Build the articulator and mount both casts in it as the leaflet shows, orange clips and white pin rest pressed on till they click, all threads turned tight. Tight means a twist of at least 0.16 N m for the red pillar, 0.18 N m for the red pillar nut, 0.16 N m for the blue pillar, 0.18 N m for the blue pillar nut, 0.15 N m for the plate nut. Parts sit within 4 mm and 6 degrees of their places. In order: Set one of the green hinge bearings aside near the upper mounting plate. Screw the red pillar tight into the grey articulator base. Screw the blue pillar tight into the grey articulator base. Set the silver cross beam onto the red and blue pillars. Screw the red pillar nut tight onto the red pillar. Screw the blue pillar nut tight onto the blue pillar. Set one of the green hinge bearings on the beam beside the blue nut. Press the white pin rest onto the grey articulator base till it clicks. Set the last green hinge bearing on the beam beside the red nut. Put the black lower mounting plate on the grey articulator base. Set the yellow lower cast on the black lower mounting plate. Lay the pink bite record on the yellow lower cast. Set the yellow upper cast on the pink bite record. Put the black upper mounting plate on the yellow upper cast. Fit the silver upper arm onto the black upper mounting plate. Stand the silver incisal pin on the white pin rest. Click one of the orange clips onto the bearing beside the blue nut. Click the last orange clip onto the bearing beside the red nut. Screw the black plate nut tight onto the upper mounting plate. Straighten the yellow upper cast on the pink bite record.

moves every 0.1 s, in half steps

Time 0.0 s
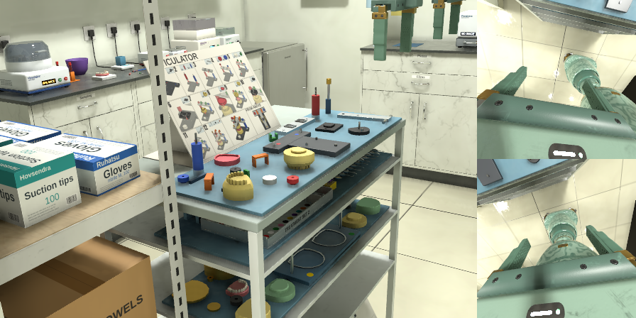C519 R628538582501600500562499578110e677486636 L571535494500600499562501578110e617474439

hold
B501502500
B505506501
B509512502
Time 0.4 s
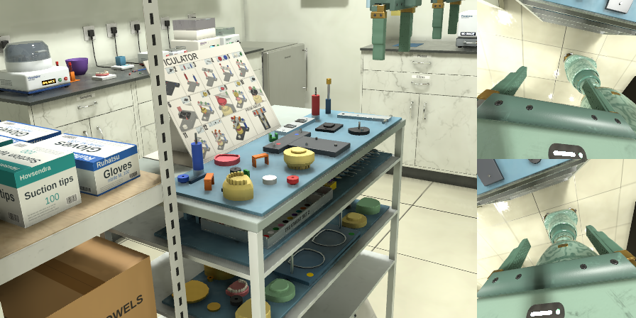C519 R627537582500600500562500579110e676486636 L569535493500600499562501578110e615474438

R496500500 L496502500 B513519502
B518525503
B522529504
R498500499 L498500499 B524533505
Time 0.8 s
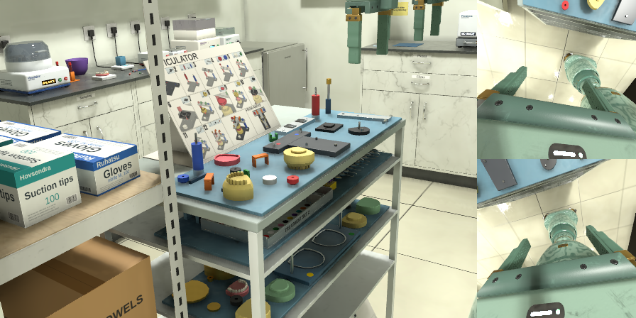C519 R613538577501600500561499579110e663486632 L556536489500600499561501579110e604474435

B526537505
B528539505
B529540505
B530541505
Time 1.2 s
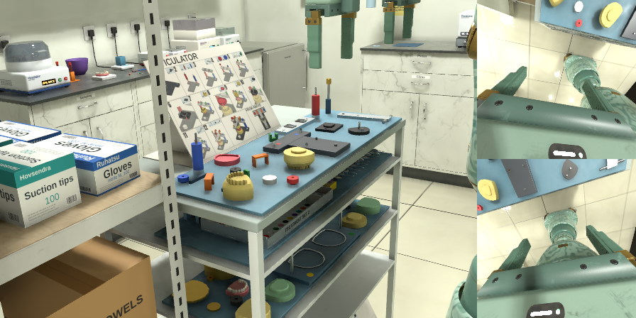C519 R592538570501600500560499580110e642486626 L537535481500600499560501580110e587474428

B529540505
B527537505
B525535505
B522531504
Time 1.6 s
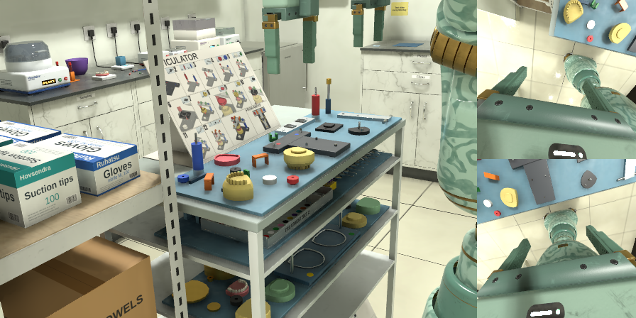C519 R573538563501600500559499581110e622486620 L519536473500600499559500581110e569474421

B519526503
B515520503
B510514502
B505507501
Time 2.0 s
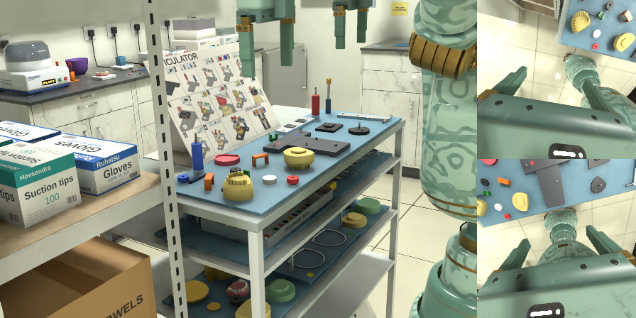C519 R563538560501600500558499581110e610486616 L510536469501600499558500581110e559474417

hold
hold
hold
hold
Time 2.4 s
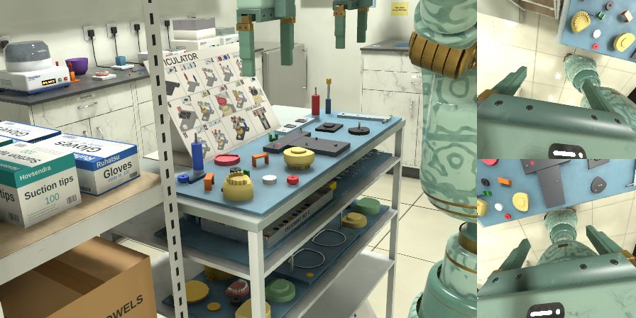C519 R564538560501600500558499581110e610486616 L510535469500600499558501581110e559474416

hold
hold
hold
R493510507500504500460
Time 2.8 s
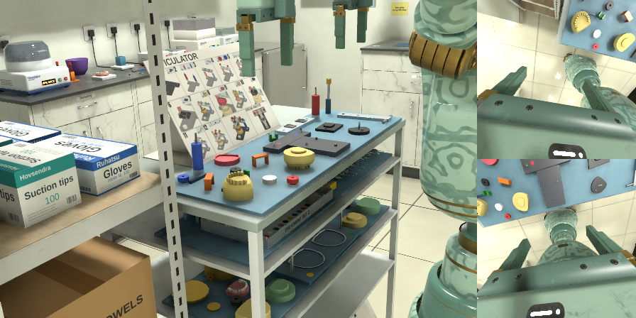C519 R564538560501600500558499581109e610486616 L510535469500600499558501581110e559474416

R481524516500510500460
R461546530500518500460
R446566542500526500463
R435582552500532500500
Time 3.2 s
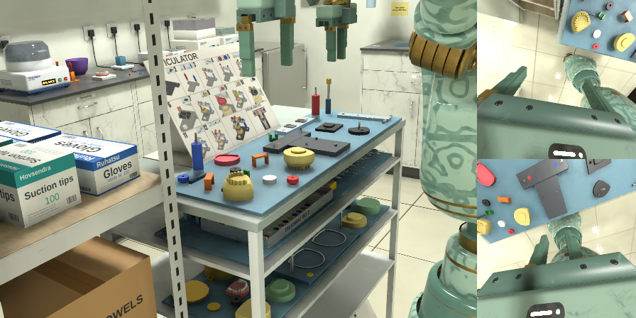C519 R555549567501600500570499571032e607492618 L510535469500600499558501581110e559474416

R428590556499536502500
R424594559501536503500
R426594560501536503500
R426592560502536501500
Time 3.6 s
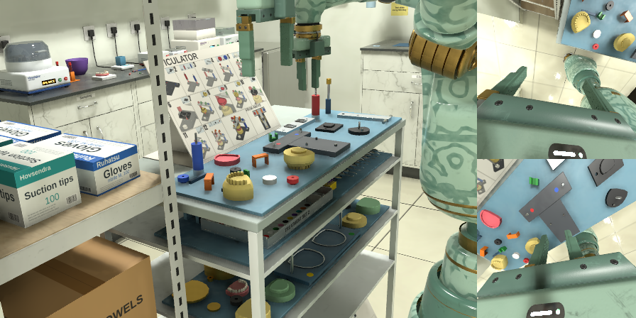C519 R541566578501600500584499554032e601505619 L510535469500600499558501581110e559474416

R426592560502536501500
R427590558501536503500
R431586554501534503500
R441574546501528503500
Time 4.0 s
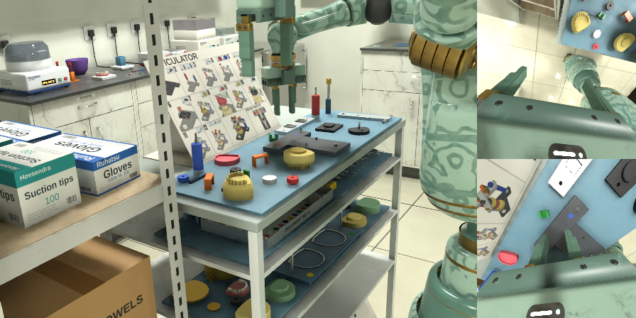C519 R526585591501600500595499530032e593518614 L510535469500600499558501581110e559474416

R455556535501522503500
R468538525501516503500
R480522513501508503500
R491510506501504503500
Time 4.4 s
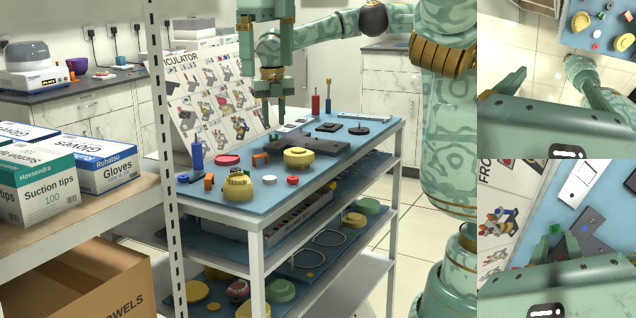C519 R518595597500600500598500518032e589526608 L510535469500600499558501581110e559474416

hold
hold
R500498500
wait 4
R499510497
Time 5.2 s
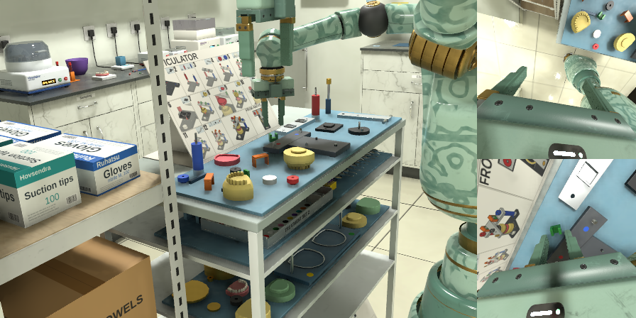C519 R518595597500600500598500518032e589526608 L510536469500600499558500581110e559474416

R499522497
R498534499501500498500
R498538499
R501534498
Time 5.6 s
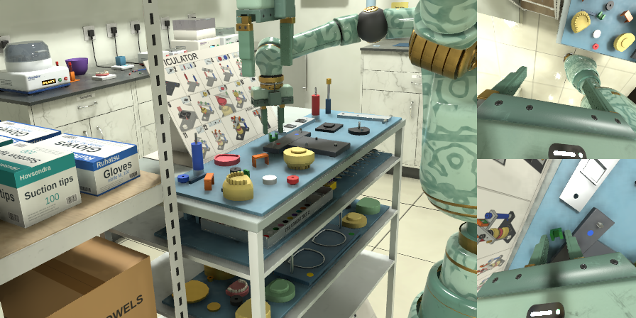C519 R518602596501600500598499518032e588530606 L510536469500600499558501581110e559474416

R500520500
R500510500
hold
hold
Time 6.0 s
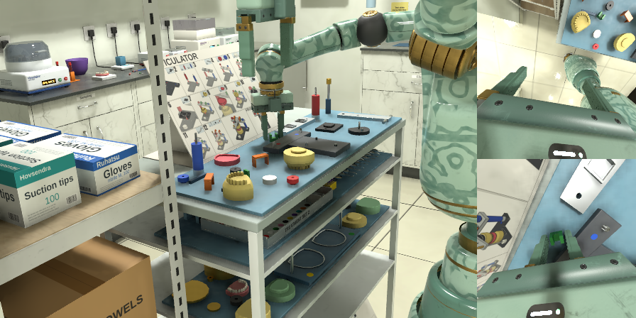C519 R518605596500600500598499518032e588532605 L510536469500600499558501581110e559474416

hold
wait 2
R502498501500502500467
hold
hold
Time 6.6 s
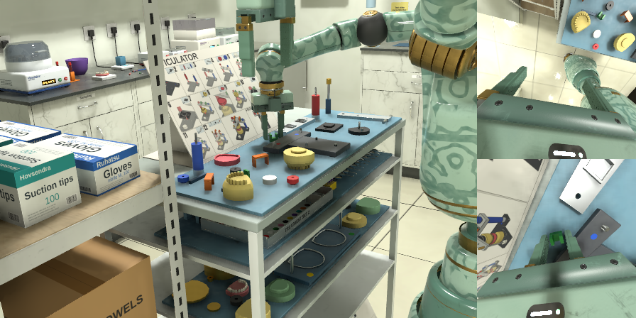C519 R518604597500600500599500517032e588532606 L510536469500600499558501581110e559474416

hold
hold
hold
R501496498
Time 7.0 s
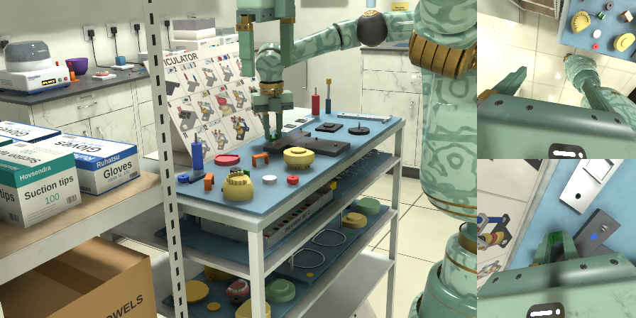C519 R518604596500600500599499517023e588532606 L510536469500600499558501581110e559474416

R503482499
R510466499
R542450500
R579442502
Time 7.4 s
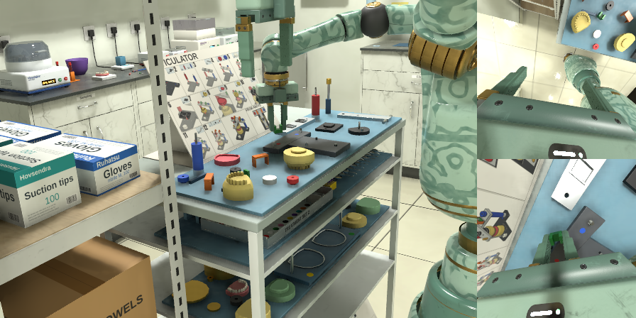C519 R523597596500600501599500517023e591527611 L510536469501600499558500581110e559474416

R613460504
R632486504e590480591
R635508501e592498580
R631516501
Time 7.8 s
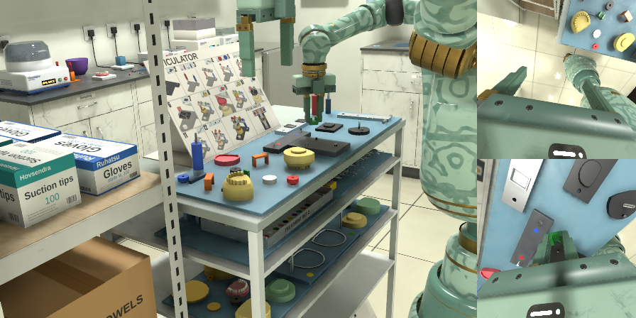C519 R550594597499600500599501517023e609521630 L510536469500600499558500581110e559474416

R608524501
R581528503
R547530501
R519528500
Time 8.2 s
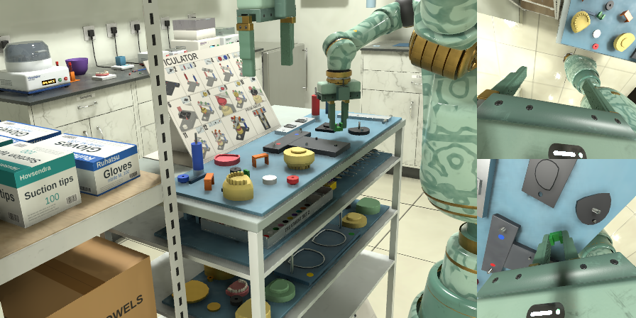C519 R564600597500600500599499517023e621523637 L510535469500600499558500581110e559475416

R506522499
R502516501
R502514501
R500512500
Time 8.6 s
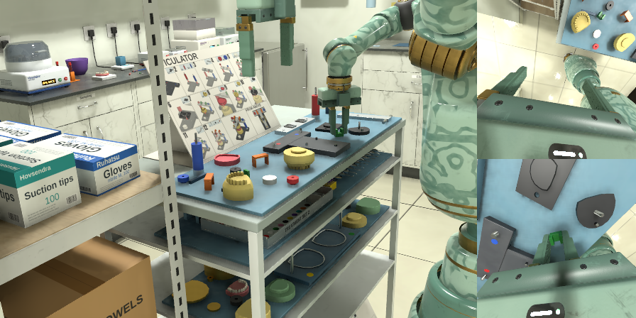C519 R564604597501600500599499517023e621526637 L510535469500600499558501581110e559475416

hold
hold
hold
R503500499500500500510
hold
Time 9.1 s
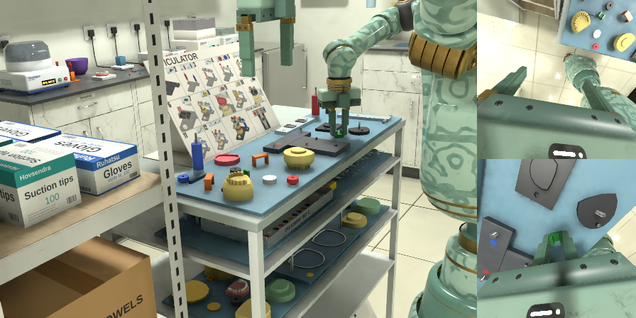C519 R564604597501600500599499517025e621526637 L510535469500600499558501581110e559475416

R500500500
hold
R500496500
R502484501
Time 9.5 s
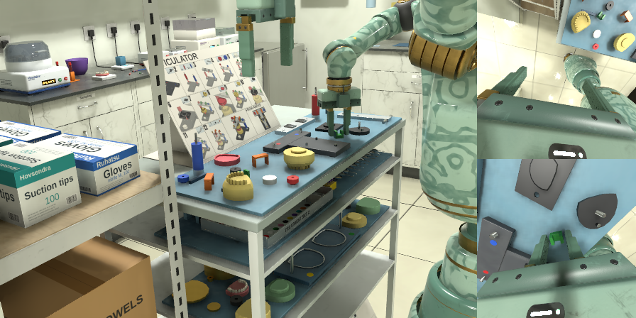C519 R564604597501600500599499517033e620526637 L510536469500600499558501581110e559475416

R500468507500498500500
R496448530500492500500
R489436559500486500510
R485438589500480500500
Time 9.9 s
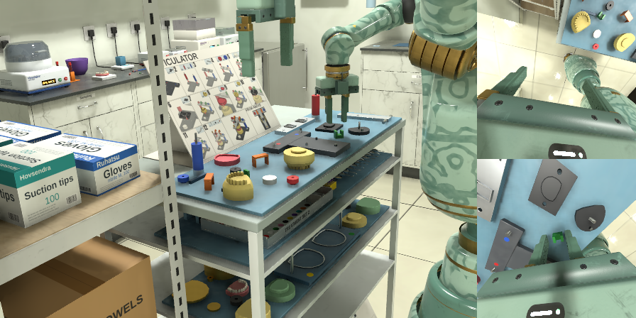C519 R563594604501600500598499522035e624520638 L510536469500600499558500581110e559475416

R483448612500476500500
R481452622500474500500
R479452621500474500500
R480454617502476501500
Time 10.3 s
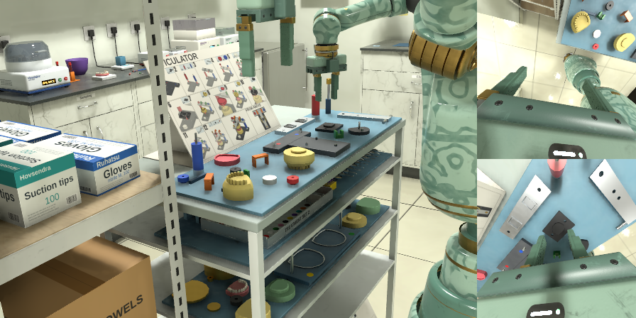C519 R559584628501600499592500539043e630514640 L510535469500600499558501581110e559475416

R482458609502476501500
R487466593503480499500
R489476575503484499500
R491488553502488501500
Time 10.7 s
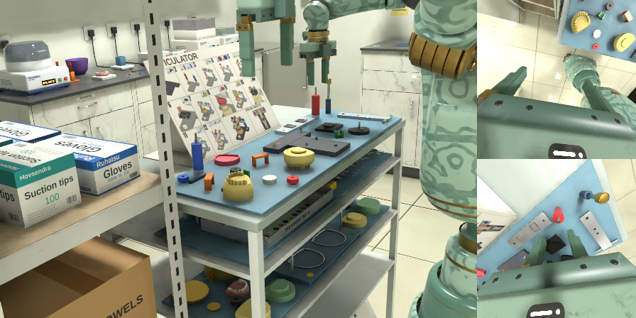C519 R556576648500600499585500552043e628511639 L510535469500600499558501581110e559475416

R494498532
R499502513503498499500
hold
R500498500
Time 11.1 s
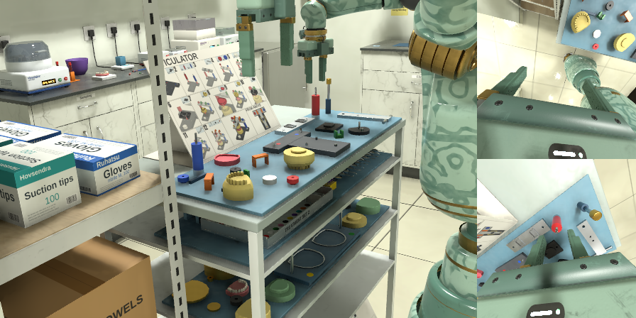C519 R555576653500600500583500555043e626512638 L510535469500600499558501581110e559475416

hold
hold
hold
hold
R501500498500520500500
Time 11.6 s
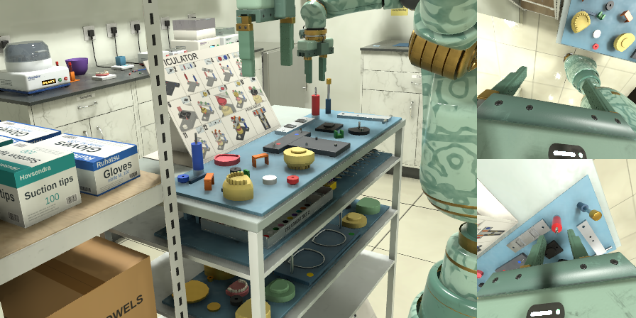C519 R555576653500600501584499554043e626511638 L510535469500600499558501581110e559475416

R501506498499542502500
R503528499499552502500
R503550499498548499500
R502566501498532499500
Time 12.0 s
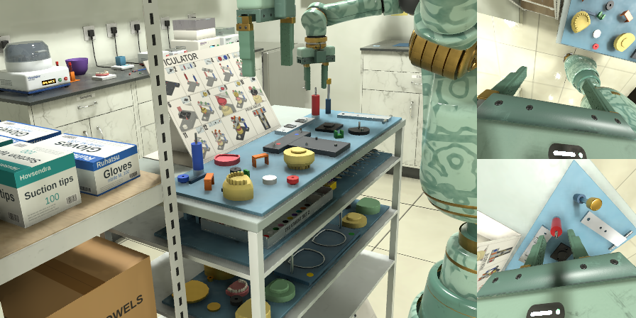C519 R556583652501600499598500522043e626515639 L510535469500600499558501581110e559475416

R500568500500516500500
R500554500502508501500
R501534498
R501516498
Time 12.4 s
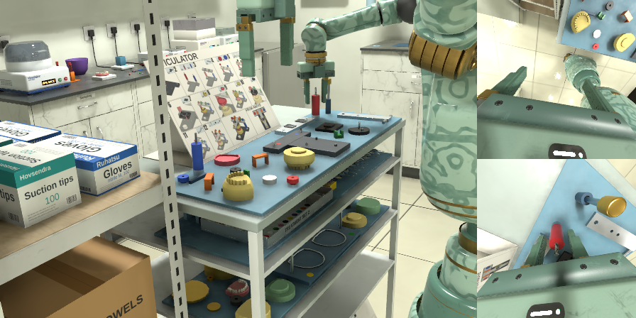C519 R555593653500600500599500517043e625521639 L510535469500600499558501581110e559475416

hold
hold
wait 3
R500500500500500500460
R500500500500500500460
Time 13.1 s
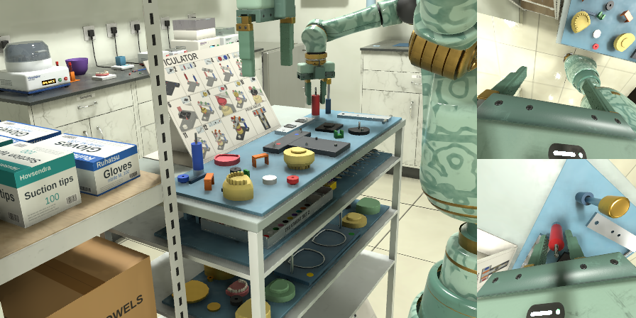C519 R556594653500600500599500517024e625522639 L510535469500600499558501581110e559475416

R500500500500500500465
hold
R501496498
R501484498
R496468491500496500500
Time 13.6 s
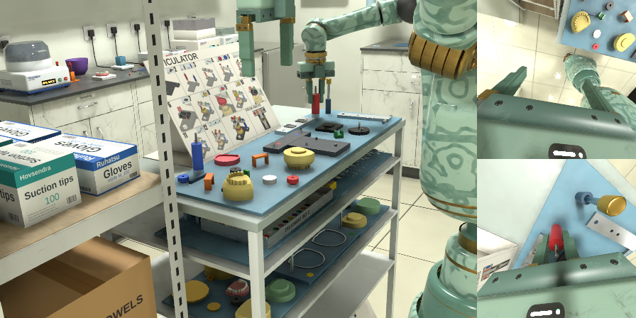C519 R555593652500600500599500517024e625521639 L510536469500600499558501581110e559475416

R484454462500486500500
R469446432500474500500
R455452404500464500500
R448462390500458500500
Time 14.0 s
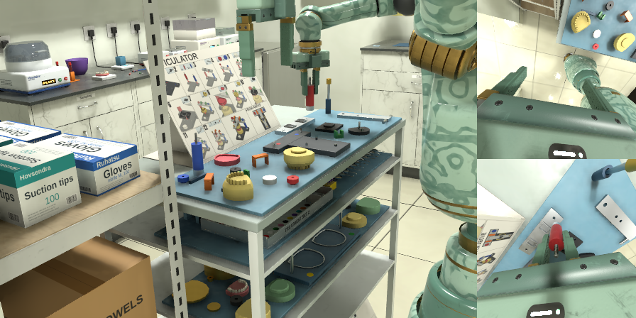C519 R548582637500600500593500537024e621515636 L510535469500600499558501581110e559475416

R446472382500456500500
R445482379499454502500
R443490378499454502500
R443496378500454500500
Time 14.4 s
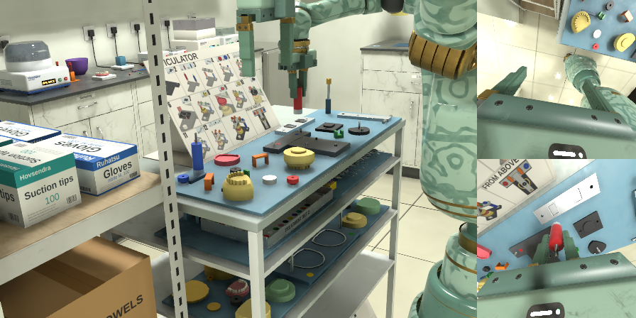C519 R536579611500600500575500566024e608512628 L510535469500600499558501581110e559475416

R443498378500454500500
R445498379499454502500
R446498385499456502500
R450498394500458500500
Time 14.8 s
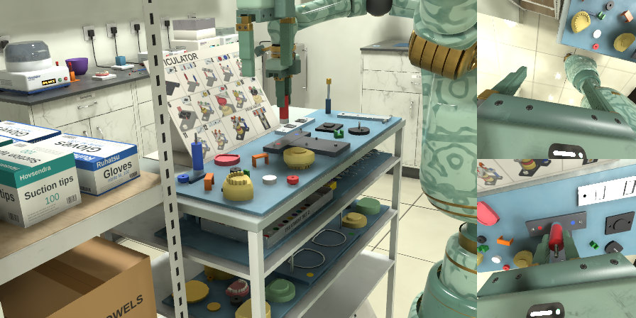C519 R524579586500600500550500587024e593513613 L510535469500600499558501581110e559475416

R459498411500464500500
R467498428499472502500
R477498453499482502500
R486498473499490502500
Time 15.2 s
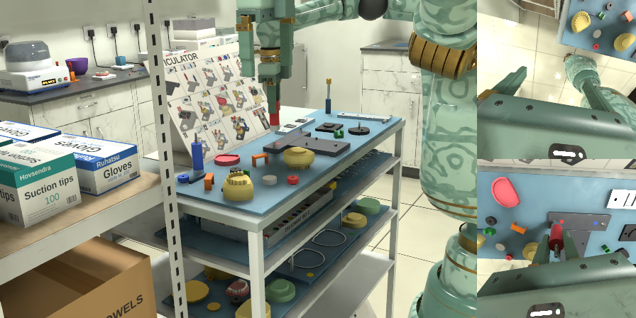C519 R517579573500600500533500595024e585514599 L510536469500600499558501581110e559475416

R496500488
hold
hold
hold
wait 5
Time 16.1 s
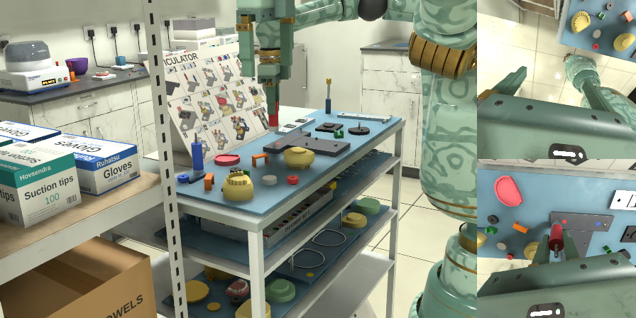C519 R517579572500600500532500595024e585514598 L510536469500600499558500581110e559475416

R500512500
R500528500502500501500
R500536500
R502534501
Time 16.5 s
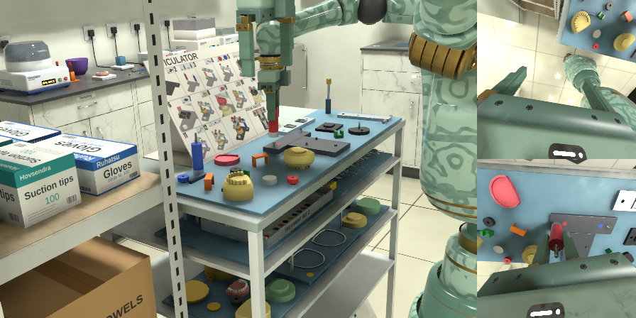C519 R517584572500600500532500595024e584517598 L510536469500600499558500581110e559475416

R503528499
R503520499
hold
R500502500
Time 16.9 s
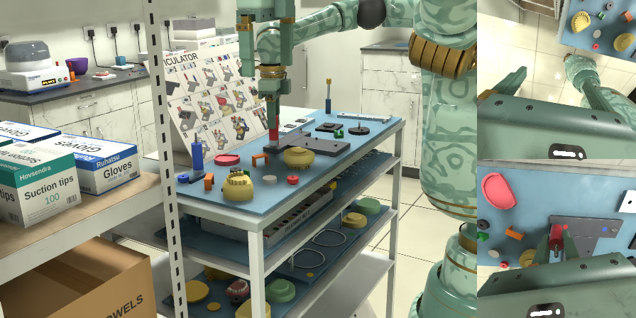C519 R517589572499600500532500595024e584520598 L510536469500600499558500581110e559475416

hold
hold
R502500501500546500500
R500500500500592500500
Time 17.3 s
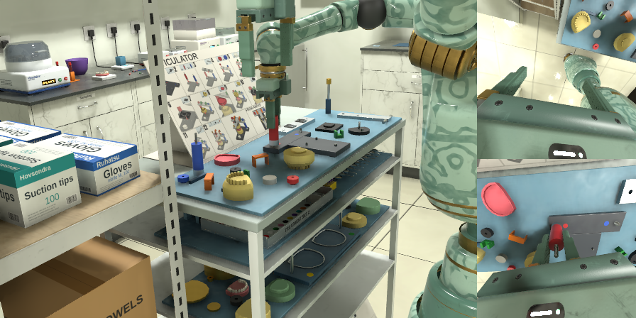C519 R517589572499600500552500585024e584520598 L510536469500600499558500581110e559475416

R500500500498612499500
R500500500498612499500
R500500500498612499500
R500500500498614499500
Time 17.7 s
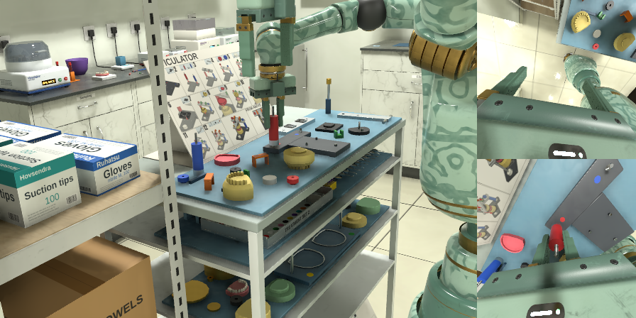C519 R517589572500600501598500520024e584521598 L510535469500600499558500581110e559475416

R500500500498614499500e501514503
R500500500498614499500
R500500500497614501500
R500500500497614501500
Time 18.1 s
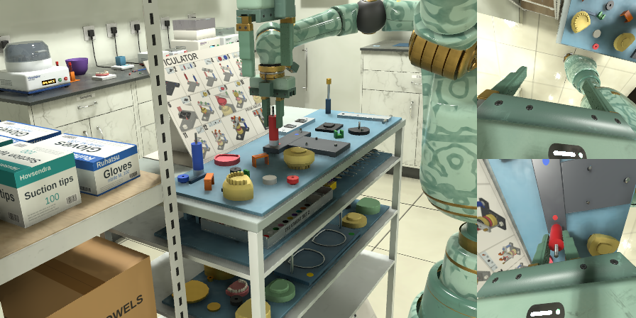C519 R517589572500600501580500440024e584523598 L510535469500600499558500581110e559475416

R500500500497614501500
R500500500499614502500
R500500500499614502500
R500500500499612502500
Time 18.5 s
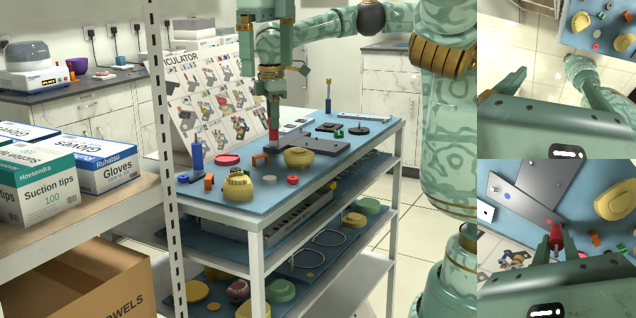C519 R517589572500600501509501400024e584524598 L510535469500600499558501581110e559475416

R500500500499612502500
R499500502499614502500
R499500502499614502500e504518505
R499500502499614502500
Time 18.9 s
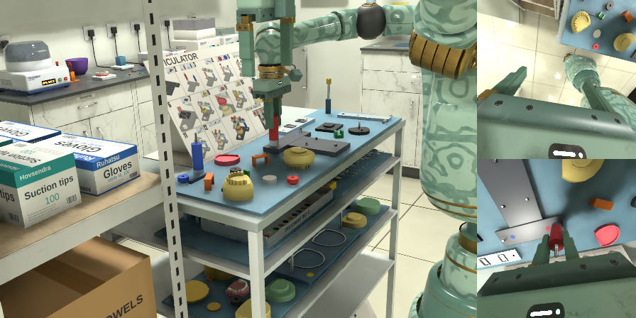C519 R517589572501600500432501426024e584526599 L510535469500600499558500581110e559474416

R499500502499614502500
R499498502499614502500
R499498502499614502500
R501498503501614503500
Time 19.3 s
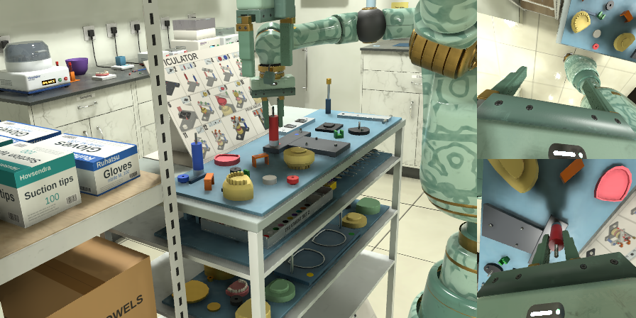C519 R517589572501600500400501501024e584529599 L510536469500600499558500581110e559474416

R501498503501614503500
R501498503500614500500
R499498502500612500500
R501498503502612501500
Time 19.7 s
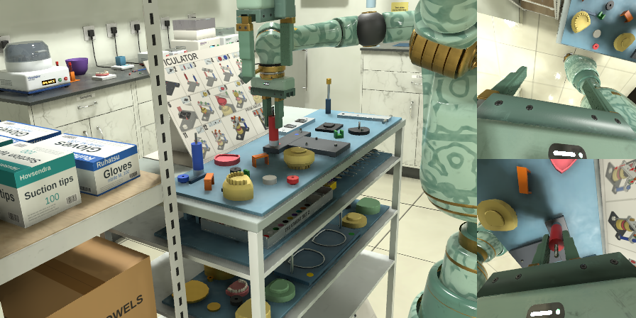C519 R517589572500600500433500574024e584532599 L510535469500600499558500581110e559474416

R501498503500614500500e502522501
R501498503500608500500
R501498503500568500500
hold
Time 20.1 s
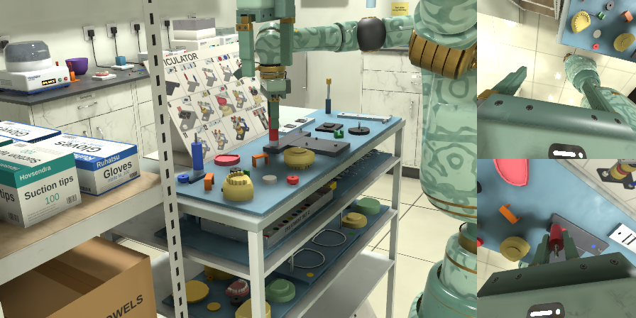C519 R517589572500600500488500599024e585535599 L510535469500600499558500581110e559474416

hold
R501498503500500500500
hold
hold
R501498503500498500510
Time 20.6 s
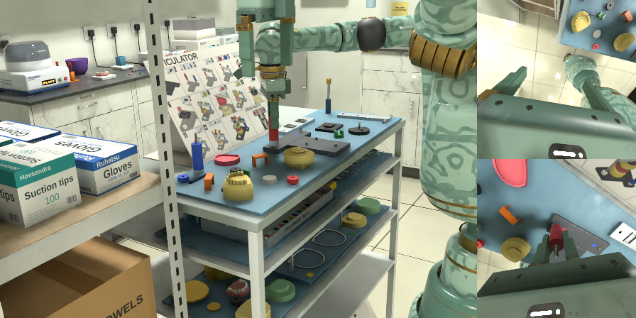C519 R517589572500600500489500599025e585535599 L510536469500600499558500581110e559474416

R501498503500498500508
hold
R501500498
R501500498500492500500
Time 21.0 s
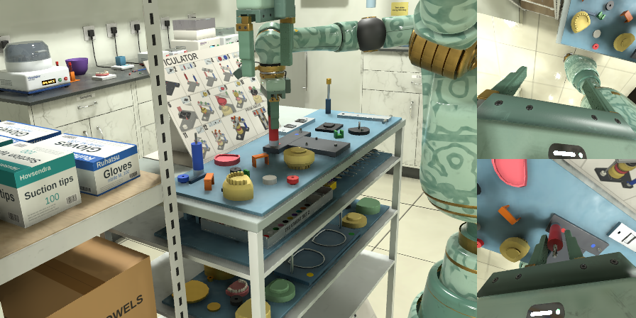C519 R517589572500600500488500599032e585535599 L510536469500600499558500581110e559474416

R501500498500450500500
R500498500502406501500
R500498500502384501500
R500498500500380500500
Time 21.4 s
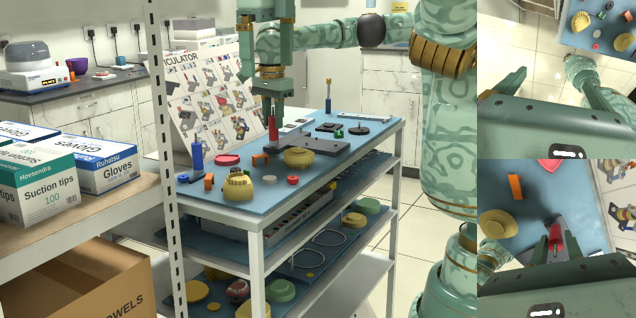C519 R517589572500600501429500570032e584533599 L510536469500600499558500581110e559474416

R501500498500380500500
R500498500500380500500
R500498500500380500500
R500498500500378500500
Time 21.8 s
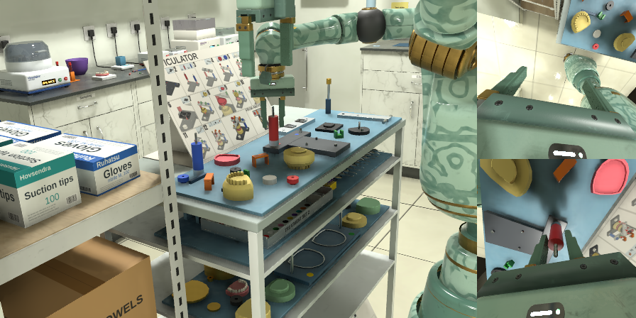C519 R517589572500600500401500489032e584529599 L510536469500600499558501581110e559474416

R501500498500378500500
R501498498500380500500
R500498500500380500500
R500498500499380502500
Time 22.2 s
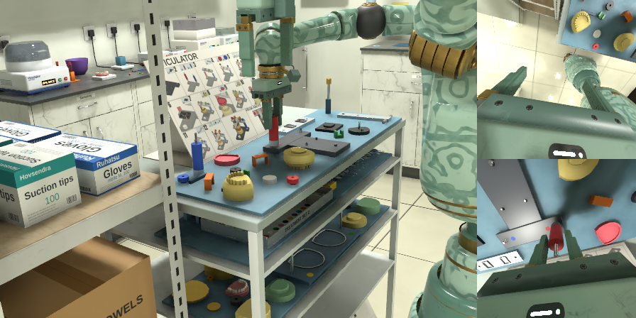C519 R517589572500600500446500416032e584526599 L510536469500600499558501581110e559474416

R501498498499380502500
R503500499502380501500
R503500499502380501500
R500498500500380500500e500500500
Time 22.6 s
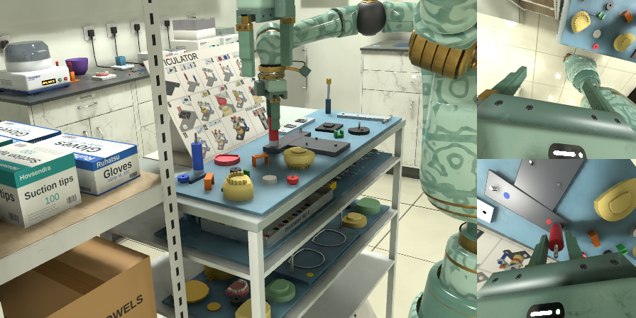C519 R517589572500600501530501405032e584524599 L510536469500600499558500581110e559474416

R500498500500380500500
R501500498500380500500
R500498500500380500500
R503498499500380500500
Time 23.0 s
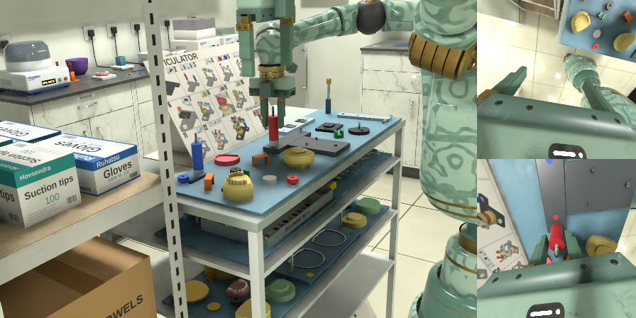C519 R517589572500600500593500463032e584523598 L510535469500600499558501581110e559475416

R503500499500380500500
R502500501500378500500
R500498500500378500500
R500498500500380500500
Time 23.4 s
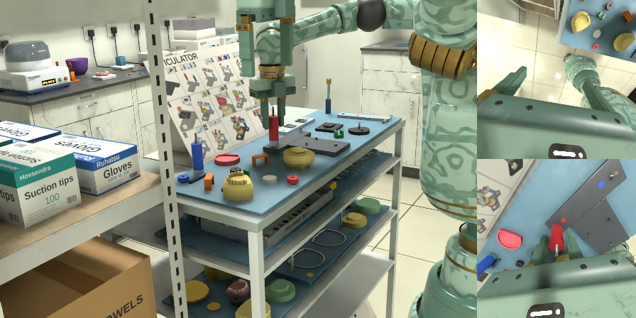C519 R517589572500600500587500549032e584521598 L510536469500600499558501581110e559475416

R500500500500380500500
R500500500500388500500
R502498501500428500500
R503498499500474500500
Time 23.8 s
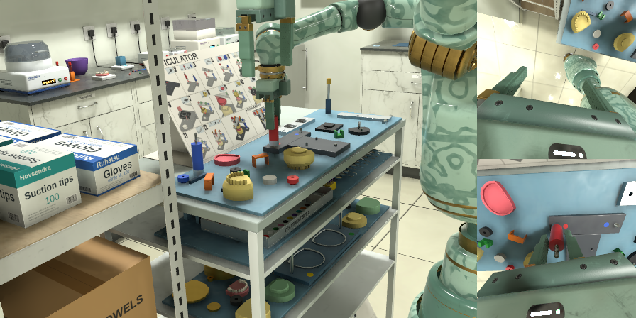C519 R517589572500600500540500592032e584520597 L510536469500600499558500581110e559475416

hold
hold
R500500500500500500467
hold
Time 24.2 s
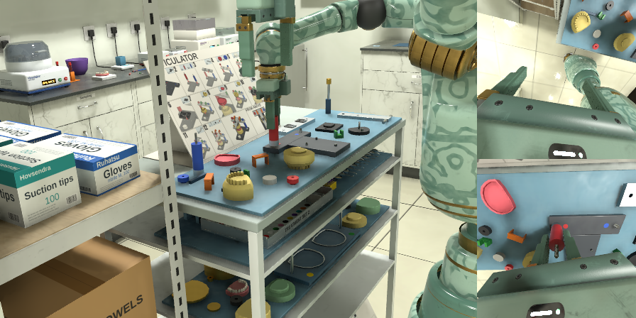C519 R517589572500600500540500592024e584520597 L510535469500600499558500581110e559475416

hold
hold
R500498500500508500500
R500498500500550500500
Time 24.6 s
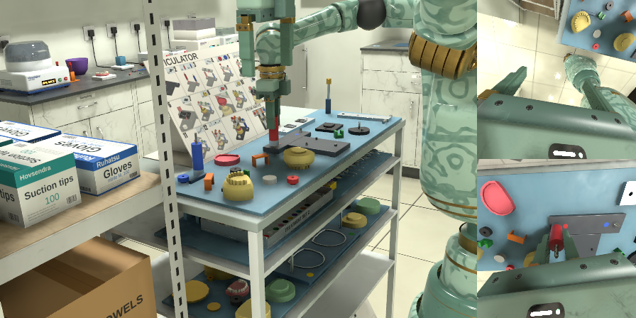C519 R517589572500600500545500589024e584520597 L510536469500600499558501581110e559475416

R500498500500594500500
R500498500500616500500
R500498500500620500500
R500498500500622500500
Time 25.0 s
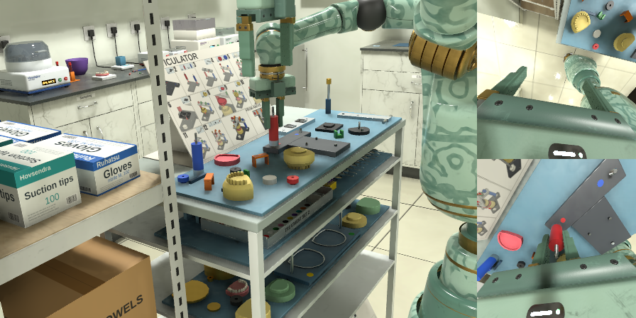C519 R517589572500600500597500526024e584521598 L510535469500600499558501581110e559475416

R500498500500620500500e501512503
R500498500500620500500
R500498500500620500500
R500498500500620500500
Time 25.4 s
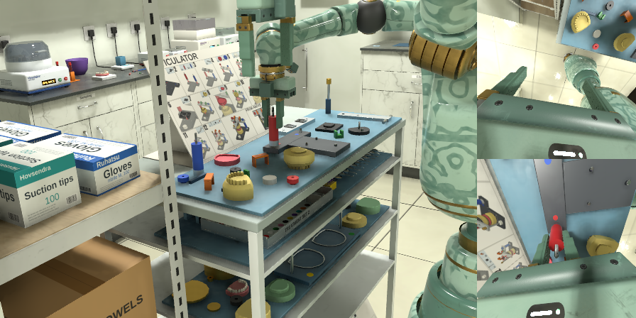C519 R517589572500600501581500442024e584523598 L510535469500600499558501581110e559475416

R500498500498622499500
R500498500500622500500
R500498500500620500500
R500498500499620502500
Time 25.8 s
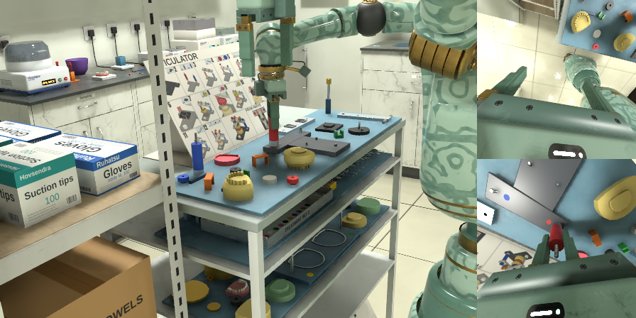C519 R517589572500600501506501400024e584524598 L510535469500600499558501581110e559475416

R500498500499620502500
R500498500499622502500e501516506
R500498500499622502500
R500498500499620502500
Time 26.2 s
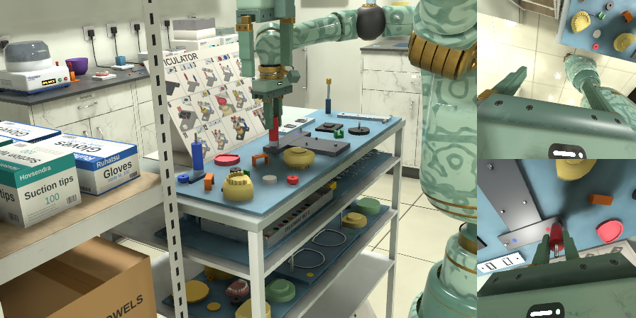C519 R517589572500600501426501433024e584527599 L510536469500600499558500581110e559475416

R500498500499620502500
R500498500499620502500
R500498500499620502500
R500498500499620502500
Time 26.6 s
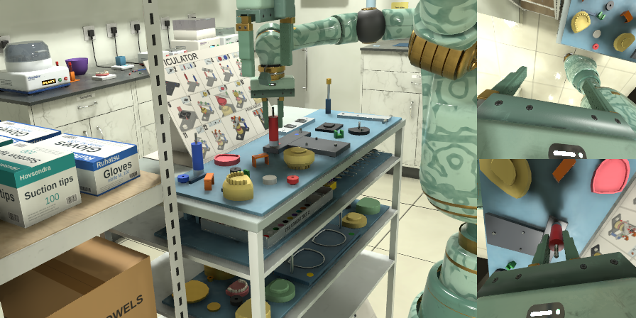C519 R517589572501600500401500514024e584529599 L510536469500600499558501581110e559475416

R500498500499622502500
R500498500499620502500
R499498502499620502500e502520501
R499498502499620502500
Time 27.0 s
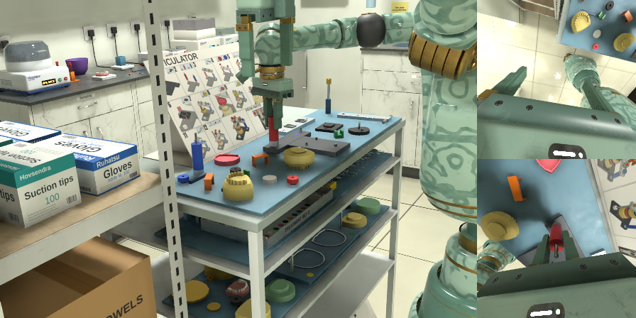C519 R517590572501600500449500586024e584533599 L510535469500600499558500581110e559475416

R499498502499612502500
R500498500500572500500
R500498500502528501500
hold
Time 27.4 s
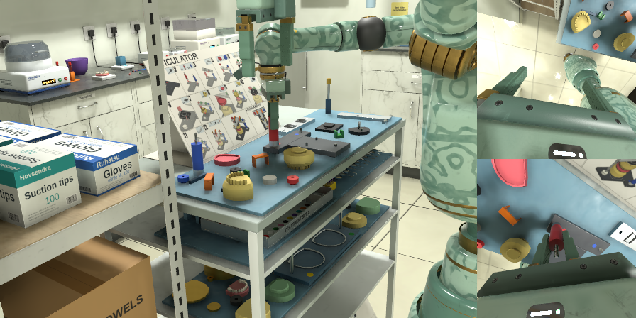C519 R517590572500600500490500599024e584535599 L510536469500600499558501581110e559475416

hold
R501498503500500500510
R501498503500500500508
hold
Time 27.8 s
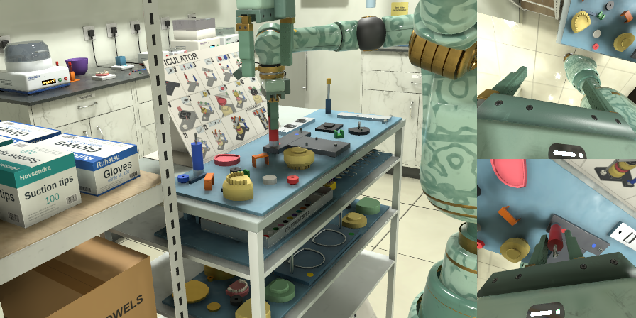C519 R517589572501600500490500599032e584535599 L510536469500600499558501581110e559475416

R501500498502498501500
R501500498502490501500
R501500498500450500500
R500498500500406500500
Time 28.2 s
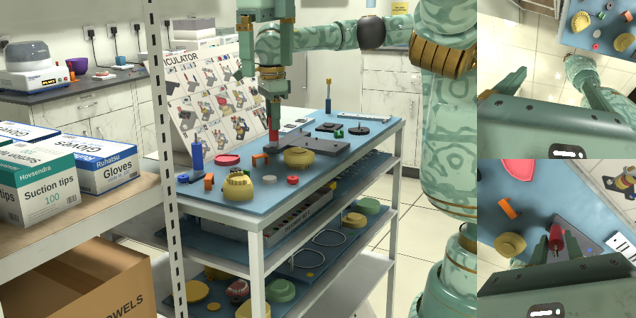C519 R517590572500600500466500594032e584534599 L510536469500600499558500581110e559475416

R500498500500384500500
R503500499500380500500
R503498499500380500500
R502498501500380500500
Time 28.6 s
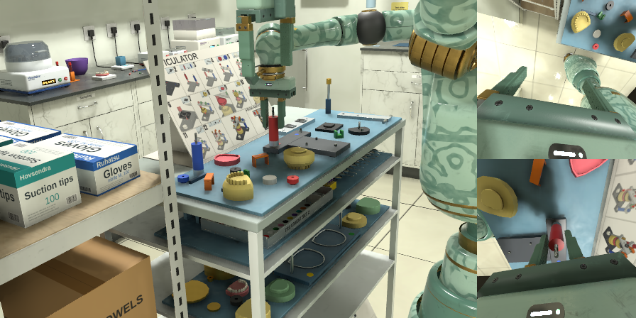C519 R517589572500600500406500534032e584531599 L510536469500600499558501581110e559475416

R500498500500380500500
R500500500500380500500
R500500500500380500500
R500498500499380502500
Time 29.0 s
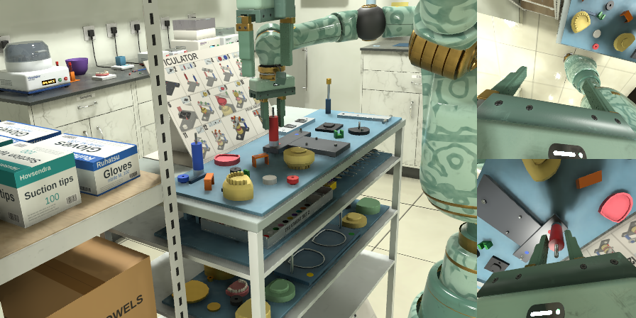C519 R517590572500600500414500448032e584527599 L510536469500600499558501581110e559475416

R500498500499380502500e502496501
R502498501502380501500
R501498498502380501500
R501500498500380500500
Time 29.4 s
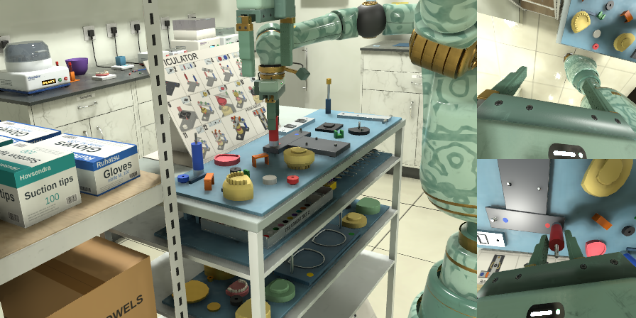C519 R517589572500600500486500401032e584526599 L510536469500600499558500581110e559474416

R500500500500380500500
R500498500500380500500
R500498500500380500500
R500498500500380500500
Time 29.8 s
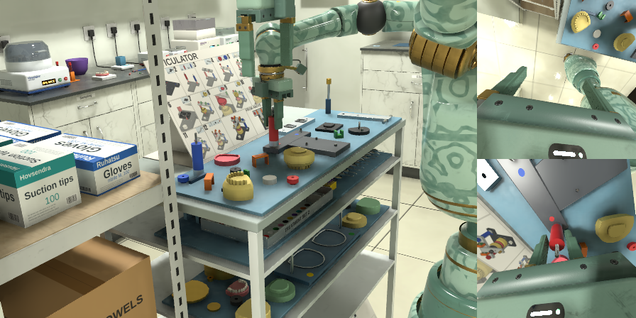C519 R517589572500600500567500426032e584523598 L510536469500600499558500581110e559474416

R501500498500378500500
R501500498500378500500
R503498499500380500500
R501498498500380500500
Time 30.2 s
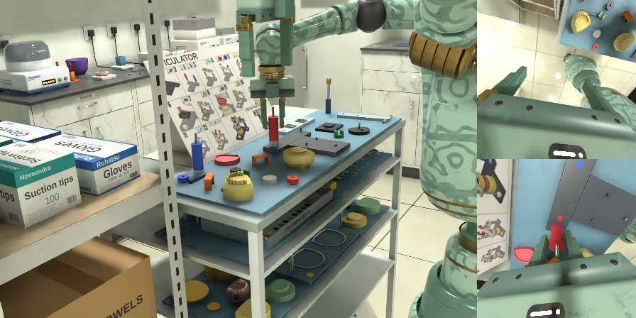C519 R517589572500600501600500506032e584522598 L510536469500600499558500581110e559474416

R500498500500380500500
R502500501500380500500
R502500501500380500500
R502498501500388500500
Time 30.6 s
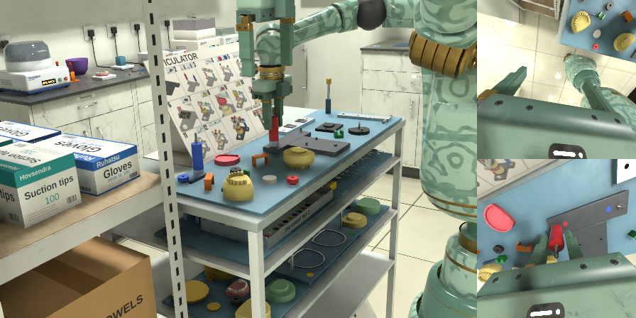C519 R517590572500600501559500581032e584520597 L510536469500600499558501581110e559474416

R501498498500428500500
hold
R500500500500496500500
hold
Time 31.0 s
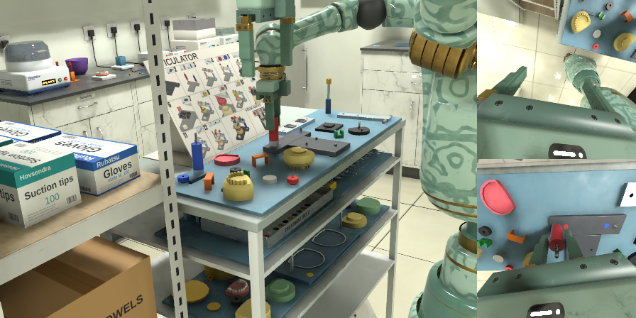C519 R517590572500600500540500592032e584520597 L510536469500600499558500581110e559474416

hold
R503498499500500500467
hold
hold
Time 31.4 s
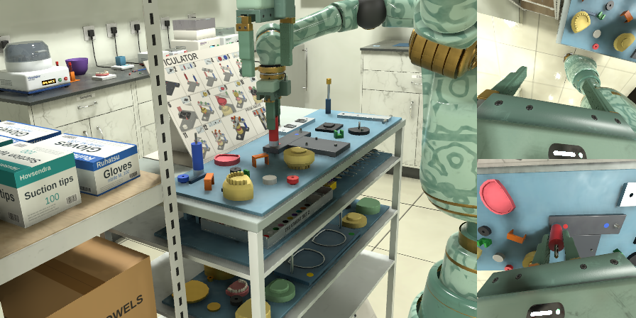C519 R517590572500600500540500592024e584520597 L510536469500600499558500581110e559474416

R500498500
R500498500500510500500
R500498500500550500500e501506503
R500498500500594500500
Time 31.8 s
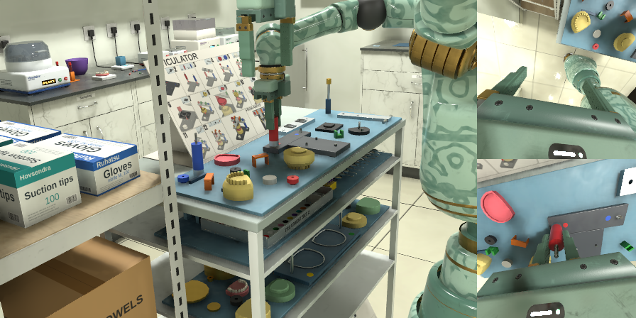C519 R517590572500600500561500579024e584520597 L510536469500600499558501581110e559474416

R502498501500616500500
R502498501500620500500
R502498501500620500500
R502498501500620500500
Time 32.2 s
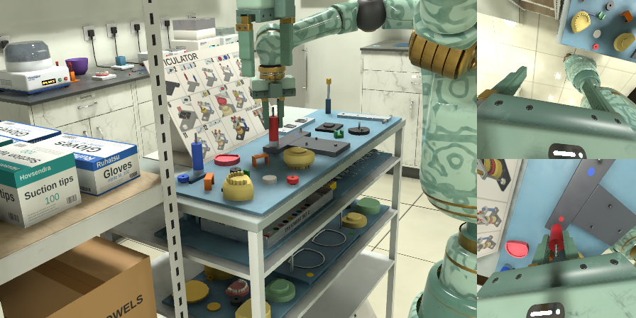C519 R517590572500600500600500504024e584521598 L510535469500600499558501581110e559474416

R503498502500622500500
R503498502500620500500e503512507
R503498502500620500500
R504498500500622500500
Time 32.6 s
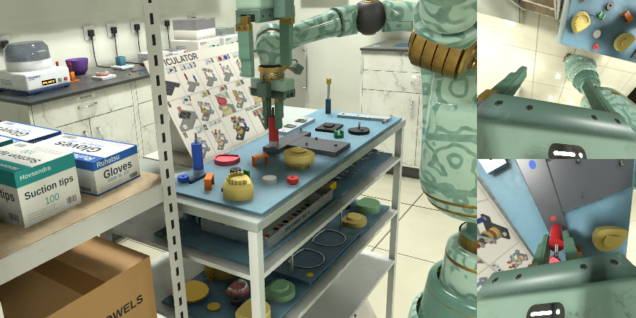C519 R517590572500600501566501425024e584523599 L510536469500600499558500581110e559474416

R504498500500622500500
R504498500500620500500
R504498500500620500500
R506498499499620502500
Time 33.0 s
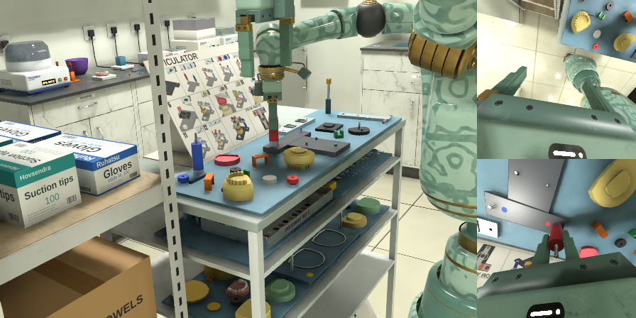C519 R517590572500600501484501401024e584525599 L510536469500600499558500581110e559474416

R506498499499622502500
R506498499499622502500
R504498498499620502500
R504498498499620502500e501520503
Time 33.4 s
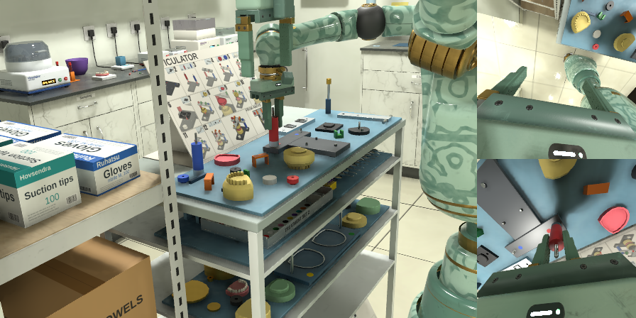C519 R517590572500600501413501450024e584527599 L510536469500600499558500581110e559474416

R504498498499622502500
R502498497499622502500
R502498497499620502500
R501498498499620502500
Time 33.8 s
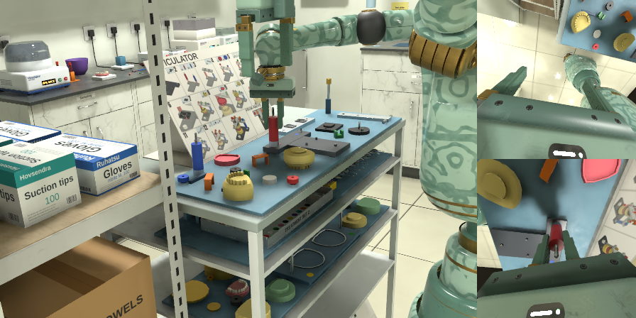C519 R517590572500600501407500536024e584530599 L510536469500600499558500581110e559474416

R501498498499620502500
R501498498499620502500
R500498500499620502500
R500498500499612502500
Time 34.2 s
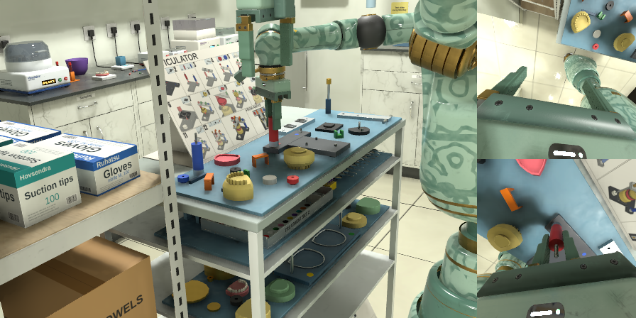C519 R517590572501600500468500595024e584533599 L510536469500600499558500581110e559474416

R500498500499572502500
R500498500499528502500
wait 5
R498496499
hold
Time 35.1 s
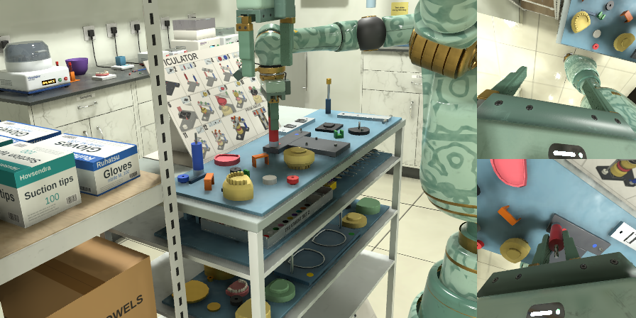C519 R517590572501600500490500599024e584535599 L510535469500600499558501581110e559474416

hold
R498496499501500503510
R500496500501500503508
hold
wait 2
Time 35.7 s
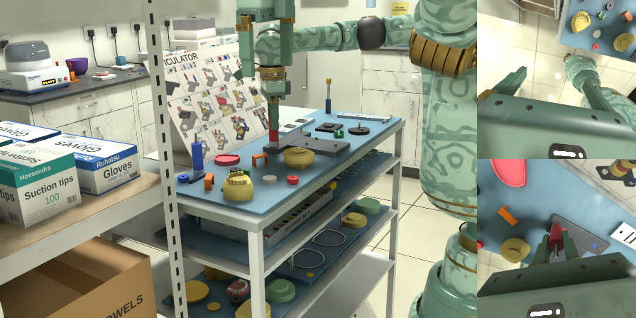C519 R517590572501600500490500599024e585535599 L510536469500600499558500581110e559474416

hold
R500500500500472500500
R501500498500426500500
R501498498500392500500
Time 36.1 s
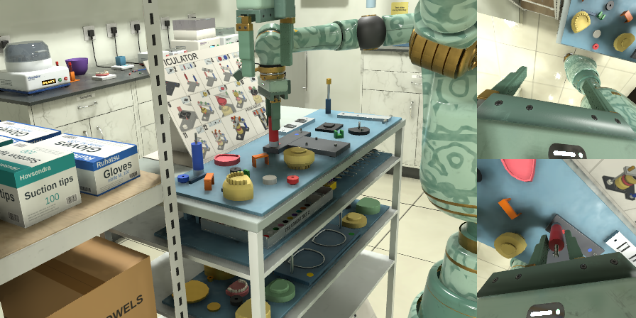C519 R517590572500600500466500594032e584533599 L510536469500600499558500581110e559474416

R503498499500382500500
R501500498500380500500
R501500498500380500500
R503498499500380500500e501492503
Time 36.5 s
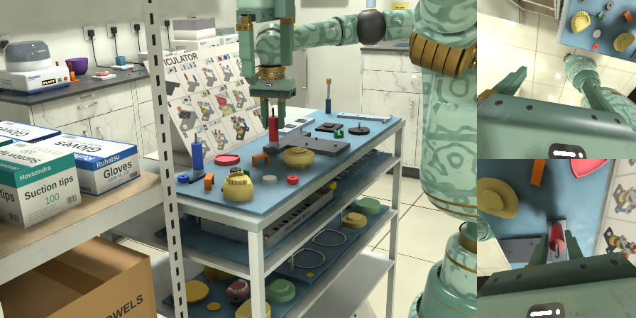C519 R517590571500600500406500534032e584530599 L510536469500600499558501581110e559474416

R502498501502380501500
R502498501502380501500
R503498499500380500500
R503498499500380500500
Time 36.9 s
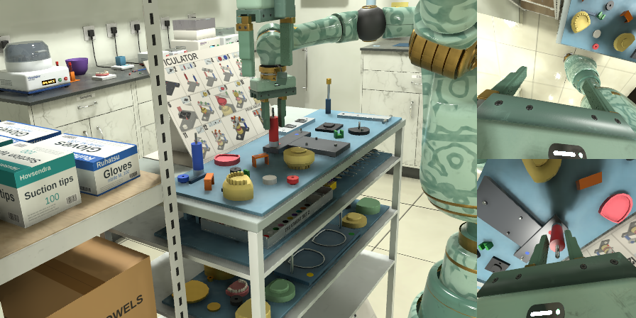C519 R517590572500600501414500449032e584528599 L510535469500600499558501581110e559474416

R502500501500380500500
R502500501500380500500
R500498500500380500500
R500498500500380500500
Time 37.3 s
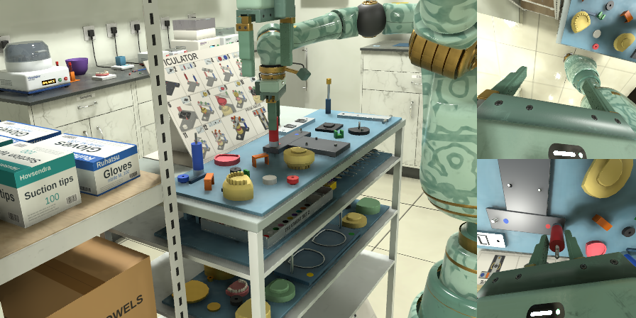C519 R517590572500600501486501401032e584525599 L510536469500600499558501581110e559474416

R502498501500380500500
R501498503499380502500
R499498502499378502500
R500500500500378500500
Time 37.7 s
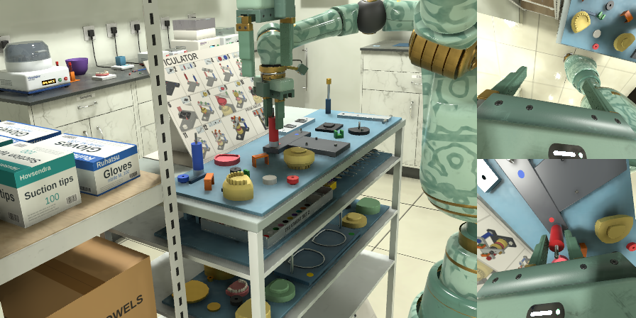C519 R517590572500600500568500426032e584523599 L510536469500600499558501581110e559474416

R501500498500380500500
R500500500500380500500
R500498500500380500500
R501498498500380500500
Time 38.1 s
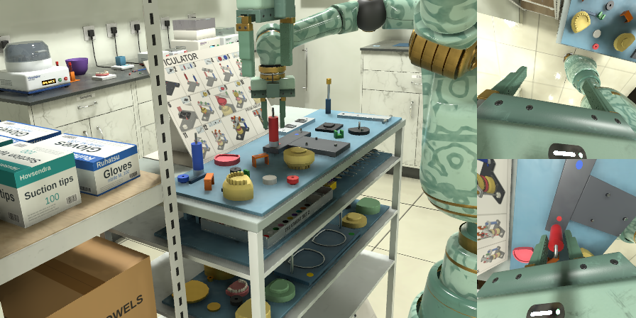C519 R517590572500600500600500506032e584521598 L510536469500600499558501581110e559474416

R501498498500380500500
R501500498500378500500e502504501
R500500500501380503500
R500500500499406502500
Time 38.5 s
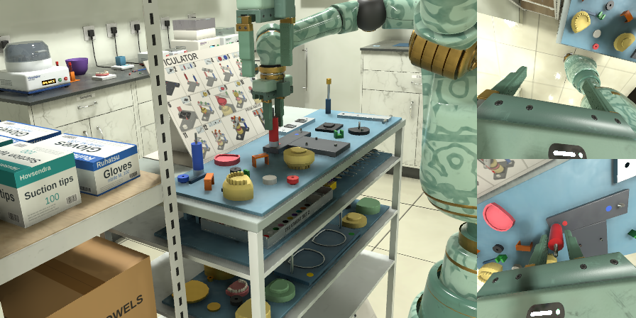C519 R517590572500600500559500581032e584521598 L510536469500600499558500581110e559475416

R500498500500452500500
hold
hold
hold
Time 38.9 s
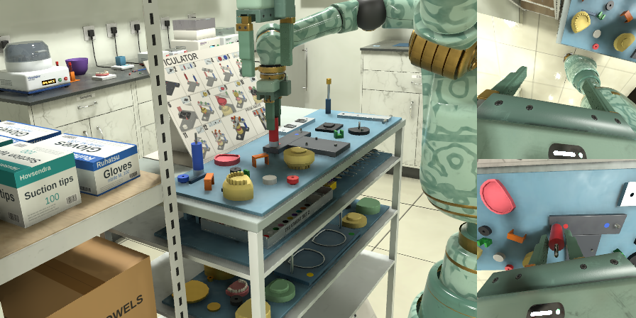C519 R517590572500600500540500592032e584521598 L510536469500600499558501581110e559475416

R501498498500502500467
R501498498
R501498498500500500500
hold
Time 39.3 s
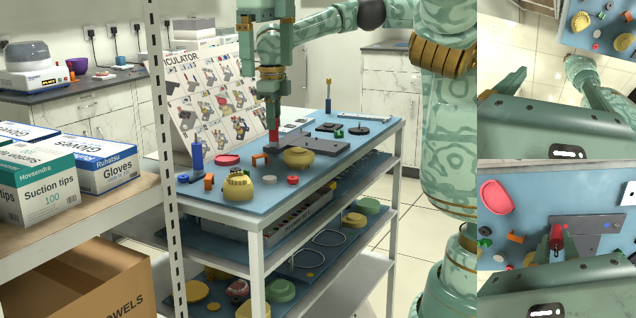C519 R517590572500600500541500591024e584521598 L510536469500600499558501581110e559475416

R501498498500526500500
R501498498500574500500
R501498498500608500500
R500498500500618500500
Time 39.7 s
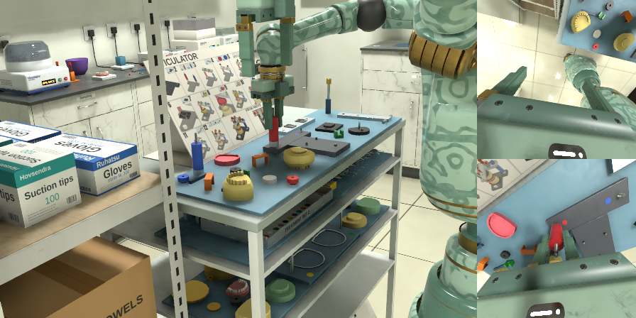C519 R517590572500600500577500564024e584521598 L510536469500600499558501581110e559475416

R500498500498620499500
R500498500498620499500
R500498500498622499500
R500498500498620499500
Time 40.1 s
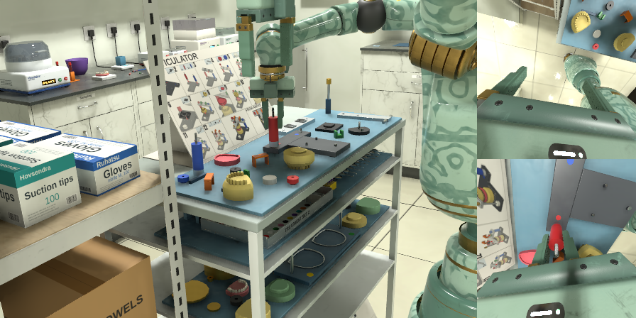C519 R517590572500600500595500470024e584522598 L510535469500600499558501581110e559475416

R500498500498620499500
R500498500498622499500
R500498500498622499500
R500498500498620499500
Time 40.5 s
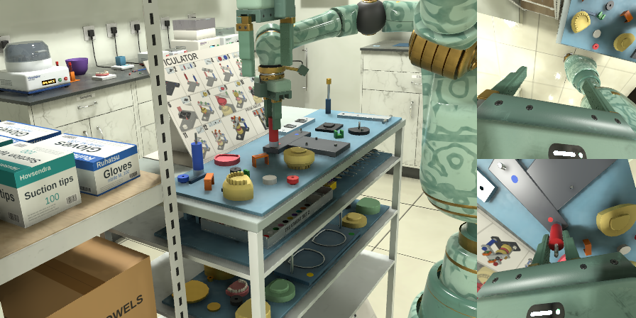C519 R517590572500600501537501407024e584523598 L510535469500600499558501581110e559475416

R502498501498620499500e502514504
R502498501497620501500
R502498501497622501500
R502498501497622501500
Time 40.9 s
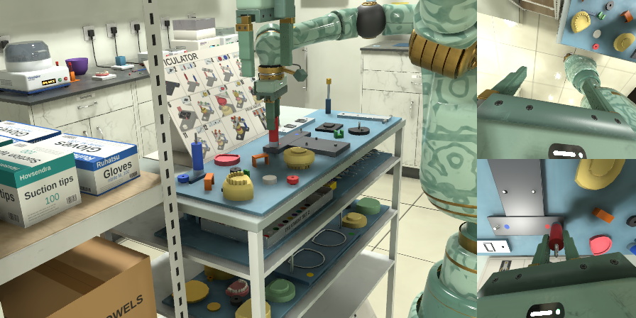C519 R517590572500600501451501413024e584526599 L510536469500600499558500581110e559474416

R502498501497620501500
R502498501497620501500
R502498501497620501500
R502498501499620502500
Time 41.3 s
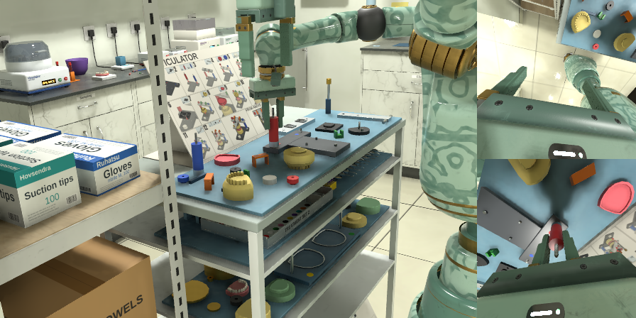C519 R517590572500600501402500482024e584528599 L510536469500600499558500581110e559474416

R500498500499620502500
R500498500499622502500e502520504
R500498500499622502500
R500498500499620502500
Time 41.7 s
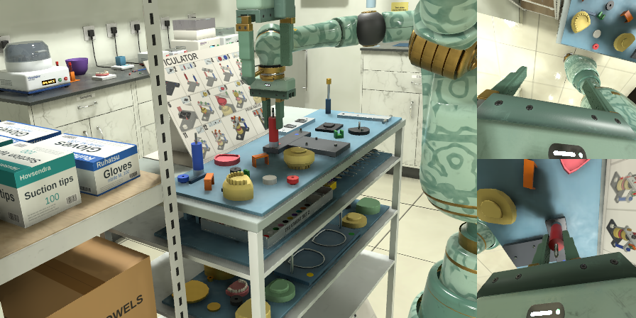C519 R517590572501600500424500565024e584531599 L510536469500600499558500581110e559475416

R500498500499620502500
R500498500499620502500
R500498500499594502500
R500498500499546502500
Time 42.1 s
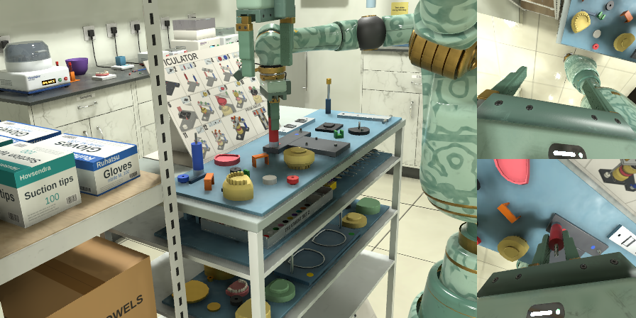C519 R517590572501600500488500599024e585534599 L510535469500600499558500581110e559474416

hold
hold
R500498500499500502510
R500498500499500502508
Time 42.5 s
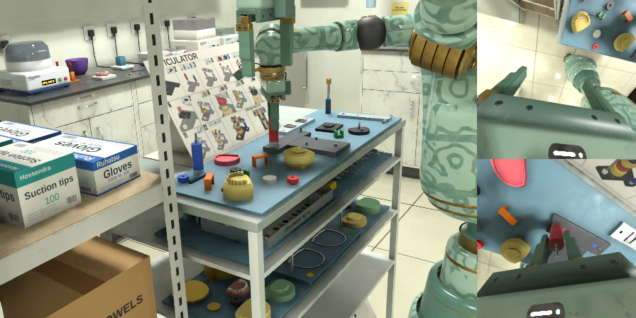C519 R517590572500600500490500599034e585534599 L510536469500600499558500581110e559474416

hold
hold
R500500500500492500500
R502500501500452500500
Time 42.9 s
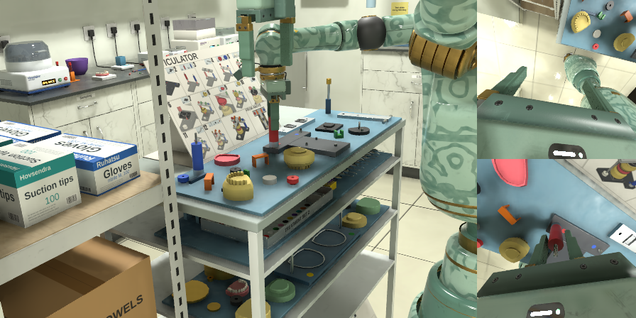C519 R517590572500600500484500599032e585534599 L510536469500600499558500581110e559474416

R503500499500408500500
R503498499502386501500
R500498500502382501500
R500498500500382500500
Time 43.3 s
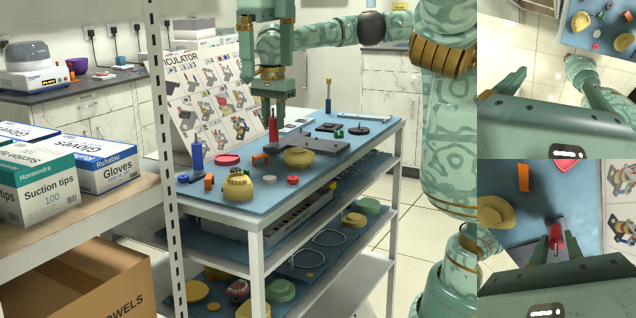C519 R517590572500600500417500555032e585531600 L510536469500600499558500581110e559474416

R500500500500380500500
R500498500500380500500
R501498498500382500500
R501498498500382500500
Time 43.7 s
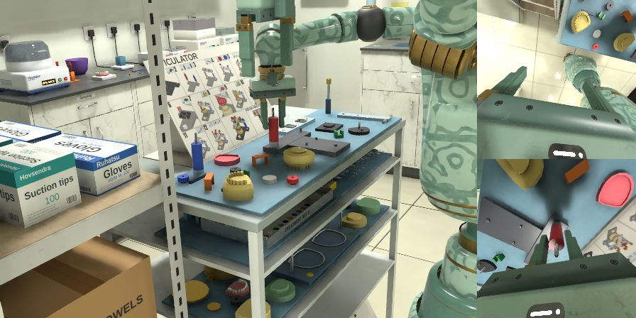C519 R517590572500600500404500471032e584528599 L510536469500600499558501581110e559474416

R500498500502382501500
R500498500499382502500
R500498500500390500500e502498501
R500498500500430500500
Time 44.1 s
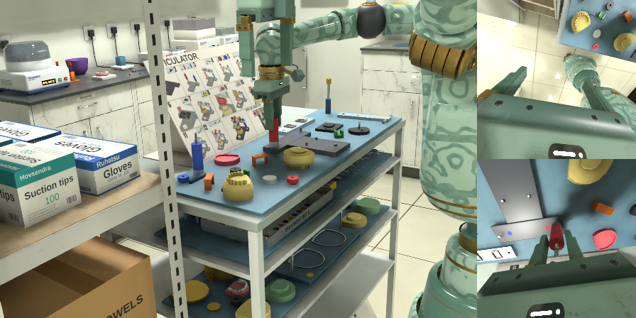C519 R517590572500600500455500411032e584526599 L510536469500600499558501581110e559475416

R501500498500474500500
hold
hold
R502500501500500500467
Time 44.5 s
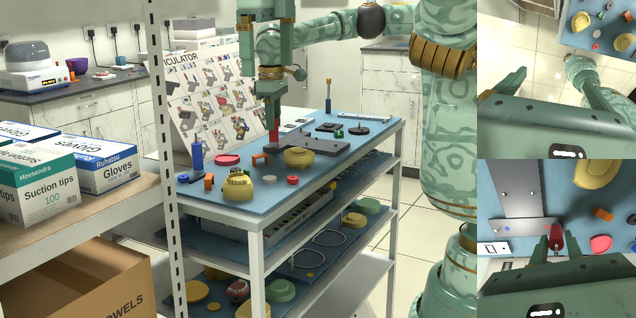C519 R517590572500600500459500409032e584526599 L510535469500600499558501581110e559475416

hold
hold
hold
R500500500500508500500
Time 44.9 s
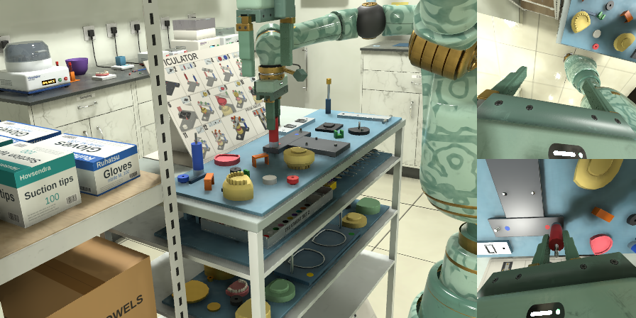C519 R517590572500600500459500409024e584526599 L510536469500600499558501581110e559475416

R500500500500548500500
R500500500500590500500
R499500502500612500500
R499502502500616500500
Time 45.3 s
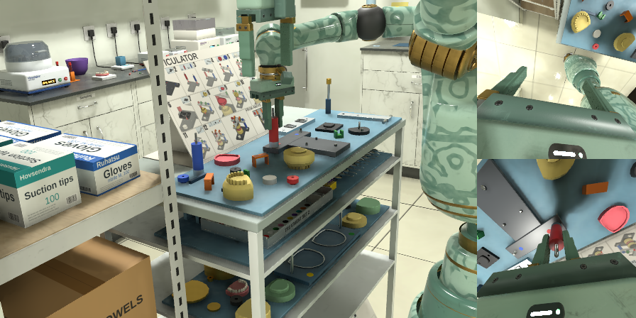C519 R517590572500600500412500452024e584528599 L510535469500600499558500581110e559475416

R501502503500616500500
R501502503500614500500
R501502503500606500500
R500502504500598500500
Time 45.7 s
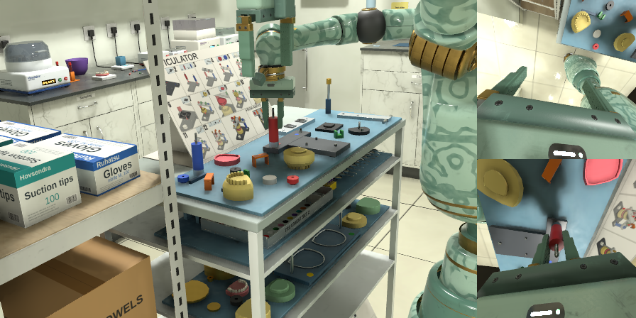C519 R517590572500600500405500530024e584530599 L510536469500600499558500581110e559475416

R500502504500592500500
R501502506500592500500
R501502506500592500500
R501502506500586500500
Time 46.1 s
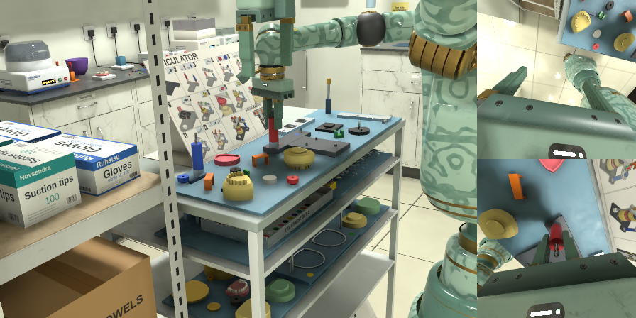C519 R517590572500600500442500582025e584532599 L510536469500600499558500581110e559475416

R500502504500556500500
R499502502
R498502503500508500500
hold
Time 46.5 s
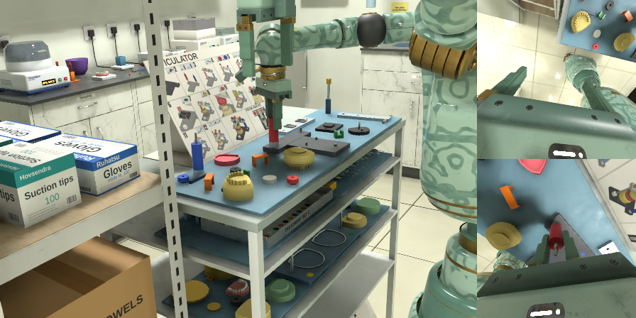C519 R517590572500600500457500590025e585532600 L510535469500600499558500581110e559475416

R498502503
hold
hold
R498502503500502500510 L492508514500494500460e480506502
L481520531500488500460e459510510
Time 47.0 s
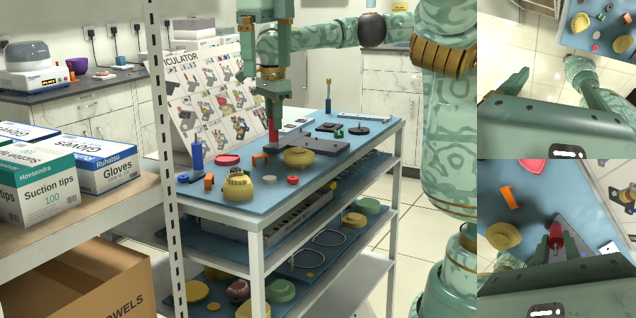C519 R517590572500600500457500590035e585532600 L509537471500600499556501583086e557475417

L463536557500478500460e439500538
R500498500 L451550580500468500472e419498563
R501482498 L442560598500460500500e404506579
R501460498 L435566606502456501500e398524582
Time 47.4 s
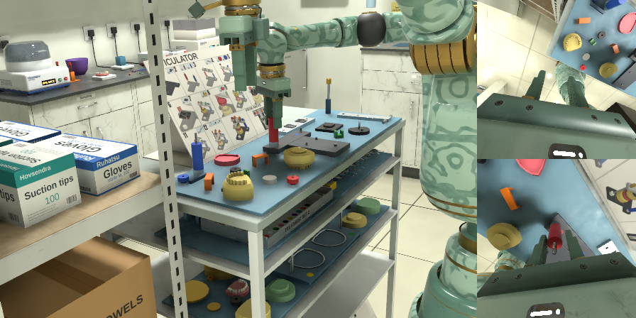C519 R517588572500600500458500591035e585532600 L499548488501600498534501594043e541475429

R501424498e501462503 L434570607503454502500e400540586
R506400506500498500500 L434568607502454504500e409552587
R526420537500492500500 L436568608502456504500e417562592
R548462574500486500500 L436568608503456502500e428570594
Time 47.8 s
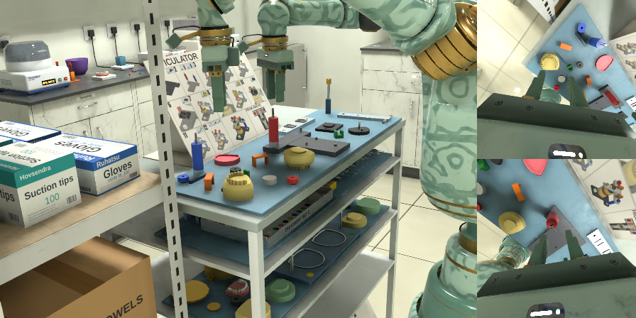C519 R520572577500600501454499589035e586523603 L485562510501600498502502600043e521485450

R564502603500482500500 L437566609503456502500e439578596
R570522616500480500527 L440562604503458502500e452580593
R575532619499478497500 L449556586503464502500e470562590
R576534617499478497500 L458544568502472504500e484550575
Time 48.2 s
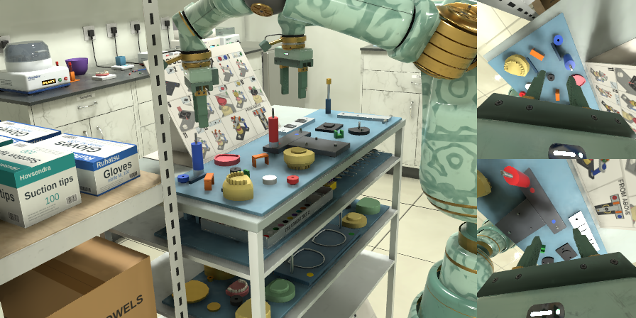C519 R535576601499600500442500581062e601524624 L473575530502600499474502596043e511500471

R578534618501478498500 L472528549502480504500e487548548
R578534618500480500500 L484516530503488502500
R574532616500480500500 L493506512503494502500e494526506
R574532616501478498500 Le493520496
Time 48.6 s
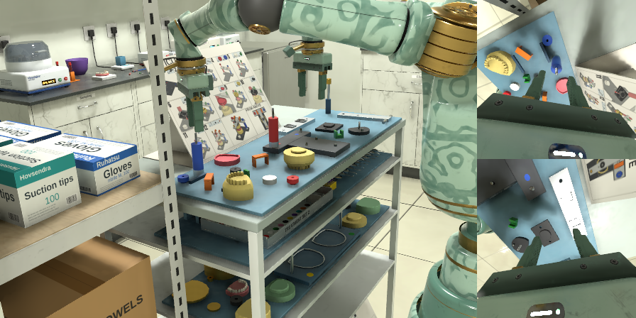C519 R551583626499600500430500571062e621527637 L470578536501600500466500594043e510508478

R571530614501478498500
R569528609501480498500
R560526593500484500500
R548520574500488500500 L500498500
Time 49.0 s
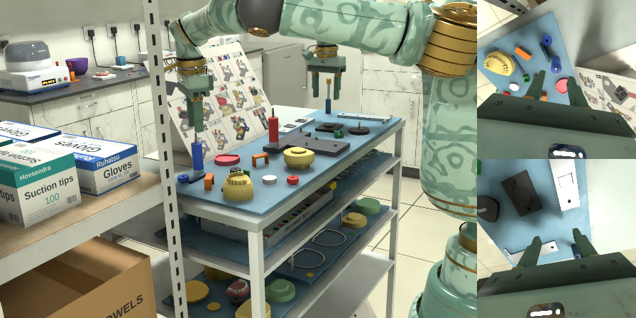C519 R564589648499600499421500561062e636529643 L470578536500600500466500594043e509509477

R532514550503492499500
R519506530503494499500
R509502515
hold
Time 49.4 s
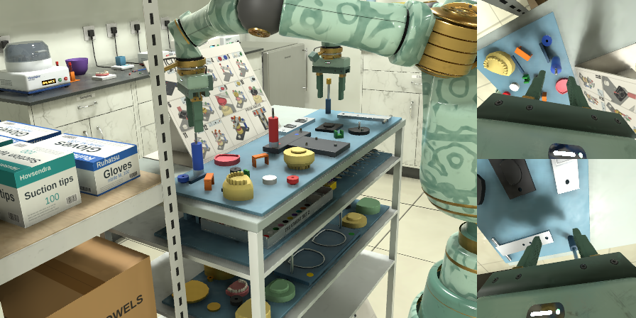C519 R568591654500600500418500558062e640529644 L470578536500600500466500594043e509509477

hold
hold
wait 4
L500508496500498500500
L499522494497494501500
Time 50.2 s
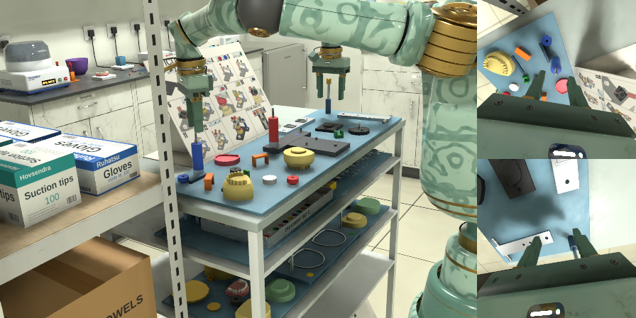C519 R568591654500600500418500558062e640529644 L470579536500600500465500594043e509509477

L499536494
L500542496500498500500e498512503
L502530497e501504498
L503508499502500501500
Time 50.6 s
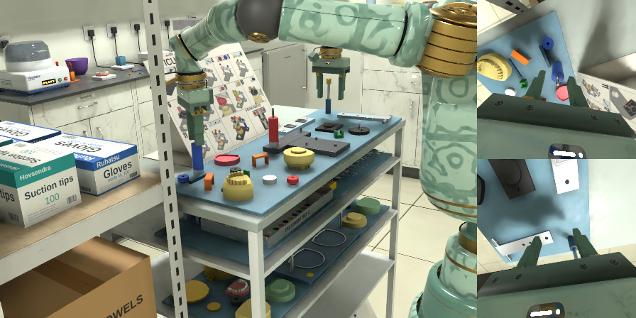C519 R568591654500600500418500558062e640529644 L469586535500600499463501593043e509512478

L503498499
L501498498
hold
hold
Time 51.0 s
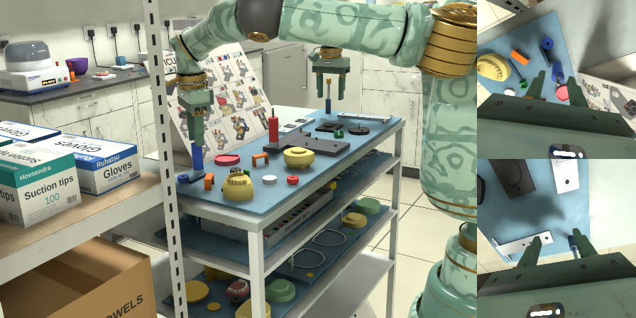C519 R568591654500600500418500558062e640529644 L469586535500600500463500593043e509511477

L500484500
L501468498500498500500
L503450499500482500500
L500446500500462500500e507474497
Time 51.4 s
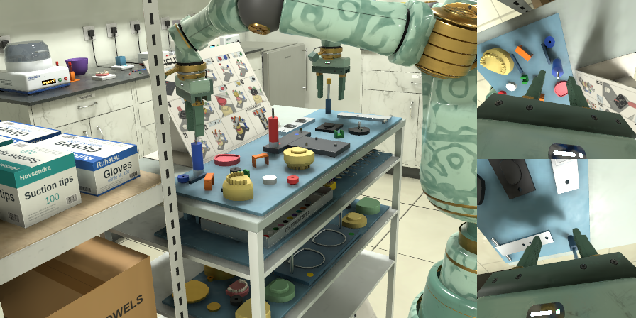C519 R568591654500600500418500558062e640529644 L470579535500600500455500589043e509508477

L499464502501442498500e504488498
L500490500501432498500e498502499
L500502500499444497500e499506502
L500502500500464500500
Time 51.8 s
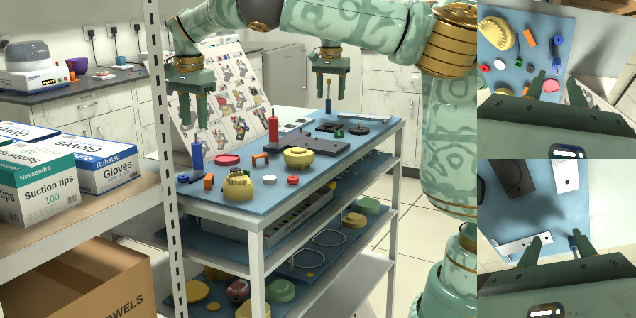C519 R568591654500600500418500558062e640529644 L469576535501600500423500563043e510507477

L502500501500482500500
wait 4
L501500498
hold
hold
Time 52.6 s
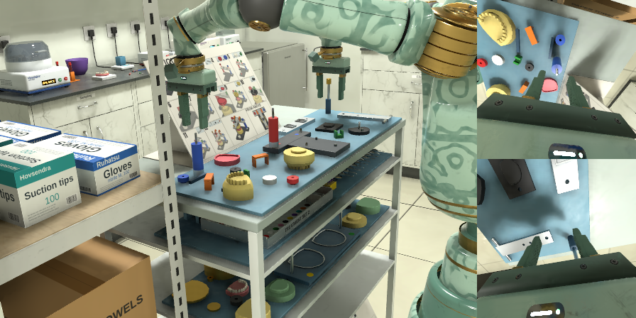C519 R568591654500600500418500558062e640529644 L469576535500600500420500560043e510507477

hold
L500512500499504502500
L500526500499508502500
L503542499
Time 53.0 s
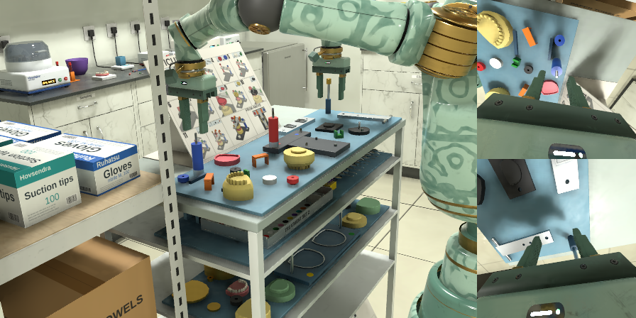C519 R568591654500600500418500558062e640529644 L469580535500600500422500562043e509508478

L501546498502504501500
L502534497
hold
hold
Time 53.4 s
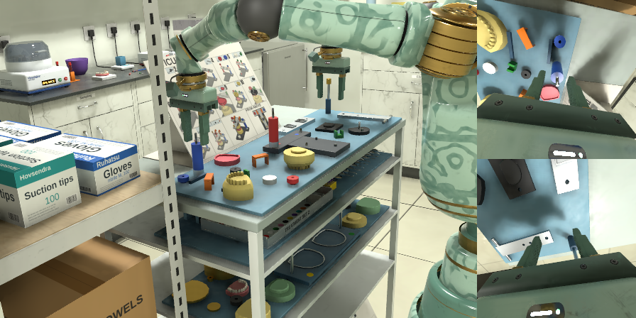C519 R568591654500600500418500558062e640529644 L469586535499600500423499563043e509511477

hold
hold
L501482498
L506460494
L524432480500504500500
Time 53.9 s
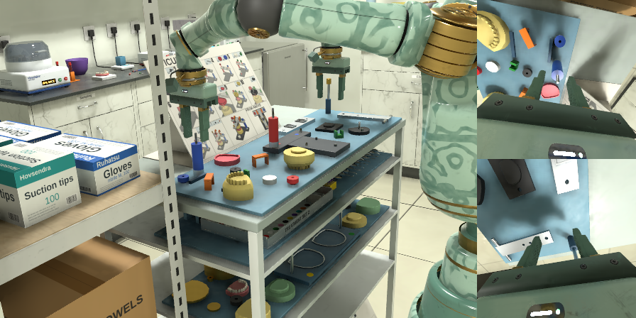C519 R568591654500600500418500558062e640529644 L470584535499600500423499563043e509509476

L550420458498510499500e512450430
L577434432498516499500e517454400
L597460414498520499500e521472382
L607476406499522497500
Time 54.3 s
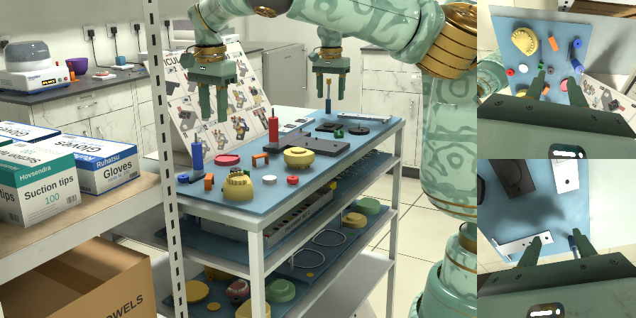C519 R568591654500600500418500558062e640529644 L484569522499600500430499571043e512500457

L610480406499522497500
L607482406498522496500e539512388
L604484411498522496500e541526396
L589486424498518496500e539528414
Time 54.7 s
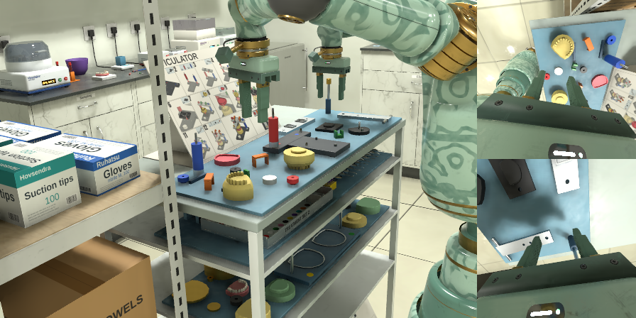C519 R568591654500600500418500558062e640529644 L506565503499600501442499582043e521502432

L574488437497514498500e534528434
L551492456497510498500
L530496474498508496500
L515498488
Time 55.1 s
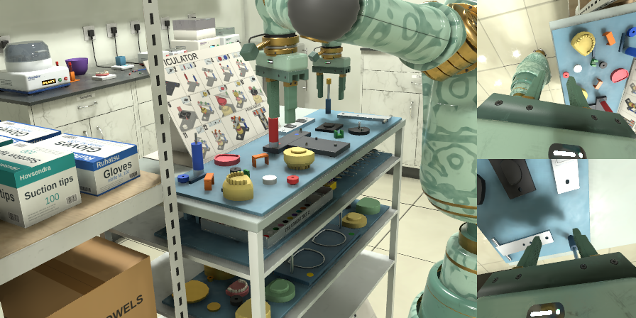C519 R568591654500600500418500558062e640529644 L517564493500600501449499586043e526507421

hold
hold
hold
hold
L499498497500498500500
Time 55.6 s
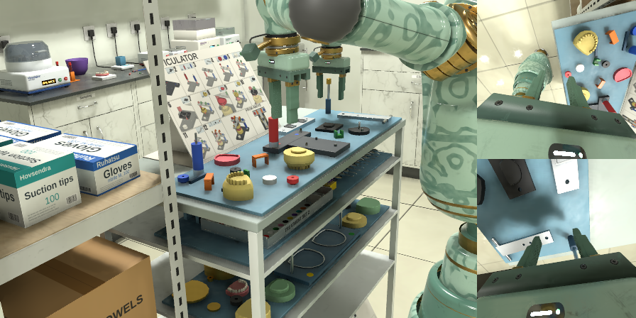C519 R568591654500600500418500558062e640529644 L518564493501600500449500586043e526507421

L497498493500496500500
L495498492502494501500
L492498490503492499500e508502491
L490500486503490499500e511502486
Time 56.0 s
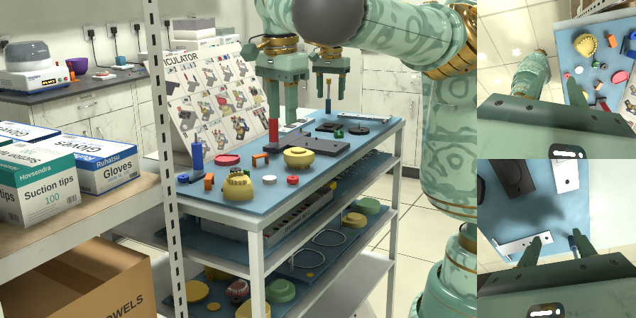C519 R568591654500600500418500558062e640529644 L517564491501600501446500584043e527508419

L489500484504490498500e513508482
L487500483506488499500e515514479
L485500482507486497500e517512480
L485502482507484497500e516518477
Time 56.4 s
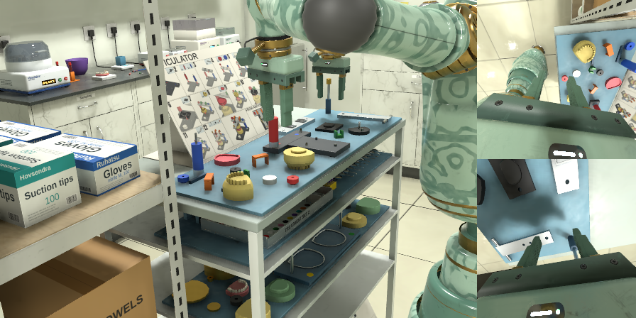C519 R568591654500600500418500558062e640529644 L514564488502600505439497579043e530510415

L486504484508484495500e514520481
L487508487509484494500e512524484
L487510490511484493500e513532482
L490512494511486493500e508540486
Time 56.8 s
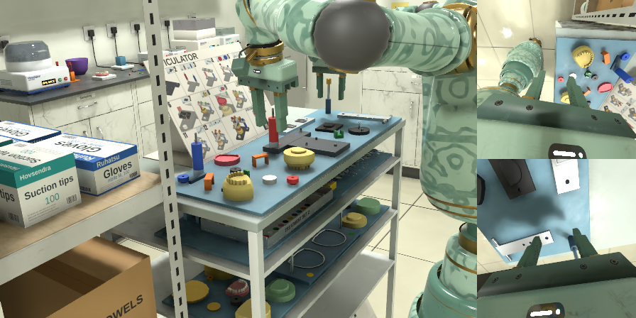C519 R568591654500600500418500558062e640529644 L511566485506599512430495571043e533516411

L493512500512488491500e506540490
L494516506514490490500
L493516515514492490500e499540497
Re499508502 L495518523514494490500e491544506
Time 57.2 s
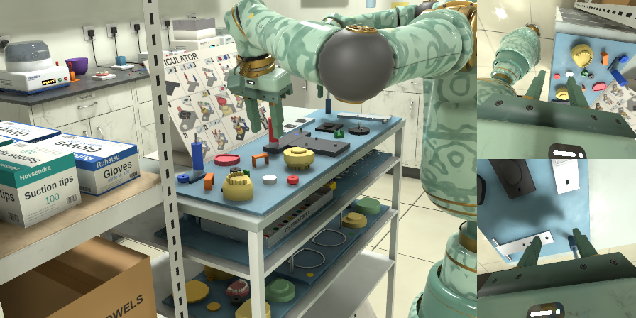C519 R568591654500600500418500558062e640529644 L510569486512597523424494565043e534525409

L497516531514498490500e487546513
L498512541514502490500e479544522
L501514548512504488500e472538530
L504512551508506491500e470530533
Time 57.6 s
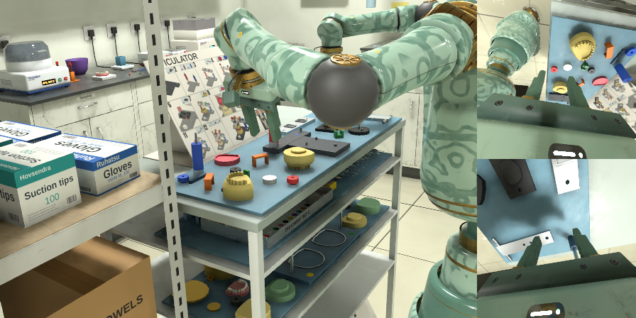C519 R568591654500600500418500558062e640529644 L509572495520593531424495565043e530534414

L503506556507508493500e467520538
L503502556505510496500e465510542
L504500554501512498500e464502543
L502498553500512500500e464494546
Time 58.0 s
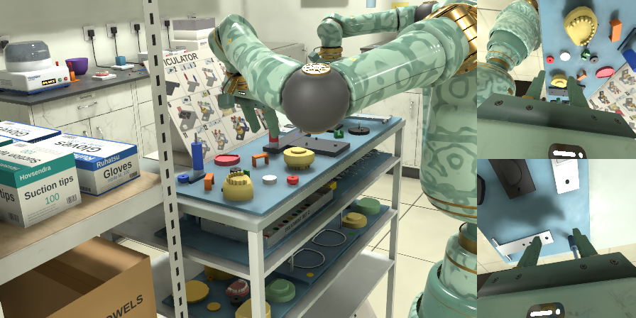C519 R568591654500600500418500558062e640529644 L510573507526591532429496570043e522537423

L502494550496514502500e465484549
L501492545494514506500e468476548
L498490541493512507500e471468548
L495488535492510509500e474462545
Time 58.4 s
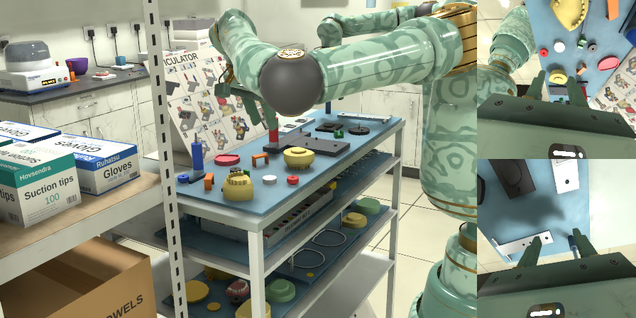C519 R568591654500600500418500558062e640529644 L510572517526593525436497577043e515533434

L492486528488508512500e478456543
L489484521487508513500e482454541
L486484515487506513500e487454532
L482484510489504514500e492450528
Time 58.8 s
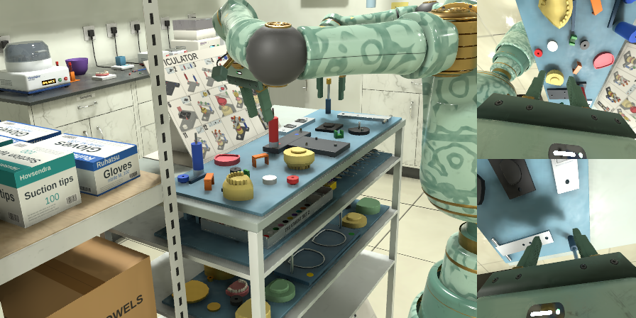C519 R568591654500600500418500558062e640529644 L508569522519597515441499581043e511523442

L480482506489502514500e495452527
R501498498 L480480502489502514500e498454522
L480480497489500514500e500456519
Re498498499 L482482496490500513500e502458515
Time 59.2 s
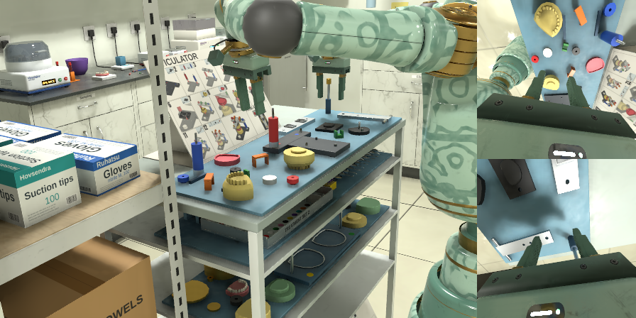C519 R568591654500600500418500558062e640529644 L503565522509599507442500582043e511513447

L482484496491498511500e503466514
L484486495492498509500e505470508
L487486494495498509500e505474508
L491488495496500507500
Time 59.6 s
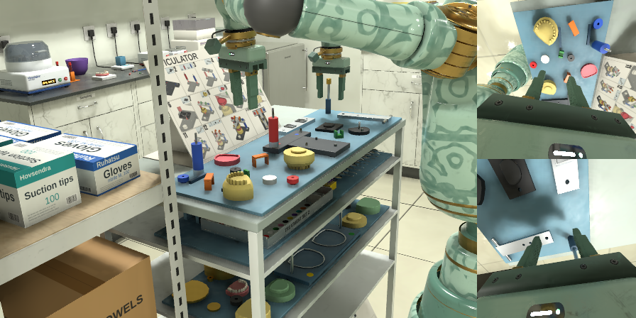C519 R568591654500600500418500558062e640529644 L499562522502600501441500581043e512506449

L495494497
hold
L500498500
hold
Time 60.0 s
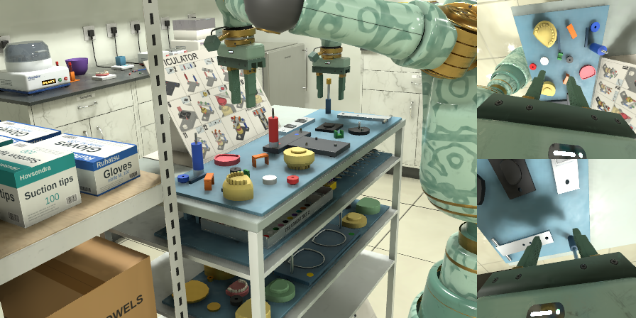C519 R568591654500600500418500558062e640529644 L499561521500600500441500581043e512506449

hold
L491506504500502500500
L474514512500504500500
L449526522499510502500
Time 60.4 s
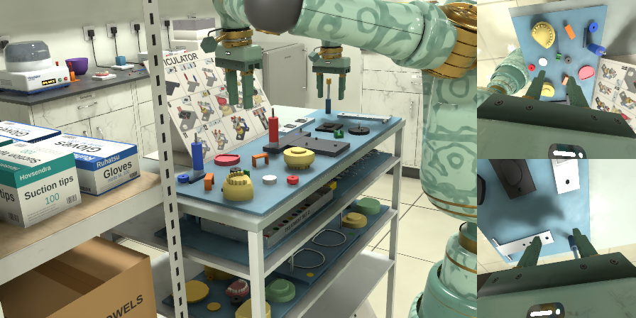C519 R568591654500600500418500558062e640529644 L496563522500600500443500582043e511507451

L428534533501516503500
L414542536501518503500
L411544537502518501500
L422538534501518503500
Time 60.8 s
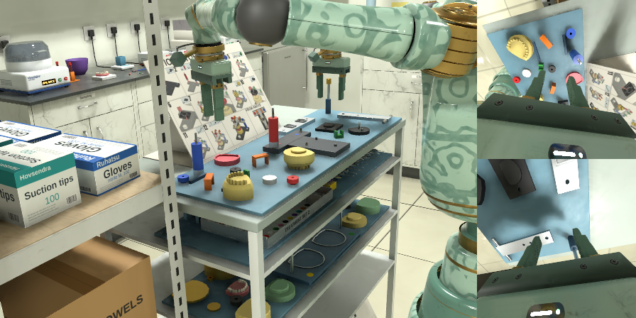C519 R568591654500600500418500558062e640529644 L479571530501600500453501588043e508513463

L440530529501514503500
L461520518501508503500
L475512510501506503500
L488504504
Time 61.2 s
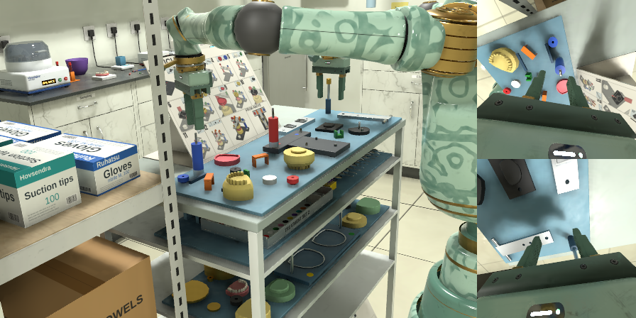C519 R568591654500600500418500558062e640529644 L470576535500600499460501592043e507517473

hold
hold
hold
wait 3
L501510506500504500500
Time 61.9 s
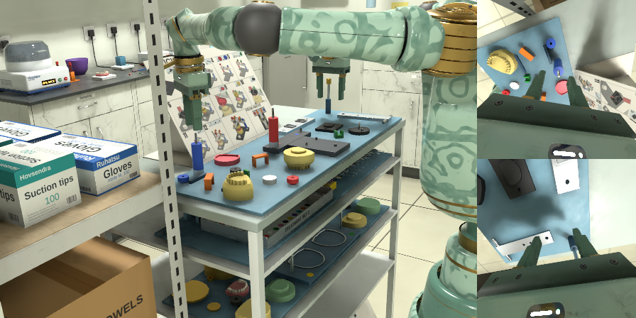C519 R568591654500600500418500558062e640529644 L469576535500600500460500592043e507517473

L503524511501510498500
L502540508
L501550503502504501500
L500554500
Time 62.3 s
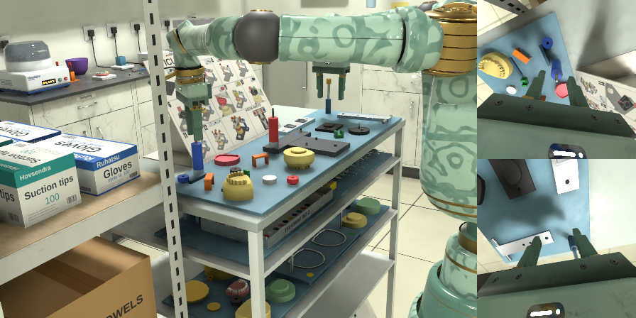C519 R568591654500600500418500558062e640529644 L470583537500600500465500594043e507522474

L503552499
L503540499
L500526500
L500512500
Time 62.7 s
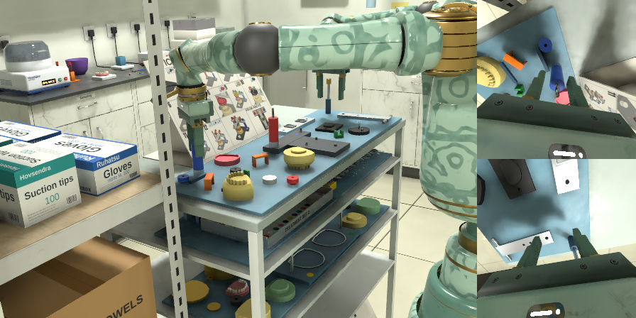C519 R568591654500600500418500558062e640529644 L470593537500600500465500594043e507527475

hold
hold
L501500498
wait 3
L500498500500500500460
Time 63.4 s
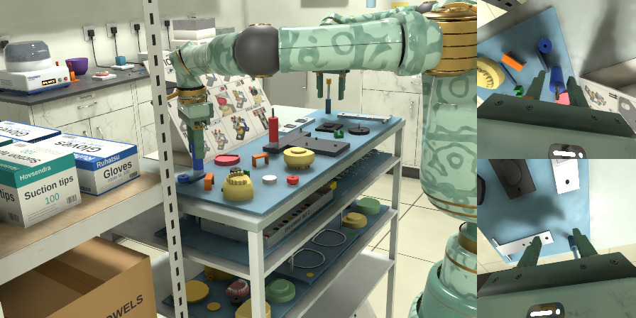C519 R568591654500600500418500558062e640529644 L470594537500600501465499594043e507527475

L500498500500500500460
L503498499500500500462
hold
L502490501
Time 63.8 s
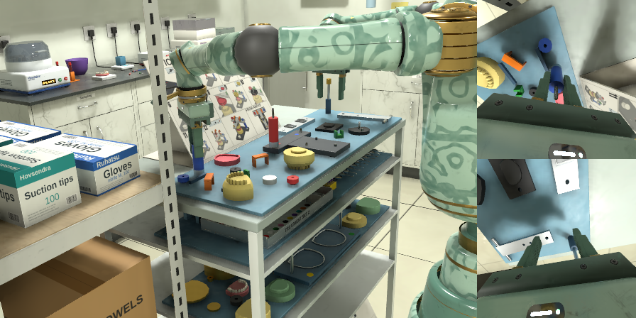C519 R568591654500600500418500558062e640529644 L470594537500600501465499594025e507527475

L503476502
L517456515500498500500
L541438537500494500500
L564432560498492499500
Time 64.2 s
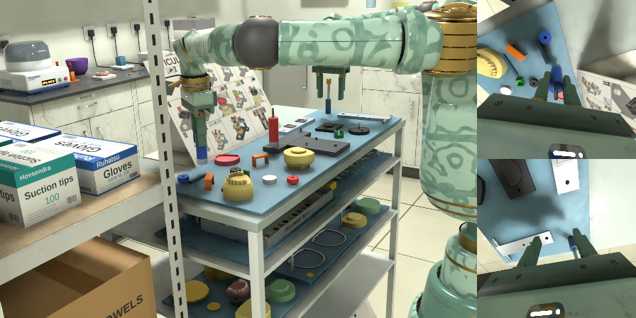C519 R568591654500600500418500558062e640529644 L474586540500600501463499593025e507522476

L579434577498492499500e510450548
L585436583500490500500
L590434583501490498500
L591434582501490498500
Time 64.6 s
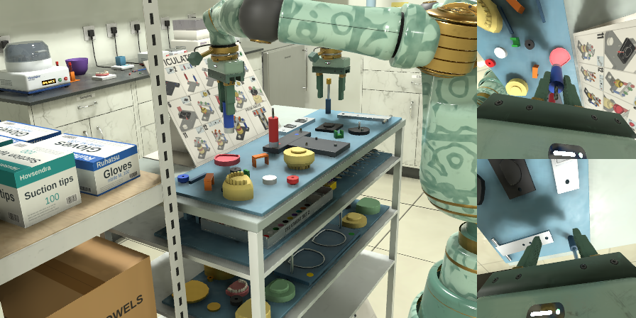C519 R568591654500600500418500558062e640529644 L491572557500600500457500590025e510512486

L588436582501490498500
L587446584501490498500
L589460585500490500500
L589490585500490500500
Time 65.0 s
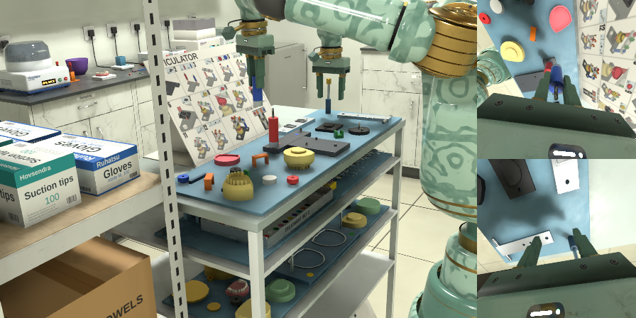C519 R568591654500600500418500558062e640529644 L510561574500600500450500587025e518504502

L586532581500490500500
L582562576500490500500
L579570574502492501500
L571562567503492499500
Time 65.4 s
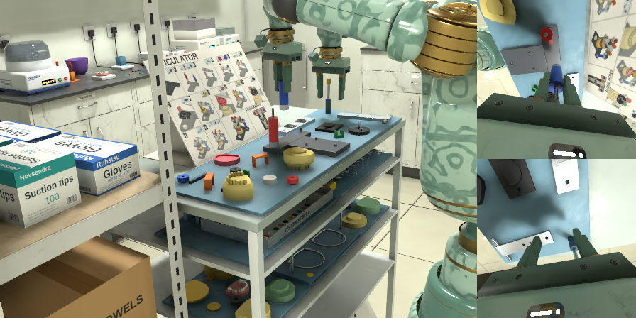C519 R568591654500600500418500558062e640529644 L528571591500600499444501583025e528509519

L560550556503494499500
L543538541502496501500
L526524526502496501500
L513514513
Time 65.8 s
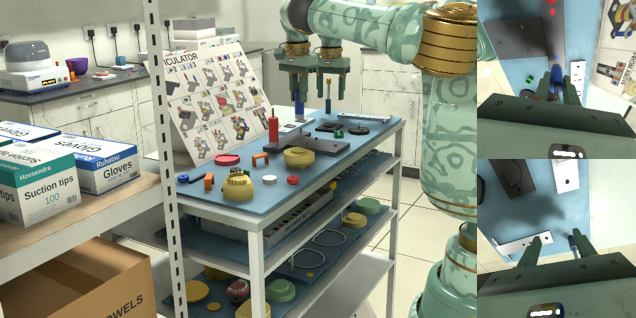C519 R568591654500600500418500558062e640529644 L538580600500600500441500581025e535515528

hold
hold
hold
hold
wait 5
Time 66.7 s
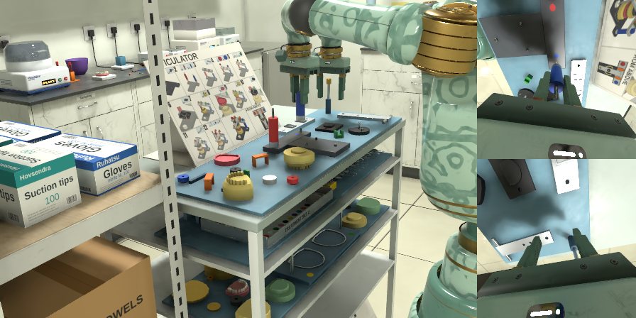C519 R568591654500600500418500558062e640529644 L538580601500600500440500580025e536515528

L500512500
L499524502
L499532502
L500530500
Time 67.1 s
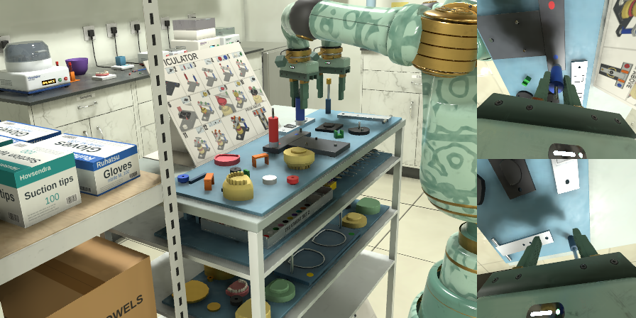C519 R568591654500600500418500558062e640529644 L538585601500600500441500580025e536518529

L501524498500500500500
L501518498
hold
hold
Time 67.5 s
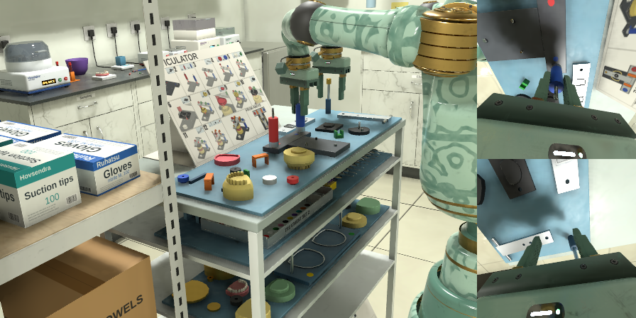C519 R568591654500600500418500558062e640529644 L538589601500600500441500580025e536521530

hold
L500502500499550502500
L500502500501598503500
L500502500502620501500e497518501
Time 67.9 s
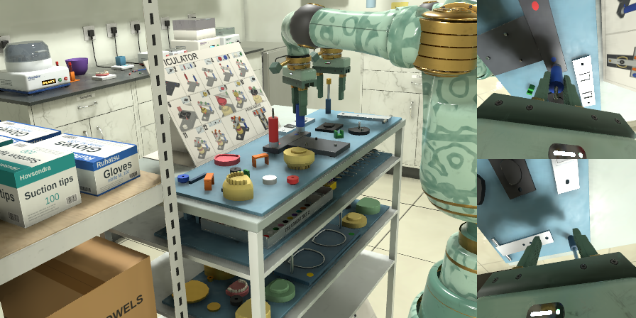C519 R568591654500600500418500558062e640529644 L538589602500600500471500596025e536523530

L499504502502622501500
L500504500502622501500
L502504501502622501500
L502504501502622501500
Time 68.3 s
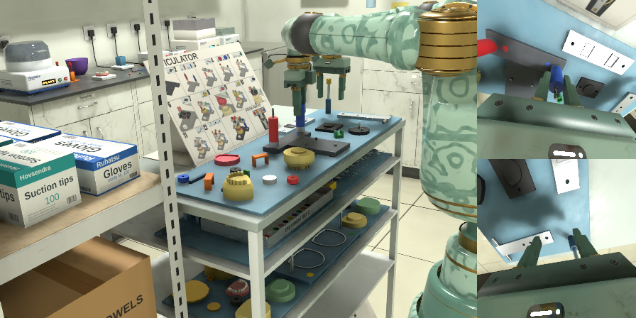C519 R568591654500600500418500558062e640529644 L538588602500600499556501583025e536527530

L502504501504622500500
L503504499503622499500
L504504500503622499500
L506504499503622499500e497516498
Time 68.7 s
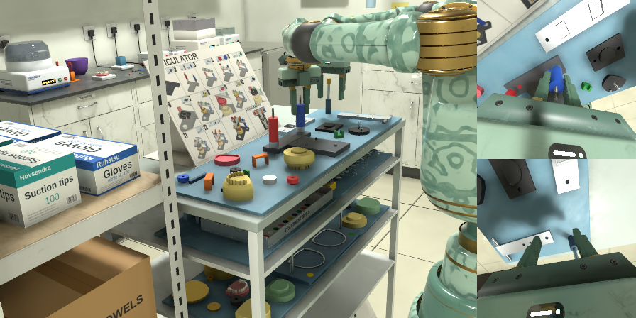C519 R568591654500600500418500558062e640529644 L539588602499600499600501509025e537531530

L506504499504622498500
L507504497502622497500
L505504496502622497500
L505504496502622497500
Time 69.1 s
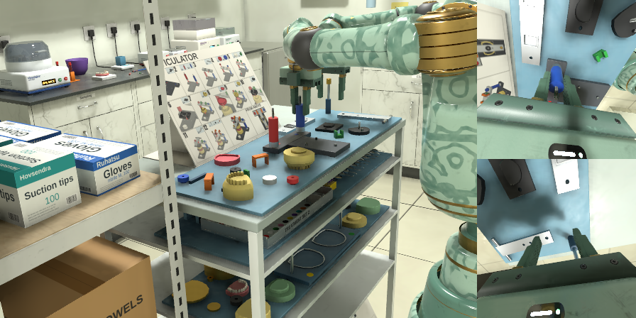C519 R568591654500600500418500558062e640529644 L539588602499600500570500429025e537534530

L506506494501622498500
L506506494501622498500
L504506493501622498500e498516496
L504506493499622497500e499514494
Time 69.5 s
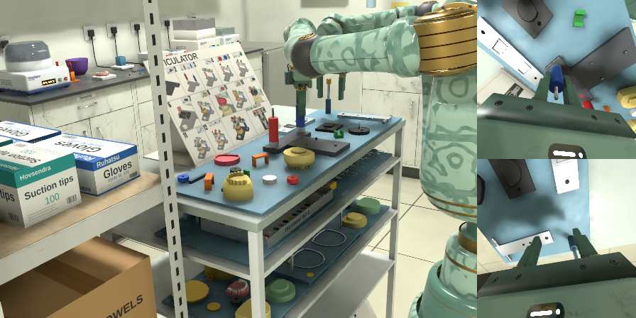C519 R568591654500600500418500558062e640529644 L539588602499600500490500401025e537538529

L504506493499622497500
L502506492499624497500
L502506492499622497500
L502506492499622497500
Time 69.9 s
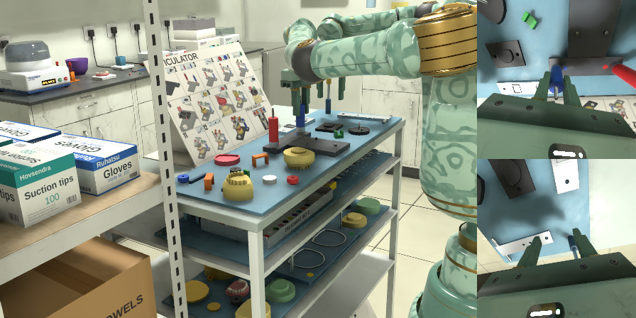C519 R568591654500600500418500558062e640529644 L539588602499600500416499445025e537541529

L501506494499622497500
L501506494499624497500
L501506494499616497500
L501506494499572497500
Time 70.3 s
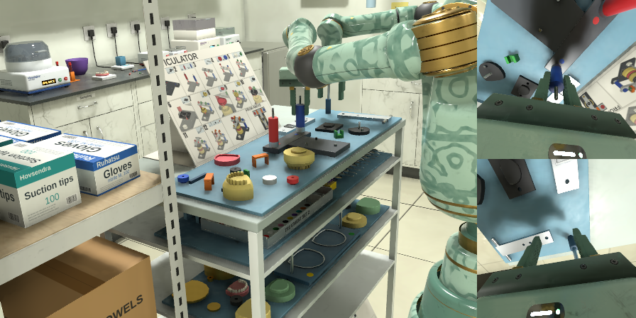C519 R568591654500600500418500558062e640529644 L538588602499600501404499528025e538544529

L501506494499528497500
hold
hold
L504506493499500497510
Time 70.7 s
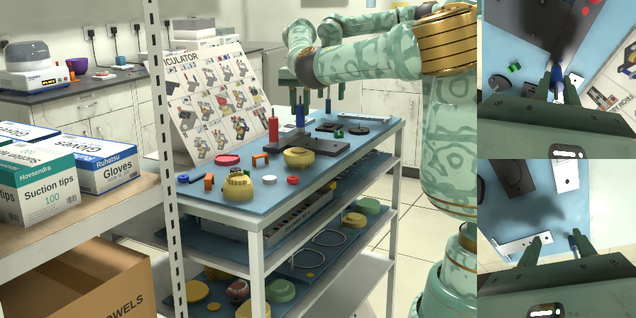C519 R568591654500600500418500558062e640529644 L538588602499600501408499540025e539544529

L504506493499500497508
L500502496498492499500
L502498501498452499500
L503498502500406500500
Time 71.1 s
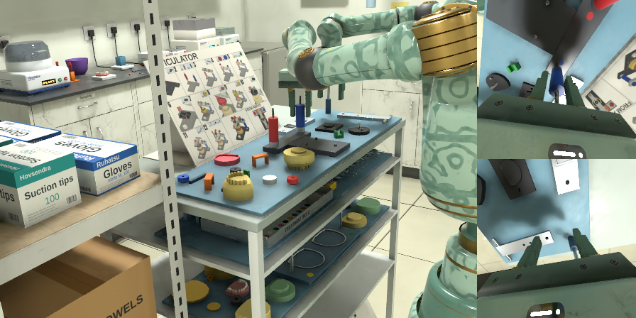C519 R568591654500600500418500558062e640529644 L539589601500600500404500527033e538545529

L504498500500384500500
L504498498498380499500e492482498
L504498500498380499500
L503498502499378502500
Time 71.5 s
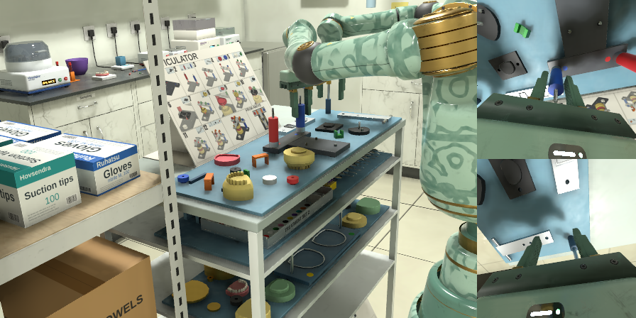C519 R568591654500600500418500558062e640529644 L540589601500600500417500444033e537541529

L503498502499378502500
L501498503500380500500
L501498503498380499500
L501498503498380499500
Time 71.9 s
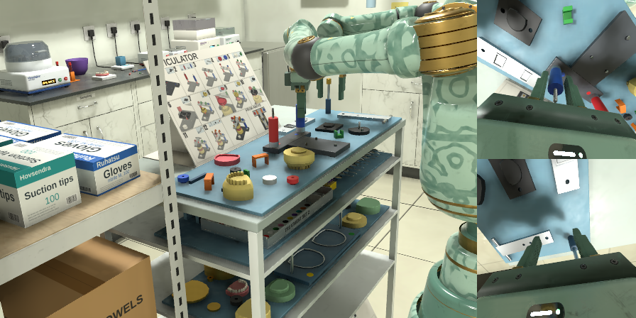C519 R568591654500600500418500558062e640529644 L540589602500600500480500402033e537539529

L501498503500380500500
L499498502500380500500
L499498502498380499500e500476504
L499498502498380499500
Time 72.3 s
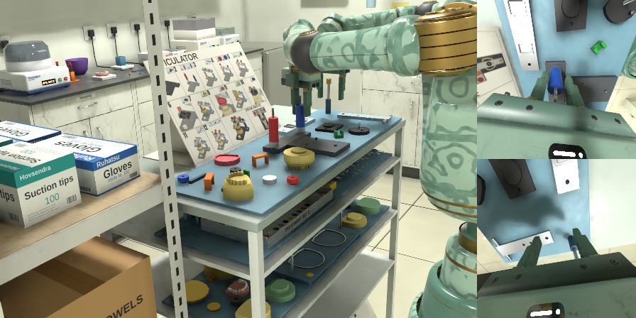C519 R568591654500600500418500558062e640529644 L540589602500600500563500423033e537535530

L499498502498378499500
L499498502500378500500
L498498499500380500500
L498498499498380499500
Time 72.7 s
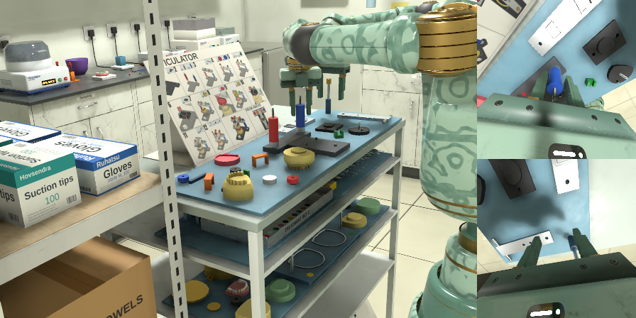C519 R568591654500600500418500558062e640529644 L539589603500600500599500511033e536531530

L498498499498380499500
L499498497498380499500e500478500
L499498497500380500500
L499498497500380500500
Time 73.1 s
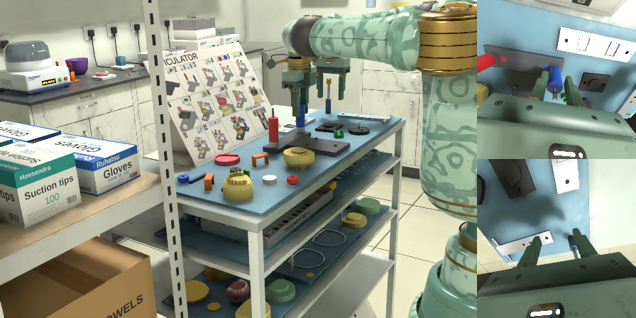C519 R568591654500600500418500558062e640529644 L539589603500600500554500584033e537527530

L499498497500380500500
L500498496498380499500
L502498497499380497500e502474501
L504498498501388498500
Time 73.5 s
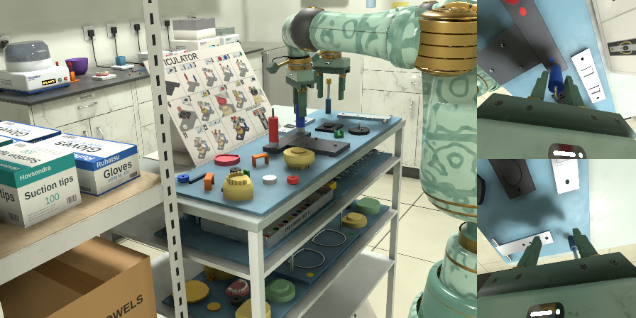C519 R568591654500600500418500558062e640529644 L539589602500600500469500595033e537523530

L501496498500428500500
hold
L501500498500496500500
hold
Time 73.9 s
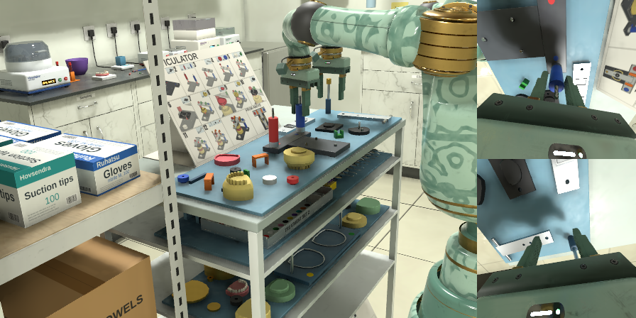C519 R568591654500600500418500558062e640529644 L539589602500600500440500580033e537521530

hold
L500498500500502500467
hold
hold
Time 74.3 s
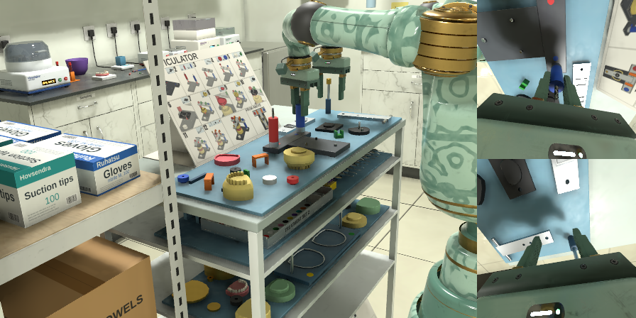C519 R568591654500600500418500558062e640529644 L539589602500600500441500581025e537521530

hold
L503500499500508500500
L503500499500548500500
L503500499500594500500
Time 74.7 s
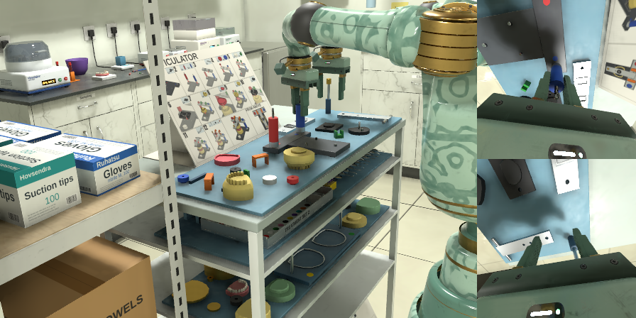C519 R568591654500600500418500558062e640529644 L539589602500600500453500588025e537522530

L501500498502616501500
L501500498502622501500
L503500499502622501500
L503500499502620501500
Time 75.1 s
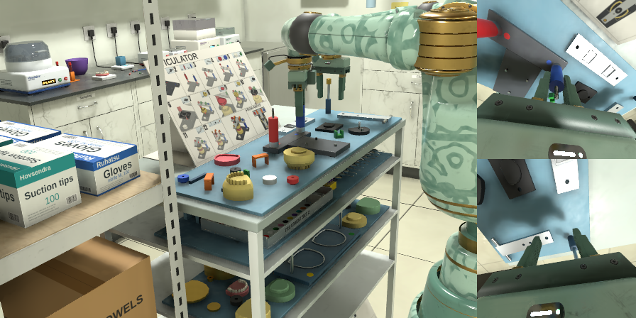C519 R568591654500600500418500558062e640529644 L539589602500600499537501593025e536527530

L503500499503620499500e496514495
L504500498503622499500
L504500498503622499500
L504502498503622499500
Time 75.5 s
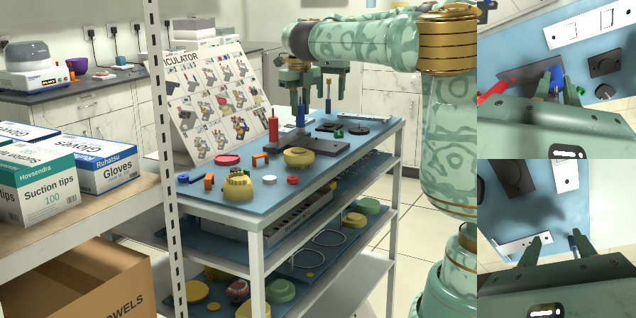C519 R568591654500600500418500558062e640529644 L539589602499600499595501531025e536530530

L502502497503622499500
L502502497504622498500
L502502497502622497500
L502502497502622497500
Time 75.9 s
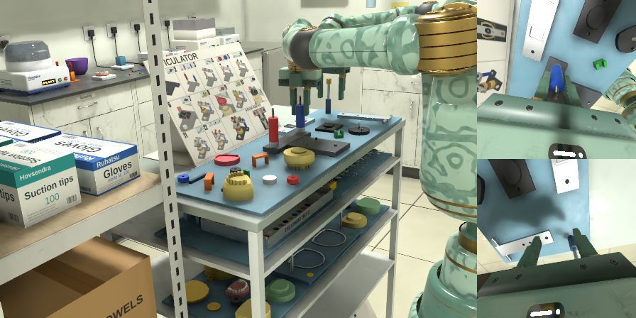C519 R568591654500600500418500558062e640529644 L539589602499600499584501445025e536534529

L503502495502622497500
L503502495501622498500e499514497
L503502495501622498500
L503502495501622498500
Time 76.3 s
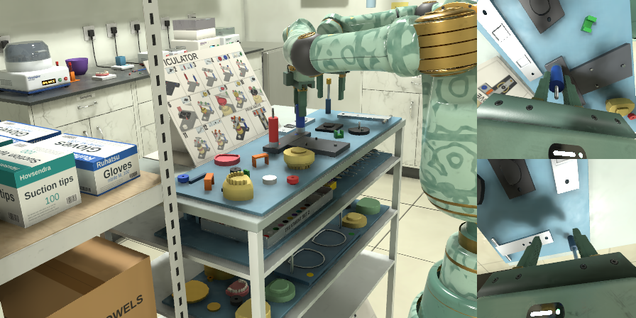C519 R568591654500600500418500558062e640529644 L539589602499600500510500401025e537537529

L503502495499620497500
L503502495499622497500
L503502495499622497500
L503502495499622497500
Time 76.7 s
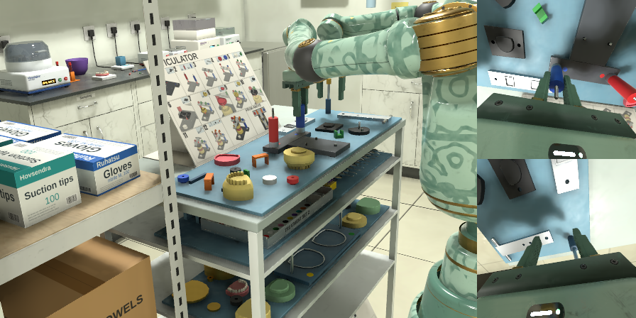C519 R568591654500600500418500558062e640529644 L539589602499600500430499429025e538541529

L503502495499620497500
L503502495499622497500
L503502495499622497500
L503502495499614497500
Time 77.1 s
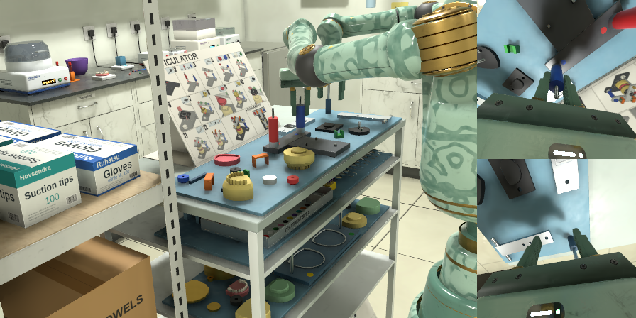C519 R568591654500600500418500558062e640529644 L539589602499600500400499510025e539544530

L503502495499572497500
L503502495499528497500
hold
hold
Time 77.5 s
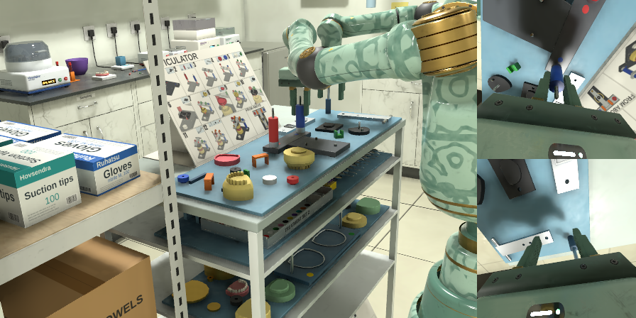C519 R568591654500600500418500558062e640529644 L539589602499600500409499541025e540545530

L503502495499500497510
L503502495499500497508
hold
hold
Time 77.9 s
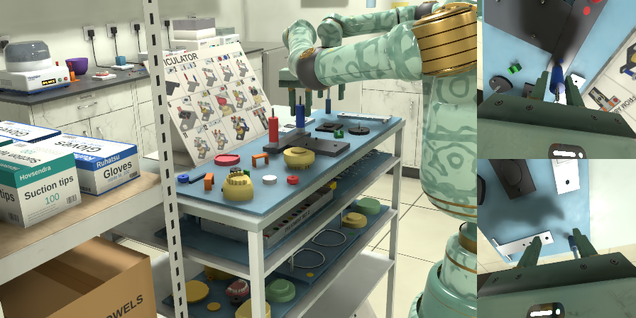C519 R568591654500600500418500558062e640529644 L539589601500600500409500541033e539545529

L502500501500492500500e497492501
L502498501500450500500
L501498498498406499500
L499500497498384499500
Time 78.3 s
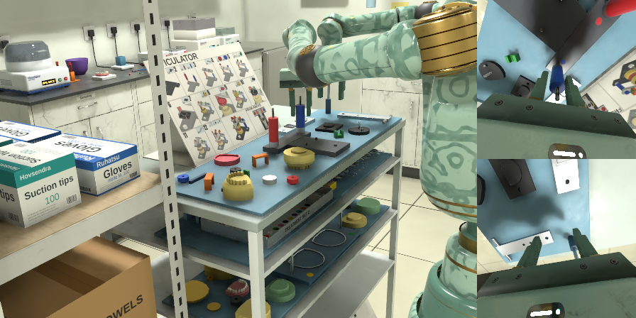C519 R568591654500600500418500558062e640529644 L539589602500600500400500507033e539543529

L500498500500380500500
L500498500499380502500
L501498498497380501500
L501498498498378499500
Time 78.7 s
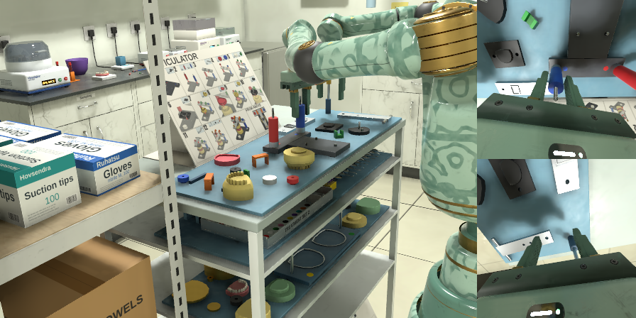C519 R568591654500600500418500558062e640529644 L539589602500600500431500427033e538541529

L500498500500380500500
L501498498500380500500e489480498
L503498499497380501500
L500498500498380499500
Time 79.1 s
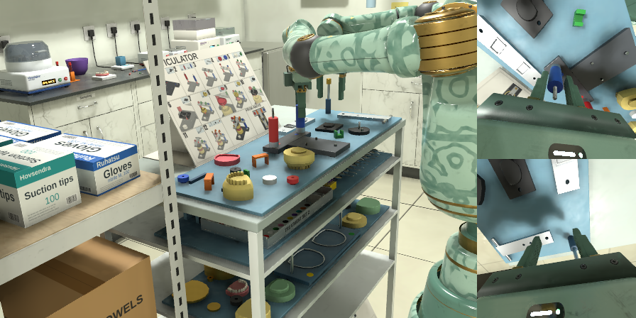C519 R568591654500600500418500558062e640529644 L539589602500600500513500401033e536537529

L500498500500380500500
L501498498500380500500
L501498498498378499500
L500498500498378499500
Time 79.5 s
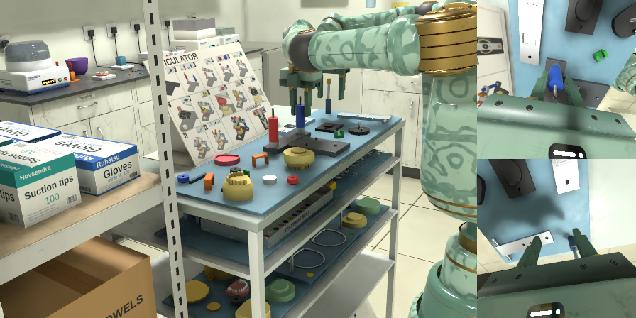C519 R568591654500600500418500558062e640529644 L539589602500600500579500438033e536535529

L502498501498380499500
L500498500500380500500
L501498498500380500500e497476501
L501498498498380499500
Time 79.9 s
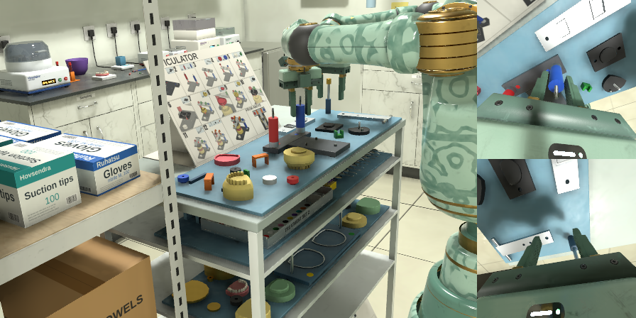C519 R568591654500600500418500558062e640529644 L539589602500600500598500522033e535531529

L501496498498380499500
L500498500500380500500
L500498500500380500500
L500498500500380500500
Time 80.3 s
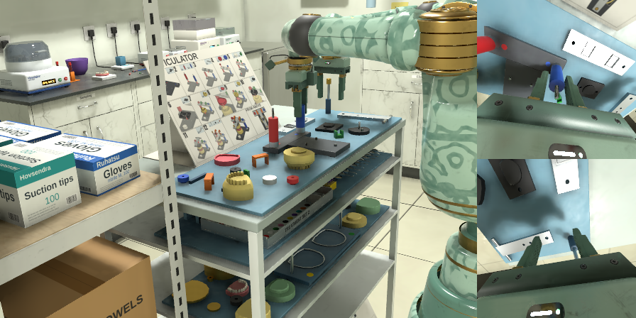C519 R568591654500600500418500558062e640529644 L539589602499600500535500594033e536527529

L500498500499380497500e503474502
L500498500501380498500
L500498500500388500500
L503498499500428500500
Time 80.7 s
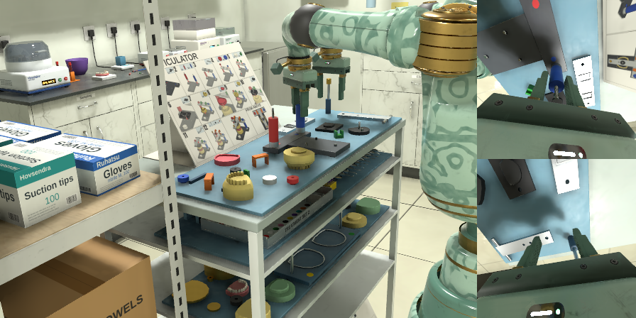C519 R568591654500600500418500558062e640529644 L539589602500600500451500587033e536522530

hold
L501498498
hold
L501498498500500500467
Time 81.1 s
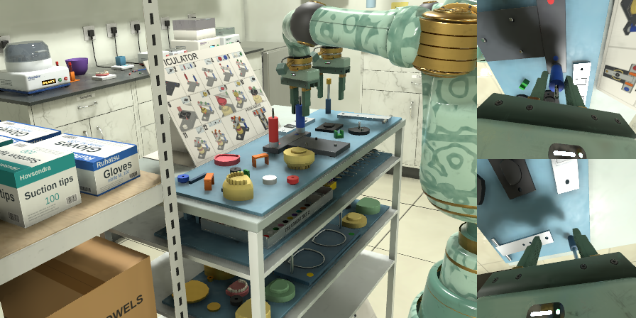C519 R568591654500600500418500558062e640529644 L539589602500600500441500581033e537521530

hold
hold
hold
L501500498500510500500
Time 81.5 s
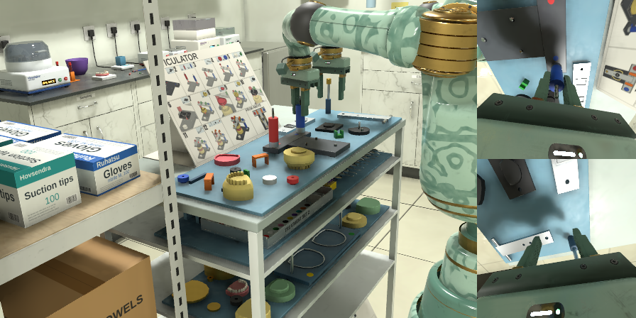C519 R568591654500600500418500558062e640529644 L539589602500600500441500581025e537521530

L501500498500550500500
L501500498500594500500
L501500498500616500500
L499500497502620501500
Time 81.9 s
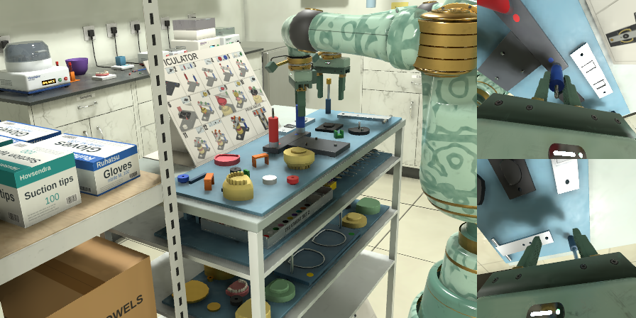C519 R568591654500600500418500558062e640529644 L539589602500600500505500600025e536524530

L499500497502618501500
L499502497502620501500e497516498
L499502497502620501500
L499502497503620499500
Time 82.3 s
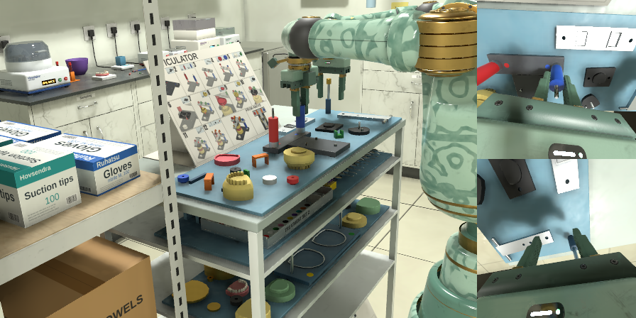C519 R568591654500600500418500558062e640529644 L539589602500600499580501560025e536528529

L499502497503620499500
L501502498503622499500
L501502498503622499500
L501502498504620498500
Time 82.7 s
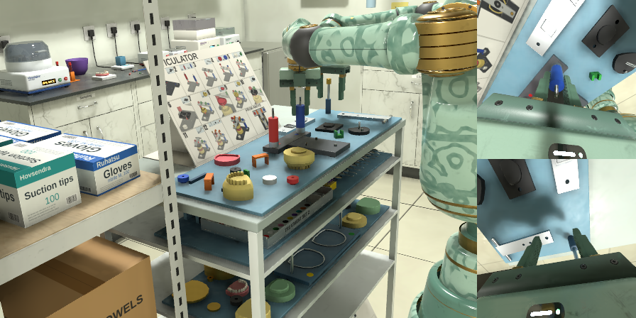C519 R568591654500600500418500558062e640529644 L539589602499600499597501475025e536533529

L501502498502620497500
L501504498502620497500
L501504498502620497500e499514497
L502504497501620498500
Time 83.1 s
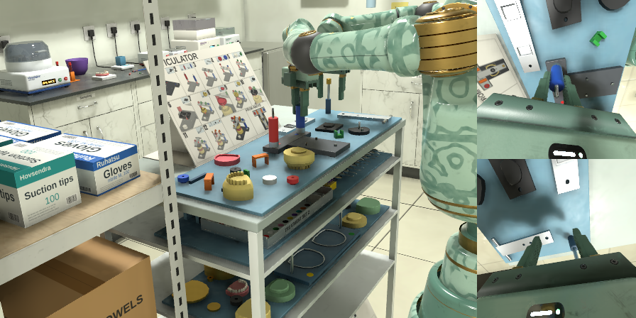C519 R568591654500600500418500558062e640529644 L539589602499600500542500409025e536536529

L502504497501620498500
L502504497501620498500
L502504497501622498500
L504504498501620498500
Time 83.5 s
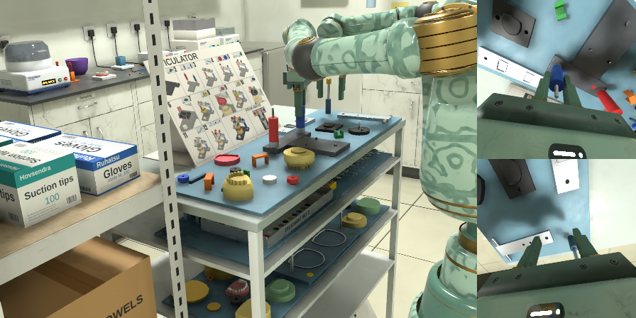C519 R568591654500600500418500558062e640529644 L539589602499600500457499410025e537539529

L504504498499620497500
L505504496499622497500
L503504495499622497500
L503506495499620497500
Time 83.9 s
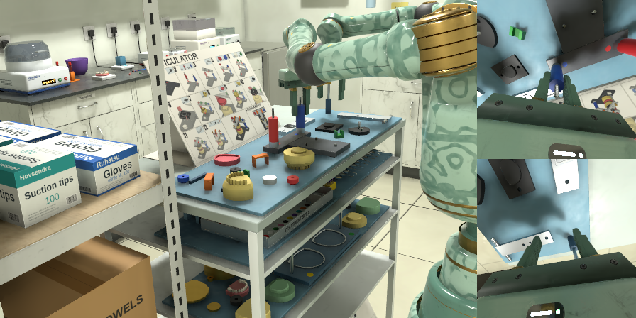C519 R568591654500600500418500558062e640529644 L539589602499600500403499477025e538542530

L503506495499620497500e504510498
L503506495499612497500
L503506495499572497500
hold
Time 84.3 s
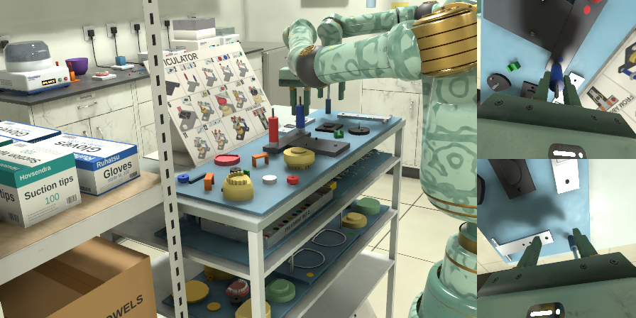C519 R568591654500600500418500558062e640529644 L539589602499600500408499540025e539544530

L503506495499504497500
hold
L503506495499500497510
L503506495499498497508
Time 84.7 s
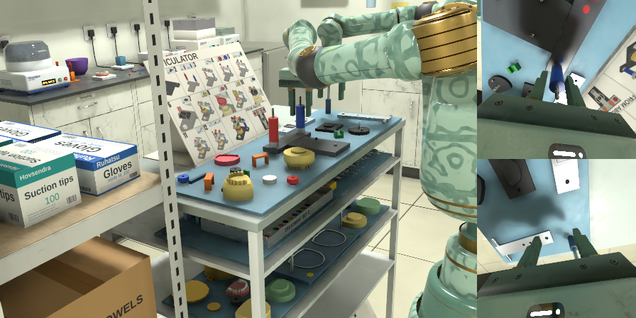C519 R568591654500600500418500558062e640529644 L539589602499600500409499541035e539544530

L502502497
hold
L503498499500492500500
L500498500500452500500
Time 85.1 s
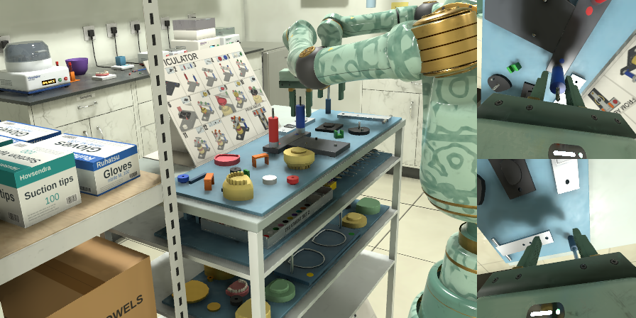C519 R568591654500600500418500558062e640529644 L539589602500600500406500535033e539545529

L500498500500406500500
L500498500498384499500
L500498500498380499500
L500498500497378501500
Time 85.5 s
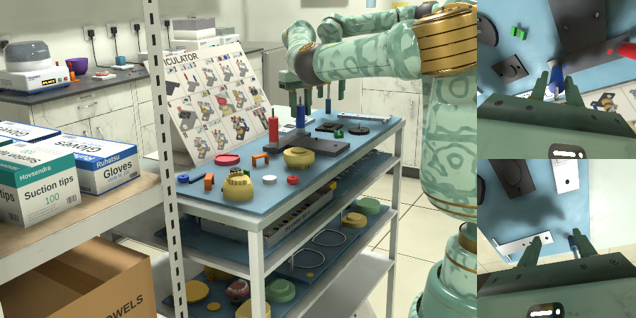C519 R568591654500600500418500558062e640529644 L539589602500600500412500453033e538543530

L499498497499378502500
L501498498499380502500
L498498499500380500500e492482498
L500498500498380499500
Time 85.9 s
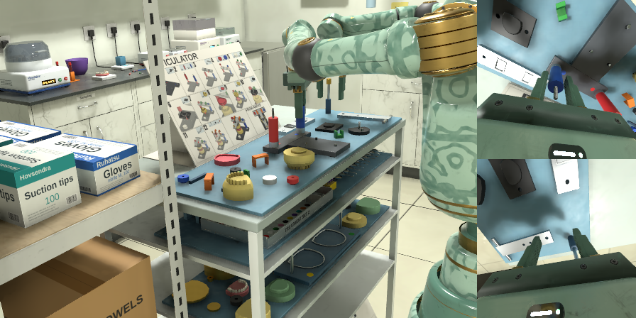C519 R568591654500600500418500558062e640529644 L539589602500600500470500405033e537540529

L501498498498380499500
L503500499500380500500
L500500500499380502500
L498498499498380499500
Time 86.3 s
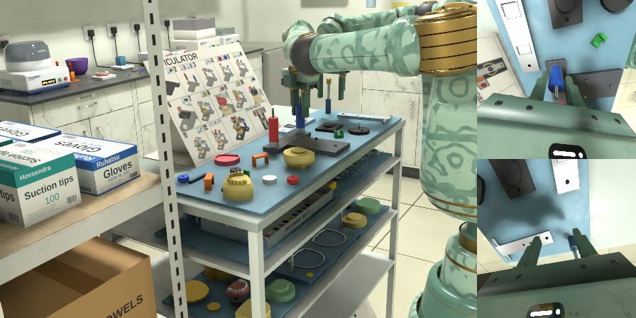C519 R568591654500600500418500558062e640529644 L539589602500600500563500423033e536537529

L501496498498380499500
L501498498498378499500e496478500
L501498498500380500500
L498498499498380499500
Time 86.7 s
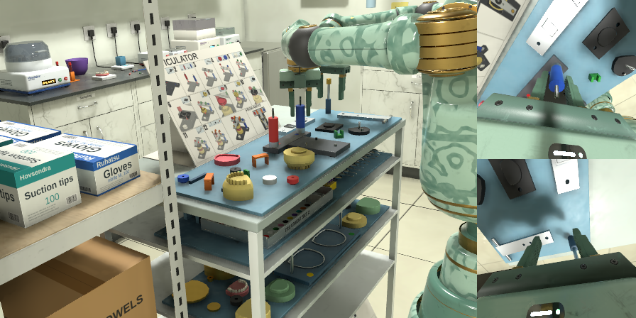C519 R568591654500600500418500558062e640529644 L539589602500600500600500500033e535533529

L501498498498380499500
L503498499498380499500
L500498500500380500500
L500498500500380500500
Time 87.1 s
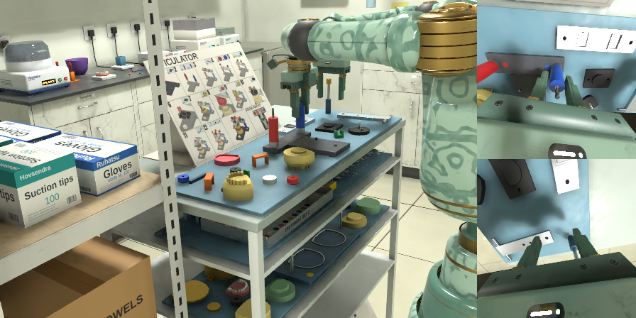C519 R568591654500600500418500558062e640529644 L539589602500600500563500578033e535529529

L501498498498380499500e502474504
L503498499498380499500
L502496501498378499500
L500498500500380500500
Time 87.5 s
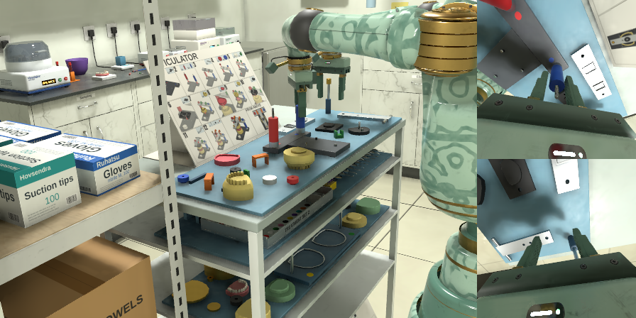C519 R568591654500600500418500558062e640529644 L539589602500600500480501598033e536524530

L500498500500388500500
L500498500500428500500
hold
hold
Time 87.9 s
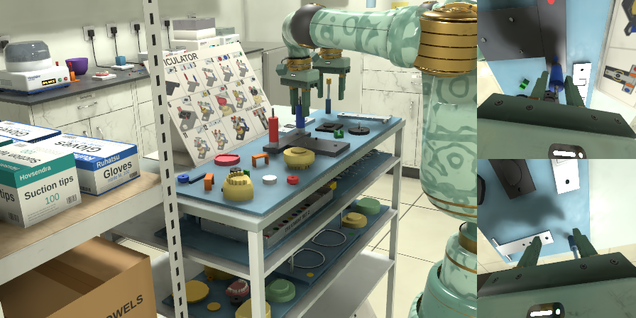C519 R568591654500600500418500558062e640529644 L539589602500600500441500581033e537522530

hold
L501498498500500500467
hold
hold
hold
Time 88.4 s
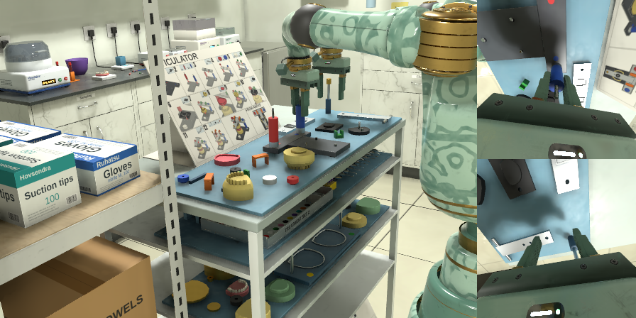C519 R568591654500600500418500558062e640529644 L539589602500600500441500581025e537522530

L501500498500528500500
L501500498500574500500
L501500498500608500500e498514499
L501500498502618501500
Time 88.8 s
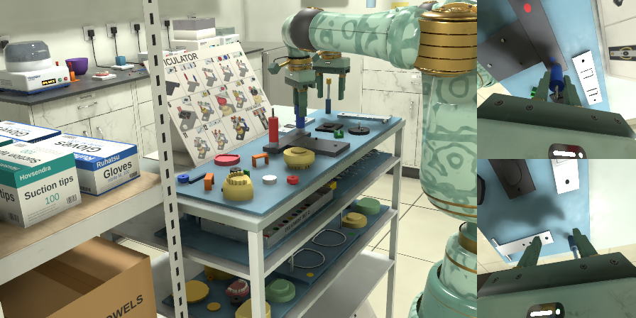C519 R568591654500600500418500558062e640529644 L539589602500600500483500599025e536524530

L503500499502620501500
L503500499503620499500
L503500499503620499500
L503502499503620499500
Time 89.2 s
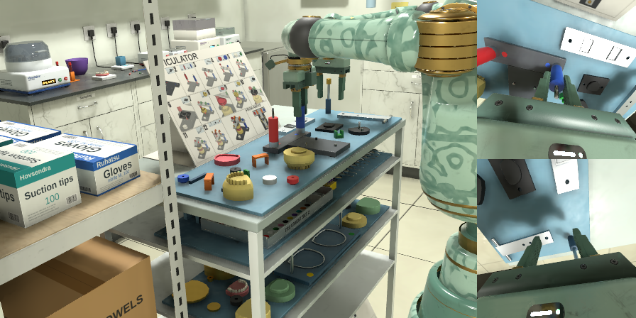C519 R568591654500600500418500558062e640529644 L539589602500600499565501576025e536529530

L504502498503622499500
L504502498504622498500
L504502498504620498500e496516495
L504502498502620497500
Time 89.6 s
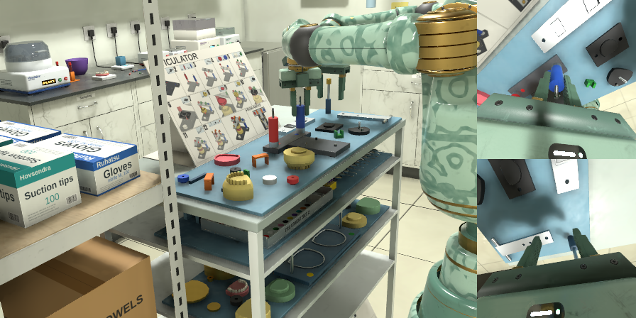C519 R568591654500600500418500558062e640529644 L539589602499600499600501498025e536532529

L505502496502620497500
L505502496502620497500
L505502496502622497500
L505504496502622497500
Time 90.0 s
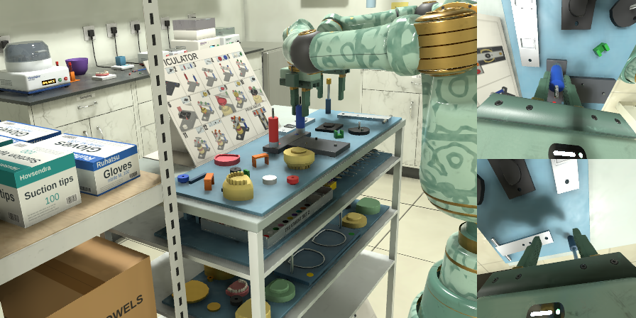C519 R568591654500600500418500558062e640529644 L539589602499600500562500421025e536536529

L505504496500622496500
L506504494500620496500
L506504494500620496500
L504504493500622496500
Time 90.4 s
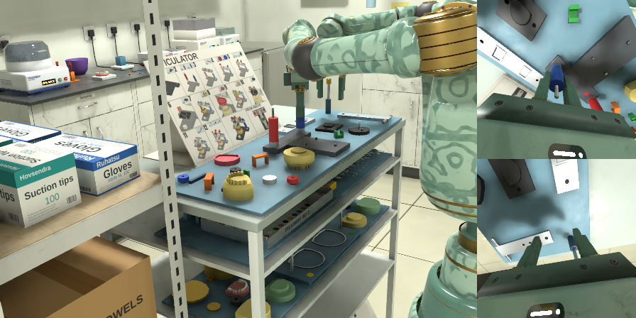C519 R568591654500600500418500558062e640529644 L539589602499600500478500403025e537540529

L504504493499622497500e501512498
L504504493499620497500e501510498
L503504495499620497500
L503504495499622497500
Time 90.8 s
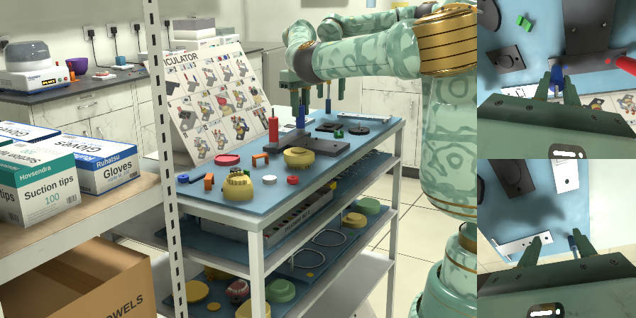C519 R568591654500600500418500558062e640529644 L539589602499600500410499456025e538542530

L503504495500620496500
L503506495500620496500
L503506495500594496500
L503504495499546497500
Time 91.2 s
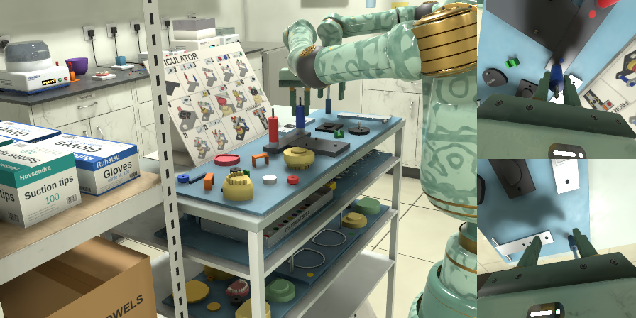C519 R568591654500600500418500558062e640529644 L539589602499600500406499535025e540544530

L503504495499512497500
hold
L503504495499500497500
hold
hold
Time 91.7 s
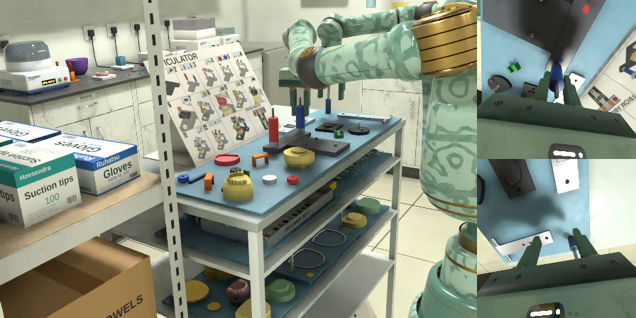C519 R568591654500600500418500558062e640529644 L539589602499600500409499541025e540545530

L503504495499498497510
L503504495499498497508
hold
hold
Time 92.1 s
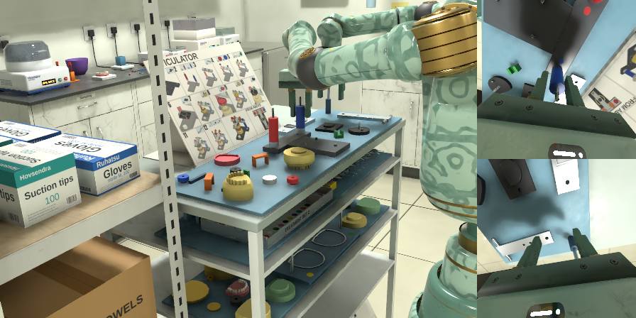C519 R568591654500600500418500558062e640529644 L539590601500600500408500540033e540545530

L503500499501474498500
L501500498500428500500
L501498498498394499500
L500496500497382501500
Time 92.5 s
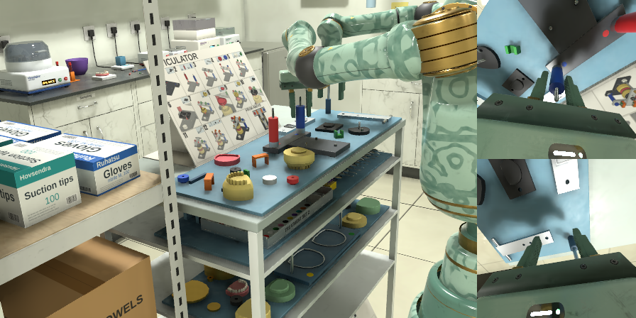C519 R568591654500600500418500558062e640529644 L539590601500600500400500497033e539544529

L500498500497382501500
L501498498499382502500e490484496
L499498497499382502500
L501498498500382500500
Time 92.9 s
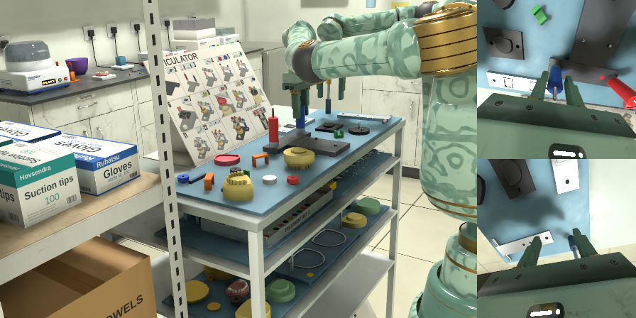C519 R568591654500600500418500558062e640529644 L539590601500600500447500415033e537541529

L502498501500380500500
L502498501498380499500
L500498500498382499500
L501498498497382501500
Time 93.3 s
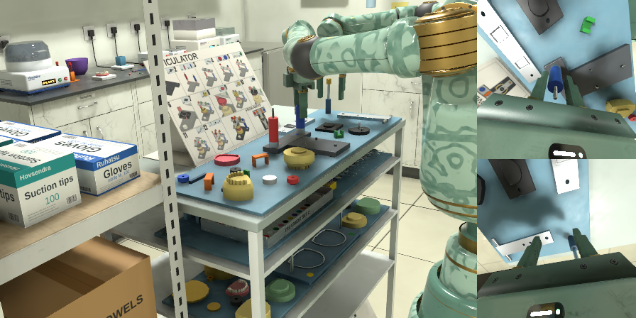C519 R568591654500600500418500558062e640529644 L539590602500600500531500405033e536539529

L499498497497408501500
L500498500500452500500
hold
hold
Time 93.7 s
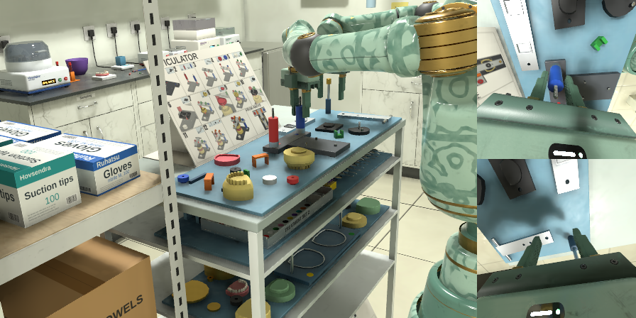C519 R568591654500600500418500558062e640529644 L539590602500600500560500420033e536537529

hold
L501500498500502500467
hold
hold
hold
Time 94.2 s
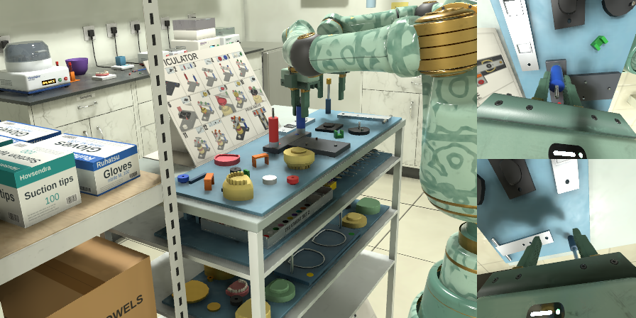C519 R568591654500600500418500558062e640529644 L539590602500600500559500419025e536537529

L501500498500520500500
L501500498500558500500
L502500497500586500500e502506501
L502500497501594498500
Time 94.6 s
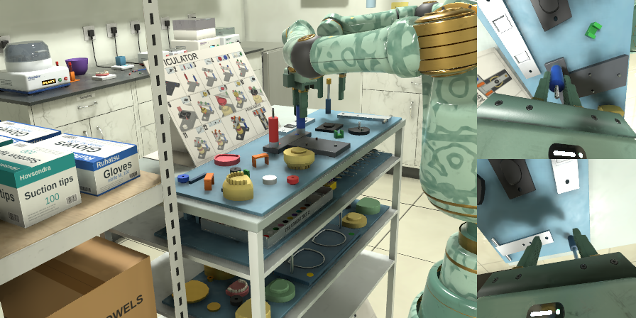C519 R568591654500600500418500558062e640529644 L539590602500600500527500404025e537538529

L504502498501594498500
L504502498501596498500
L504502498501596498500
L502502497501596498500
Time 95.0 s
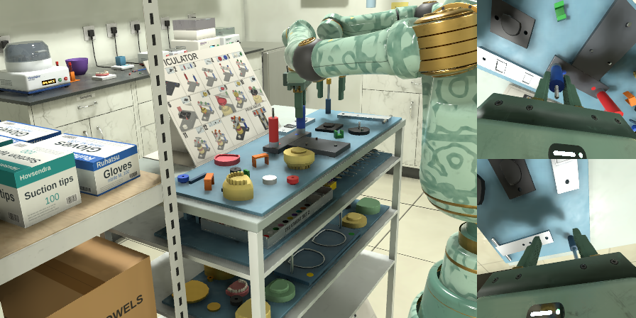C519 R568591654500600500418500558062e640529644 L539590602500600499467499405025e538540530

L502502497501596498500
L503504495502594497500
L503504495502592497500
L503504495502592497500
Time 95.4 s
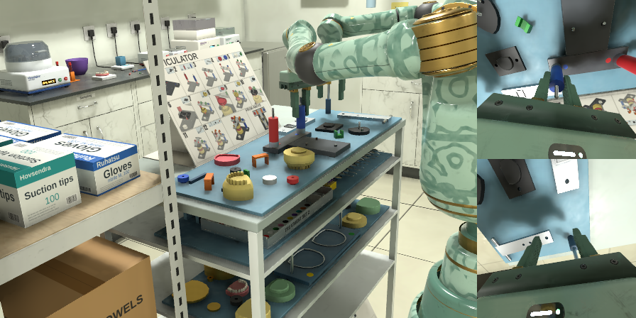C519 R568591654500600500418500558062e640529644 L539590602499600499411499455025e539543530

L503504495502592497500
L503504495502592497500
L503504495502572497500
L502504497501540498500
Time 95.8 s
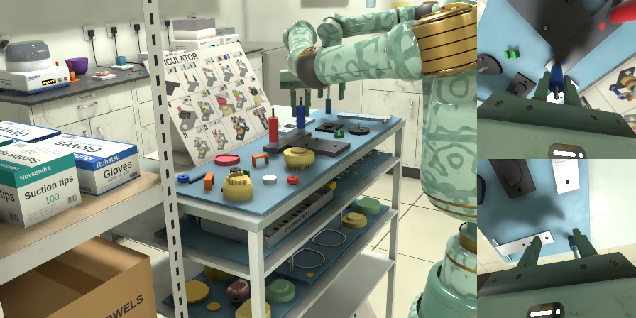C519 R568591654500600500418500558062e640529644 L539590602499600500401499512026e539545530

hold
hold
hold
hold
L503504499499504497510
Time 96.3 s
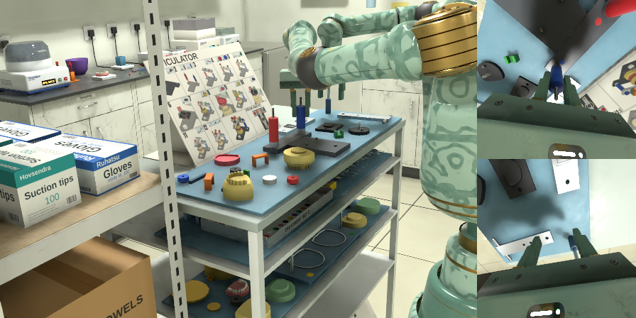C519 R568591654500600500418500558062e640529644 L539590602499600500402499517025e539545530

hold
hold
hold
hold
hold
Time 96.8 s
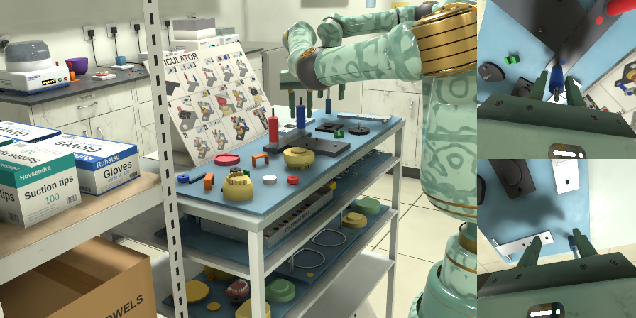C519 R568591654500600500418500558062e640529644 L539590602500600500402500519035e540545530

L500490500
L500474500e492478498
R494500494 L501446498e490464501
R482502484 L501414498
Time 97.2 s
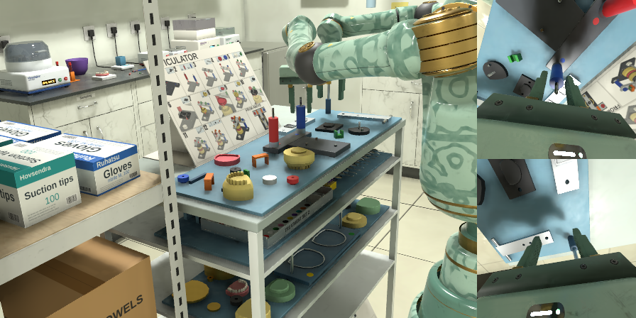C519 R567591654500600500418500558062e640529644 L539585602500600500402500519035e538541530

R462506467 L497416482500480500500
R438510445 L490454447500446500500
R419514429 L483494417498418499500
R407516422 L483516402498406499500
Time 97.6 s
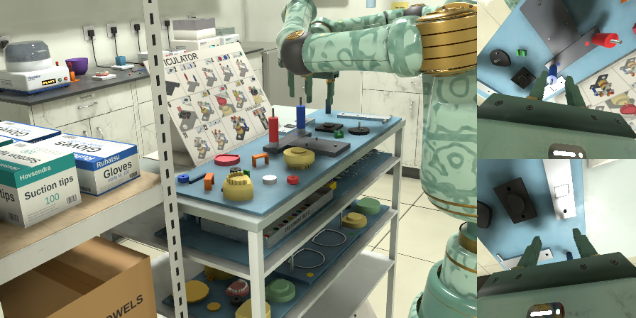C519 R558592645500600500418500558062e628531640 L538574595500600501400500494035e528536522

R414514426 L485524402497400498504
R430512438499500502500 L487526403497400498500
R450508455 L485526402497400498500
R468506471 L485526402497400498500
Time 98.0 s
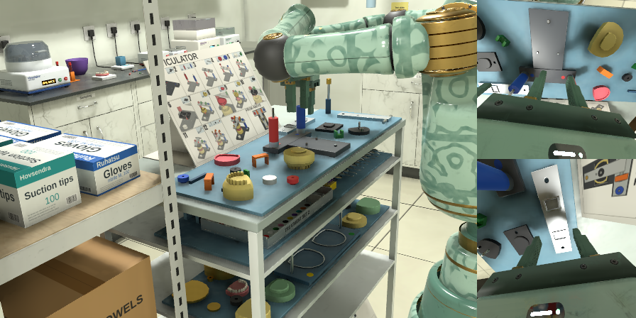C519 R540596631500600500418500558062e612533632 L534579572500600501435501424039e515534502

R482502484 L485526402497400498500
L485526402497400501500
L485526402497400501500
L485526402497400498500
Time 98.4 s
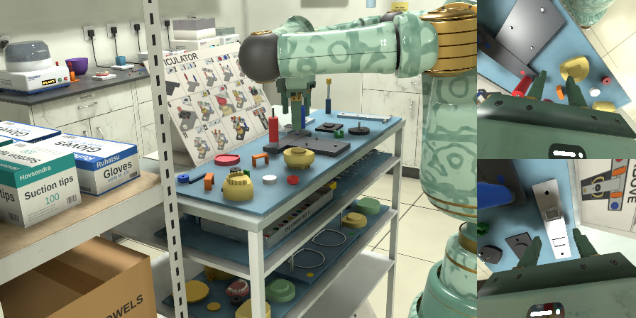C519 R537596629500600500418500558062e610534630 L530585552499600501503501400039e508530482

L485526402497402498500
L485526402498400499500
L486524404498402499500
L485524406498404499500
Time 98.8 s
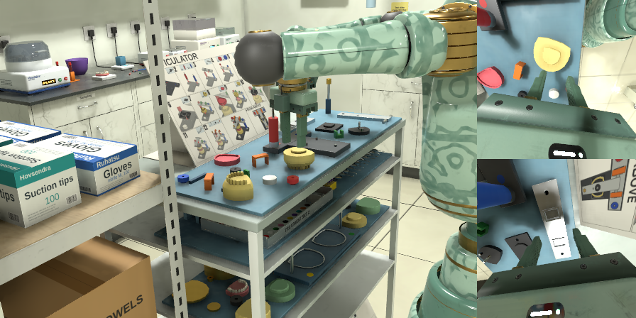C519 R537596629500600500418500558062e610534630 L526590532500600501568501427039e507528461

L487522414498414499500
L490518428498428499500
L492514448498448499500
L495510466498466499500
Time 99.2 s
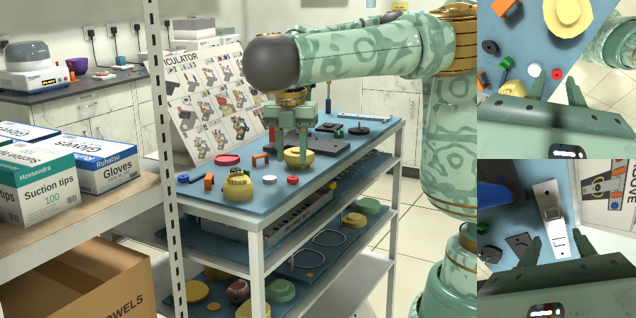C519 R537596628500600500418500558062e610534630 L524594517500600501596500472039e510528445

L499504483498482499500
L500500493
hold
hold
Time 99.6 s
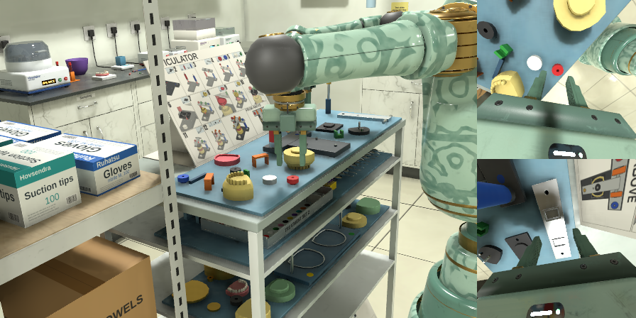C519 R537596629500600500418500558062e610534630 L523594514500600500598500480039e511528443

hold
R499510497
R499522497
R499534497
R499540497501500498500
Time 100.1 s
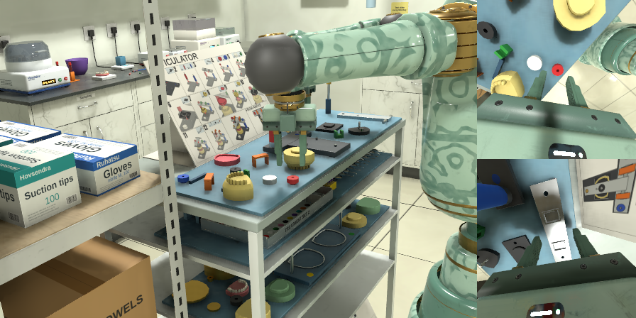C519 R537600628500600500418500558062e610536630 L523594514500600500598500479039e511528443

R499534497
R498522499
hold
R501502498
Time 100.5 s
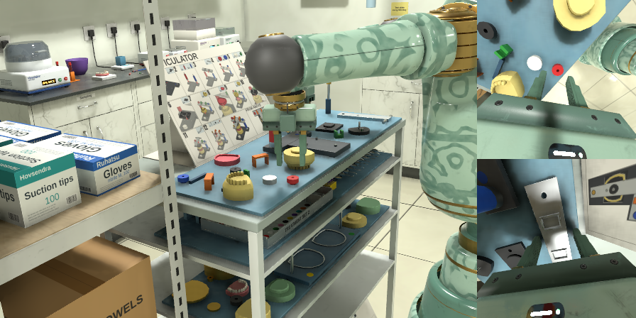C519 R537606628501600500418500558062e608539628 L523594514500600500598500479039e511528443

hold
hold
hold
R502498501500500500460
R502498501500500500460
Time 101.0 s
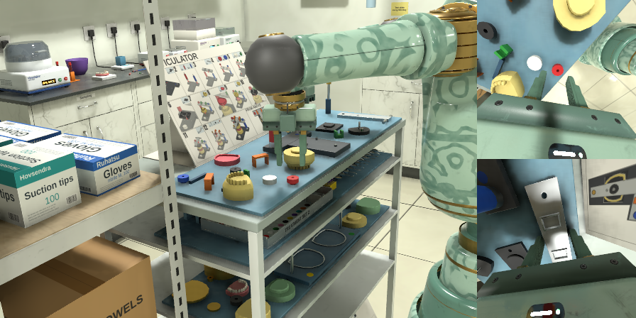C519 R537606628500600500418500558043e609539628 L523594514500600500598500479039e511528443

R500500500500500500460
R500500500500500500490
R501492498500500500490
R501478498500500500490
R496454491
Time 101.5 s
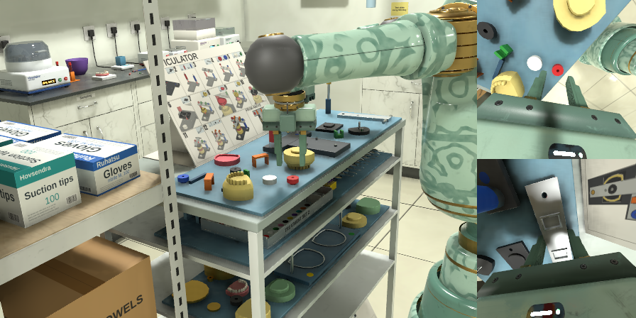C519 R537604628500600500418500558043e609538629 L523595514500600500598500479039e511528443

R491428476
R483406459
R478394444
R476392436
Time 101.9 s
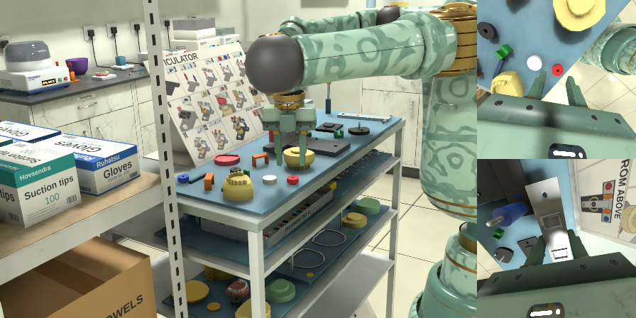C519 R533587620500600500418500558043e606528627 L523594514500600500598500479039e511528443

R474392435
R470414427
R465450412
R464482410
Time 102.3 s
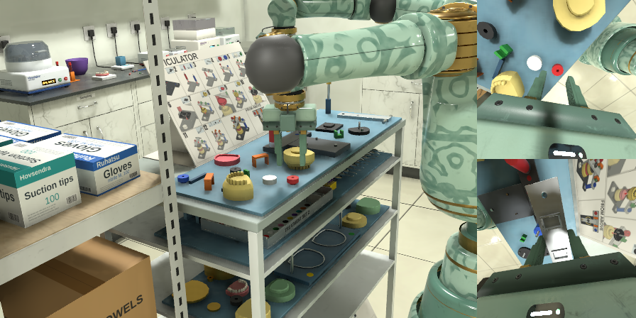C519 R528570607501600500419500558043e598518619 L523594514500600500598500479039e511528443

R468498422
R478502444499500502500
R486502466
R493500481
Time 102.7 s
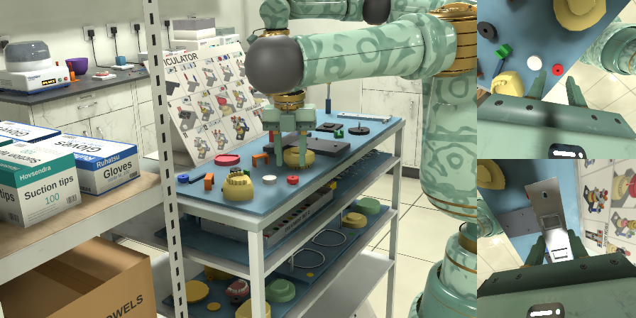C519 R521570592500600500419500558043e591519611 L523594514500600500598500479039e511528443

hold
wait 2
R503496499 L503500499
hold
hold
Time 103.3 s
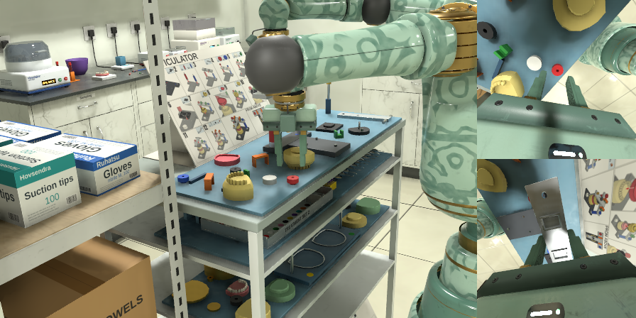C519 R521570591500600500419500558043e591519611 L523595514500600500598500479039e511528443

hold
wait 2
R512500491
R525502482500502500500
R531504479
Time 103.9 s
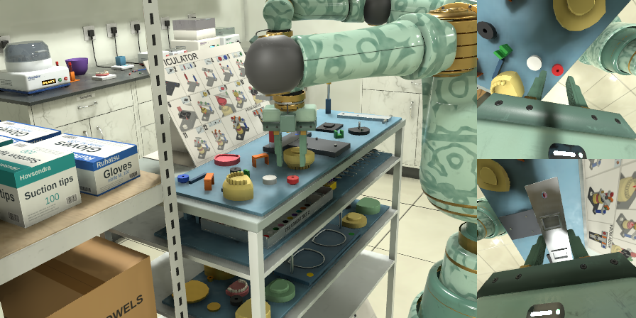C519 R523570589500600500419500559043e592519613 L523595514500600500598500479039e511528443

R529504483500502500500
R519506488
R509506494
R504506498
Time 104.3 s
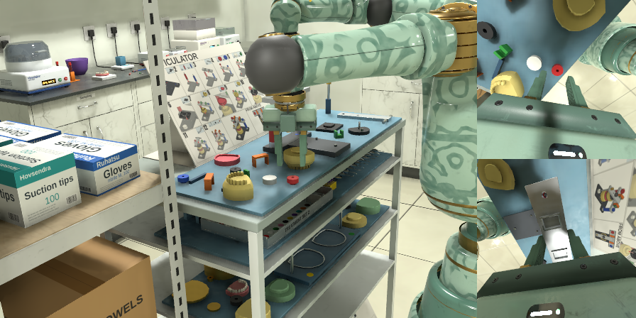C519 R527572587500600500419500559043e594521615 L523595514500600500598500479039e511528443

R503506499
R503508499
R501508498
R501508498
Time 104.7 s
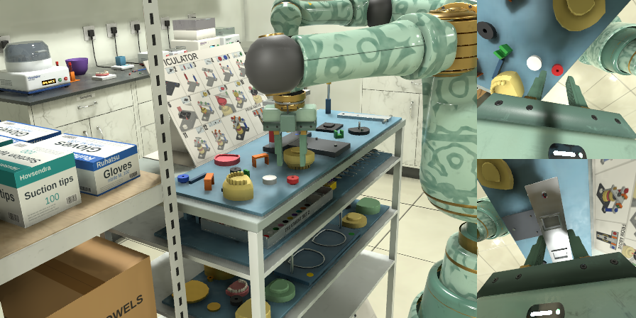C519 R527574587500600500419500559043e594522616 L523595514500600500598500479039e511528443

R501508498
R502510501
R502510501
R501506498
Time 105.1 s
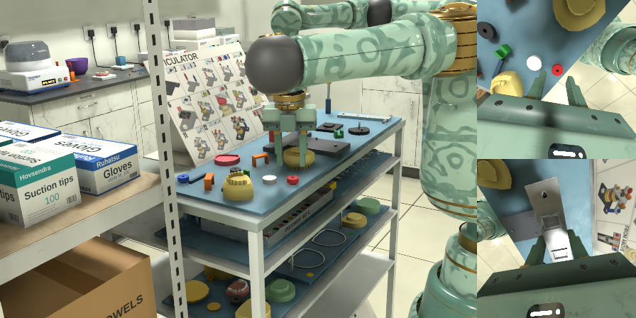C519 R527577587500600500419500559043e594523616 L523595514500600500598500479039e511528443

R501502498
hold
hold
R502504501
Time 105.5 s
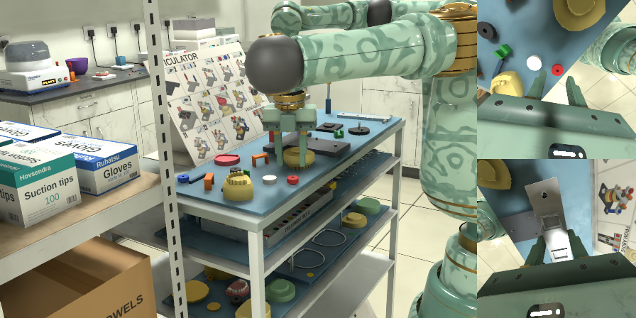C519 R527578587500600500419500559043e594524616 L523595514500600500598500479039e511528443

R502510501
R501516498
R501516498
R501516498
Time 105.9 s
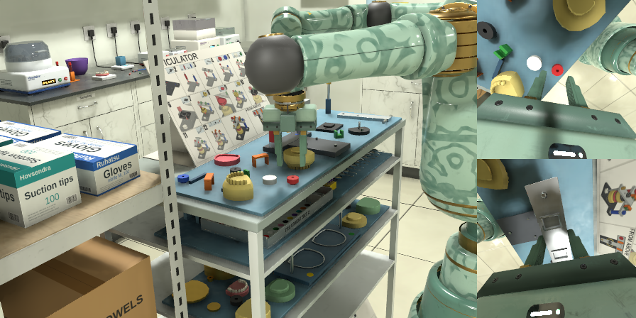C519 R527581587500600500419500559043e594526616 L523595514500600500598500479039e511528443

R502512501
R502506501
hold
hold
R500502500500500500510 L500500500499486502505
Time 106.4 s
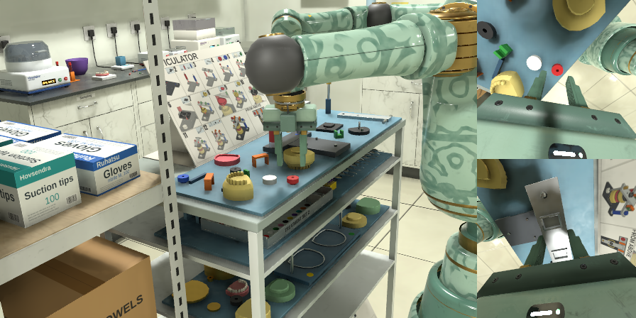C519 R528582587500600500419500559043e594527616 L523595514500600500598500479039e511528443

L502502501499470502500
L503510502500450500500
R501496498 L504518500500436500500
R501482498 L503530499500442500500
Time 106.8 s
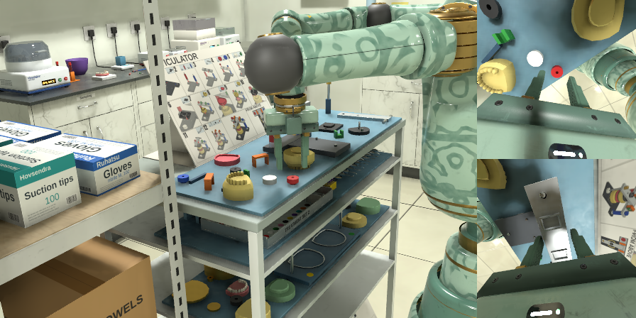C519 R527583587500600500419500559053e594527616 L524597515500600500599500513044e511528444

R506464501500498500500 L501536498499460502500
R533450511500490500500 L501532498500480500500
R565448521500480500489 L503522499
R599470533500468500500
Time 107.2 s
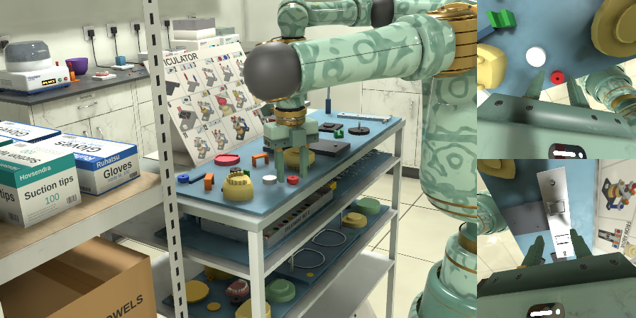C519 R534574589500600500415500553042e599521621 L524604514500600500595500531044e511531445

R623500541500460500500 L502502501499500502500
R631528543500458500500
R628544544501458498500 L500498500
R625552542499460497500
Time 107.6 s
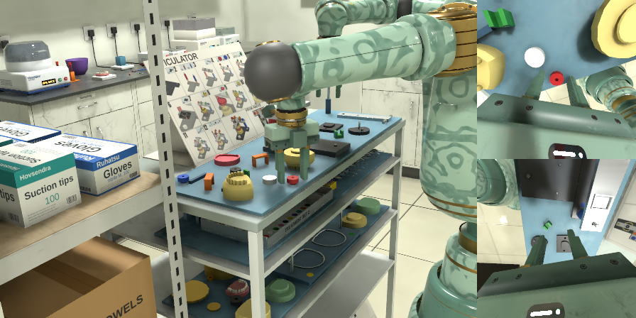C519 R560578598498600501404498526042e621523637 L524604515499600499595501531044e511532445

R626554540499460497500
R624554539499460497500
R618550537501462498500
R599544533501468498500
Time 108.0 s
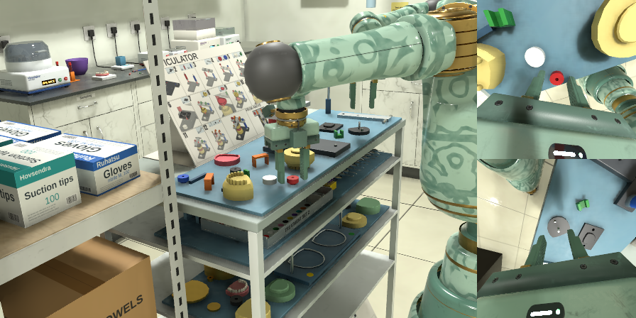C519 R585589606499600500400499498042e647528645 L524604515499600500595501531044e511531445

R579534525501474498500
R553522516501482498500
R534514509499490497500
R516506505
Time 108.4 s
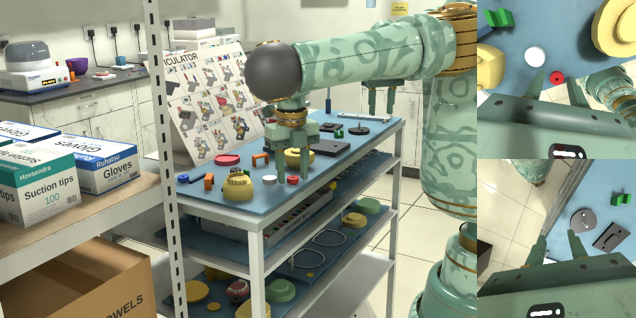C519 R597594610499600500401499484042e661529645 L524604514499600499595501531044e511531445

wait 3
R501500498 L500500500500500500460
L500500500500500500460
L501500498500500500460
hold
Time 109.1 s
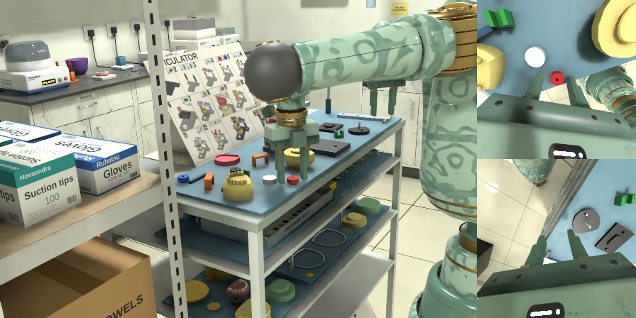C519 R598595610500600500401500484042e661529645 L524604514499600499595501531044e511532445

hold
hold
L500498500500500500475
hold
L501490503
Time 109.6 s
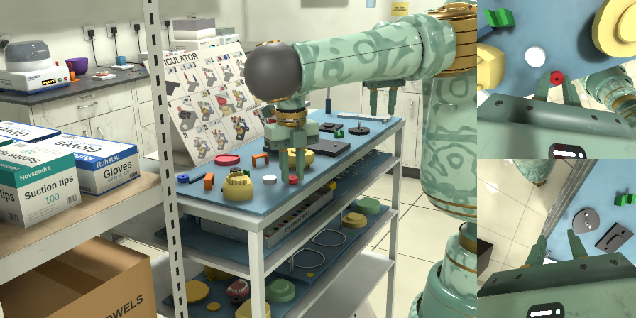C519 R598595610500600500401500484042e661529645 L524604514499600499595501531025e511531445

L501476503500498500500
L498462518500482500500
L496450545500458500500
L493444573500434500500
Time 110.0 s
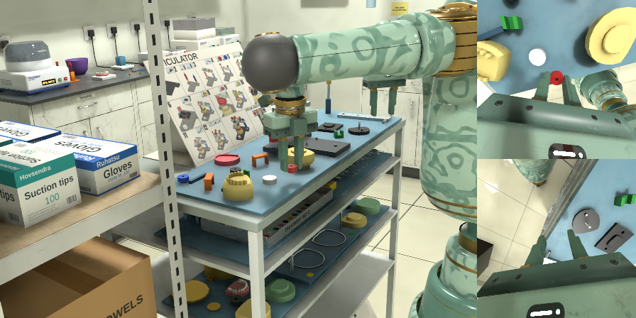C519 R598594610500600500401500484042e661529645 L523597519499600499589501545025e509527449

R501500503500498500500 L490444592500416500500
L488446600501406498500
L486446602503404499500
L486446602502404501500
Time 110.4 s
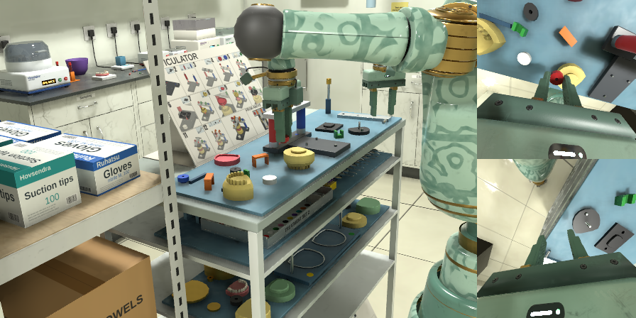C519 R598595610500600500401500483042e661529645 L521587536500600499551501586025e507517469

L488446603502404501500
L489448599502406501500
L489452594502412501500
L489458583502422501500
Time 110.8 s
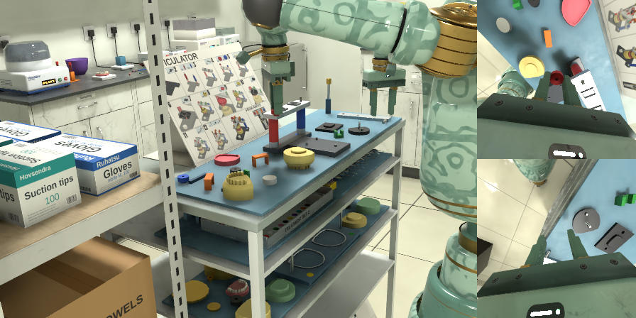C519 R598595610500600500401500483042e661529645 L519575560500600499476501597025e512506489

L491464567502436501500
L492474547502454501500
L496484530502470501500
L498492515500484500500
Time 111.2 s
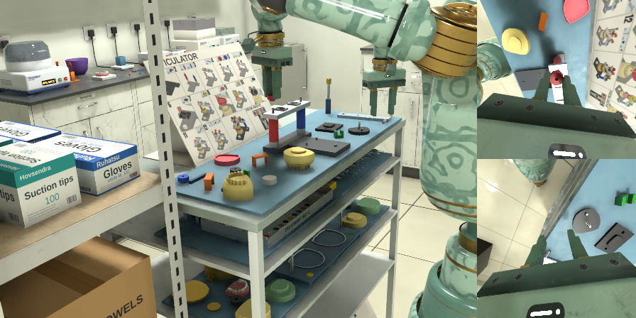C519 R598595610500600500401500483042e661529645 L518569571499600500443500582025e518502500

hold
hold
hold
hold
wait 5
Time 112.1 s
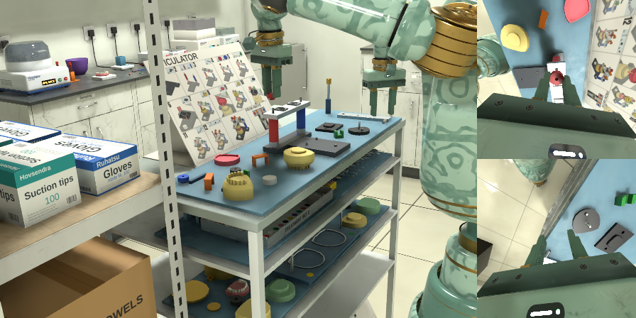C519 R598595610500600500401500483042e661529645 L517569572500600499441500581025e518501501

L502514501
L502528501503500499500
L501534498
L501530498
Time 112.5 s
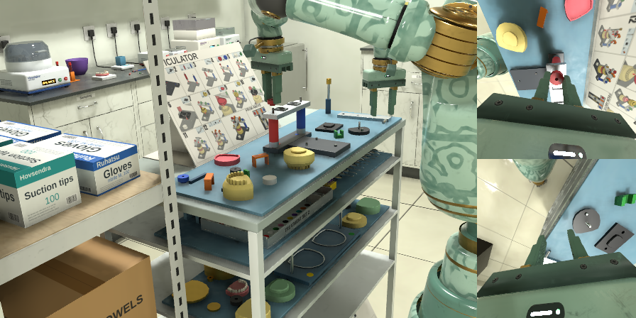C519 R598595610500600500401500483042e661529645 L518574572500600500441500581025e517504500

L501526498
L500526500
L500526500
R497500501
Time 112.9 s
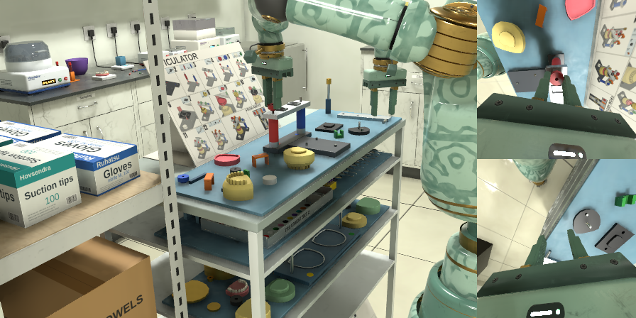C519 R598595610500600500401500483042e661529645 L518577572500600501441499581024e517506501

L499506497
hold
hold
hold
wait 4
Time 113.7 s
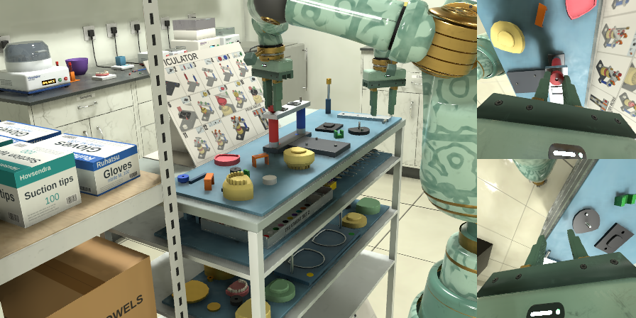C519 R598595610500600500401500483042e661529645 L518577573500600501441499581024e517506501

L499504497500548500500
L499504497499596502500
L498504499501616503500
L498504499502618501500
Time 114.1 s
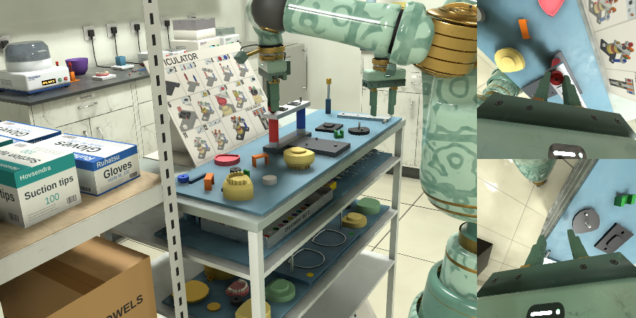C519 R598595610500600500401500483042e661529645 L518577573500600500482500598024e515511500

L498504499502620501500
L498504499502620501500
L498504499502620501500
L500504500502620501500
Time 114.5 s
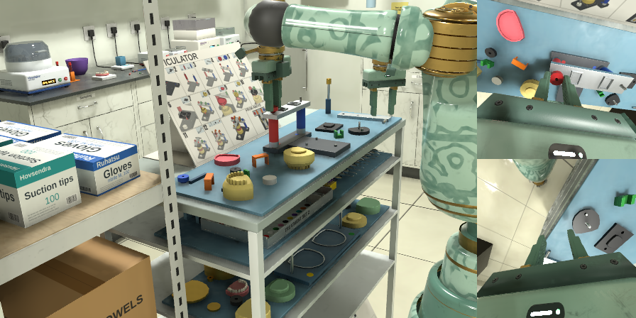C519 R598594610500600500401500483042e661529645 L518577572500600500571500570024e514518500

L500506500502620501500
L500506500502620501500
L502506501503620499500
L503506499503620499500
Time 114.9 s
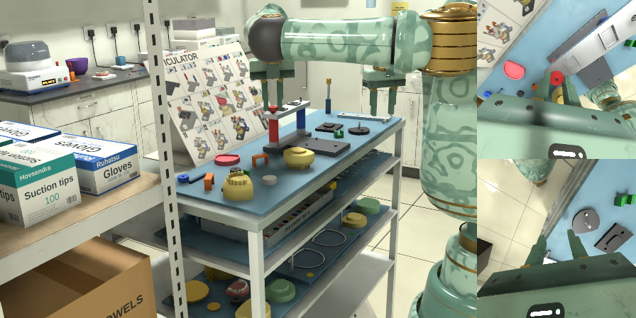C519 R598594610500600500401500483042e661529645 L518577572500600500600500502024e513525500

L503506499502620501500
L504506500502620501500
L506506499502620501500
L506506499500622500500
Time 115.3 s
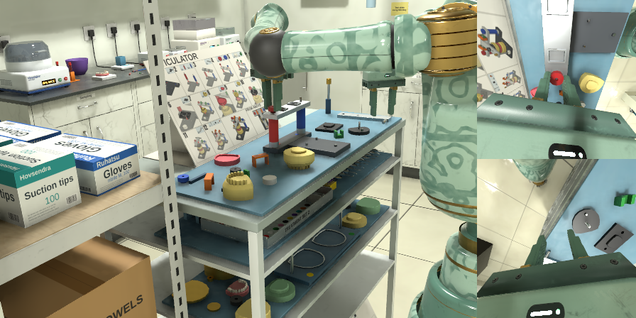C519 R598595610500600500401500483042e661529645 L517577573499600500557501418024e514532500

L507506497501622498500e507544504
L507506497501620498500
L508506495501620498500
L508506495501622498500
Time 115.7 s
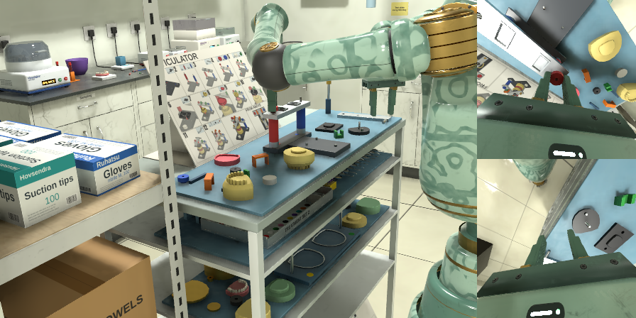C519 R598595610500600500401500483042e661529645 L517577573499600500474500403024e515539502

L506506494501622498500
L507506493501620498500
L507506493501620498500e504518500
L504504493501620498500e499506497
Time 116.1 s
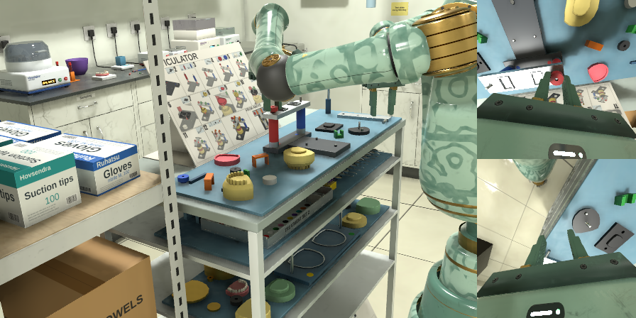C519 R598595611500600500401500483042e661529645 L517577573499600501409499458024e517544503

L504504493501620498500e498502496
L502504492501612498500e499506497
L502504492499572497500e501506498
L502504492498528499500
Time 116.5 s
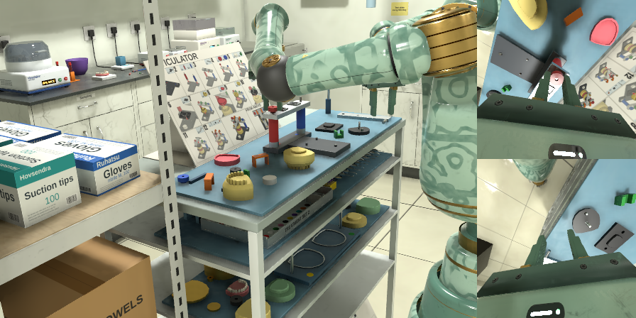C519 R598595610500600500401500483042e661529645 L518577573500600501404499529024e517545503

L502504492498506499500
hold
L502504492498500499510
L502504492498500499509
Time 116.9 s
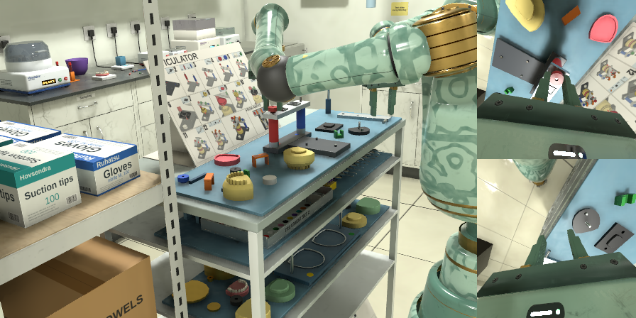C519 R598595610500600500401500483042e661529645 L518577573500600501405499532024e517545503

hold
hold
L500500500500492500500
L500498500500452500500
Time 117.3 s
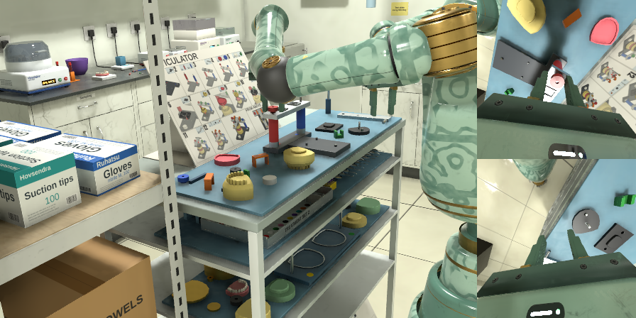C519 R598595610500600500401500483042e661529645 L518578572500600500405500530033e517545502

L501498498498408499500
L501498498498384499500
L502498501500380500500
L502498501499378502500
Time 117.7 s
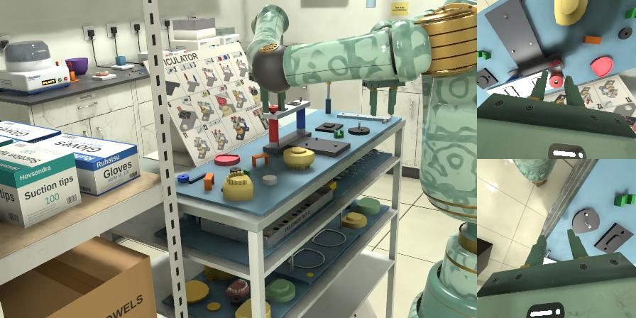C519 R598595610500600500401500483042e661529645 L518578572500600501411500455033e514538501

L502498501498380499500
L502498501498380499500
L500498500498380499500e498472496
L500498500500380500500
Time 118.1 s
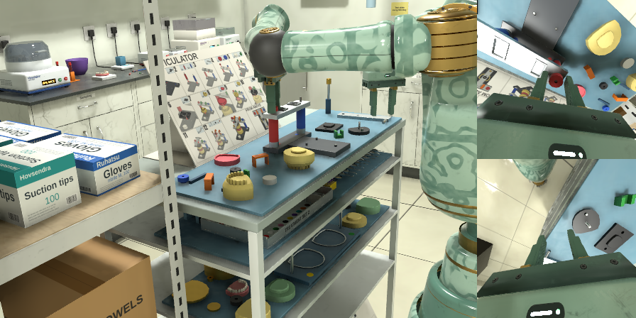C519 R598594610500600500401500483042e661529645 L518578572500600500478500402033e513531500

L500498500500380500500
L502498501498380499500
L502498501498380499500
L500498500500380500500
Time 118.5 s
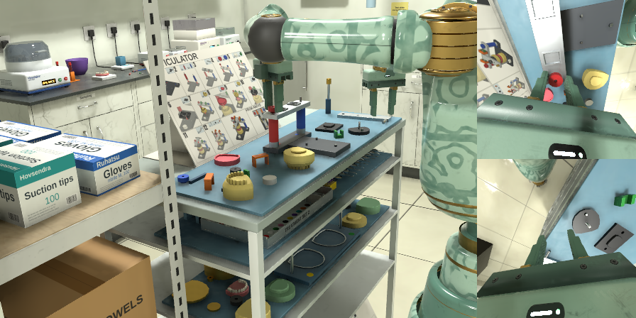C519 R598595610500600500401500483042e661529645 L518578573500600500562500421033e513524500

L500498500501380498500
L500496500499380497500
L500498500498380499500
L500498500498380499500
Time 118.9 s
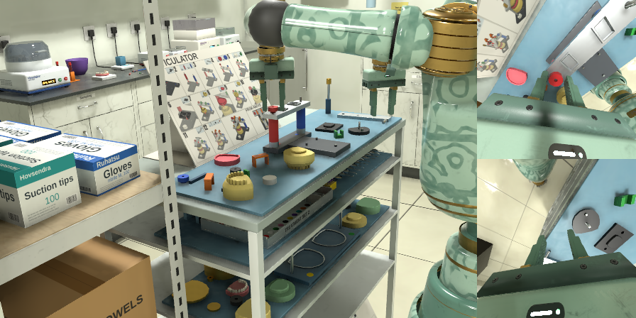C519 R598595610500600500401500483042e661529645 L518578573500600500600500498033e514516500

L500498500498380499500
L500498500501380498500
L500498500501380498500
L500498500499380497500
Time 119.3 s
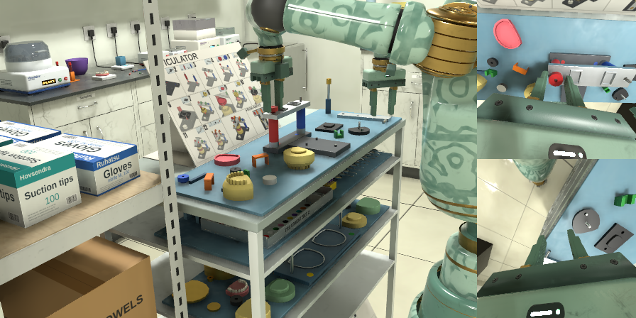C519 R598595610500600500401500483042e661529645 L518578573500600501565500576033e516509501

L500496500498380499500
L501498498498380499500e519458512
L501498498501380498500e514468508
L501498498501380498500
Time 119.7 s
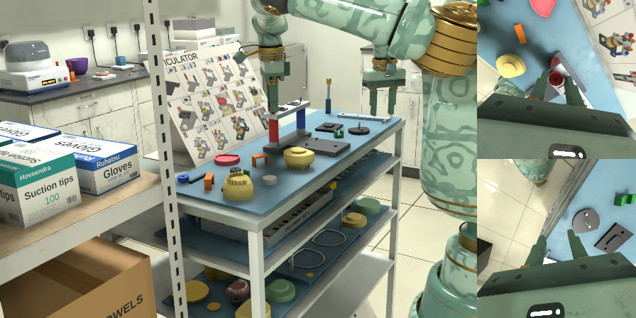C519 R598595610500600500401500483042e661529645 L518578573500600500482500598033e519502503

L501498498499388497500
L500498500498430499500
L502498501500474500500
hold
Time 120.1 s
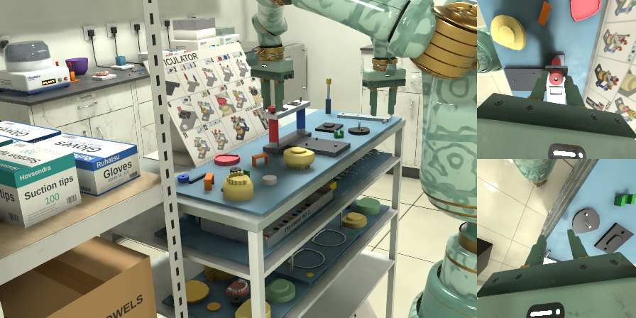C519 R598595610500600500401500483042e661529645 L518578573500600500434500575033e521498504

hold
L501498498500500500467
hold
hold
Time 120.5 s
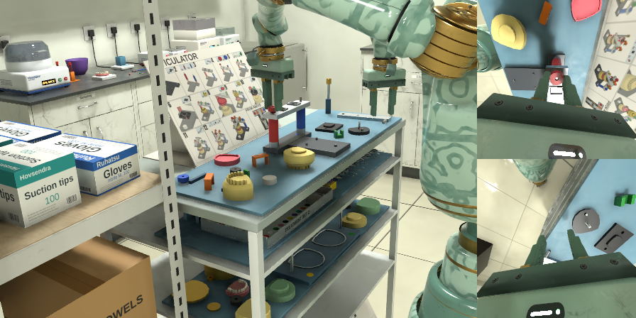C519 R598595610500600500401500483042e661529645 L518578572500600500434500575026e521498504

hold
L500500500500510500500
L501500498500550500500
L501500498501594503500
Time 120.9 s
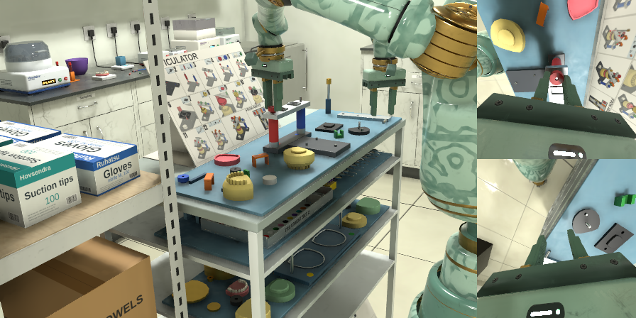C519 R598595610500600500401500483042e661529645 L518578572500600500446500584025e520499503

L499500497501616503500
L499500497502620501500
L499502497502620501500
L499502497502620501500
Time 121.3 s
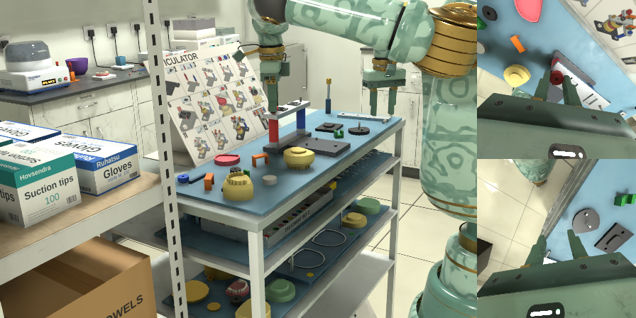C519 R598595610500600500401500483042e661529645 L518578572500600500518500598025e516507501

L499502497502620501500
L501502498502620501500
L501502498503620499500
L501502498503622499500
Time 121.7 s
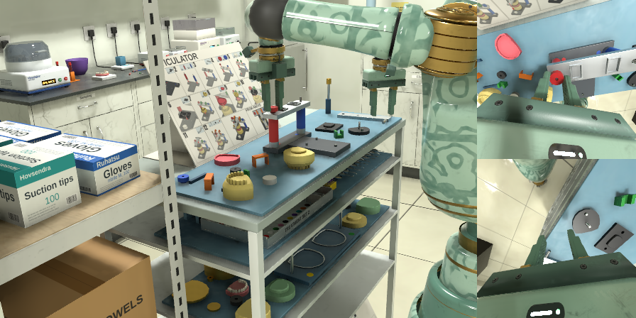C519 R598595610500600500401500483042e661529645 L518577572500600500592501538025e514515500

L501502498503622499500
L501504498503620499500
L501504498500620500500
L501504498500620500500
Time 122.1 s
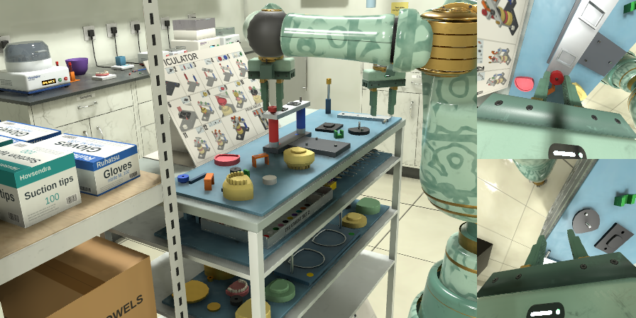C519 R598595610500600500401500483042e661529645 L517577572500600500588500452025e513523499

L502504497500620500500
L504504498502622501500
L504504498502622501500
L504504498502620501500
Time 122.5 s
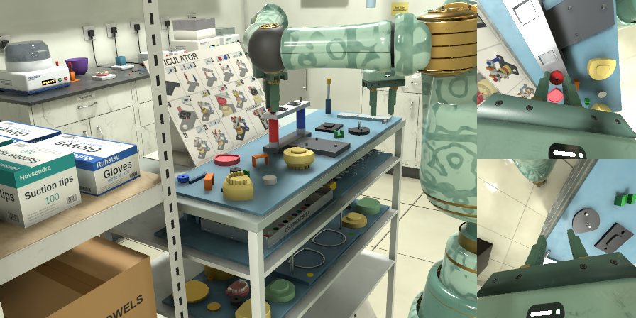C519 R598595610500600500401500483042e661529645 L517577573500600500518500402025e513530500

L504504498500620500500
L505506496501622498500
L505506496503622499500
L505506496503622499500
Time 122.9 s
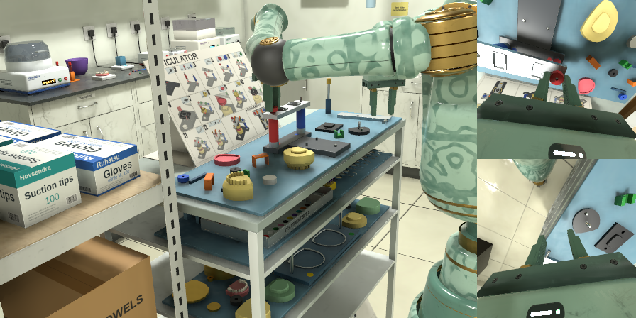C519 R598595610500600500401500483042e661529645 L517577573500600500435500424025e515537501

L504506493501620498500
L504506493501620498500
L504506493501620498500
L504506493500614500500
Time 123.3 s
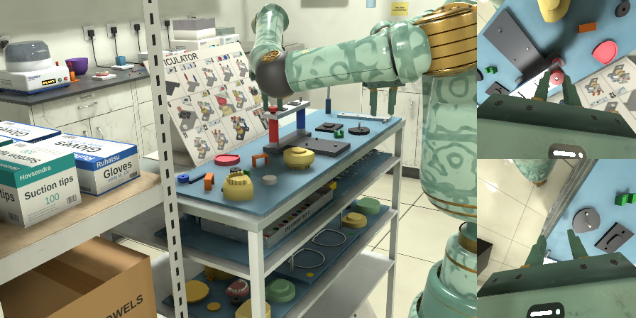C519 R598595610500600500401500483042e661529645 L517577573499600501400499501025e517543503

L504506493498572499500e505514503
L502506492498528499500e499502497
hold
hold
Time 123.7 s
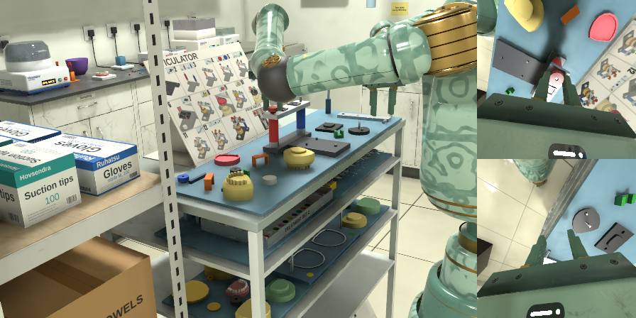C519 R598595610500600500401500483042e661529645 L518577573499600501406499534025e517545503

L501506494498498499510
L501506494498498499507
hold
hold
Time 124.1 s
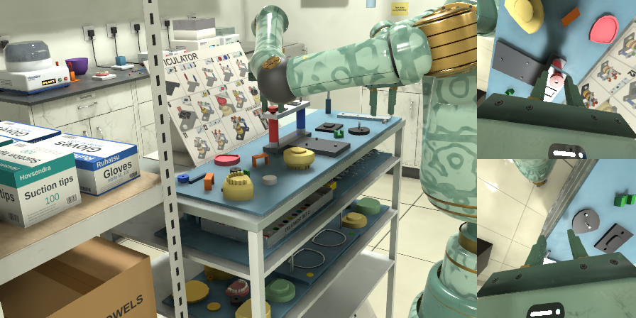C519 R598594610500600500401500483042e661529645 L517578572500600501406500533032e517545503

L503498499500492500500
L503498499498450499500
L500498500498406499500
L500498500498384499500
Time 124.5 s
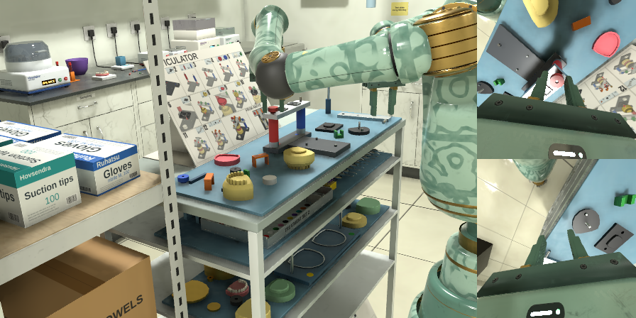C519 R598594610500600500401500483042e661529645 L518578572500600500400500498032e516542502

L500498500500380500500
L501498498499380502500
L499498497498380499500
L501498498498380499500
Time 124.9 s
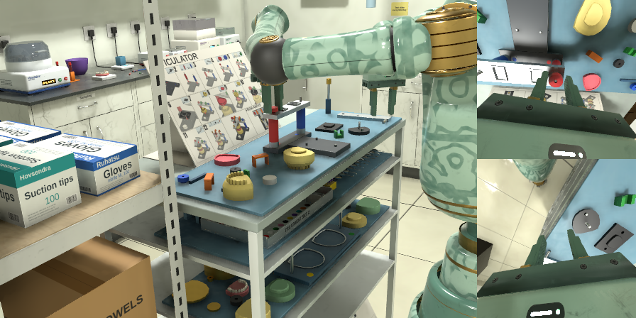C519 R598595610500600500401500483042e661529645 L518578572500600500438500422032e514534500

L500498500500380500500e496474495
L500498500500380500500
L501498498498380499500
L501498498498380499500
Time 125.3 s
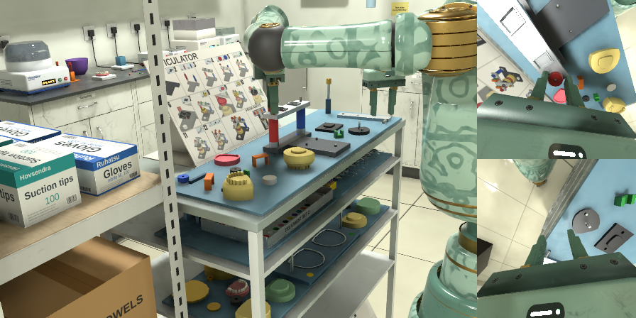C519 R598595610500600500401500483042e661529645 L518578572500600500521500402032e513528499

L501498498498380499500
L500498500500380500500
L500496500500380500500
L503498499498380499500
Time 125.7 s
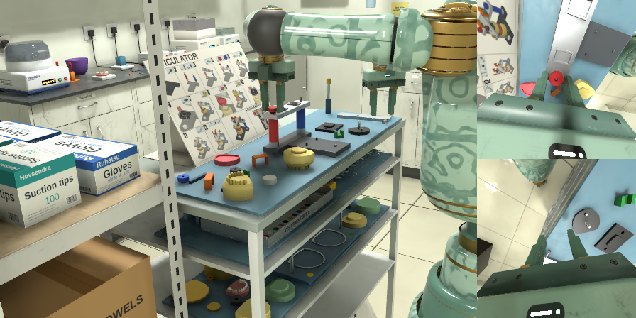C519 R598595610500600500401500483042e661529645 L518578572499600500589501454032e513520499

L503498499499380497500
L502498501501380498500
L500498500500380500500
L501498498498380499500
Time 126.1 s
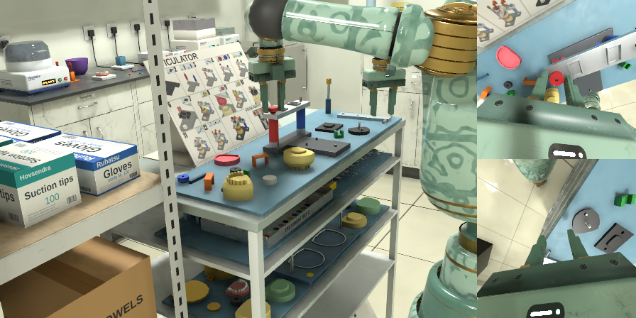C519 R598595610500600500401500483042e661529645 L518578572499600500592500540032e514513500

L502498501499380497500
L502498501499380497500
L500498500500380500500
L500496500500380500500e518460513
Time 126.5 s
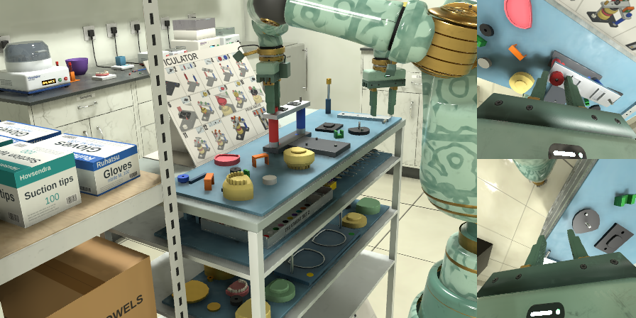C519 R598595610500600500401500483042e661529645 L518578572500600500527500596032e517506501

L500496500501380498500
L500498500501380498500e512476507
L500500500499388497500
L500500500498430499500
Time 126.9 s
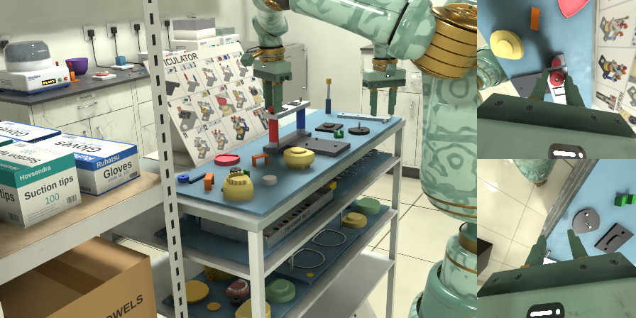C519 R598595610500600500401500483042e661529645 L518578572500600500444500583032e520500503

L500496500500474500500
hold
hold
L500500500500502500468
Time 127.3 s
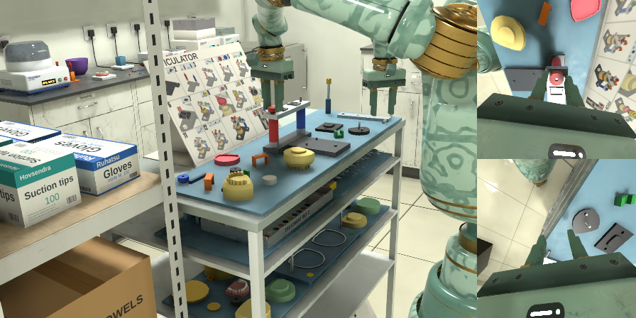C519 R598594610500600500401500483042e661529645 L518578572500600500435500576032e521499503

hold
hold
hold
L500500500500508500500
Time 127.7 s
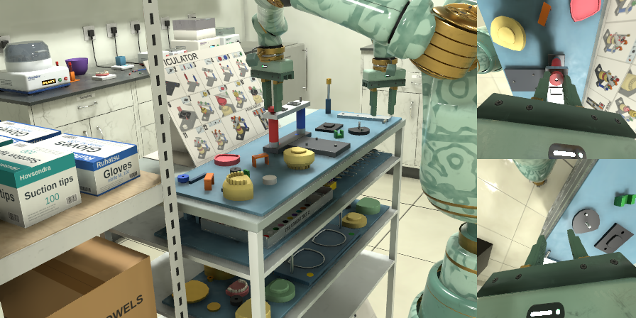C519 R598595610500600500401500483042e661529645 L518578572500600500435500576026e521499503

L501500498500548500500
L501500498501592503500
L501500498501616503500
L501500498502620501500
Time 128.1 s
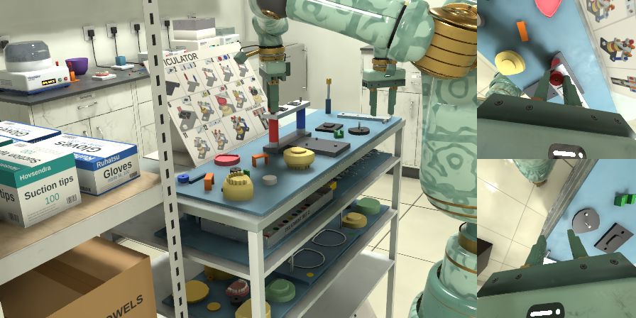C519 R598595610500600500401500483042e661529645 L518578572500600500497500600026e518504502

L500500500502620501500
L500500500502620501500
L501500498502620501500
L501500498502620501500
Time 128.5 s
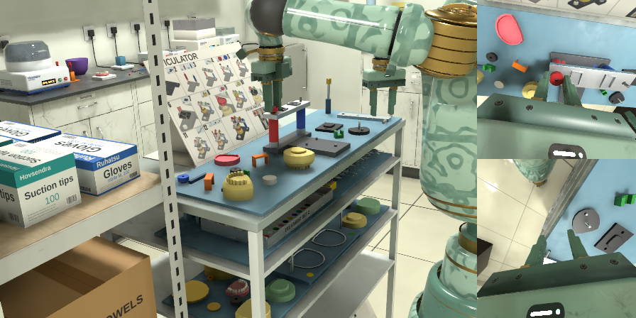C519 R598595610500600500401500483042e661529645 L518578572500600500575500566026e515512500

L501500498502622501500
L501502498500620500500
L501502498500620500500
L501502498502620501500
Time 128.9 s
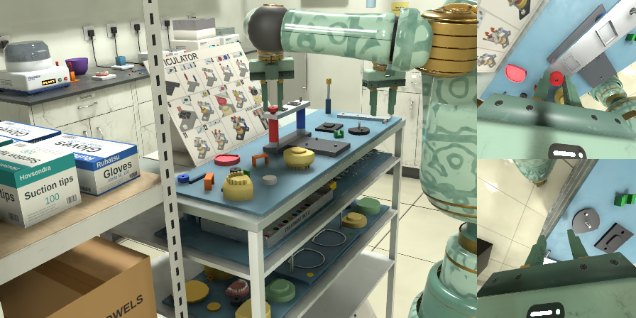C519 R598595610500600500401500483042e661529645 L518578572500600500599500483026e513520500

L501502498502620501500
L501502498502622501500
L501502498502622501500
L502502497502620501500
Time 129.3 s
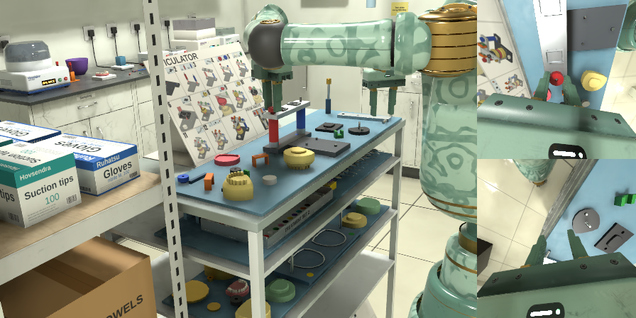C519 R598595610500600500401500483042e661529645 L518578573500600500559500419026e513527500

L502502497502620501500
L504502498502622501500
L504502498502622501500
L504502498503620499500
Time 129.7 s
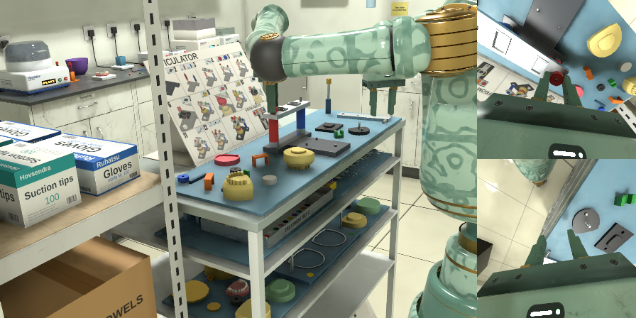C519 R598595610500600500401500483042e661529645 L517578573499600500464500407026e514534501

L503502495501620498500
L503504495501622498500
L503504495501622498500
L503504495501620498500
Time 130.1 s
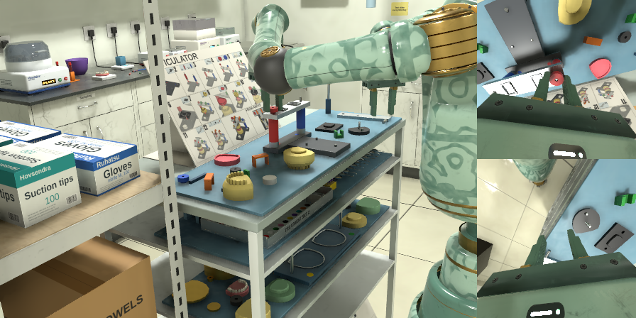C519 R598595610500600500401500483042e661529645 L517577573499600500405499469026e515541502

L503504495501620498500
L503504495501614498500e508522502
L503504495499572497500
L503504495498528499500
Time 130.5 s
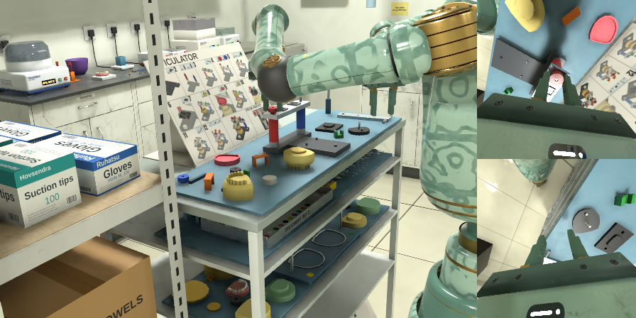C519 R598595610500600500401500483042e661529645 L517577573499600501405499533026e517545503

hold
hold
L503504495498498499510
L503504495498498499507
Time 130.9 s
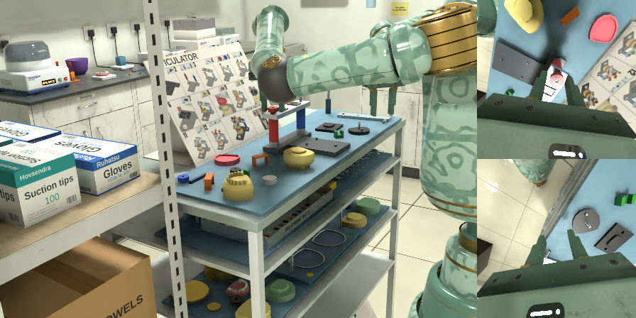C519 R598595610500600500401500483042e661529645 L518578572499600500406499533036e517545503

L502500497498490499500
L503498499500450500500
L503498499500406500500
L501498498500382500500
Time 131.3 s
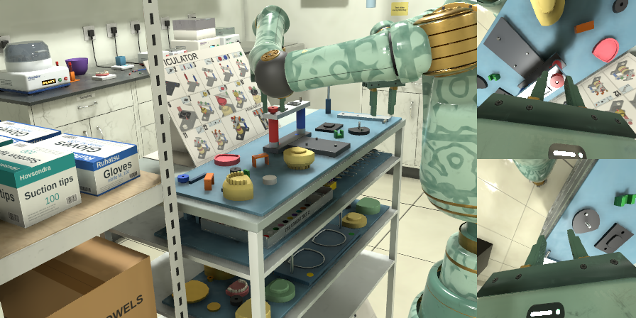C519 R598595610500600500401500483042e661529645 L518578572499600500401499488033e516542502

L500496500498378499500
L500496500498378499500
L502498501500378500500
L500498500500378500500
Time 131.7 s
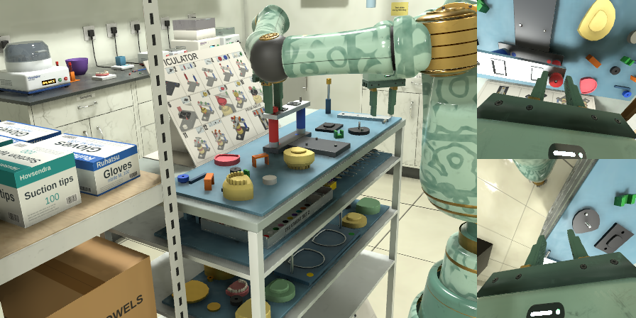C519 R598595610500600500401500483042e661529645 L518578572500600500448500415032e514534500

L500498500500378500500e496472495
L500498500500378500500
L500498500498378499500
L500496500498378499500
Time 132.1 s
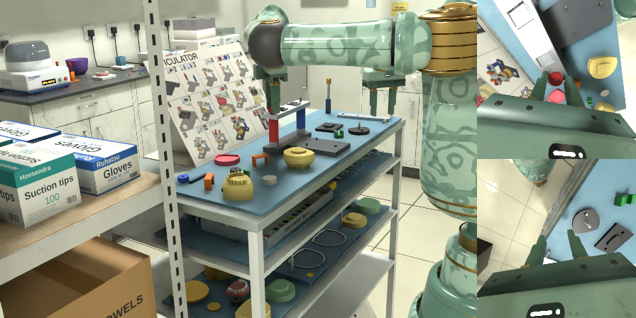C519 R598595610500600500401500483042e661529645 L518578572500600500534500406033e513527500

L500498500500378500500
L500498500500378500500
L501498498498386499500
L501498498500428500500
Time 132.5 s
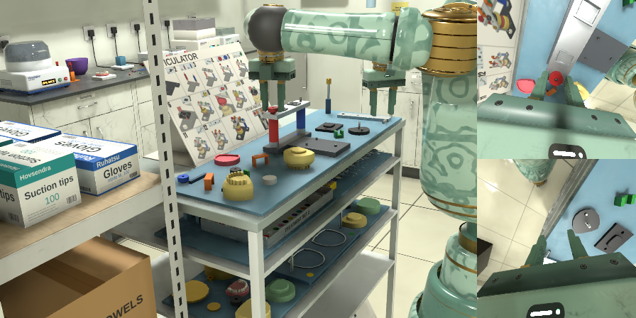C519 R598595610500600500401500483042e661529645 L518578572499600500593500462033e513520500

L500498500500474500500
hold
hold
L501498498500500500467
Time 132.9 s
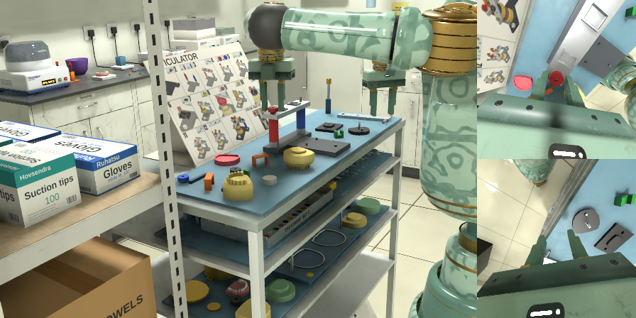C519 R598595610500600500401500483042e661529645 L518578572500600500594500467033e514519500

hold
hold
hold
L501500498500508500500
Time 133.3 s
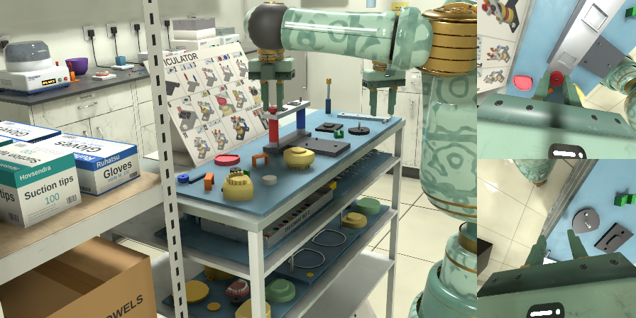C519 R598595610500600500401500483042e661529645 L518578572500600500594500467026e514519500

L503500499500546500500
L503500499500586500500
L503500499502606501500
L504500498502612501500
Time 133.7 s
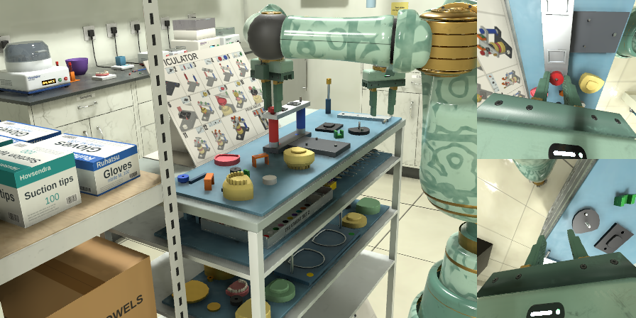C519 R598595610500600500401500483042e661529645 L518578573499600500558500418026e513523500

L504502498501612498500
L504502498501612498500
L504502498503612499500
L505502496503612499500
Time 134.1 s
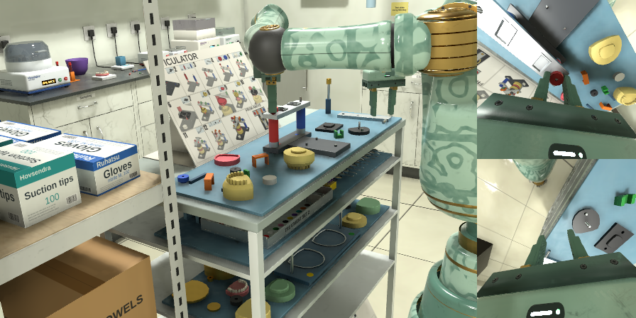C519 R598595610500600500401500483042e661529645 L517578573499600500480500402026e513530500

L505502496503604499500
L505502496501596498500
L505502496501594498500
L505504496501594498500
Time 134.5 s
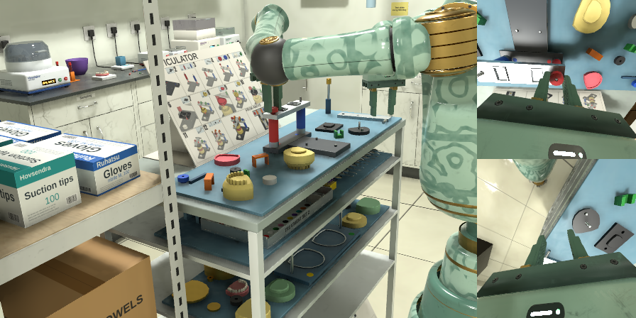C519 R598595610500600500401500483042e661529645 L517578573499600500422499438026e514535501

L506504494501594498500
L506504494501588498500
L503504495500558500500
hold
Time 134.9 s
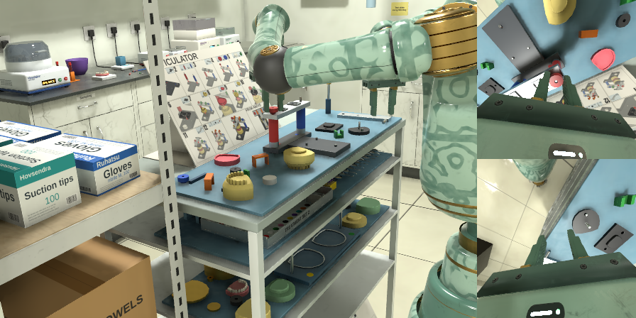C519 R598594610500600500401500483042e661529645 L518578572499600500402499482025e515540501

hold
hold
hold
L502504501499502497510
hold
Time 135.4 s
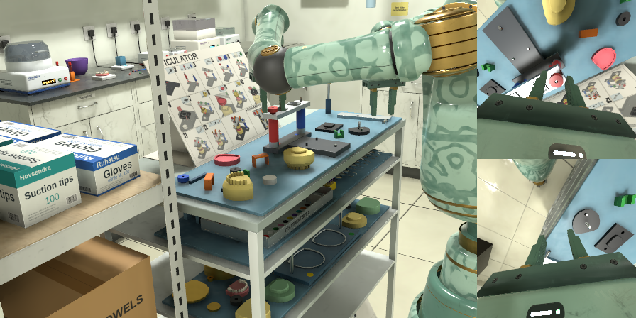C519 R598595610500600500401500483042e661529645 L518578572499600500402499483035e515540501

L502502501
hold
L501490498
L501474498
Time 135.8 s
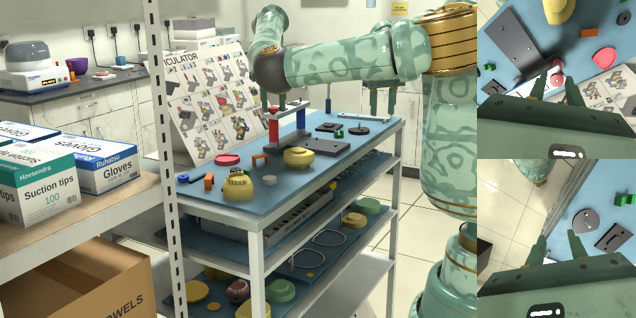C519 R598595610500600500401500483042e661529645 L518577572500600500401500483035e515540502

L485462486500494500500
L458460462500484500500
L430480438500472500504
L413514423500466500500
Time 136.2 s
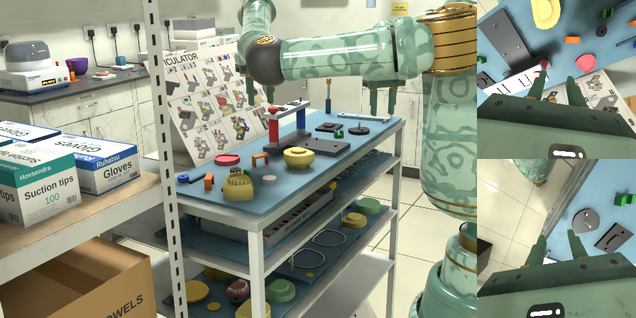C519 R598595610500600500401500483042e661529645 L510571565500600500404500472039e512535495

L406540416500464500500
L404548415500462500500e490538428
L404548412499462502500
L405550413499464502500
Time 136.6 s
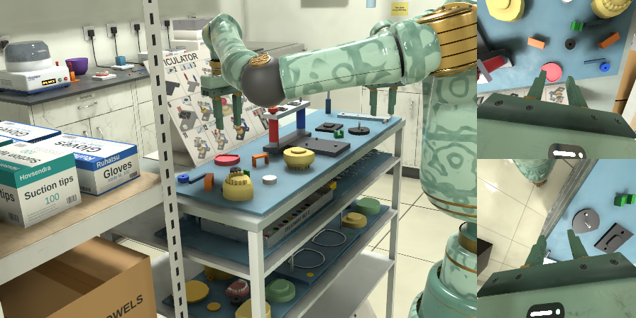C519 R598594610500600500401500483042e661529645 L486582546500600500417500444039e509541479

L406548416500464500500
L408546420500464500500
L419542429499468502500
L433534440499474502500
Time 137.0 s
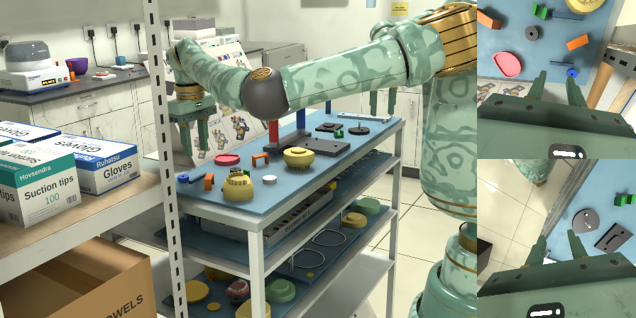C519 R598595610500600500401500483042e661529645 L468591530501600500433501426039e509545471

L450524455499482502500
L467514473501488503500
L484508488501494503500
hold
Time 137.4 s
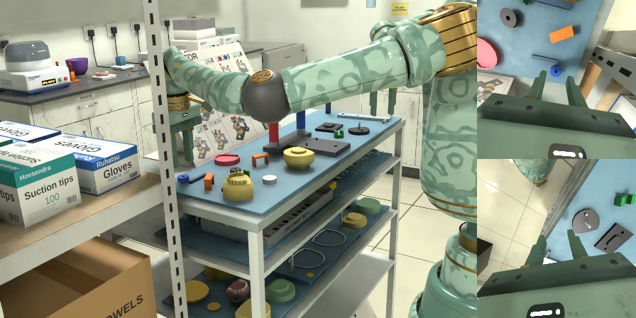C519 R598595610500600500401500483042e661529645 L462594525500600500439500421039e509546470

hold
hold
L501498498
hold
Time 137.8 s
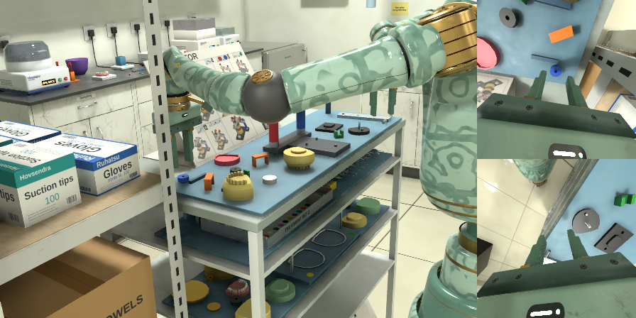C519 R598595610500600500401500483042e661529645 L462594524500600500439500421039e509546470

hold
hold
L501510503500498500505
L501522503
L501534503
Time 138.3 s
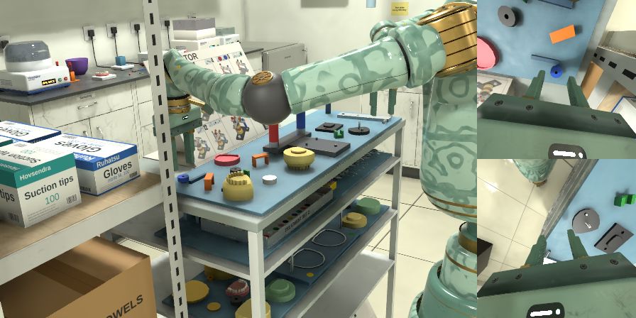C519 R598595610500600500401500483042e661529645 L462597525500600500440500420044e510547470

L499540502
L500534500
L500522500
hold
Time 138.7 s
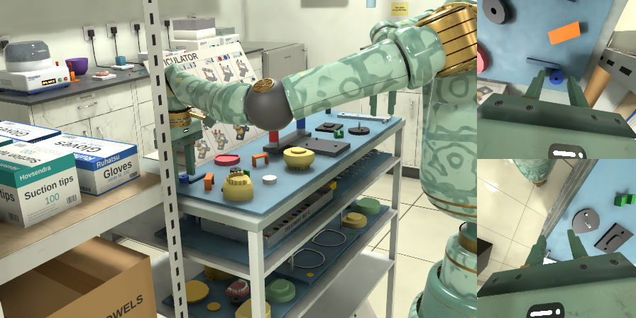C519 R598595610500600500401500483042e661529645 L462603525500600500440500420044e511551472

L502502501
hold
hold
hold
L501500498500500500460
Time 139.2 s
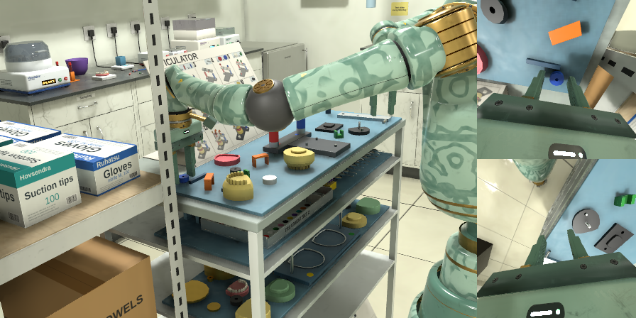C519 R598595610500600500401500483042e661529645 L462604525500600500440500420044e511551472

L501500498500500500460
L501498498500500500460
L500498500500500500490
L502488501500500500490
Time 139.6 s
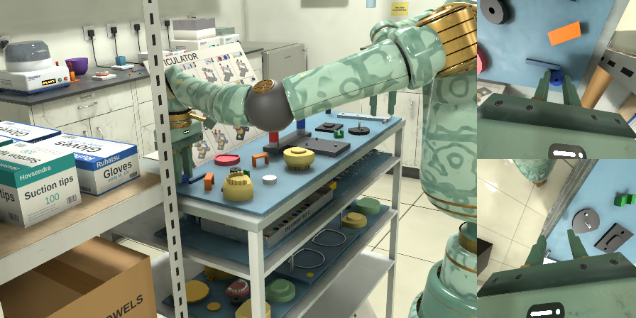C519 R598595610500600500401500483042e661529645 L462604525500600500440500420025e511551471

L503472502500496500490
L515456514500478500500
L535446535500448500500
L552446553498422499500
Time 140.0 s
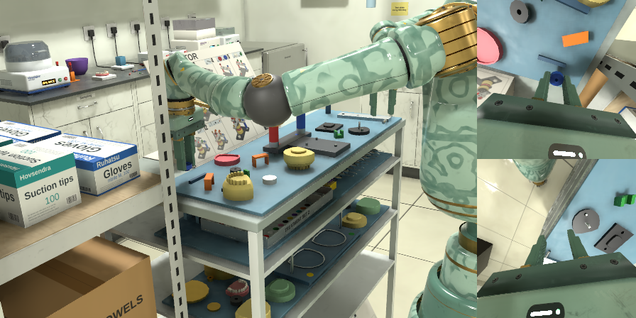C519 R598594610500600500401500483042e661529645 L464598527500600500450500414025e510548471

L563452562499406497500
L567458567499398497500
L568460568499396497500
L568460568499396497500
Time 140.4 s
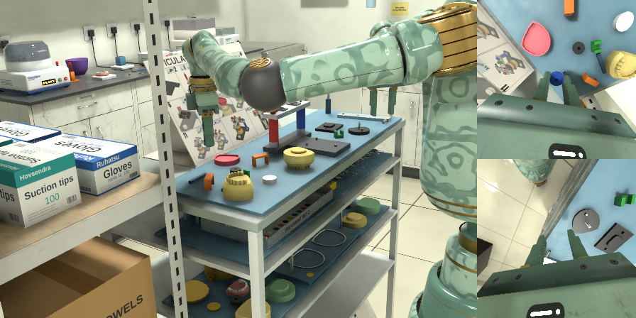C519 R598595610500600500401500483042e661529645 L479587542500600500526500403025e509541476

L568460568499394497500
L567458570499394497500
L569458571499394497500
L568458568498396499500
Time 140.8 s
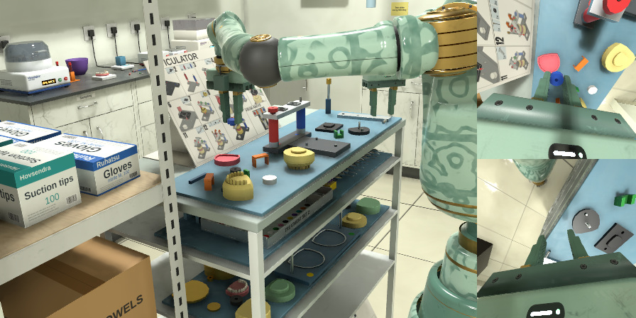C519 R598595610500600500401500483042e661529645 L493579557500600500586500449025e509531486

L568458568498396499500
L568460568499396497500
L567462570501396498500
L567466570501396498500
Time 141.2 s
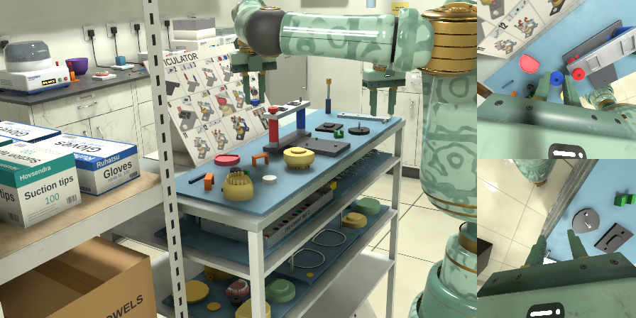C519 R598595610500600500401500483042e661529645 L508571571500600500597500523025e513519498

L567474567499396497500
L567482567498394499500
L568488568500396500500
L568492568500396500500
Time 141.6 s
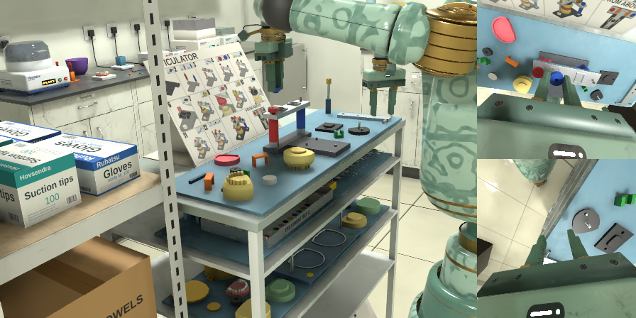C519 R598595610500600500401500483042e661529645 L522567585500600499554501584025e522510513

L567496567501396498500
L560496563501406498500
L554498554500420500500
L541498540502438501500e539504540
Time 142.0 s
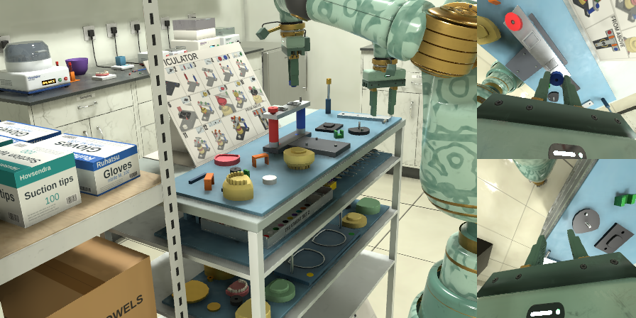C519 R598595610500600500401500483042e661529645 L535566598501600499488501599025e535507526

L526500526502458501500
L513500513501478498500
L505498503500492500500
hold
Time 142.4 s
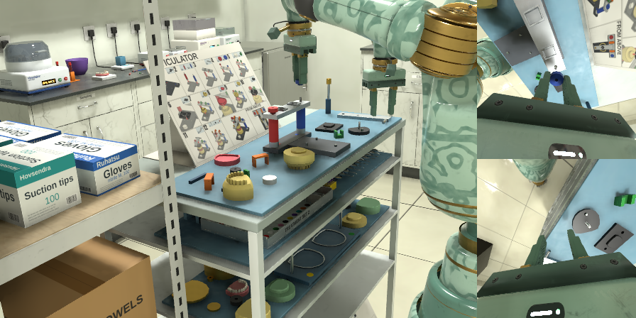C519 R598595610500600500401500483042e661529645 L539566602500600500468500595025e539508529

hold
hold
hold
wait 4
L499510497
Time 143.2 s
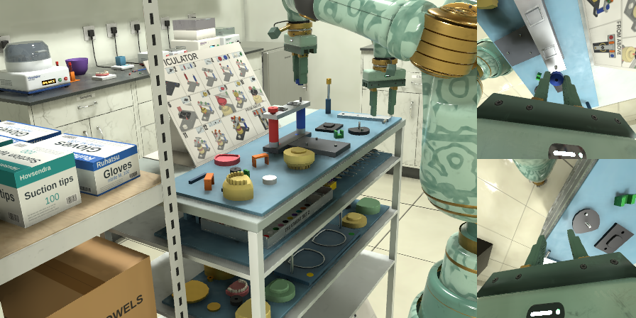C519 R598595610500600500401500483042e661529645 L539567602500600500468500595025e539508529

L499522494
L499534497
L501538498
L501534498
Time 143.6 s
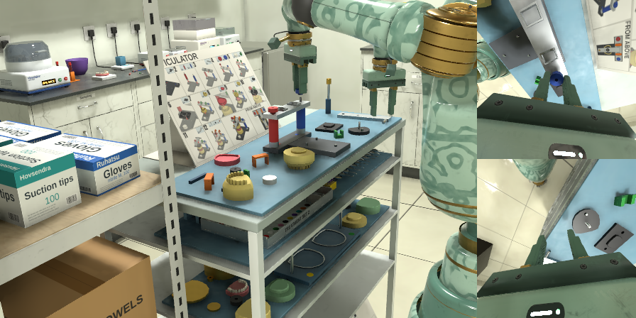C519 R598595610500600500401500483042e661529645 L539574601500600500468500595025e537511529

L500524500
L500520500
L500516500
L501508498
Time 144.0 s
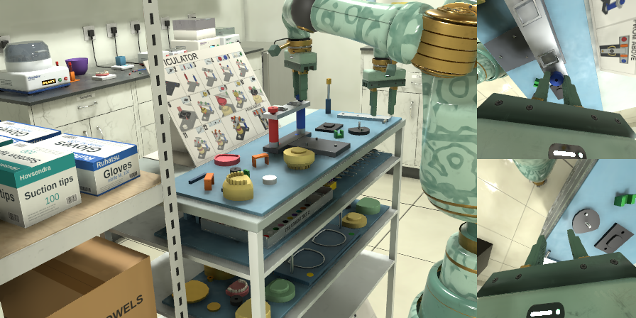C519 R598595610500600500401500483042e661529645 L539578601500600500469500595025e537514529

hold
L498502499
hold
L498502499500508500500
L498504499502546501500
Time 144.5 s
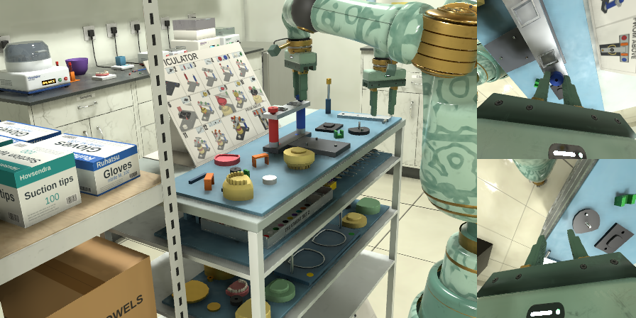C519 R598595610500600500401500483042e661529645 L539578601500600500470500596025e537514529

L498504499502588501500
L498504499502610501500
L497504501502616501500
L497504501502616501500e496520500
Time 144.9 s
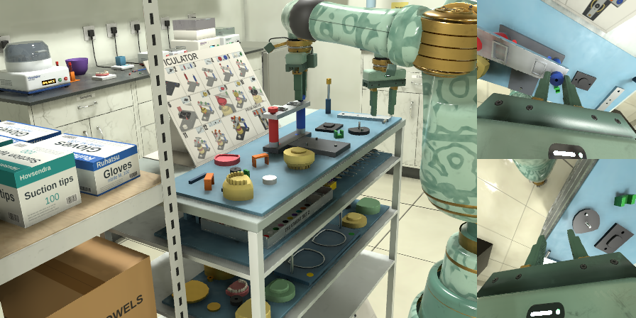C519 R598594610500600500401500483042e661529645 L539577601500600500550500586025e536518529

L499504502503616499500
L499504502503616499500
L500504500502618501500
L500504500502618501500
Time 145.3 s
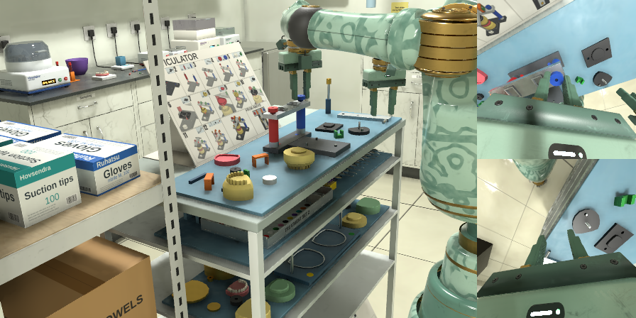C519 R598594610500600500401500483042e661529645 L539577602500600500598500519024e535523529

L502506501500616500500
L502506501500616500500
L502506501503616499500
L503506499501616498500
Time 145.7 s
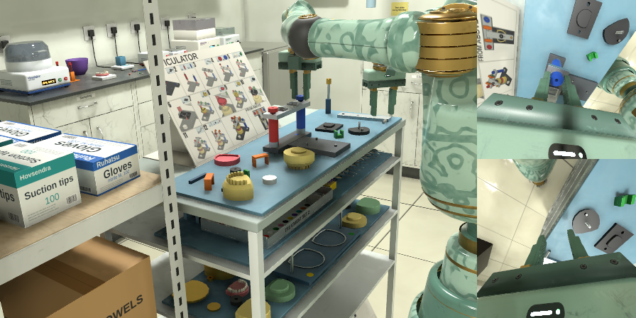C519 R598594610500600500401500483042e661529645 L539577602500600500580500440024e535528529

L503506499500618500500
L504506498502616501500e500516500
L504506498503616499500
L504506498501616498500
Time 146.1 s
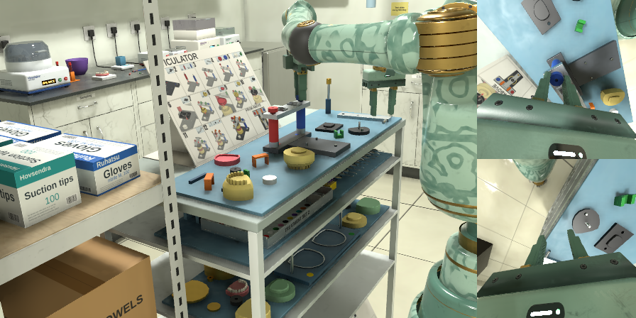C519 R598594610500600500401500483042e661529645 L539577602500600500518500402024e536531529

L505506496500616500500
L505506496501618498500
L505506496501618498500
L505506496501616498500
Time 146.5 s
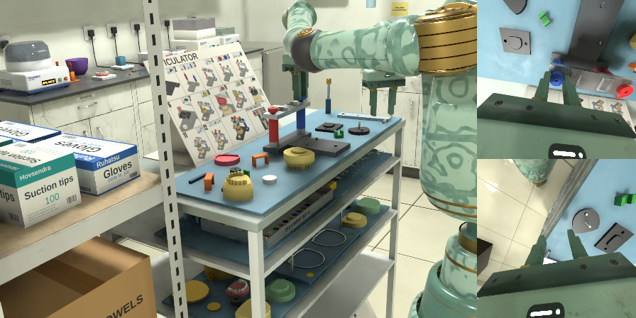C519 R598595610500600500401500483042e661529645 L539577602499600500430500428024e537535530

L505506496501616498500
L504506493501618498500
L504508493501618498500
L504508493501618498500
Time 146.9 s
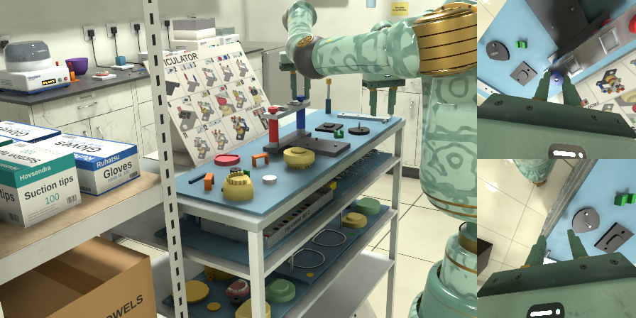C519 R598595610500600500401500483042e661529645 L539577602499600501400499505024e538539530

L503508495499608497500
L503508495498570499500
hold
L504508493498506499500
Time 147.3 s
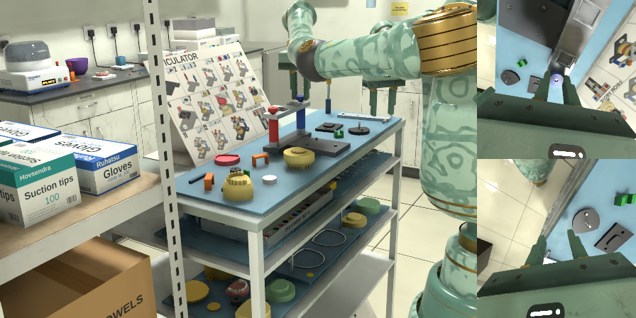C519 R598595610500600500401500483042e661529645 L539577602499600501410499544024e540541531

hold
hold
L504508493498500499510
L504508493498500499509
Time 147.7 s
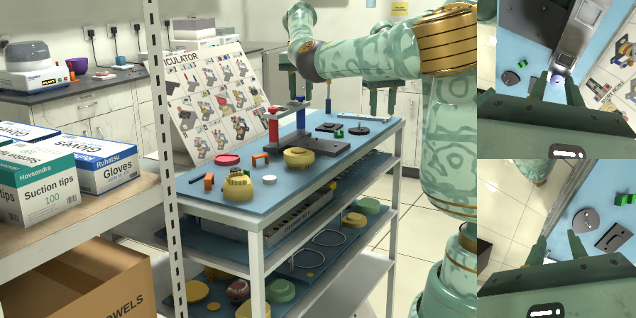C519 R598595610500600500401500483042e661529645 L539578601500600500410499544034e540541531

L500502496
hold
L500498500500492500500
L503498499498452499500
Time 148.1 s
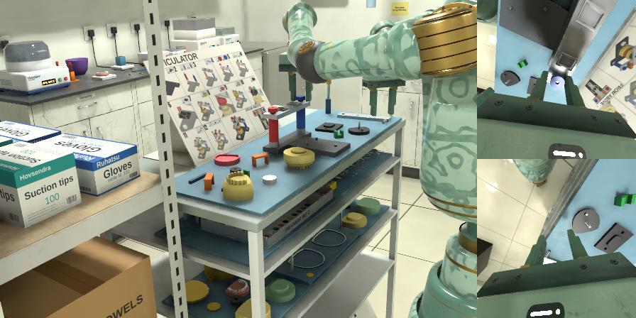C519 R598595610500600500401500483042e661529645 L539578601500600500408500539033e539541530

L503498499498406499500
L502498501500384500500
L500498500500380500500
L500498500498380499500
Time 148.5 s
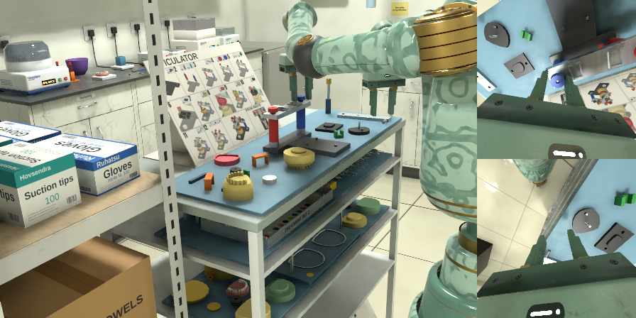C519 R598595611500600500401500483042e661529645 L540578602500600501409501458033e538538530

L499500497497378501500
L500498496497378501500
L502498497498380499500
L501498498498380499500
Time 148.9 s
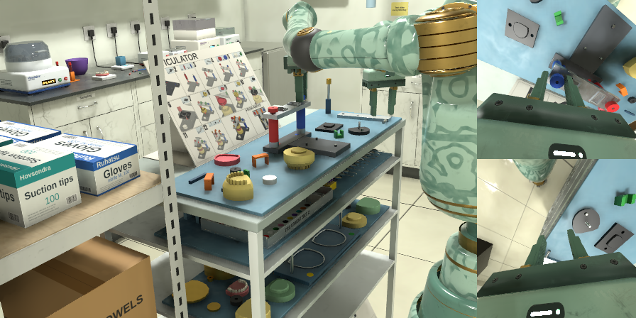C519 R598595610500600500401500483042e661529645 L540578602500600500475501403033e537535530

L501498498497380501500
L501498498498378499500
L499498502498378499500
L499498502498380499500
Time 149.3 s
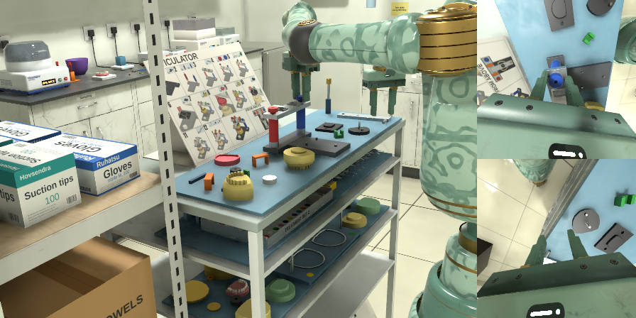C519 R598595610500600500401500483042e661529645 L539578602500600500560500420033e536531529

L500498500498380499500
L498498499498380499500e498472499
L498496499498380499500
L500498500500380500500
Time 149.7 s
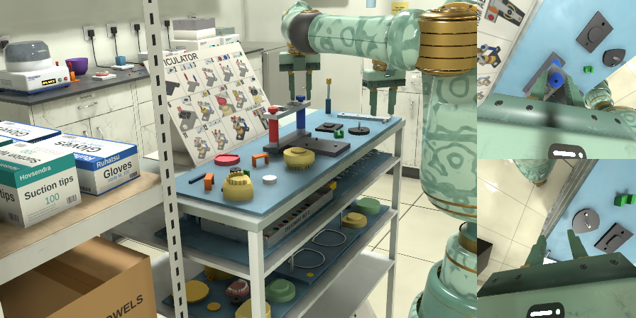C519 R598594610500600500401500483042e661529645 L539578602500600500600500495033e536525529

L500498500500380500500
L498498499498380499500
L501498498498380499500
L501498498498380499500
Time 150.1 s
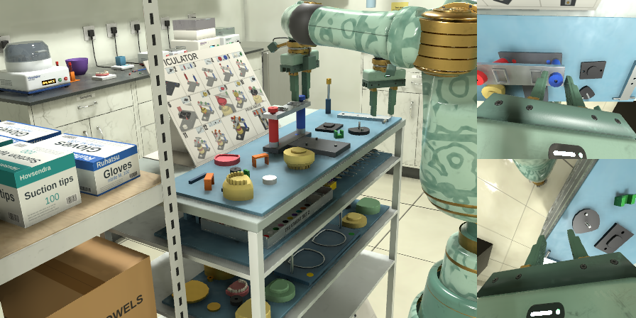C519 R598595610500600500401500483042e661529645 L539578602500600500567500574033e536521529

L501498498499380497500
L499498497501380498500e502468501
L499498497500380500500
L501496498498380499500
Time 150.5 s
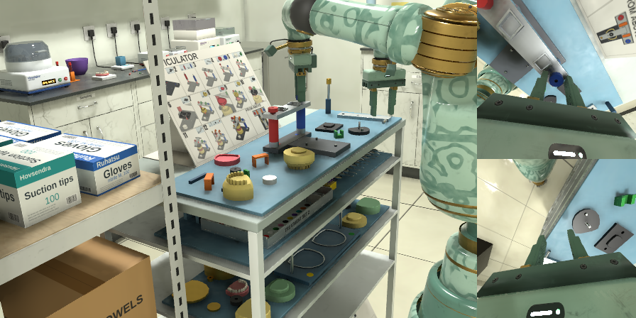C519 R598595610500600500401500483042e661529645 L539578601500600500485500599033e536515529

L503496499498388499500
L503498499500428500500
hold
L500500500500496500500
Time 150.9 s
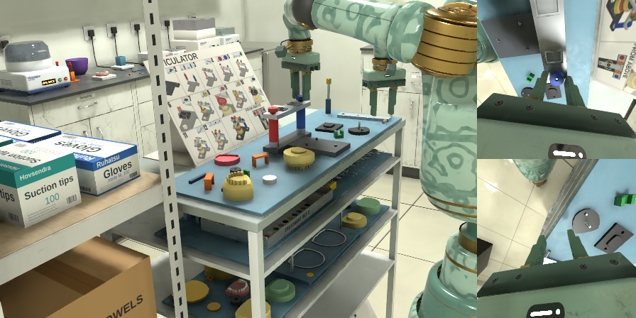C519 R598595610500600500401500483042e661529645 L539578601500600500445500583033e538512529

hold
hold
L501498498500500500467
hold
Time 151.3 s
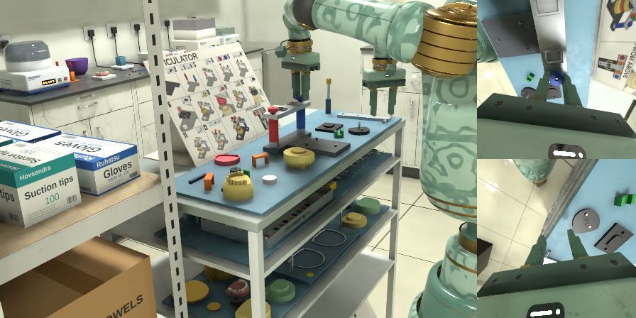C519 R598595610500600500401500483042e661529645 L539578601500600500444500583025e538512529

hold
hold
L498498499500508500500
L498498499500550500500
L499500497502594501500
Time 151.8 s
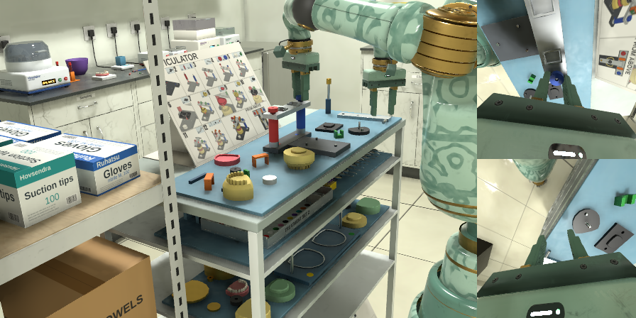C519 R598595610500600500401500483042e661529645 L539578601500600500457500590025e537513529

L499500497502616501500
L501500498502622501500
L501500498502622501500e494520499
L500500500503620499500
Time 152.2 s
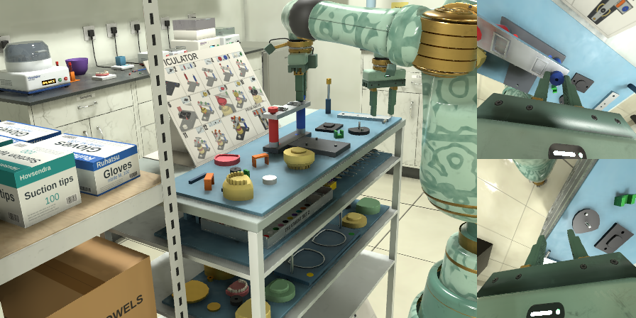C519 R598595610500600500401500483042e661529645 L539578601500600499542501591025e536518529

L501500498503620499500
L501500498503620499500
L501500498503620499500
L503502499503622499500
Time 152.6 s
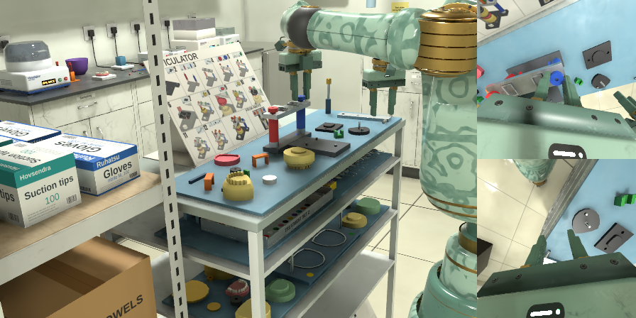C519 R598595610500600500401500483042e661529645 L539578601500600499593501536025e535523529

L503502499503622499500
L504502498503620499500
L504502498501620498500
L504502498501622498500e502518501
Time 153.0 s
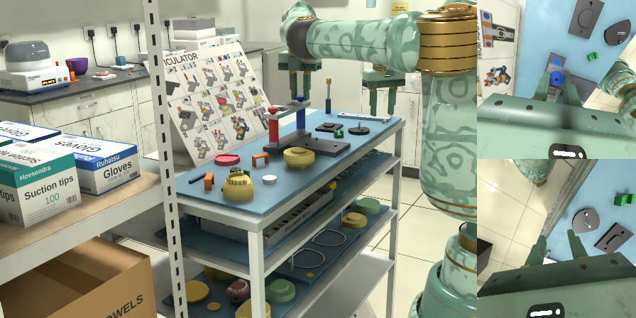C519 R598595610500600500401500483042e661529645 L539578601499600500587501451025e535529529

L505502496501622498500
L505502496500622500500
L505502496500620500500
L505502496501622498500
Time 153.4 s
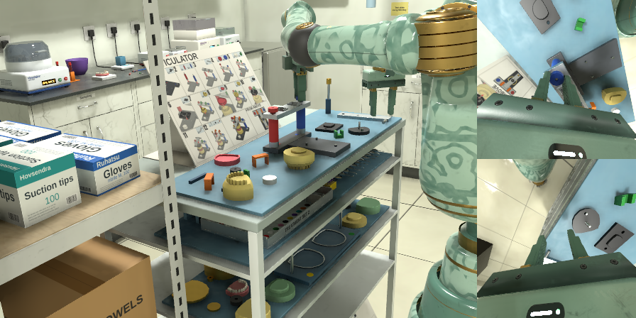C519 R598595610500600500401500483042e661529645 L539578602500600500506500400025e536532529

L506502494501622498500
L506504494503620499500
L506504494503622499500
L504504493501622498500
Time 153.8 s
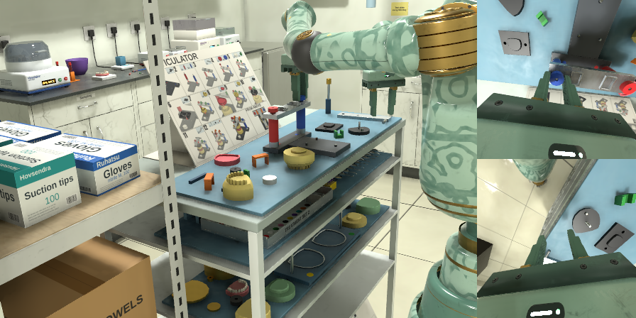C519 R598595611500600500401500483042e661529645 L539578602500600500434500425025e537537530

L504504493501622498500
L504504493501620498500
L504504493501620498500
L502504492498614499500
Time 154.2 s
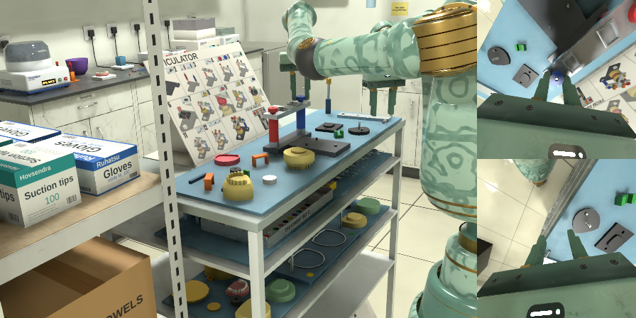C519 R598595610500600500401500483042e661529645 L539577602500600501401499515025e539540531

L502504492498572499500
L502504492498528499500
hold
hold
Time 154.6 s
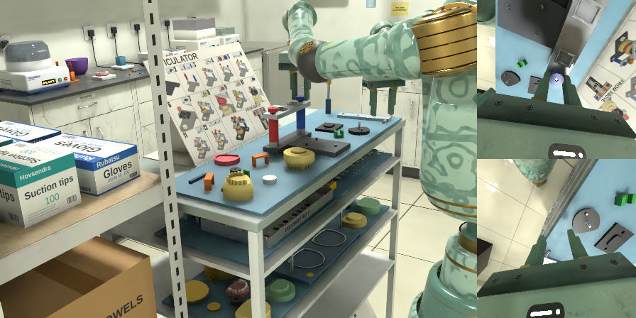C519 R598595610500600500401500483042e661529645 L539577602499600501411499546025e540541531

L501504494498498499510
L501504494498498499508
hold
hold
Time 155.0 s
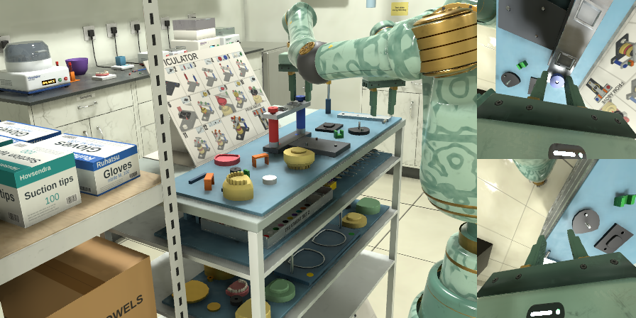C519 R598594610500600500401500483042e661529645 L539578601500600501411500545033e540542531

L501498498498492499500
L501498498498450499500
L501498498500406500500
L501498498500384500500
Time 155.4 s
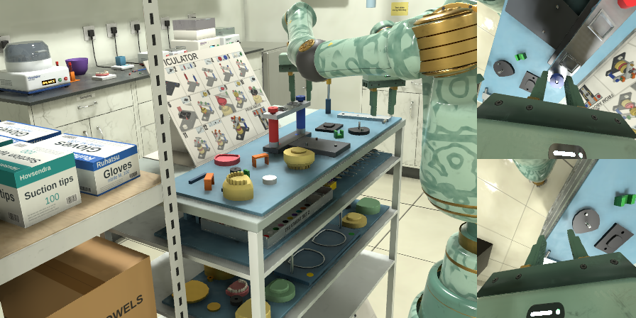C519 R598595610500600500401500483042e661529645 L539578601500600500403500523033e539540530

L498498499498380499500
L499498497497380501500
L500498493497378501500
L501498491498378499500
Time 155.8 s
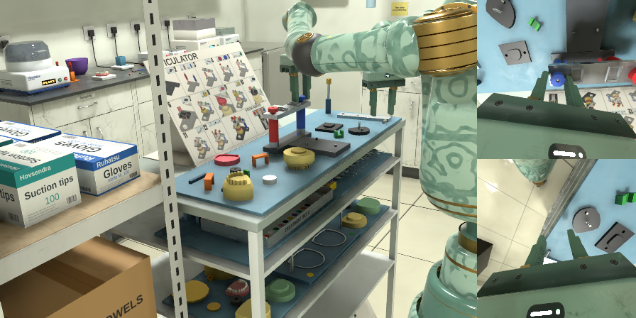C519 R598595611500600500401500483042e661529645 L539578602500600501427500431032e537537530

L501498491498378499500
L501498494496378500500
L502500492497378498500
L501498491498378499500
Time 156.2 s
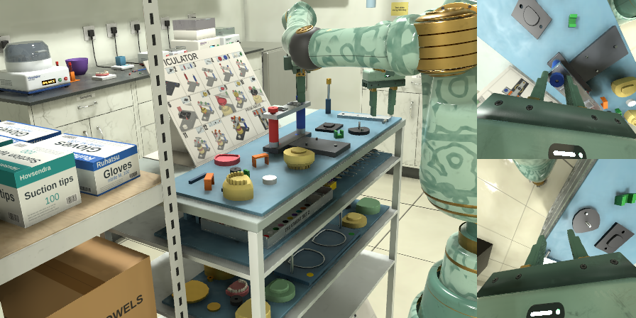C519 R598595610500600500401500483042e661529645 L539578602500600501507501400033e535533529

L500498496498378499500
L503498499497378498500
L503498499497380498500
L501496498498380499500e497470501
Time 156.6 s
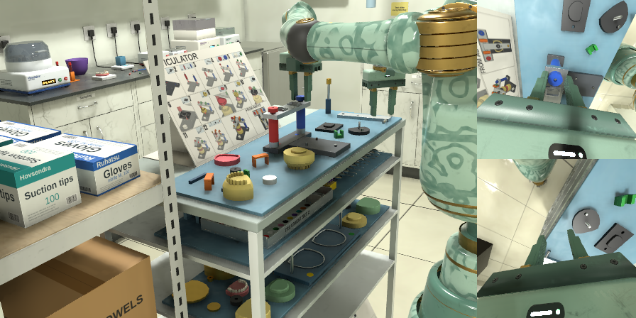C519 R598595610500600500401500483042e661529645 L539578601500600500576500434033e534529528

L500498500498380499500
L502498501498380499500
L502498501498378499500
L502496501498380499500
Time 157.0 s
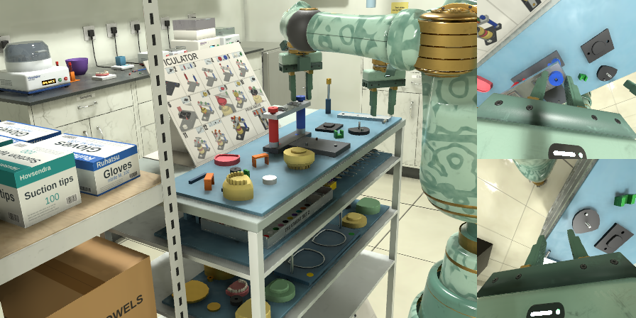C519 R598595610500600500401500483042e661529645 L539578601500600500596500528033e534523528

L500498500500380500500
L500498500500380500500
L500498500498380499500
L502498501499380497500e508470502
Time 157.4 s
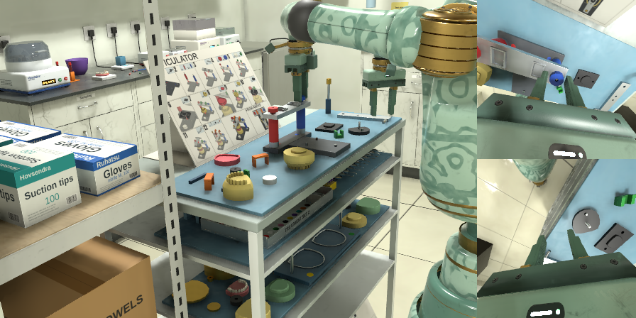C519 R598595610500600500401500483042e661529645 L539578601500600500539500592033e535519529

L500498500500380500500
L498496499500380500500
L500498500499388497500
L500498500499428497500
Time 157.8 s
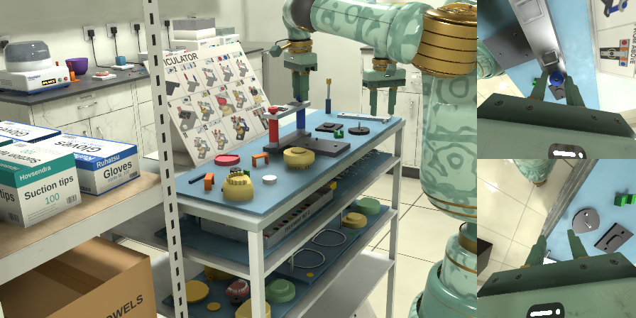C519 R598595610500600500401500483042e661529645 L539578601500600500456500590033e537513529

L500498500500474500500
L501498498
hold
L501498498500500500467
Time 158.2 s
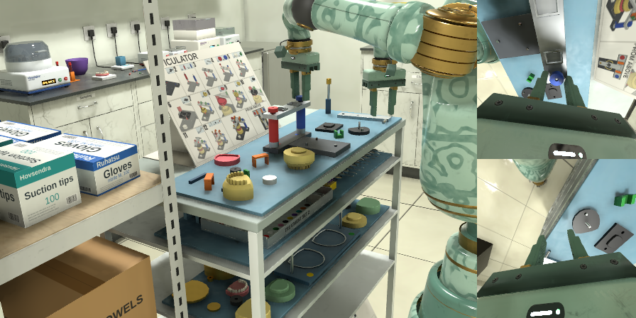C519 R598595610500600500401500483042e661529645 L539578601500600500445500584033e537512529

hold
hold
hold
L501500498500508500500
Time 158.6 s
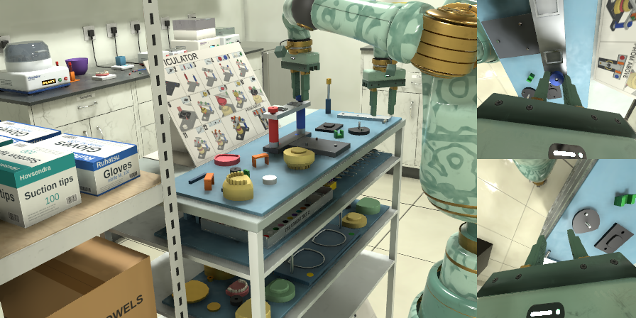C519 R598595610500600500401500483042e661529645 L539578601500600500445500584026e537512529

L501500498502550501500
L501500498502594501500
L501500498502616501500
L501502498502620501500e494520499
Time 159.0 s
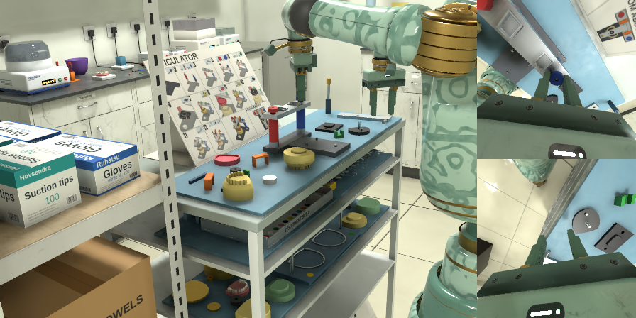C519 R598595610500600500401500483042e661529645 L539578601500600500509500600026e536516529

L501502498502622501500
L503502499503622499500
L503502499503622499500
L503502499503622499500
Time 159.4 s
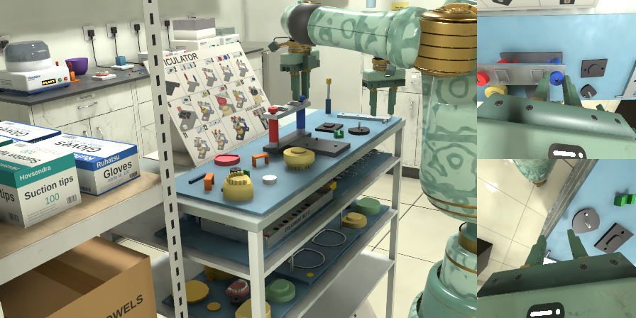C519 R598595610500600500401500483042e661529645 L539578601500600499583501555026e535521529

L503502499503622499500
L503504499503620499500
L504504498503622499500
L504504498501622498500
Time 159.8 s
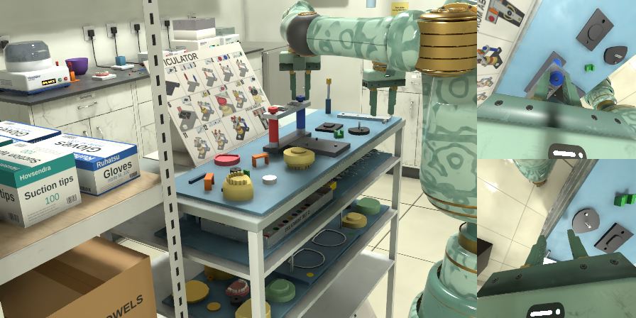C519 R598595610500600500401500483042e661529645 L539578601499600500596501471026e535526529

L504504498501622498500
L504504498501622498500
L505504496501622498500e502518501
L505504496501620498500
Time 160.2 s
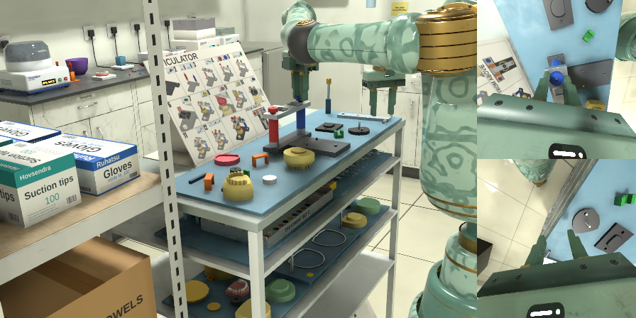C519 R598595610500600500401500483042e661529645 L539578602500600500548501412026e535530529

L505506496500622500500
L505506496500622500500
L506506494501622498500
L506506494501622498500
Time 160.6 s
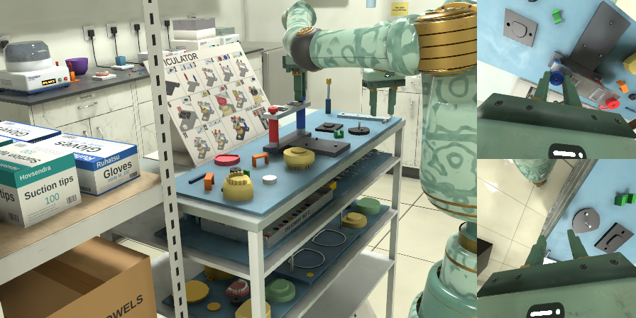C519 R598595610500600500401500483042e661529645 L539577602500600500452500412026e537534530

L506506494501622498500
L506506494501622498500
L504506493501622498500
L504506493501622498500
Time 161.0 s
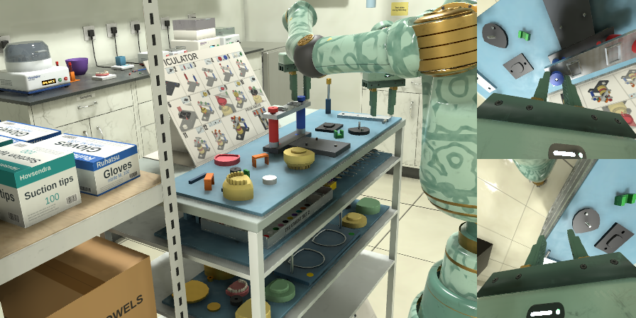C519 R598595610500600500401500483042e661529645 L539577602499600501402499482026e538538530

L504508493499620497500
L504508493499612497500
L504508493499572497500
L504508493499528497500
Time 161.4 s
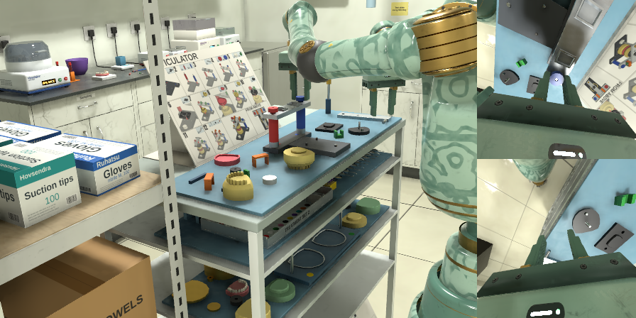C519 R598595610500600500401500483042e661529645 L539577602499600501410499544026e540541531

hold
hold
L504508493497500498510
L504508493497500498507
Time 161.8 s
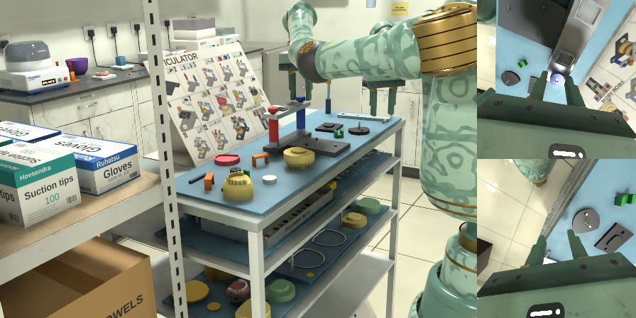C519 R598595610500600500401500483042e661529645 L539578601500600500411500545034e540541531

hold
hold
L500498500500492500500
L500498500500450500500
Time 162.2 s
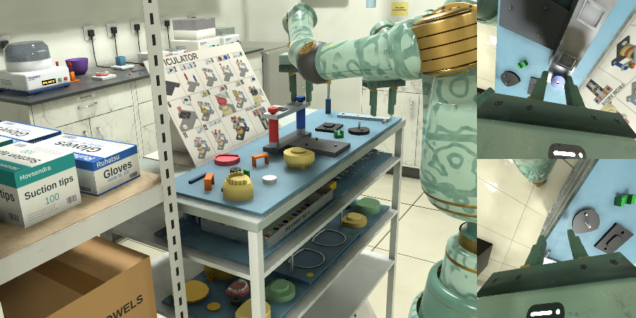C519 R598595610500600500401500483042e661529645 L539578601500600500408500539033e540542531

L499498497500406500500
L499498497500384500500
L501498498498378499500
L500498500497376501500
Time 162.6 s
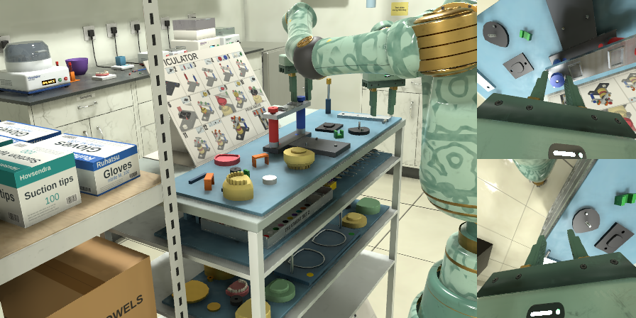C519 R598595611500600500401500483042e661529645 L539578602500600500409500457032e538539530

L500498496497376501500
L500496493498378499500
L501498494498378499500
L500498496497378501500
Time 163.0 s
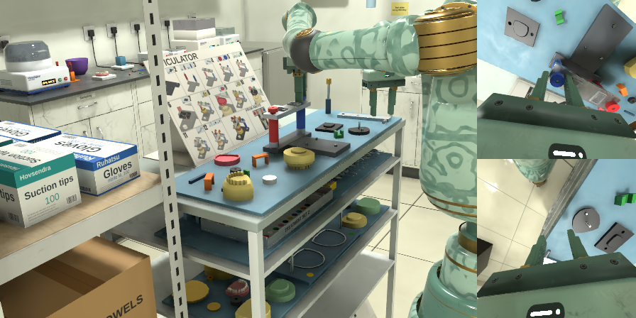C519 R598595611500600500401500483042e661529645 L539578602500600500476500403032e536535529

L501498494497376501500
L500496496498376499500
L501498498498376499500
L500498500498376499500
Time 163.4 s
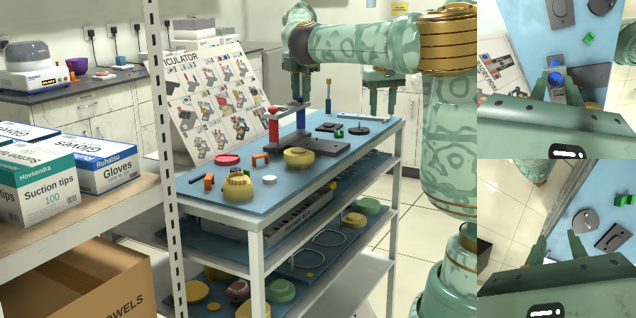C519 R598595610500600500401500483042e661529645 L539578601500600500562500422033e535531529

L500498500498386499500
L501496498500428500500
L503498499500474500500
hold
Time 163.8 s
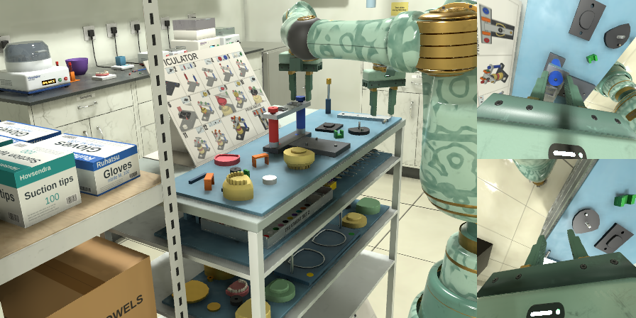C519 R598595610500600500401500483042e661529645 L539578601500600500589500455033e535528529

hold
L501500498500500500467
hold
hold
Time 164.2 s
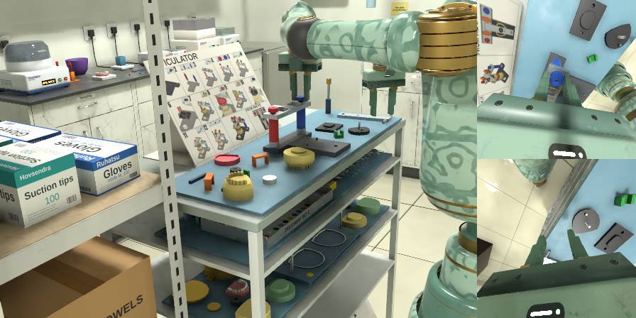C519 R598595610500600500401500483042e661529645 L539578601499600500589501455025e535528529

hold
L503500499500508500500e500494500
L503500499500544500500
L503500499500584500500
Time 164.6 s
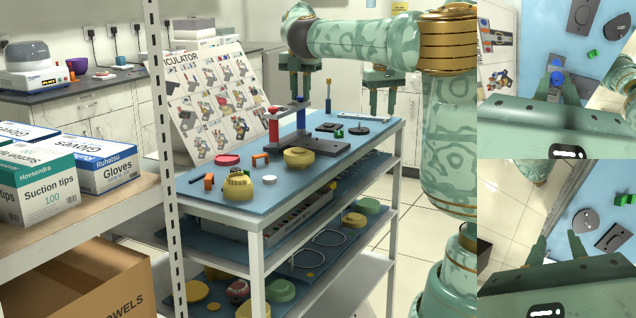C519 R598595610500600500401500483042e661529645 L539578601499600500578500438025e535528529

L503500499500604500500
L504500498501606498500
L502500497501606498500
L502502497501608498500
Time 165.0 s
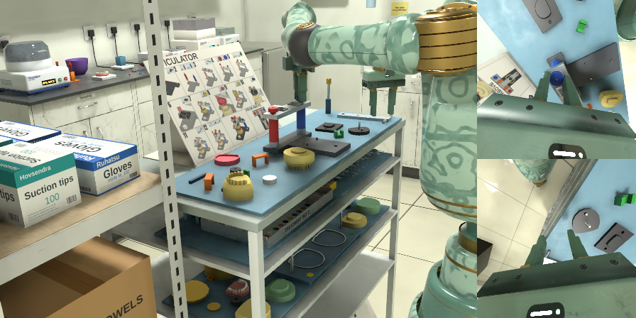C519 R598595610500600500401500483042e661529645 L539578602500600500512500401025e536532529

L502502497500608500500
L502502497500608500500
L503502495501606498500
L503502495501606498500
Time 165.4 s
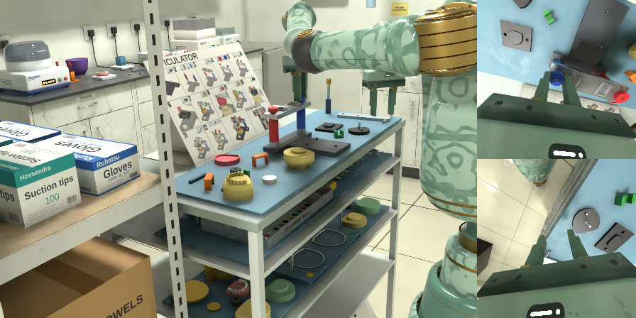C519 R598595610500600500401500483042e661529645 L539578602500600500439500420025e537535530

L503502495503602499500
L500504496502596501500
L500504496500592500500
L500504496500592500500
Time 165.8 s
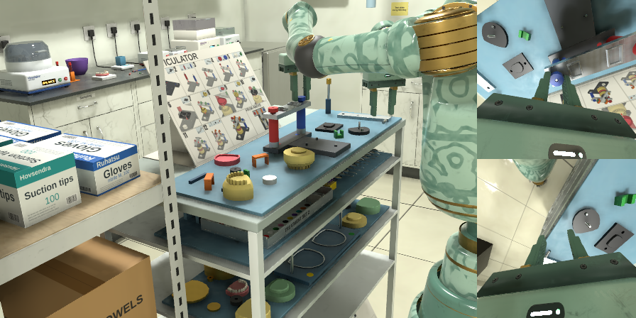C519 R598595610500600500401500483042e661529645 L539578602499600500403499477024e539539530

L500504496501594498500
L500504496501588498500
L500504496500556500500
L500504496498524499500
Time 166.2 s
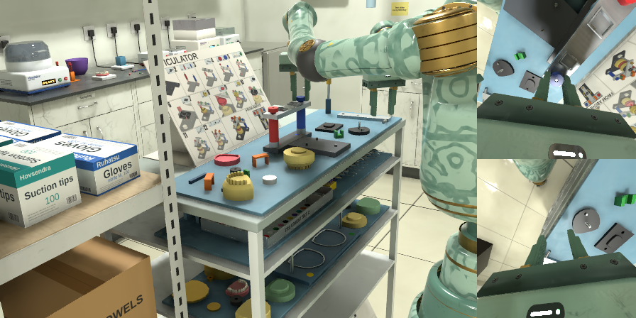C519 R598595610500600500401500483042e661529645 L539578602499600501403499525024e540541531

L500504496498508499500
hold
hold
L500504496498502499510
hold
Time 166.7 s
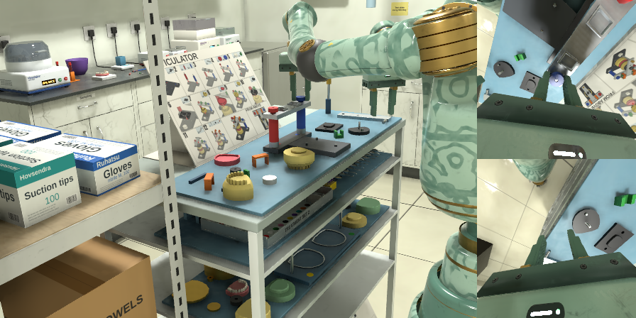C519 R598595610500600500401500483042e661529645 L539578602499600500403499526034e540541531

hold
L500498500500502500500
L500498500
hold
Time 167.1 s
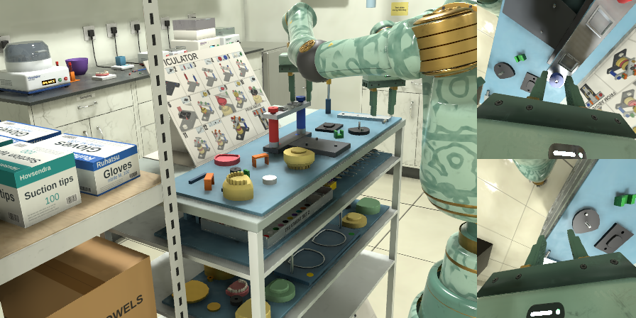C519 R598595610500600500401500483042e661529645 L539578602500600500404500527034e540541531

R493498496 L499490497
R482498491 L500476496
R458496484 L492464474500498500500
R430494473 L479462438500494500500
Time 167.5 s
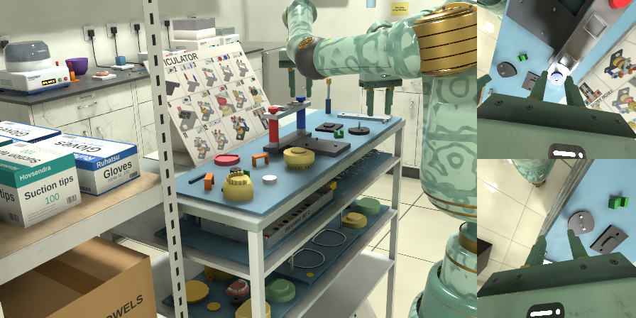C519 R594594609500600500401500483042e656529645 L538574600499600500404499526034e537539529

R408494462 L467470402501492498516
R397498458 L460482379498490499500e402484388
R405502460 L460492370498488499500e410476376
R421504468 L461500368497488498500
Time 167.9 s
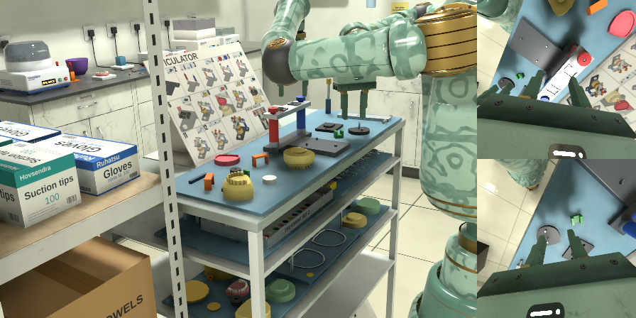C519 R573594601501600500401501483042e633530642 L530570577499600501402498519050e518537508

R444502477 L462516371497490498500
R464500485 L463540376497490498500
R481500493 L466556380498490496500
R492500498 L465562382497490498500
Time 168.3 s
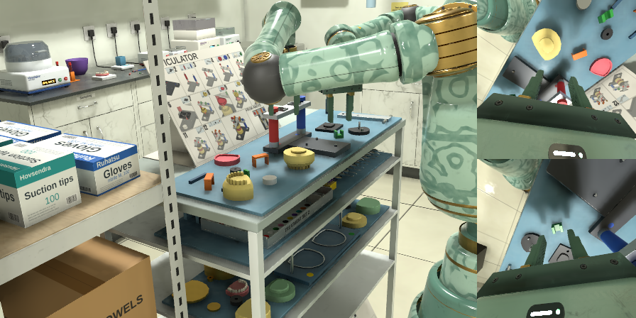C519 R564594597500600500401500483042e624531639 L522577551500600501401500512050e509542481

L465562382498490499500
L464560386498490499500e516546383
L469554398498492499500e522540396
L474544416497494501500e524526416
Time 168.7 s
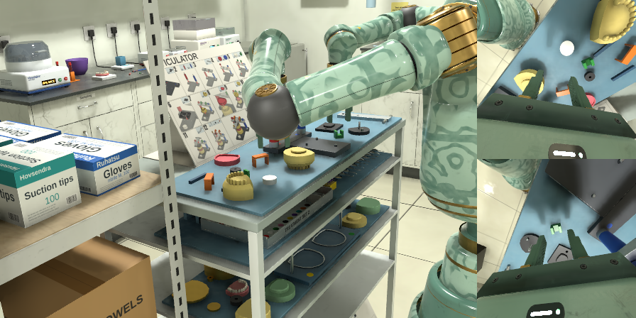C519 R564594597500600500401500483042e624531639 L514590528500600501400500505050e512551457

L482532437499494502500
L489520460
L495512478
L496504491
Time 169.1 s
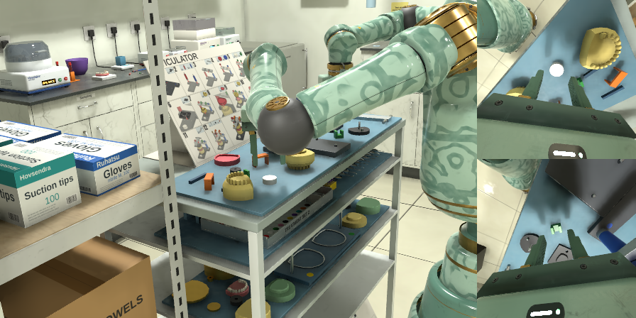C519 R564594597500600500401500483042e624531638 L511595518500600501400500503050e515554447

L499500497
hold
hold
R501510498
R501524498
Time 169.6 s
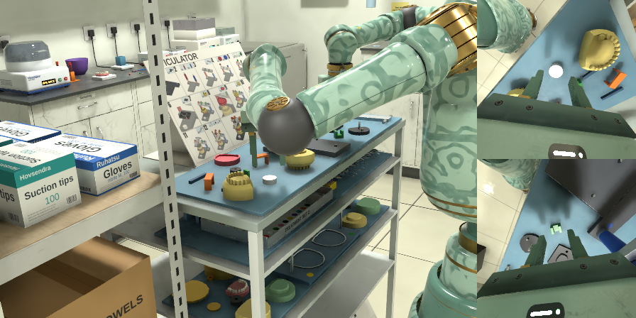C519 R564595597500600500401500483042e624532638 L511595518500600500400500503050e515554446

R501536498
R500540500
R500534500
R500522500
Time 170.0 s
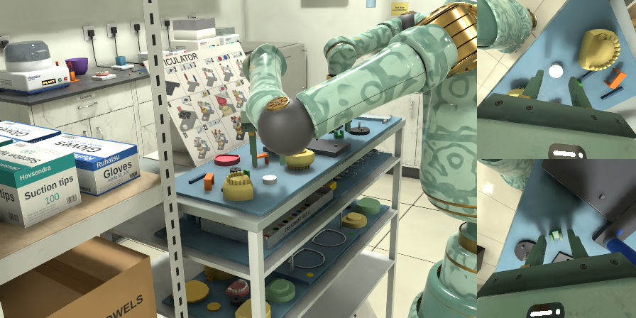C519 R564603597500600500401500483042e624536638 L511595518500600500400500503050e515554446

R501510498
hold
hold
R502500501
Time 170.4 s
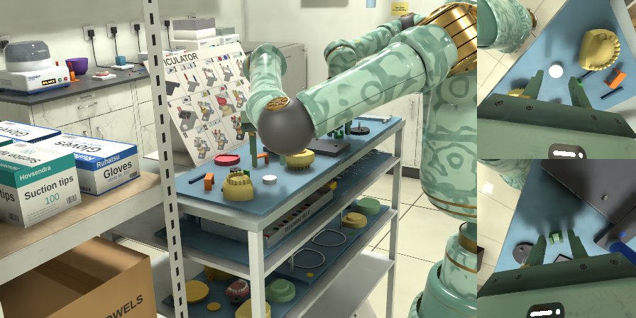C519 R564604597500600500401500483042e623537638 L511595518500600500400500503050e515554446

hold
hold
hold
R501498498500498500460
R501498498500498500460
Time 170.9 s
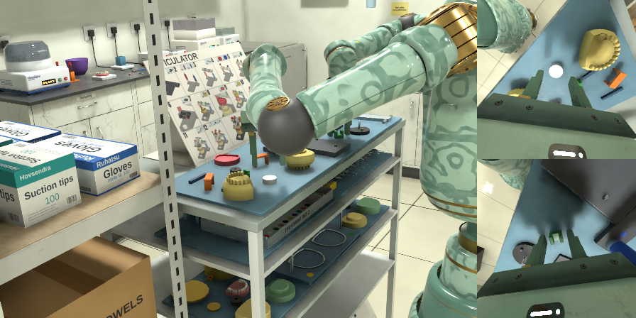C519 R564605597500600500402500482024e624537638 L511595518500600500400500503050e515554446

R500498500500500500475
R500500500
R500492500
R500480500
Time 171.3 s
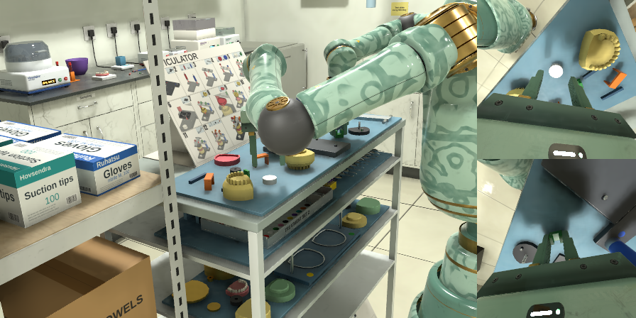C519 R564604597500600500402500482023e624537638 L511595518500600500400500503050e515554446

R494456499500506500500
R484430495500514500500
R471408494500522500500
R459396494500530500500
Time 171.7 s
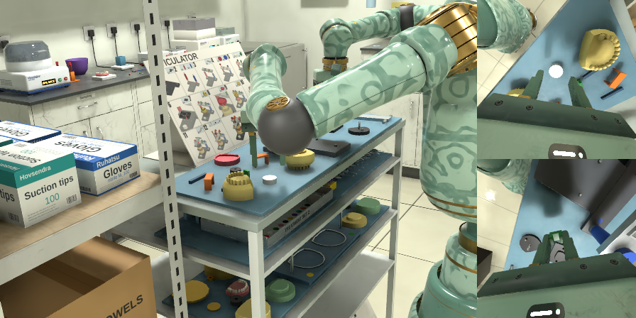C519 R561591597500600500400500492023e621530637 L511595518500600500400500503050e515554446

R449390495500538500500
R448388494500540500500
R440410491500546500500
R426452490500556500500
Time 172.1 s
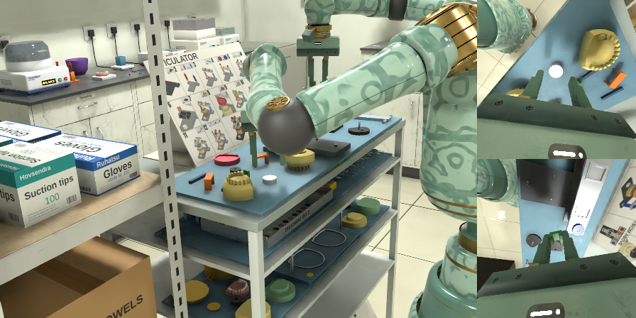C519 R547567595500600500404500527023e612518632 L511595518500600500400500503050e515554446

R424486491500558500500
R433500491499550502500
R449504495501536503500
R469504497501524503500
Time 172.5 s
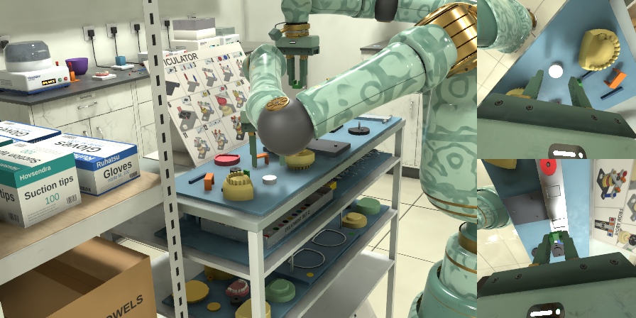C519 R534567593500600500418500557023e602518623 L511595518500600500400500503050e515554446

R485504498500514500500
hold
hold
hold
hold
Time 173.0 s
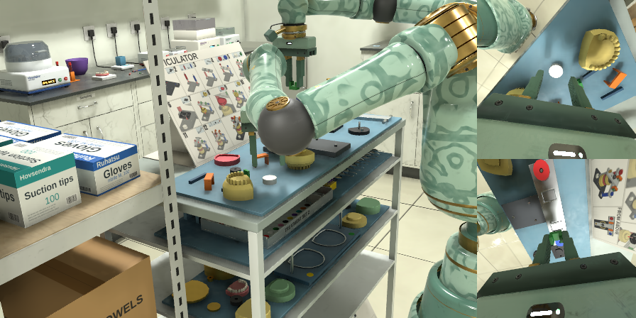C519 R533567593500600500420500560023e600519622 L511595518500600500400500503050e515554446

hold
hold
hold
R500498500
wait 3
R500514500502498501500
R500530500503498499500
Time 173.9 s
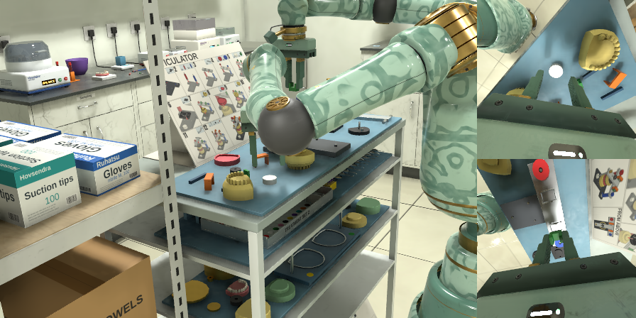C519 R533568593500600500420500560023e600519621 L511595518500600500400500503050e515554446

R500542500
R500542500502500501500
R502536501
R502522501
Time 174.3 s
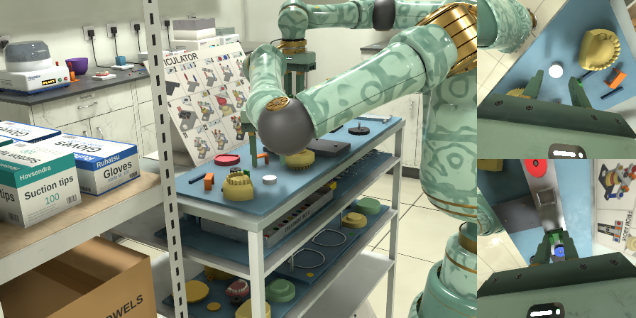C519 R533578594500600501419499559023e600524622 L511595518500600500400500503050e515554446

R500512500
hold
R500502500
hold
R500502500500500500510 L500500500
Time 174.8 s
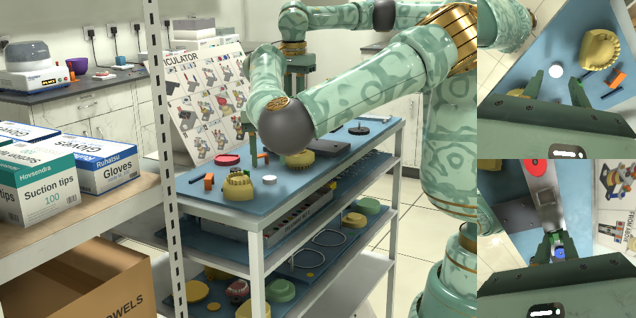C519 R533578594500600501419499559023e600525622 L511595518500600500400500503050e515554446

L502510501500498500500
L502522501
L503536502
R501496498 L503542502
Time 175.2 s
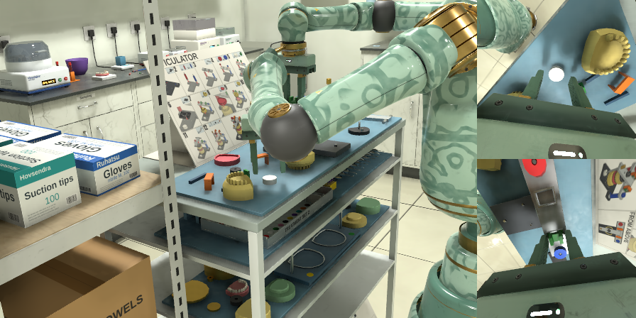C519 R533579594500600501419500559033e600525622 L511599518500600500400500502050e516556446

R503482499 L502536501
R503466502500496500500 L500522500500498500500
R515444514500480500500 L500510500
R529434525500458500540 L503502499500500500500
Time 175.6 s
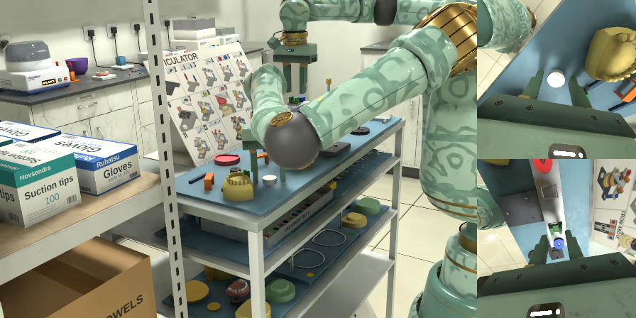C519 R534570595500600502414499551033e601521623 L511605519500600500400500501050e518560447

R546448543500434500540
R560476556500414500540
R567502563499404497528
R566524564499402497500
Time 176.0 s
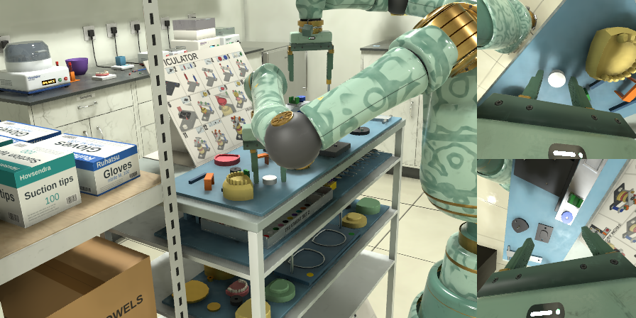C519 R547566607500600501400500490094e613514632 L511605519500600500400500501050e518560447

R564550560500406500500
R562574559500410500500
R555590552501420498500
R545594542501432498500
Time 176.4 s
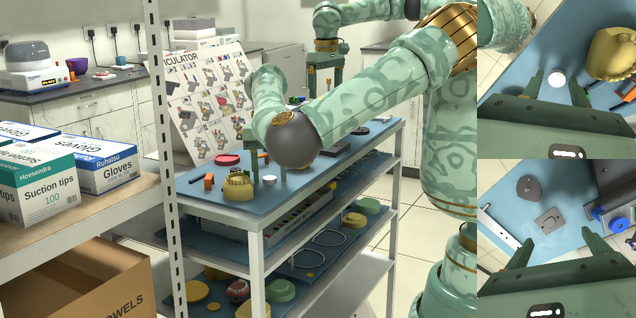C519 R559583619500600500425500433094e628519640 L511605519500600500400500501050e518560446

R535580531500446500500 L498500499
R528562527500460500500
R519542519502472501500
R512526512502484501500
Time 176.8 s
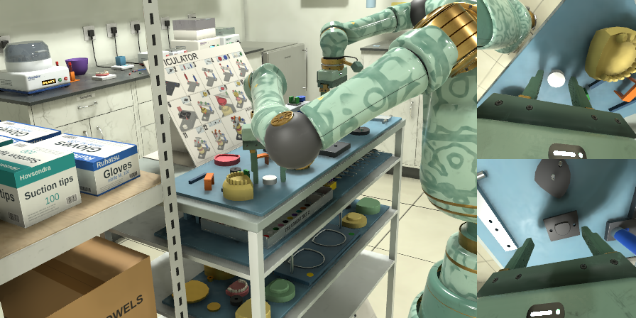C519 R564595624500600500446500416094e634526642 L511605519500600500400500501050e518560446

R505510503500492500500
hold
hold
L502498501500500500460
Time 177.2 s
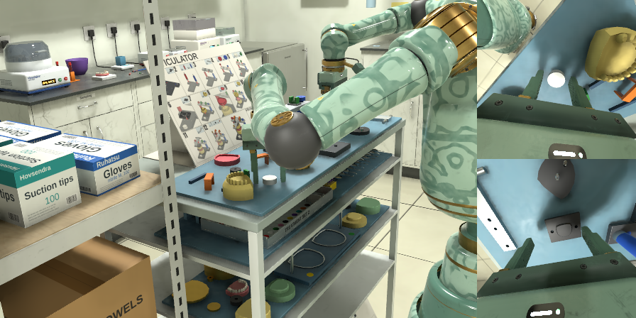C519 R565596624500600500448500414094e634526642 L511605518500600500400500501047e518560447

L502498501500500500460
L501500498500500500468
L501500498
L500496500
L502482501
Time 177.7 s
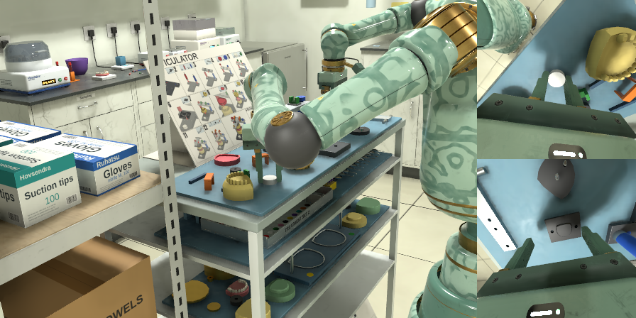C519 R565596624500600500448500415094e634526642 L511605519500600500400500501030e518559447

L509466508
L532452532500502500500
L558446559498504499500
L577454580498506499500
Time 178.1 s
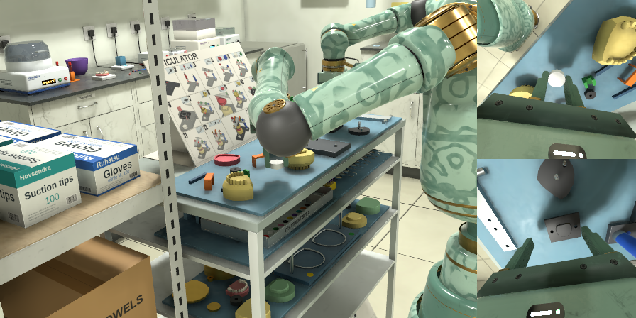C519 R564596624500600500448500415094e634526642 L518596525500600500400500502030e514555454

L589466592500506500500
L593482597500506500500
L595494598501508498500e508502625
L596500596501508498500e521508623
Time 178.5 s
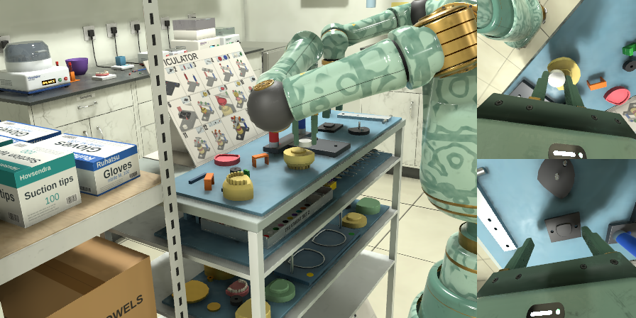C519 R564596624500600500448500415094e634526642 L537592545500600499400500508030e512552479

L592500592503506499500e529506617
L578500579502504501500e531504599
L562500564503504499500
L542500542
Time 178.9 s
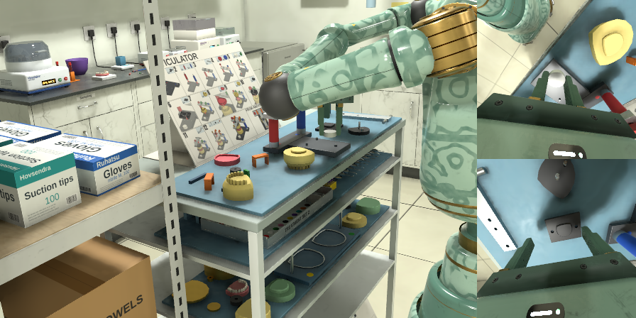C519 R565596624500600500448500415094e634526642 L552592560499600499401500511030e518553500

L525500525501502498500
L512500512
hold
hold
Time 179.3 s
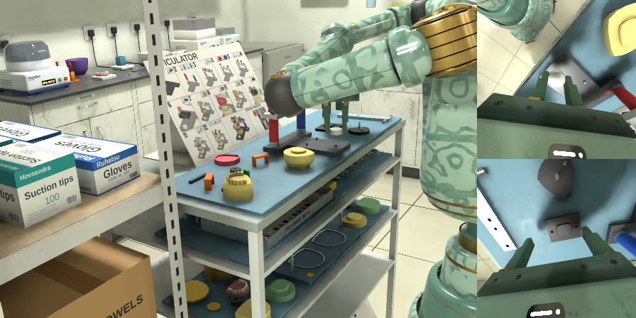C519 R565596624500600500448500415094e634526642 L557592565500600500401500512030e520553504

hold
hold
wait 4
L502510504
L502520508502500501500
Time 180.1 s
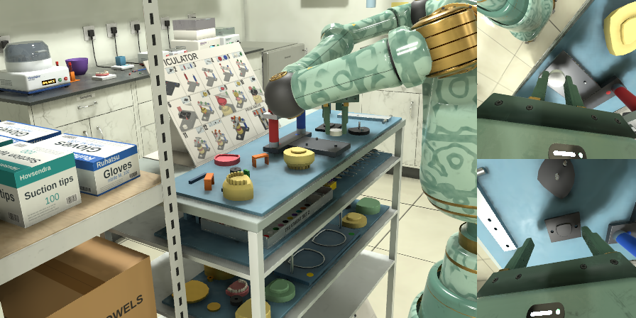C519 R565596624500600500448500415094e634526642 L557593565500600500401500512030e521553504

L501526506
L499528502
L501530498
L501528498
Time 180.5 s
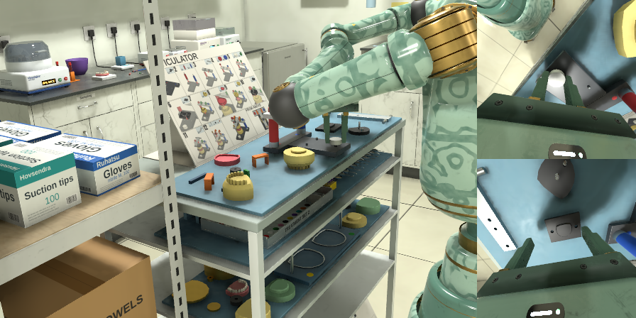C519 R565596624500600500448500415094e634526642 L557599566500600500401500512030e523559503

L501522498
L500518500
L501520498
L501524498
L499524497
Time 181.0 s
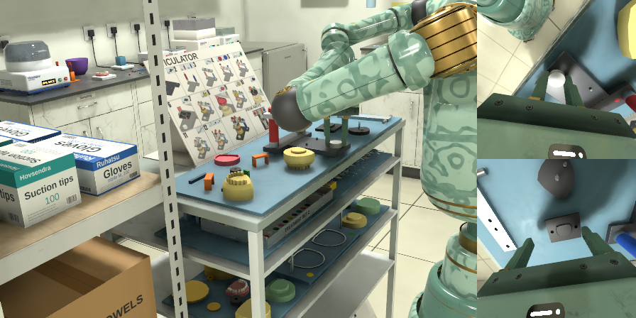C519 R565596624500600500448500415094e634526642 L557601566500600501401500512030e523560503

hold
hold
L499516497
L499510497
L501502498
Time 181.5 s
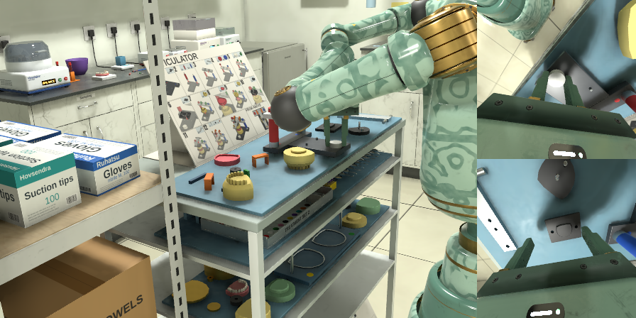C519 R565596624500600500448500415094e634526642 L557601566500600501401500512030e523560503

L501496498499500502500
hold
L501494498
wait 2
L501494498499500502510
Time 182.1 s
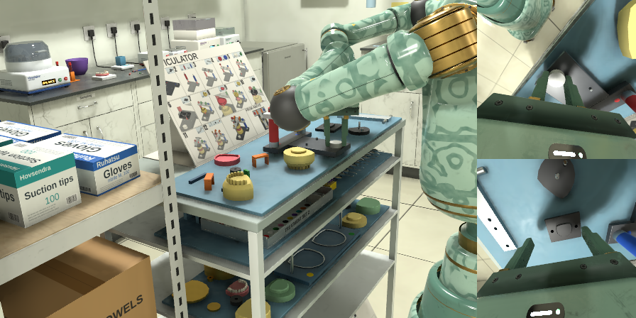C519 R564596624500600500448500415094e634526642 L557601566500600501401500512030e523560503

hold
hold
hold
L498492499
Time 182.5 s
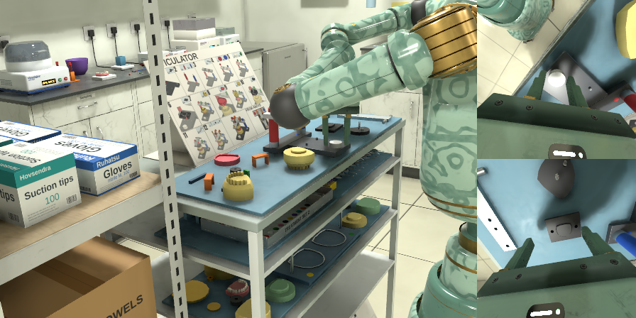C519 R565596624500600500448500415094e634526642 L557600566500600500401500512040e523559503

L497478498
L481468486498492499500
L451466465496482495500e470472461
L423468446494472494500e461472434
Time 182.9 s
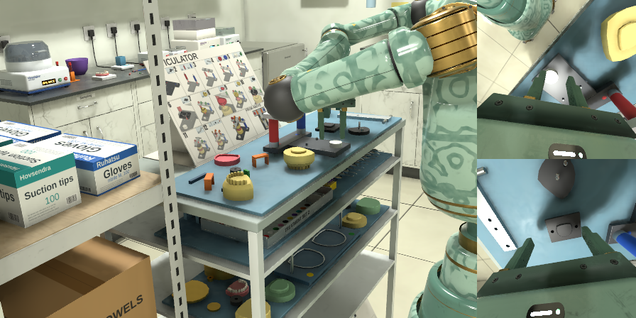C519 R565596624500600500448500415094e634526642 L552595563501600499400501506040e519554500

L406474431493466496500e459470418
L400482426490462496500e462470413
L396490424489460495500e472474412
L395496423489460495500e480478417
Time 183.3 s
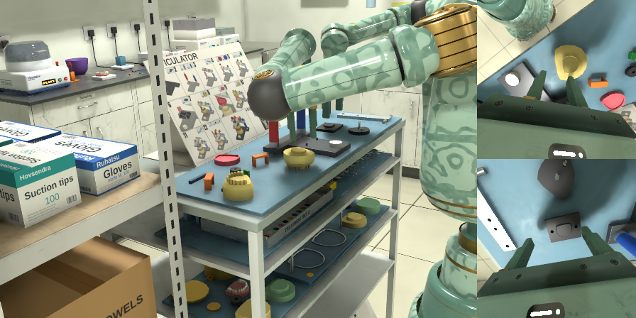C519 R565596624500600500448500415094e634526642 L534591550504600495402503483040e511549482

L396500422488462497500
L399506424488464500500
L405508430488464500500
L416510439490468501500
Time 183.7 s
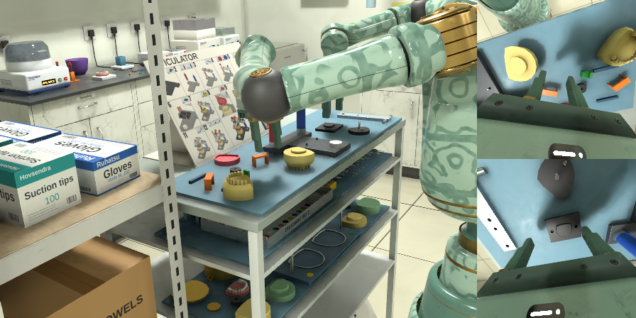C519 R564596624500600500448500415094e634526642 L512591534509599489410503456040e509545467

L430508450491474499500
L450506462493482500500
L468502476496488502500
L482500487
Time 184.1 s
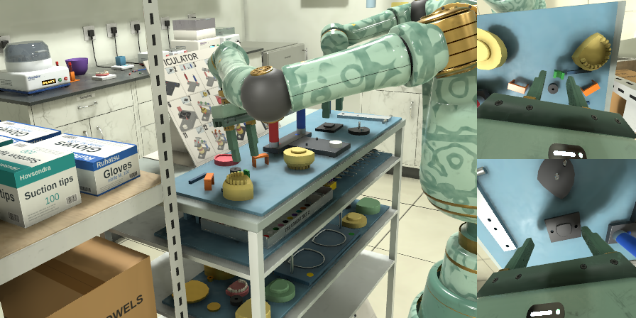C519 R564596624500600500448500415094e634526642 L498593524512598485420500440040e509544462

hold
L500500500500500500500
hold
hold
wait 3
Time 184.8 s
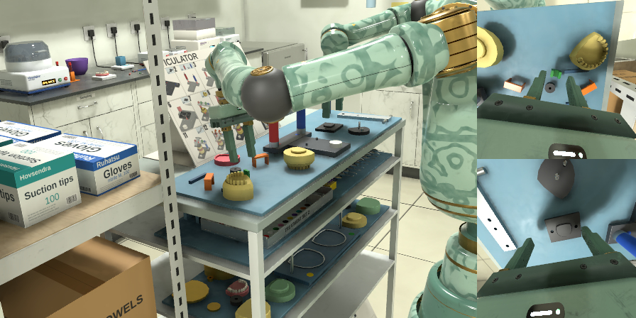C519 R564596624500600500448500415094e634526642 L497593524512598485420500440040e509544462

L501510498
L502524497498500499500
L502538497
L503544499
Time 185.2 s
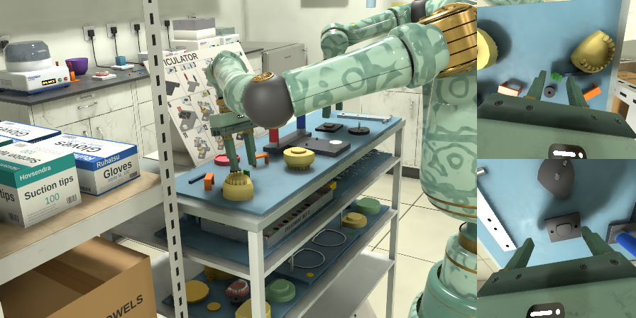C519 R564596624500600500448500415094e634526642 L497599524512598484420500440040e510546462

L500536500
L500522500
L501510498
hold
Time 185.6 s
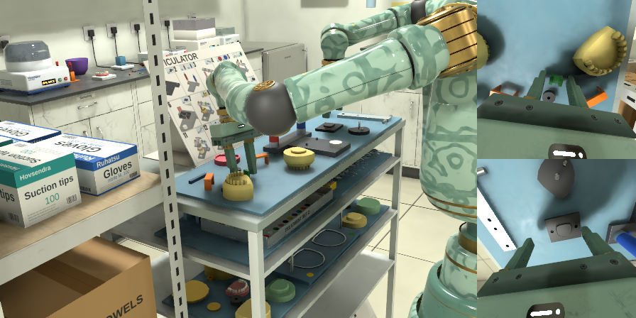C519 R564596624500600500448500415094e634526642 L497604524512598484420500440040e511550462

hold
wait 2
L500498500499500502460
hold
L502500501500500500500
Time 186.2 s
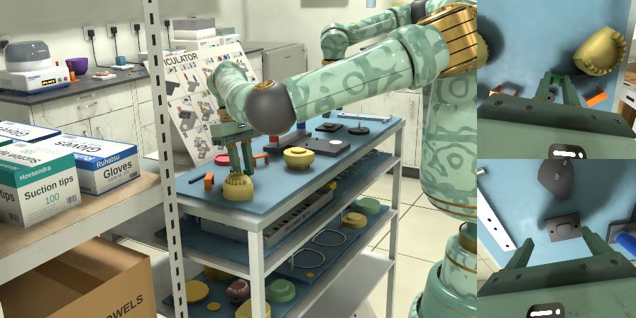C519 R565596624500600500448500415094e634526642 L497603524512598483420499440023e511550463

hold
L503490499
L502476501500498500500
L508456514501486503500
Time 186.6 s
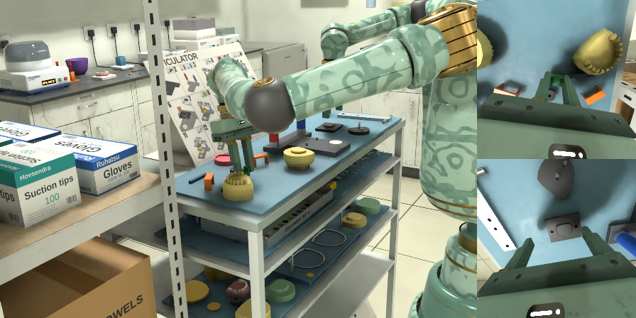C519 R564596624500600500448500415094e634526642 L497600524512598484421499438023e510549462

L517436537501466506500
L528428564503442507500
L538430587503420507500
L544434600503408507500
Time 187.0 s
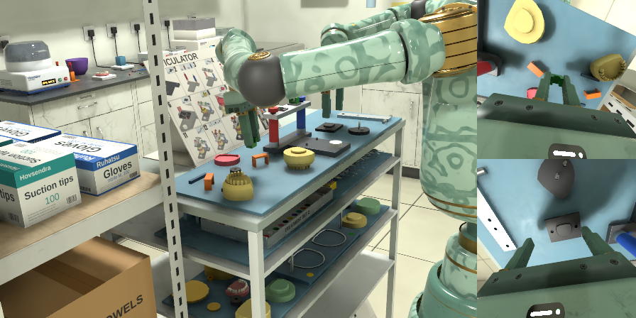C519 R565596624500600500448500415094e634526642 L504586539512599492458498409023e508539469

L546434604504404505500
L549434603505404503500
L548434602504404500500
L544442600505406496500
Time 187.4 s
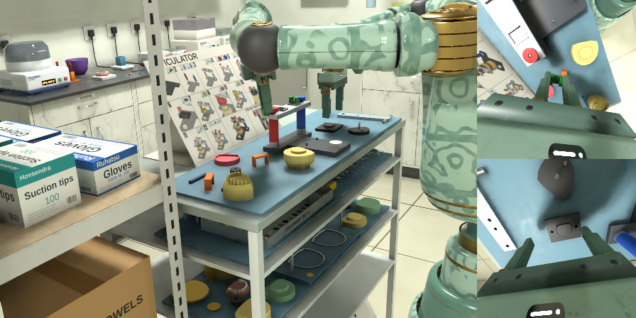C519 R565596624500600500448500415094e634526642 L514573560512599503527500404023e508527484

L543456597506410494500
L539472585504420493500
L532484569504434493500
L522494549504452493500
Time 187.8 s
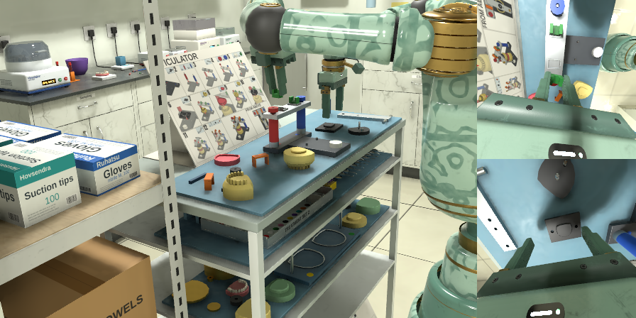C519 R565596624500600500448500415094e634526642 L522567577512598513573500431023e512519497

L513498532503470495500
L507500516501484498500
L504500505500494500500
L502498501
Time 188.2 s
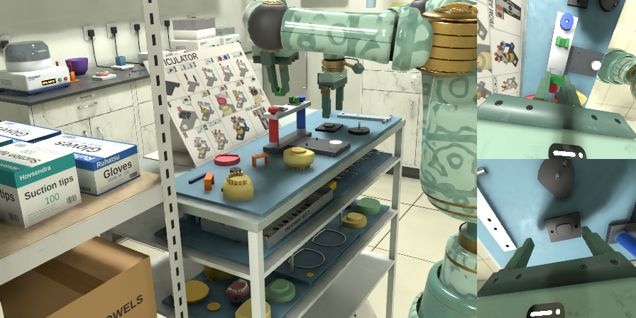C519 R565596624500600500448500415094e634526642 L524567580512598515580499440023e513519499

hold
hold
L501500498
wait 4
L500512500504502500500
L502526501506502499500
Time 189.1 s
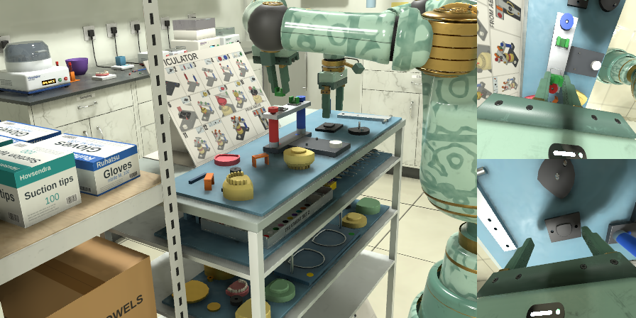C519 R565596624500600500448500415094e634526642 L524568581512598516579500439023e513520499

L503536499
L501538498
L500532500502500501500
L500522500
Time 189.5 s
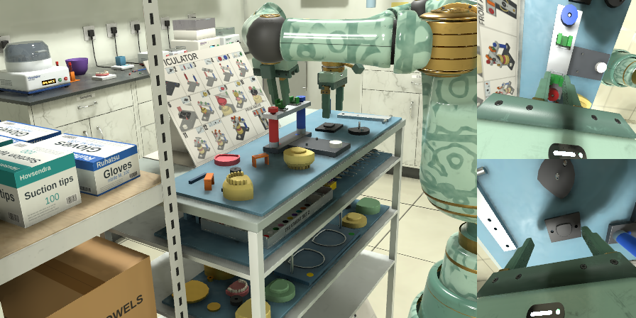C519 R565596624500600500448500415094e634526642 L524576581513598517579500439023e513525498

L501510498
hold
hold
hold
L501500498
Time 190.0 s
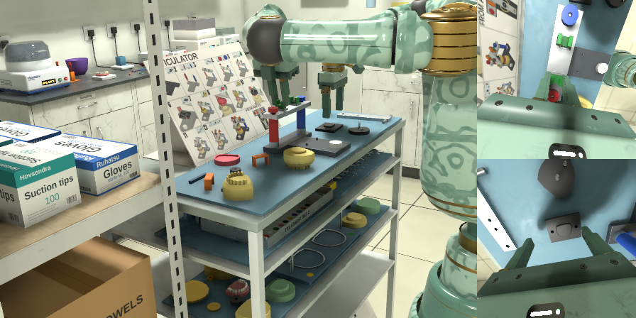C519 R565596624500600500448500415094e634526642 L524576581513598518579501439023e512525498

L501488498
L501480498
L501476498
L501484498
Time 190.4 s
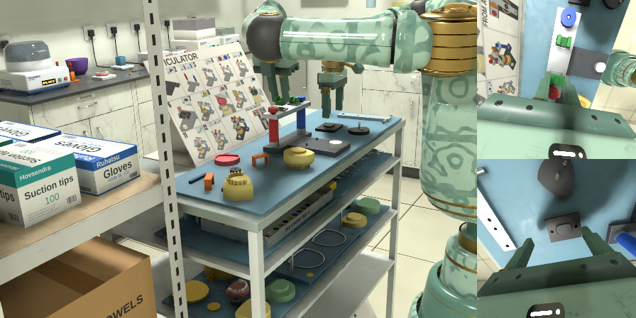C519 R565596624500600500448500415094e634526642 L524573581513598518579501439023e512523498

hold
hold
hold
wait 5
L502510501501502498500
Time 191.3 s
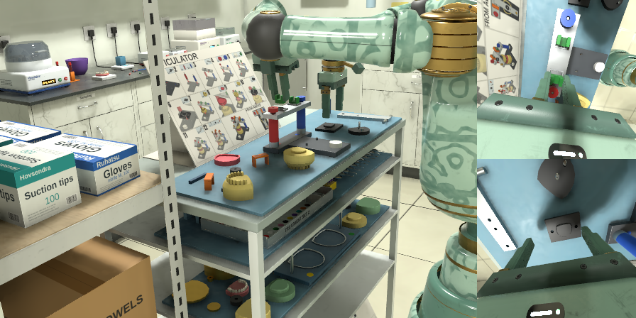C519 R565596624500600500448500415094e634526642 L524572581513598518579501439023e513523498

L502520501
L500524500501502498500
L501518498
L501510498
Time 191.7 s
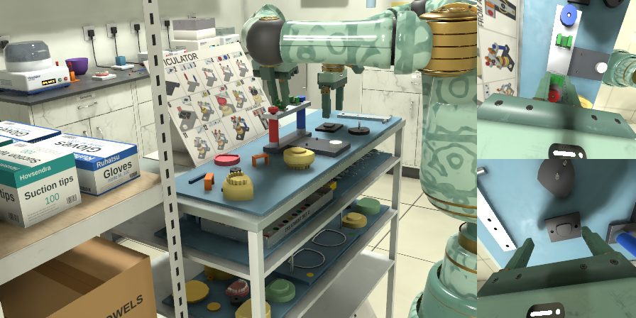C519 R565596624500600500448500415094e634526642 L524576581514597518578500437023e512526498

hold
L501510498498500499500
hold
L501508498
L501498498
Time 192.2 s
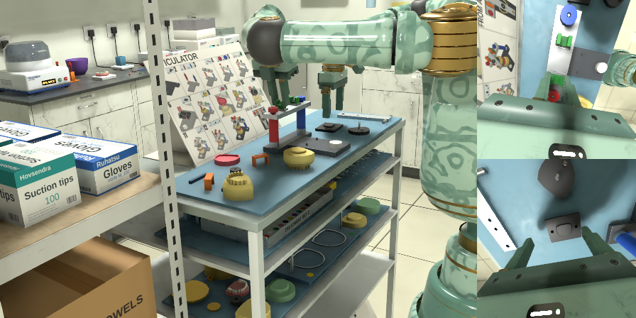C519 R565596624500600500448500415094e634526642 L524576581514597518578500437023e512526498

L501488498
L501478498
L501476498
L502484501
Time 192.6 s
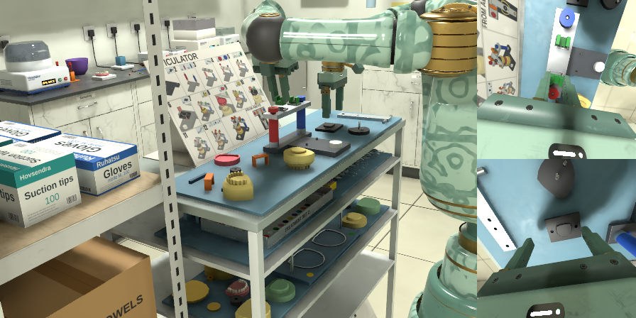C519 R565596624500600500448500415094e634526642 L524573581514597518578500437023e512524498

hold
hold
hold
hold
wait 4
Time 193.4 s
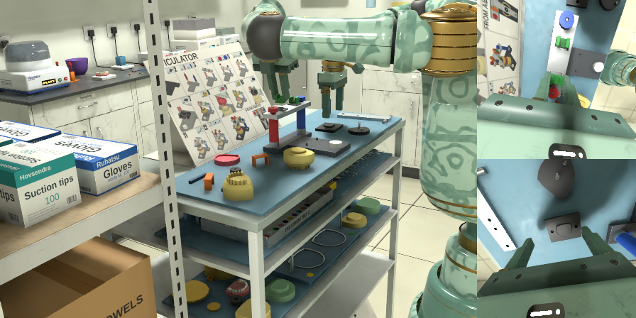C519 R565596624500600500448500415094e634526642 L524572581514597518578500437023e513523498

L499510497
L499522494
L500526496
L501520498
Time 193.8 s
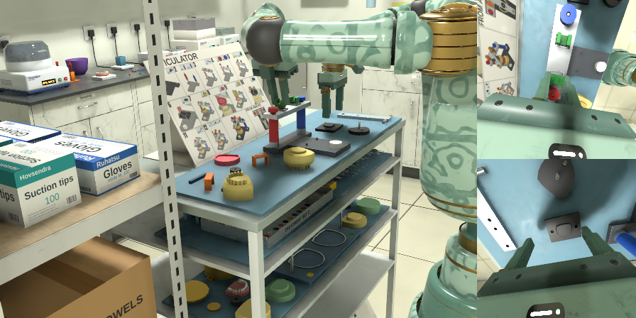C519 R564596624500600500448500415094e634526642 L524576580514597518578500437023e512526498

L500510500
hold
hold
L501500498
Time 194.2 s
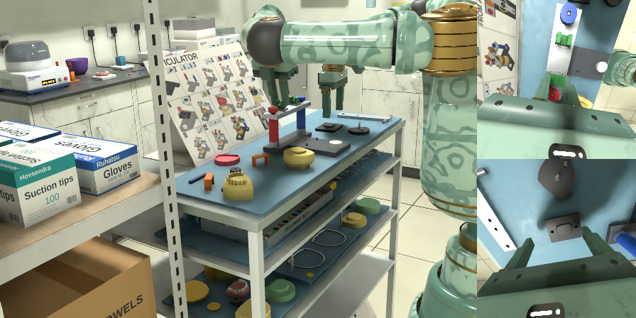C519 R565596624500600500448500415094e634526642 L524576580514597518578500437023e512526498

L501488498
L500478500
L502476501501500498500
L503484499
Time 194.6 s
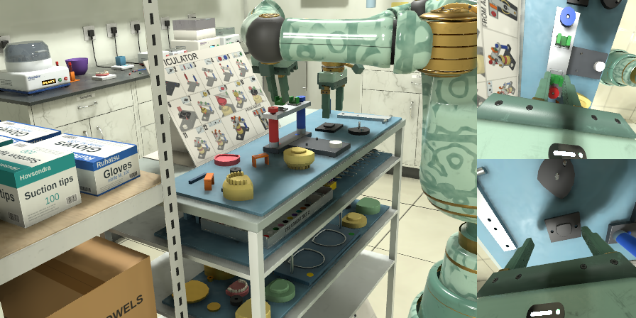C519 R565596624500600500448500415094e634526642 L524573580515597518578500438023e512524498

hold
hold
hold
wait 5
L502506501499500502500
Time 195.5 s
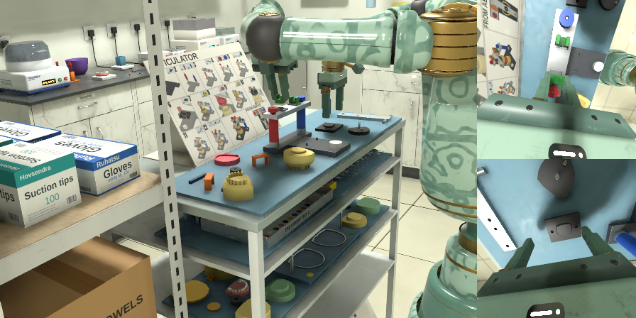C519 R565596624500600500448500415094e634526642 L524572580515597518578500438023e512524497

L502512504
L502514504
L502514501502498501500
L501516498
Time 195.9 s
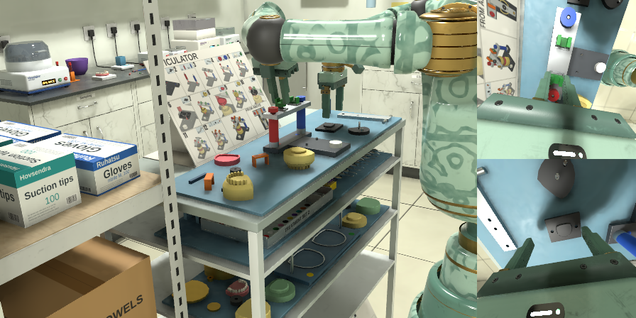C519 R565596624500600500448500415094e634526642 L524575581514597518578500438023e513525498

L501514498
L503508499
L501504498
hold
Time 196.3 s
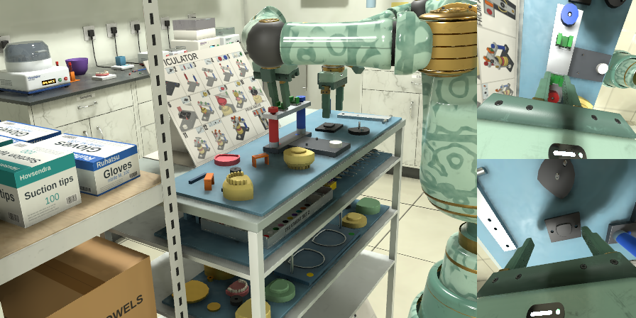C519 R565596624500600500448500415094e634526642 L524577581514597519579501438023e512527498

hold
R493500493 L501500498498500499510
R485502486
R484502483
R487500487 L500496500
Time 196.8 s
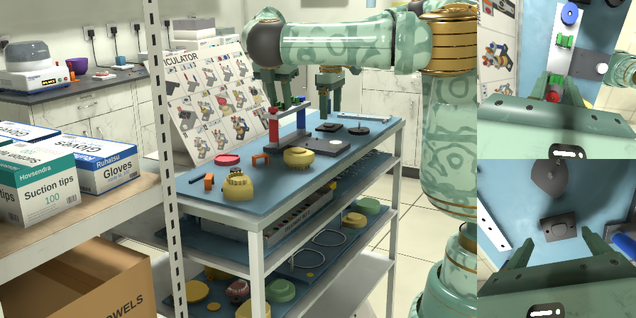C519 R562596622500600500448500414094e631527641 L524577581514597518579500438033e512527498

R493498493 L502484501
L500468496502502501500
L494454475501508503500
L484454450499514506540
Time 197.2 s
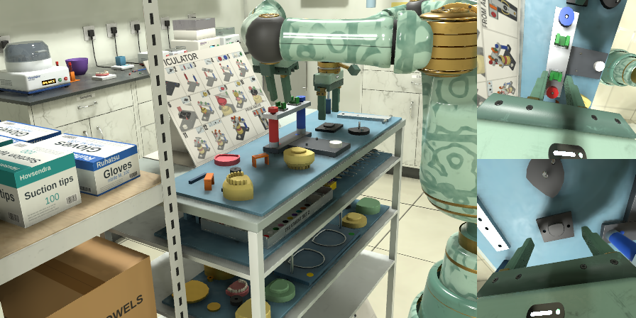C519 R561596621500600500448500415094e630527641 L524573580514597518578501437033e512523496

L471484417498522508540
R501500498 L463518393495530509540
L458538378494534510517
L459540376494534510500
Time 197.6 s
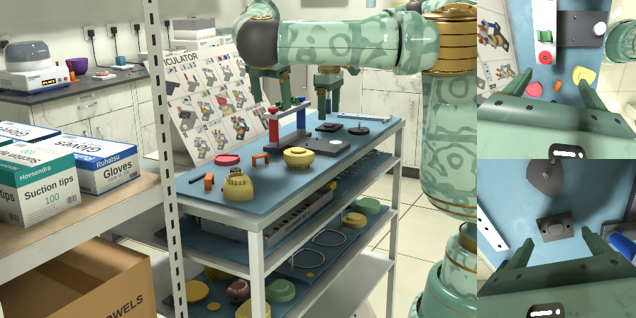C519 R561596621500600500448500415094e630527641 L516573559510599514563504422090e507525479

L459540376494534510500
L459542376494534510500
L459542376492536509500
L458540378492536509500
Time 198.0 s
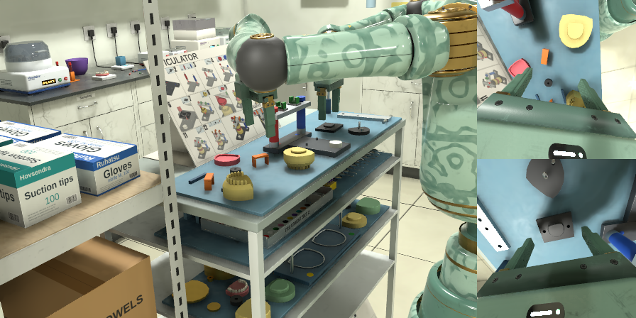C519 R561596621500600500448500415094e630527641 L506581533505600508541505409090e508530456

L460538382492534509500
L463536388491530506500
L468530407492524505500
L476524429494520506500
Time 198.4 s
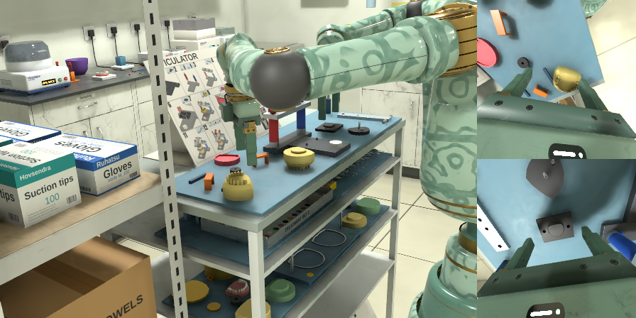C519 R561596621500600500448500415094e630527641 L498589511501600502520502402090e513534438

L485516451495514504500
L491510469496508502500
L495504485
hold
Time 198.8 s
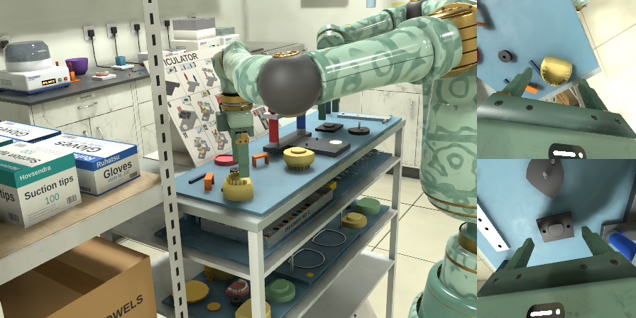C519 R561596621500600500448500415094e630527641 L495591503500600500513500401090e516534433

L500498500500500500500
hold
R501500498
R501510498
R503522499
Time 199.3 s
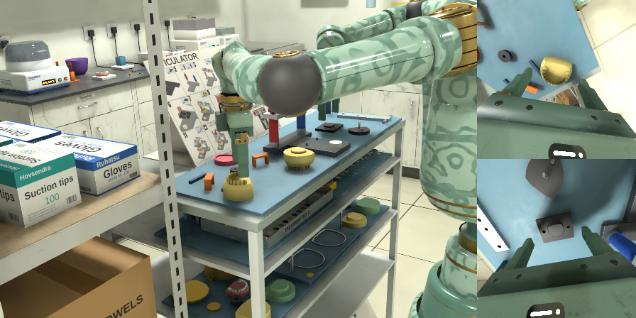C519 R561597621500600500448500414094e630527641 L495591503500600500513500401090e516534433

R503534499
R503540499500502500500
R501534498
R501522498
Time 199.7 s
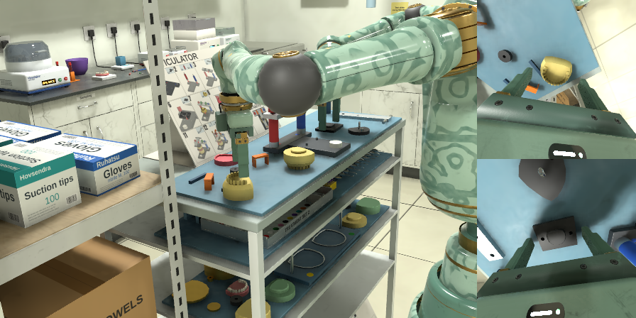C519 R562604621500600500447500415094e629531641 L495591503500600500513500401090e516534433

R500510500
hold
hold
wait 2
R501500498500500500460
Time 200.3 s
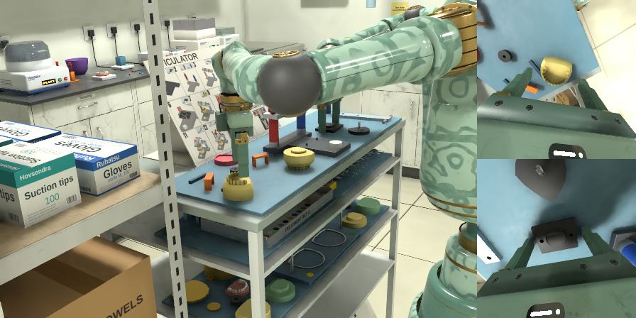C519 R561606621500600500447500415094e629532641 L495591503500600500513500401090e516534433

R501500498500500500460
R501500498500500500460
R502498501499500502490
R500490500499498502490
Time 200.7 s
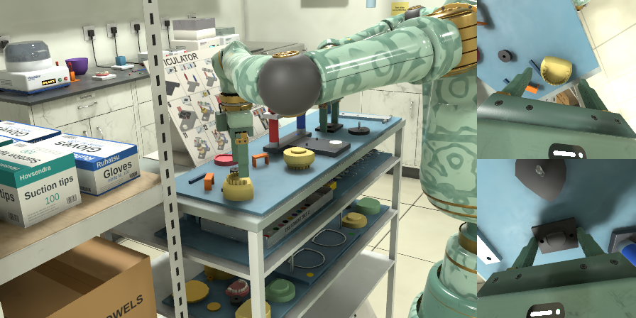C519 R561606621499600500448500415075e630532641 L495591503500600500513500401090e516534433

R501476498500498500490
R496454491500484500500
R492432479500460500500 L501500498
R488418467500436500500
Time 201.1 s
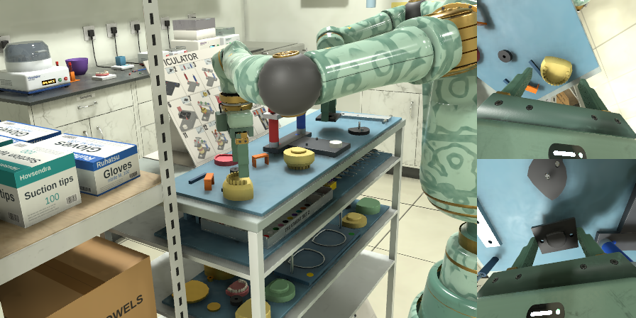C519 R560595618499600500466500406075e629527641 L495591503500600500513500401090e516534433

R485414456500418500500
R481414451501408498500
R481414451503404499500
R481420451500404500500
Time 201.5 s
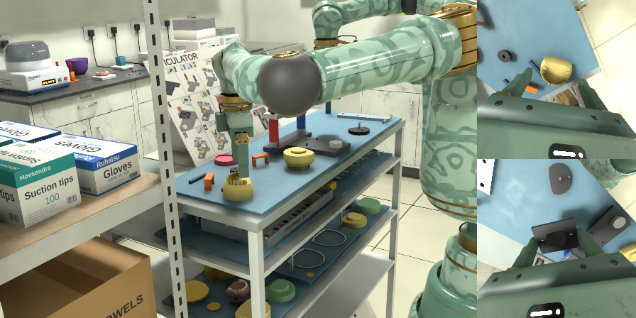C519 R556577608499600501532501405075e624515637 L495591503500600500513500401090e516534433

R482428449500404500500
R481440451500404500500
R481454451500404500500
R481470451500404500500
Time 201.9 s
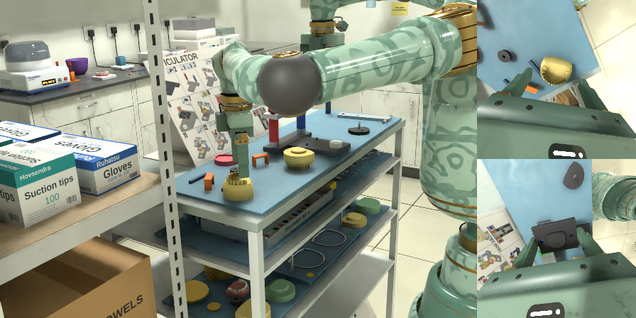C519 R552566599500600500581500441075e617505632 L495591503500600500513500401090e516534433

R481482451500404500500
R479492450499404502500
R479502450501406503500
R481516451502406501500
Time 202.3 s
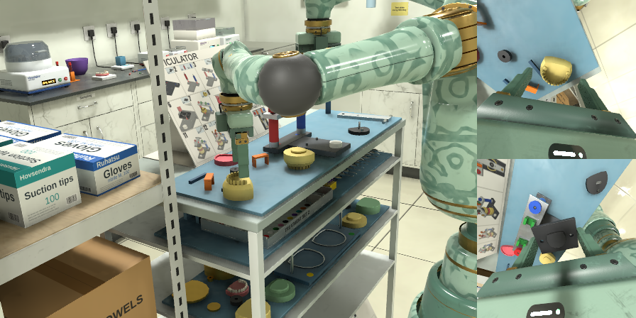C519 R547565587499600500599501517075e610502626 L495591503500600500513500401090e516534433

R481532451500404500500
R481556455500410500500
R484582462499424502500
R488588469499442502500
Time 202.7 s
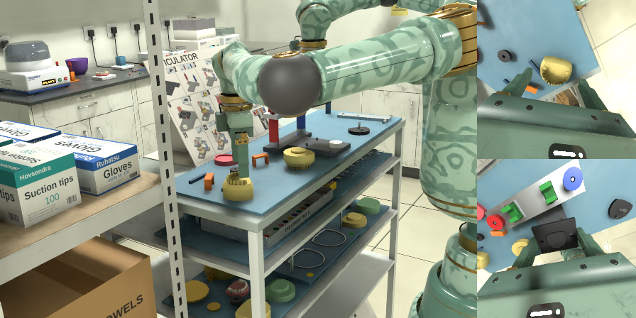C519 R543579578500600500571500570075e602507621 L495591503500600500513500401090e516534433

R492578479499460502500
R496560488502476501500
R500540493502488501500
R501520498
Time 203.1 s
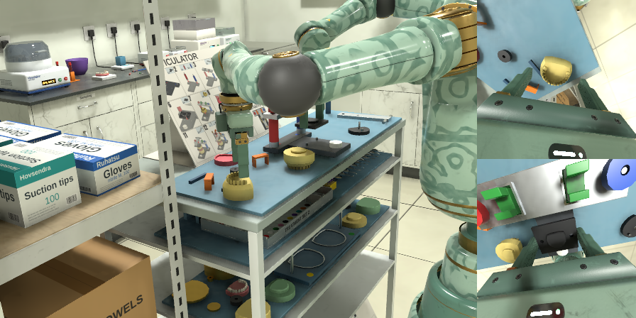C519 R542590576500600500559500581075e598514619 L495591503500600500513500401090e516534433

R502508501
hold
hold
hold
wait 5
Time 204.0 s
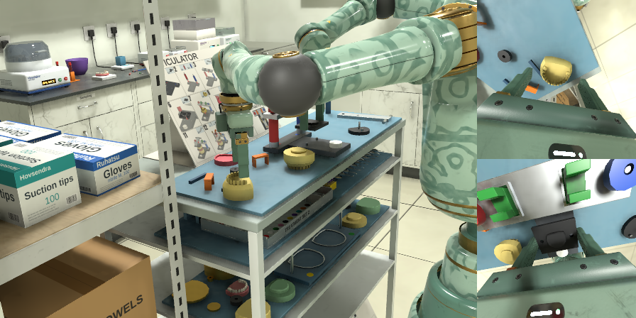C519 R542591576500600500559500581075e598515619 L495591503500600500513500401090e516534433

R501516498
R501534498498500499500
R501544498
R501542498
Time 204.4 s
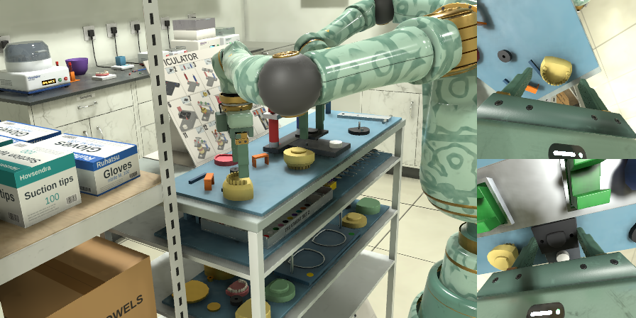C519 R542598576500600499559500581075e597519619 L495591503500600500513500401090e516534433

R501534498
R500524500
R502512501
hold
hold
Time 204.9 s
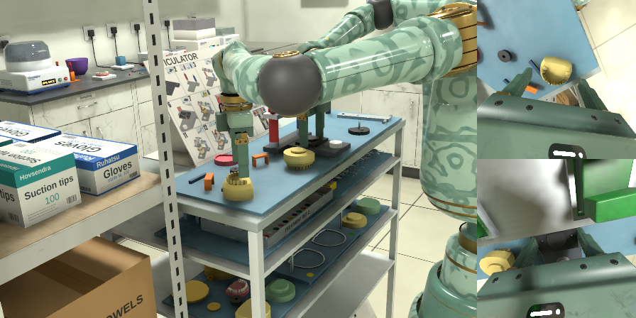C519 R542602576500600500559500581075e596522618 L495591503500600500513500401090e516534433

R503502499499502502510 L500512500
R503502499499502502509 L499528502
R500502500500500500500 L499542502
R500498500 L502548501
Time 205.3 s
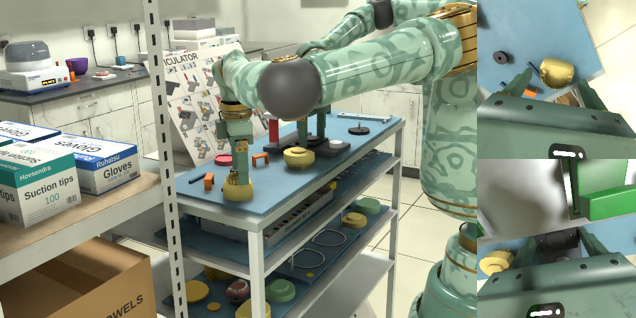C519 R543602576500600500560500580084e596522618 L495595504500600500513500401090e516536434

R500486500 L503540499
R507470504499504502500 L500528500
R530458523499514502500 L500512500
R556456546500526500494
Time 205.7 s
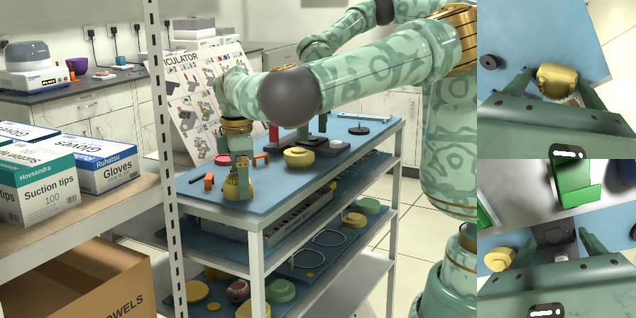C519 R545597578500600500563500578084e599519621 L495603504500600500513500401090e516539434

R578470567500536500500 L503498499
R594484579498544499500
R600492585499548497500
R601494584499548497500
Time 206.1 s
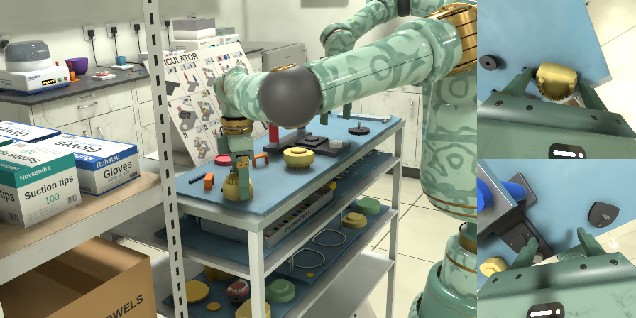C519 R563593593499600499583501556078e619515635 L495603504500600500513500401090e516539434

R598494581501546498500
R592494576501542498500
R578494564501536498500
R561496549501530498500
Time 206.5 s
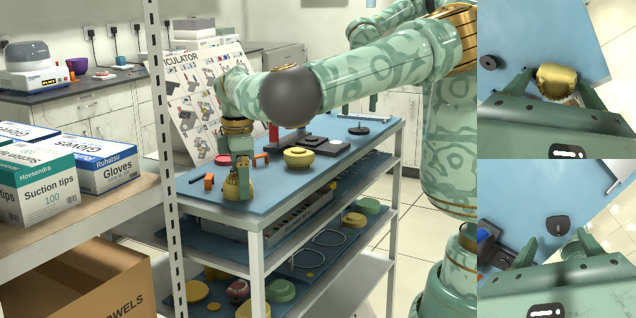C519 R580592607499600499595501531078e643515644 L495603504500600500513500401090e516539434

R541498532499520497500
R525498520499512497500
R511498509
hold
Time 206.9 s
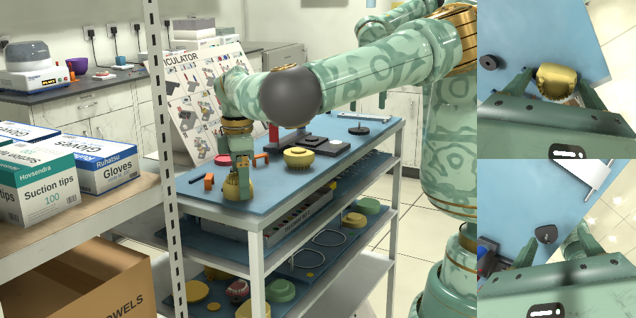C519 R588591614500600499598500518078e652516644 L495603504500600500513500401090e516539434

hold
R500500500 L500498500500500500460
L500498500500500500460
L500500500500500500460
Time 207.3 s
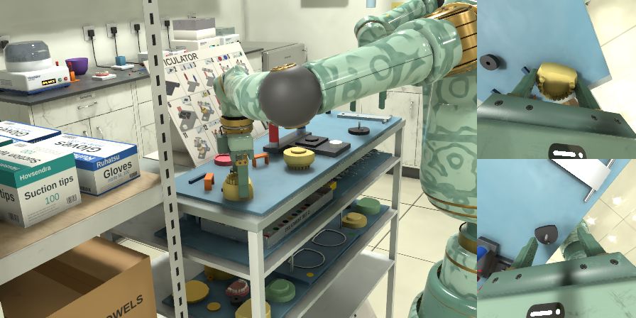C519 R588591614500600499598500518078e651516644 L495603504500600500513500401071e516539434

L500500500500500500490
L502498501500500500490
L503484502500498500490
L506468509500492500500
L523458535500466500500
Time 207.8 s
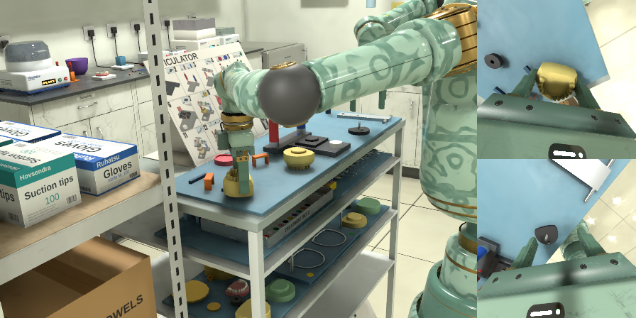C519 R588591614500600499598500518078e651516644 L496600504500600500515500401071e516538434

L543460567498440499500
R502500501 L558466590498418499500
L565472604500406500500e468478591
L569474609500400500500e470472602
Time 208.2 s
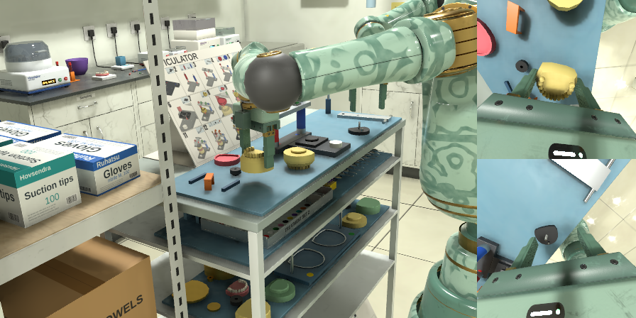C519 R588591614500600499598500518078e651516644 L507593521499600500565500424071e510535449

L569474609501398498500e478470608
L568478607501398498500e487466616
L570482607500398500500
L570488607500398500500
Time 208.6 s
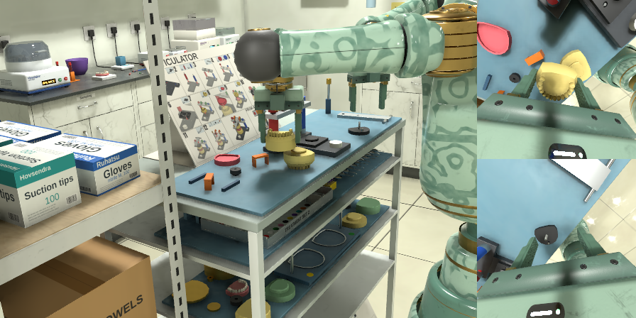C519 R588591614500600499598500518078e651516644 L522589544499600500599501489071e507527473

L568490607501400498500
L565494604501402498500
L561496596500410500500
L552496579502424501500
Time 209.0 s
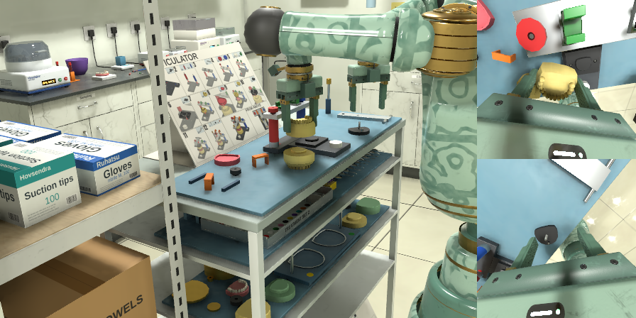C519 R588591614500600499598500518078e651516644 L536589565500600499583501556071e513520498

L541496563503440499500
L526498542503460499500
L516498524501476498500
L507498511501488498500
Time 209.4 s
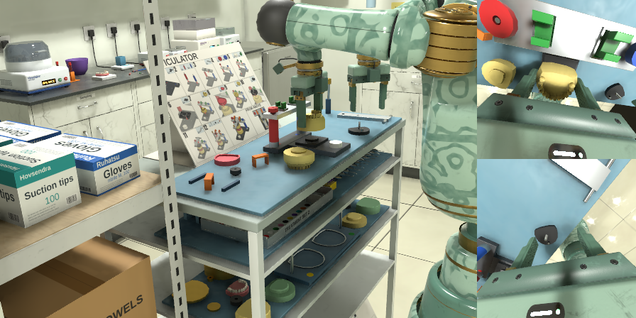C519 R588591614500600499598500518078e651516644 L542588575500600499561501579071e518517508

hold
hold
hold
hold
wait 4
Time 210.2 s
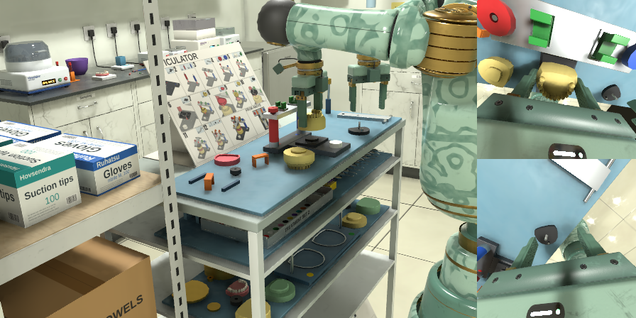C519 R588591614500600499598500518078e651516644 L542588576500600500559500580071e518518509

L501512503
L500526504
L499534502502500501500
L500532500
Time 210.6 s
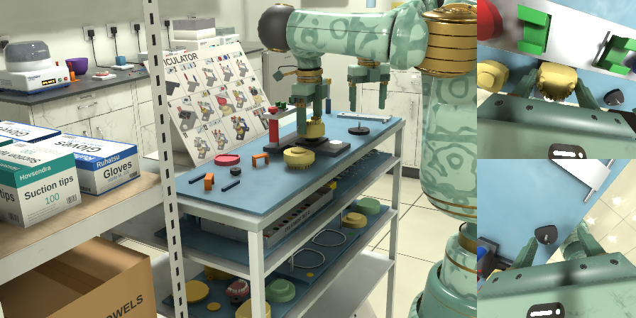C519 R588591614500600499598500518078e651516644 L542594576500600500559500580071e518521510

L501528498
L501520498
hold
L501504498
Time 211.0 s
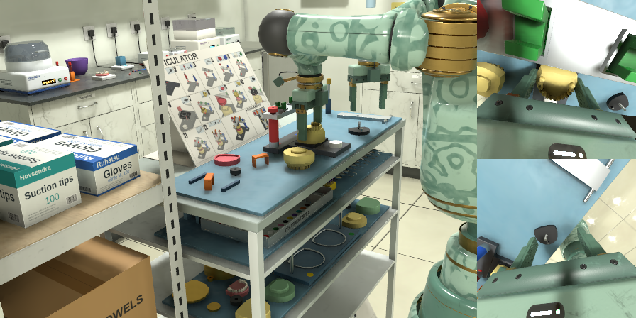C519 R588591614500600499598500518078e651516644 L542597576499600500559500580071e519523510

hold
hold
L501506498500500500510
hold
hold
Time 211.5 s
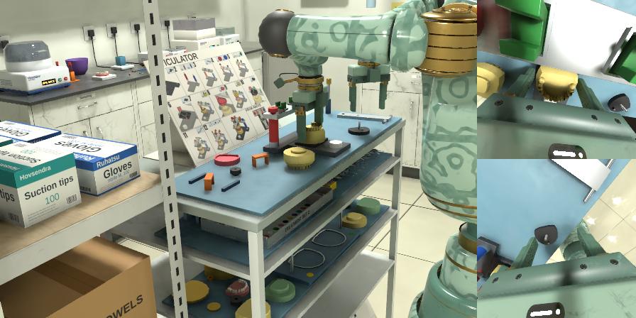C519 R588591614500600499598500518078e651516644 L542598576499600500559501580081e519524510

L500498500
L503488499
L501474498
L497448498500502500500
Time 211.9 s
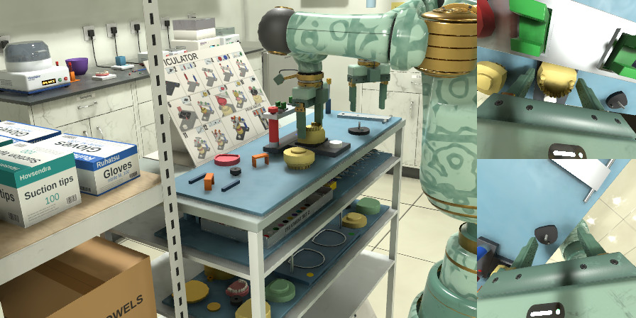C519 R588591614500600499598500518078e651516644 L542595576499600500559500580081e519522510

L490416496501506498500
L476394490500518500500
L453388481500530500500
L428398472498544499500
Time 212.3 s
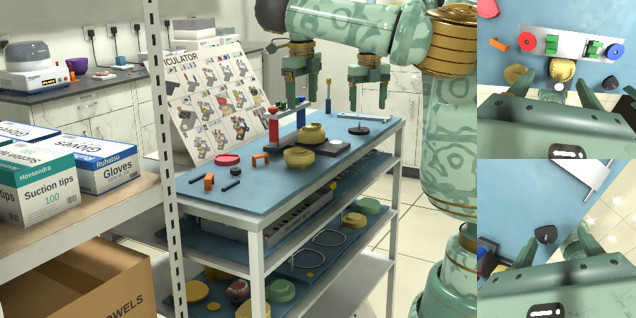C519 R588591614500600499598500518078e651516644 L535573574499600501572500570081e517511504

L404420465498558499500
L387454459500568500500
L377488455500574500500
L382528455499572502500
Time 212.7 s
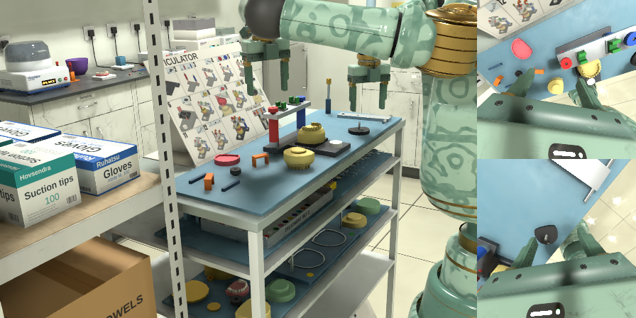C519 R588591614500600499598500518078e651516644 L511565566501600501596499527081e512513494

L398566460501562503500
L413592465501552503500
L426602471499544502500
L439598477499536502500
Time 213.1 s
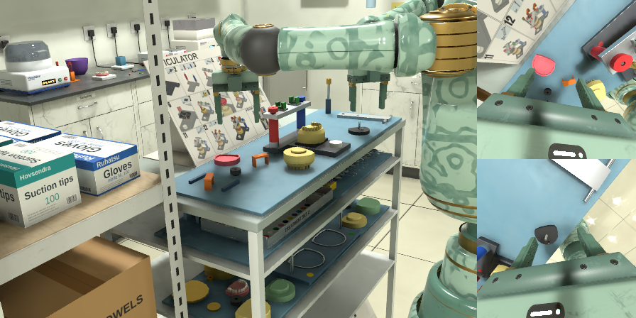C519 R588591614500600499598500518078e651516644 L493584560501600500599499490081e509528489

L452582482501528503500
L466560486501522503500
L479538489501514503500
L490522494501506503500
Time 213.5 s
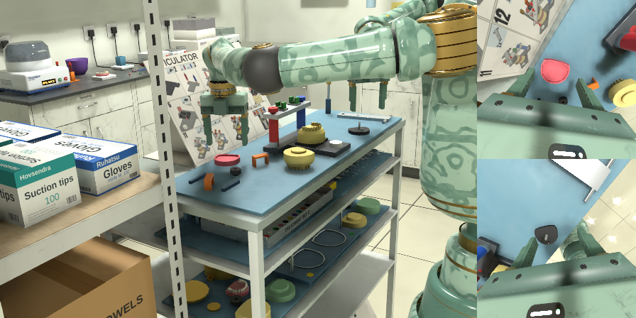C519 R588591614500600499598500518078e651516644 L487595557500600500597500476081e510537488

hold
L498502499
hold
hold
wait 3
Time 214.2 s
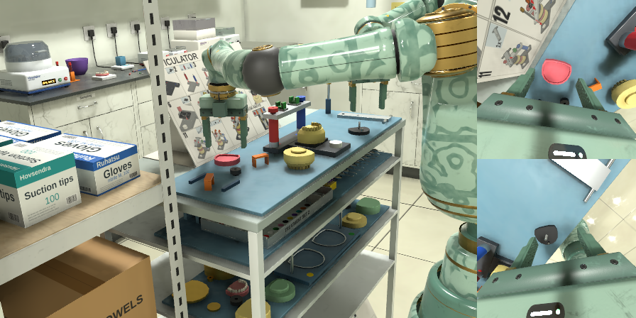C519 R588591614500600499598500518078e651516644 L487596557500600500597500476081e510538488

L502508501500502500500
L502520501
L502534504
L501540503
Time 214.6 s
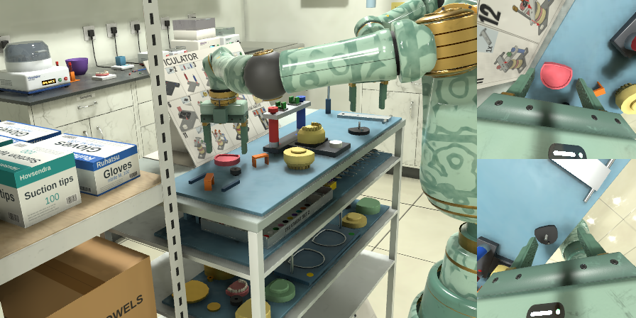C519 R588591614500600499598500518078e651516644 L487601558500600500597500475081e511540489

L502534501
L503522499500502500500
L501510498
hold
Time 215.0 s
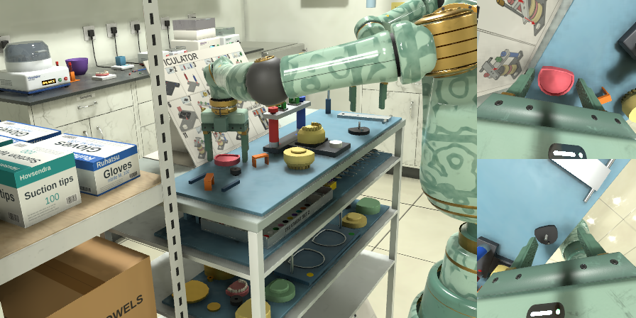C519 R588591614500600499598500518078e651516644 L487605558500600500597500475081e511543489

L500498500
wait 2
L500498500500500500460
L501498498500500500460
L501498498500500500460
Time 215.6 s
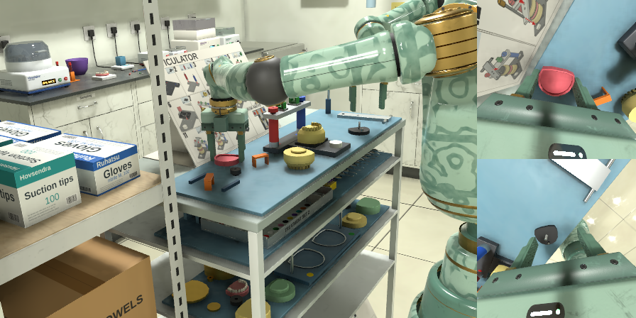C519 R588591614500600499598500518078e651516644 L487605558500600500597500475064e511543489

L501500498500500500490
L502490501500500500490
L502472501500498500490
L511442505500492500500
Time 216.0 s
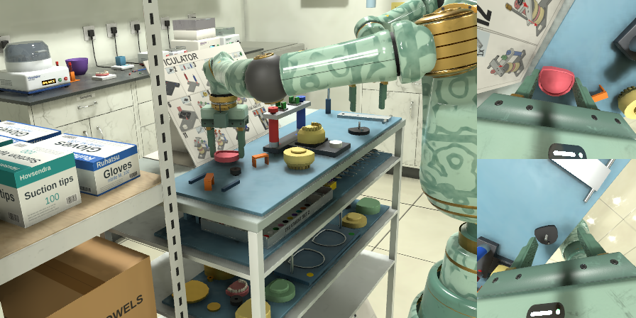C519 R588591614500600499598500518078e651516644 L487603558500600500597500475064e511542489

L530412509500484500500
L549390516500472500500
L560380521499464497500
L574382525498456496500
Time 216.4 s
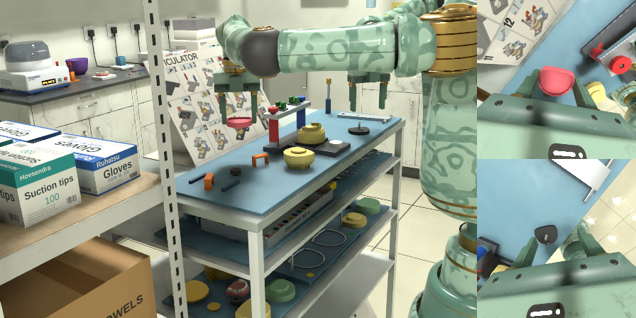C519 R588591614500600499598500518078e651516644 L497578562500600501600500498064e509529489

L589390531499448497500
L605418536498438499500
L622452542497428498500
L628494544498424496500
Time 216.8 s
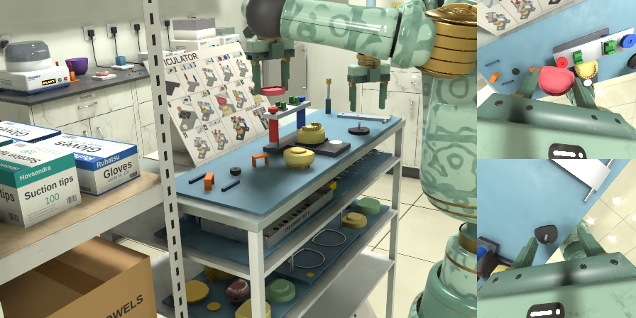C519 R588591614500600499598500518078e651516644 L520564569499600500590501543064e513513495

L622530542499428497500
L601552534501438498500
L576560526500454500500
L552552518501470498500
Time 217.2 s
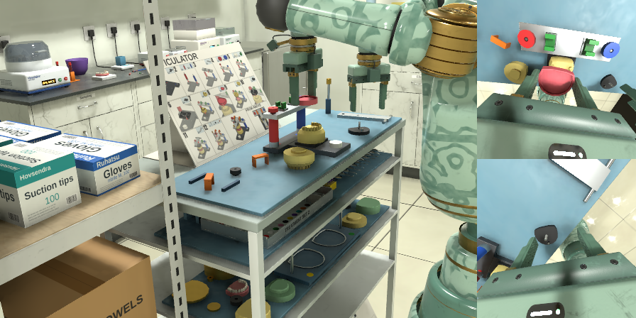C519 R588591614500600499598500518078e651516644 L539575575499600499566501575064e518510505

L533536511501480498500
L518520504
L507508500500496500500
hold
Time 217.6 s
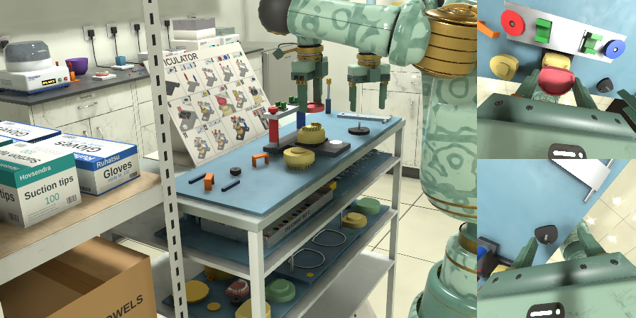C519 R588591614500600499598500518078e651516644 L542579576500600500561500579064e519512508

hold
hold
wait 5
L500516500
L499532502
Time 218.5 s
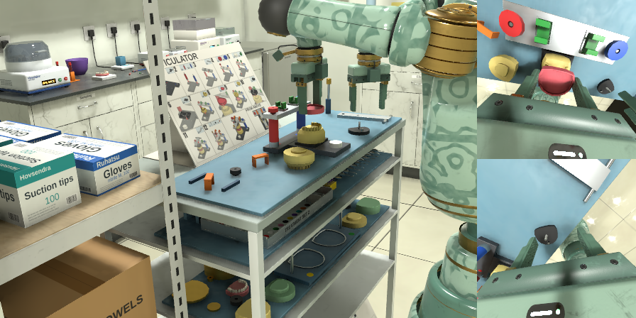C519 R588591614500600499598500518078e651516644 L542581576500600500561500580064e519513508

L499544502
L500544500
L501536498
L501524498
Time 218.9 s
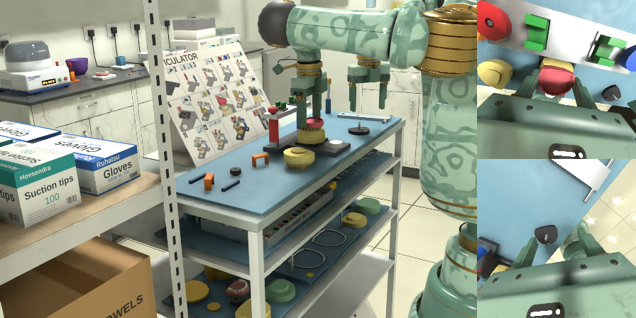C519 R588591614500600499598500518078e651516644 L542590577500600500561500579064e519518509

L501512498
hold
hold
L500502500500500500510
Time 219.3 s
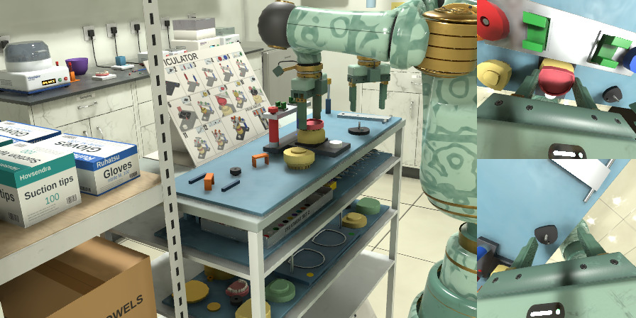C519 R588591614500600499598500518078e651516644 L542590577500600500561500579069e519519509

hold
hold
hold
L501490498
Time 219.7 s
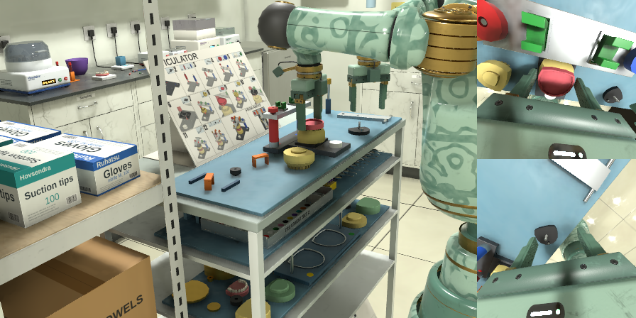C519 R588591614500600499598500518078e651516644 L542591577500600500561500579074e519519509

L501476498
L500458493500508500500
L498442485500526500500
L493450470500550500516
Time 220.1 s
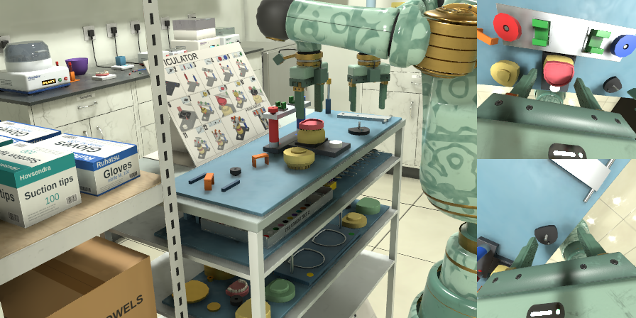C519 R588591614500600499598500518078e651516644 L542581575500600500570500571074e518515507

L487482452500576500500
L482510442500590500500
L481522439500596500500
L483524440500596500500e474554439
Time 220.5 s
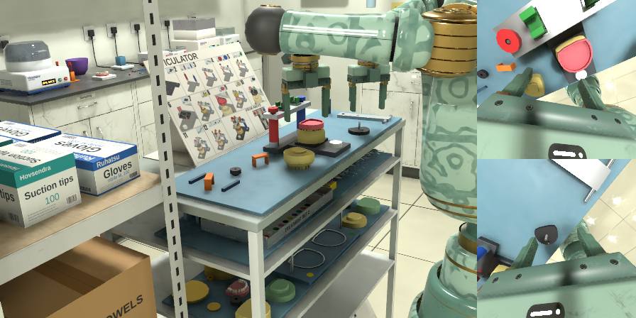C519 R588591614500600499598500518078e651516644 L538583563500600501599500513090e512520496

L483524440500598500500
L483524440500596500500
L483524440499596502500
L485524444499590502500
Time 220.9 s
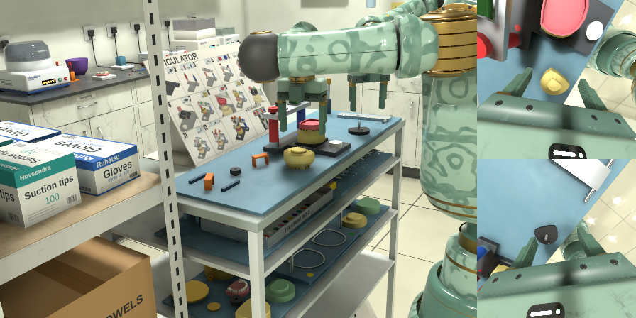C519 R588591614500600499598500518078e651516644 L534588550500600501584501445090e508531483

L487520452500578500500
L491514461500560500500
L492510474500540500500
L497504486500522500500
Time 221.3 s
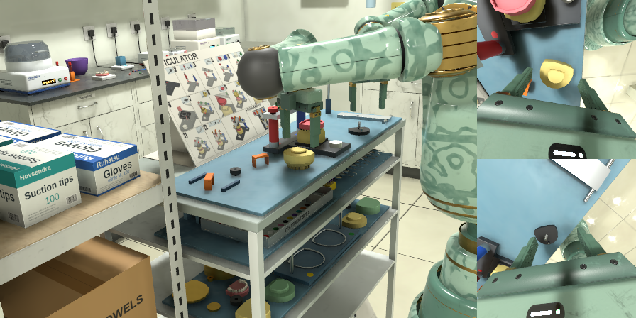C519 R588591614500600499598500518078e651516644 L532591543500600501556500417090e508536475

hold
hold
hold
hold
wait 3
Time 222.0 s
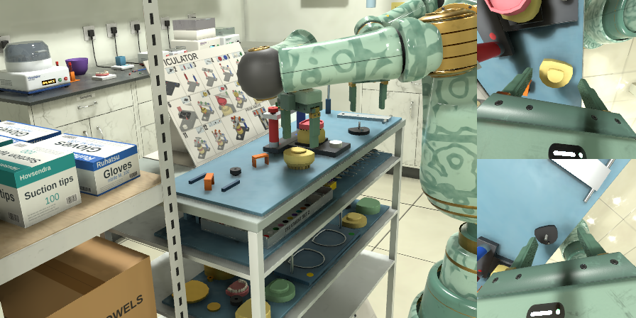C519 R588591614500600499598500518078e651516644 L532591543500600500555500416090e508537474

L500512500
L498526499497500501500
L498538499
L500540500
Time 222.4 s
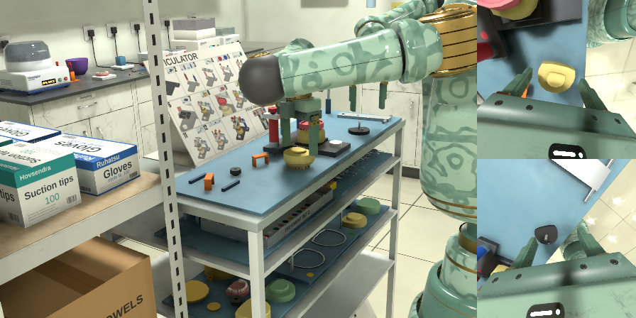C519 R588591614500600499598500518078e651516644 L531597543500600499555499416090e508539475

L501534498
L501524498502502501500
L500512500
hold
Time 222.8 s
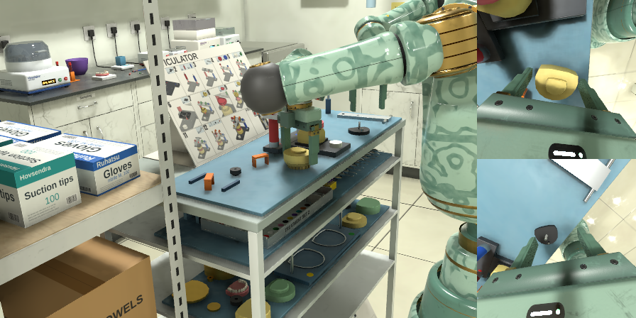C519 R588591614500600499598500518078e651516644 L531601543500600500554500416090e509543474

hold
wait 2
L501498498500500500460
L501498498500500500460
L500500500500500500460
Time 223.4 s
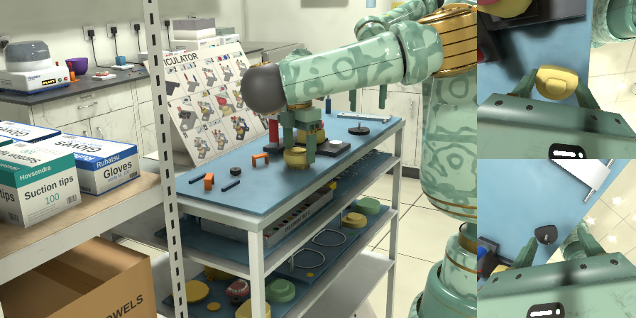C519 R588591614500600499598500518078e651516644 L531601543500600500554500416071e509543474

L500500500500500500490
L502490501500498500490e502500501
L502472504500494500490e498488503
L507452516500476500500
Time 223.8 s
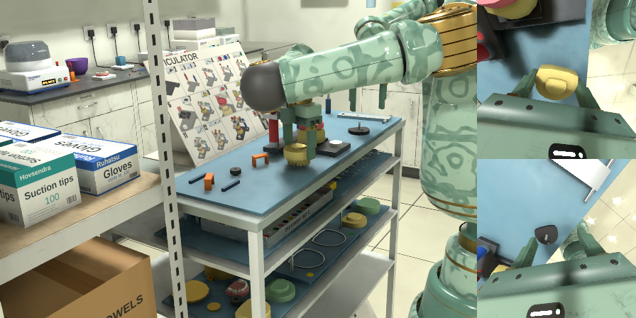C519 R588591614500600499598500518078e651516644 L531598544500600500558500418071e509542474

L512436533500444500500
L515430552500418500500
L519434561498402499500
L521438562498396499500
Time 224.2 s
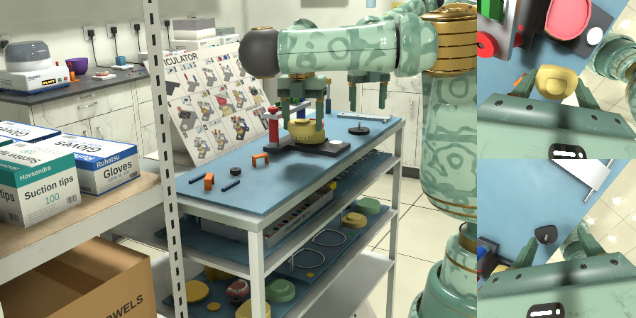C519 R588591614500600499598500518078e651516644 L535584555500600499594499467071e509529485

L522440563500396500500
L522448563501396503500
L521458565499394502500
L519470561500400500500e530456554
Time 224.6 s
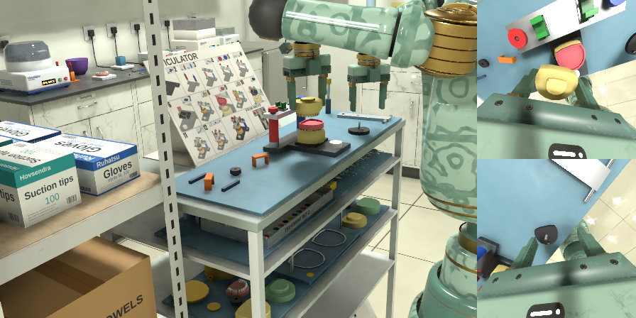C519 R588591614500600499598500518078e651516644 L540575568500600499591501542071e514513499

L518482555502410501500
L514492542502428501500
L509496527503452499500
L505496515501474498500
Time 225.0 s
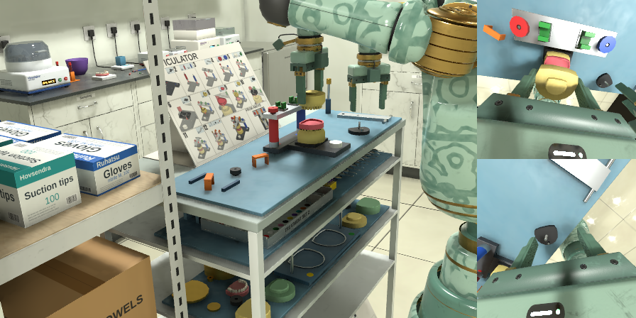C519 R588591614500600499598500518078e651516644 L542573576500600500562500578071e519508507

L502498504500490500500
hold
hold
hold
L500498500
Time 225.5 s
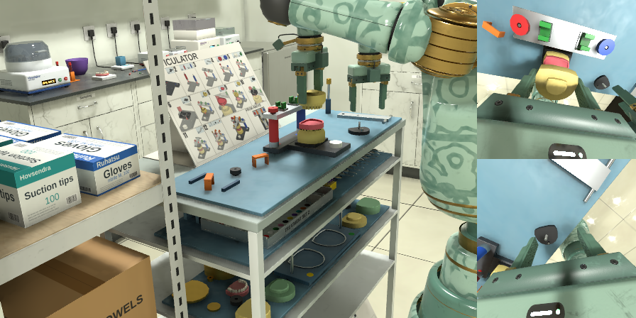C519 R588591614500600499598500518078e651516644 L542573576500600500561500580071e520508508

hold
hold
L501498498
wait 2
L499514497502500501500
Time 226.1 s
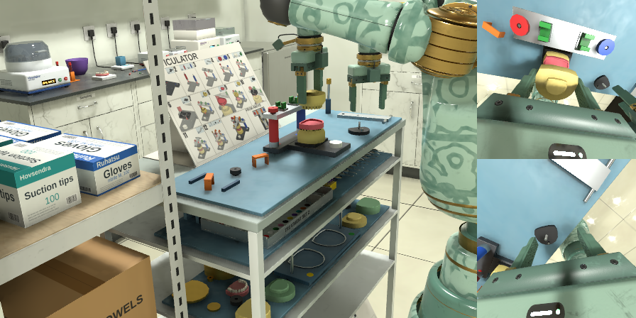C519 R588591614500600499598500518078e651516644 L542574577500600500561500580071e520508508

L499530497503500502500
L500542496
L501542498
L501536498
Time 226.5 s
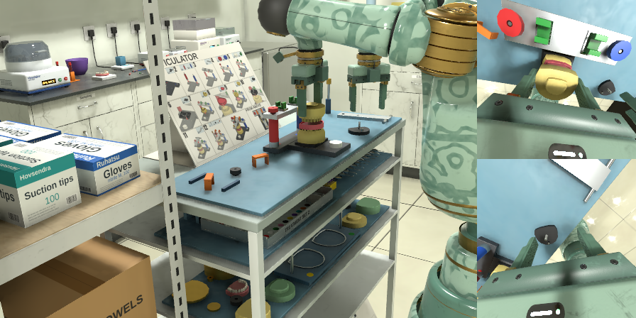C519 R588591614500600499598500518078e651516644 L542583576499600501561500579071e519513508

L500522500
L501510498
hold
hold
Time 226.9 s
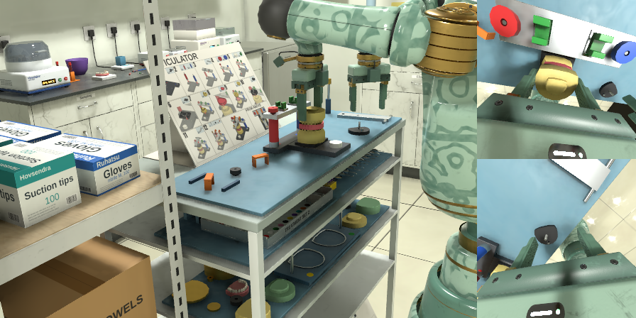C519 R588591614500600499598500518078e651516644 L542584576499600501561500579071e519514508

R493502493 L501504498500500500510
R484506488
R474510482
R470512477 L500496500
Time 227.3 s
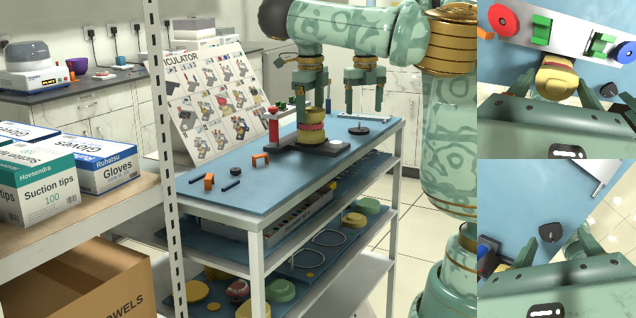C519 R585593612500600499598500518078e647516644 L542585576499600501561500579081e519515508

R475510480 L500484500
R484504488 L500464500
R494500494 L499434497
R499500497 L492414490500502500500
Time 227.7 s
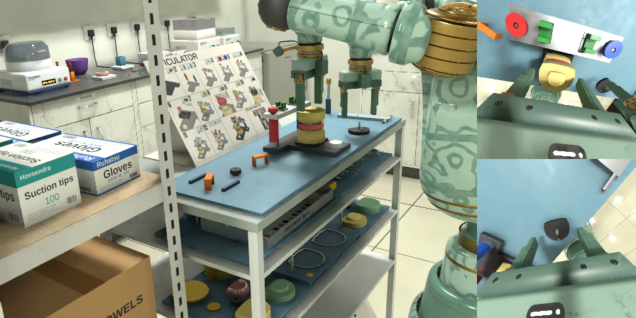C519 R581594609500600499598500518078e641517643 L542575576499600501561500579081e519510507

L458438465500512500500
L426482438498520499476
L409524423498524499500
L407546422498524499500
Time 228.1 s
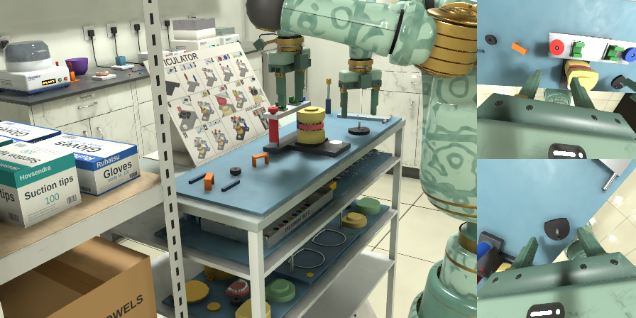C519 R581594609500600499598500518078e641517643 L526573563499600501572500570057e513509494

L411556424498524499500
L411556427500524500500
L413554428499524502500
L418552431499522502500
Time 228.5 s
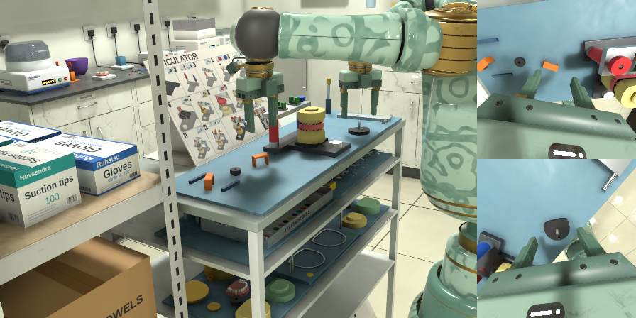C519 R581594609500600499598500518078e642517643 L507585548500600501583500556057e508520477

L432542442499518502500
L447532456499514502500
L465522469499510502500
L479514480500506500500
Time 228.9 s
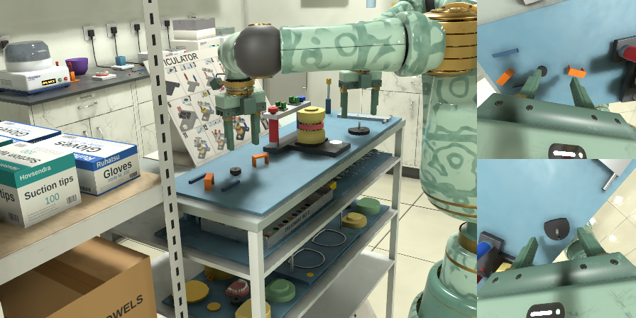C519 R581594609500600499598500518078e642517643 L497591540500600500588500548057e507526469

L489504491
hold
hold
hold
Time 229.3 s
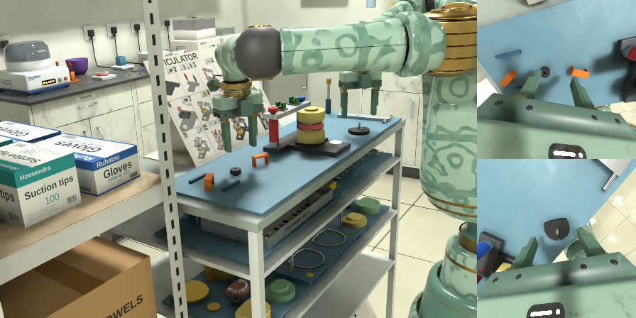C519 R581594609500600499598500518078e641517643 L496592539500600500588500547057e507527468

hold
R502512501502502501500
R502528501
R502542501
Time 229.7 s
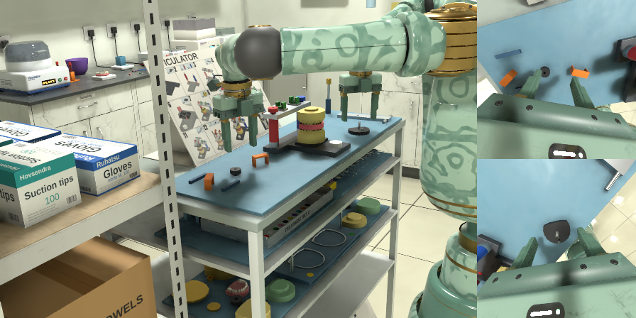C519 R581598609500600500598500517078e641519643 L496592539500600500588500547057e507527468

R503546499
R501538498
R500526500
R500514500
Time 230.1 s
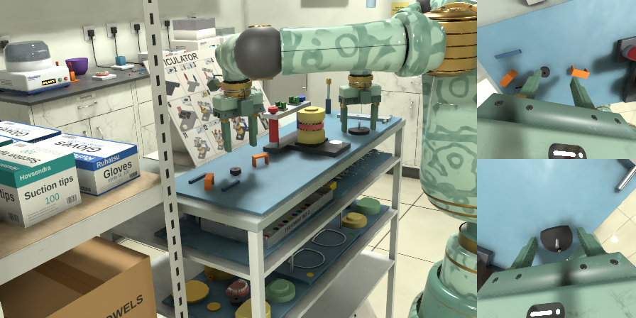C519 R581606609500600500598500517078e639523643 L496592540500600500588500547057e507527468

hold
hold
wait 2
R500498500500500500460
R500498500500500500460
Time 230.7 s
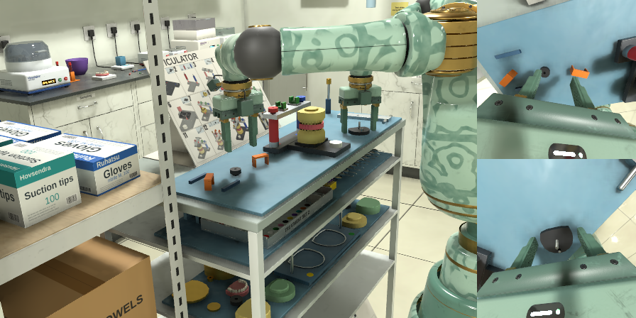C519 R581606609500600500598500518076e639523643 L496592540500600500588500547057e507527468

R500498500500500500460
R501500498500500500490
R501490498500500500490
R499476497500498500490
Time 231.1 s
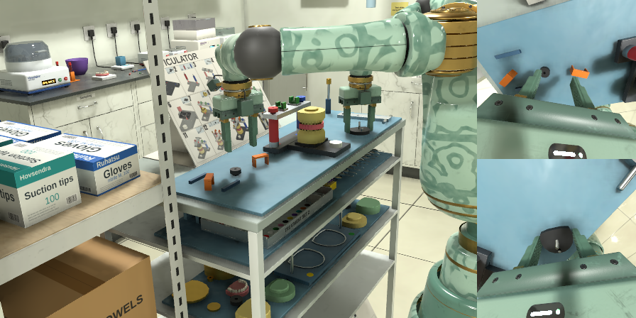C519 R581605609500600500598500518059e639523644 L496592540500600500588500547057e507527468

R487456487500492500500
R467436470500482500500
R447420453501470498500
R431416441500460500500
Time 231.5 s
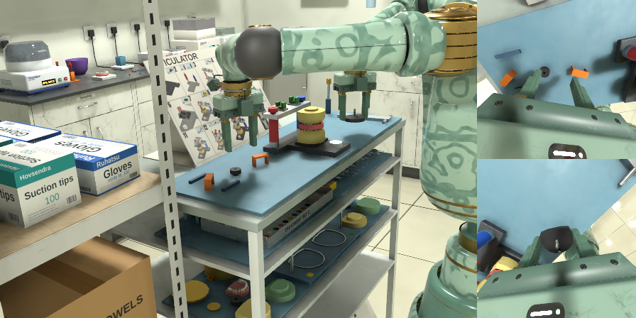C519 R574593603500600500595500530059e633516641 L496592540500600500588500547057e507527468

R423416434500456500500
R420416432500456500500
R421422430500456500500
R423434431499456502500
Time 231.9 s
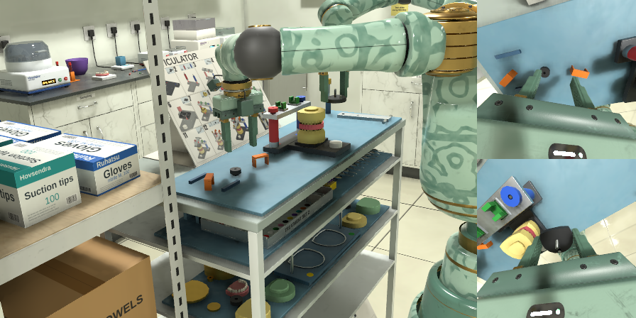C519 R557575589501600500581499559059e615506631 L496592540500600500588500547057e507527468

R428450437499460502500
R436470447499466502500
R452486459501474503500
R469496474502482501500
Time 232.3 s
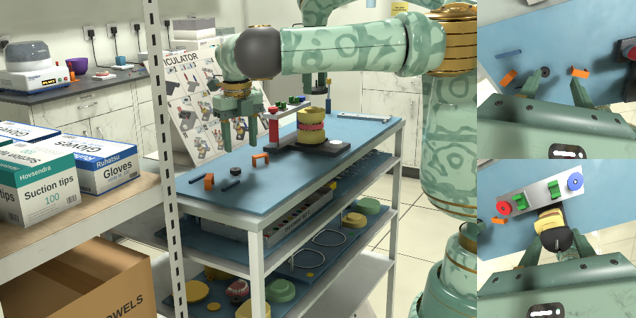C519 R544568578500600500563500578059e603502619 L496592539500600500588500547057e507527468

R485500486500490500500
R496500495
hold
hold
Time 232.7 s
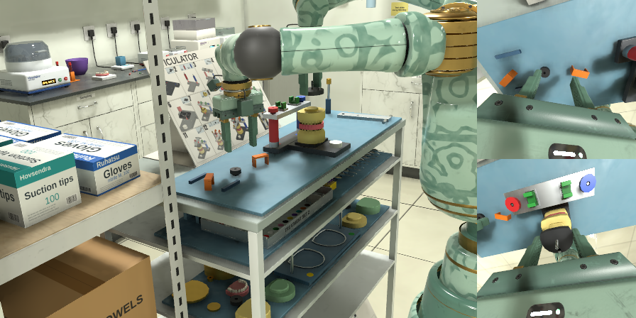C519 R542568576500600500560500580059e601502617 L496592540500600500588500547057e507527468

hold
hold
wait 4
R497516501
R496532502
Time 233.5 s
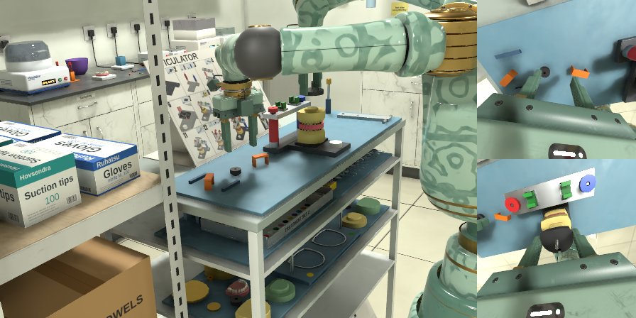C519 R542569576500600500560500580059e601503617 L496592539500600500588500547057e507527468

R497542501501500503500
R500542500
R503534499
R502524501
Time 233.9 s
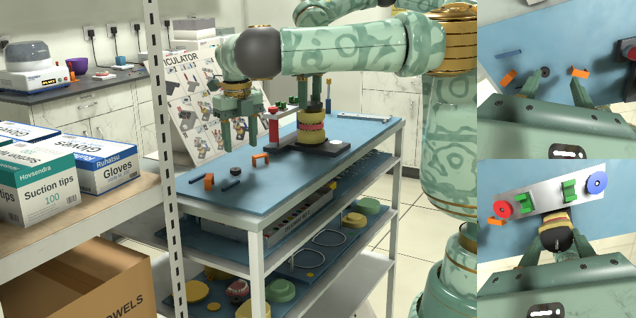C519 R541578576499600500560500580059e599507618 L496592539500600500588500547057e507527468

R500512500
hold
hold
R500502500500502500510
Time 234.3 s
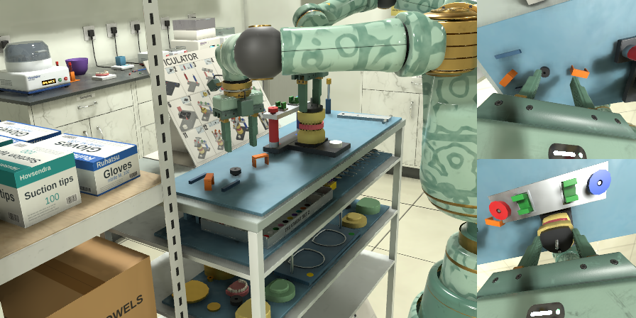C519 R541579576499600500560500580059e599508618 L496592539500600500588500547057e507527468

hold
R501502498500500500500
hold
R501490498
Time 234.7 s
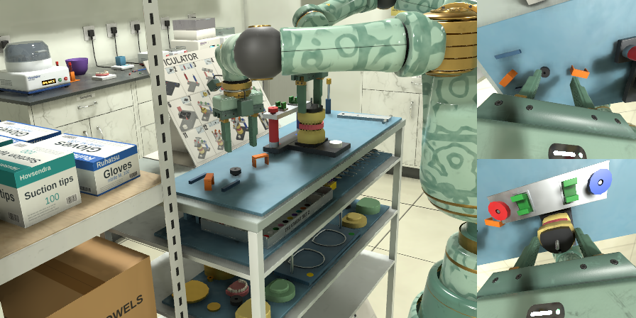C519 R541580576499600500560500580069e599509618 L496592539500600500588500547057e507527468

R500474500
R506448506500508500500
R516426517500522500500
R532436536500546500500
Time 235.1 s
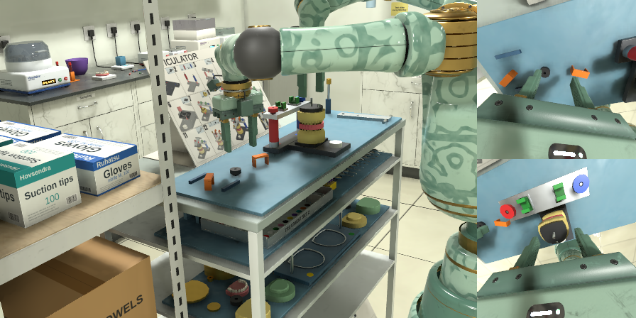C519 R543568579499600500569500573069e602503619 L496592539500600500588500547057e507527468

R549478558498576499500
R559516576498594499485
R563534581498602499500
R564538579500602500500
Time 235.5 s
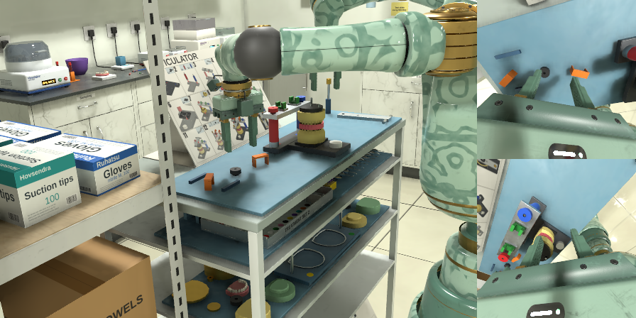C519 R555571594499600500599501512054e616504630 L496592540500600500588500547057e507527468

R563538577500602500500
R562538578498602499500
R562540578499602497500
R561538580499602497500
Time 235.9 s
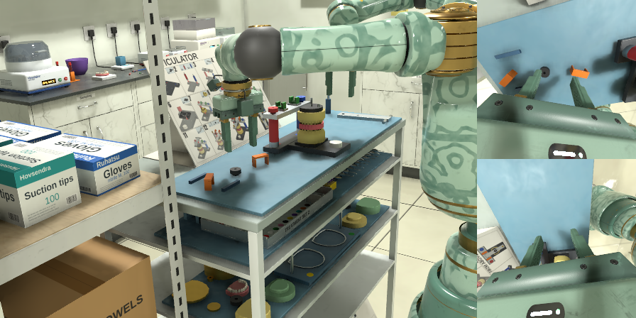C519 R567579609499600500586501449054e632511640 L496592540500600500588500547057e507527468

R562538578500602500500
R564538579500602500500
R562538578500600500500
R562538578500600500500
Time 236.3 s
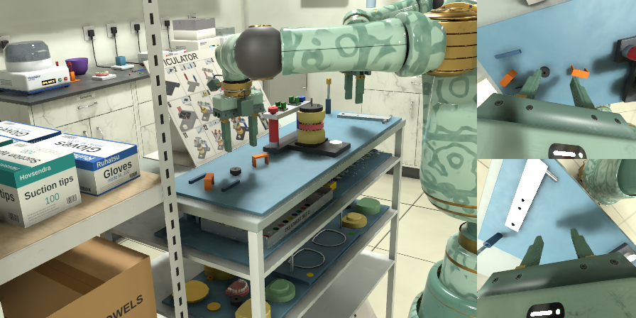C519 R580587626499600500528500404054e650519645 L496592540500600500588500547057e507527468

R559536576500598500500
R554532569499588497500
R545528556501574498500
R533520542500554500500
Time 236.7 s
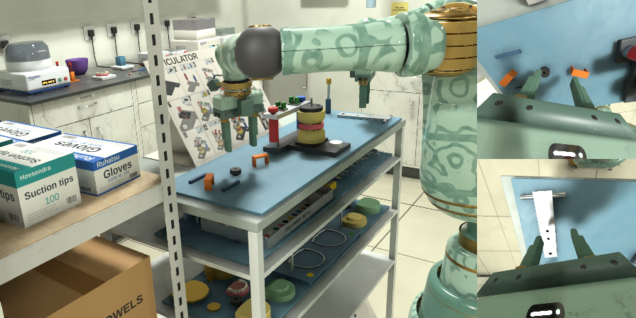C519 R593595642500600500460500409054e663524645 L496592540500600500588500547057e507527468

R521512527500534500500
R512506515500518500500
hold
hold
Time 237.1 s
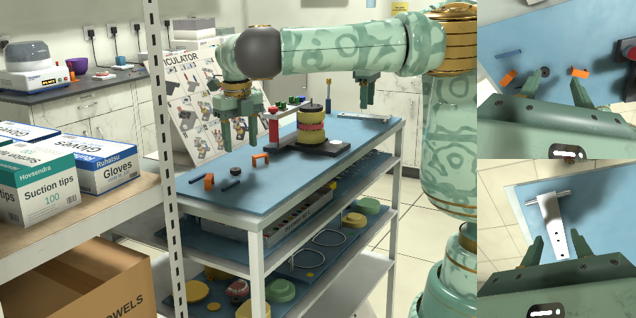C519 R595596644499600500449499414054e667525644 L496592540500600500588500547057e507527468

hold
hold
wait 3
R502510501
R502522501501500498500
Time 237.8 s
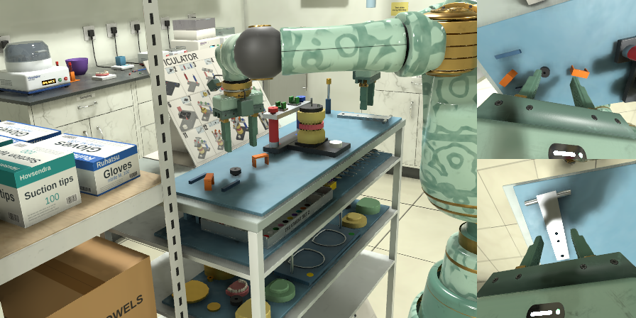C519 R595598645499600500449500414054e667526644 L496592539500600500588500547057e507527468

R502534501
R502540501
R501534498
R501522498e497500501
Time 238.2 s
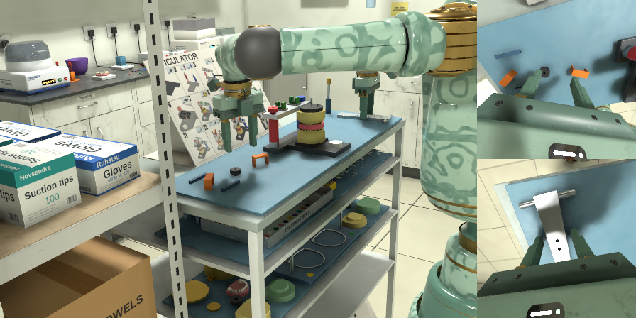C519 R595605645500600500449500414054e665528645 L496592540500600500588500547057e507527468

hold
hold
hold
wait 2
R500500500500500500460
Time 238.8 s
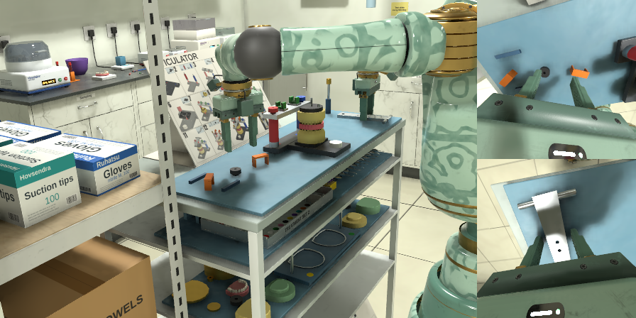C519 R595606645500600500449500414054e665528645 L496592540500600500588500547057e507527468

R500500500500500500460
R501500498500500500460
R501500498500500500490
R501492498500500500490
R499478497500498500490
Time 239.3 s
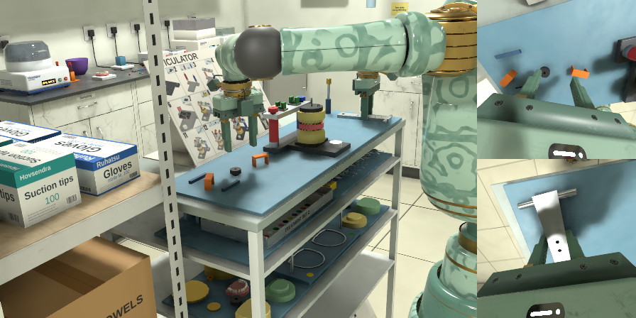C519 R595605645500600500449500414035e665528645 L496592540500600500588500547057e507527468

R490458486500482500500
R475446468500456500500
R460440450500432500500
R451442439500414500500
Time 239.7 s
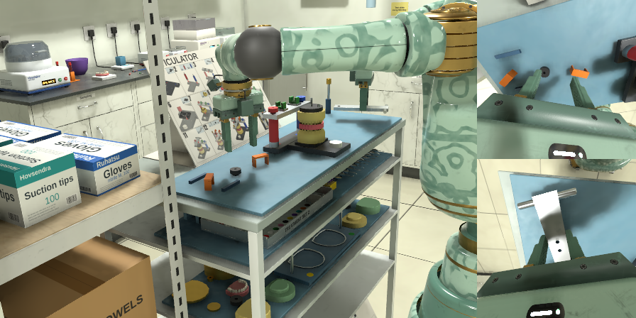C519 R590595639500600500476500403035e661524645 L496592540500600500588500547057e507527468

R448446432500406500500
R446448431500404500500
R447448430500404500500
R447448430500406500500e431456486
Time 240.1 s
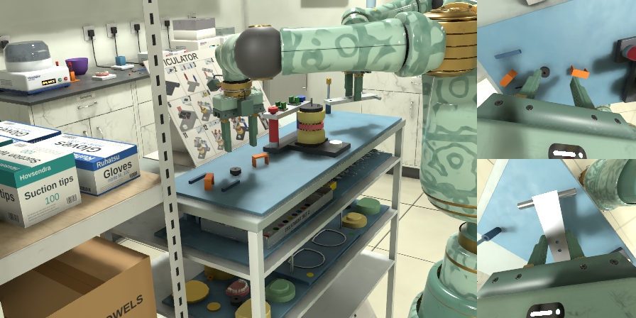C519 R579584625500600501545500411035e648517644 L496592540500600500588500547057e507527468

R447448430500404500500
R446446431500404500500
R448448432500404500500
R448450432500404500500
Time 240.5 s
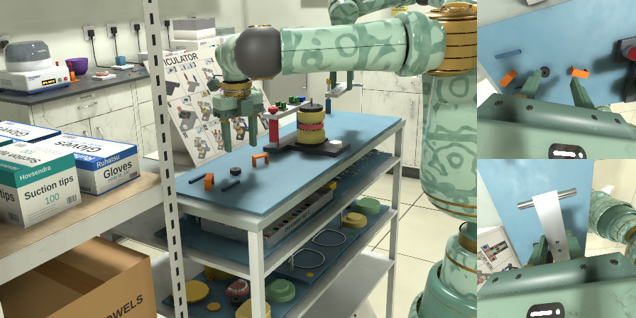C519 R567574610501600501592500461035e633508639 L496592540500600500588500547057e507527468

R448456432500404500500
R446464431499406502500
R448474432499406502500
R448484435500406500500
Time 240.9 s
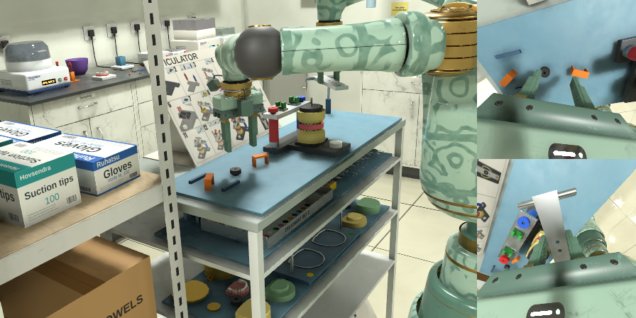C519 R555566596500600501595500530035e618501631 L496592540500600500588500547057e507527468

R452490440500414500500
R462494448500428500500
R472498462499446502500
R481498477499466502500
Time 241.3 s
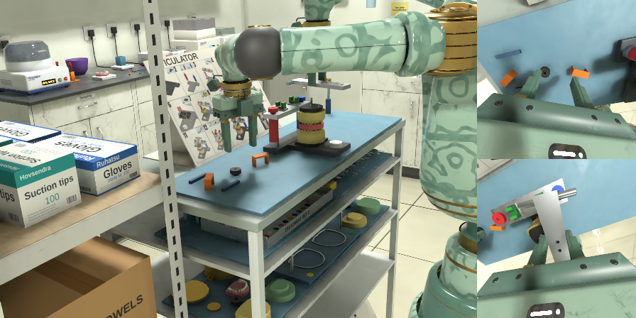C519 R547565585500600501566499575035e608500623 L496592539500600500588500547057e507527468

R491498488500482500500
hold
hold
hold
hold
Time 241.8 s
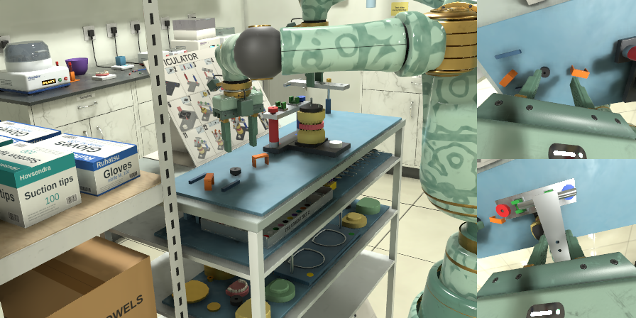C519 R545565583500600501560499580035e606500622 L496592540500600500588500547057e507527468

hold
hold
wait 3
R491500488499500502500
R482502475
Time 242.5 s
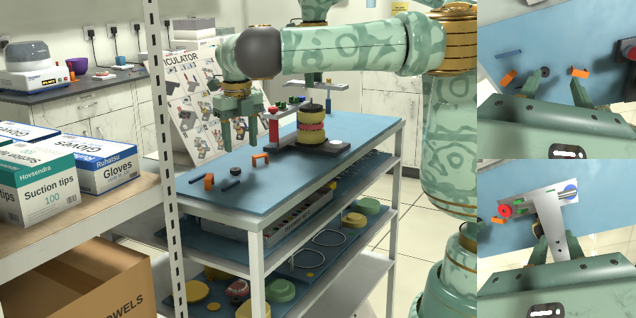C519 R544565582500600500560500580035e606500621 L496592540500600500588500547057e507527468

R481504470
R483504471500498500500
R488506481
R496506491
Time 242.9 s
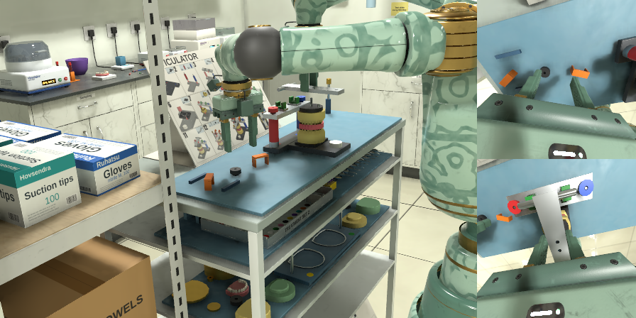C519 R541567577500600500559500580035e601501617 L496592539500600500588500547057e507527468

R499506497499500502500
R501508498
R500508500
R502506501
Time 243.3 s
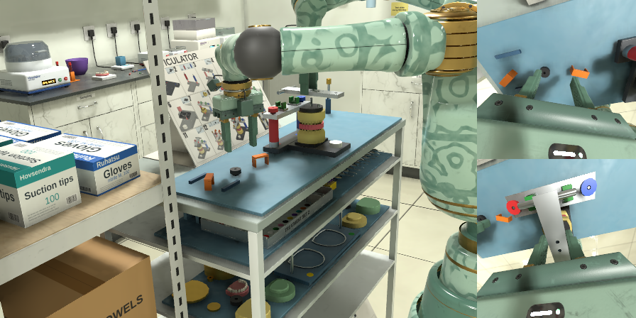C519 R540569577500600500559500580035e601502617 L496592540500600500588500547057e507527468

R503506499
R501508498
R500512500
R500512500
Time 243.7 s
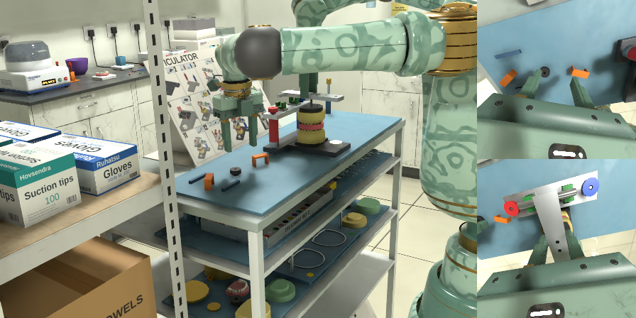C519 R540571577500600500559500581035e600504618 L496592539500600500588500547057e507527468

R503508499
hold
hold
hold
R500508500
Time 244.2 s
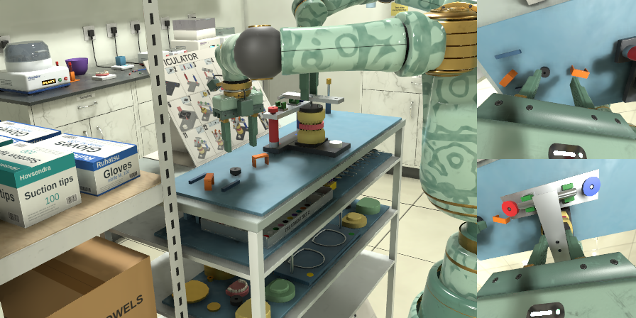C519 R541572577499600500559500580035e600504618 L496592539500600500588500547057e507527468

R501516498
R501520498
R501518498
R503512499
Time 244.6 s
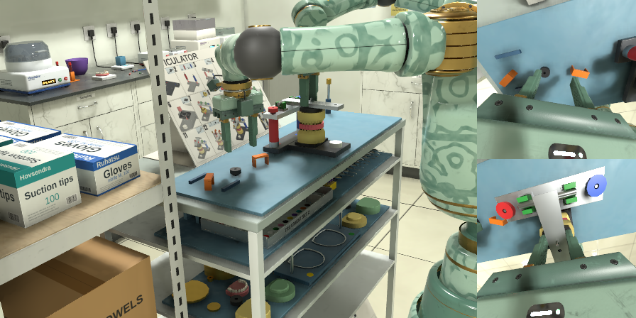C519 R541577577500600500559500580035e599507618 L496592540500600500588500547057e507527468

hold
hold
R500502500500500500510
R500502500500500500509
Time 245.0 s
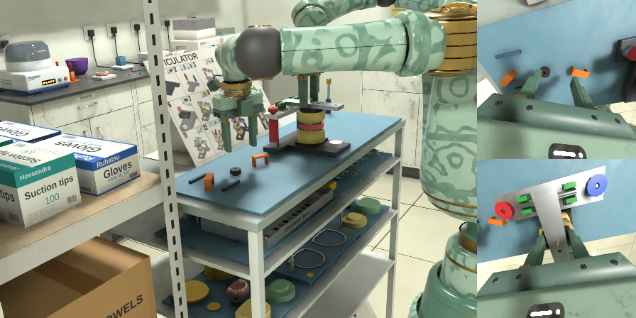C519 R541577577500600500559500581045e599507618 L496592539500600500588500547057e507527468

hold
hold
R502490501
R502472501
R508456521500506500500
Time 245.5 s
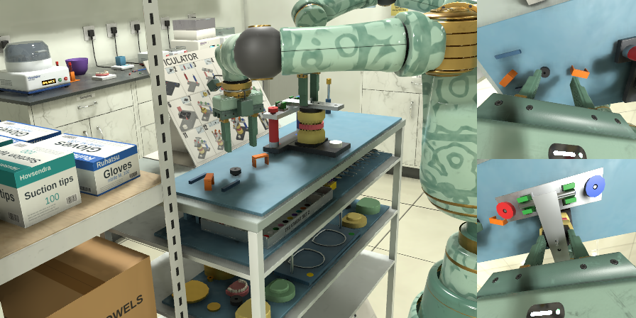C519 R541575577500600500559500581044e600506618 L496592540500600500588500547057e507527468

R519444554500514500500
R528454588500522500500
R535480615500528500500
R540502630500532500490
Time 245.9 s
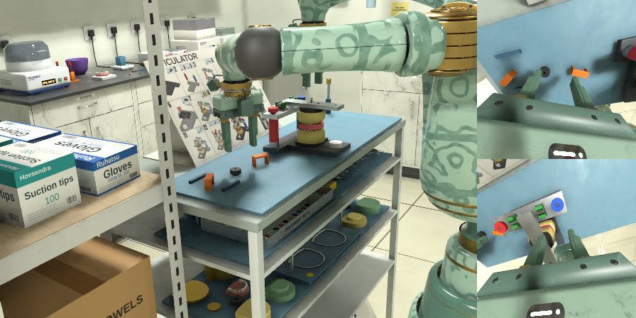C519 R546566594499600500571501571044e611501626 L496592539500600500588500547057e507527468

R542508634500534500500
R542508634501534498500
R542508634501534498500
R541508636501534498500
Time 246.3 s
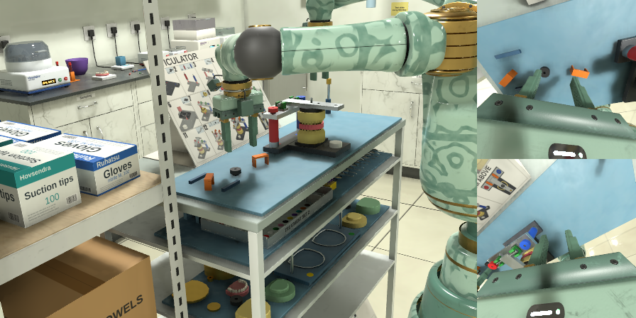C519 R554568619499600499584501554034e626504636 L496592540500600500588500547057e507527468

R539508635500534500500
R539508632500532500500
R540510630501532498500
R535508618503530499500
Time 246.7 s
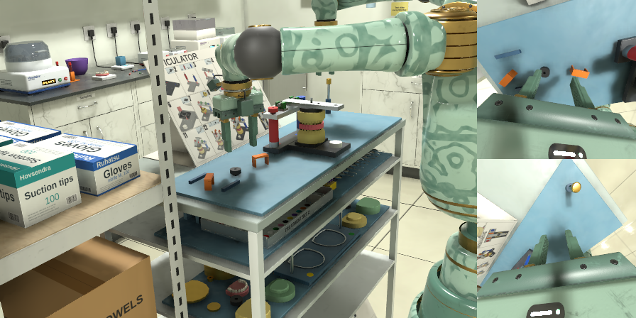C519 R563570650499600499596501529034e635507640 L496592540500600500588500547057e507527468

R529506598503524499500
R521502572503518499500
R514502546501512498500
R507500523500506500500
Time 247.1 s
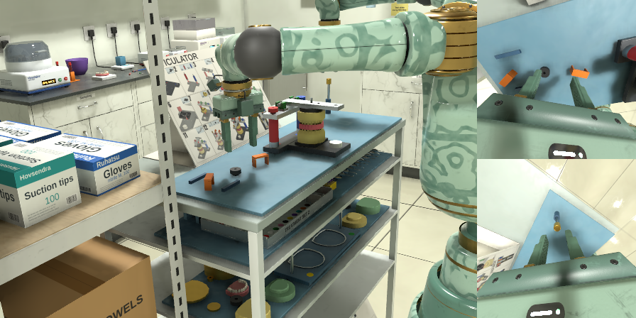C519 R568571667500600499599500515034e636509641 L496592540500600500588500547057e507527468

R502500508502502501500
hold
hold
hold
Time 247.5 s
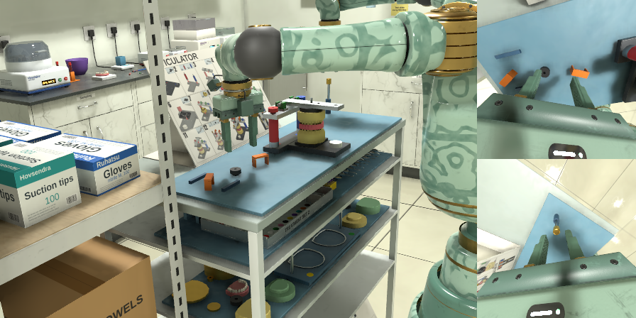C519 R568571668500600500599501514034e636509641 L496592540500600500588500547057e507527468

hold
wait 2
R500508500500506500500
R500520500500510500500
R500534500501510498500
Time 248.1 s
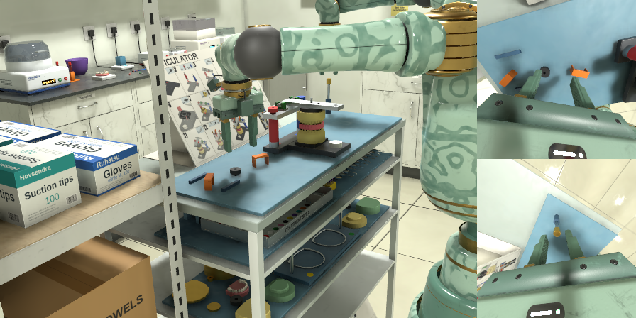C519 R568573668500600500599500511034e636510641 L496592540500600500588500547057e507527468

R500540500501508498500
R501534498
R501522498
hold
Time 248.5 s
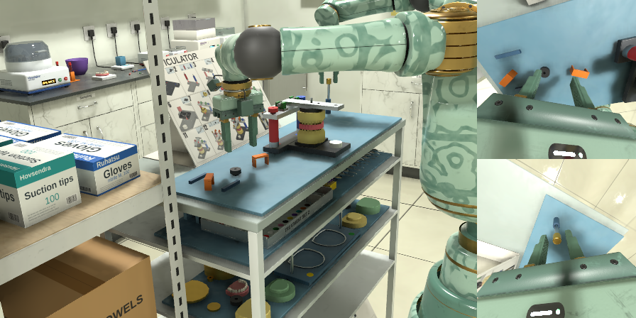C519 R568581668500600500600500507034e635514641 L496592540500600500588500547057e507527468

hold
hold
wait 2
R500500500500500500466
hold
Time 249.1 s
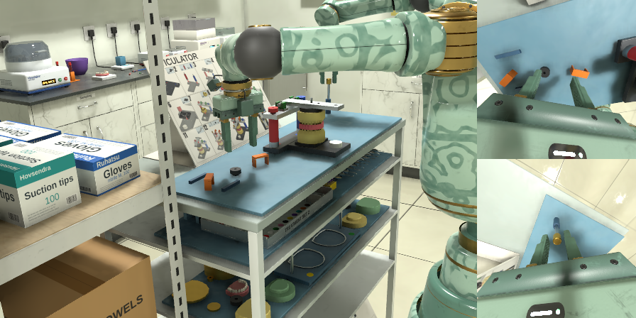C519 R568581668500600500600500507015e635514641 L496592540500600500588500547057e507527468

hold
hold
R503490499
R503476499
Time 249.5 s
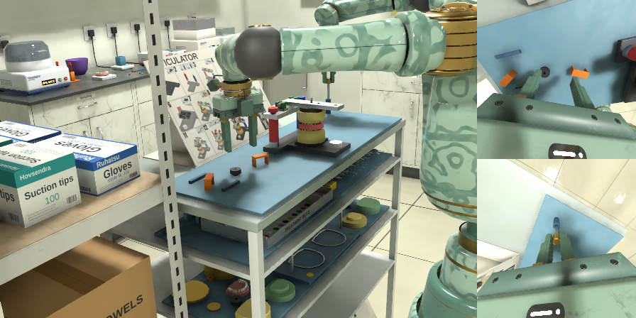C519 R568579668500600500600500507014e635514641 L496592540500600500588500547057e507527468

R501460498
R501446498
R501440498
R501438498
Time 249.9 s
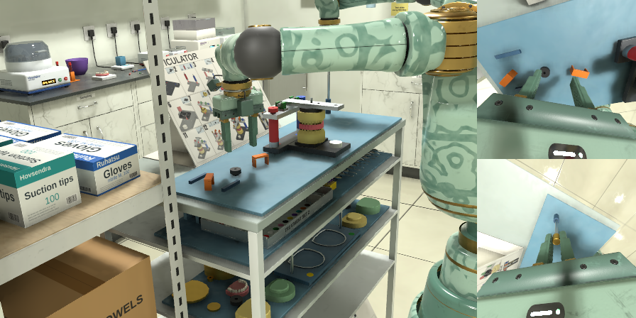C519 R568568668500600500600500507014e636509641 L496592540500600500588500547057e507527468

R500440493
R498440487
R499444476
R496448460
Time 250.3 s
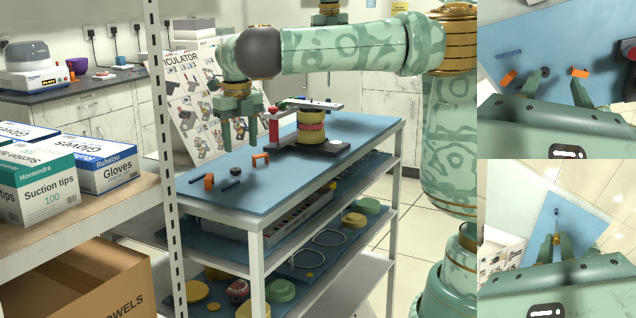C519 R568558665500600500600500507014e636502639 L496592540500600500588500547057e507527468

R493456432500498500500
R489466399499496502500
R489478376497496501500
R489484366498496499500
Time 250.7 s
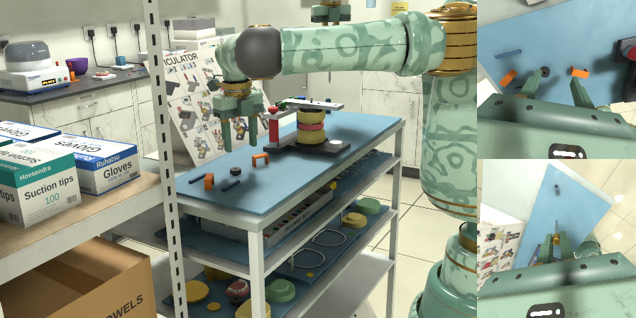C519 R565550643500600501600500509014e638497638 L496592539500600500588500547057e507527468

R487488365498496499500
R486488362498496499500
R486488362497496501500
R486488362497496501500
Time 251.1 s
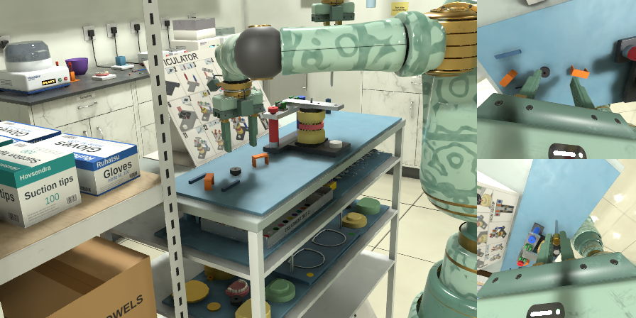C519 R562548614500600500599500512014e633494635 L496592540500600500588500547057e507527468

R486490362498494499500
R486490362
R485490364499496502500e437482457
R486490369499496502500e437480450
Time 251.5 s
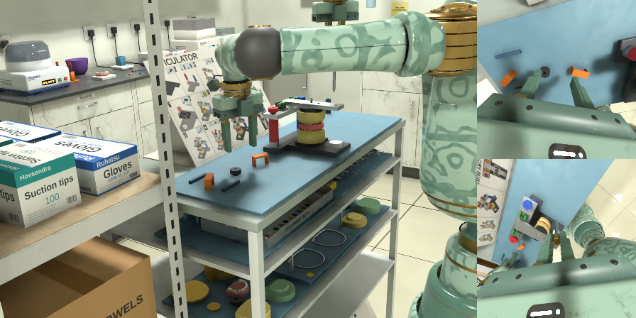C519 R559546586500600501599500515014e621490627 L496592540500600500588500547057e507527468

R488490382497496501500
R491492400497496501500
R493496428
R496498453
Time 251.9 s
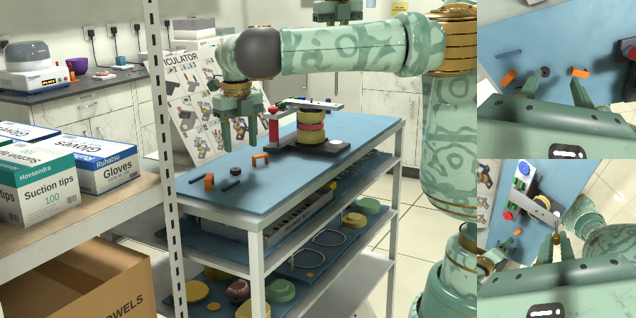C519 R557545567500600501598500517014e610488618 L496592539500600500588500547057e507527468

R498498473
hold
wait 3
R501500498
hold
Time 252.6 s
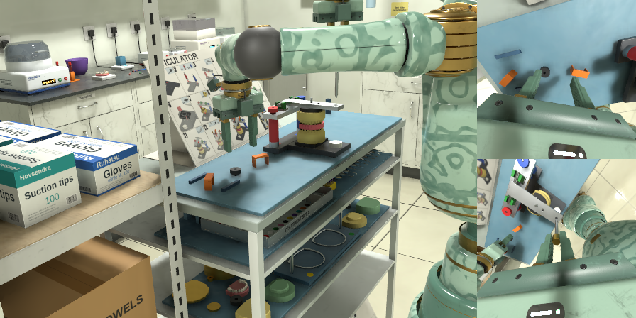C519 R556545565500600500598500517014e609488616 L496592539500600500588500547057e507527468

hold
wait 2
R499508502497500501500
R499518502496500500500
R501522503
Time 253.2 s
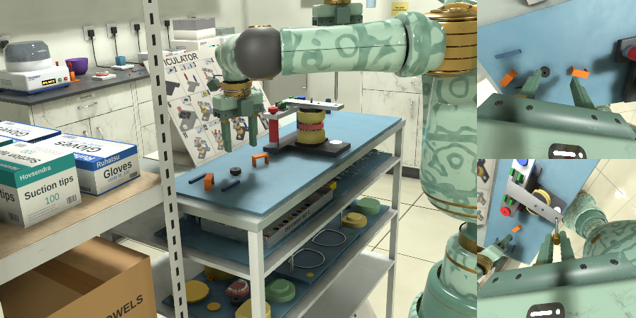C519 R556547565500600498598500518014e608490617 L496592540500600500588500547057e507527468

R502522501
R501520498
R500516500
R500510500
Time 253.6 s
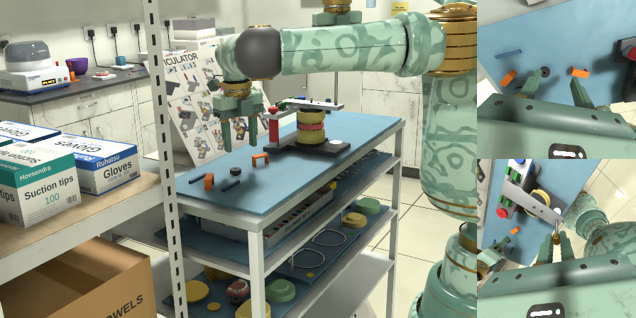C519 R556551565500600498598500517014e607492618 L496592539500600500588500547057e507527468

hold
hold
hold
R503512499
R502530501
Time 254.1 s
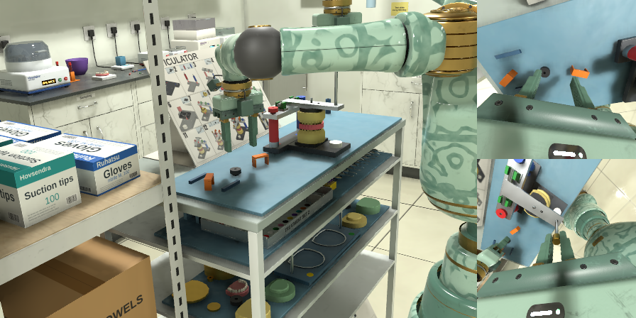C519 R556553565500600498598500517014e607493618 L496592539500600500588500547057e507527468

R500546500
R500554500
R501558498
R503556499
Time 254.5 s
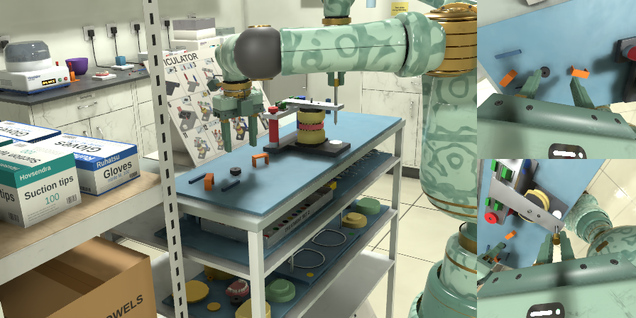C519 R556564565500600498598500518014e605499620 L496592539500600500588500547057e507527468

R503548499
R501538498
R501528498
R500518500
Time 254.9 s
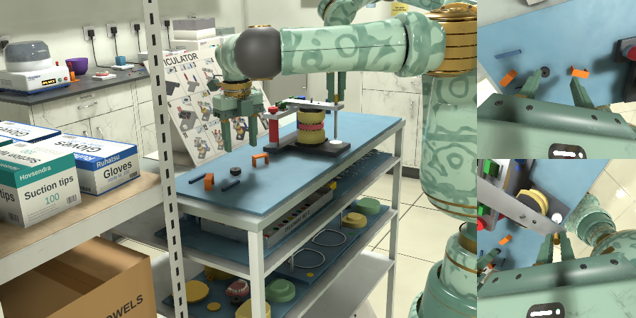C519 R556572565500600498598500518014e603504621 L496592540500600500588500547057e507527468

R500510500
hold
hold
R503502499500500500510 L514502508
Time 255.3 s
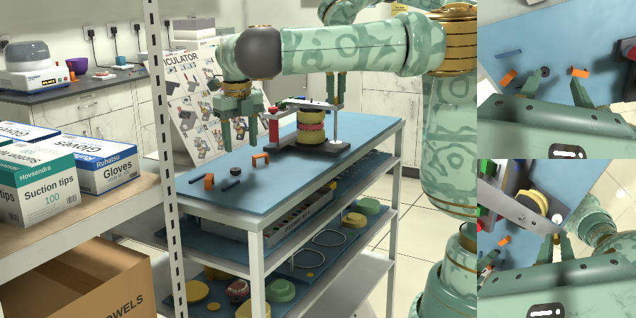C519 R556574565500600498598500518014e603504621 L496592540500600500588500548057e507527468

L528504520
L543506529
R500496500 L550506533
R500482500 L543506529
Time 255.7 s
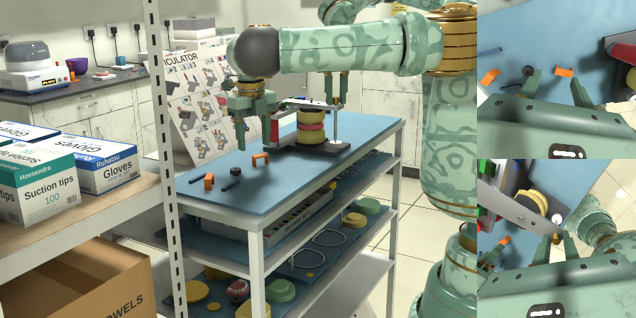C519 R556574565500600498598500518024e603505621 L504593545500600500588500547057e507527473

R501466503 L529504518
R508444514 L515502507
R518430532500500500535
R533444565
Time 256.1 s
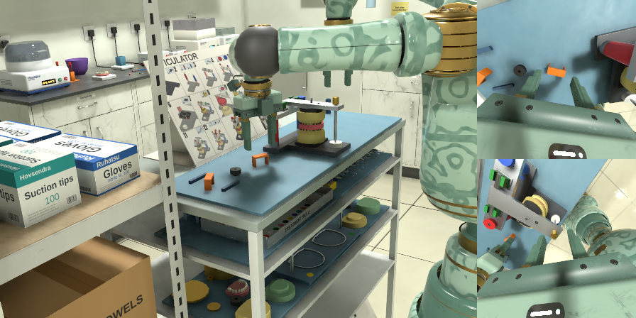C519 R558562570500600498598501518057e608499622 L508594547500600500588500547057e507527475

R545470596
R554494615
R558506620503500499500
R558510620 L500498500
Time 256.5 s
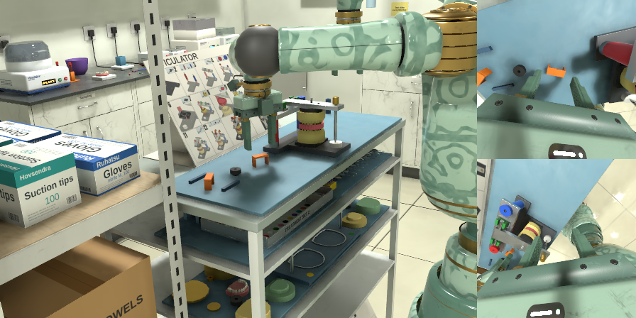C519 R570561594500600498598501518059e628498634 L508594547500600501588500547057e507527475

R556510619
R555510616
R554510611503500499500
R546510594
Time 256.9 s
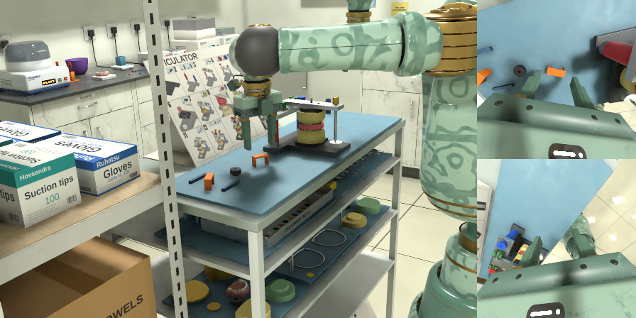C519 R581563618499600499598501518059e649502641 L508594547500600501588500547057e507527475

R535508573
R522504551
R513502532
R508502514
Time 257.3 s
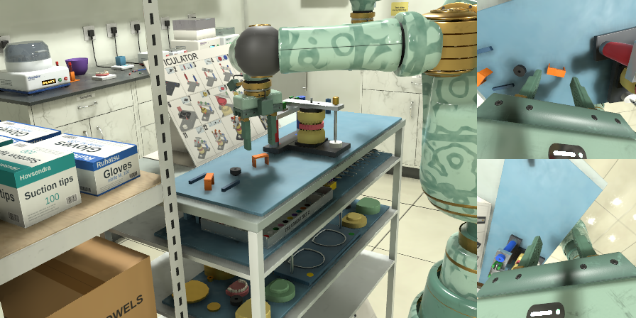C519 R585564627500600499598501518059e657504642 L508594547500600501588500547057e507527475

hold
hold
hold
hold
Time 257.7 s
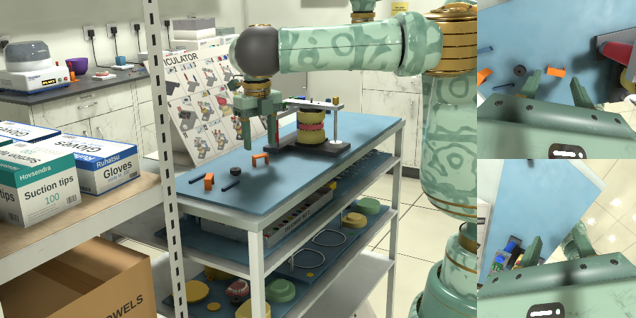C519 R586564628500600499598500518059e657504642 L508594547500600500588500547057e507527475

L501510498
L501524498497502501500
L500538500
L500542500
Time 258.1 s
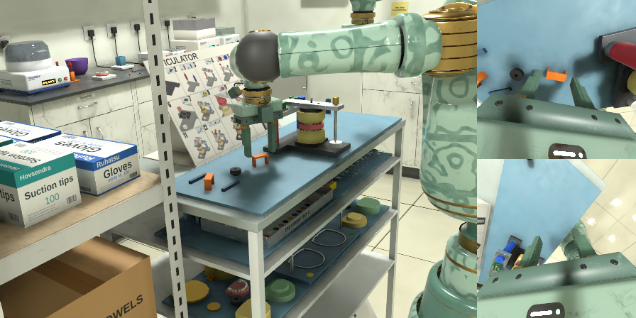C519 R586564628500600499598500518059e657504642 L508600547500600499588500547057e507530476

L501534498
L499522497
L500510500
hold
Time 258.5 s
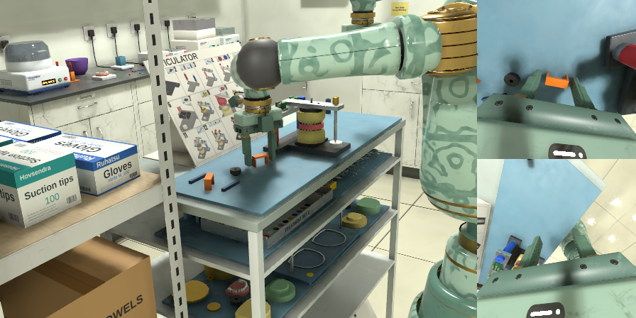C519 R585564628500600500598500518059e657504642 L508604547500600499588500547057e507533476

hold
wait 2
L501500498500500500460
L501500498500500500460
L501500498500500500460
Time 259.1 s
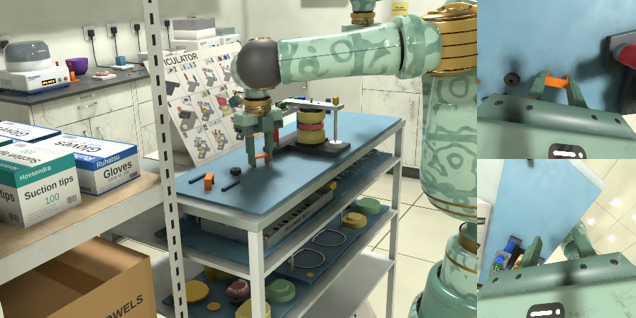C519 R585564628500600499598500518059e657504642 L508604547500600499588500547038e507533476

L500498500500500500490
L500490500500500500490
L502476501500500500490
L505450508502506501500
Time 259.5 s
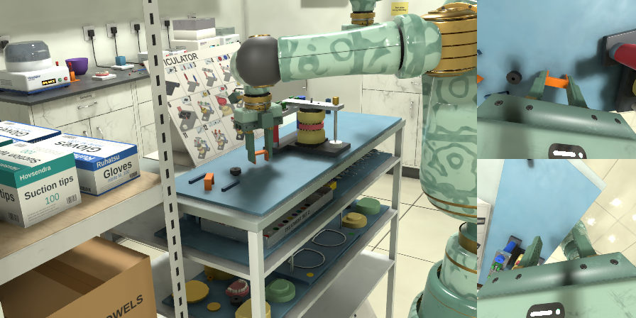C519 R585564628500600499598500518059e657504642 L508601548500600499589500546038e507532476

L512420519500512500500
L517396529500520500500
L523384540500528500500
L530384551500536500500
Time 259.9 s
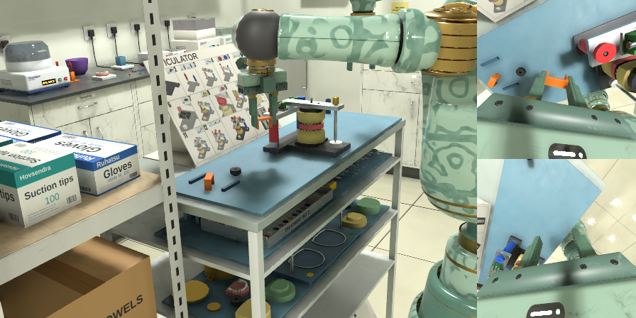C519 R585564628500600500598500518059e657504642 L511582553499600500594500534038e508521480

L536392564498544499500
L546420582498556499500
L556460600500568500500
L560488608503574499500
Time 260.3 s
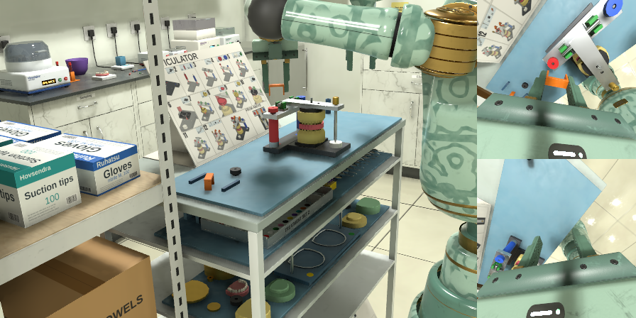C519 R586564628500600500598500518059e657504642 L522565573500600499599500487038e514513498

L559502602503572499500
L551506588502564501500
L542504573503552502500
L529504553503536502500
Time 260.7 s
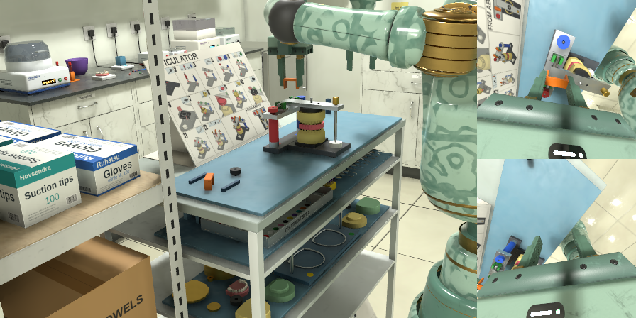C519 R586564628500600500598500518059e657504642 L532565590500600499585499447038e524518517

L518504532502524501500
L508504517502512501500
L503500507
hold
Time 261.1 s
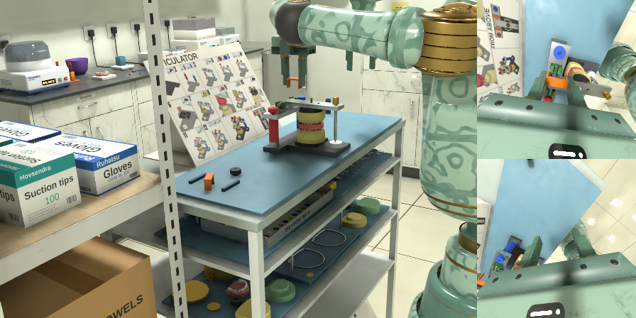C519 R585564628500600500598500518059e657504642 L534566594500600500580500440038e528519522

hold
hold
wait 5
L500508500502502497500
L498516499503502495500
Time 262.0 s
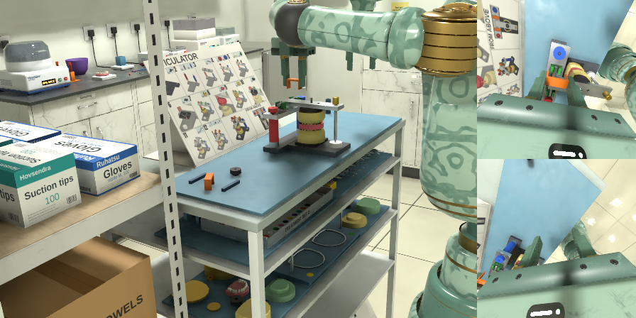C519 R586564628500600499598500518059e657504642 L534566594500600500580500440038e528520521

L498522499
L500526500
L500526500
L501526498502500501500
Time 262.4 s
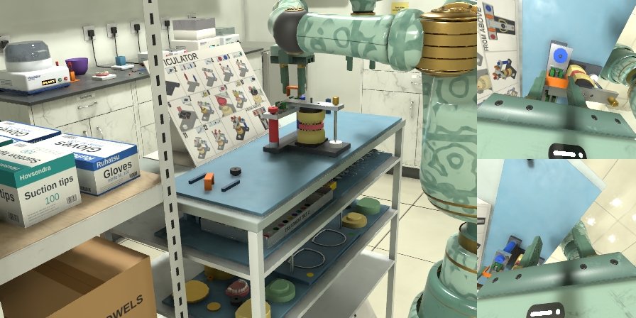C519 R586564628500600499598500518059e657504642 L533572594502600501580499440038e527523521

L501528498
L501526498
L501524498
L501520498
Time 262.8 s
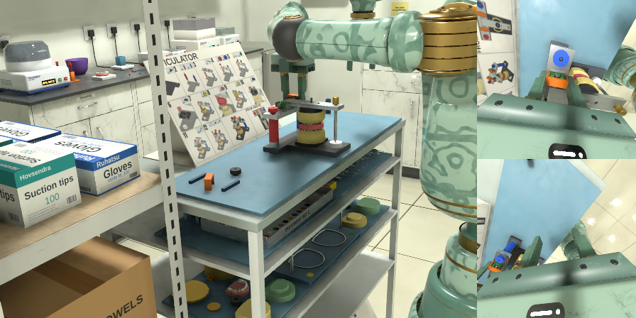C519 R586564628500600499598500518059e657504642 L534577594502600502580500440038e526527520

L499518497
L499524497
R499500502 L501524498
hold
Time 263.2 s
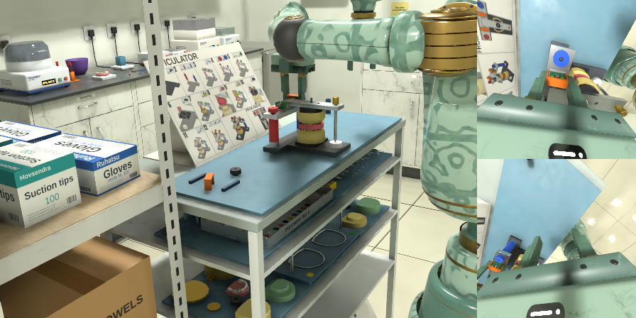C519 R586564628500600500598500518059e657504642 L534578594501600502580500440038e526527520

hold
hold
L499516497
L499508497
L501500498
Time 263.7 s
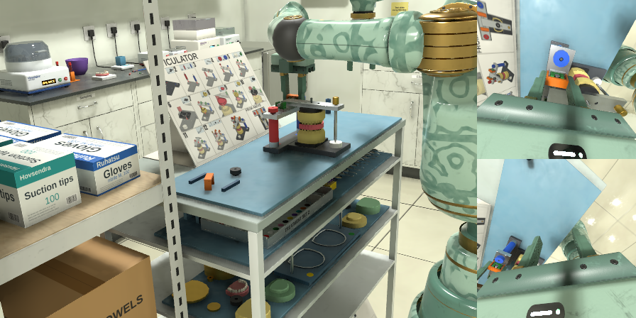C519 R586564628500600499598500518059e657505642 L534578594501600502580500440038e526527520

L501494498
L501492498
hold
hold
L501492498501500498510
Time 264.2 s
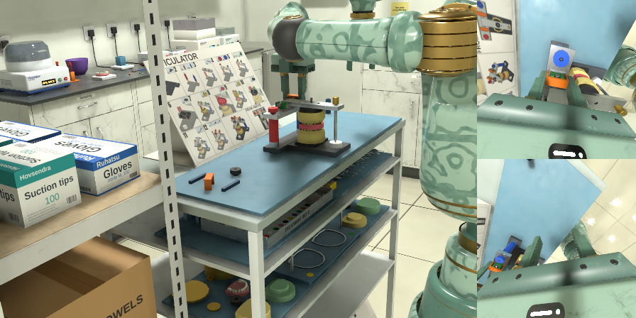C519 R585564628500600499598500518059e657504642 L534578594501600502580500440038e526527520

hold
hold
hold
L499494497498498499500
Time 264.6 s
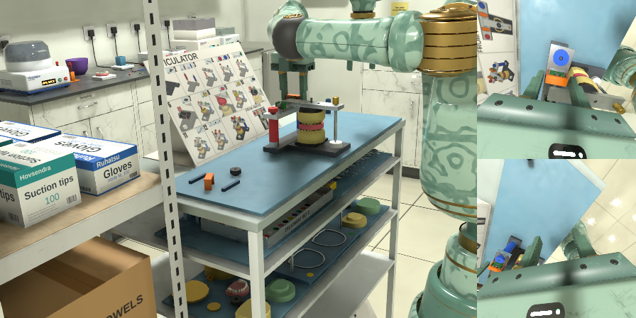C519 R585564628500600499598500518059e657504642 L534577594502600502580500440048e526527520

L499478497
L490466482500486500500
L471464456500468500500
L449474426498446499509
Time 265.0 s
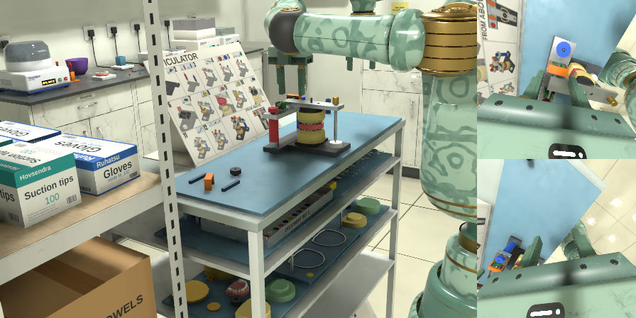C519 R586564628500600499598500518059e657504642 L531571590502600502586500449048e523522516

L434490405497428498500
L427508394496420500500
L426522391496418500500
L428534392497418498500
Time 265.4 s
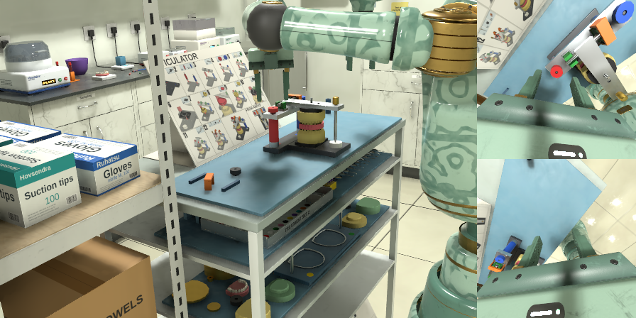C519 R586564628500600499598500518059e657504642 L516572569501600501600499502057e512518495

L427540394497420498500
L429542395497422498500
L429542395496422500500
L430542396497422501500
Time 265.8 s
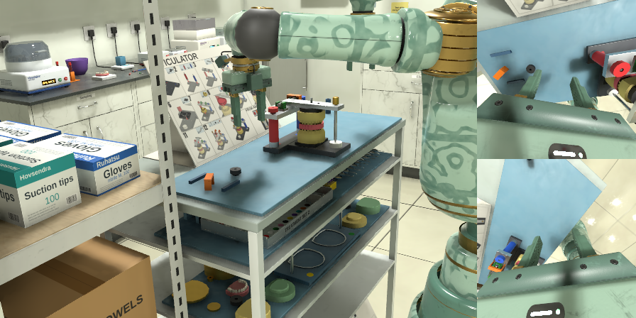C519 R585564628500600499598500518059e657505642 L500581547501600501582499557057e507520475

L430542396497422501500
L433540400498424499500
L437536407498430499500
L446532420497440501500
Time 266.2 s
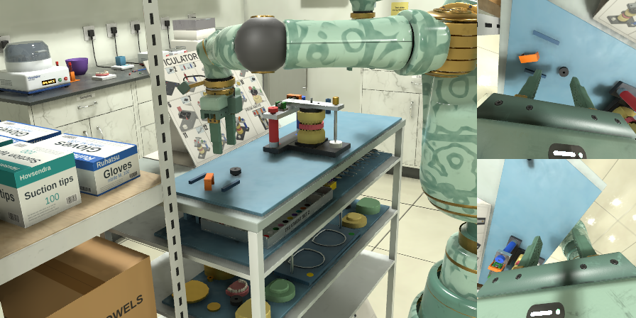C519 R585564628500600499598500518059e657504642 L485589527501600500539499592057e508523458

L457526436499452502500
L467518454499466502500
L481510470499478502500
L491504485500488500500
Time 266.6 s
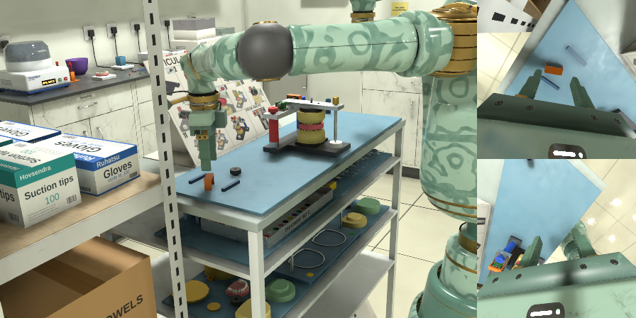C519 R585564628500600499598500518059e657504642 L478593517500600500514500599057e509525452

L497502493500496500500
L498500499
hold
hold
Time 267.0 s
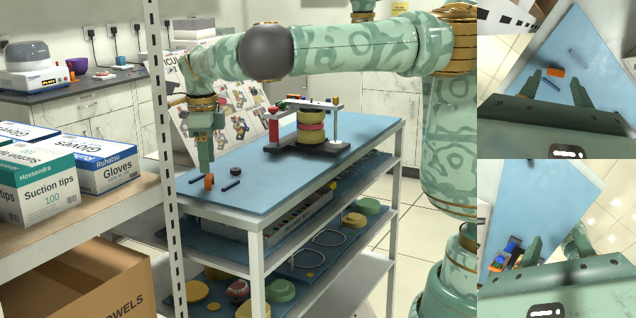C519 R585564628500600499598500518059e657504642 L477594516500600500511500599057e509525451

hold
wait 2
L503510499
L504524498
L502536497499502502500
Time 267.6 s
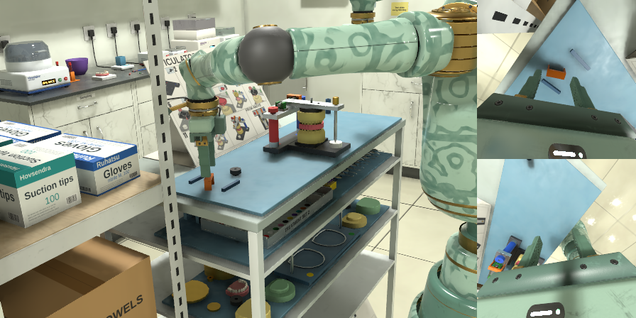C519 R586564628500600499598500518059e657504642 L478597515500600500511500599057e509526451

L502540497
L501534498
L500522500
L501510498
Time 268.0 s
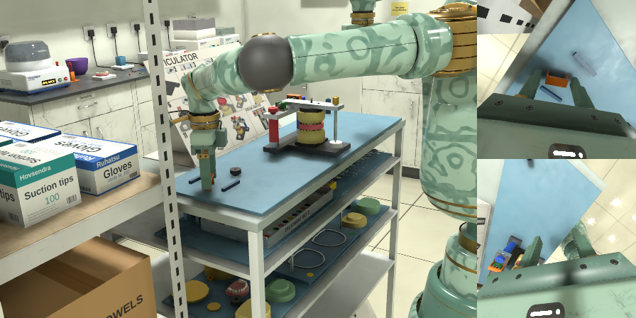C519 R585564628500600499598500518059e657504642 L478604515500600499512501599057e509529452

hold
hold
L500500500
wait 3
L500498500500500500460
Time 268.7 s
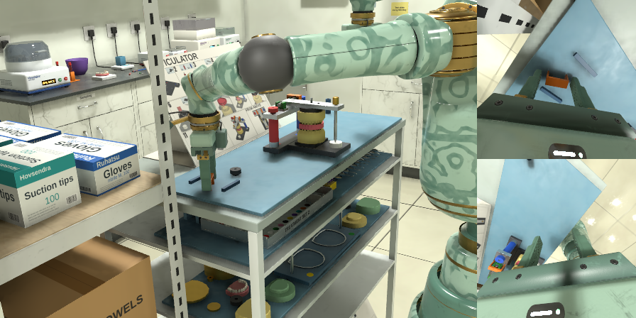C519 R585564628500600499598500518059e657504642 L478604515500600500512500599057e509529452

L500498500500500500460
L501498498500500500460
L503498499500500500490
L502490501500500500490
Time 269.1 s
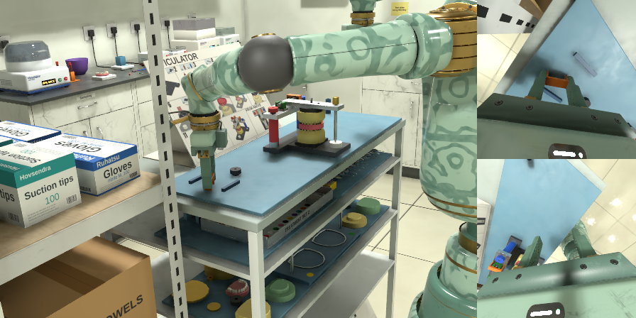C519 R585564628500600499598500518059e657504642 L478604515500600500512500599038e509529452

L502476504500502500490
L513462517500516500500
L530450539500538500500
L546442566500560500500
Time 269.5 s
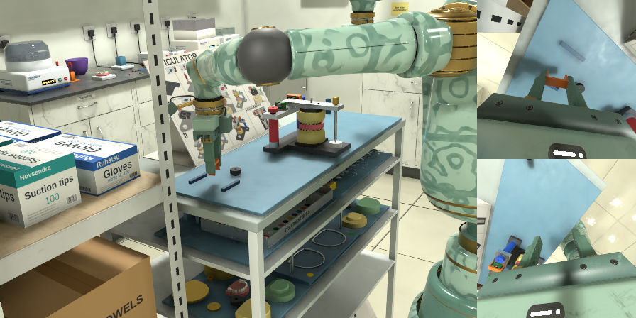C519 R585564628500600500598500518059e657504642 L480597519499600500525500597038e508526453

L561442587501578498500
L567444598500588500500
L569444601500592500500
L570444600500592500500
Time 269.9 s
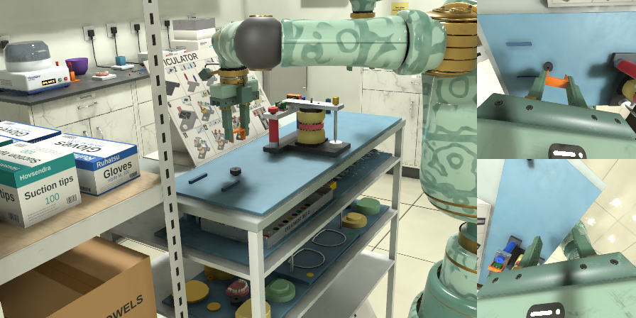C519 R585564628500600500598500518059e657504642 L496583541500600500582501558038e507523467

L570446600501590498500
L570444600501590498500
L570444600500592500500
L568450596502588501500
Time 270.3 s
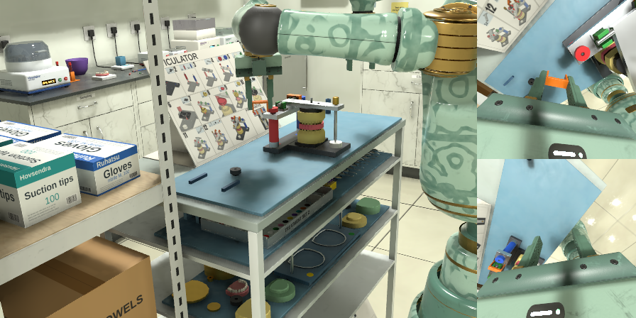C519 R585564628500600500598500518059e657504642 L511571562500600499600500494038e509519487

L563458588503580499500
L553468575503570499500
L542482561502558501500
L533492546502542501500
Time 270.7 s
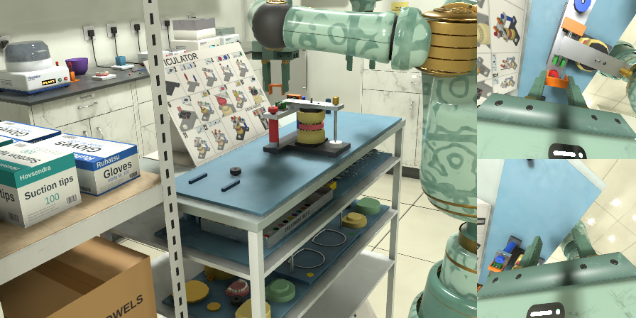C519 R586564628500600500598500518059e657504642 L521566576500600499587500451038e516519504

L522498530502528501500
L512500515502516501500
hold
hold
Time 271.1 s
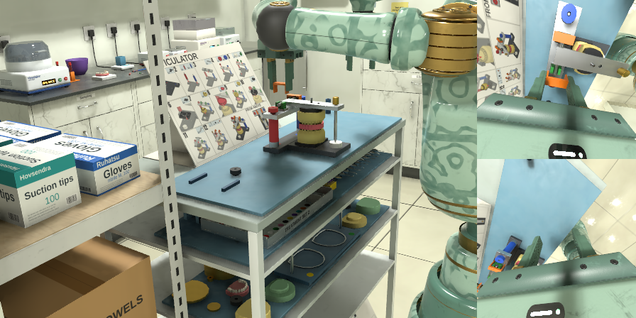C519 R585564628500600500598500518059e657504642 L524566580500600500580500440038e518520508

hold
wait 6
L498508499
L497516501498500499500
L497524501
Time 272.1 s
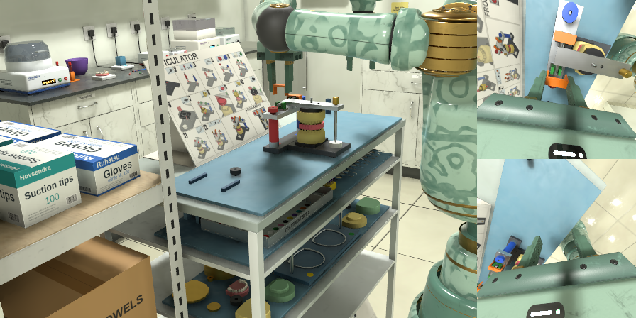C519 R586564628500600499598500518059e657504642 L523567580500600500580500440038e518521508

L500526500
L499526497
L499526497
L501526498
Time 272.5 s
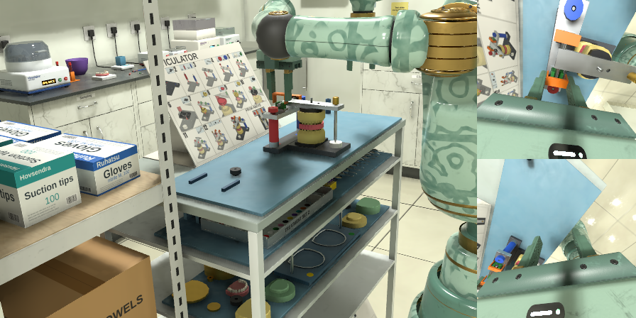C519 R586564628500600499598500518059e657504642 L523573580500600499580499440038e517524508

L503524499
L501522498
L501520498
L498518499
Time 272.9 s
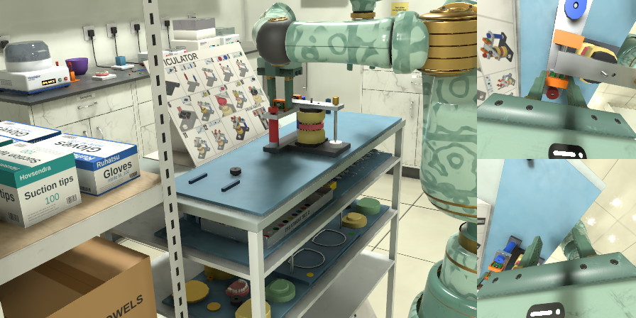C519 R586564628500600500598500518059e657504642 L523577580500600500580500440038e517527508

L498524499
hold
hold
hold
L499514497
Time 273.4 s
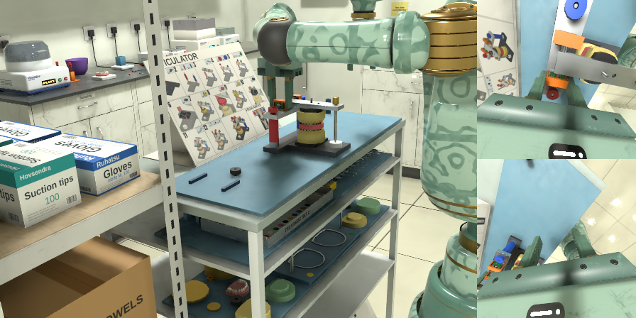C519 R586564628500600500598500518059e657504642 L523577580500600500580500440038e517527508

L499506497
L499498497
L499492497
hold
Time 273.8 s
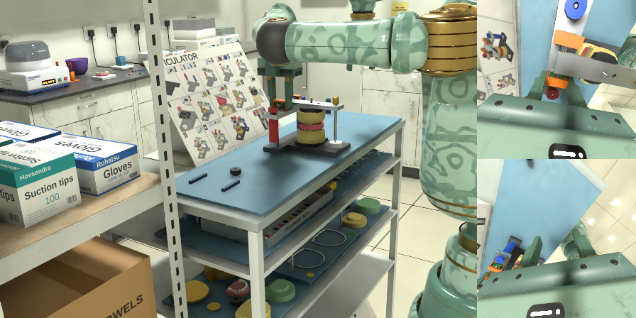C519 R585564628500600499598500518059e657505642 L523577580500600500580500440038e517527508

hold
L499490497501500498510
hold
hold
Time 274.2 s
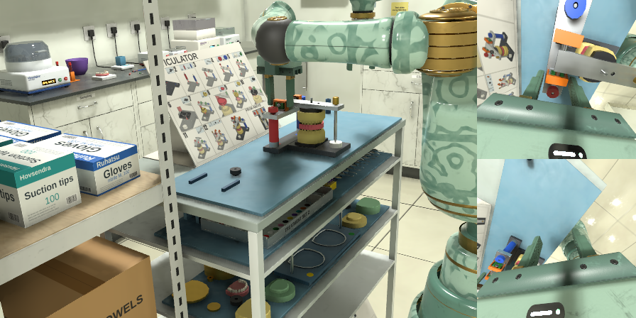C519 R585564628500600500598500518059e657504642 L523576580500600500580500440048e517526508

hold
L502498501
L502484501
L497468493
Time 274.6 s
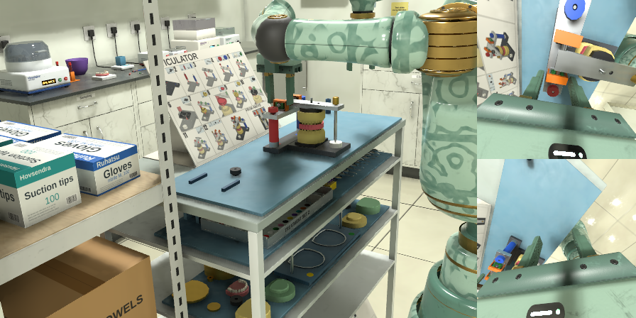C519 R585564628500600499598500518059e657504642 L523574580501600500580499440048e517526508

L480462467500496500500
L462470436500492500500
L444506412500488500500
L437542400498486499497
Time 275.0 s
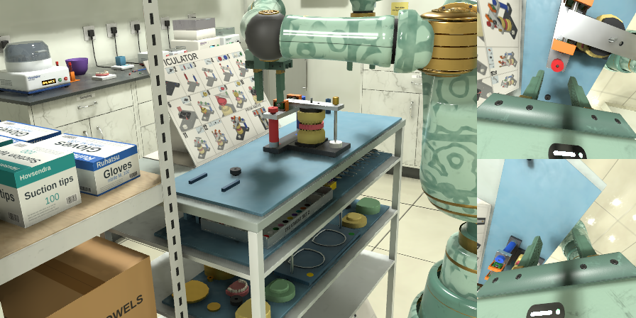C519 R586564628500600499598500518059e657504642 L514572566500600500584500445048e512523496

L436562397498484499500
L437564400497484501500
L439564401499486502500
L441560405500488500500
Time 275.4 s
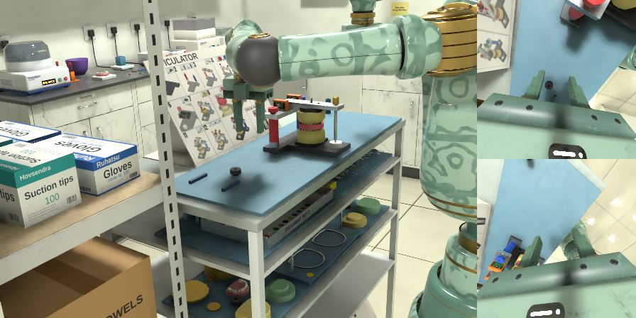C519 R586564628500600499598500518059e657505642 L500586546500600500589500454045e507531475

L451550420500488500500
L462540436498490499500
L475528456
L484516473499496502500
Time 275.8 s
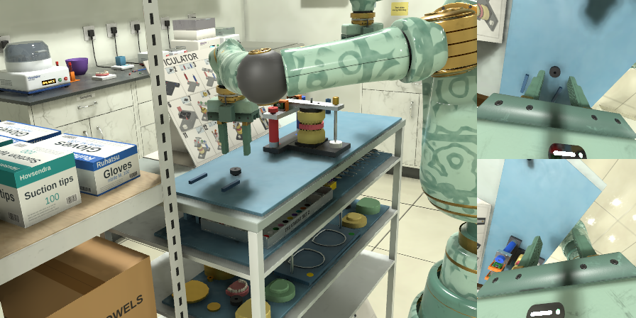C519 R585564628500600499598500518059e657504642 L493593534501600500591499459045e508536463

L493506489
hold
hold
hold
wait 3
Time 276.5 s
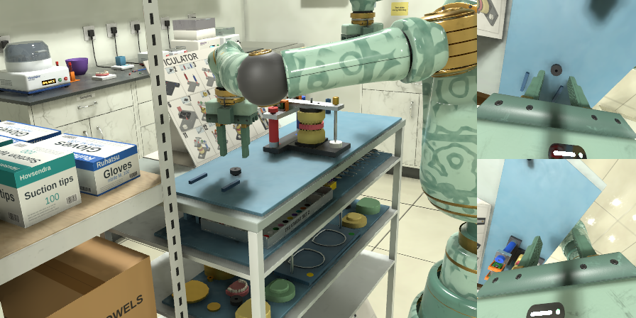C519 R585564628500600499598500518059e657504642 L492594533500600500592500461045e508537462

L501510498
L501522498
L501536498
L498542499
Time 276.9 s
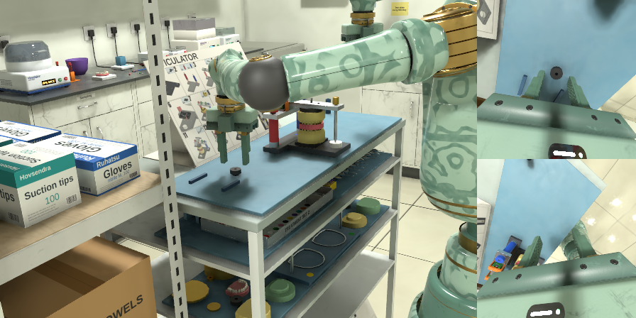C519 R585564628500600499598500518059e657504642 L492600533500600500592499461045e508539462

L501536498
L501522498
hold
hold
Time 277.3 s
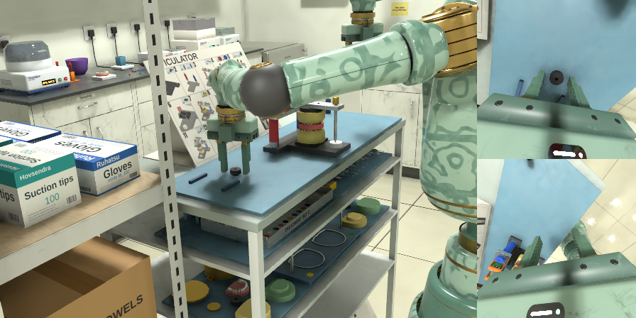C519 R585564628500600499598500518059e657504642 L492604533500600500592500461045e509542462

hold
L500500500
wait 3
L503498499500500500460
L501498498500500500460
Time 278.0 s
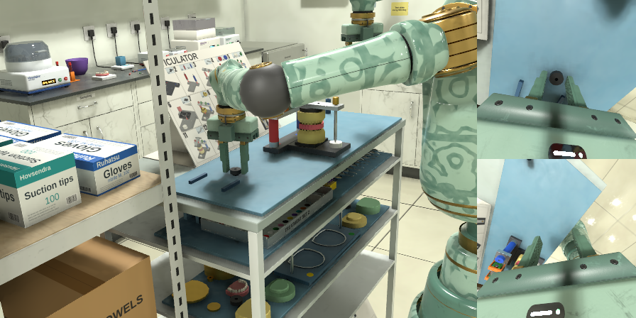C519 R585564628500600499598500518059e657504642 L492604533500600500592500461025e509542462

L500498500500500500463
hold
L502490501500498500500
L503476502
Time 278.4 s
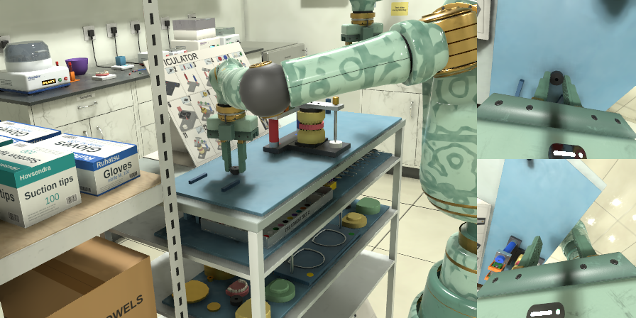C519 R585564628500600499598500518059e657504642 L492603533500600500592499461025e508541462

L514460511500482500500
L534448528500456500500
L554442545500432500500
L566442557498416499500
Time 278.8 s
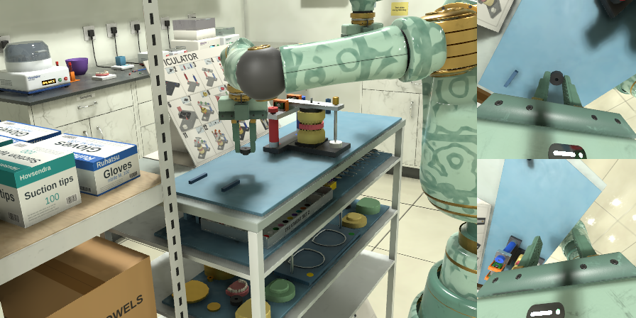C519 R585564628500600500598500518059e657504642 L500592540500600500600500497025e507535466

L573444564499408497500
L577444566499404497500
L576446563498402499500
L576444563498402499500
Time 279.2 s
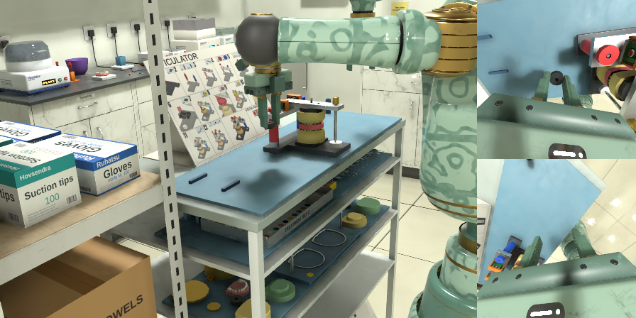C519 R585564628500600500598500518059e657504642 L516581553500600500578501563025e508523479

L577444566501402498500
L577444566501402498500
L574446562499404497500
L569448559498410499500
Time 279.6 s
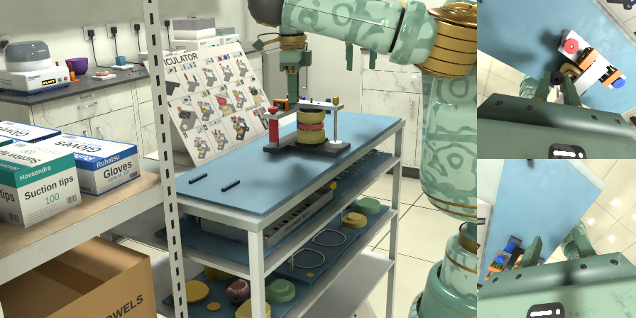C519 R585564628500600500598500518059e657504642 L532569566500600499519501598025e514507495

L562454552500420500500
L551462543500434500500
L537472532501452498500
L523480519503468499500
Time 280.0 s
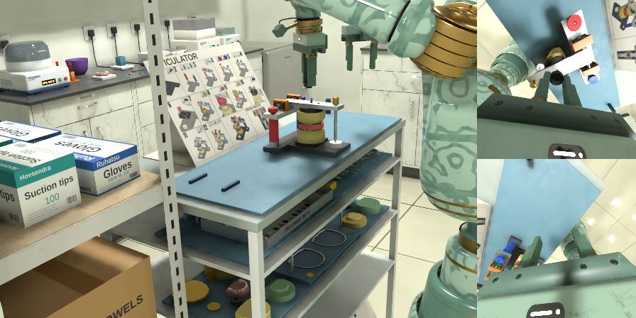C519 R586564628500600500598500518059e657504642 L542563575500600499475501597025e523496505

L513488510502484501500
L505496503500494500500
hold
L501500498
hold
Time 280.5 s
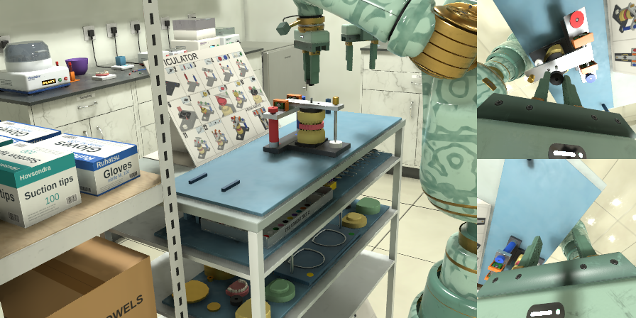C519 R585564628500600499598500518059e657504642 L543562576500600500470500595025e524494506

hold
hold
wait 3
L500510500
L498522499
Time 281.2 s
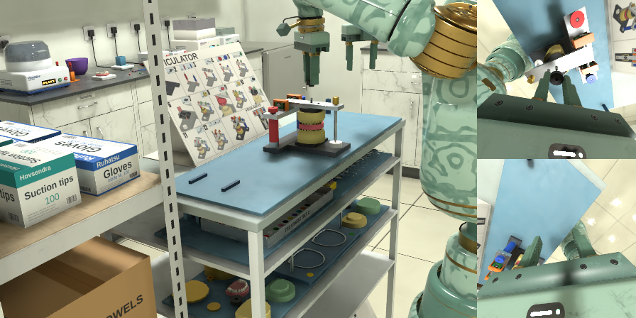C519 R586564628500600499598500518059e657504642 L543563576500600500470500596025e524495506

L498532499
L498534499
L501532498
L503526499
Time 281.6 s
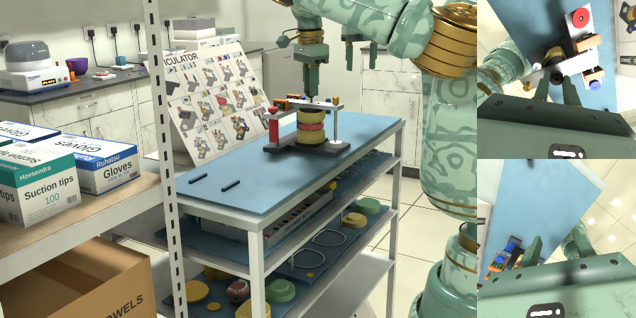C519 R585564628500600499598500518059e657504642 L543570576500600500470500596025e523499507

L500518500e493518500
L500514500
L500508500
hold
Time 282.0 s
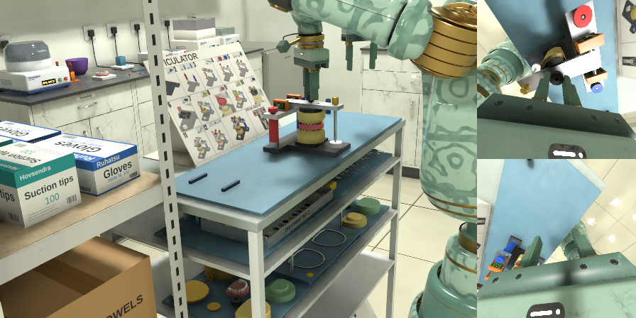C519 R586564628500600500598500518059e657504642 L543572576500600500470500596025e522501508

hold
hold
L499504497502548501500
L499504497502598501500
L498504499502618501500
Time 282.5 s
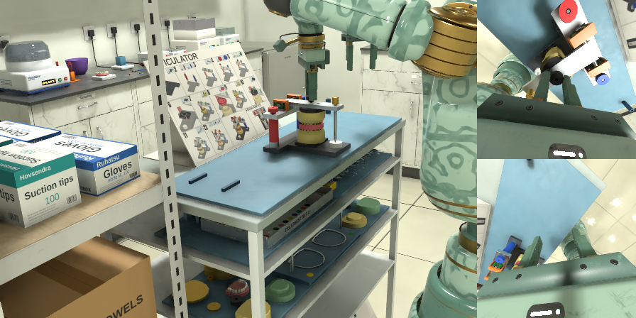C519 R586564628500600499598500518059e657504642 L543572576500600500504500600025e520504507

L498504499500618500500
L500504500500620500500
L500504500502620501500
L501504498502620501500
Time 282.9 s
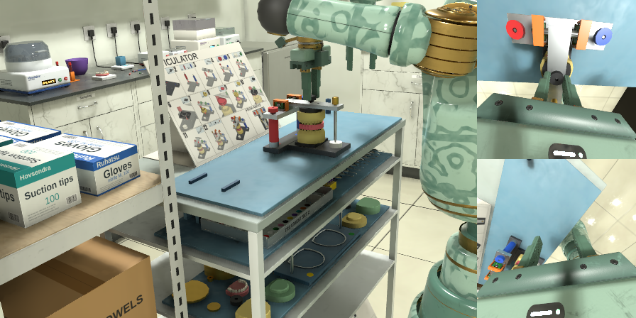C519 R586564628500600499598500518059e657504642 L543572576500600500579500562025e518513507

L501504498500620500500e493552500
L501504498500620500500
L501504498500620500500
L501504498500622500500
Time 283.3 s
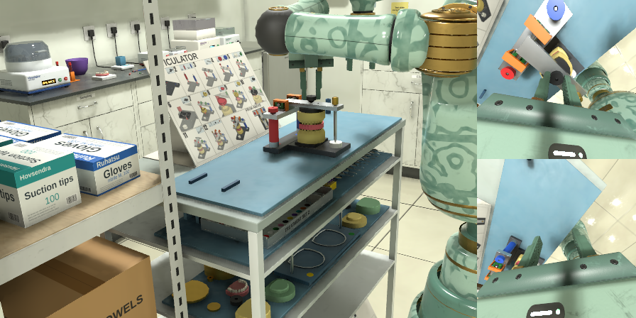C519 R586564628500600499598500518059e657505642 L543572576500600500598500480025e517523508

L501504498500622500500
L501504498501620498500e504552505
L503504499501620498500
L503506499502620501500
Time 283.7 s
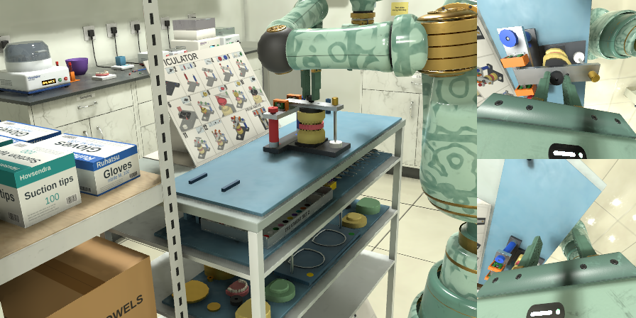C519 R586564628500600499598500518059e657505642 L543572576500600500556500417025e518532509

L504506498502620501500e510548506
L502506497501622498500
L501506498501622498500e507522504
L501504498501620498500e502506501
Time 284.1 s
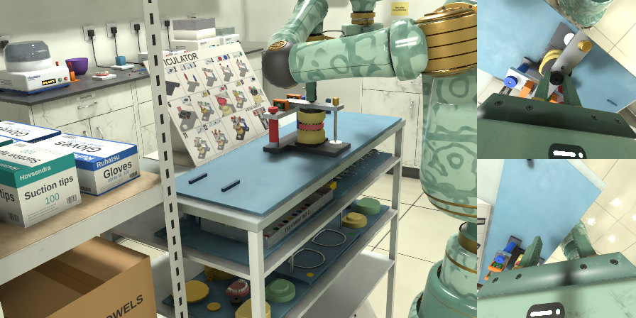C519 R586564628500600499598500518059e657504642 L543572576500600500463500407025e520539510

L501504498502620501500e500506500
L501504498502620501500e500504500
L501504498501620498500e499502497
L499504497501620498500e501506498
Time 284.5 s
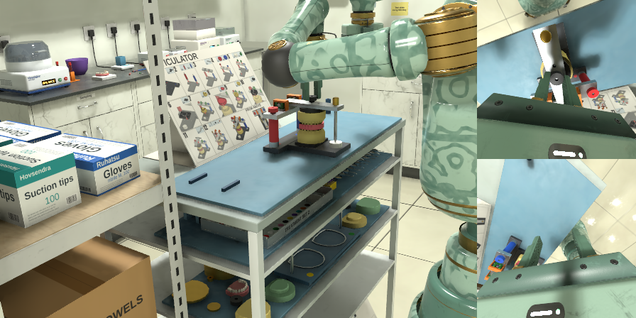C519 R586564628500600499598500518059e657504642 L543572576500600500405500469024e520539510

L499504497501620498500e501508498
L499504497501620498500e500504500
L499504497500614500500e498500499
L499504497500574500500
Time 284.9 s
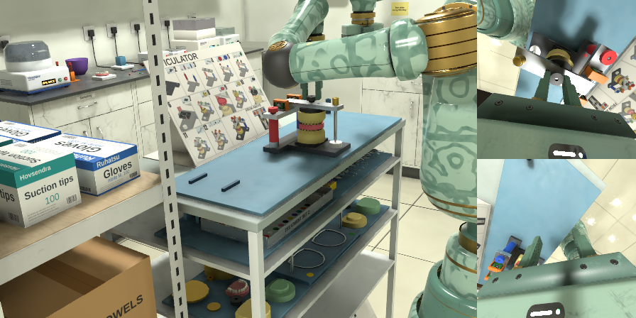C519 R586564628500600499598500518059e657505642 L543572576500600500414500551024e520539510

hold
hold
hold
L499504497500500500510
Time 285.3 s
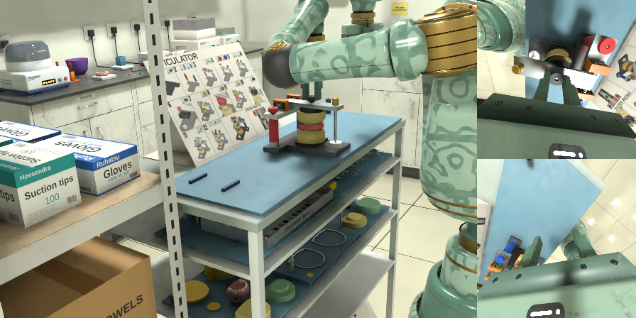C519 R586564628500600499598500518059e657505642 L543572576500600500421500561024e520539510

L499504497500500500509
hold
hold
L500498500500474500500
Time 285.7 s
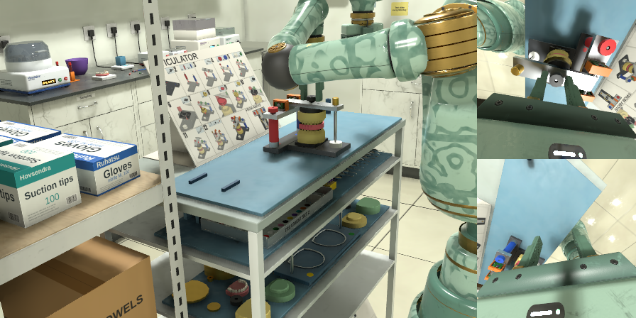C519 R585564628500600499598500518059e657505642 L543573576500600500421500561033e520540510

L500498500500428500500
L500498500500392500500
L501498498498380499500
L500496500498380499500
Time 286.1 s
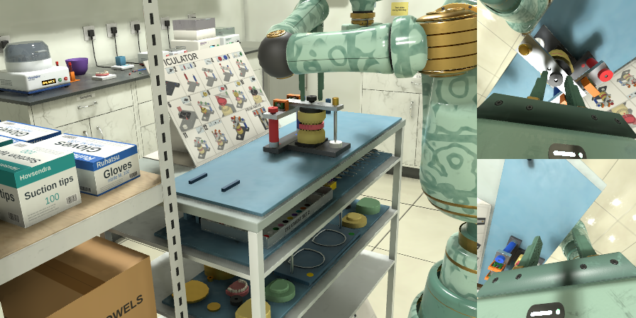C519 R585564628500600499598500518059e657505642 L543573576500600500400500498033e518532509

L500496500500380500500
L500498500500380500500
L502498501498380499500
L502498501498380499500
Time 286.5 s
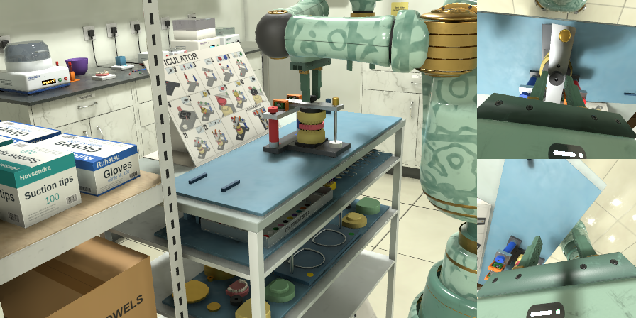C519 R585564628500600499598500518059e657505642 L543572576500600500438500421033e517522507

L500498500498380499500
L500498500500380500500
L500498500500380500500
L503498499498380499500
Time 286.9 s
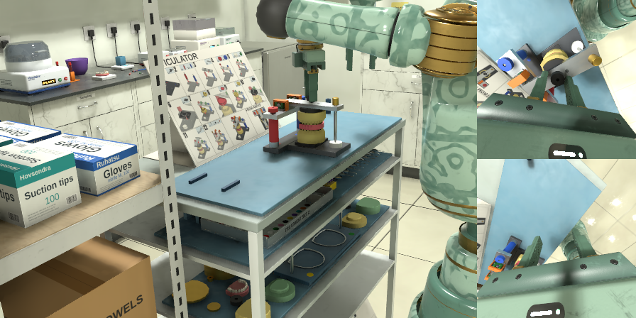C519 R585564628500600499598500518059e657505642 L543573576500600501522501402033e518513507

L502496501498380499500
L500496500498380499500
L500498500498380499500
L501498498498380499500
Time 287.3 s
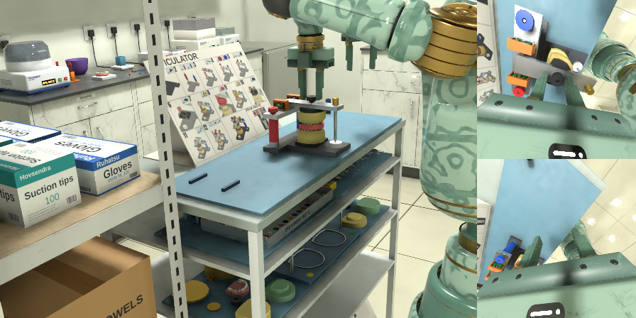C519 R586564628500600499598500518059e657505642 L543572576500600500590500455033e521503508

L500498500500380500500
L500498500500382500500
L503498499501380498500
L501498498499380497500
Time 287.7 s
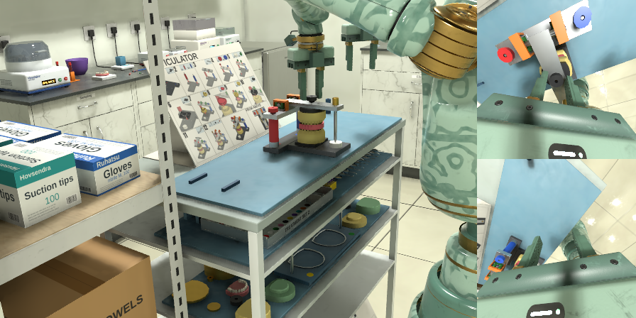C519 R586564628500600499598500518059e657505642 L543573576500600500591500541033e526494509

L500498500499380497500e514480504
L500498500498380499500e500500500
L501500498498380499500e497504498
L501500498498380499500e504494500
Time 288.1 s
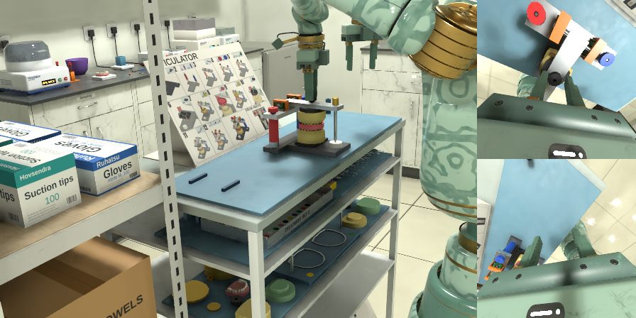C519 R585564628500600499598500518059e657504642 L543572576500600500526500597033e528492509

L503498499500380500500
L502498501501406498500
L500498500501454498500
L500498500500488500500
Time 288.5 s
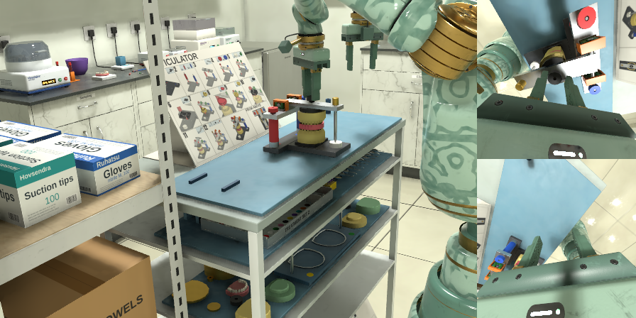C519 R586564628500600499598500518059e657504642 L543572576500600500463500593033e531488510

hold
hold
L501500498500502500466
hold
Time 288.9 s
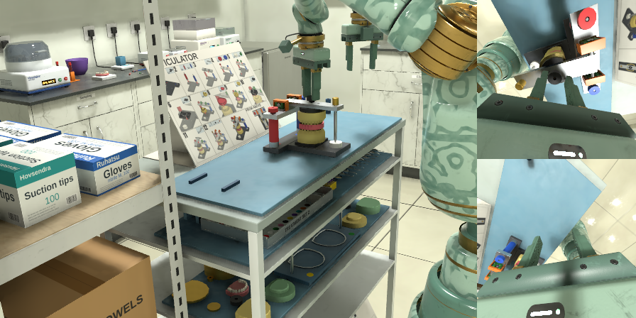C519 R586564628500600499598500518059e657504642 L543572576500600500462500593026e531488510

hold
hold
L500500500500526500500
L501500498500572500500
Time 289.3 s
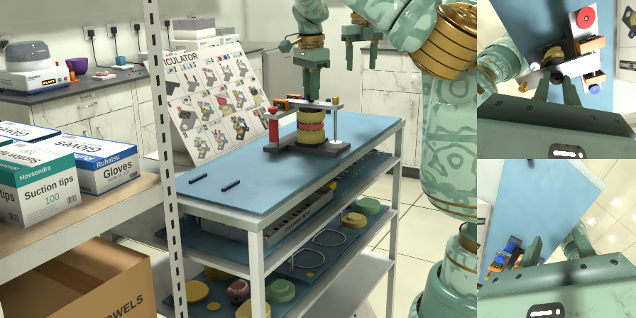C519 R586564628500600499598500518059e657504642 L543572576500600500469500595025e531488510

L501500498502608501500
L499500497502620501500
L499500497499620502500
L501502498499620502500
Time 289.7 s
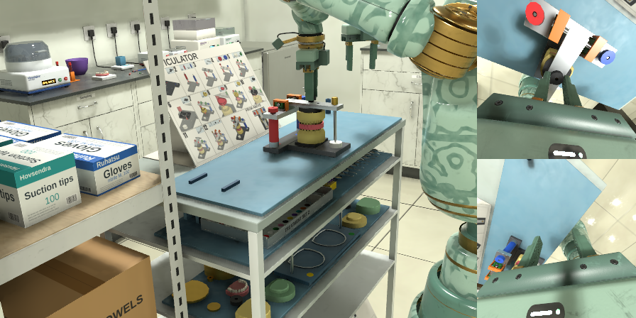C519 R586564628500600499598500518059e657505642 L543572576500600501549500587025e524498508

L500502500499620502500
L499502497500620500500
L501502498502620501500
L501502498502620501500
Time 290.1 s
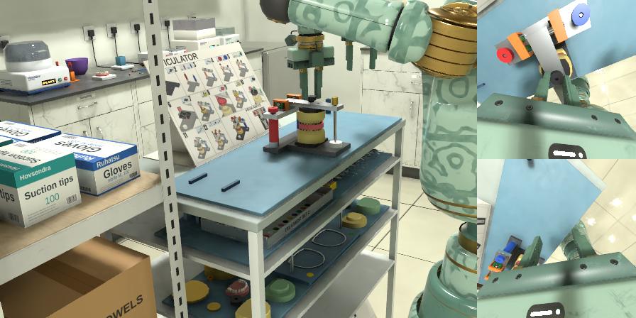C519 R586564628500600499598500518059e657505642 L543572576500600501599500517025e519508507

L501502498501620503500
L501504498501620503500
L501504498502620501500
L501504498500622500500
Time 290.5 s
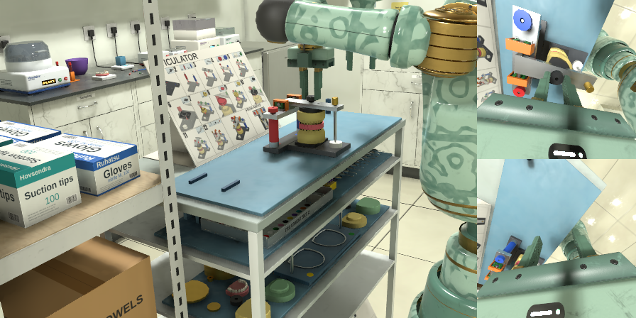C519 R586564628500600499598500518059e657504642 L543572576500600501576500435025e517517507

L501504498500622500500
L501504498502620501500
L503504499502620501500
L504506498502620501500
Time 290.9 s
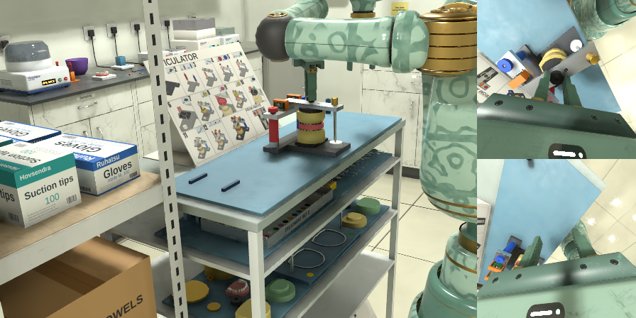C519 R586564628500600499598500518059e657505642 L543572576500600500497500400025e517526508

L504506498500620500500
L504506498500622500500
L504506498501622498500e509552508
L502506497501622498500
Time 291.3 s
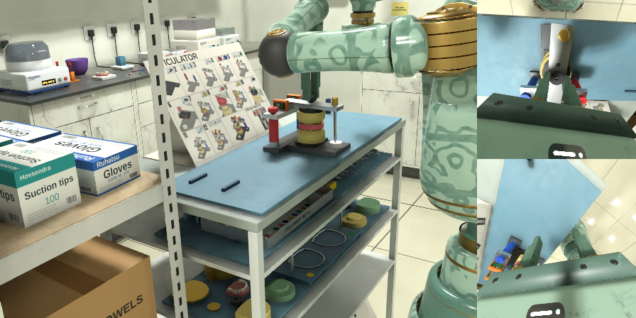C519 R586564628500600499598500518059e657505642 L542572576499600500421500439025e518534509

L504506498501620498500e509538505
L504506498501620498500e505520503
L504506498501622498500e503512499
L504506498501622498500e503510499
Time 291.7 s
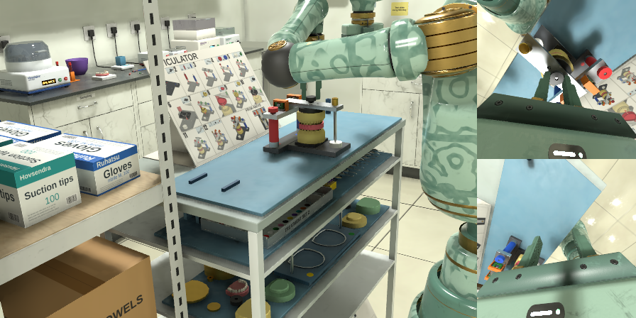C519 R586564628500600499598500518059e657505642 L543572576499600501403499523025e520539510

L502506497501594498500e500504500
L501506498498546499500
L501506498498514499500
hold
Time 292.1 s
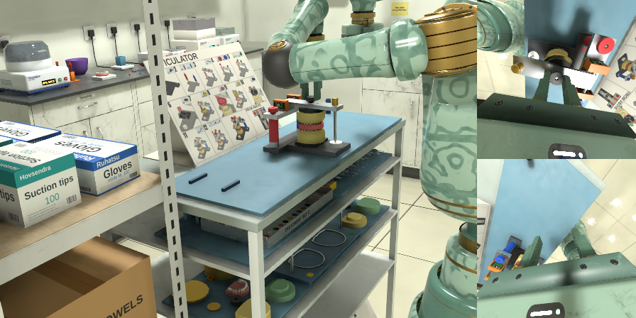C519 R586564628500600499598500518059e657505642 L543572576499600501421499562025e520539510

hold
L502506497498498499510
L502506497498498499509
hold
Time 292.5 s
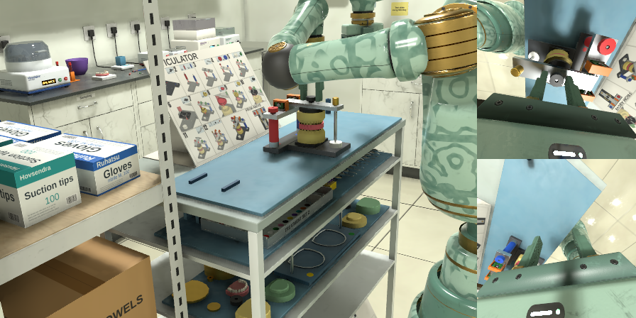C519 R585564628500600499598500518059e657505642 L543573576500600500421500562034e520540510

hold
L501498498500474500500
L500498500500426500500
L500498500500392500500
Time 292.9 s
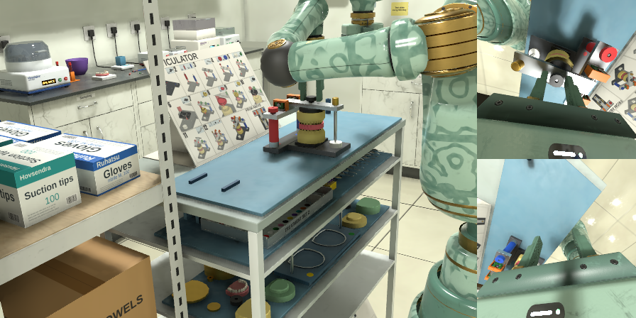C519 R586564628500600499598500518059e657505642 L543573576500600500409500541034e519537509

L500498500500380500500
L500498500498380499500
L500498500498380499500
L501498498499380502500e498460496
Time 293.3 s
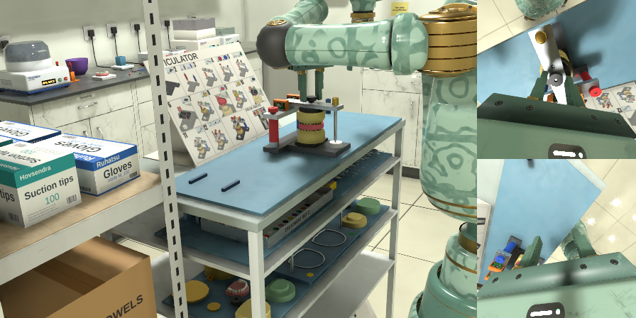C519 R586564628500600499598500518059e657505642 L543573576500600500410500456034e517527508

L501498498499380502500
L501496498500380500500
L500496500500380500500
L500498500498380499500
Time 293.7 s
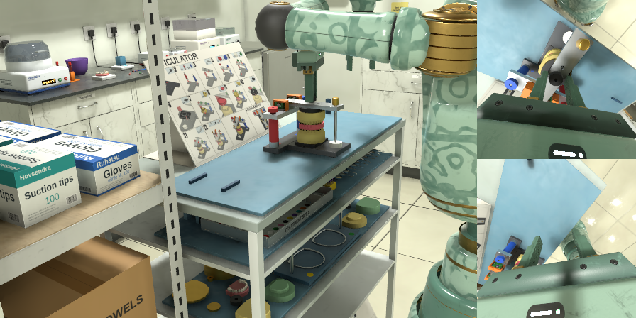C519 R585564628500600499598500518059e657505642 L543573575499600500477500403034e517518507

L502498501499380497500
L503498499500380500500
L501498498500380500500
L502498501498380499500
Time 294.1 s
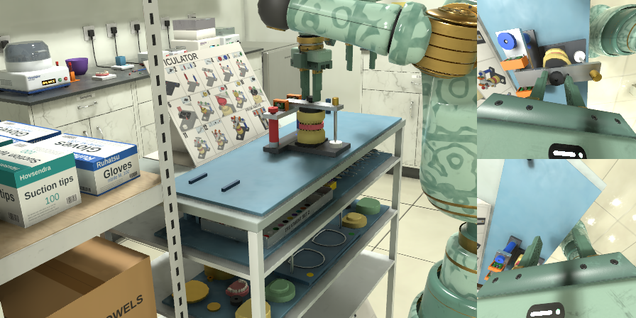C519 R585564628500600499598500518059e657505642 L543573575499600500552501415034e519509507

L502498501498380499500
L500498500500380500500
L501498498501380498500
L503496499501380498500
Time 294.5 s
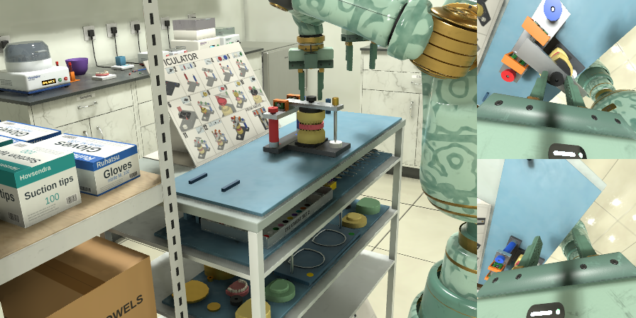C519 R586564628500600499598500518059e657505642 L543573575499600500599501486034e523499508

L502496501498380499500
L502498501498380499500
L500500500499380497500e515476502
L500498500501380498500e504492500
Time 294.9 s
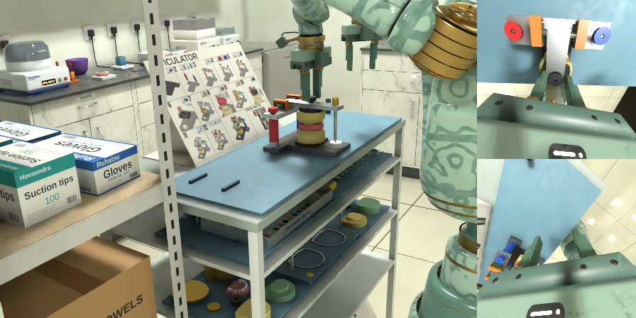C519 R586564628500600499598500518059e657504642 L543573576500600500565500576034e528492509

L498498499500380500500e498502499
L500500500498380499500e505496503
L502500501499380497500
L502498501501406498500
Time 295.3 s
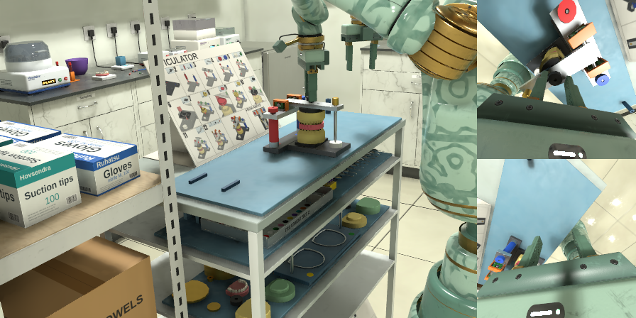C519 R585564628500600499598500518059e657505642 L543573576500600500482500598034e530490510

L501498498500454500500
hold
hold
hold
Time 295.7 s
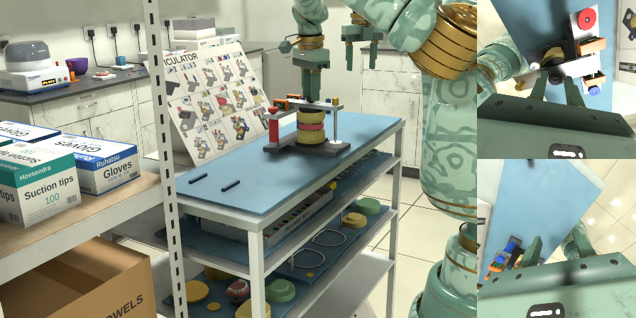C519 R585564628500600499598500518059e657505642 L543573576500600500463500593034e531488510

L501498498500500500466
hold
hold
hold
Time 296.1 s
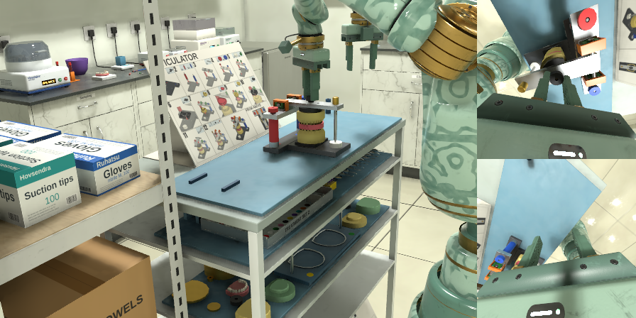C519 R586564628500600499598500518059e657505642 L543573576500600500462500593026e531488510

L501500498500528500500
L501500498502574501500
L501500498502608501500
L501500498499618502500
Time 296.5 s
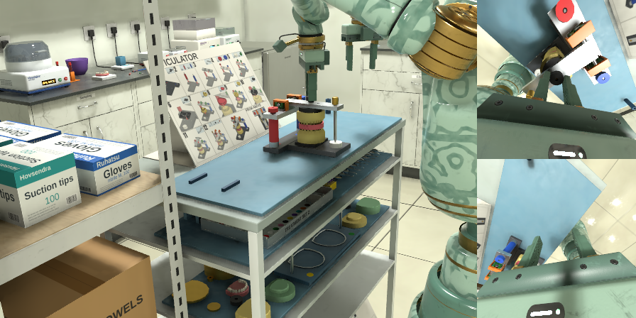C519 R586564628500600499598500518059e657505642 L543573575500600501508499600026e527493509

L500500500499618502500
L500500500499620502500
L500502500500620500500
L500502500502620501500
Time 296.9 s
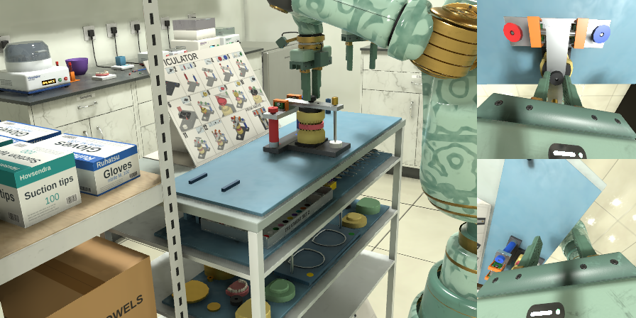C519 R586564628500600499598500518059e657505642 L543573576500600500582500557026e521503508

L501502498502620501500
L501502498502620501500
L501502498502620501500
L503502499502622501500
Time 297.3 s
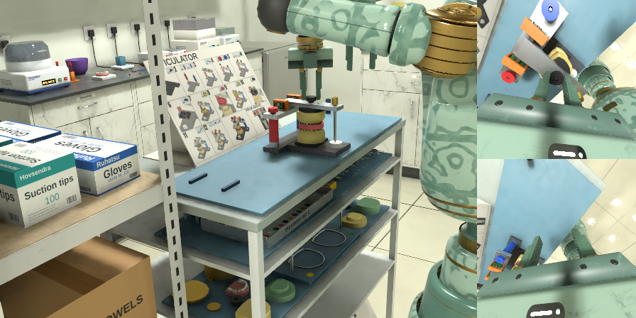C519 R586564628500600499598500518059e657505642 L543572576500600500596500473026e518513507

L503504499502620501500
L503504499502620501500
L503504499502620501500
L504504498502620501500
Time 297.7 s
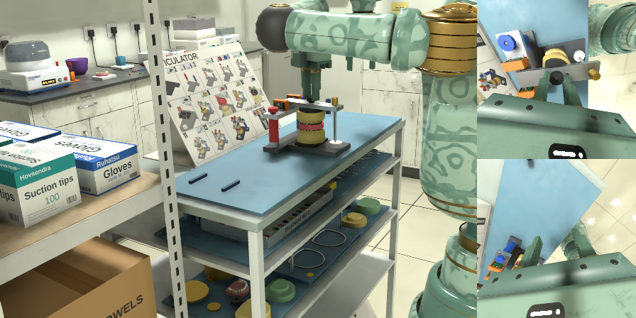C519 R586564628500600499598500518059e657505642 L543572576500600500550500413026e517521508

L504504498500622500500
L504506498500622500500
L504506498501620498500
L504506498501620498500e507554504
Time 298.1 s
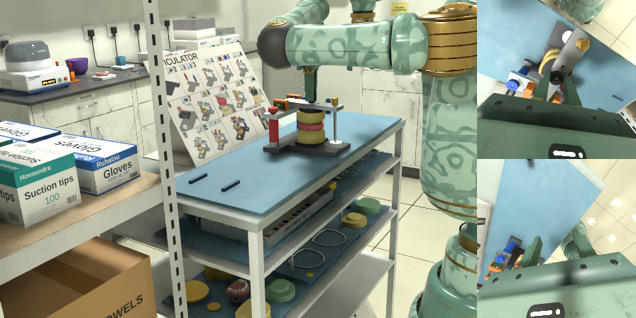C519 R586564628500600499598500518059e657505642 L543572576499600500454499411026e518530509

L505506496501620498500
L505506496499622497500
L504506498499622497500
L504506498499622497500e505522503
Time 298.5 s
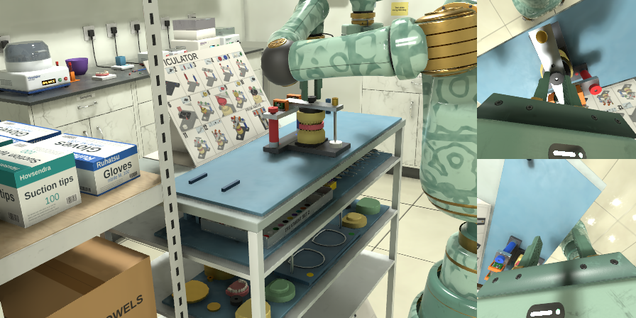C519 R586564628500600499598500518059e657504642 L543572576499600500402499479026e520539510

L504506498499620497500e501510498
L502506497499620497500e501508498
L502506497499594497500e499504497
L502506497499546497500
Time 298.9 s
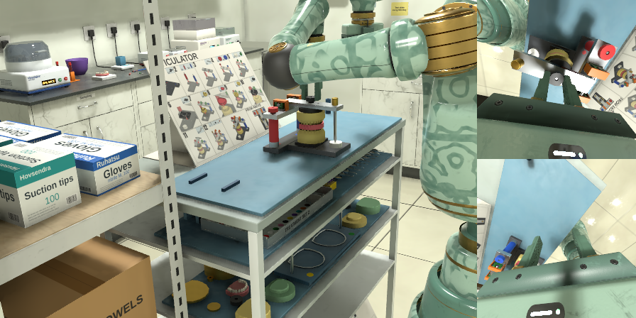C519 R586564628500600499598500518059e657504642 L543572576499600501418498557026e520540510

hold
L502506497498502499500
hold
L502506497498500499510
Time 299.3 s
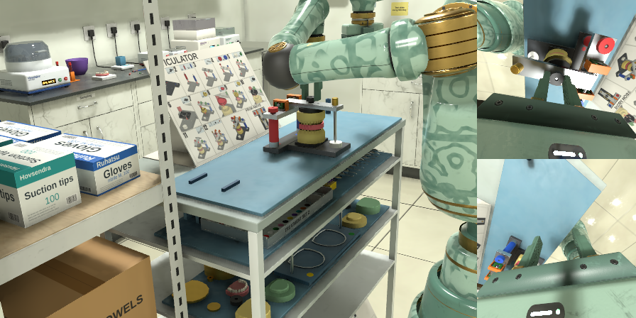C519 R586564628500600499598500518059e657504642 L543572576499600501422498562026e520540510

L502506497498498499508
hold
hold
L503498499498474499500
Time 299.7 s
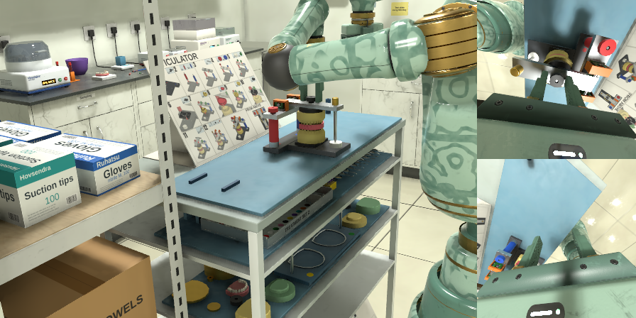C519 R585564628500600499598500518059e657504642 L543573576499600500421499562034e520540510

L501498498500426500500
L500498500500390500500
L500498500500378500500
L502498501500378500500
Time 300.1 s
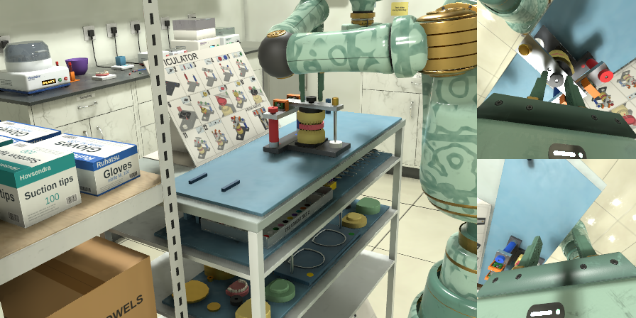C519 R585564628500600499598500518059e657504642 L543573576499600500400499497034e518532509

L502496501500378500500
L501496498500378500500
L501498498500378500500e499462497
L500498500500378500500
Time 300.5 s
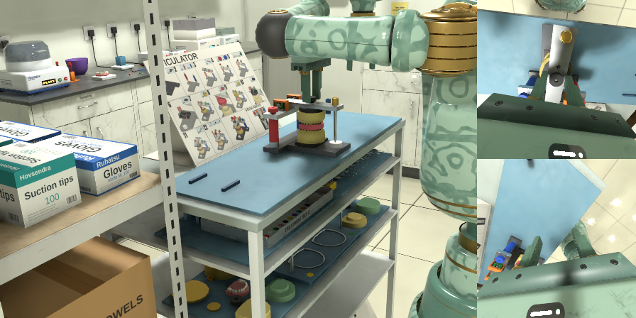C519 R586564628500600499598500518059e657504642 L543573575499600500440500420034e517523507

L500498500500380500500
L500498500499380497500
L502498501499378497500
L502498501498378499500
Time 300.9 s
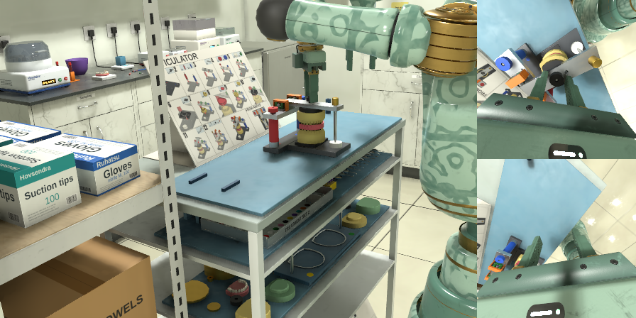C519 R585564628500600499598500518059e657504642 L543573576500600500525500403034e518514507

L500498500500380500500
L500496500500404500500
L501496498500452500500
hold
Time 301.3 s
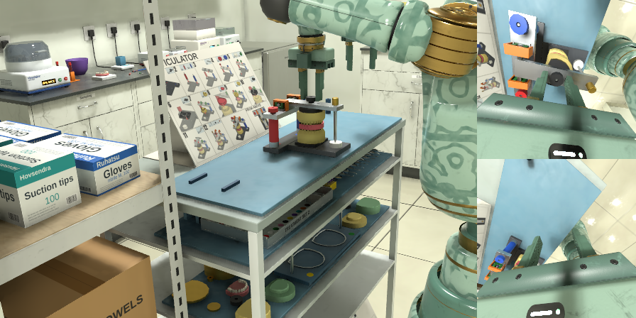C519 R586564628500600499598500518059e657504642 L543573576499600500579501438034e520506507

hold
L500500500
L500500500500500500494
hold
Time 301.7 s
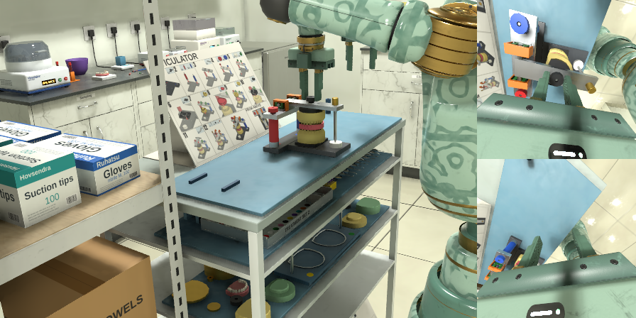C519 R586564628500600499598500518059e657504642 L543573576500600500579501439028e520507507

L501500498500500500494
hold
hold
hold
L501500498500524500494
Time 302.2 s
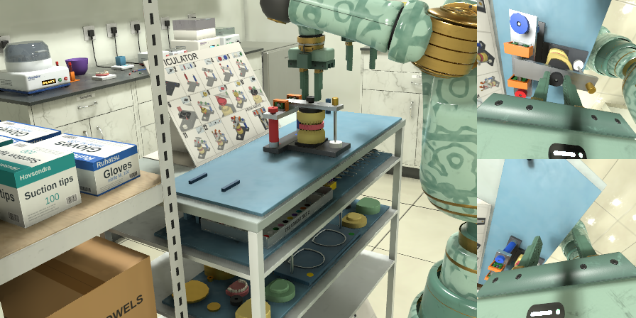C519 R586564628500600499598500518059e657504642 L543573576499600501579501438026e520506507

L501500498500568500500
L499500497500600500500
L499502497500610500500
L499502497500612500500
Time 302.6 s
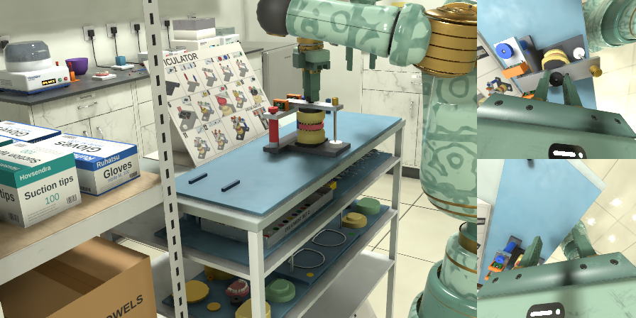C519 R586564628500600499598500518059e657504642 L543573576500600500527500404026e518514507

L499502497502612501500
L498504499502612501500
L498504499502612501500
L498504499502608501500
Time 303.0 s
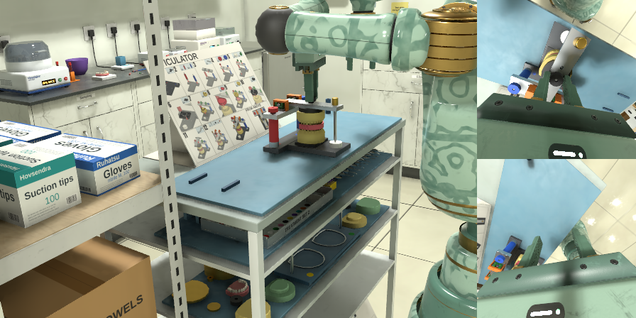C519 R586564628500600499598500518059e657504642 L543573575500600500448500415026e517522507

L498504499502598501500
L500504500502592501500
L500504500500590500500
L500504500500592500500
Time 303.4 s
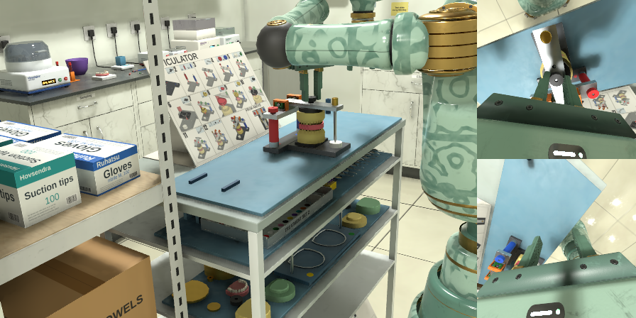C519 R586564628500600499598500518059e657504642 L543573575500600500405500467026e517529508

L500504500500592500500
L501504498502572501500
L501504498501536498500
hold
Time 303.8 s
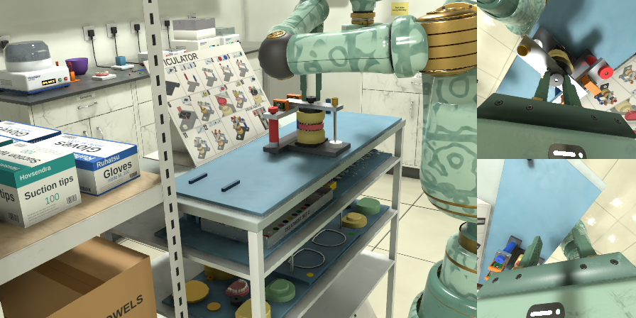C519 R586564628500600499598500518059e657504642 L543573576499600500401499516025e518534509

L501504498500500500494
L501504498500500500500
hold
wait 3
L501504498500528500500
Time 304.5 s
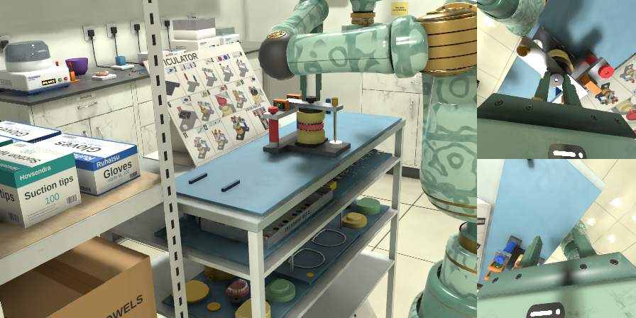C519 R586564628500600499598500518059e657504642 L543573576500600500401500517024e518534509

L501504498500552500500
L500504500500542500500
hold
hold
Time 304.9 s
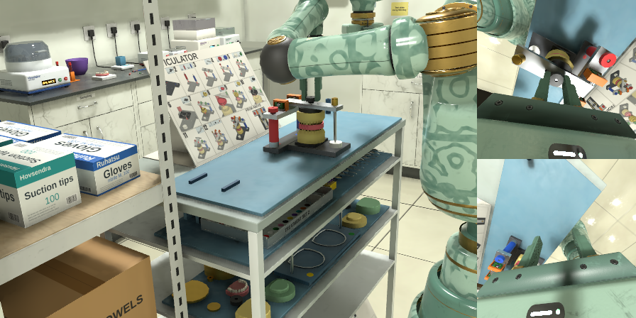C519 R586564628500600500598500518059e657504642 L543573576500600500408499540024e519536509

hold
hold
L501504498500502500510
L501504498500502500509
hold
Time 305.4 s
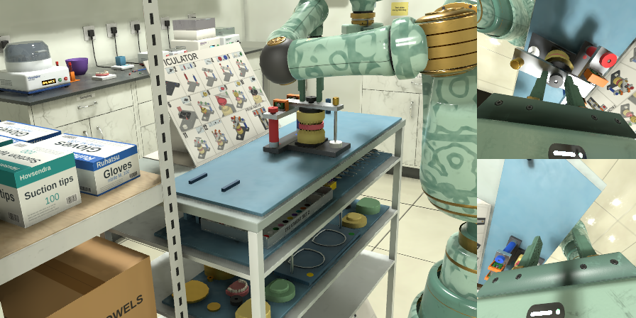C519 R585564628500600499598500518059e657504642 L542573576500600500409499541033e519537509

hold
L503498499500484500500
L502498501500456500500
L502498501500436500500
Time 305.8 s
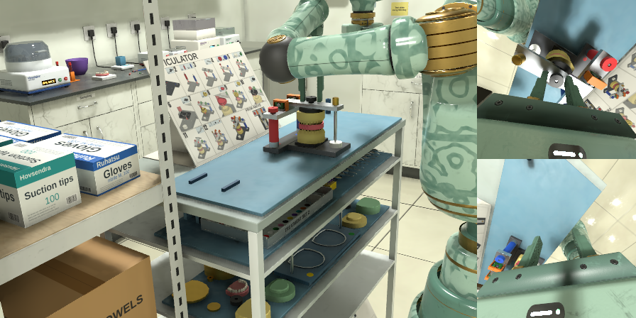C519 R586564628500600499598500518059e657504642 L543573576500600500404499528033e518535509

L501498498498430499500
L501498498498444499500
L500498500500472500500
hold
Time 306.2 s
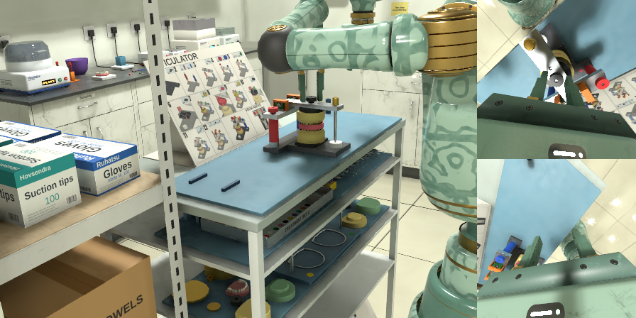C519 R586564628500600499598500518059e657504642 L543573576500600500400500490033e518531508

hold
L501498498500502500494
hold
L501500498500500500494
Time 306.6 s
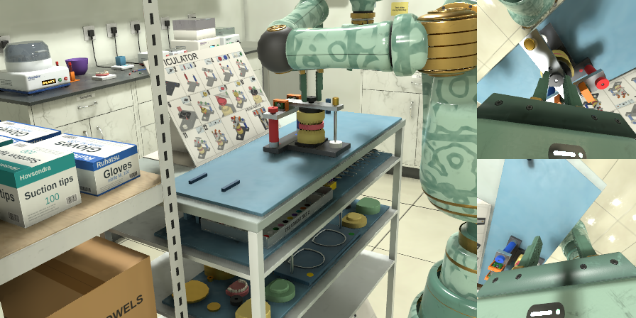C519 R586564628500600499598500518059e657504642 L543573576500600500400500490027e518531508

hold
L500500500500504500500
L500500500501530498500
L501498498501550498494e503526502
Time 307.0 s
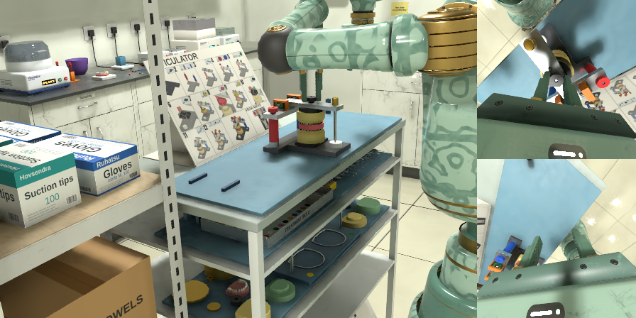C519 R586564628500600499598500518059e657504642 L543573576500600500400500499026e518532508

L503498499500540500500
hold
hold
L501500498
hold
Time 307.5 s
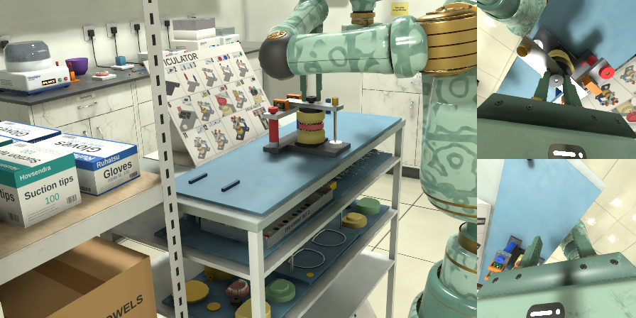C519 R585564628500600499598500518059e657504642 L543573576500600500401500516026e518534509

hold
L501500498500500500510
hold
hold
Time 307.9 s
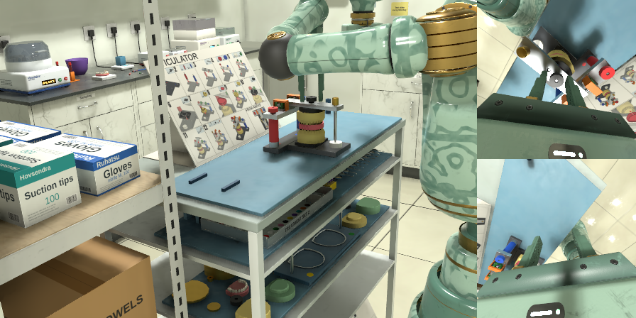C519 R586564628500600499598500518059e657504642 L543573576500600500401500516036e518534509

hold
L500488500
L500472500500496500500
L500462500500472500500
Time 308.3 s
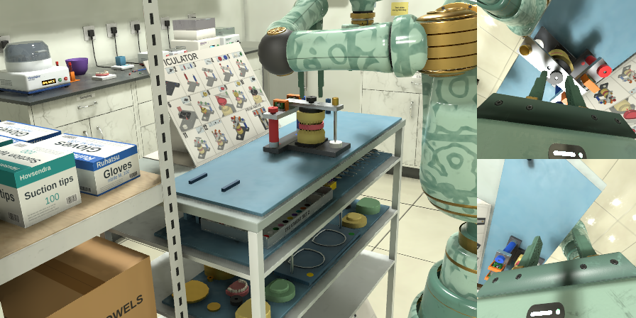C519 R585564628500600499598500518059e657504642 L543570576500600500401500512036e518532509

L499464502500436500500
L498476503502408501540
L497488505502398501540
L498510503500406500540
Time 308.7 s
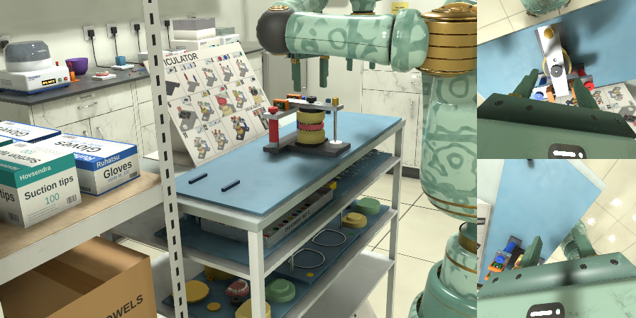C519 R586564628500600499598500518059e657504642 L542566576500600501414500449078e518522508

L499534502500426500518
L499556502500452500500
L500572500500478500500
L501566498
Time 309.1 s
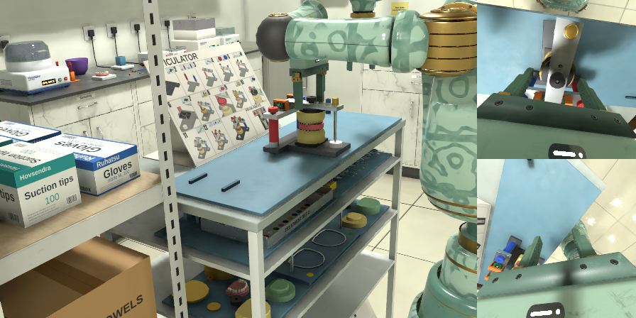C519 R585564628500600499598500518059e657504642 L542579577500600500433500426087e517525508

L501548498
L501526498
hold
hold
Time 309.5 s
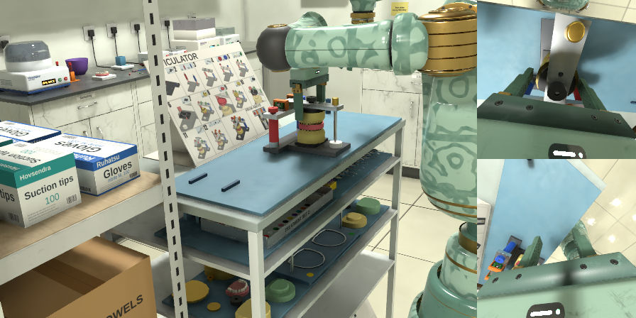C519 R586564628500600499598500518059e657504642 L542584577500600501432500426087e517530508

hold
L500498500499500502494
hold
L500500500500500500494
L501500498
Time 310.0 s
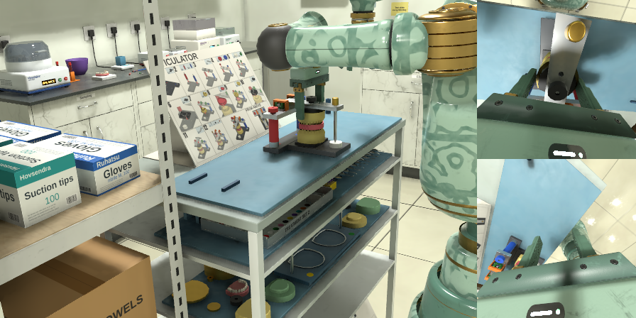C519 R586564628500600499598500518059e657504642 L542583577499600500432500426076e517530508

L501500498500500500494
hold
L500498500500500500494
hold
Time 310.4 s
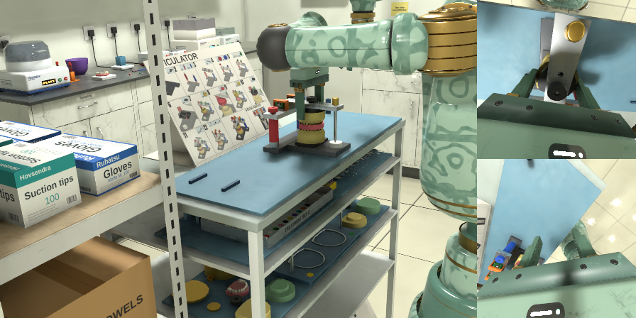C519 R586564628500600499598500518059e657504642 L542584577499600500432500426072e517530508

hold
L501498498500496500500
L502498501500492500500
L502498501500490500500
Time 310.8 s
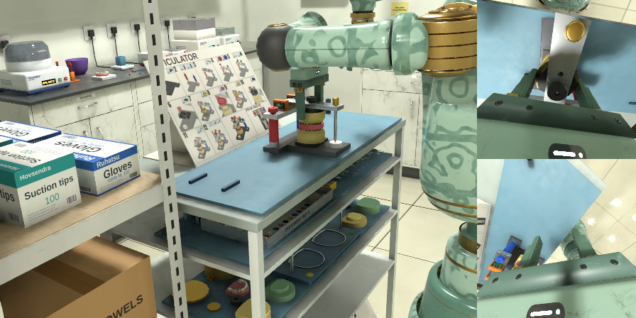C519 R585564628500600499598500518059e657504642 L542584577499600500435500424071e517530508

L502498501500490500500
L503498499500492500500
L501498498500494500500
hold
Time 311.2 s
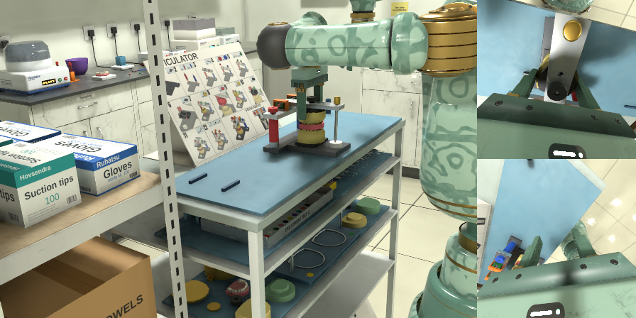C519 R585564628500600499598500518059e657504642 L542584577499600500439500421071e517529508

L500498500
hold
hold
L502498501500500500510
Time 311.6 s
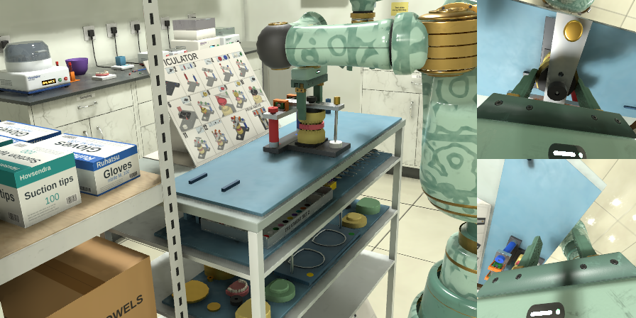C519 R585564628500600499598500518059e657504642 L542584577499600500439500420071e517529508

hold
L501498498
hold
L501496498
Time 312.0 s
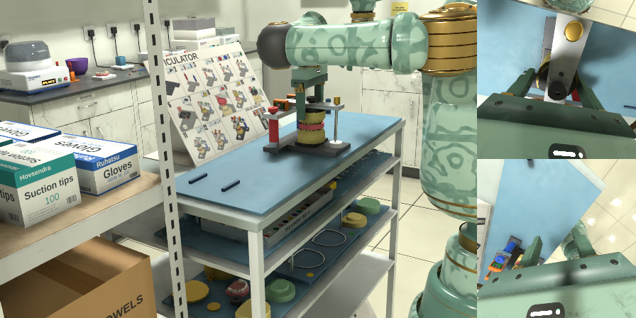C519 R586564628500600499598500518059e657504642 L542583577499600500440500420081e517529508

L501482498
L499462497
L495428490
L485402474
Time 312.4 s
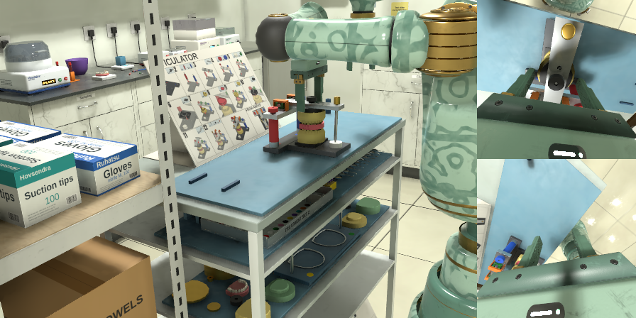C519 R585564628500600499598500518059e657504642 L542575576499600500439500420081e517523507

L465406443500502500500
L442430410501504498508
L429458390499504497500
L424476383498504499500
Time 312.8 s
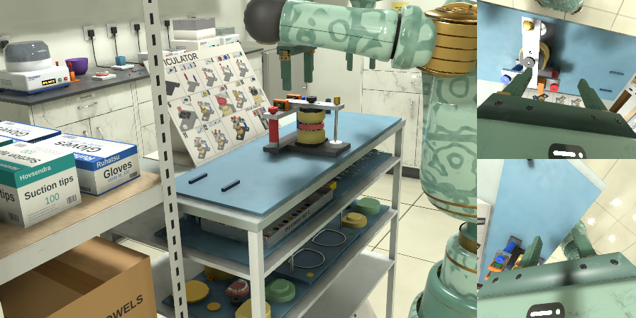C519 R585564628500600499598500518059e657504642 L531560560499600501438501422089e511514490

L426484384498504499500
L428484388498504499500
L439486401
L451490420498502499500
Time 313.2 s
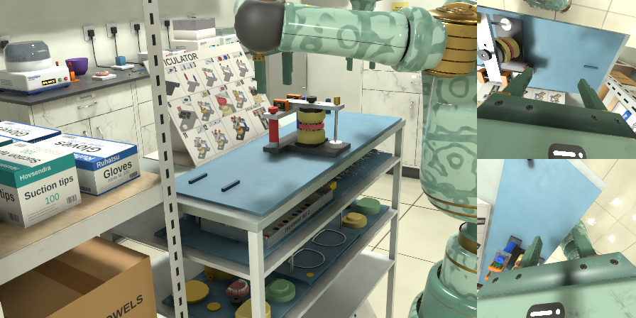C519 R585564628500600499598500518059e657504642 L516557538500600501436501423089e508515466

L465494446
L479496466
L491498485497502501500
hold
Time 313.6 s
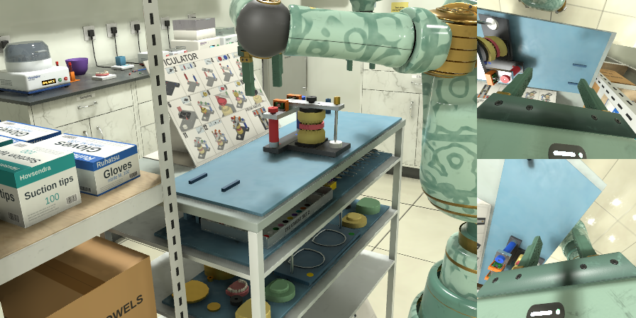C519 R586564628500600499598500518059e657504642 L510556530500600501435501424089e508516458

hold
hold
hold
hold
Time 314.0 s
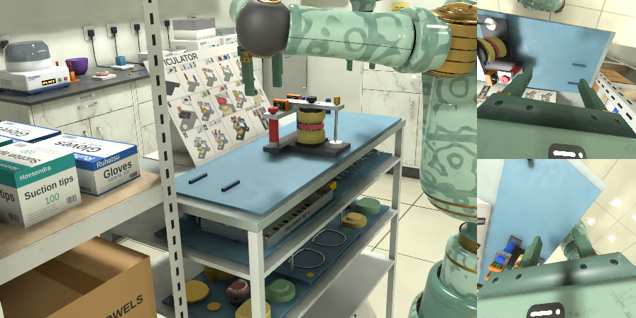C519 R585564628500600499598500518059e657504642 L510556530500600500435500424089e508516458

hold
hold
hold
hold
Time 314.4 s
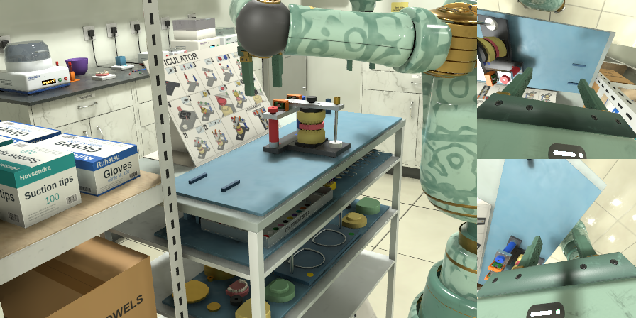C519 R585564628500600499598500518059e657504642 L510556530500600500435500424089e508516458

done
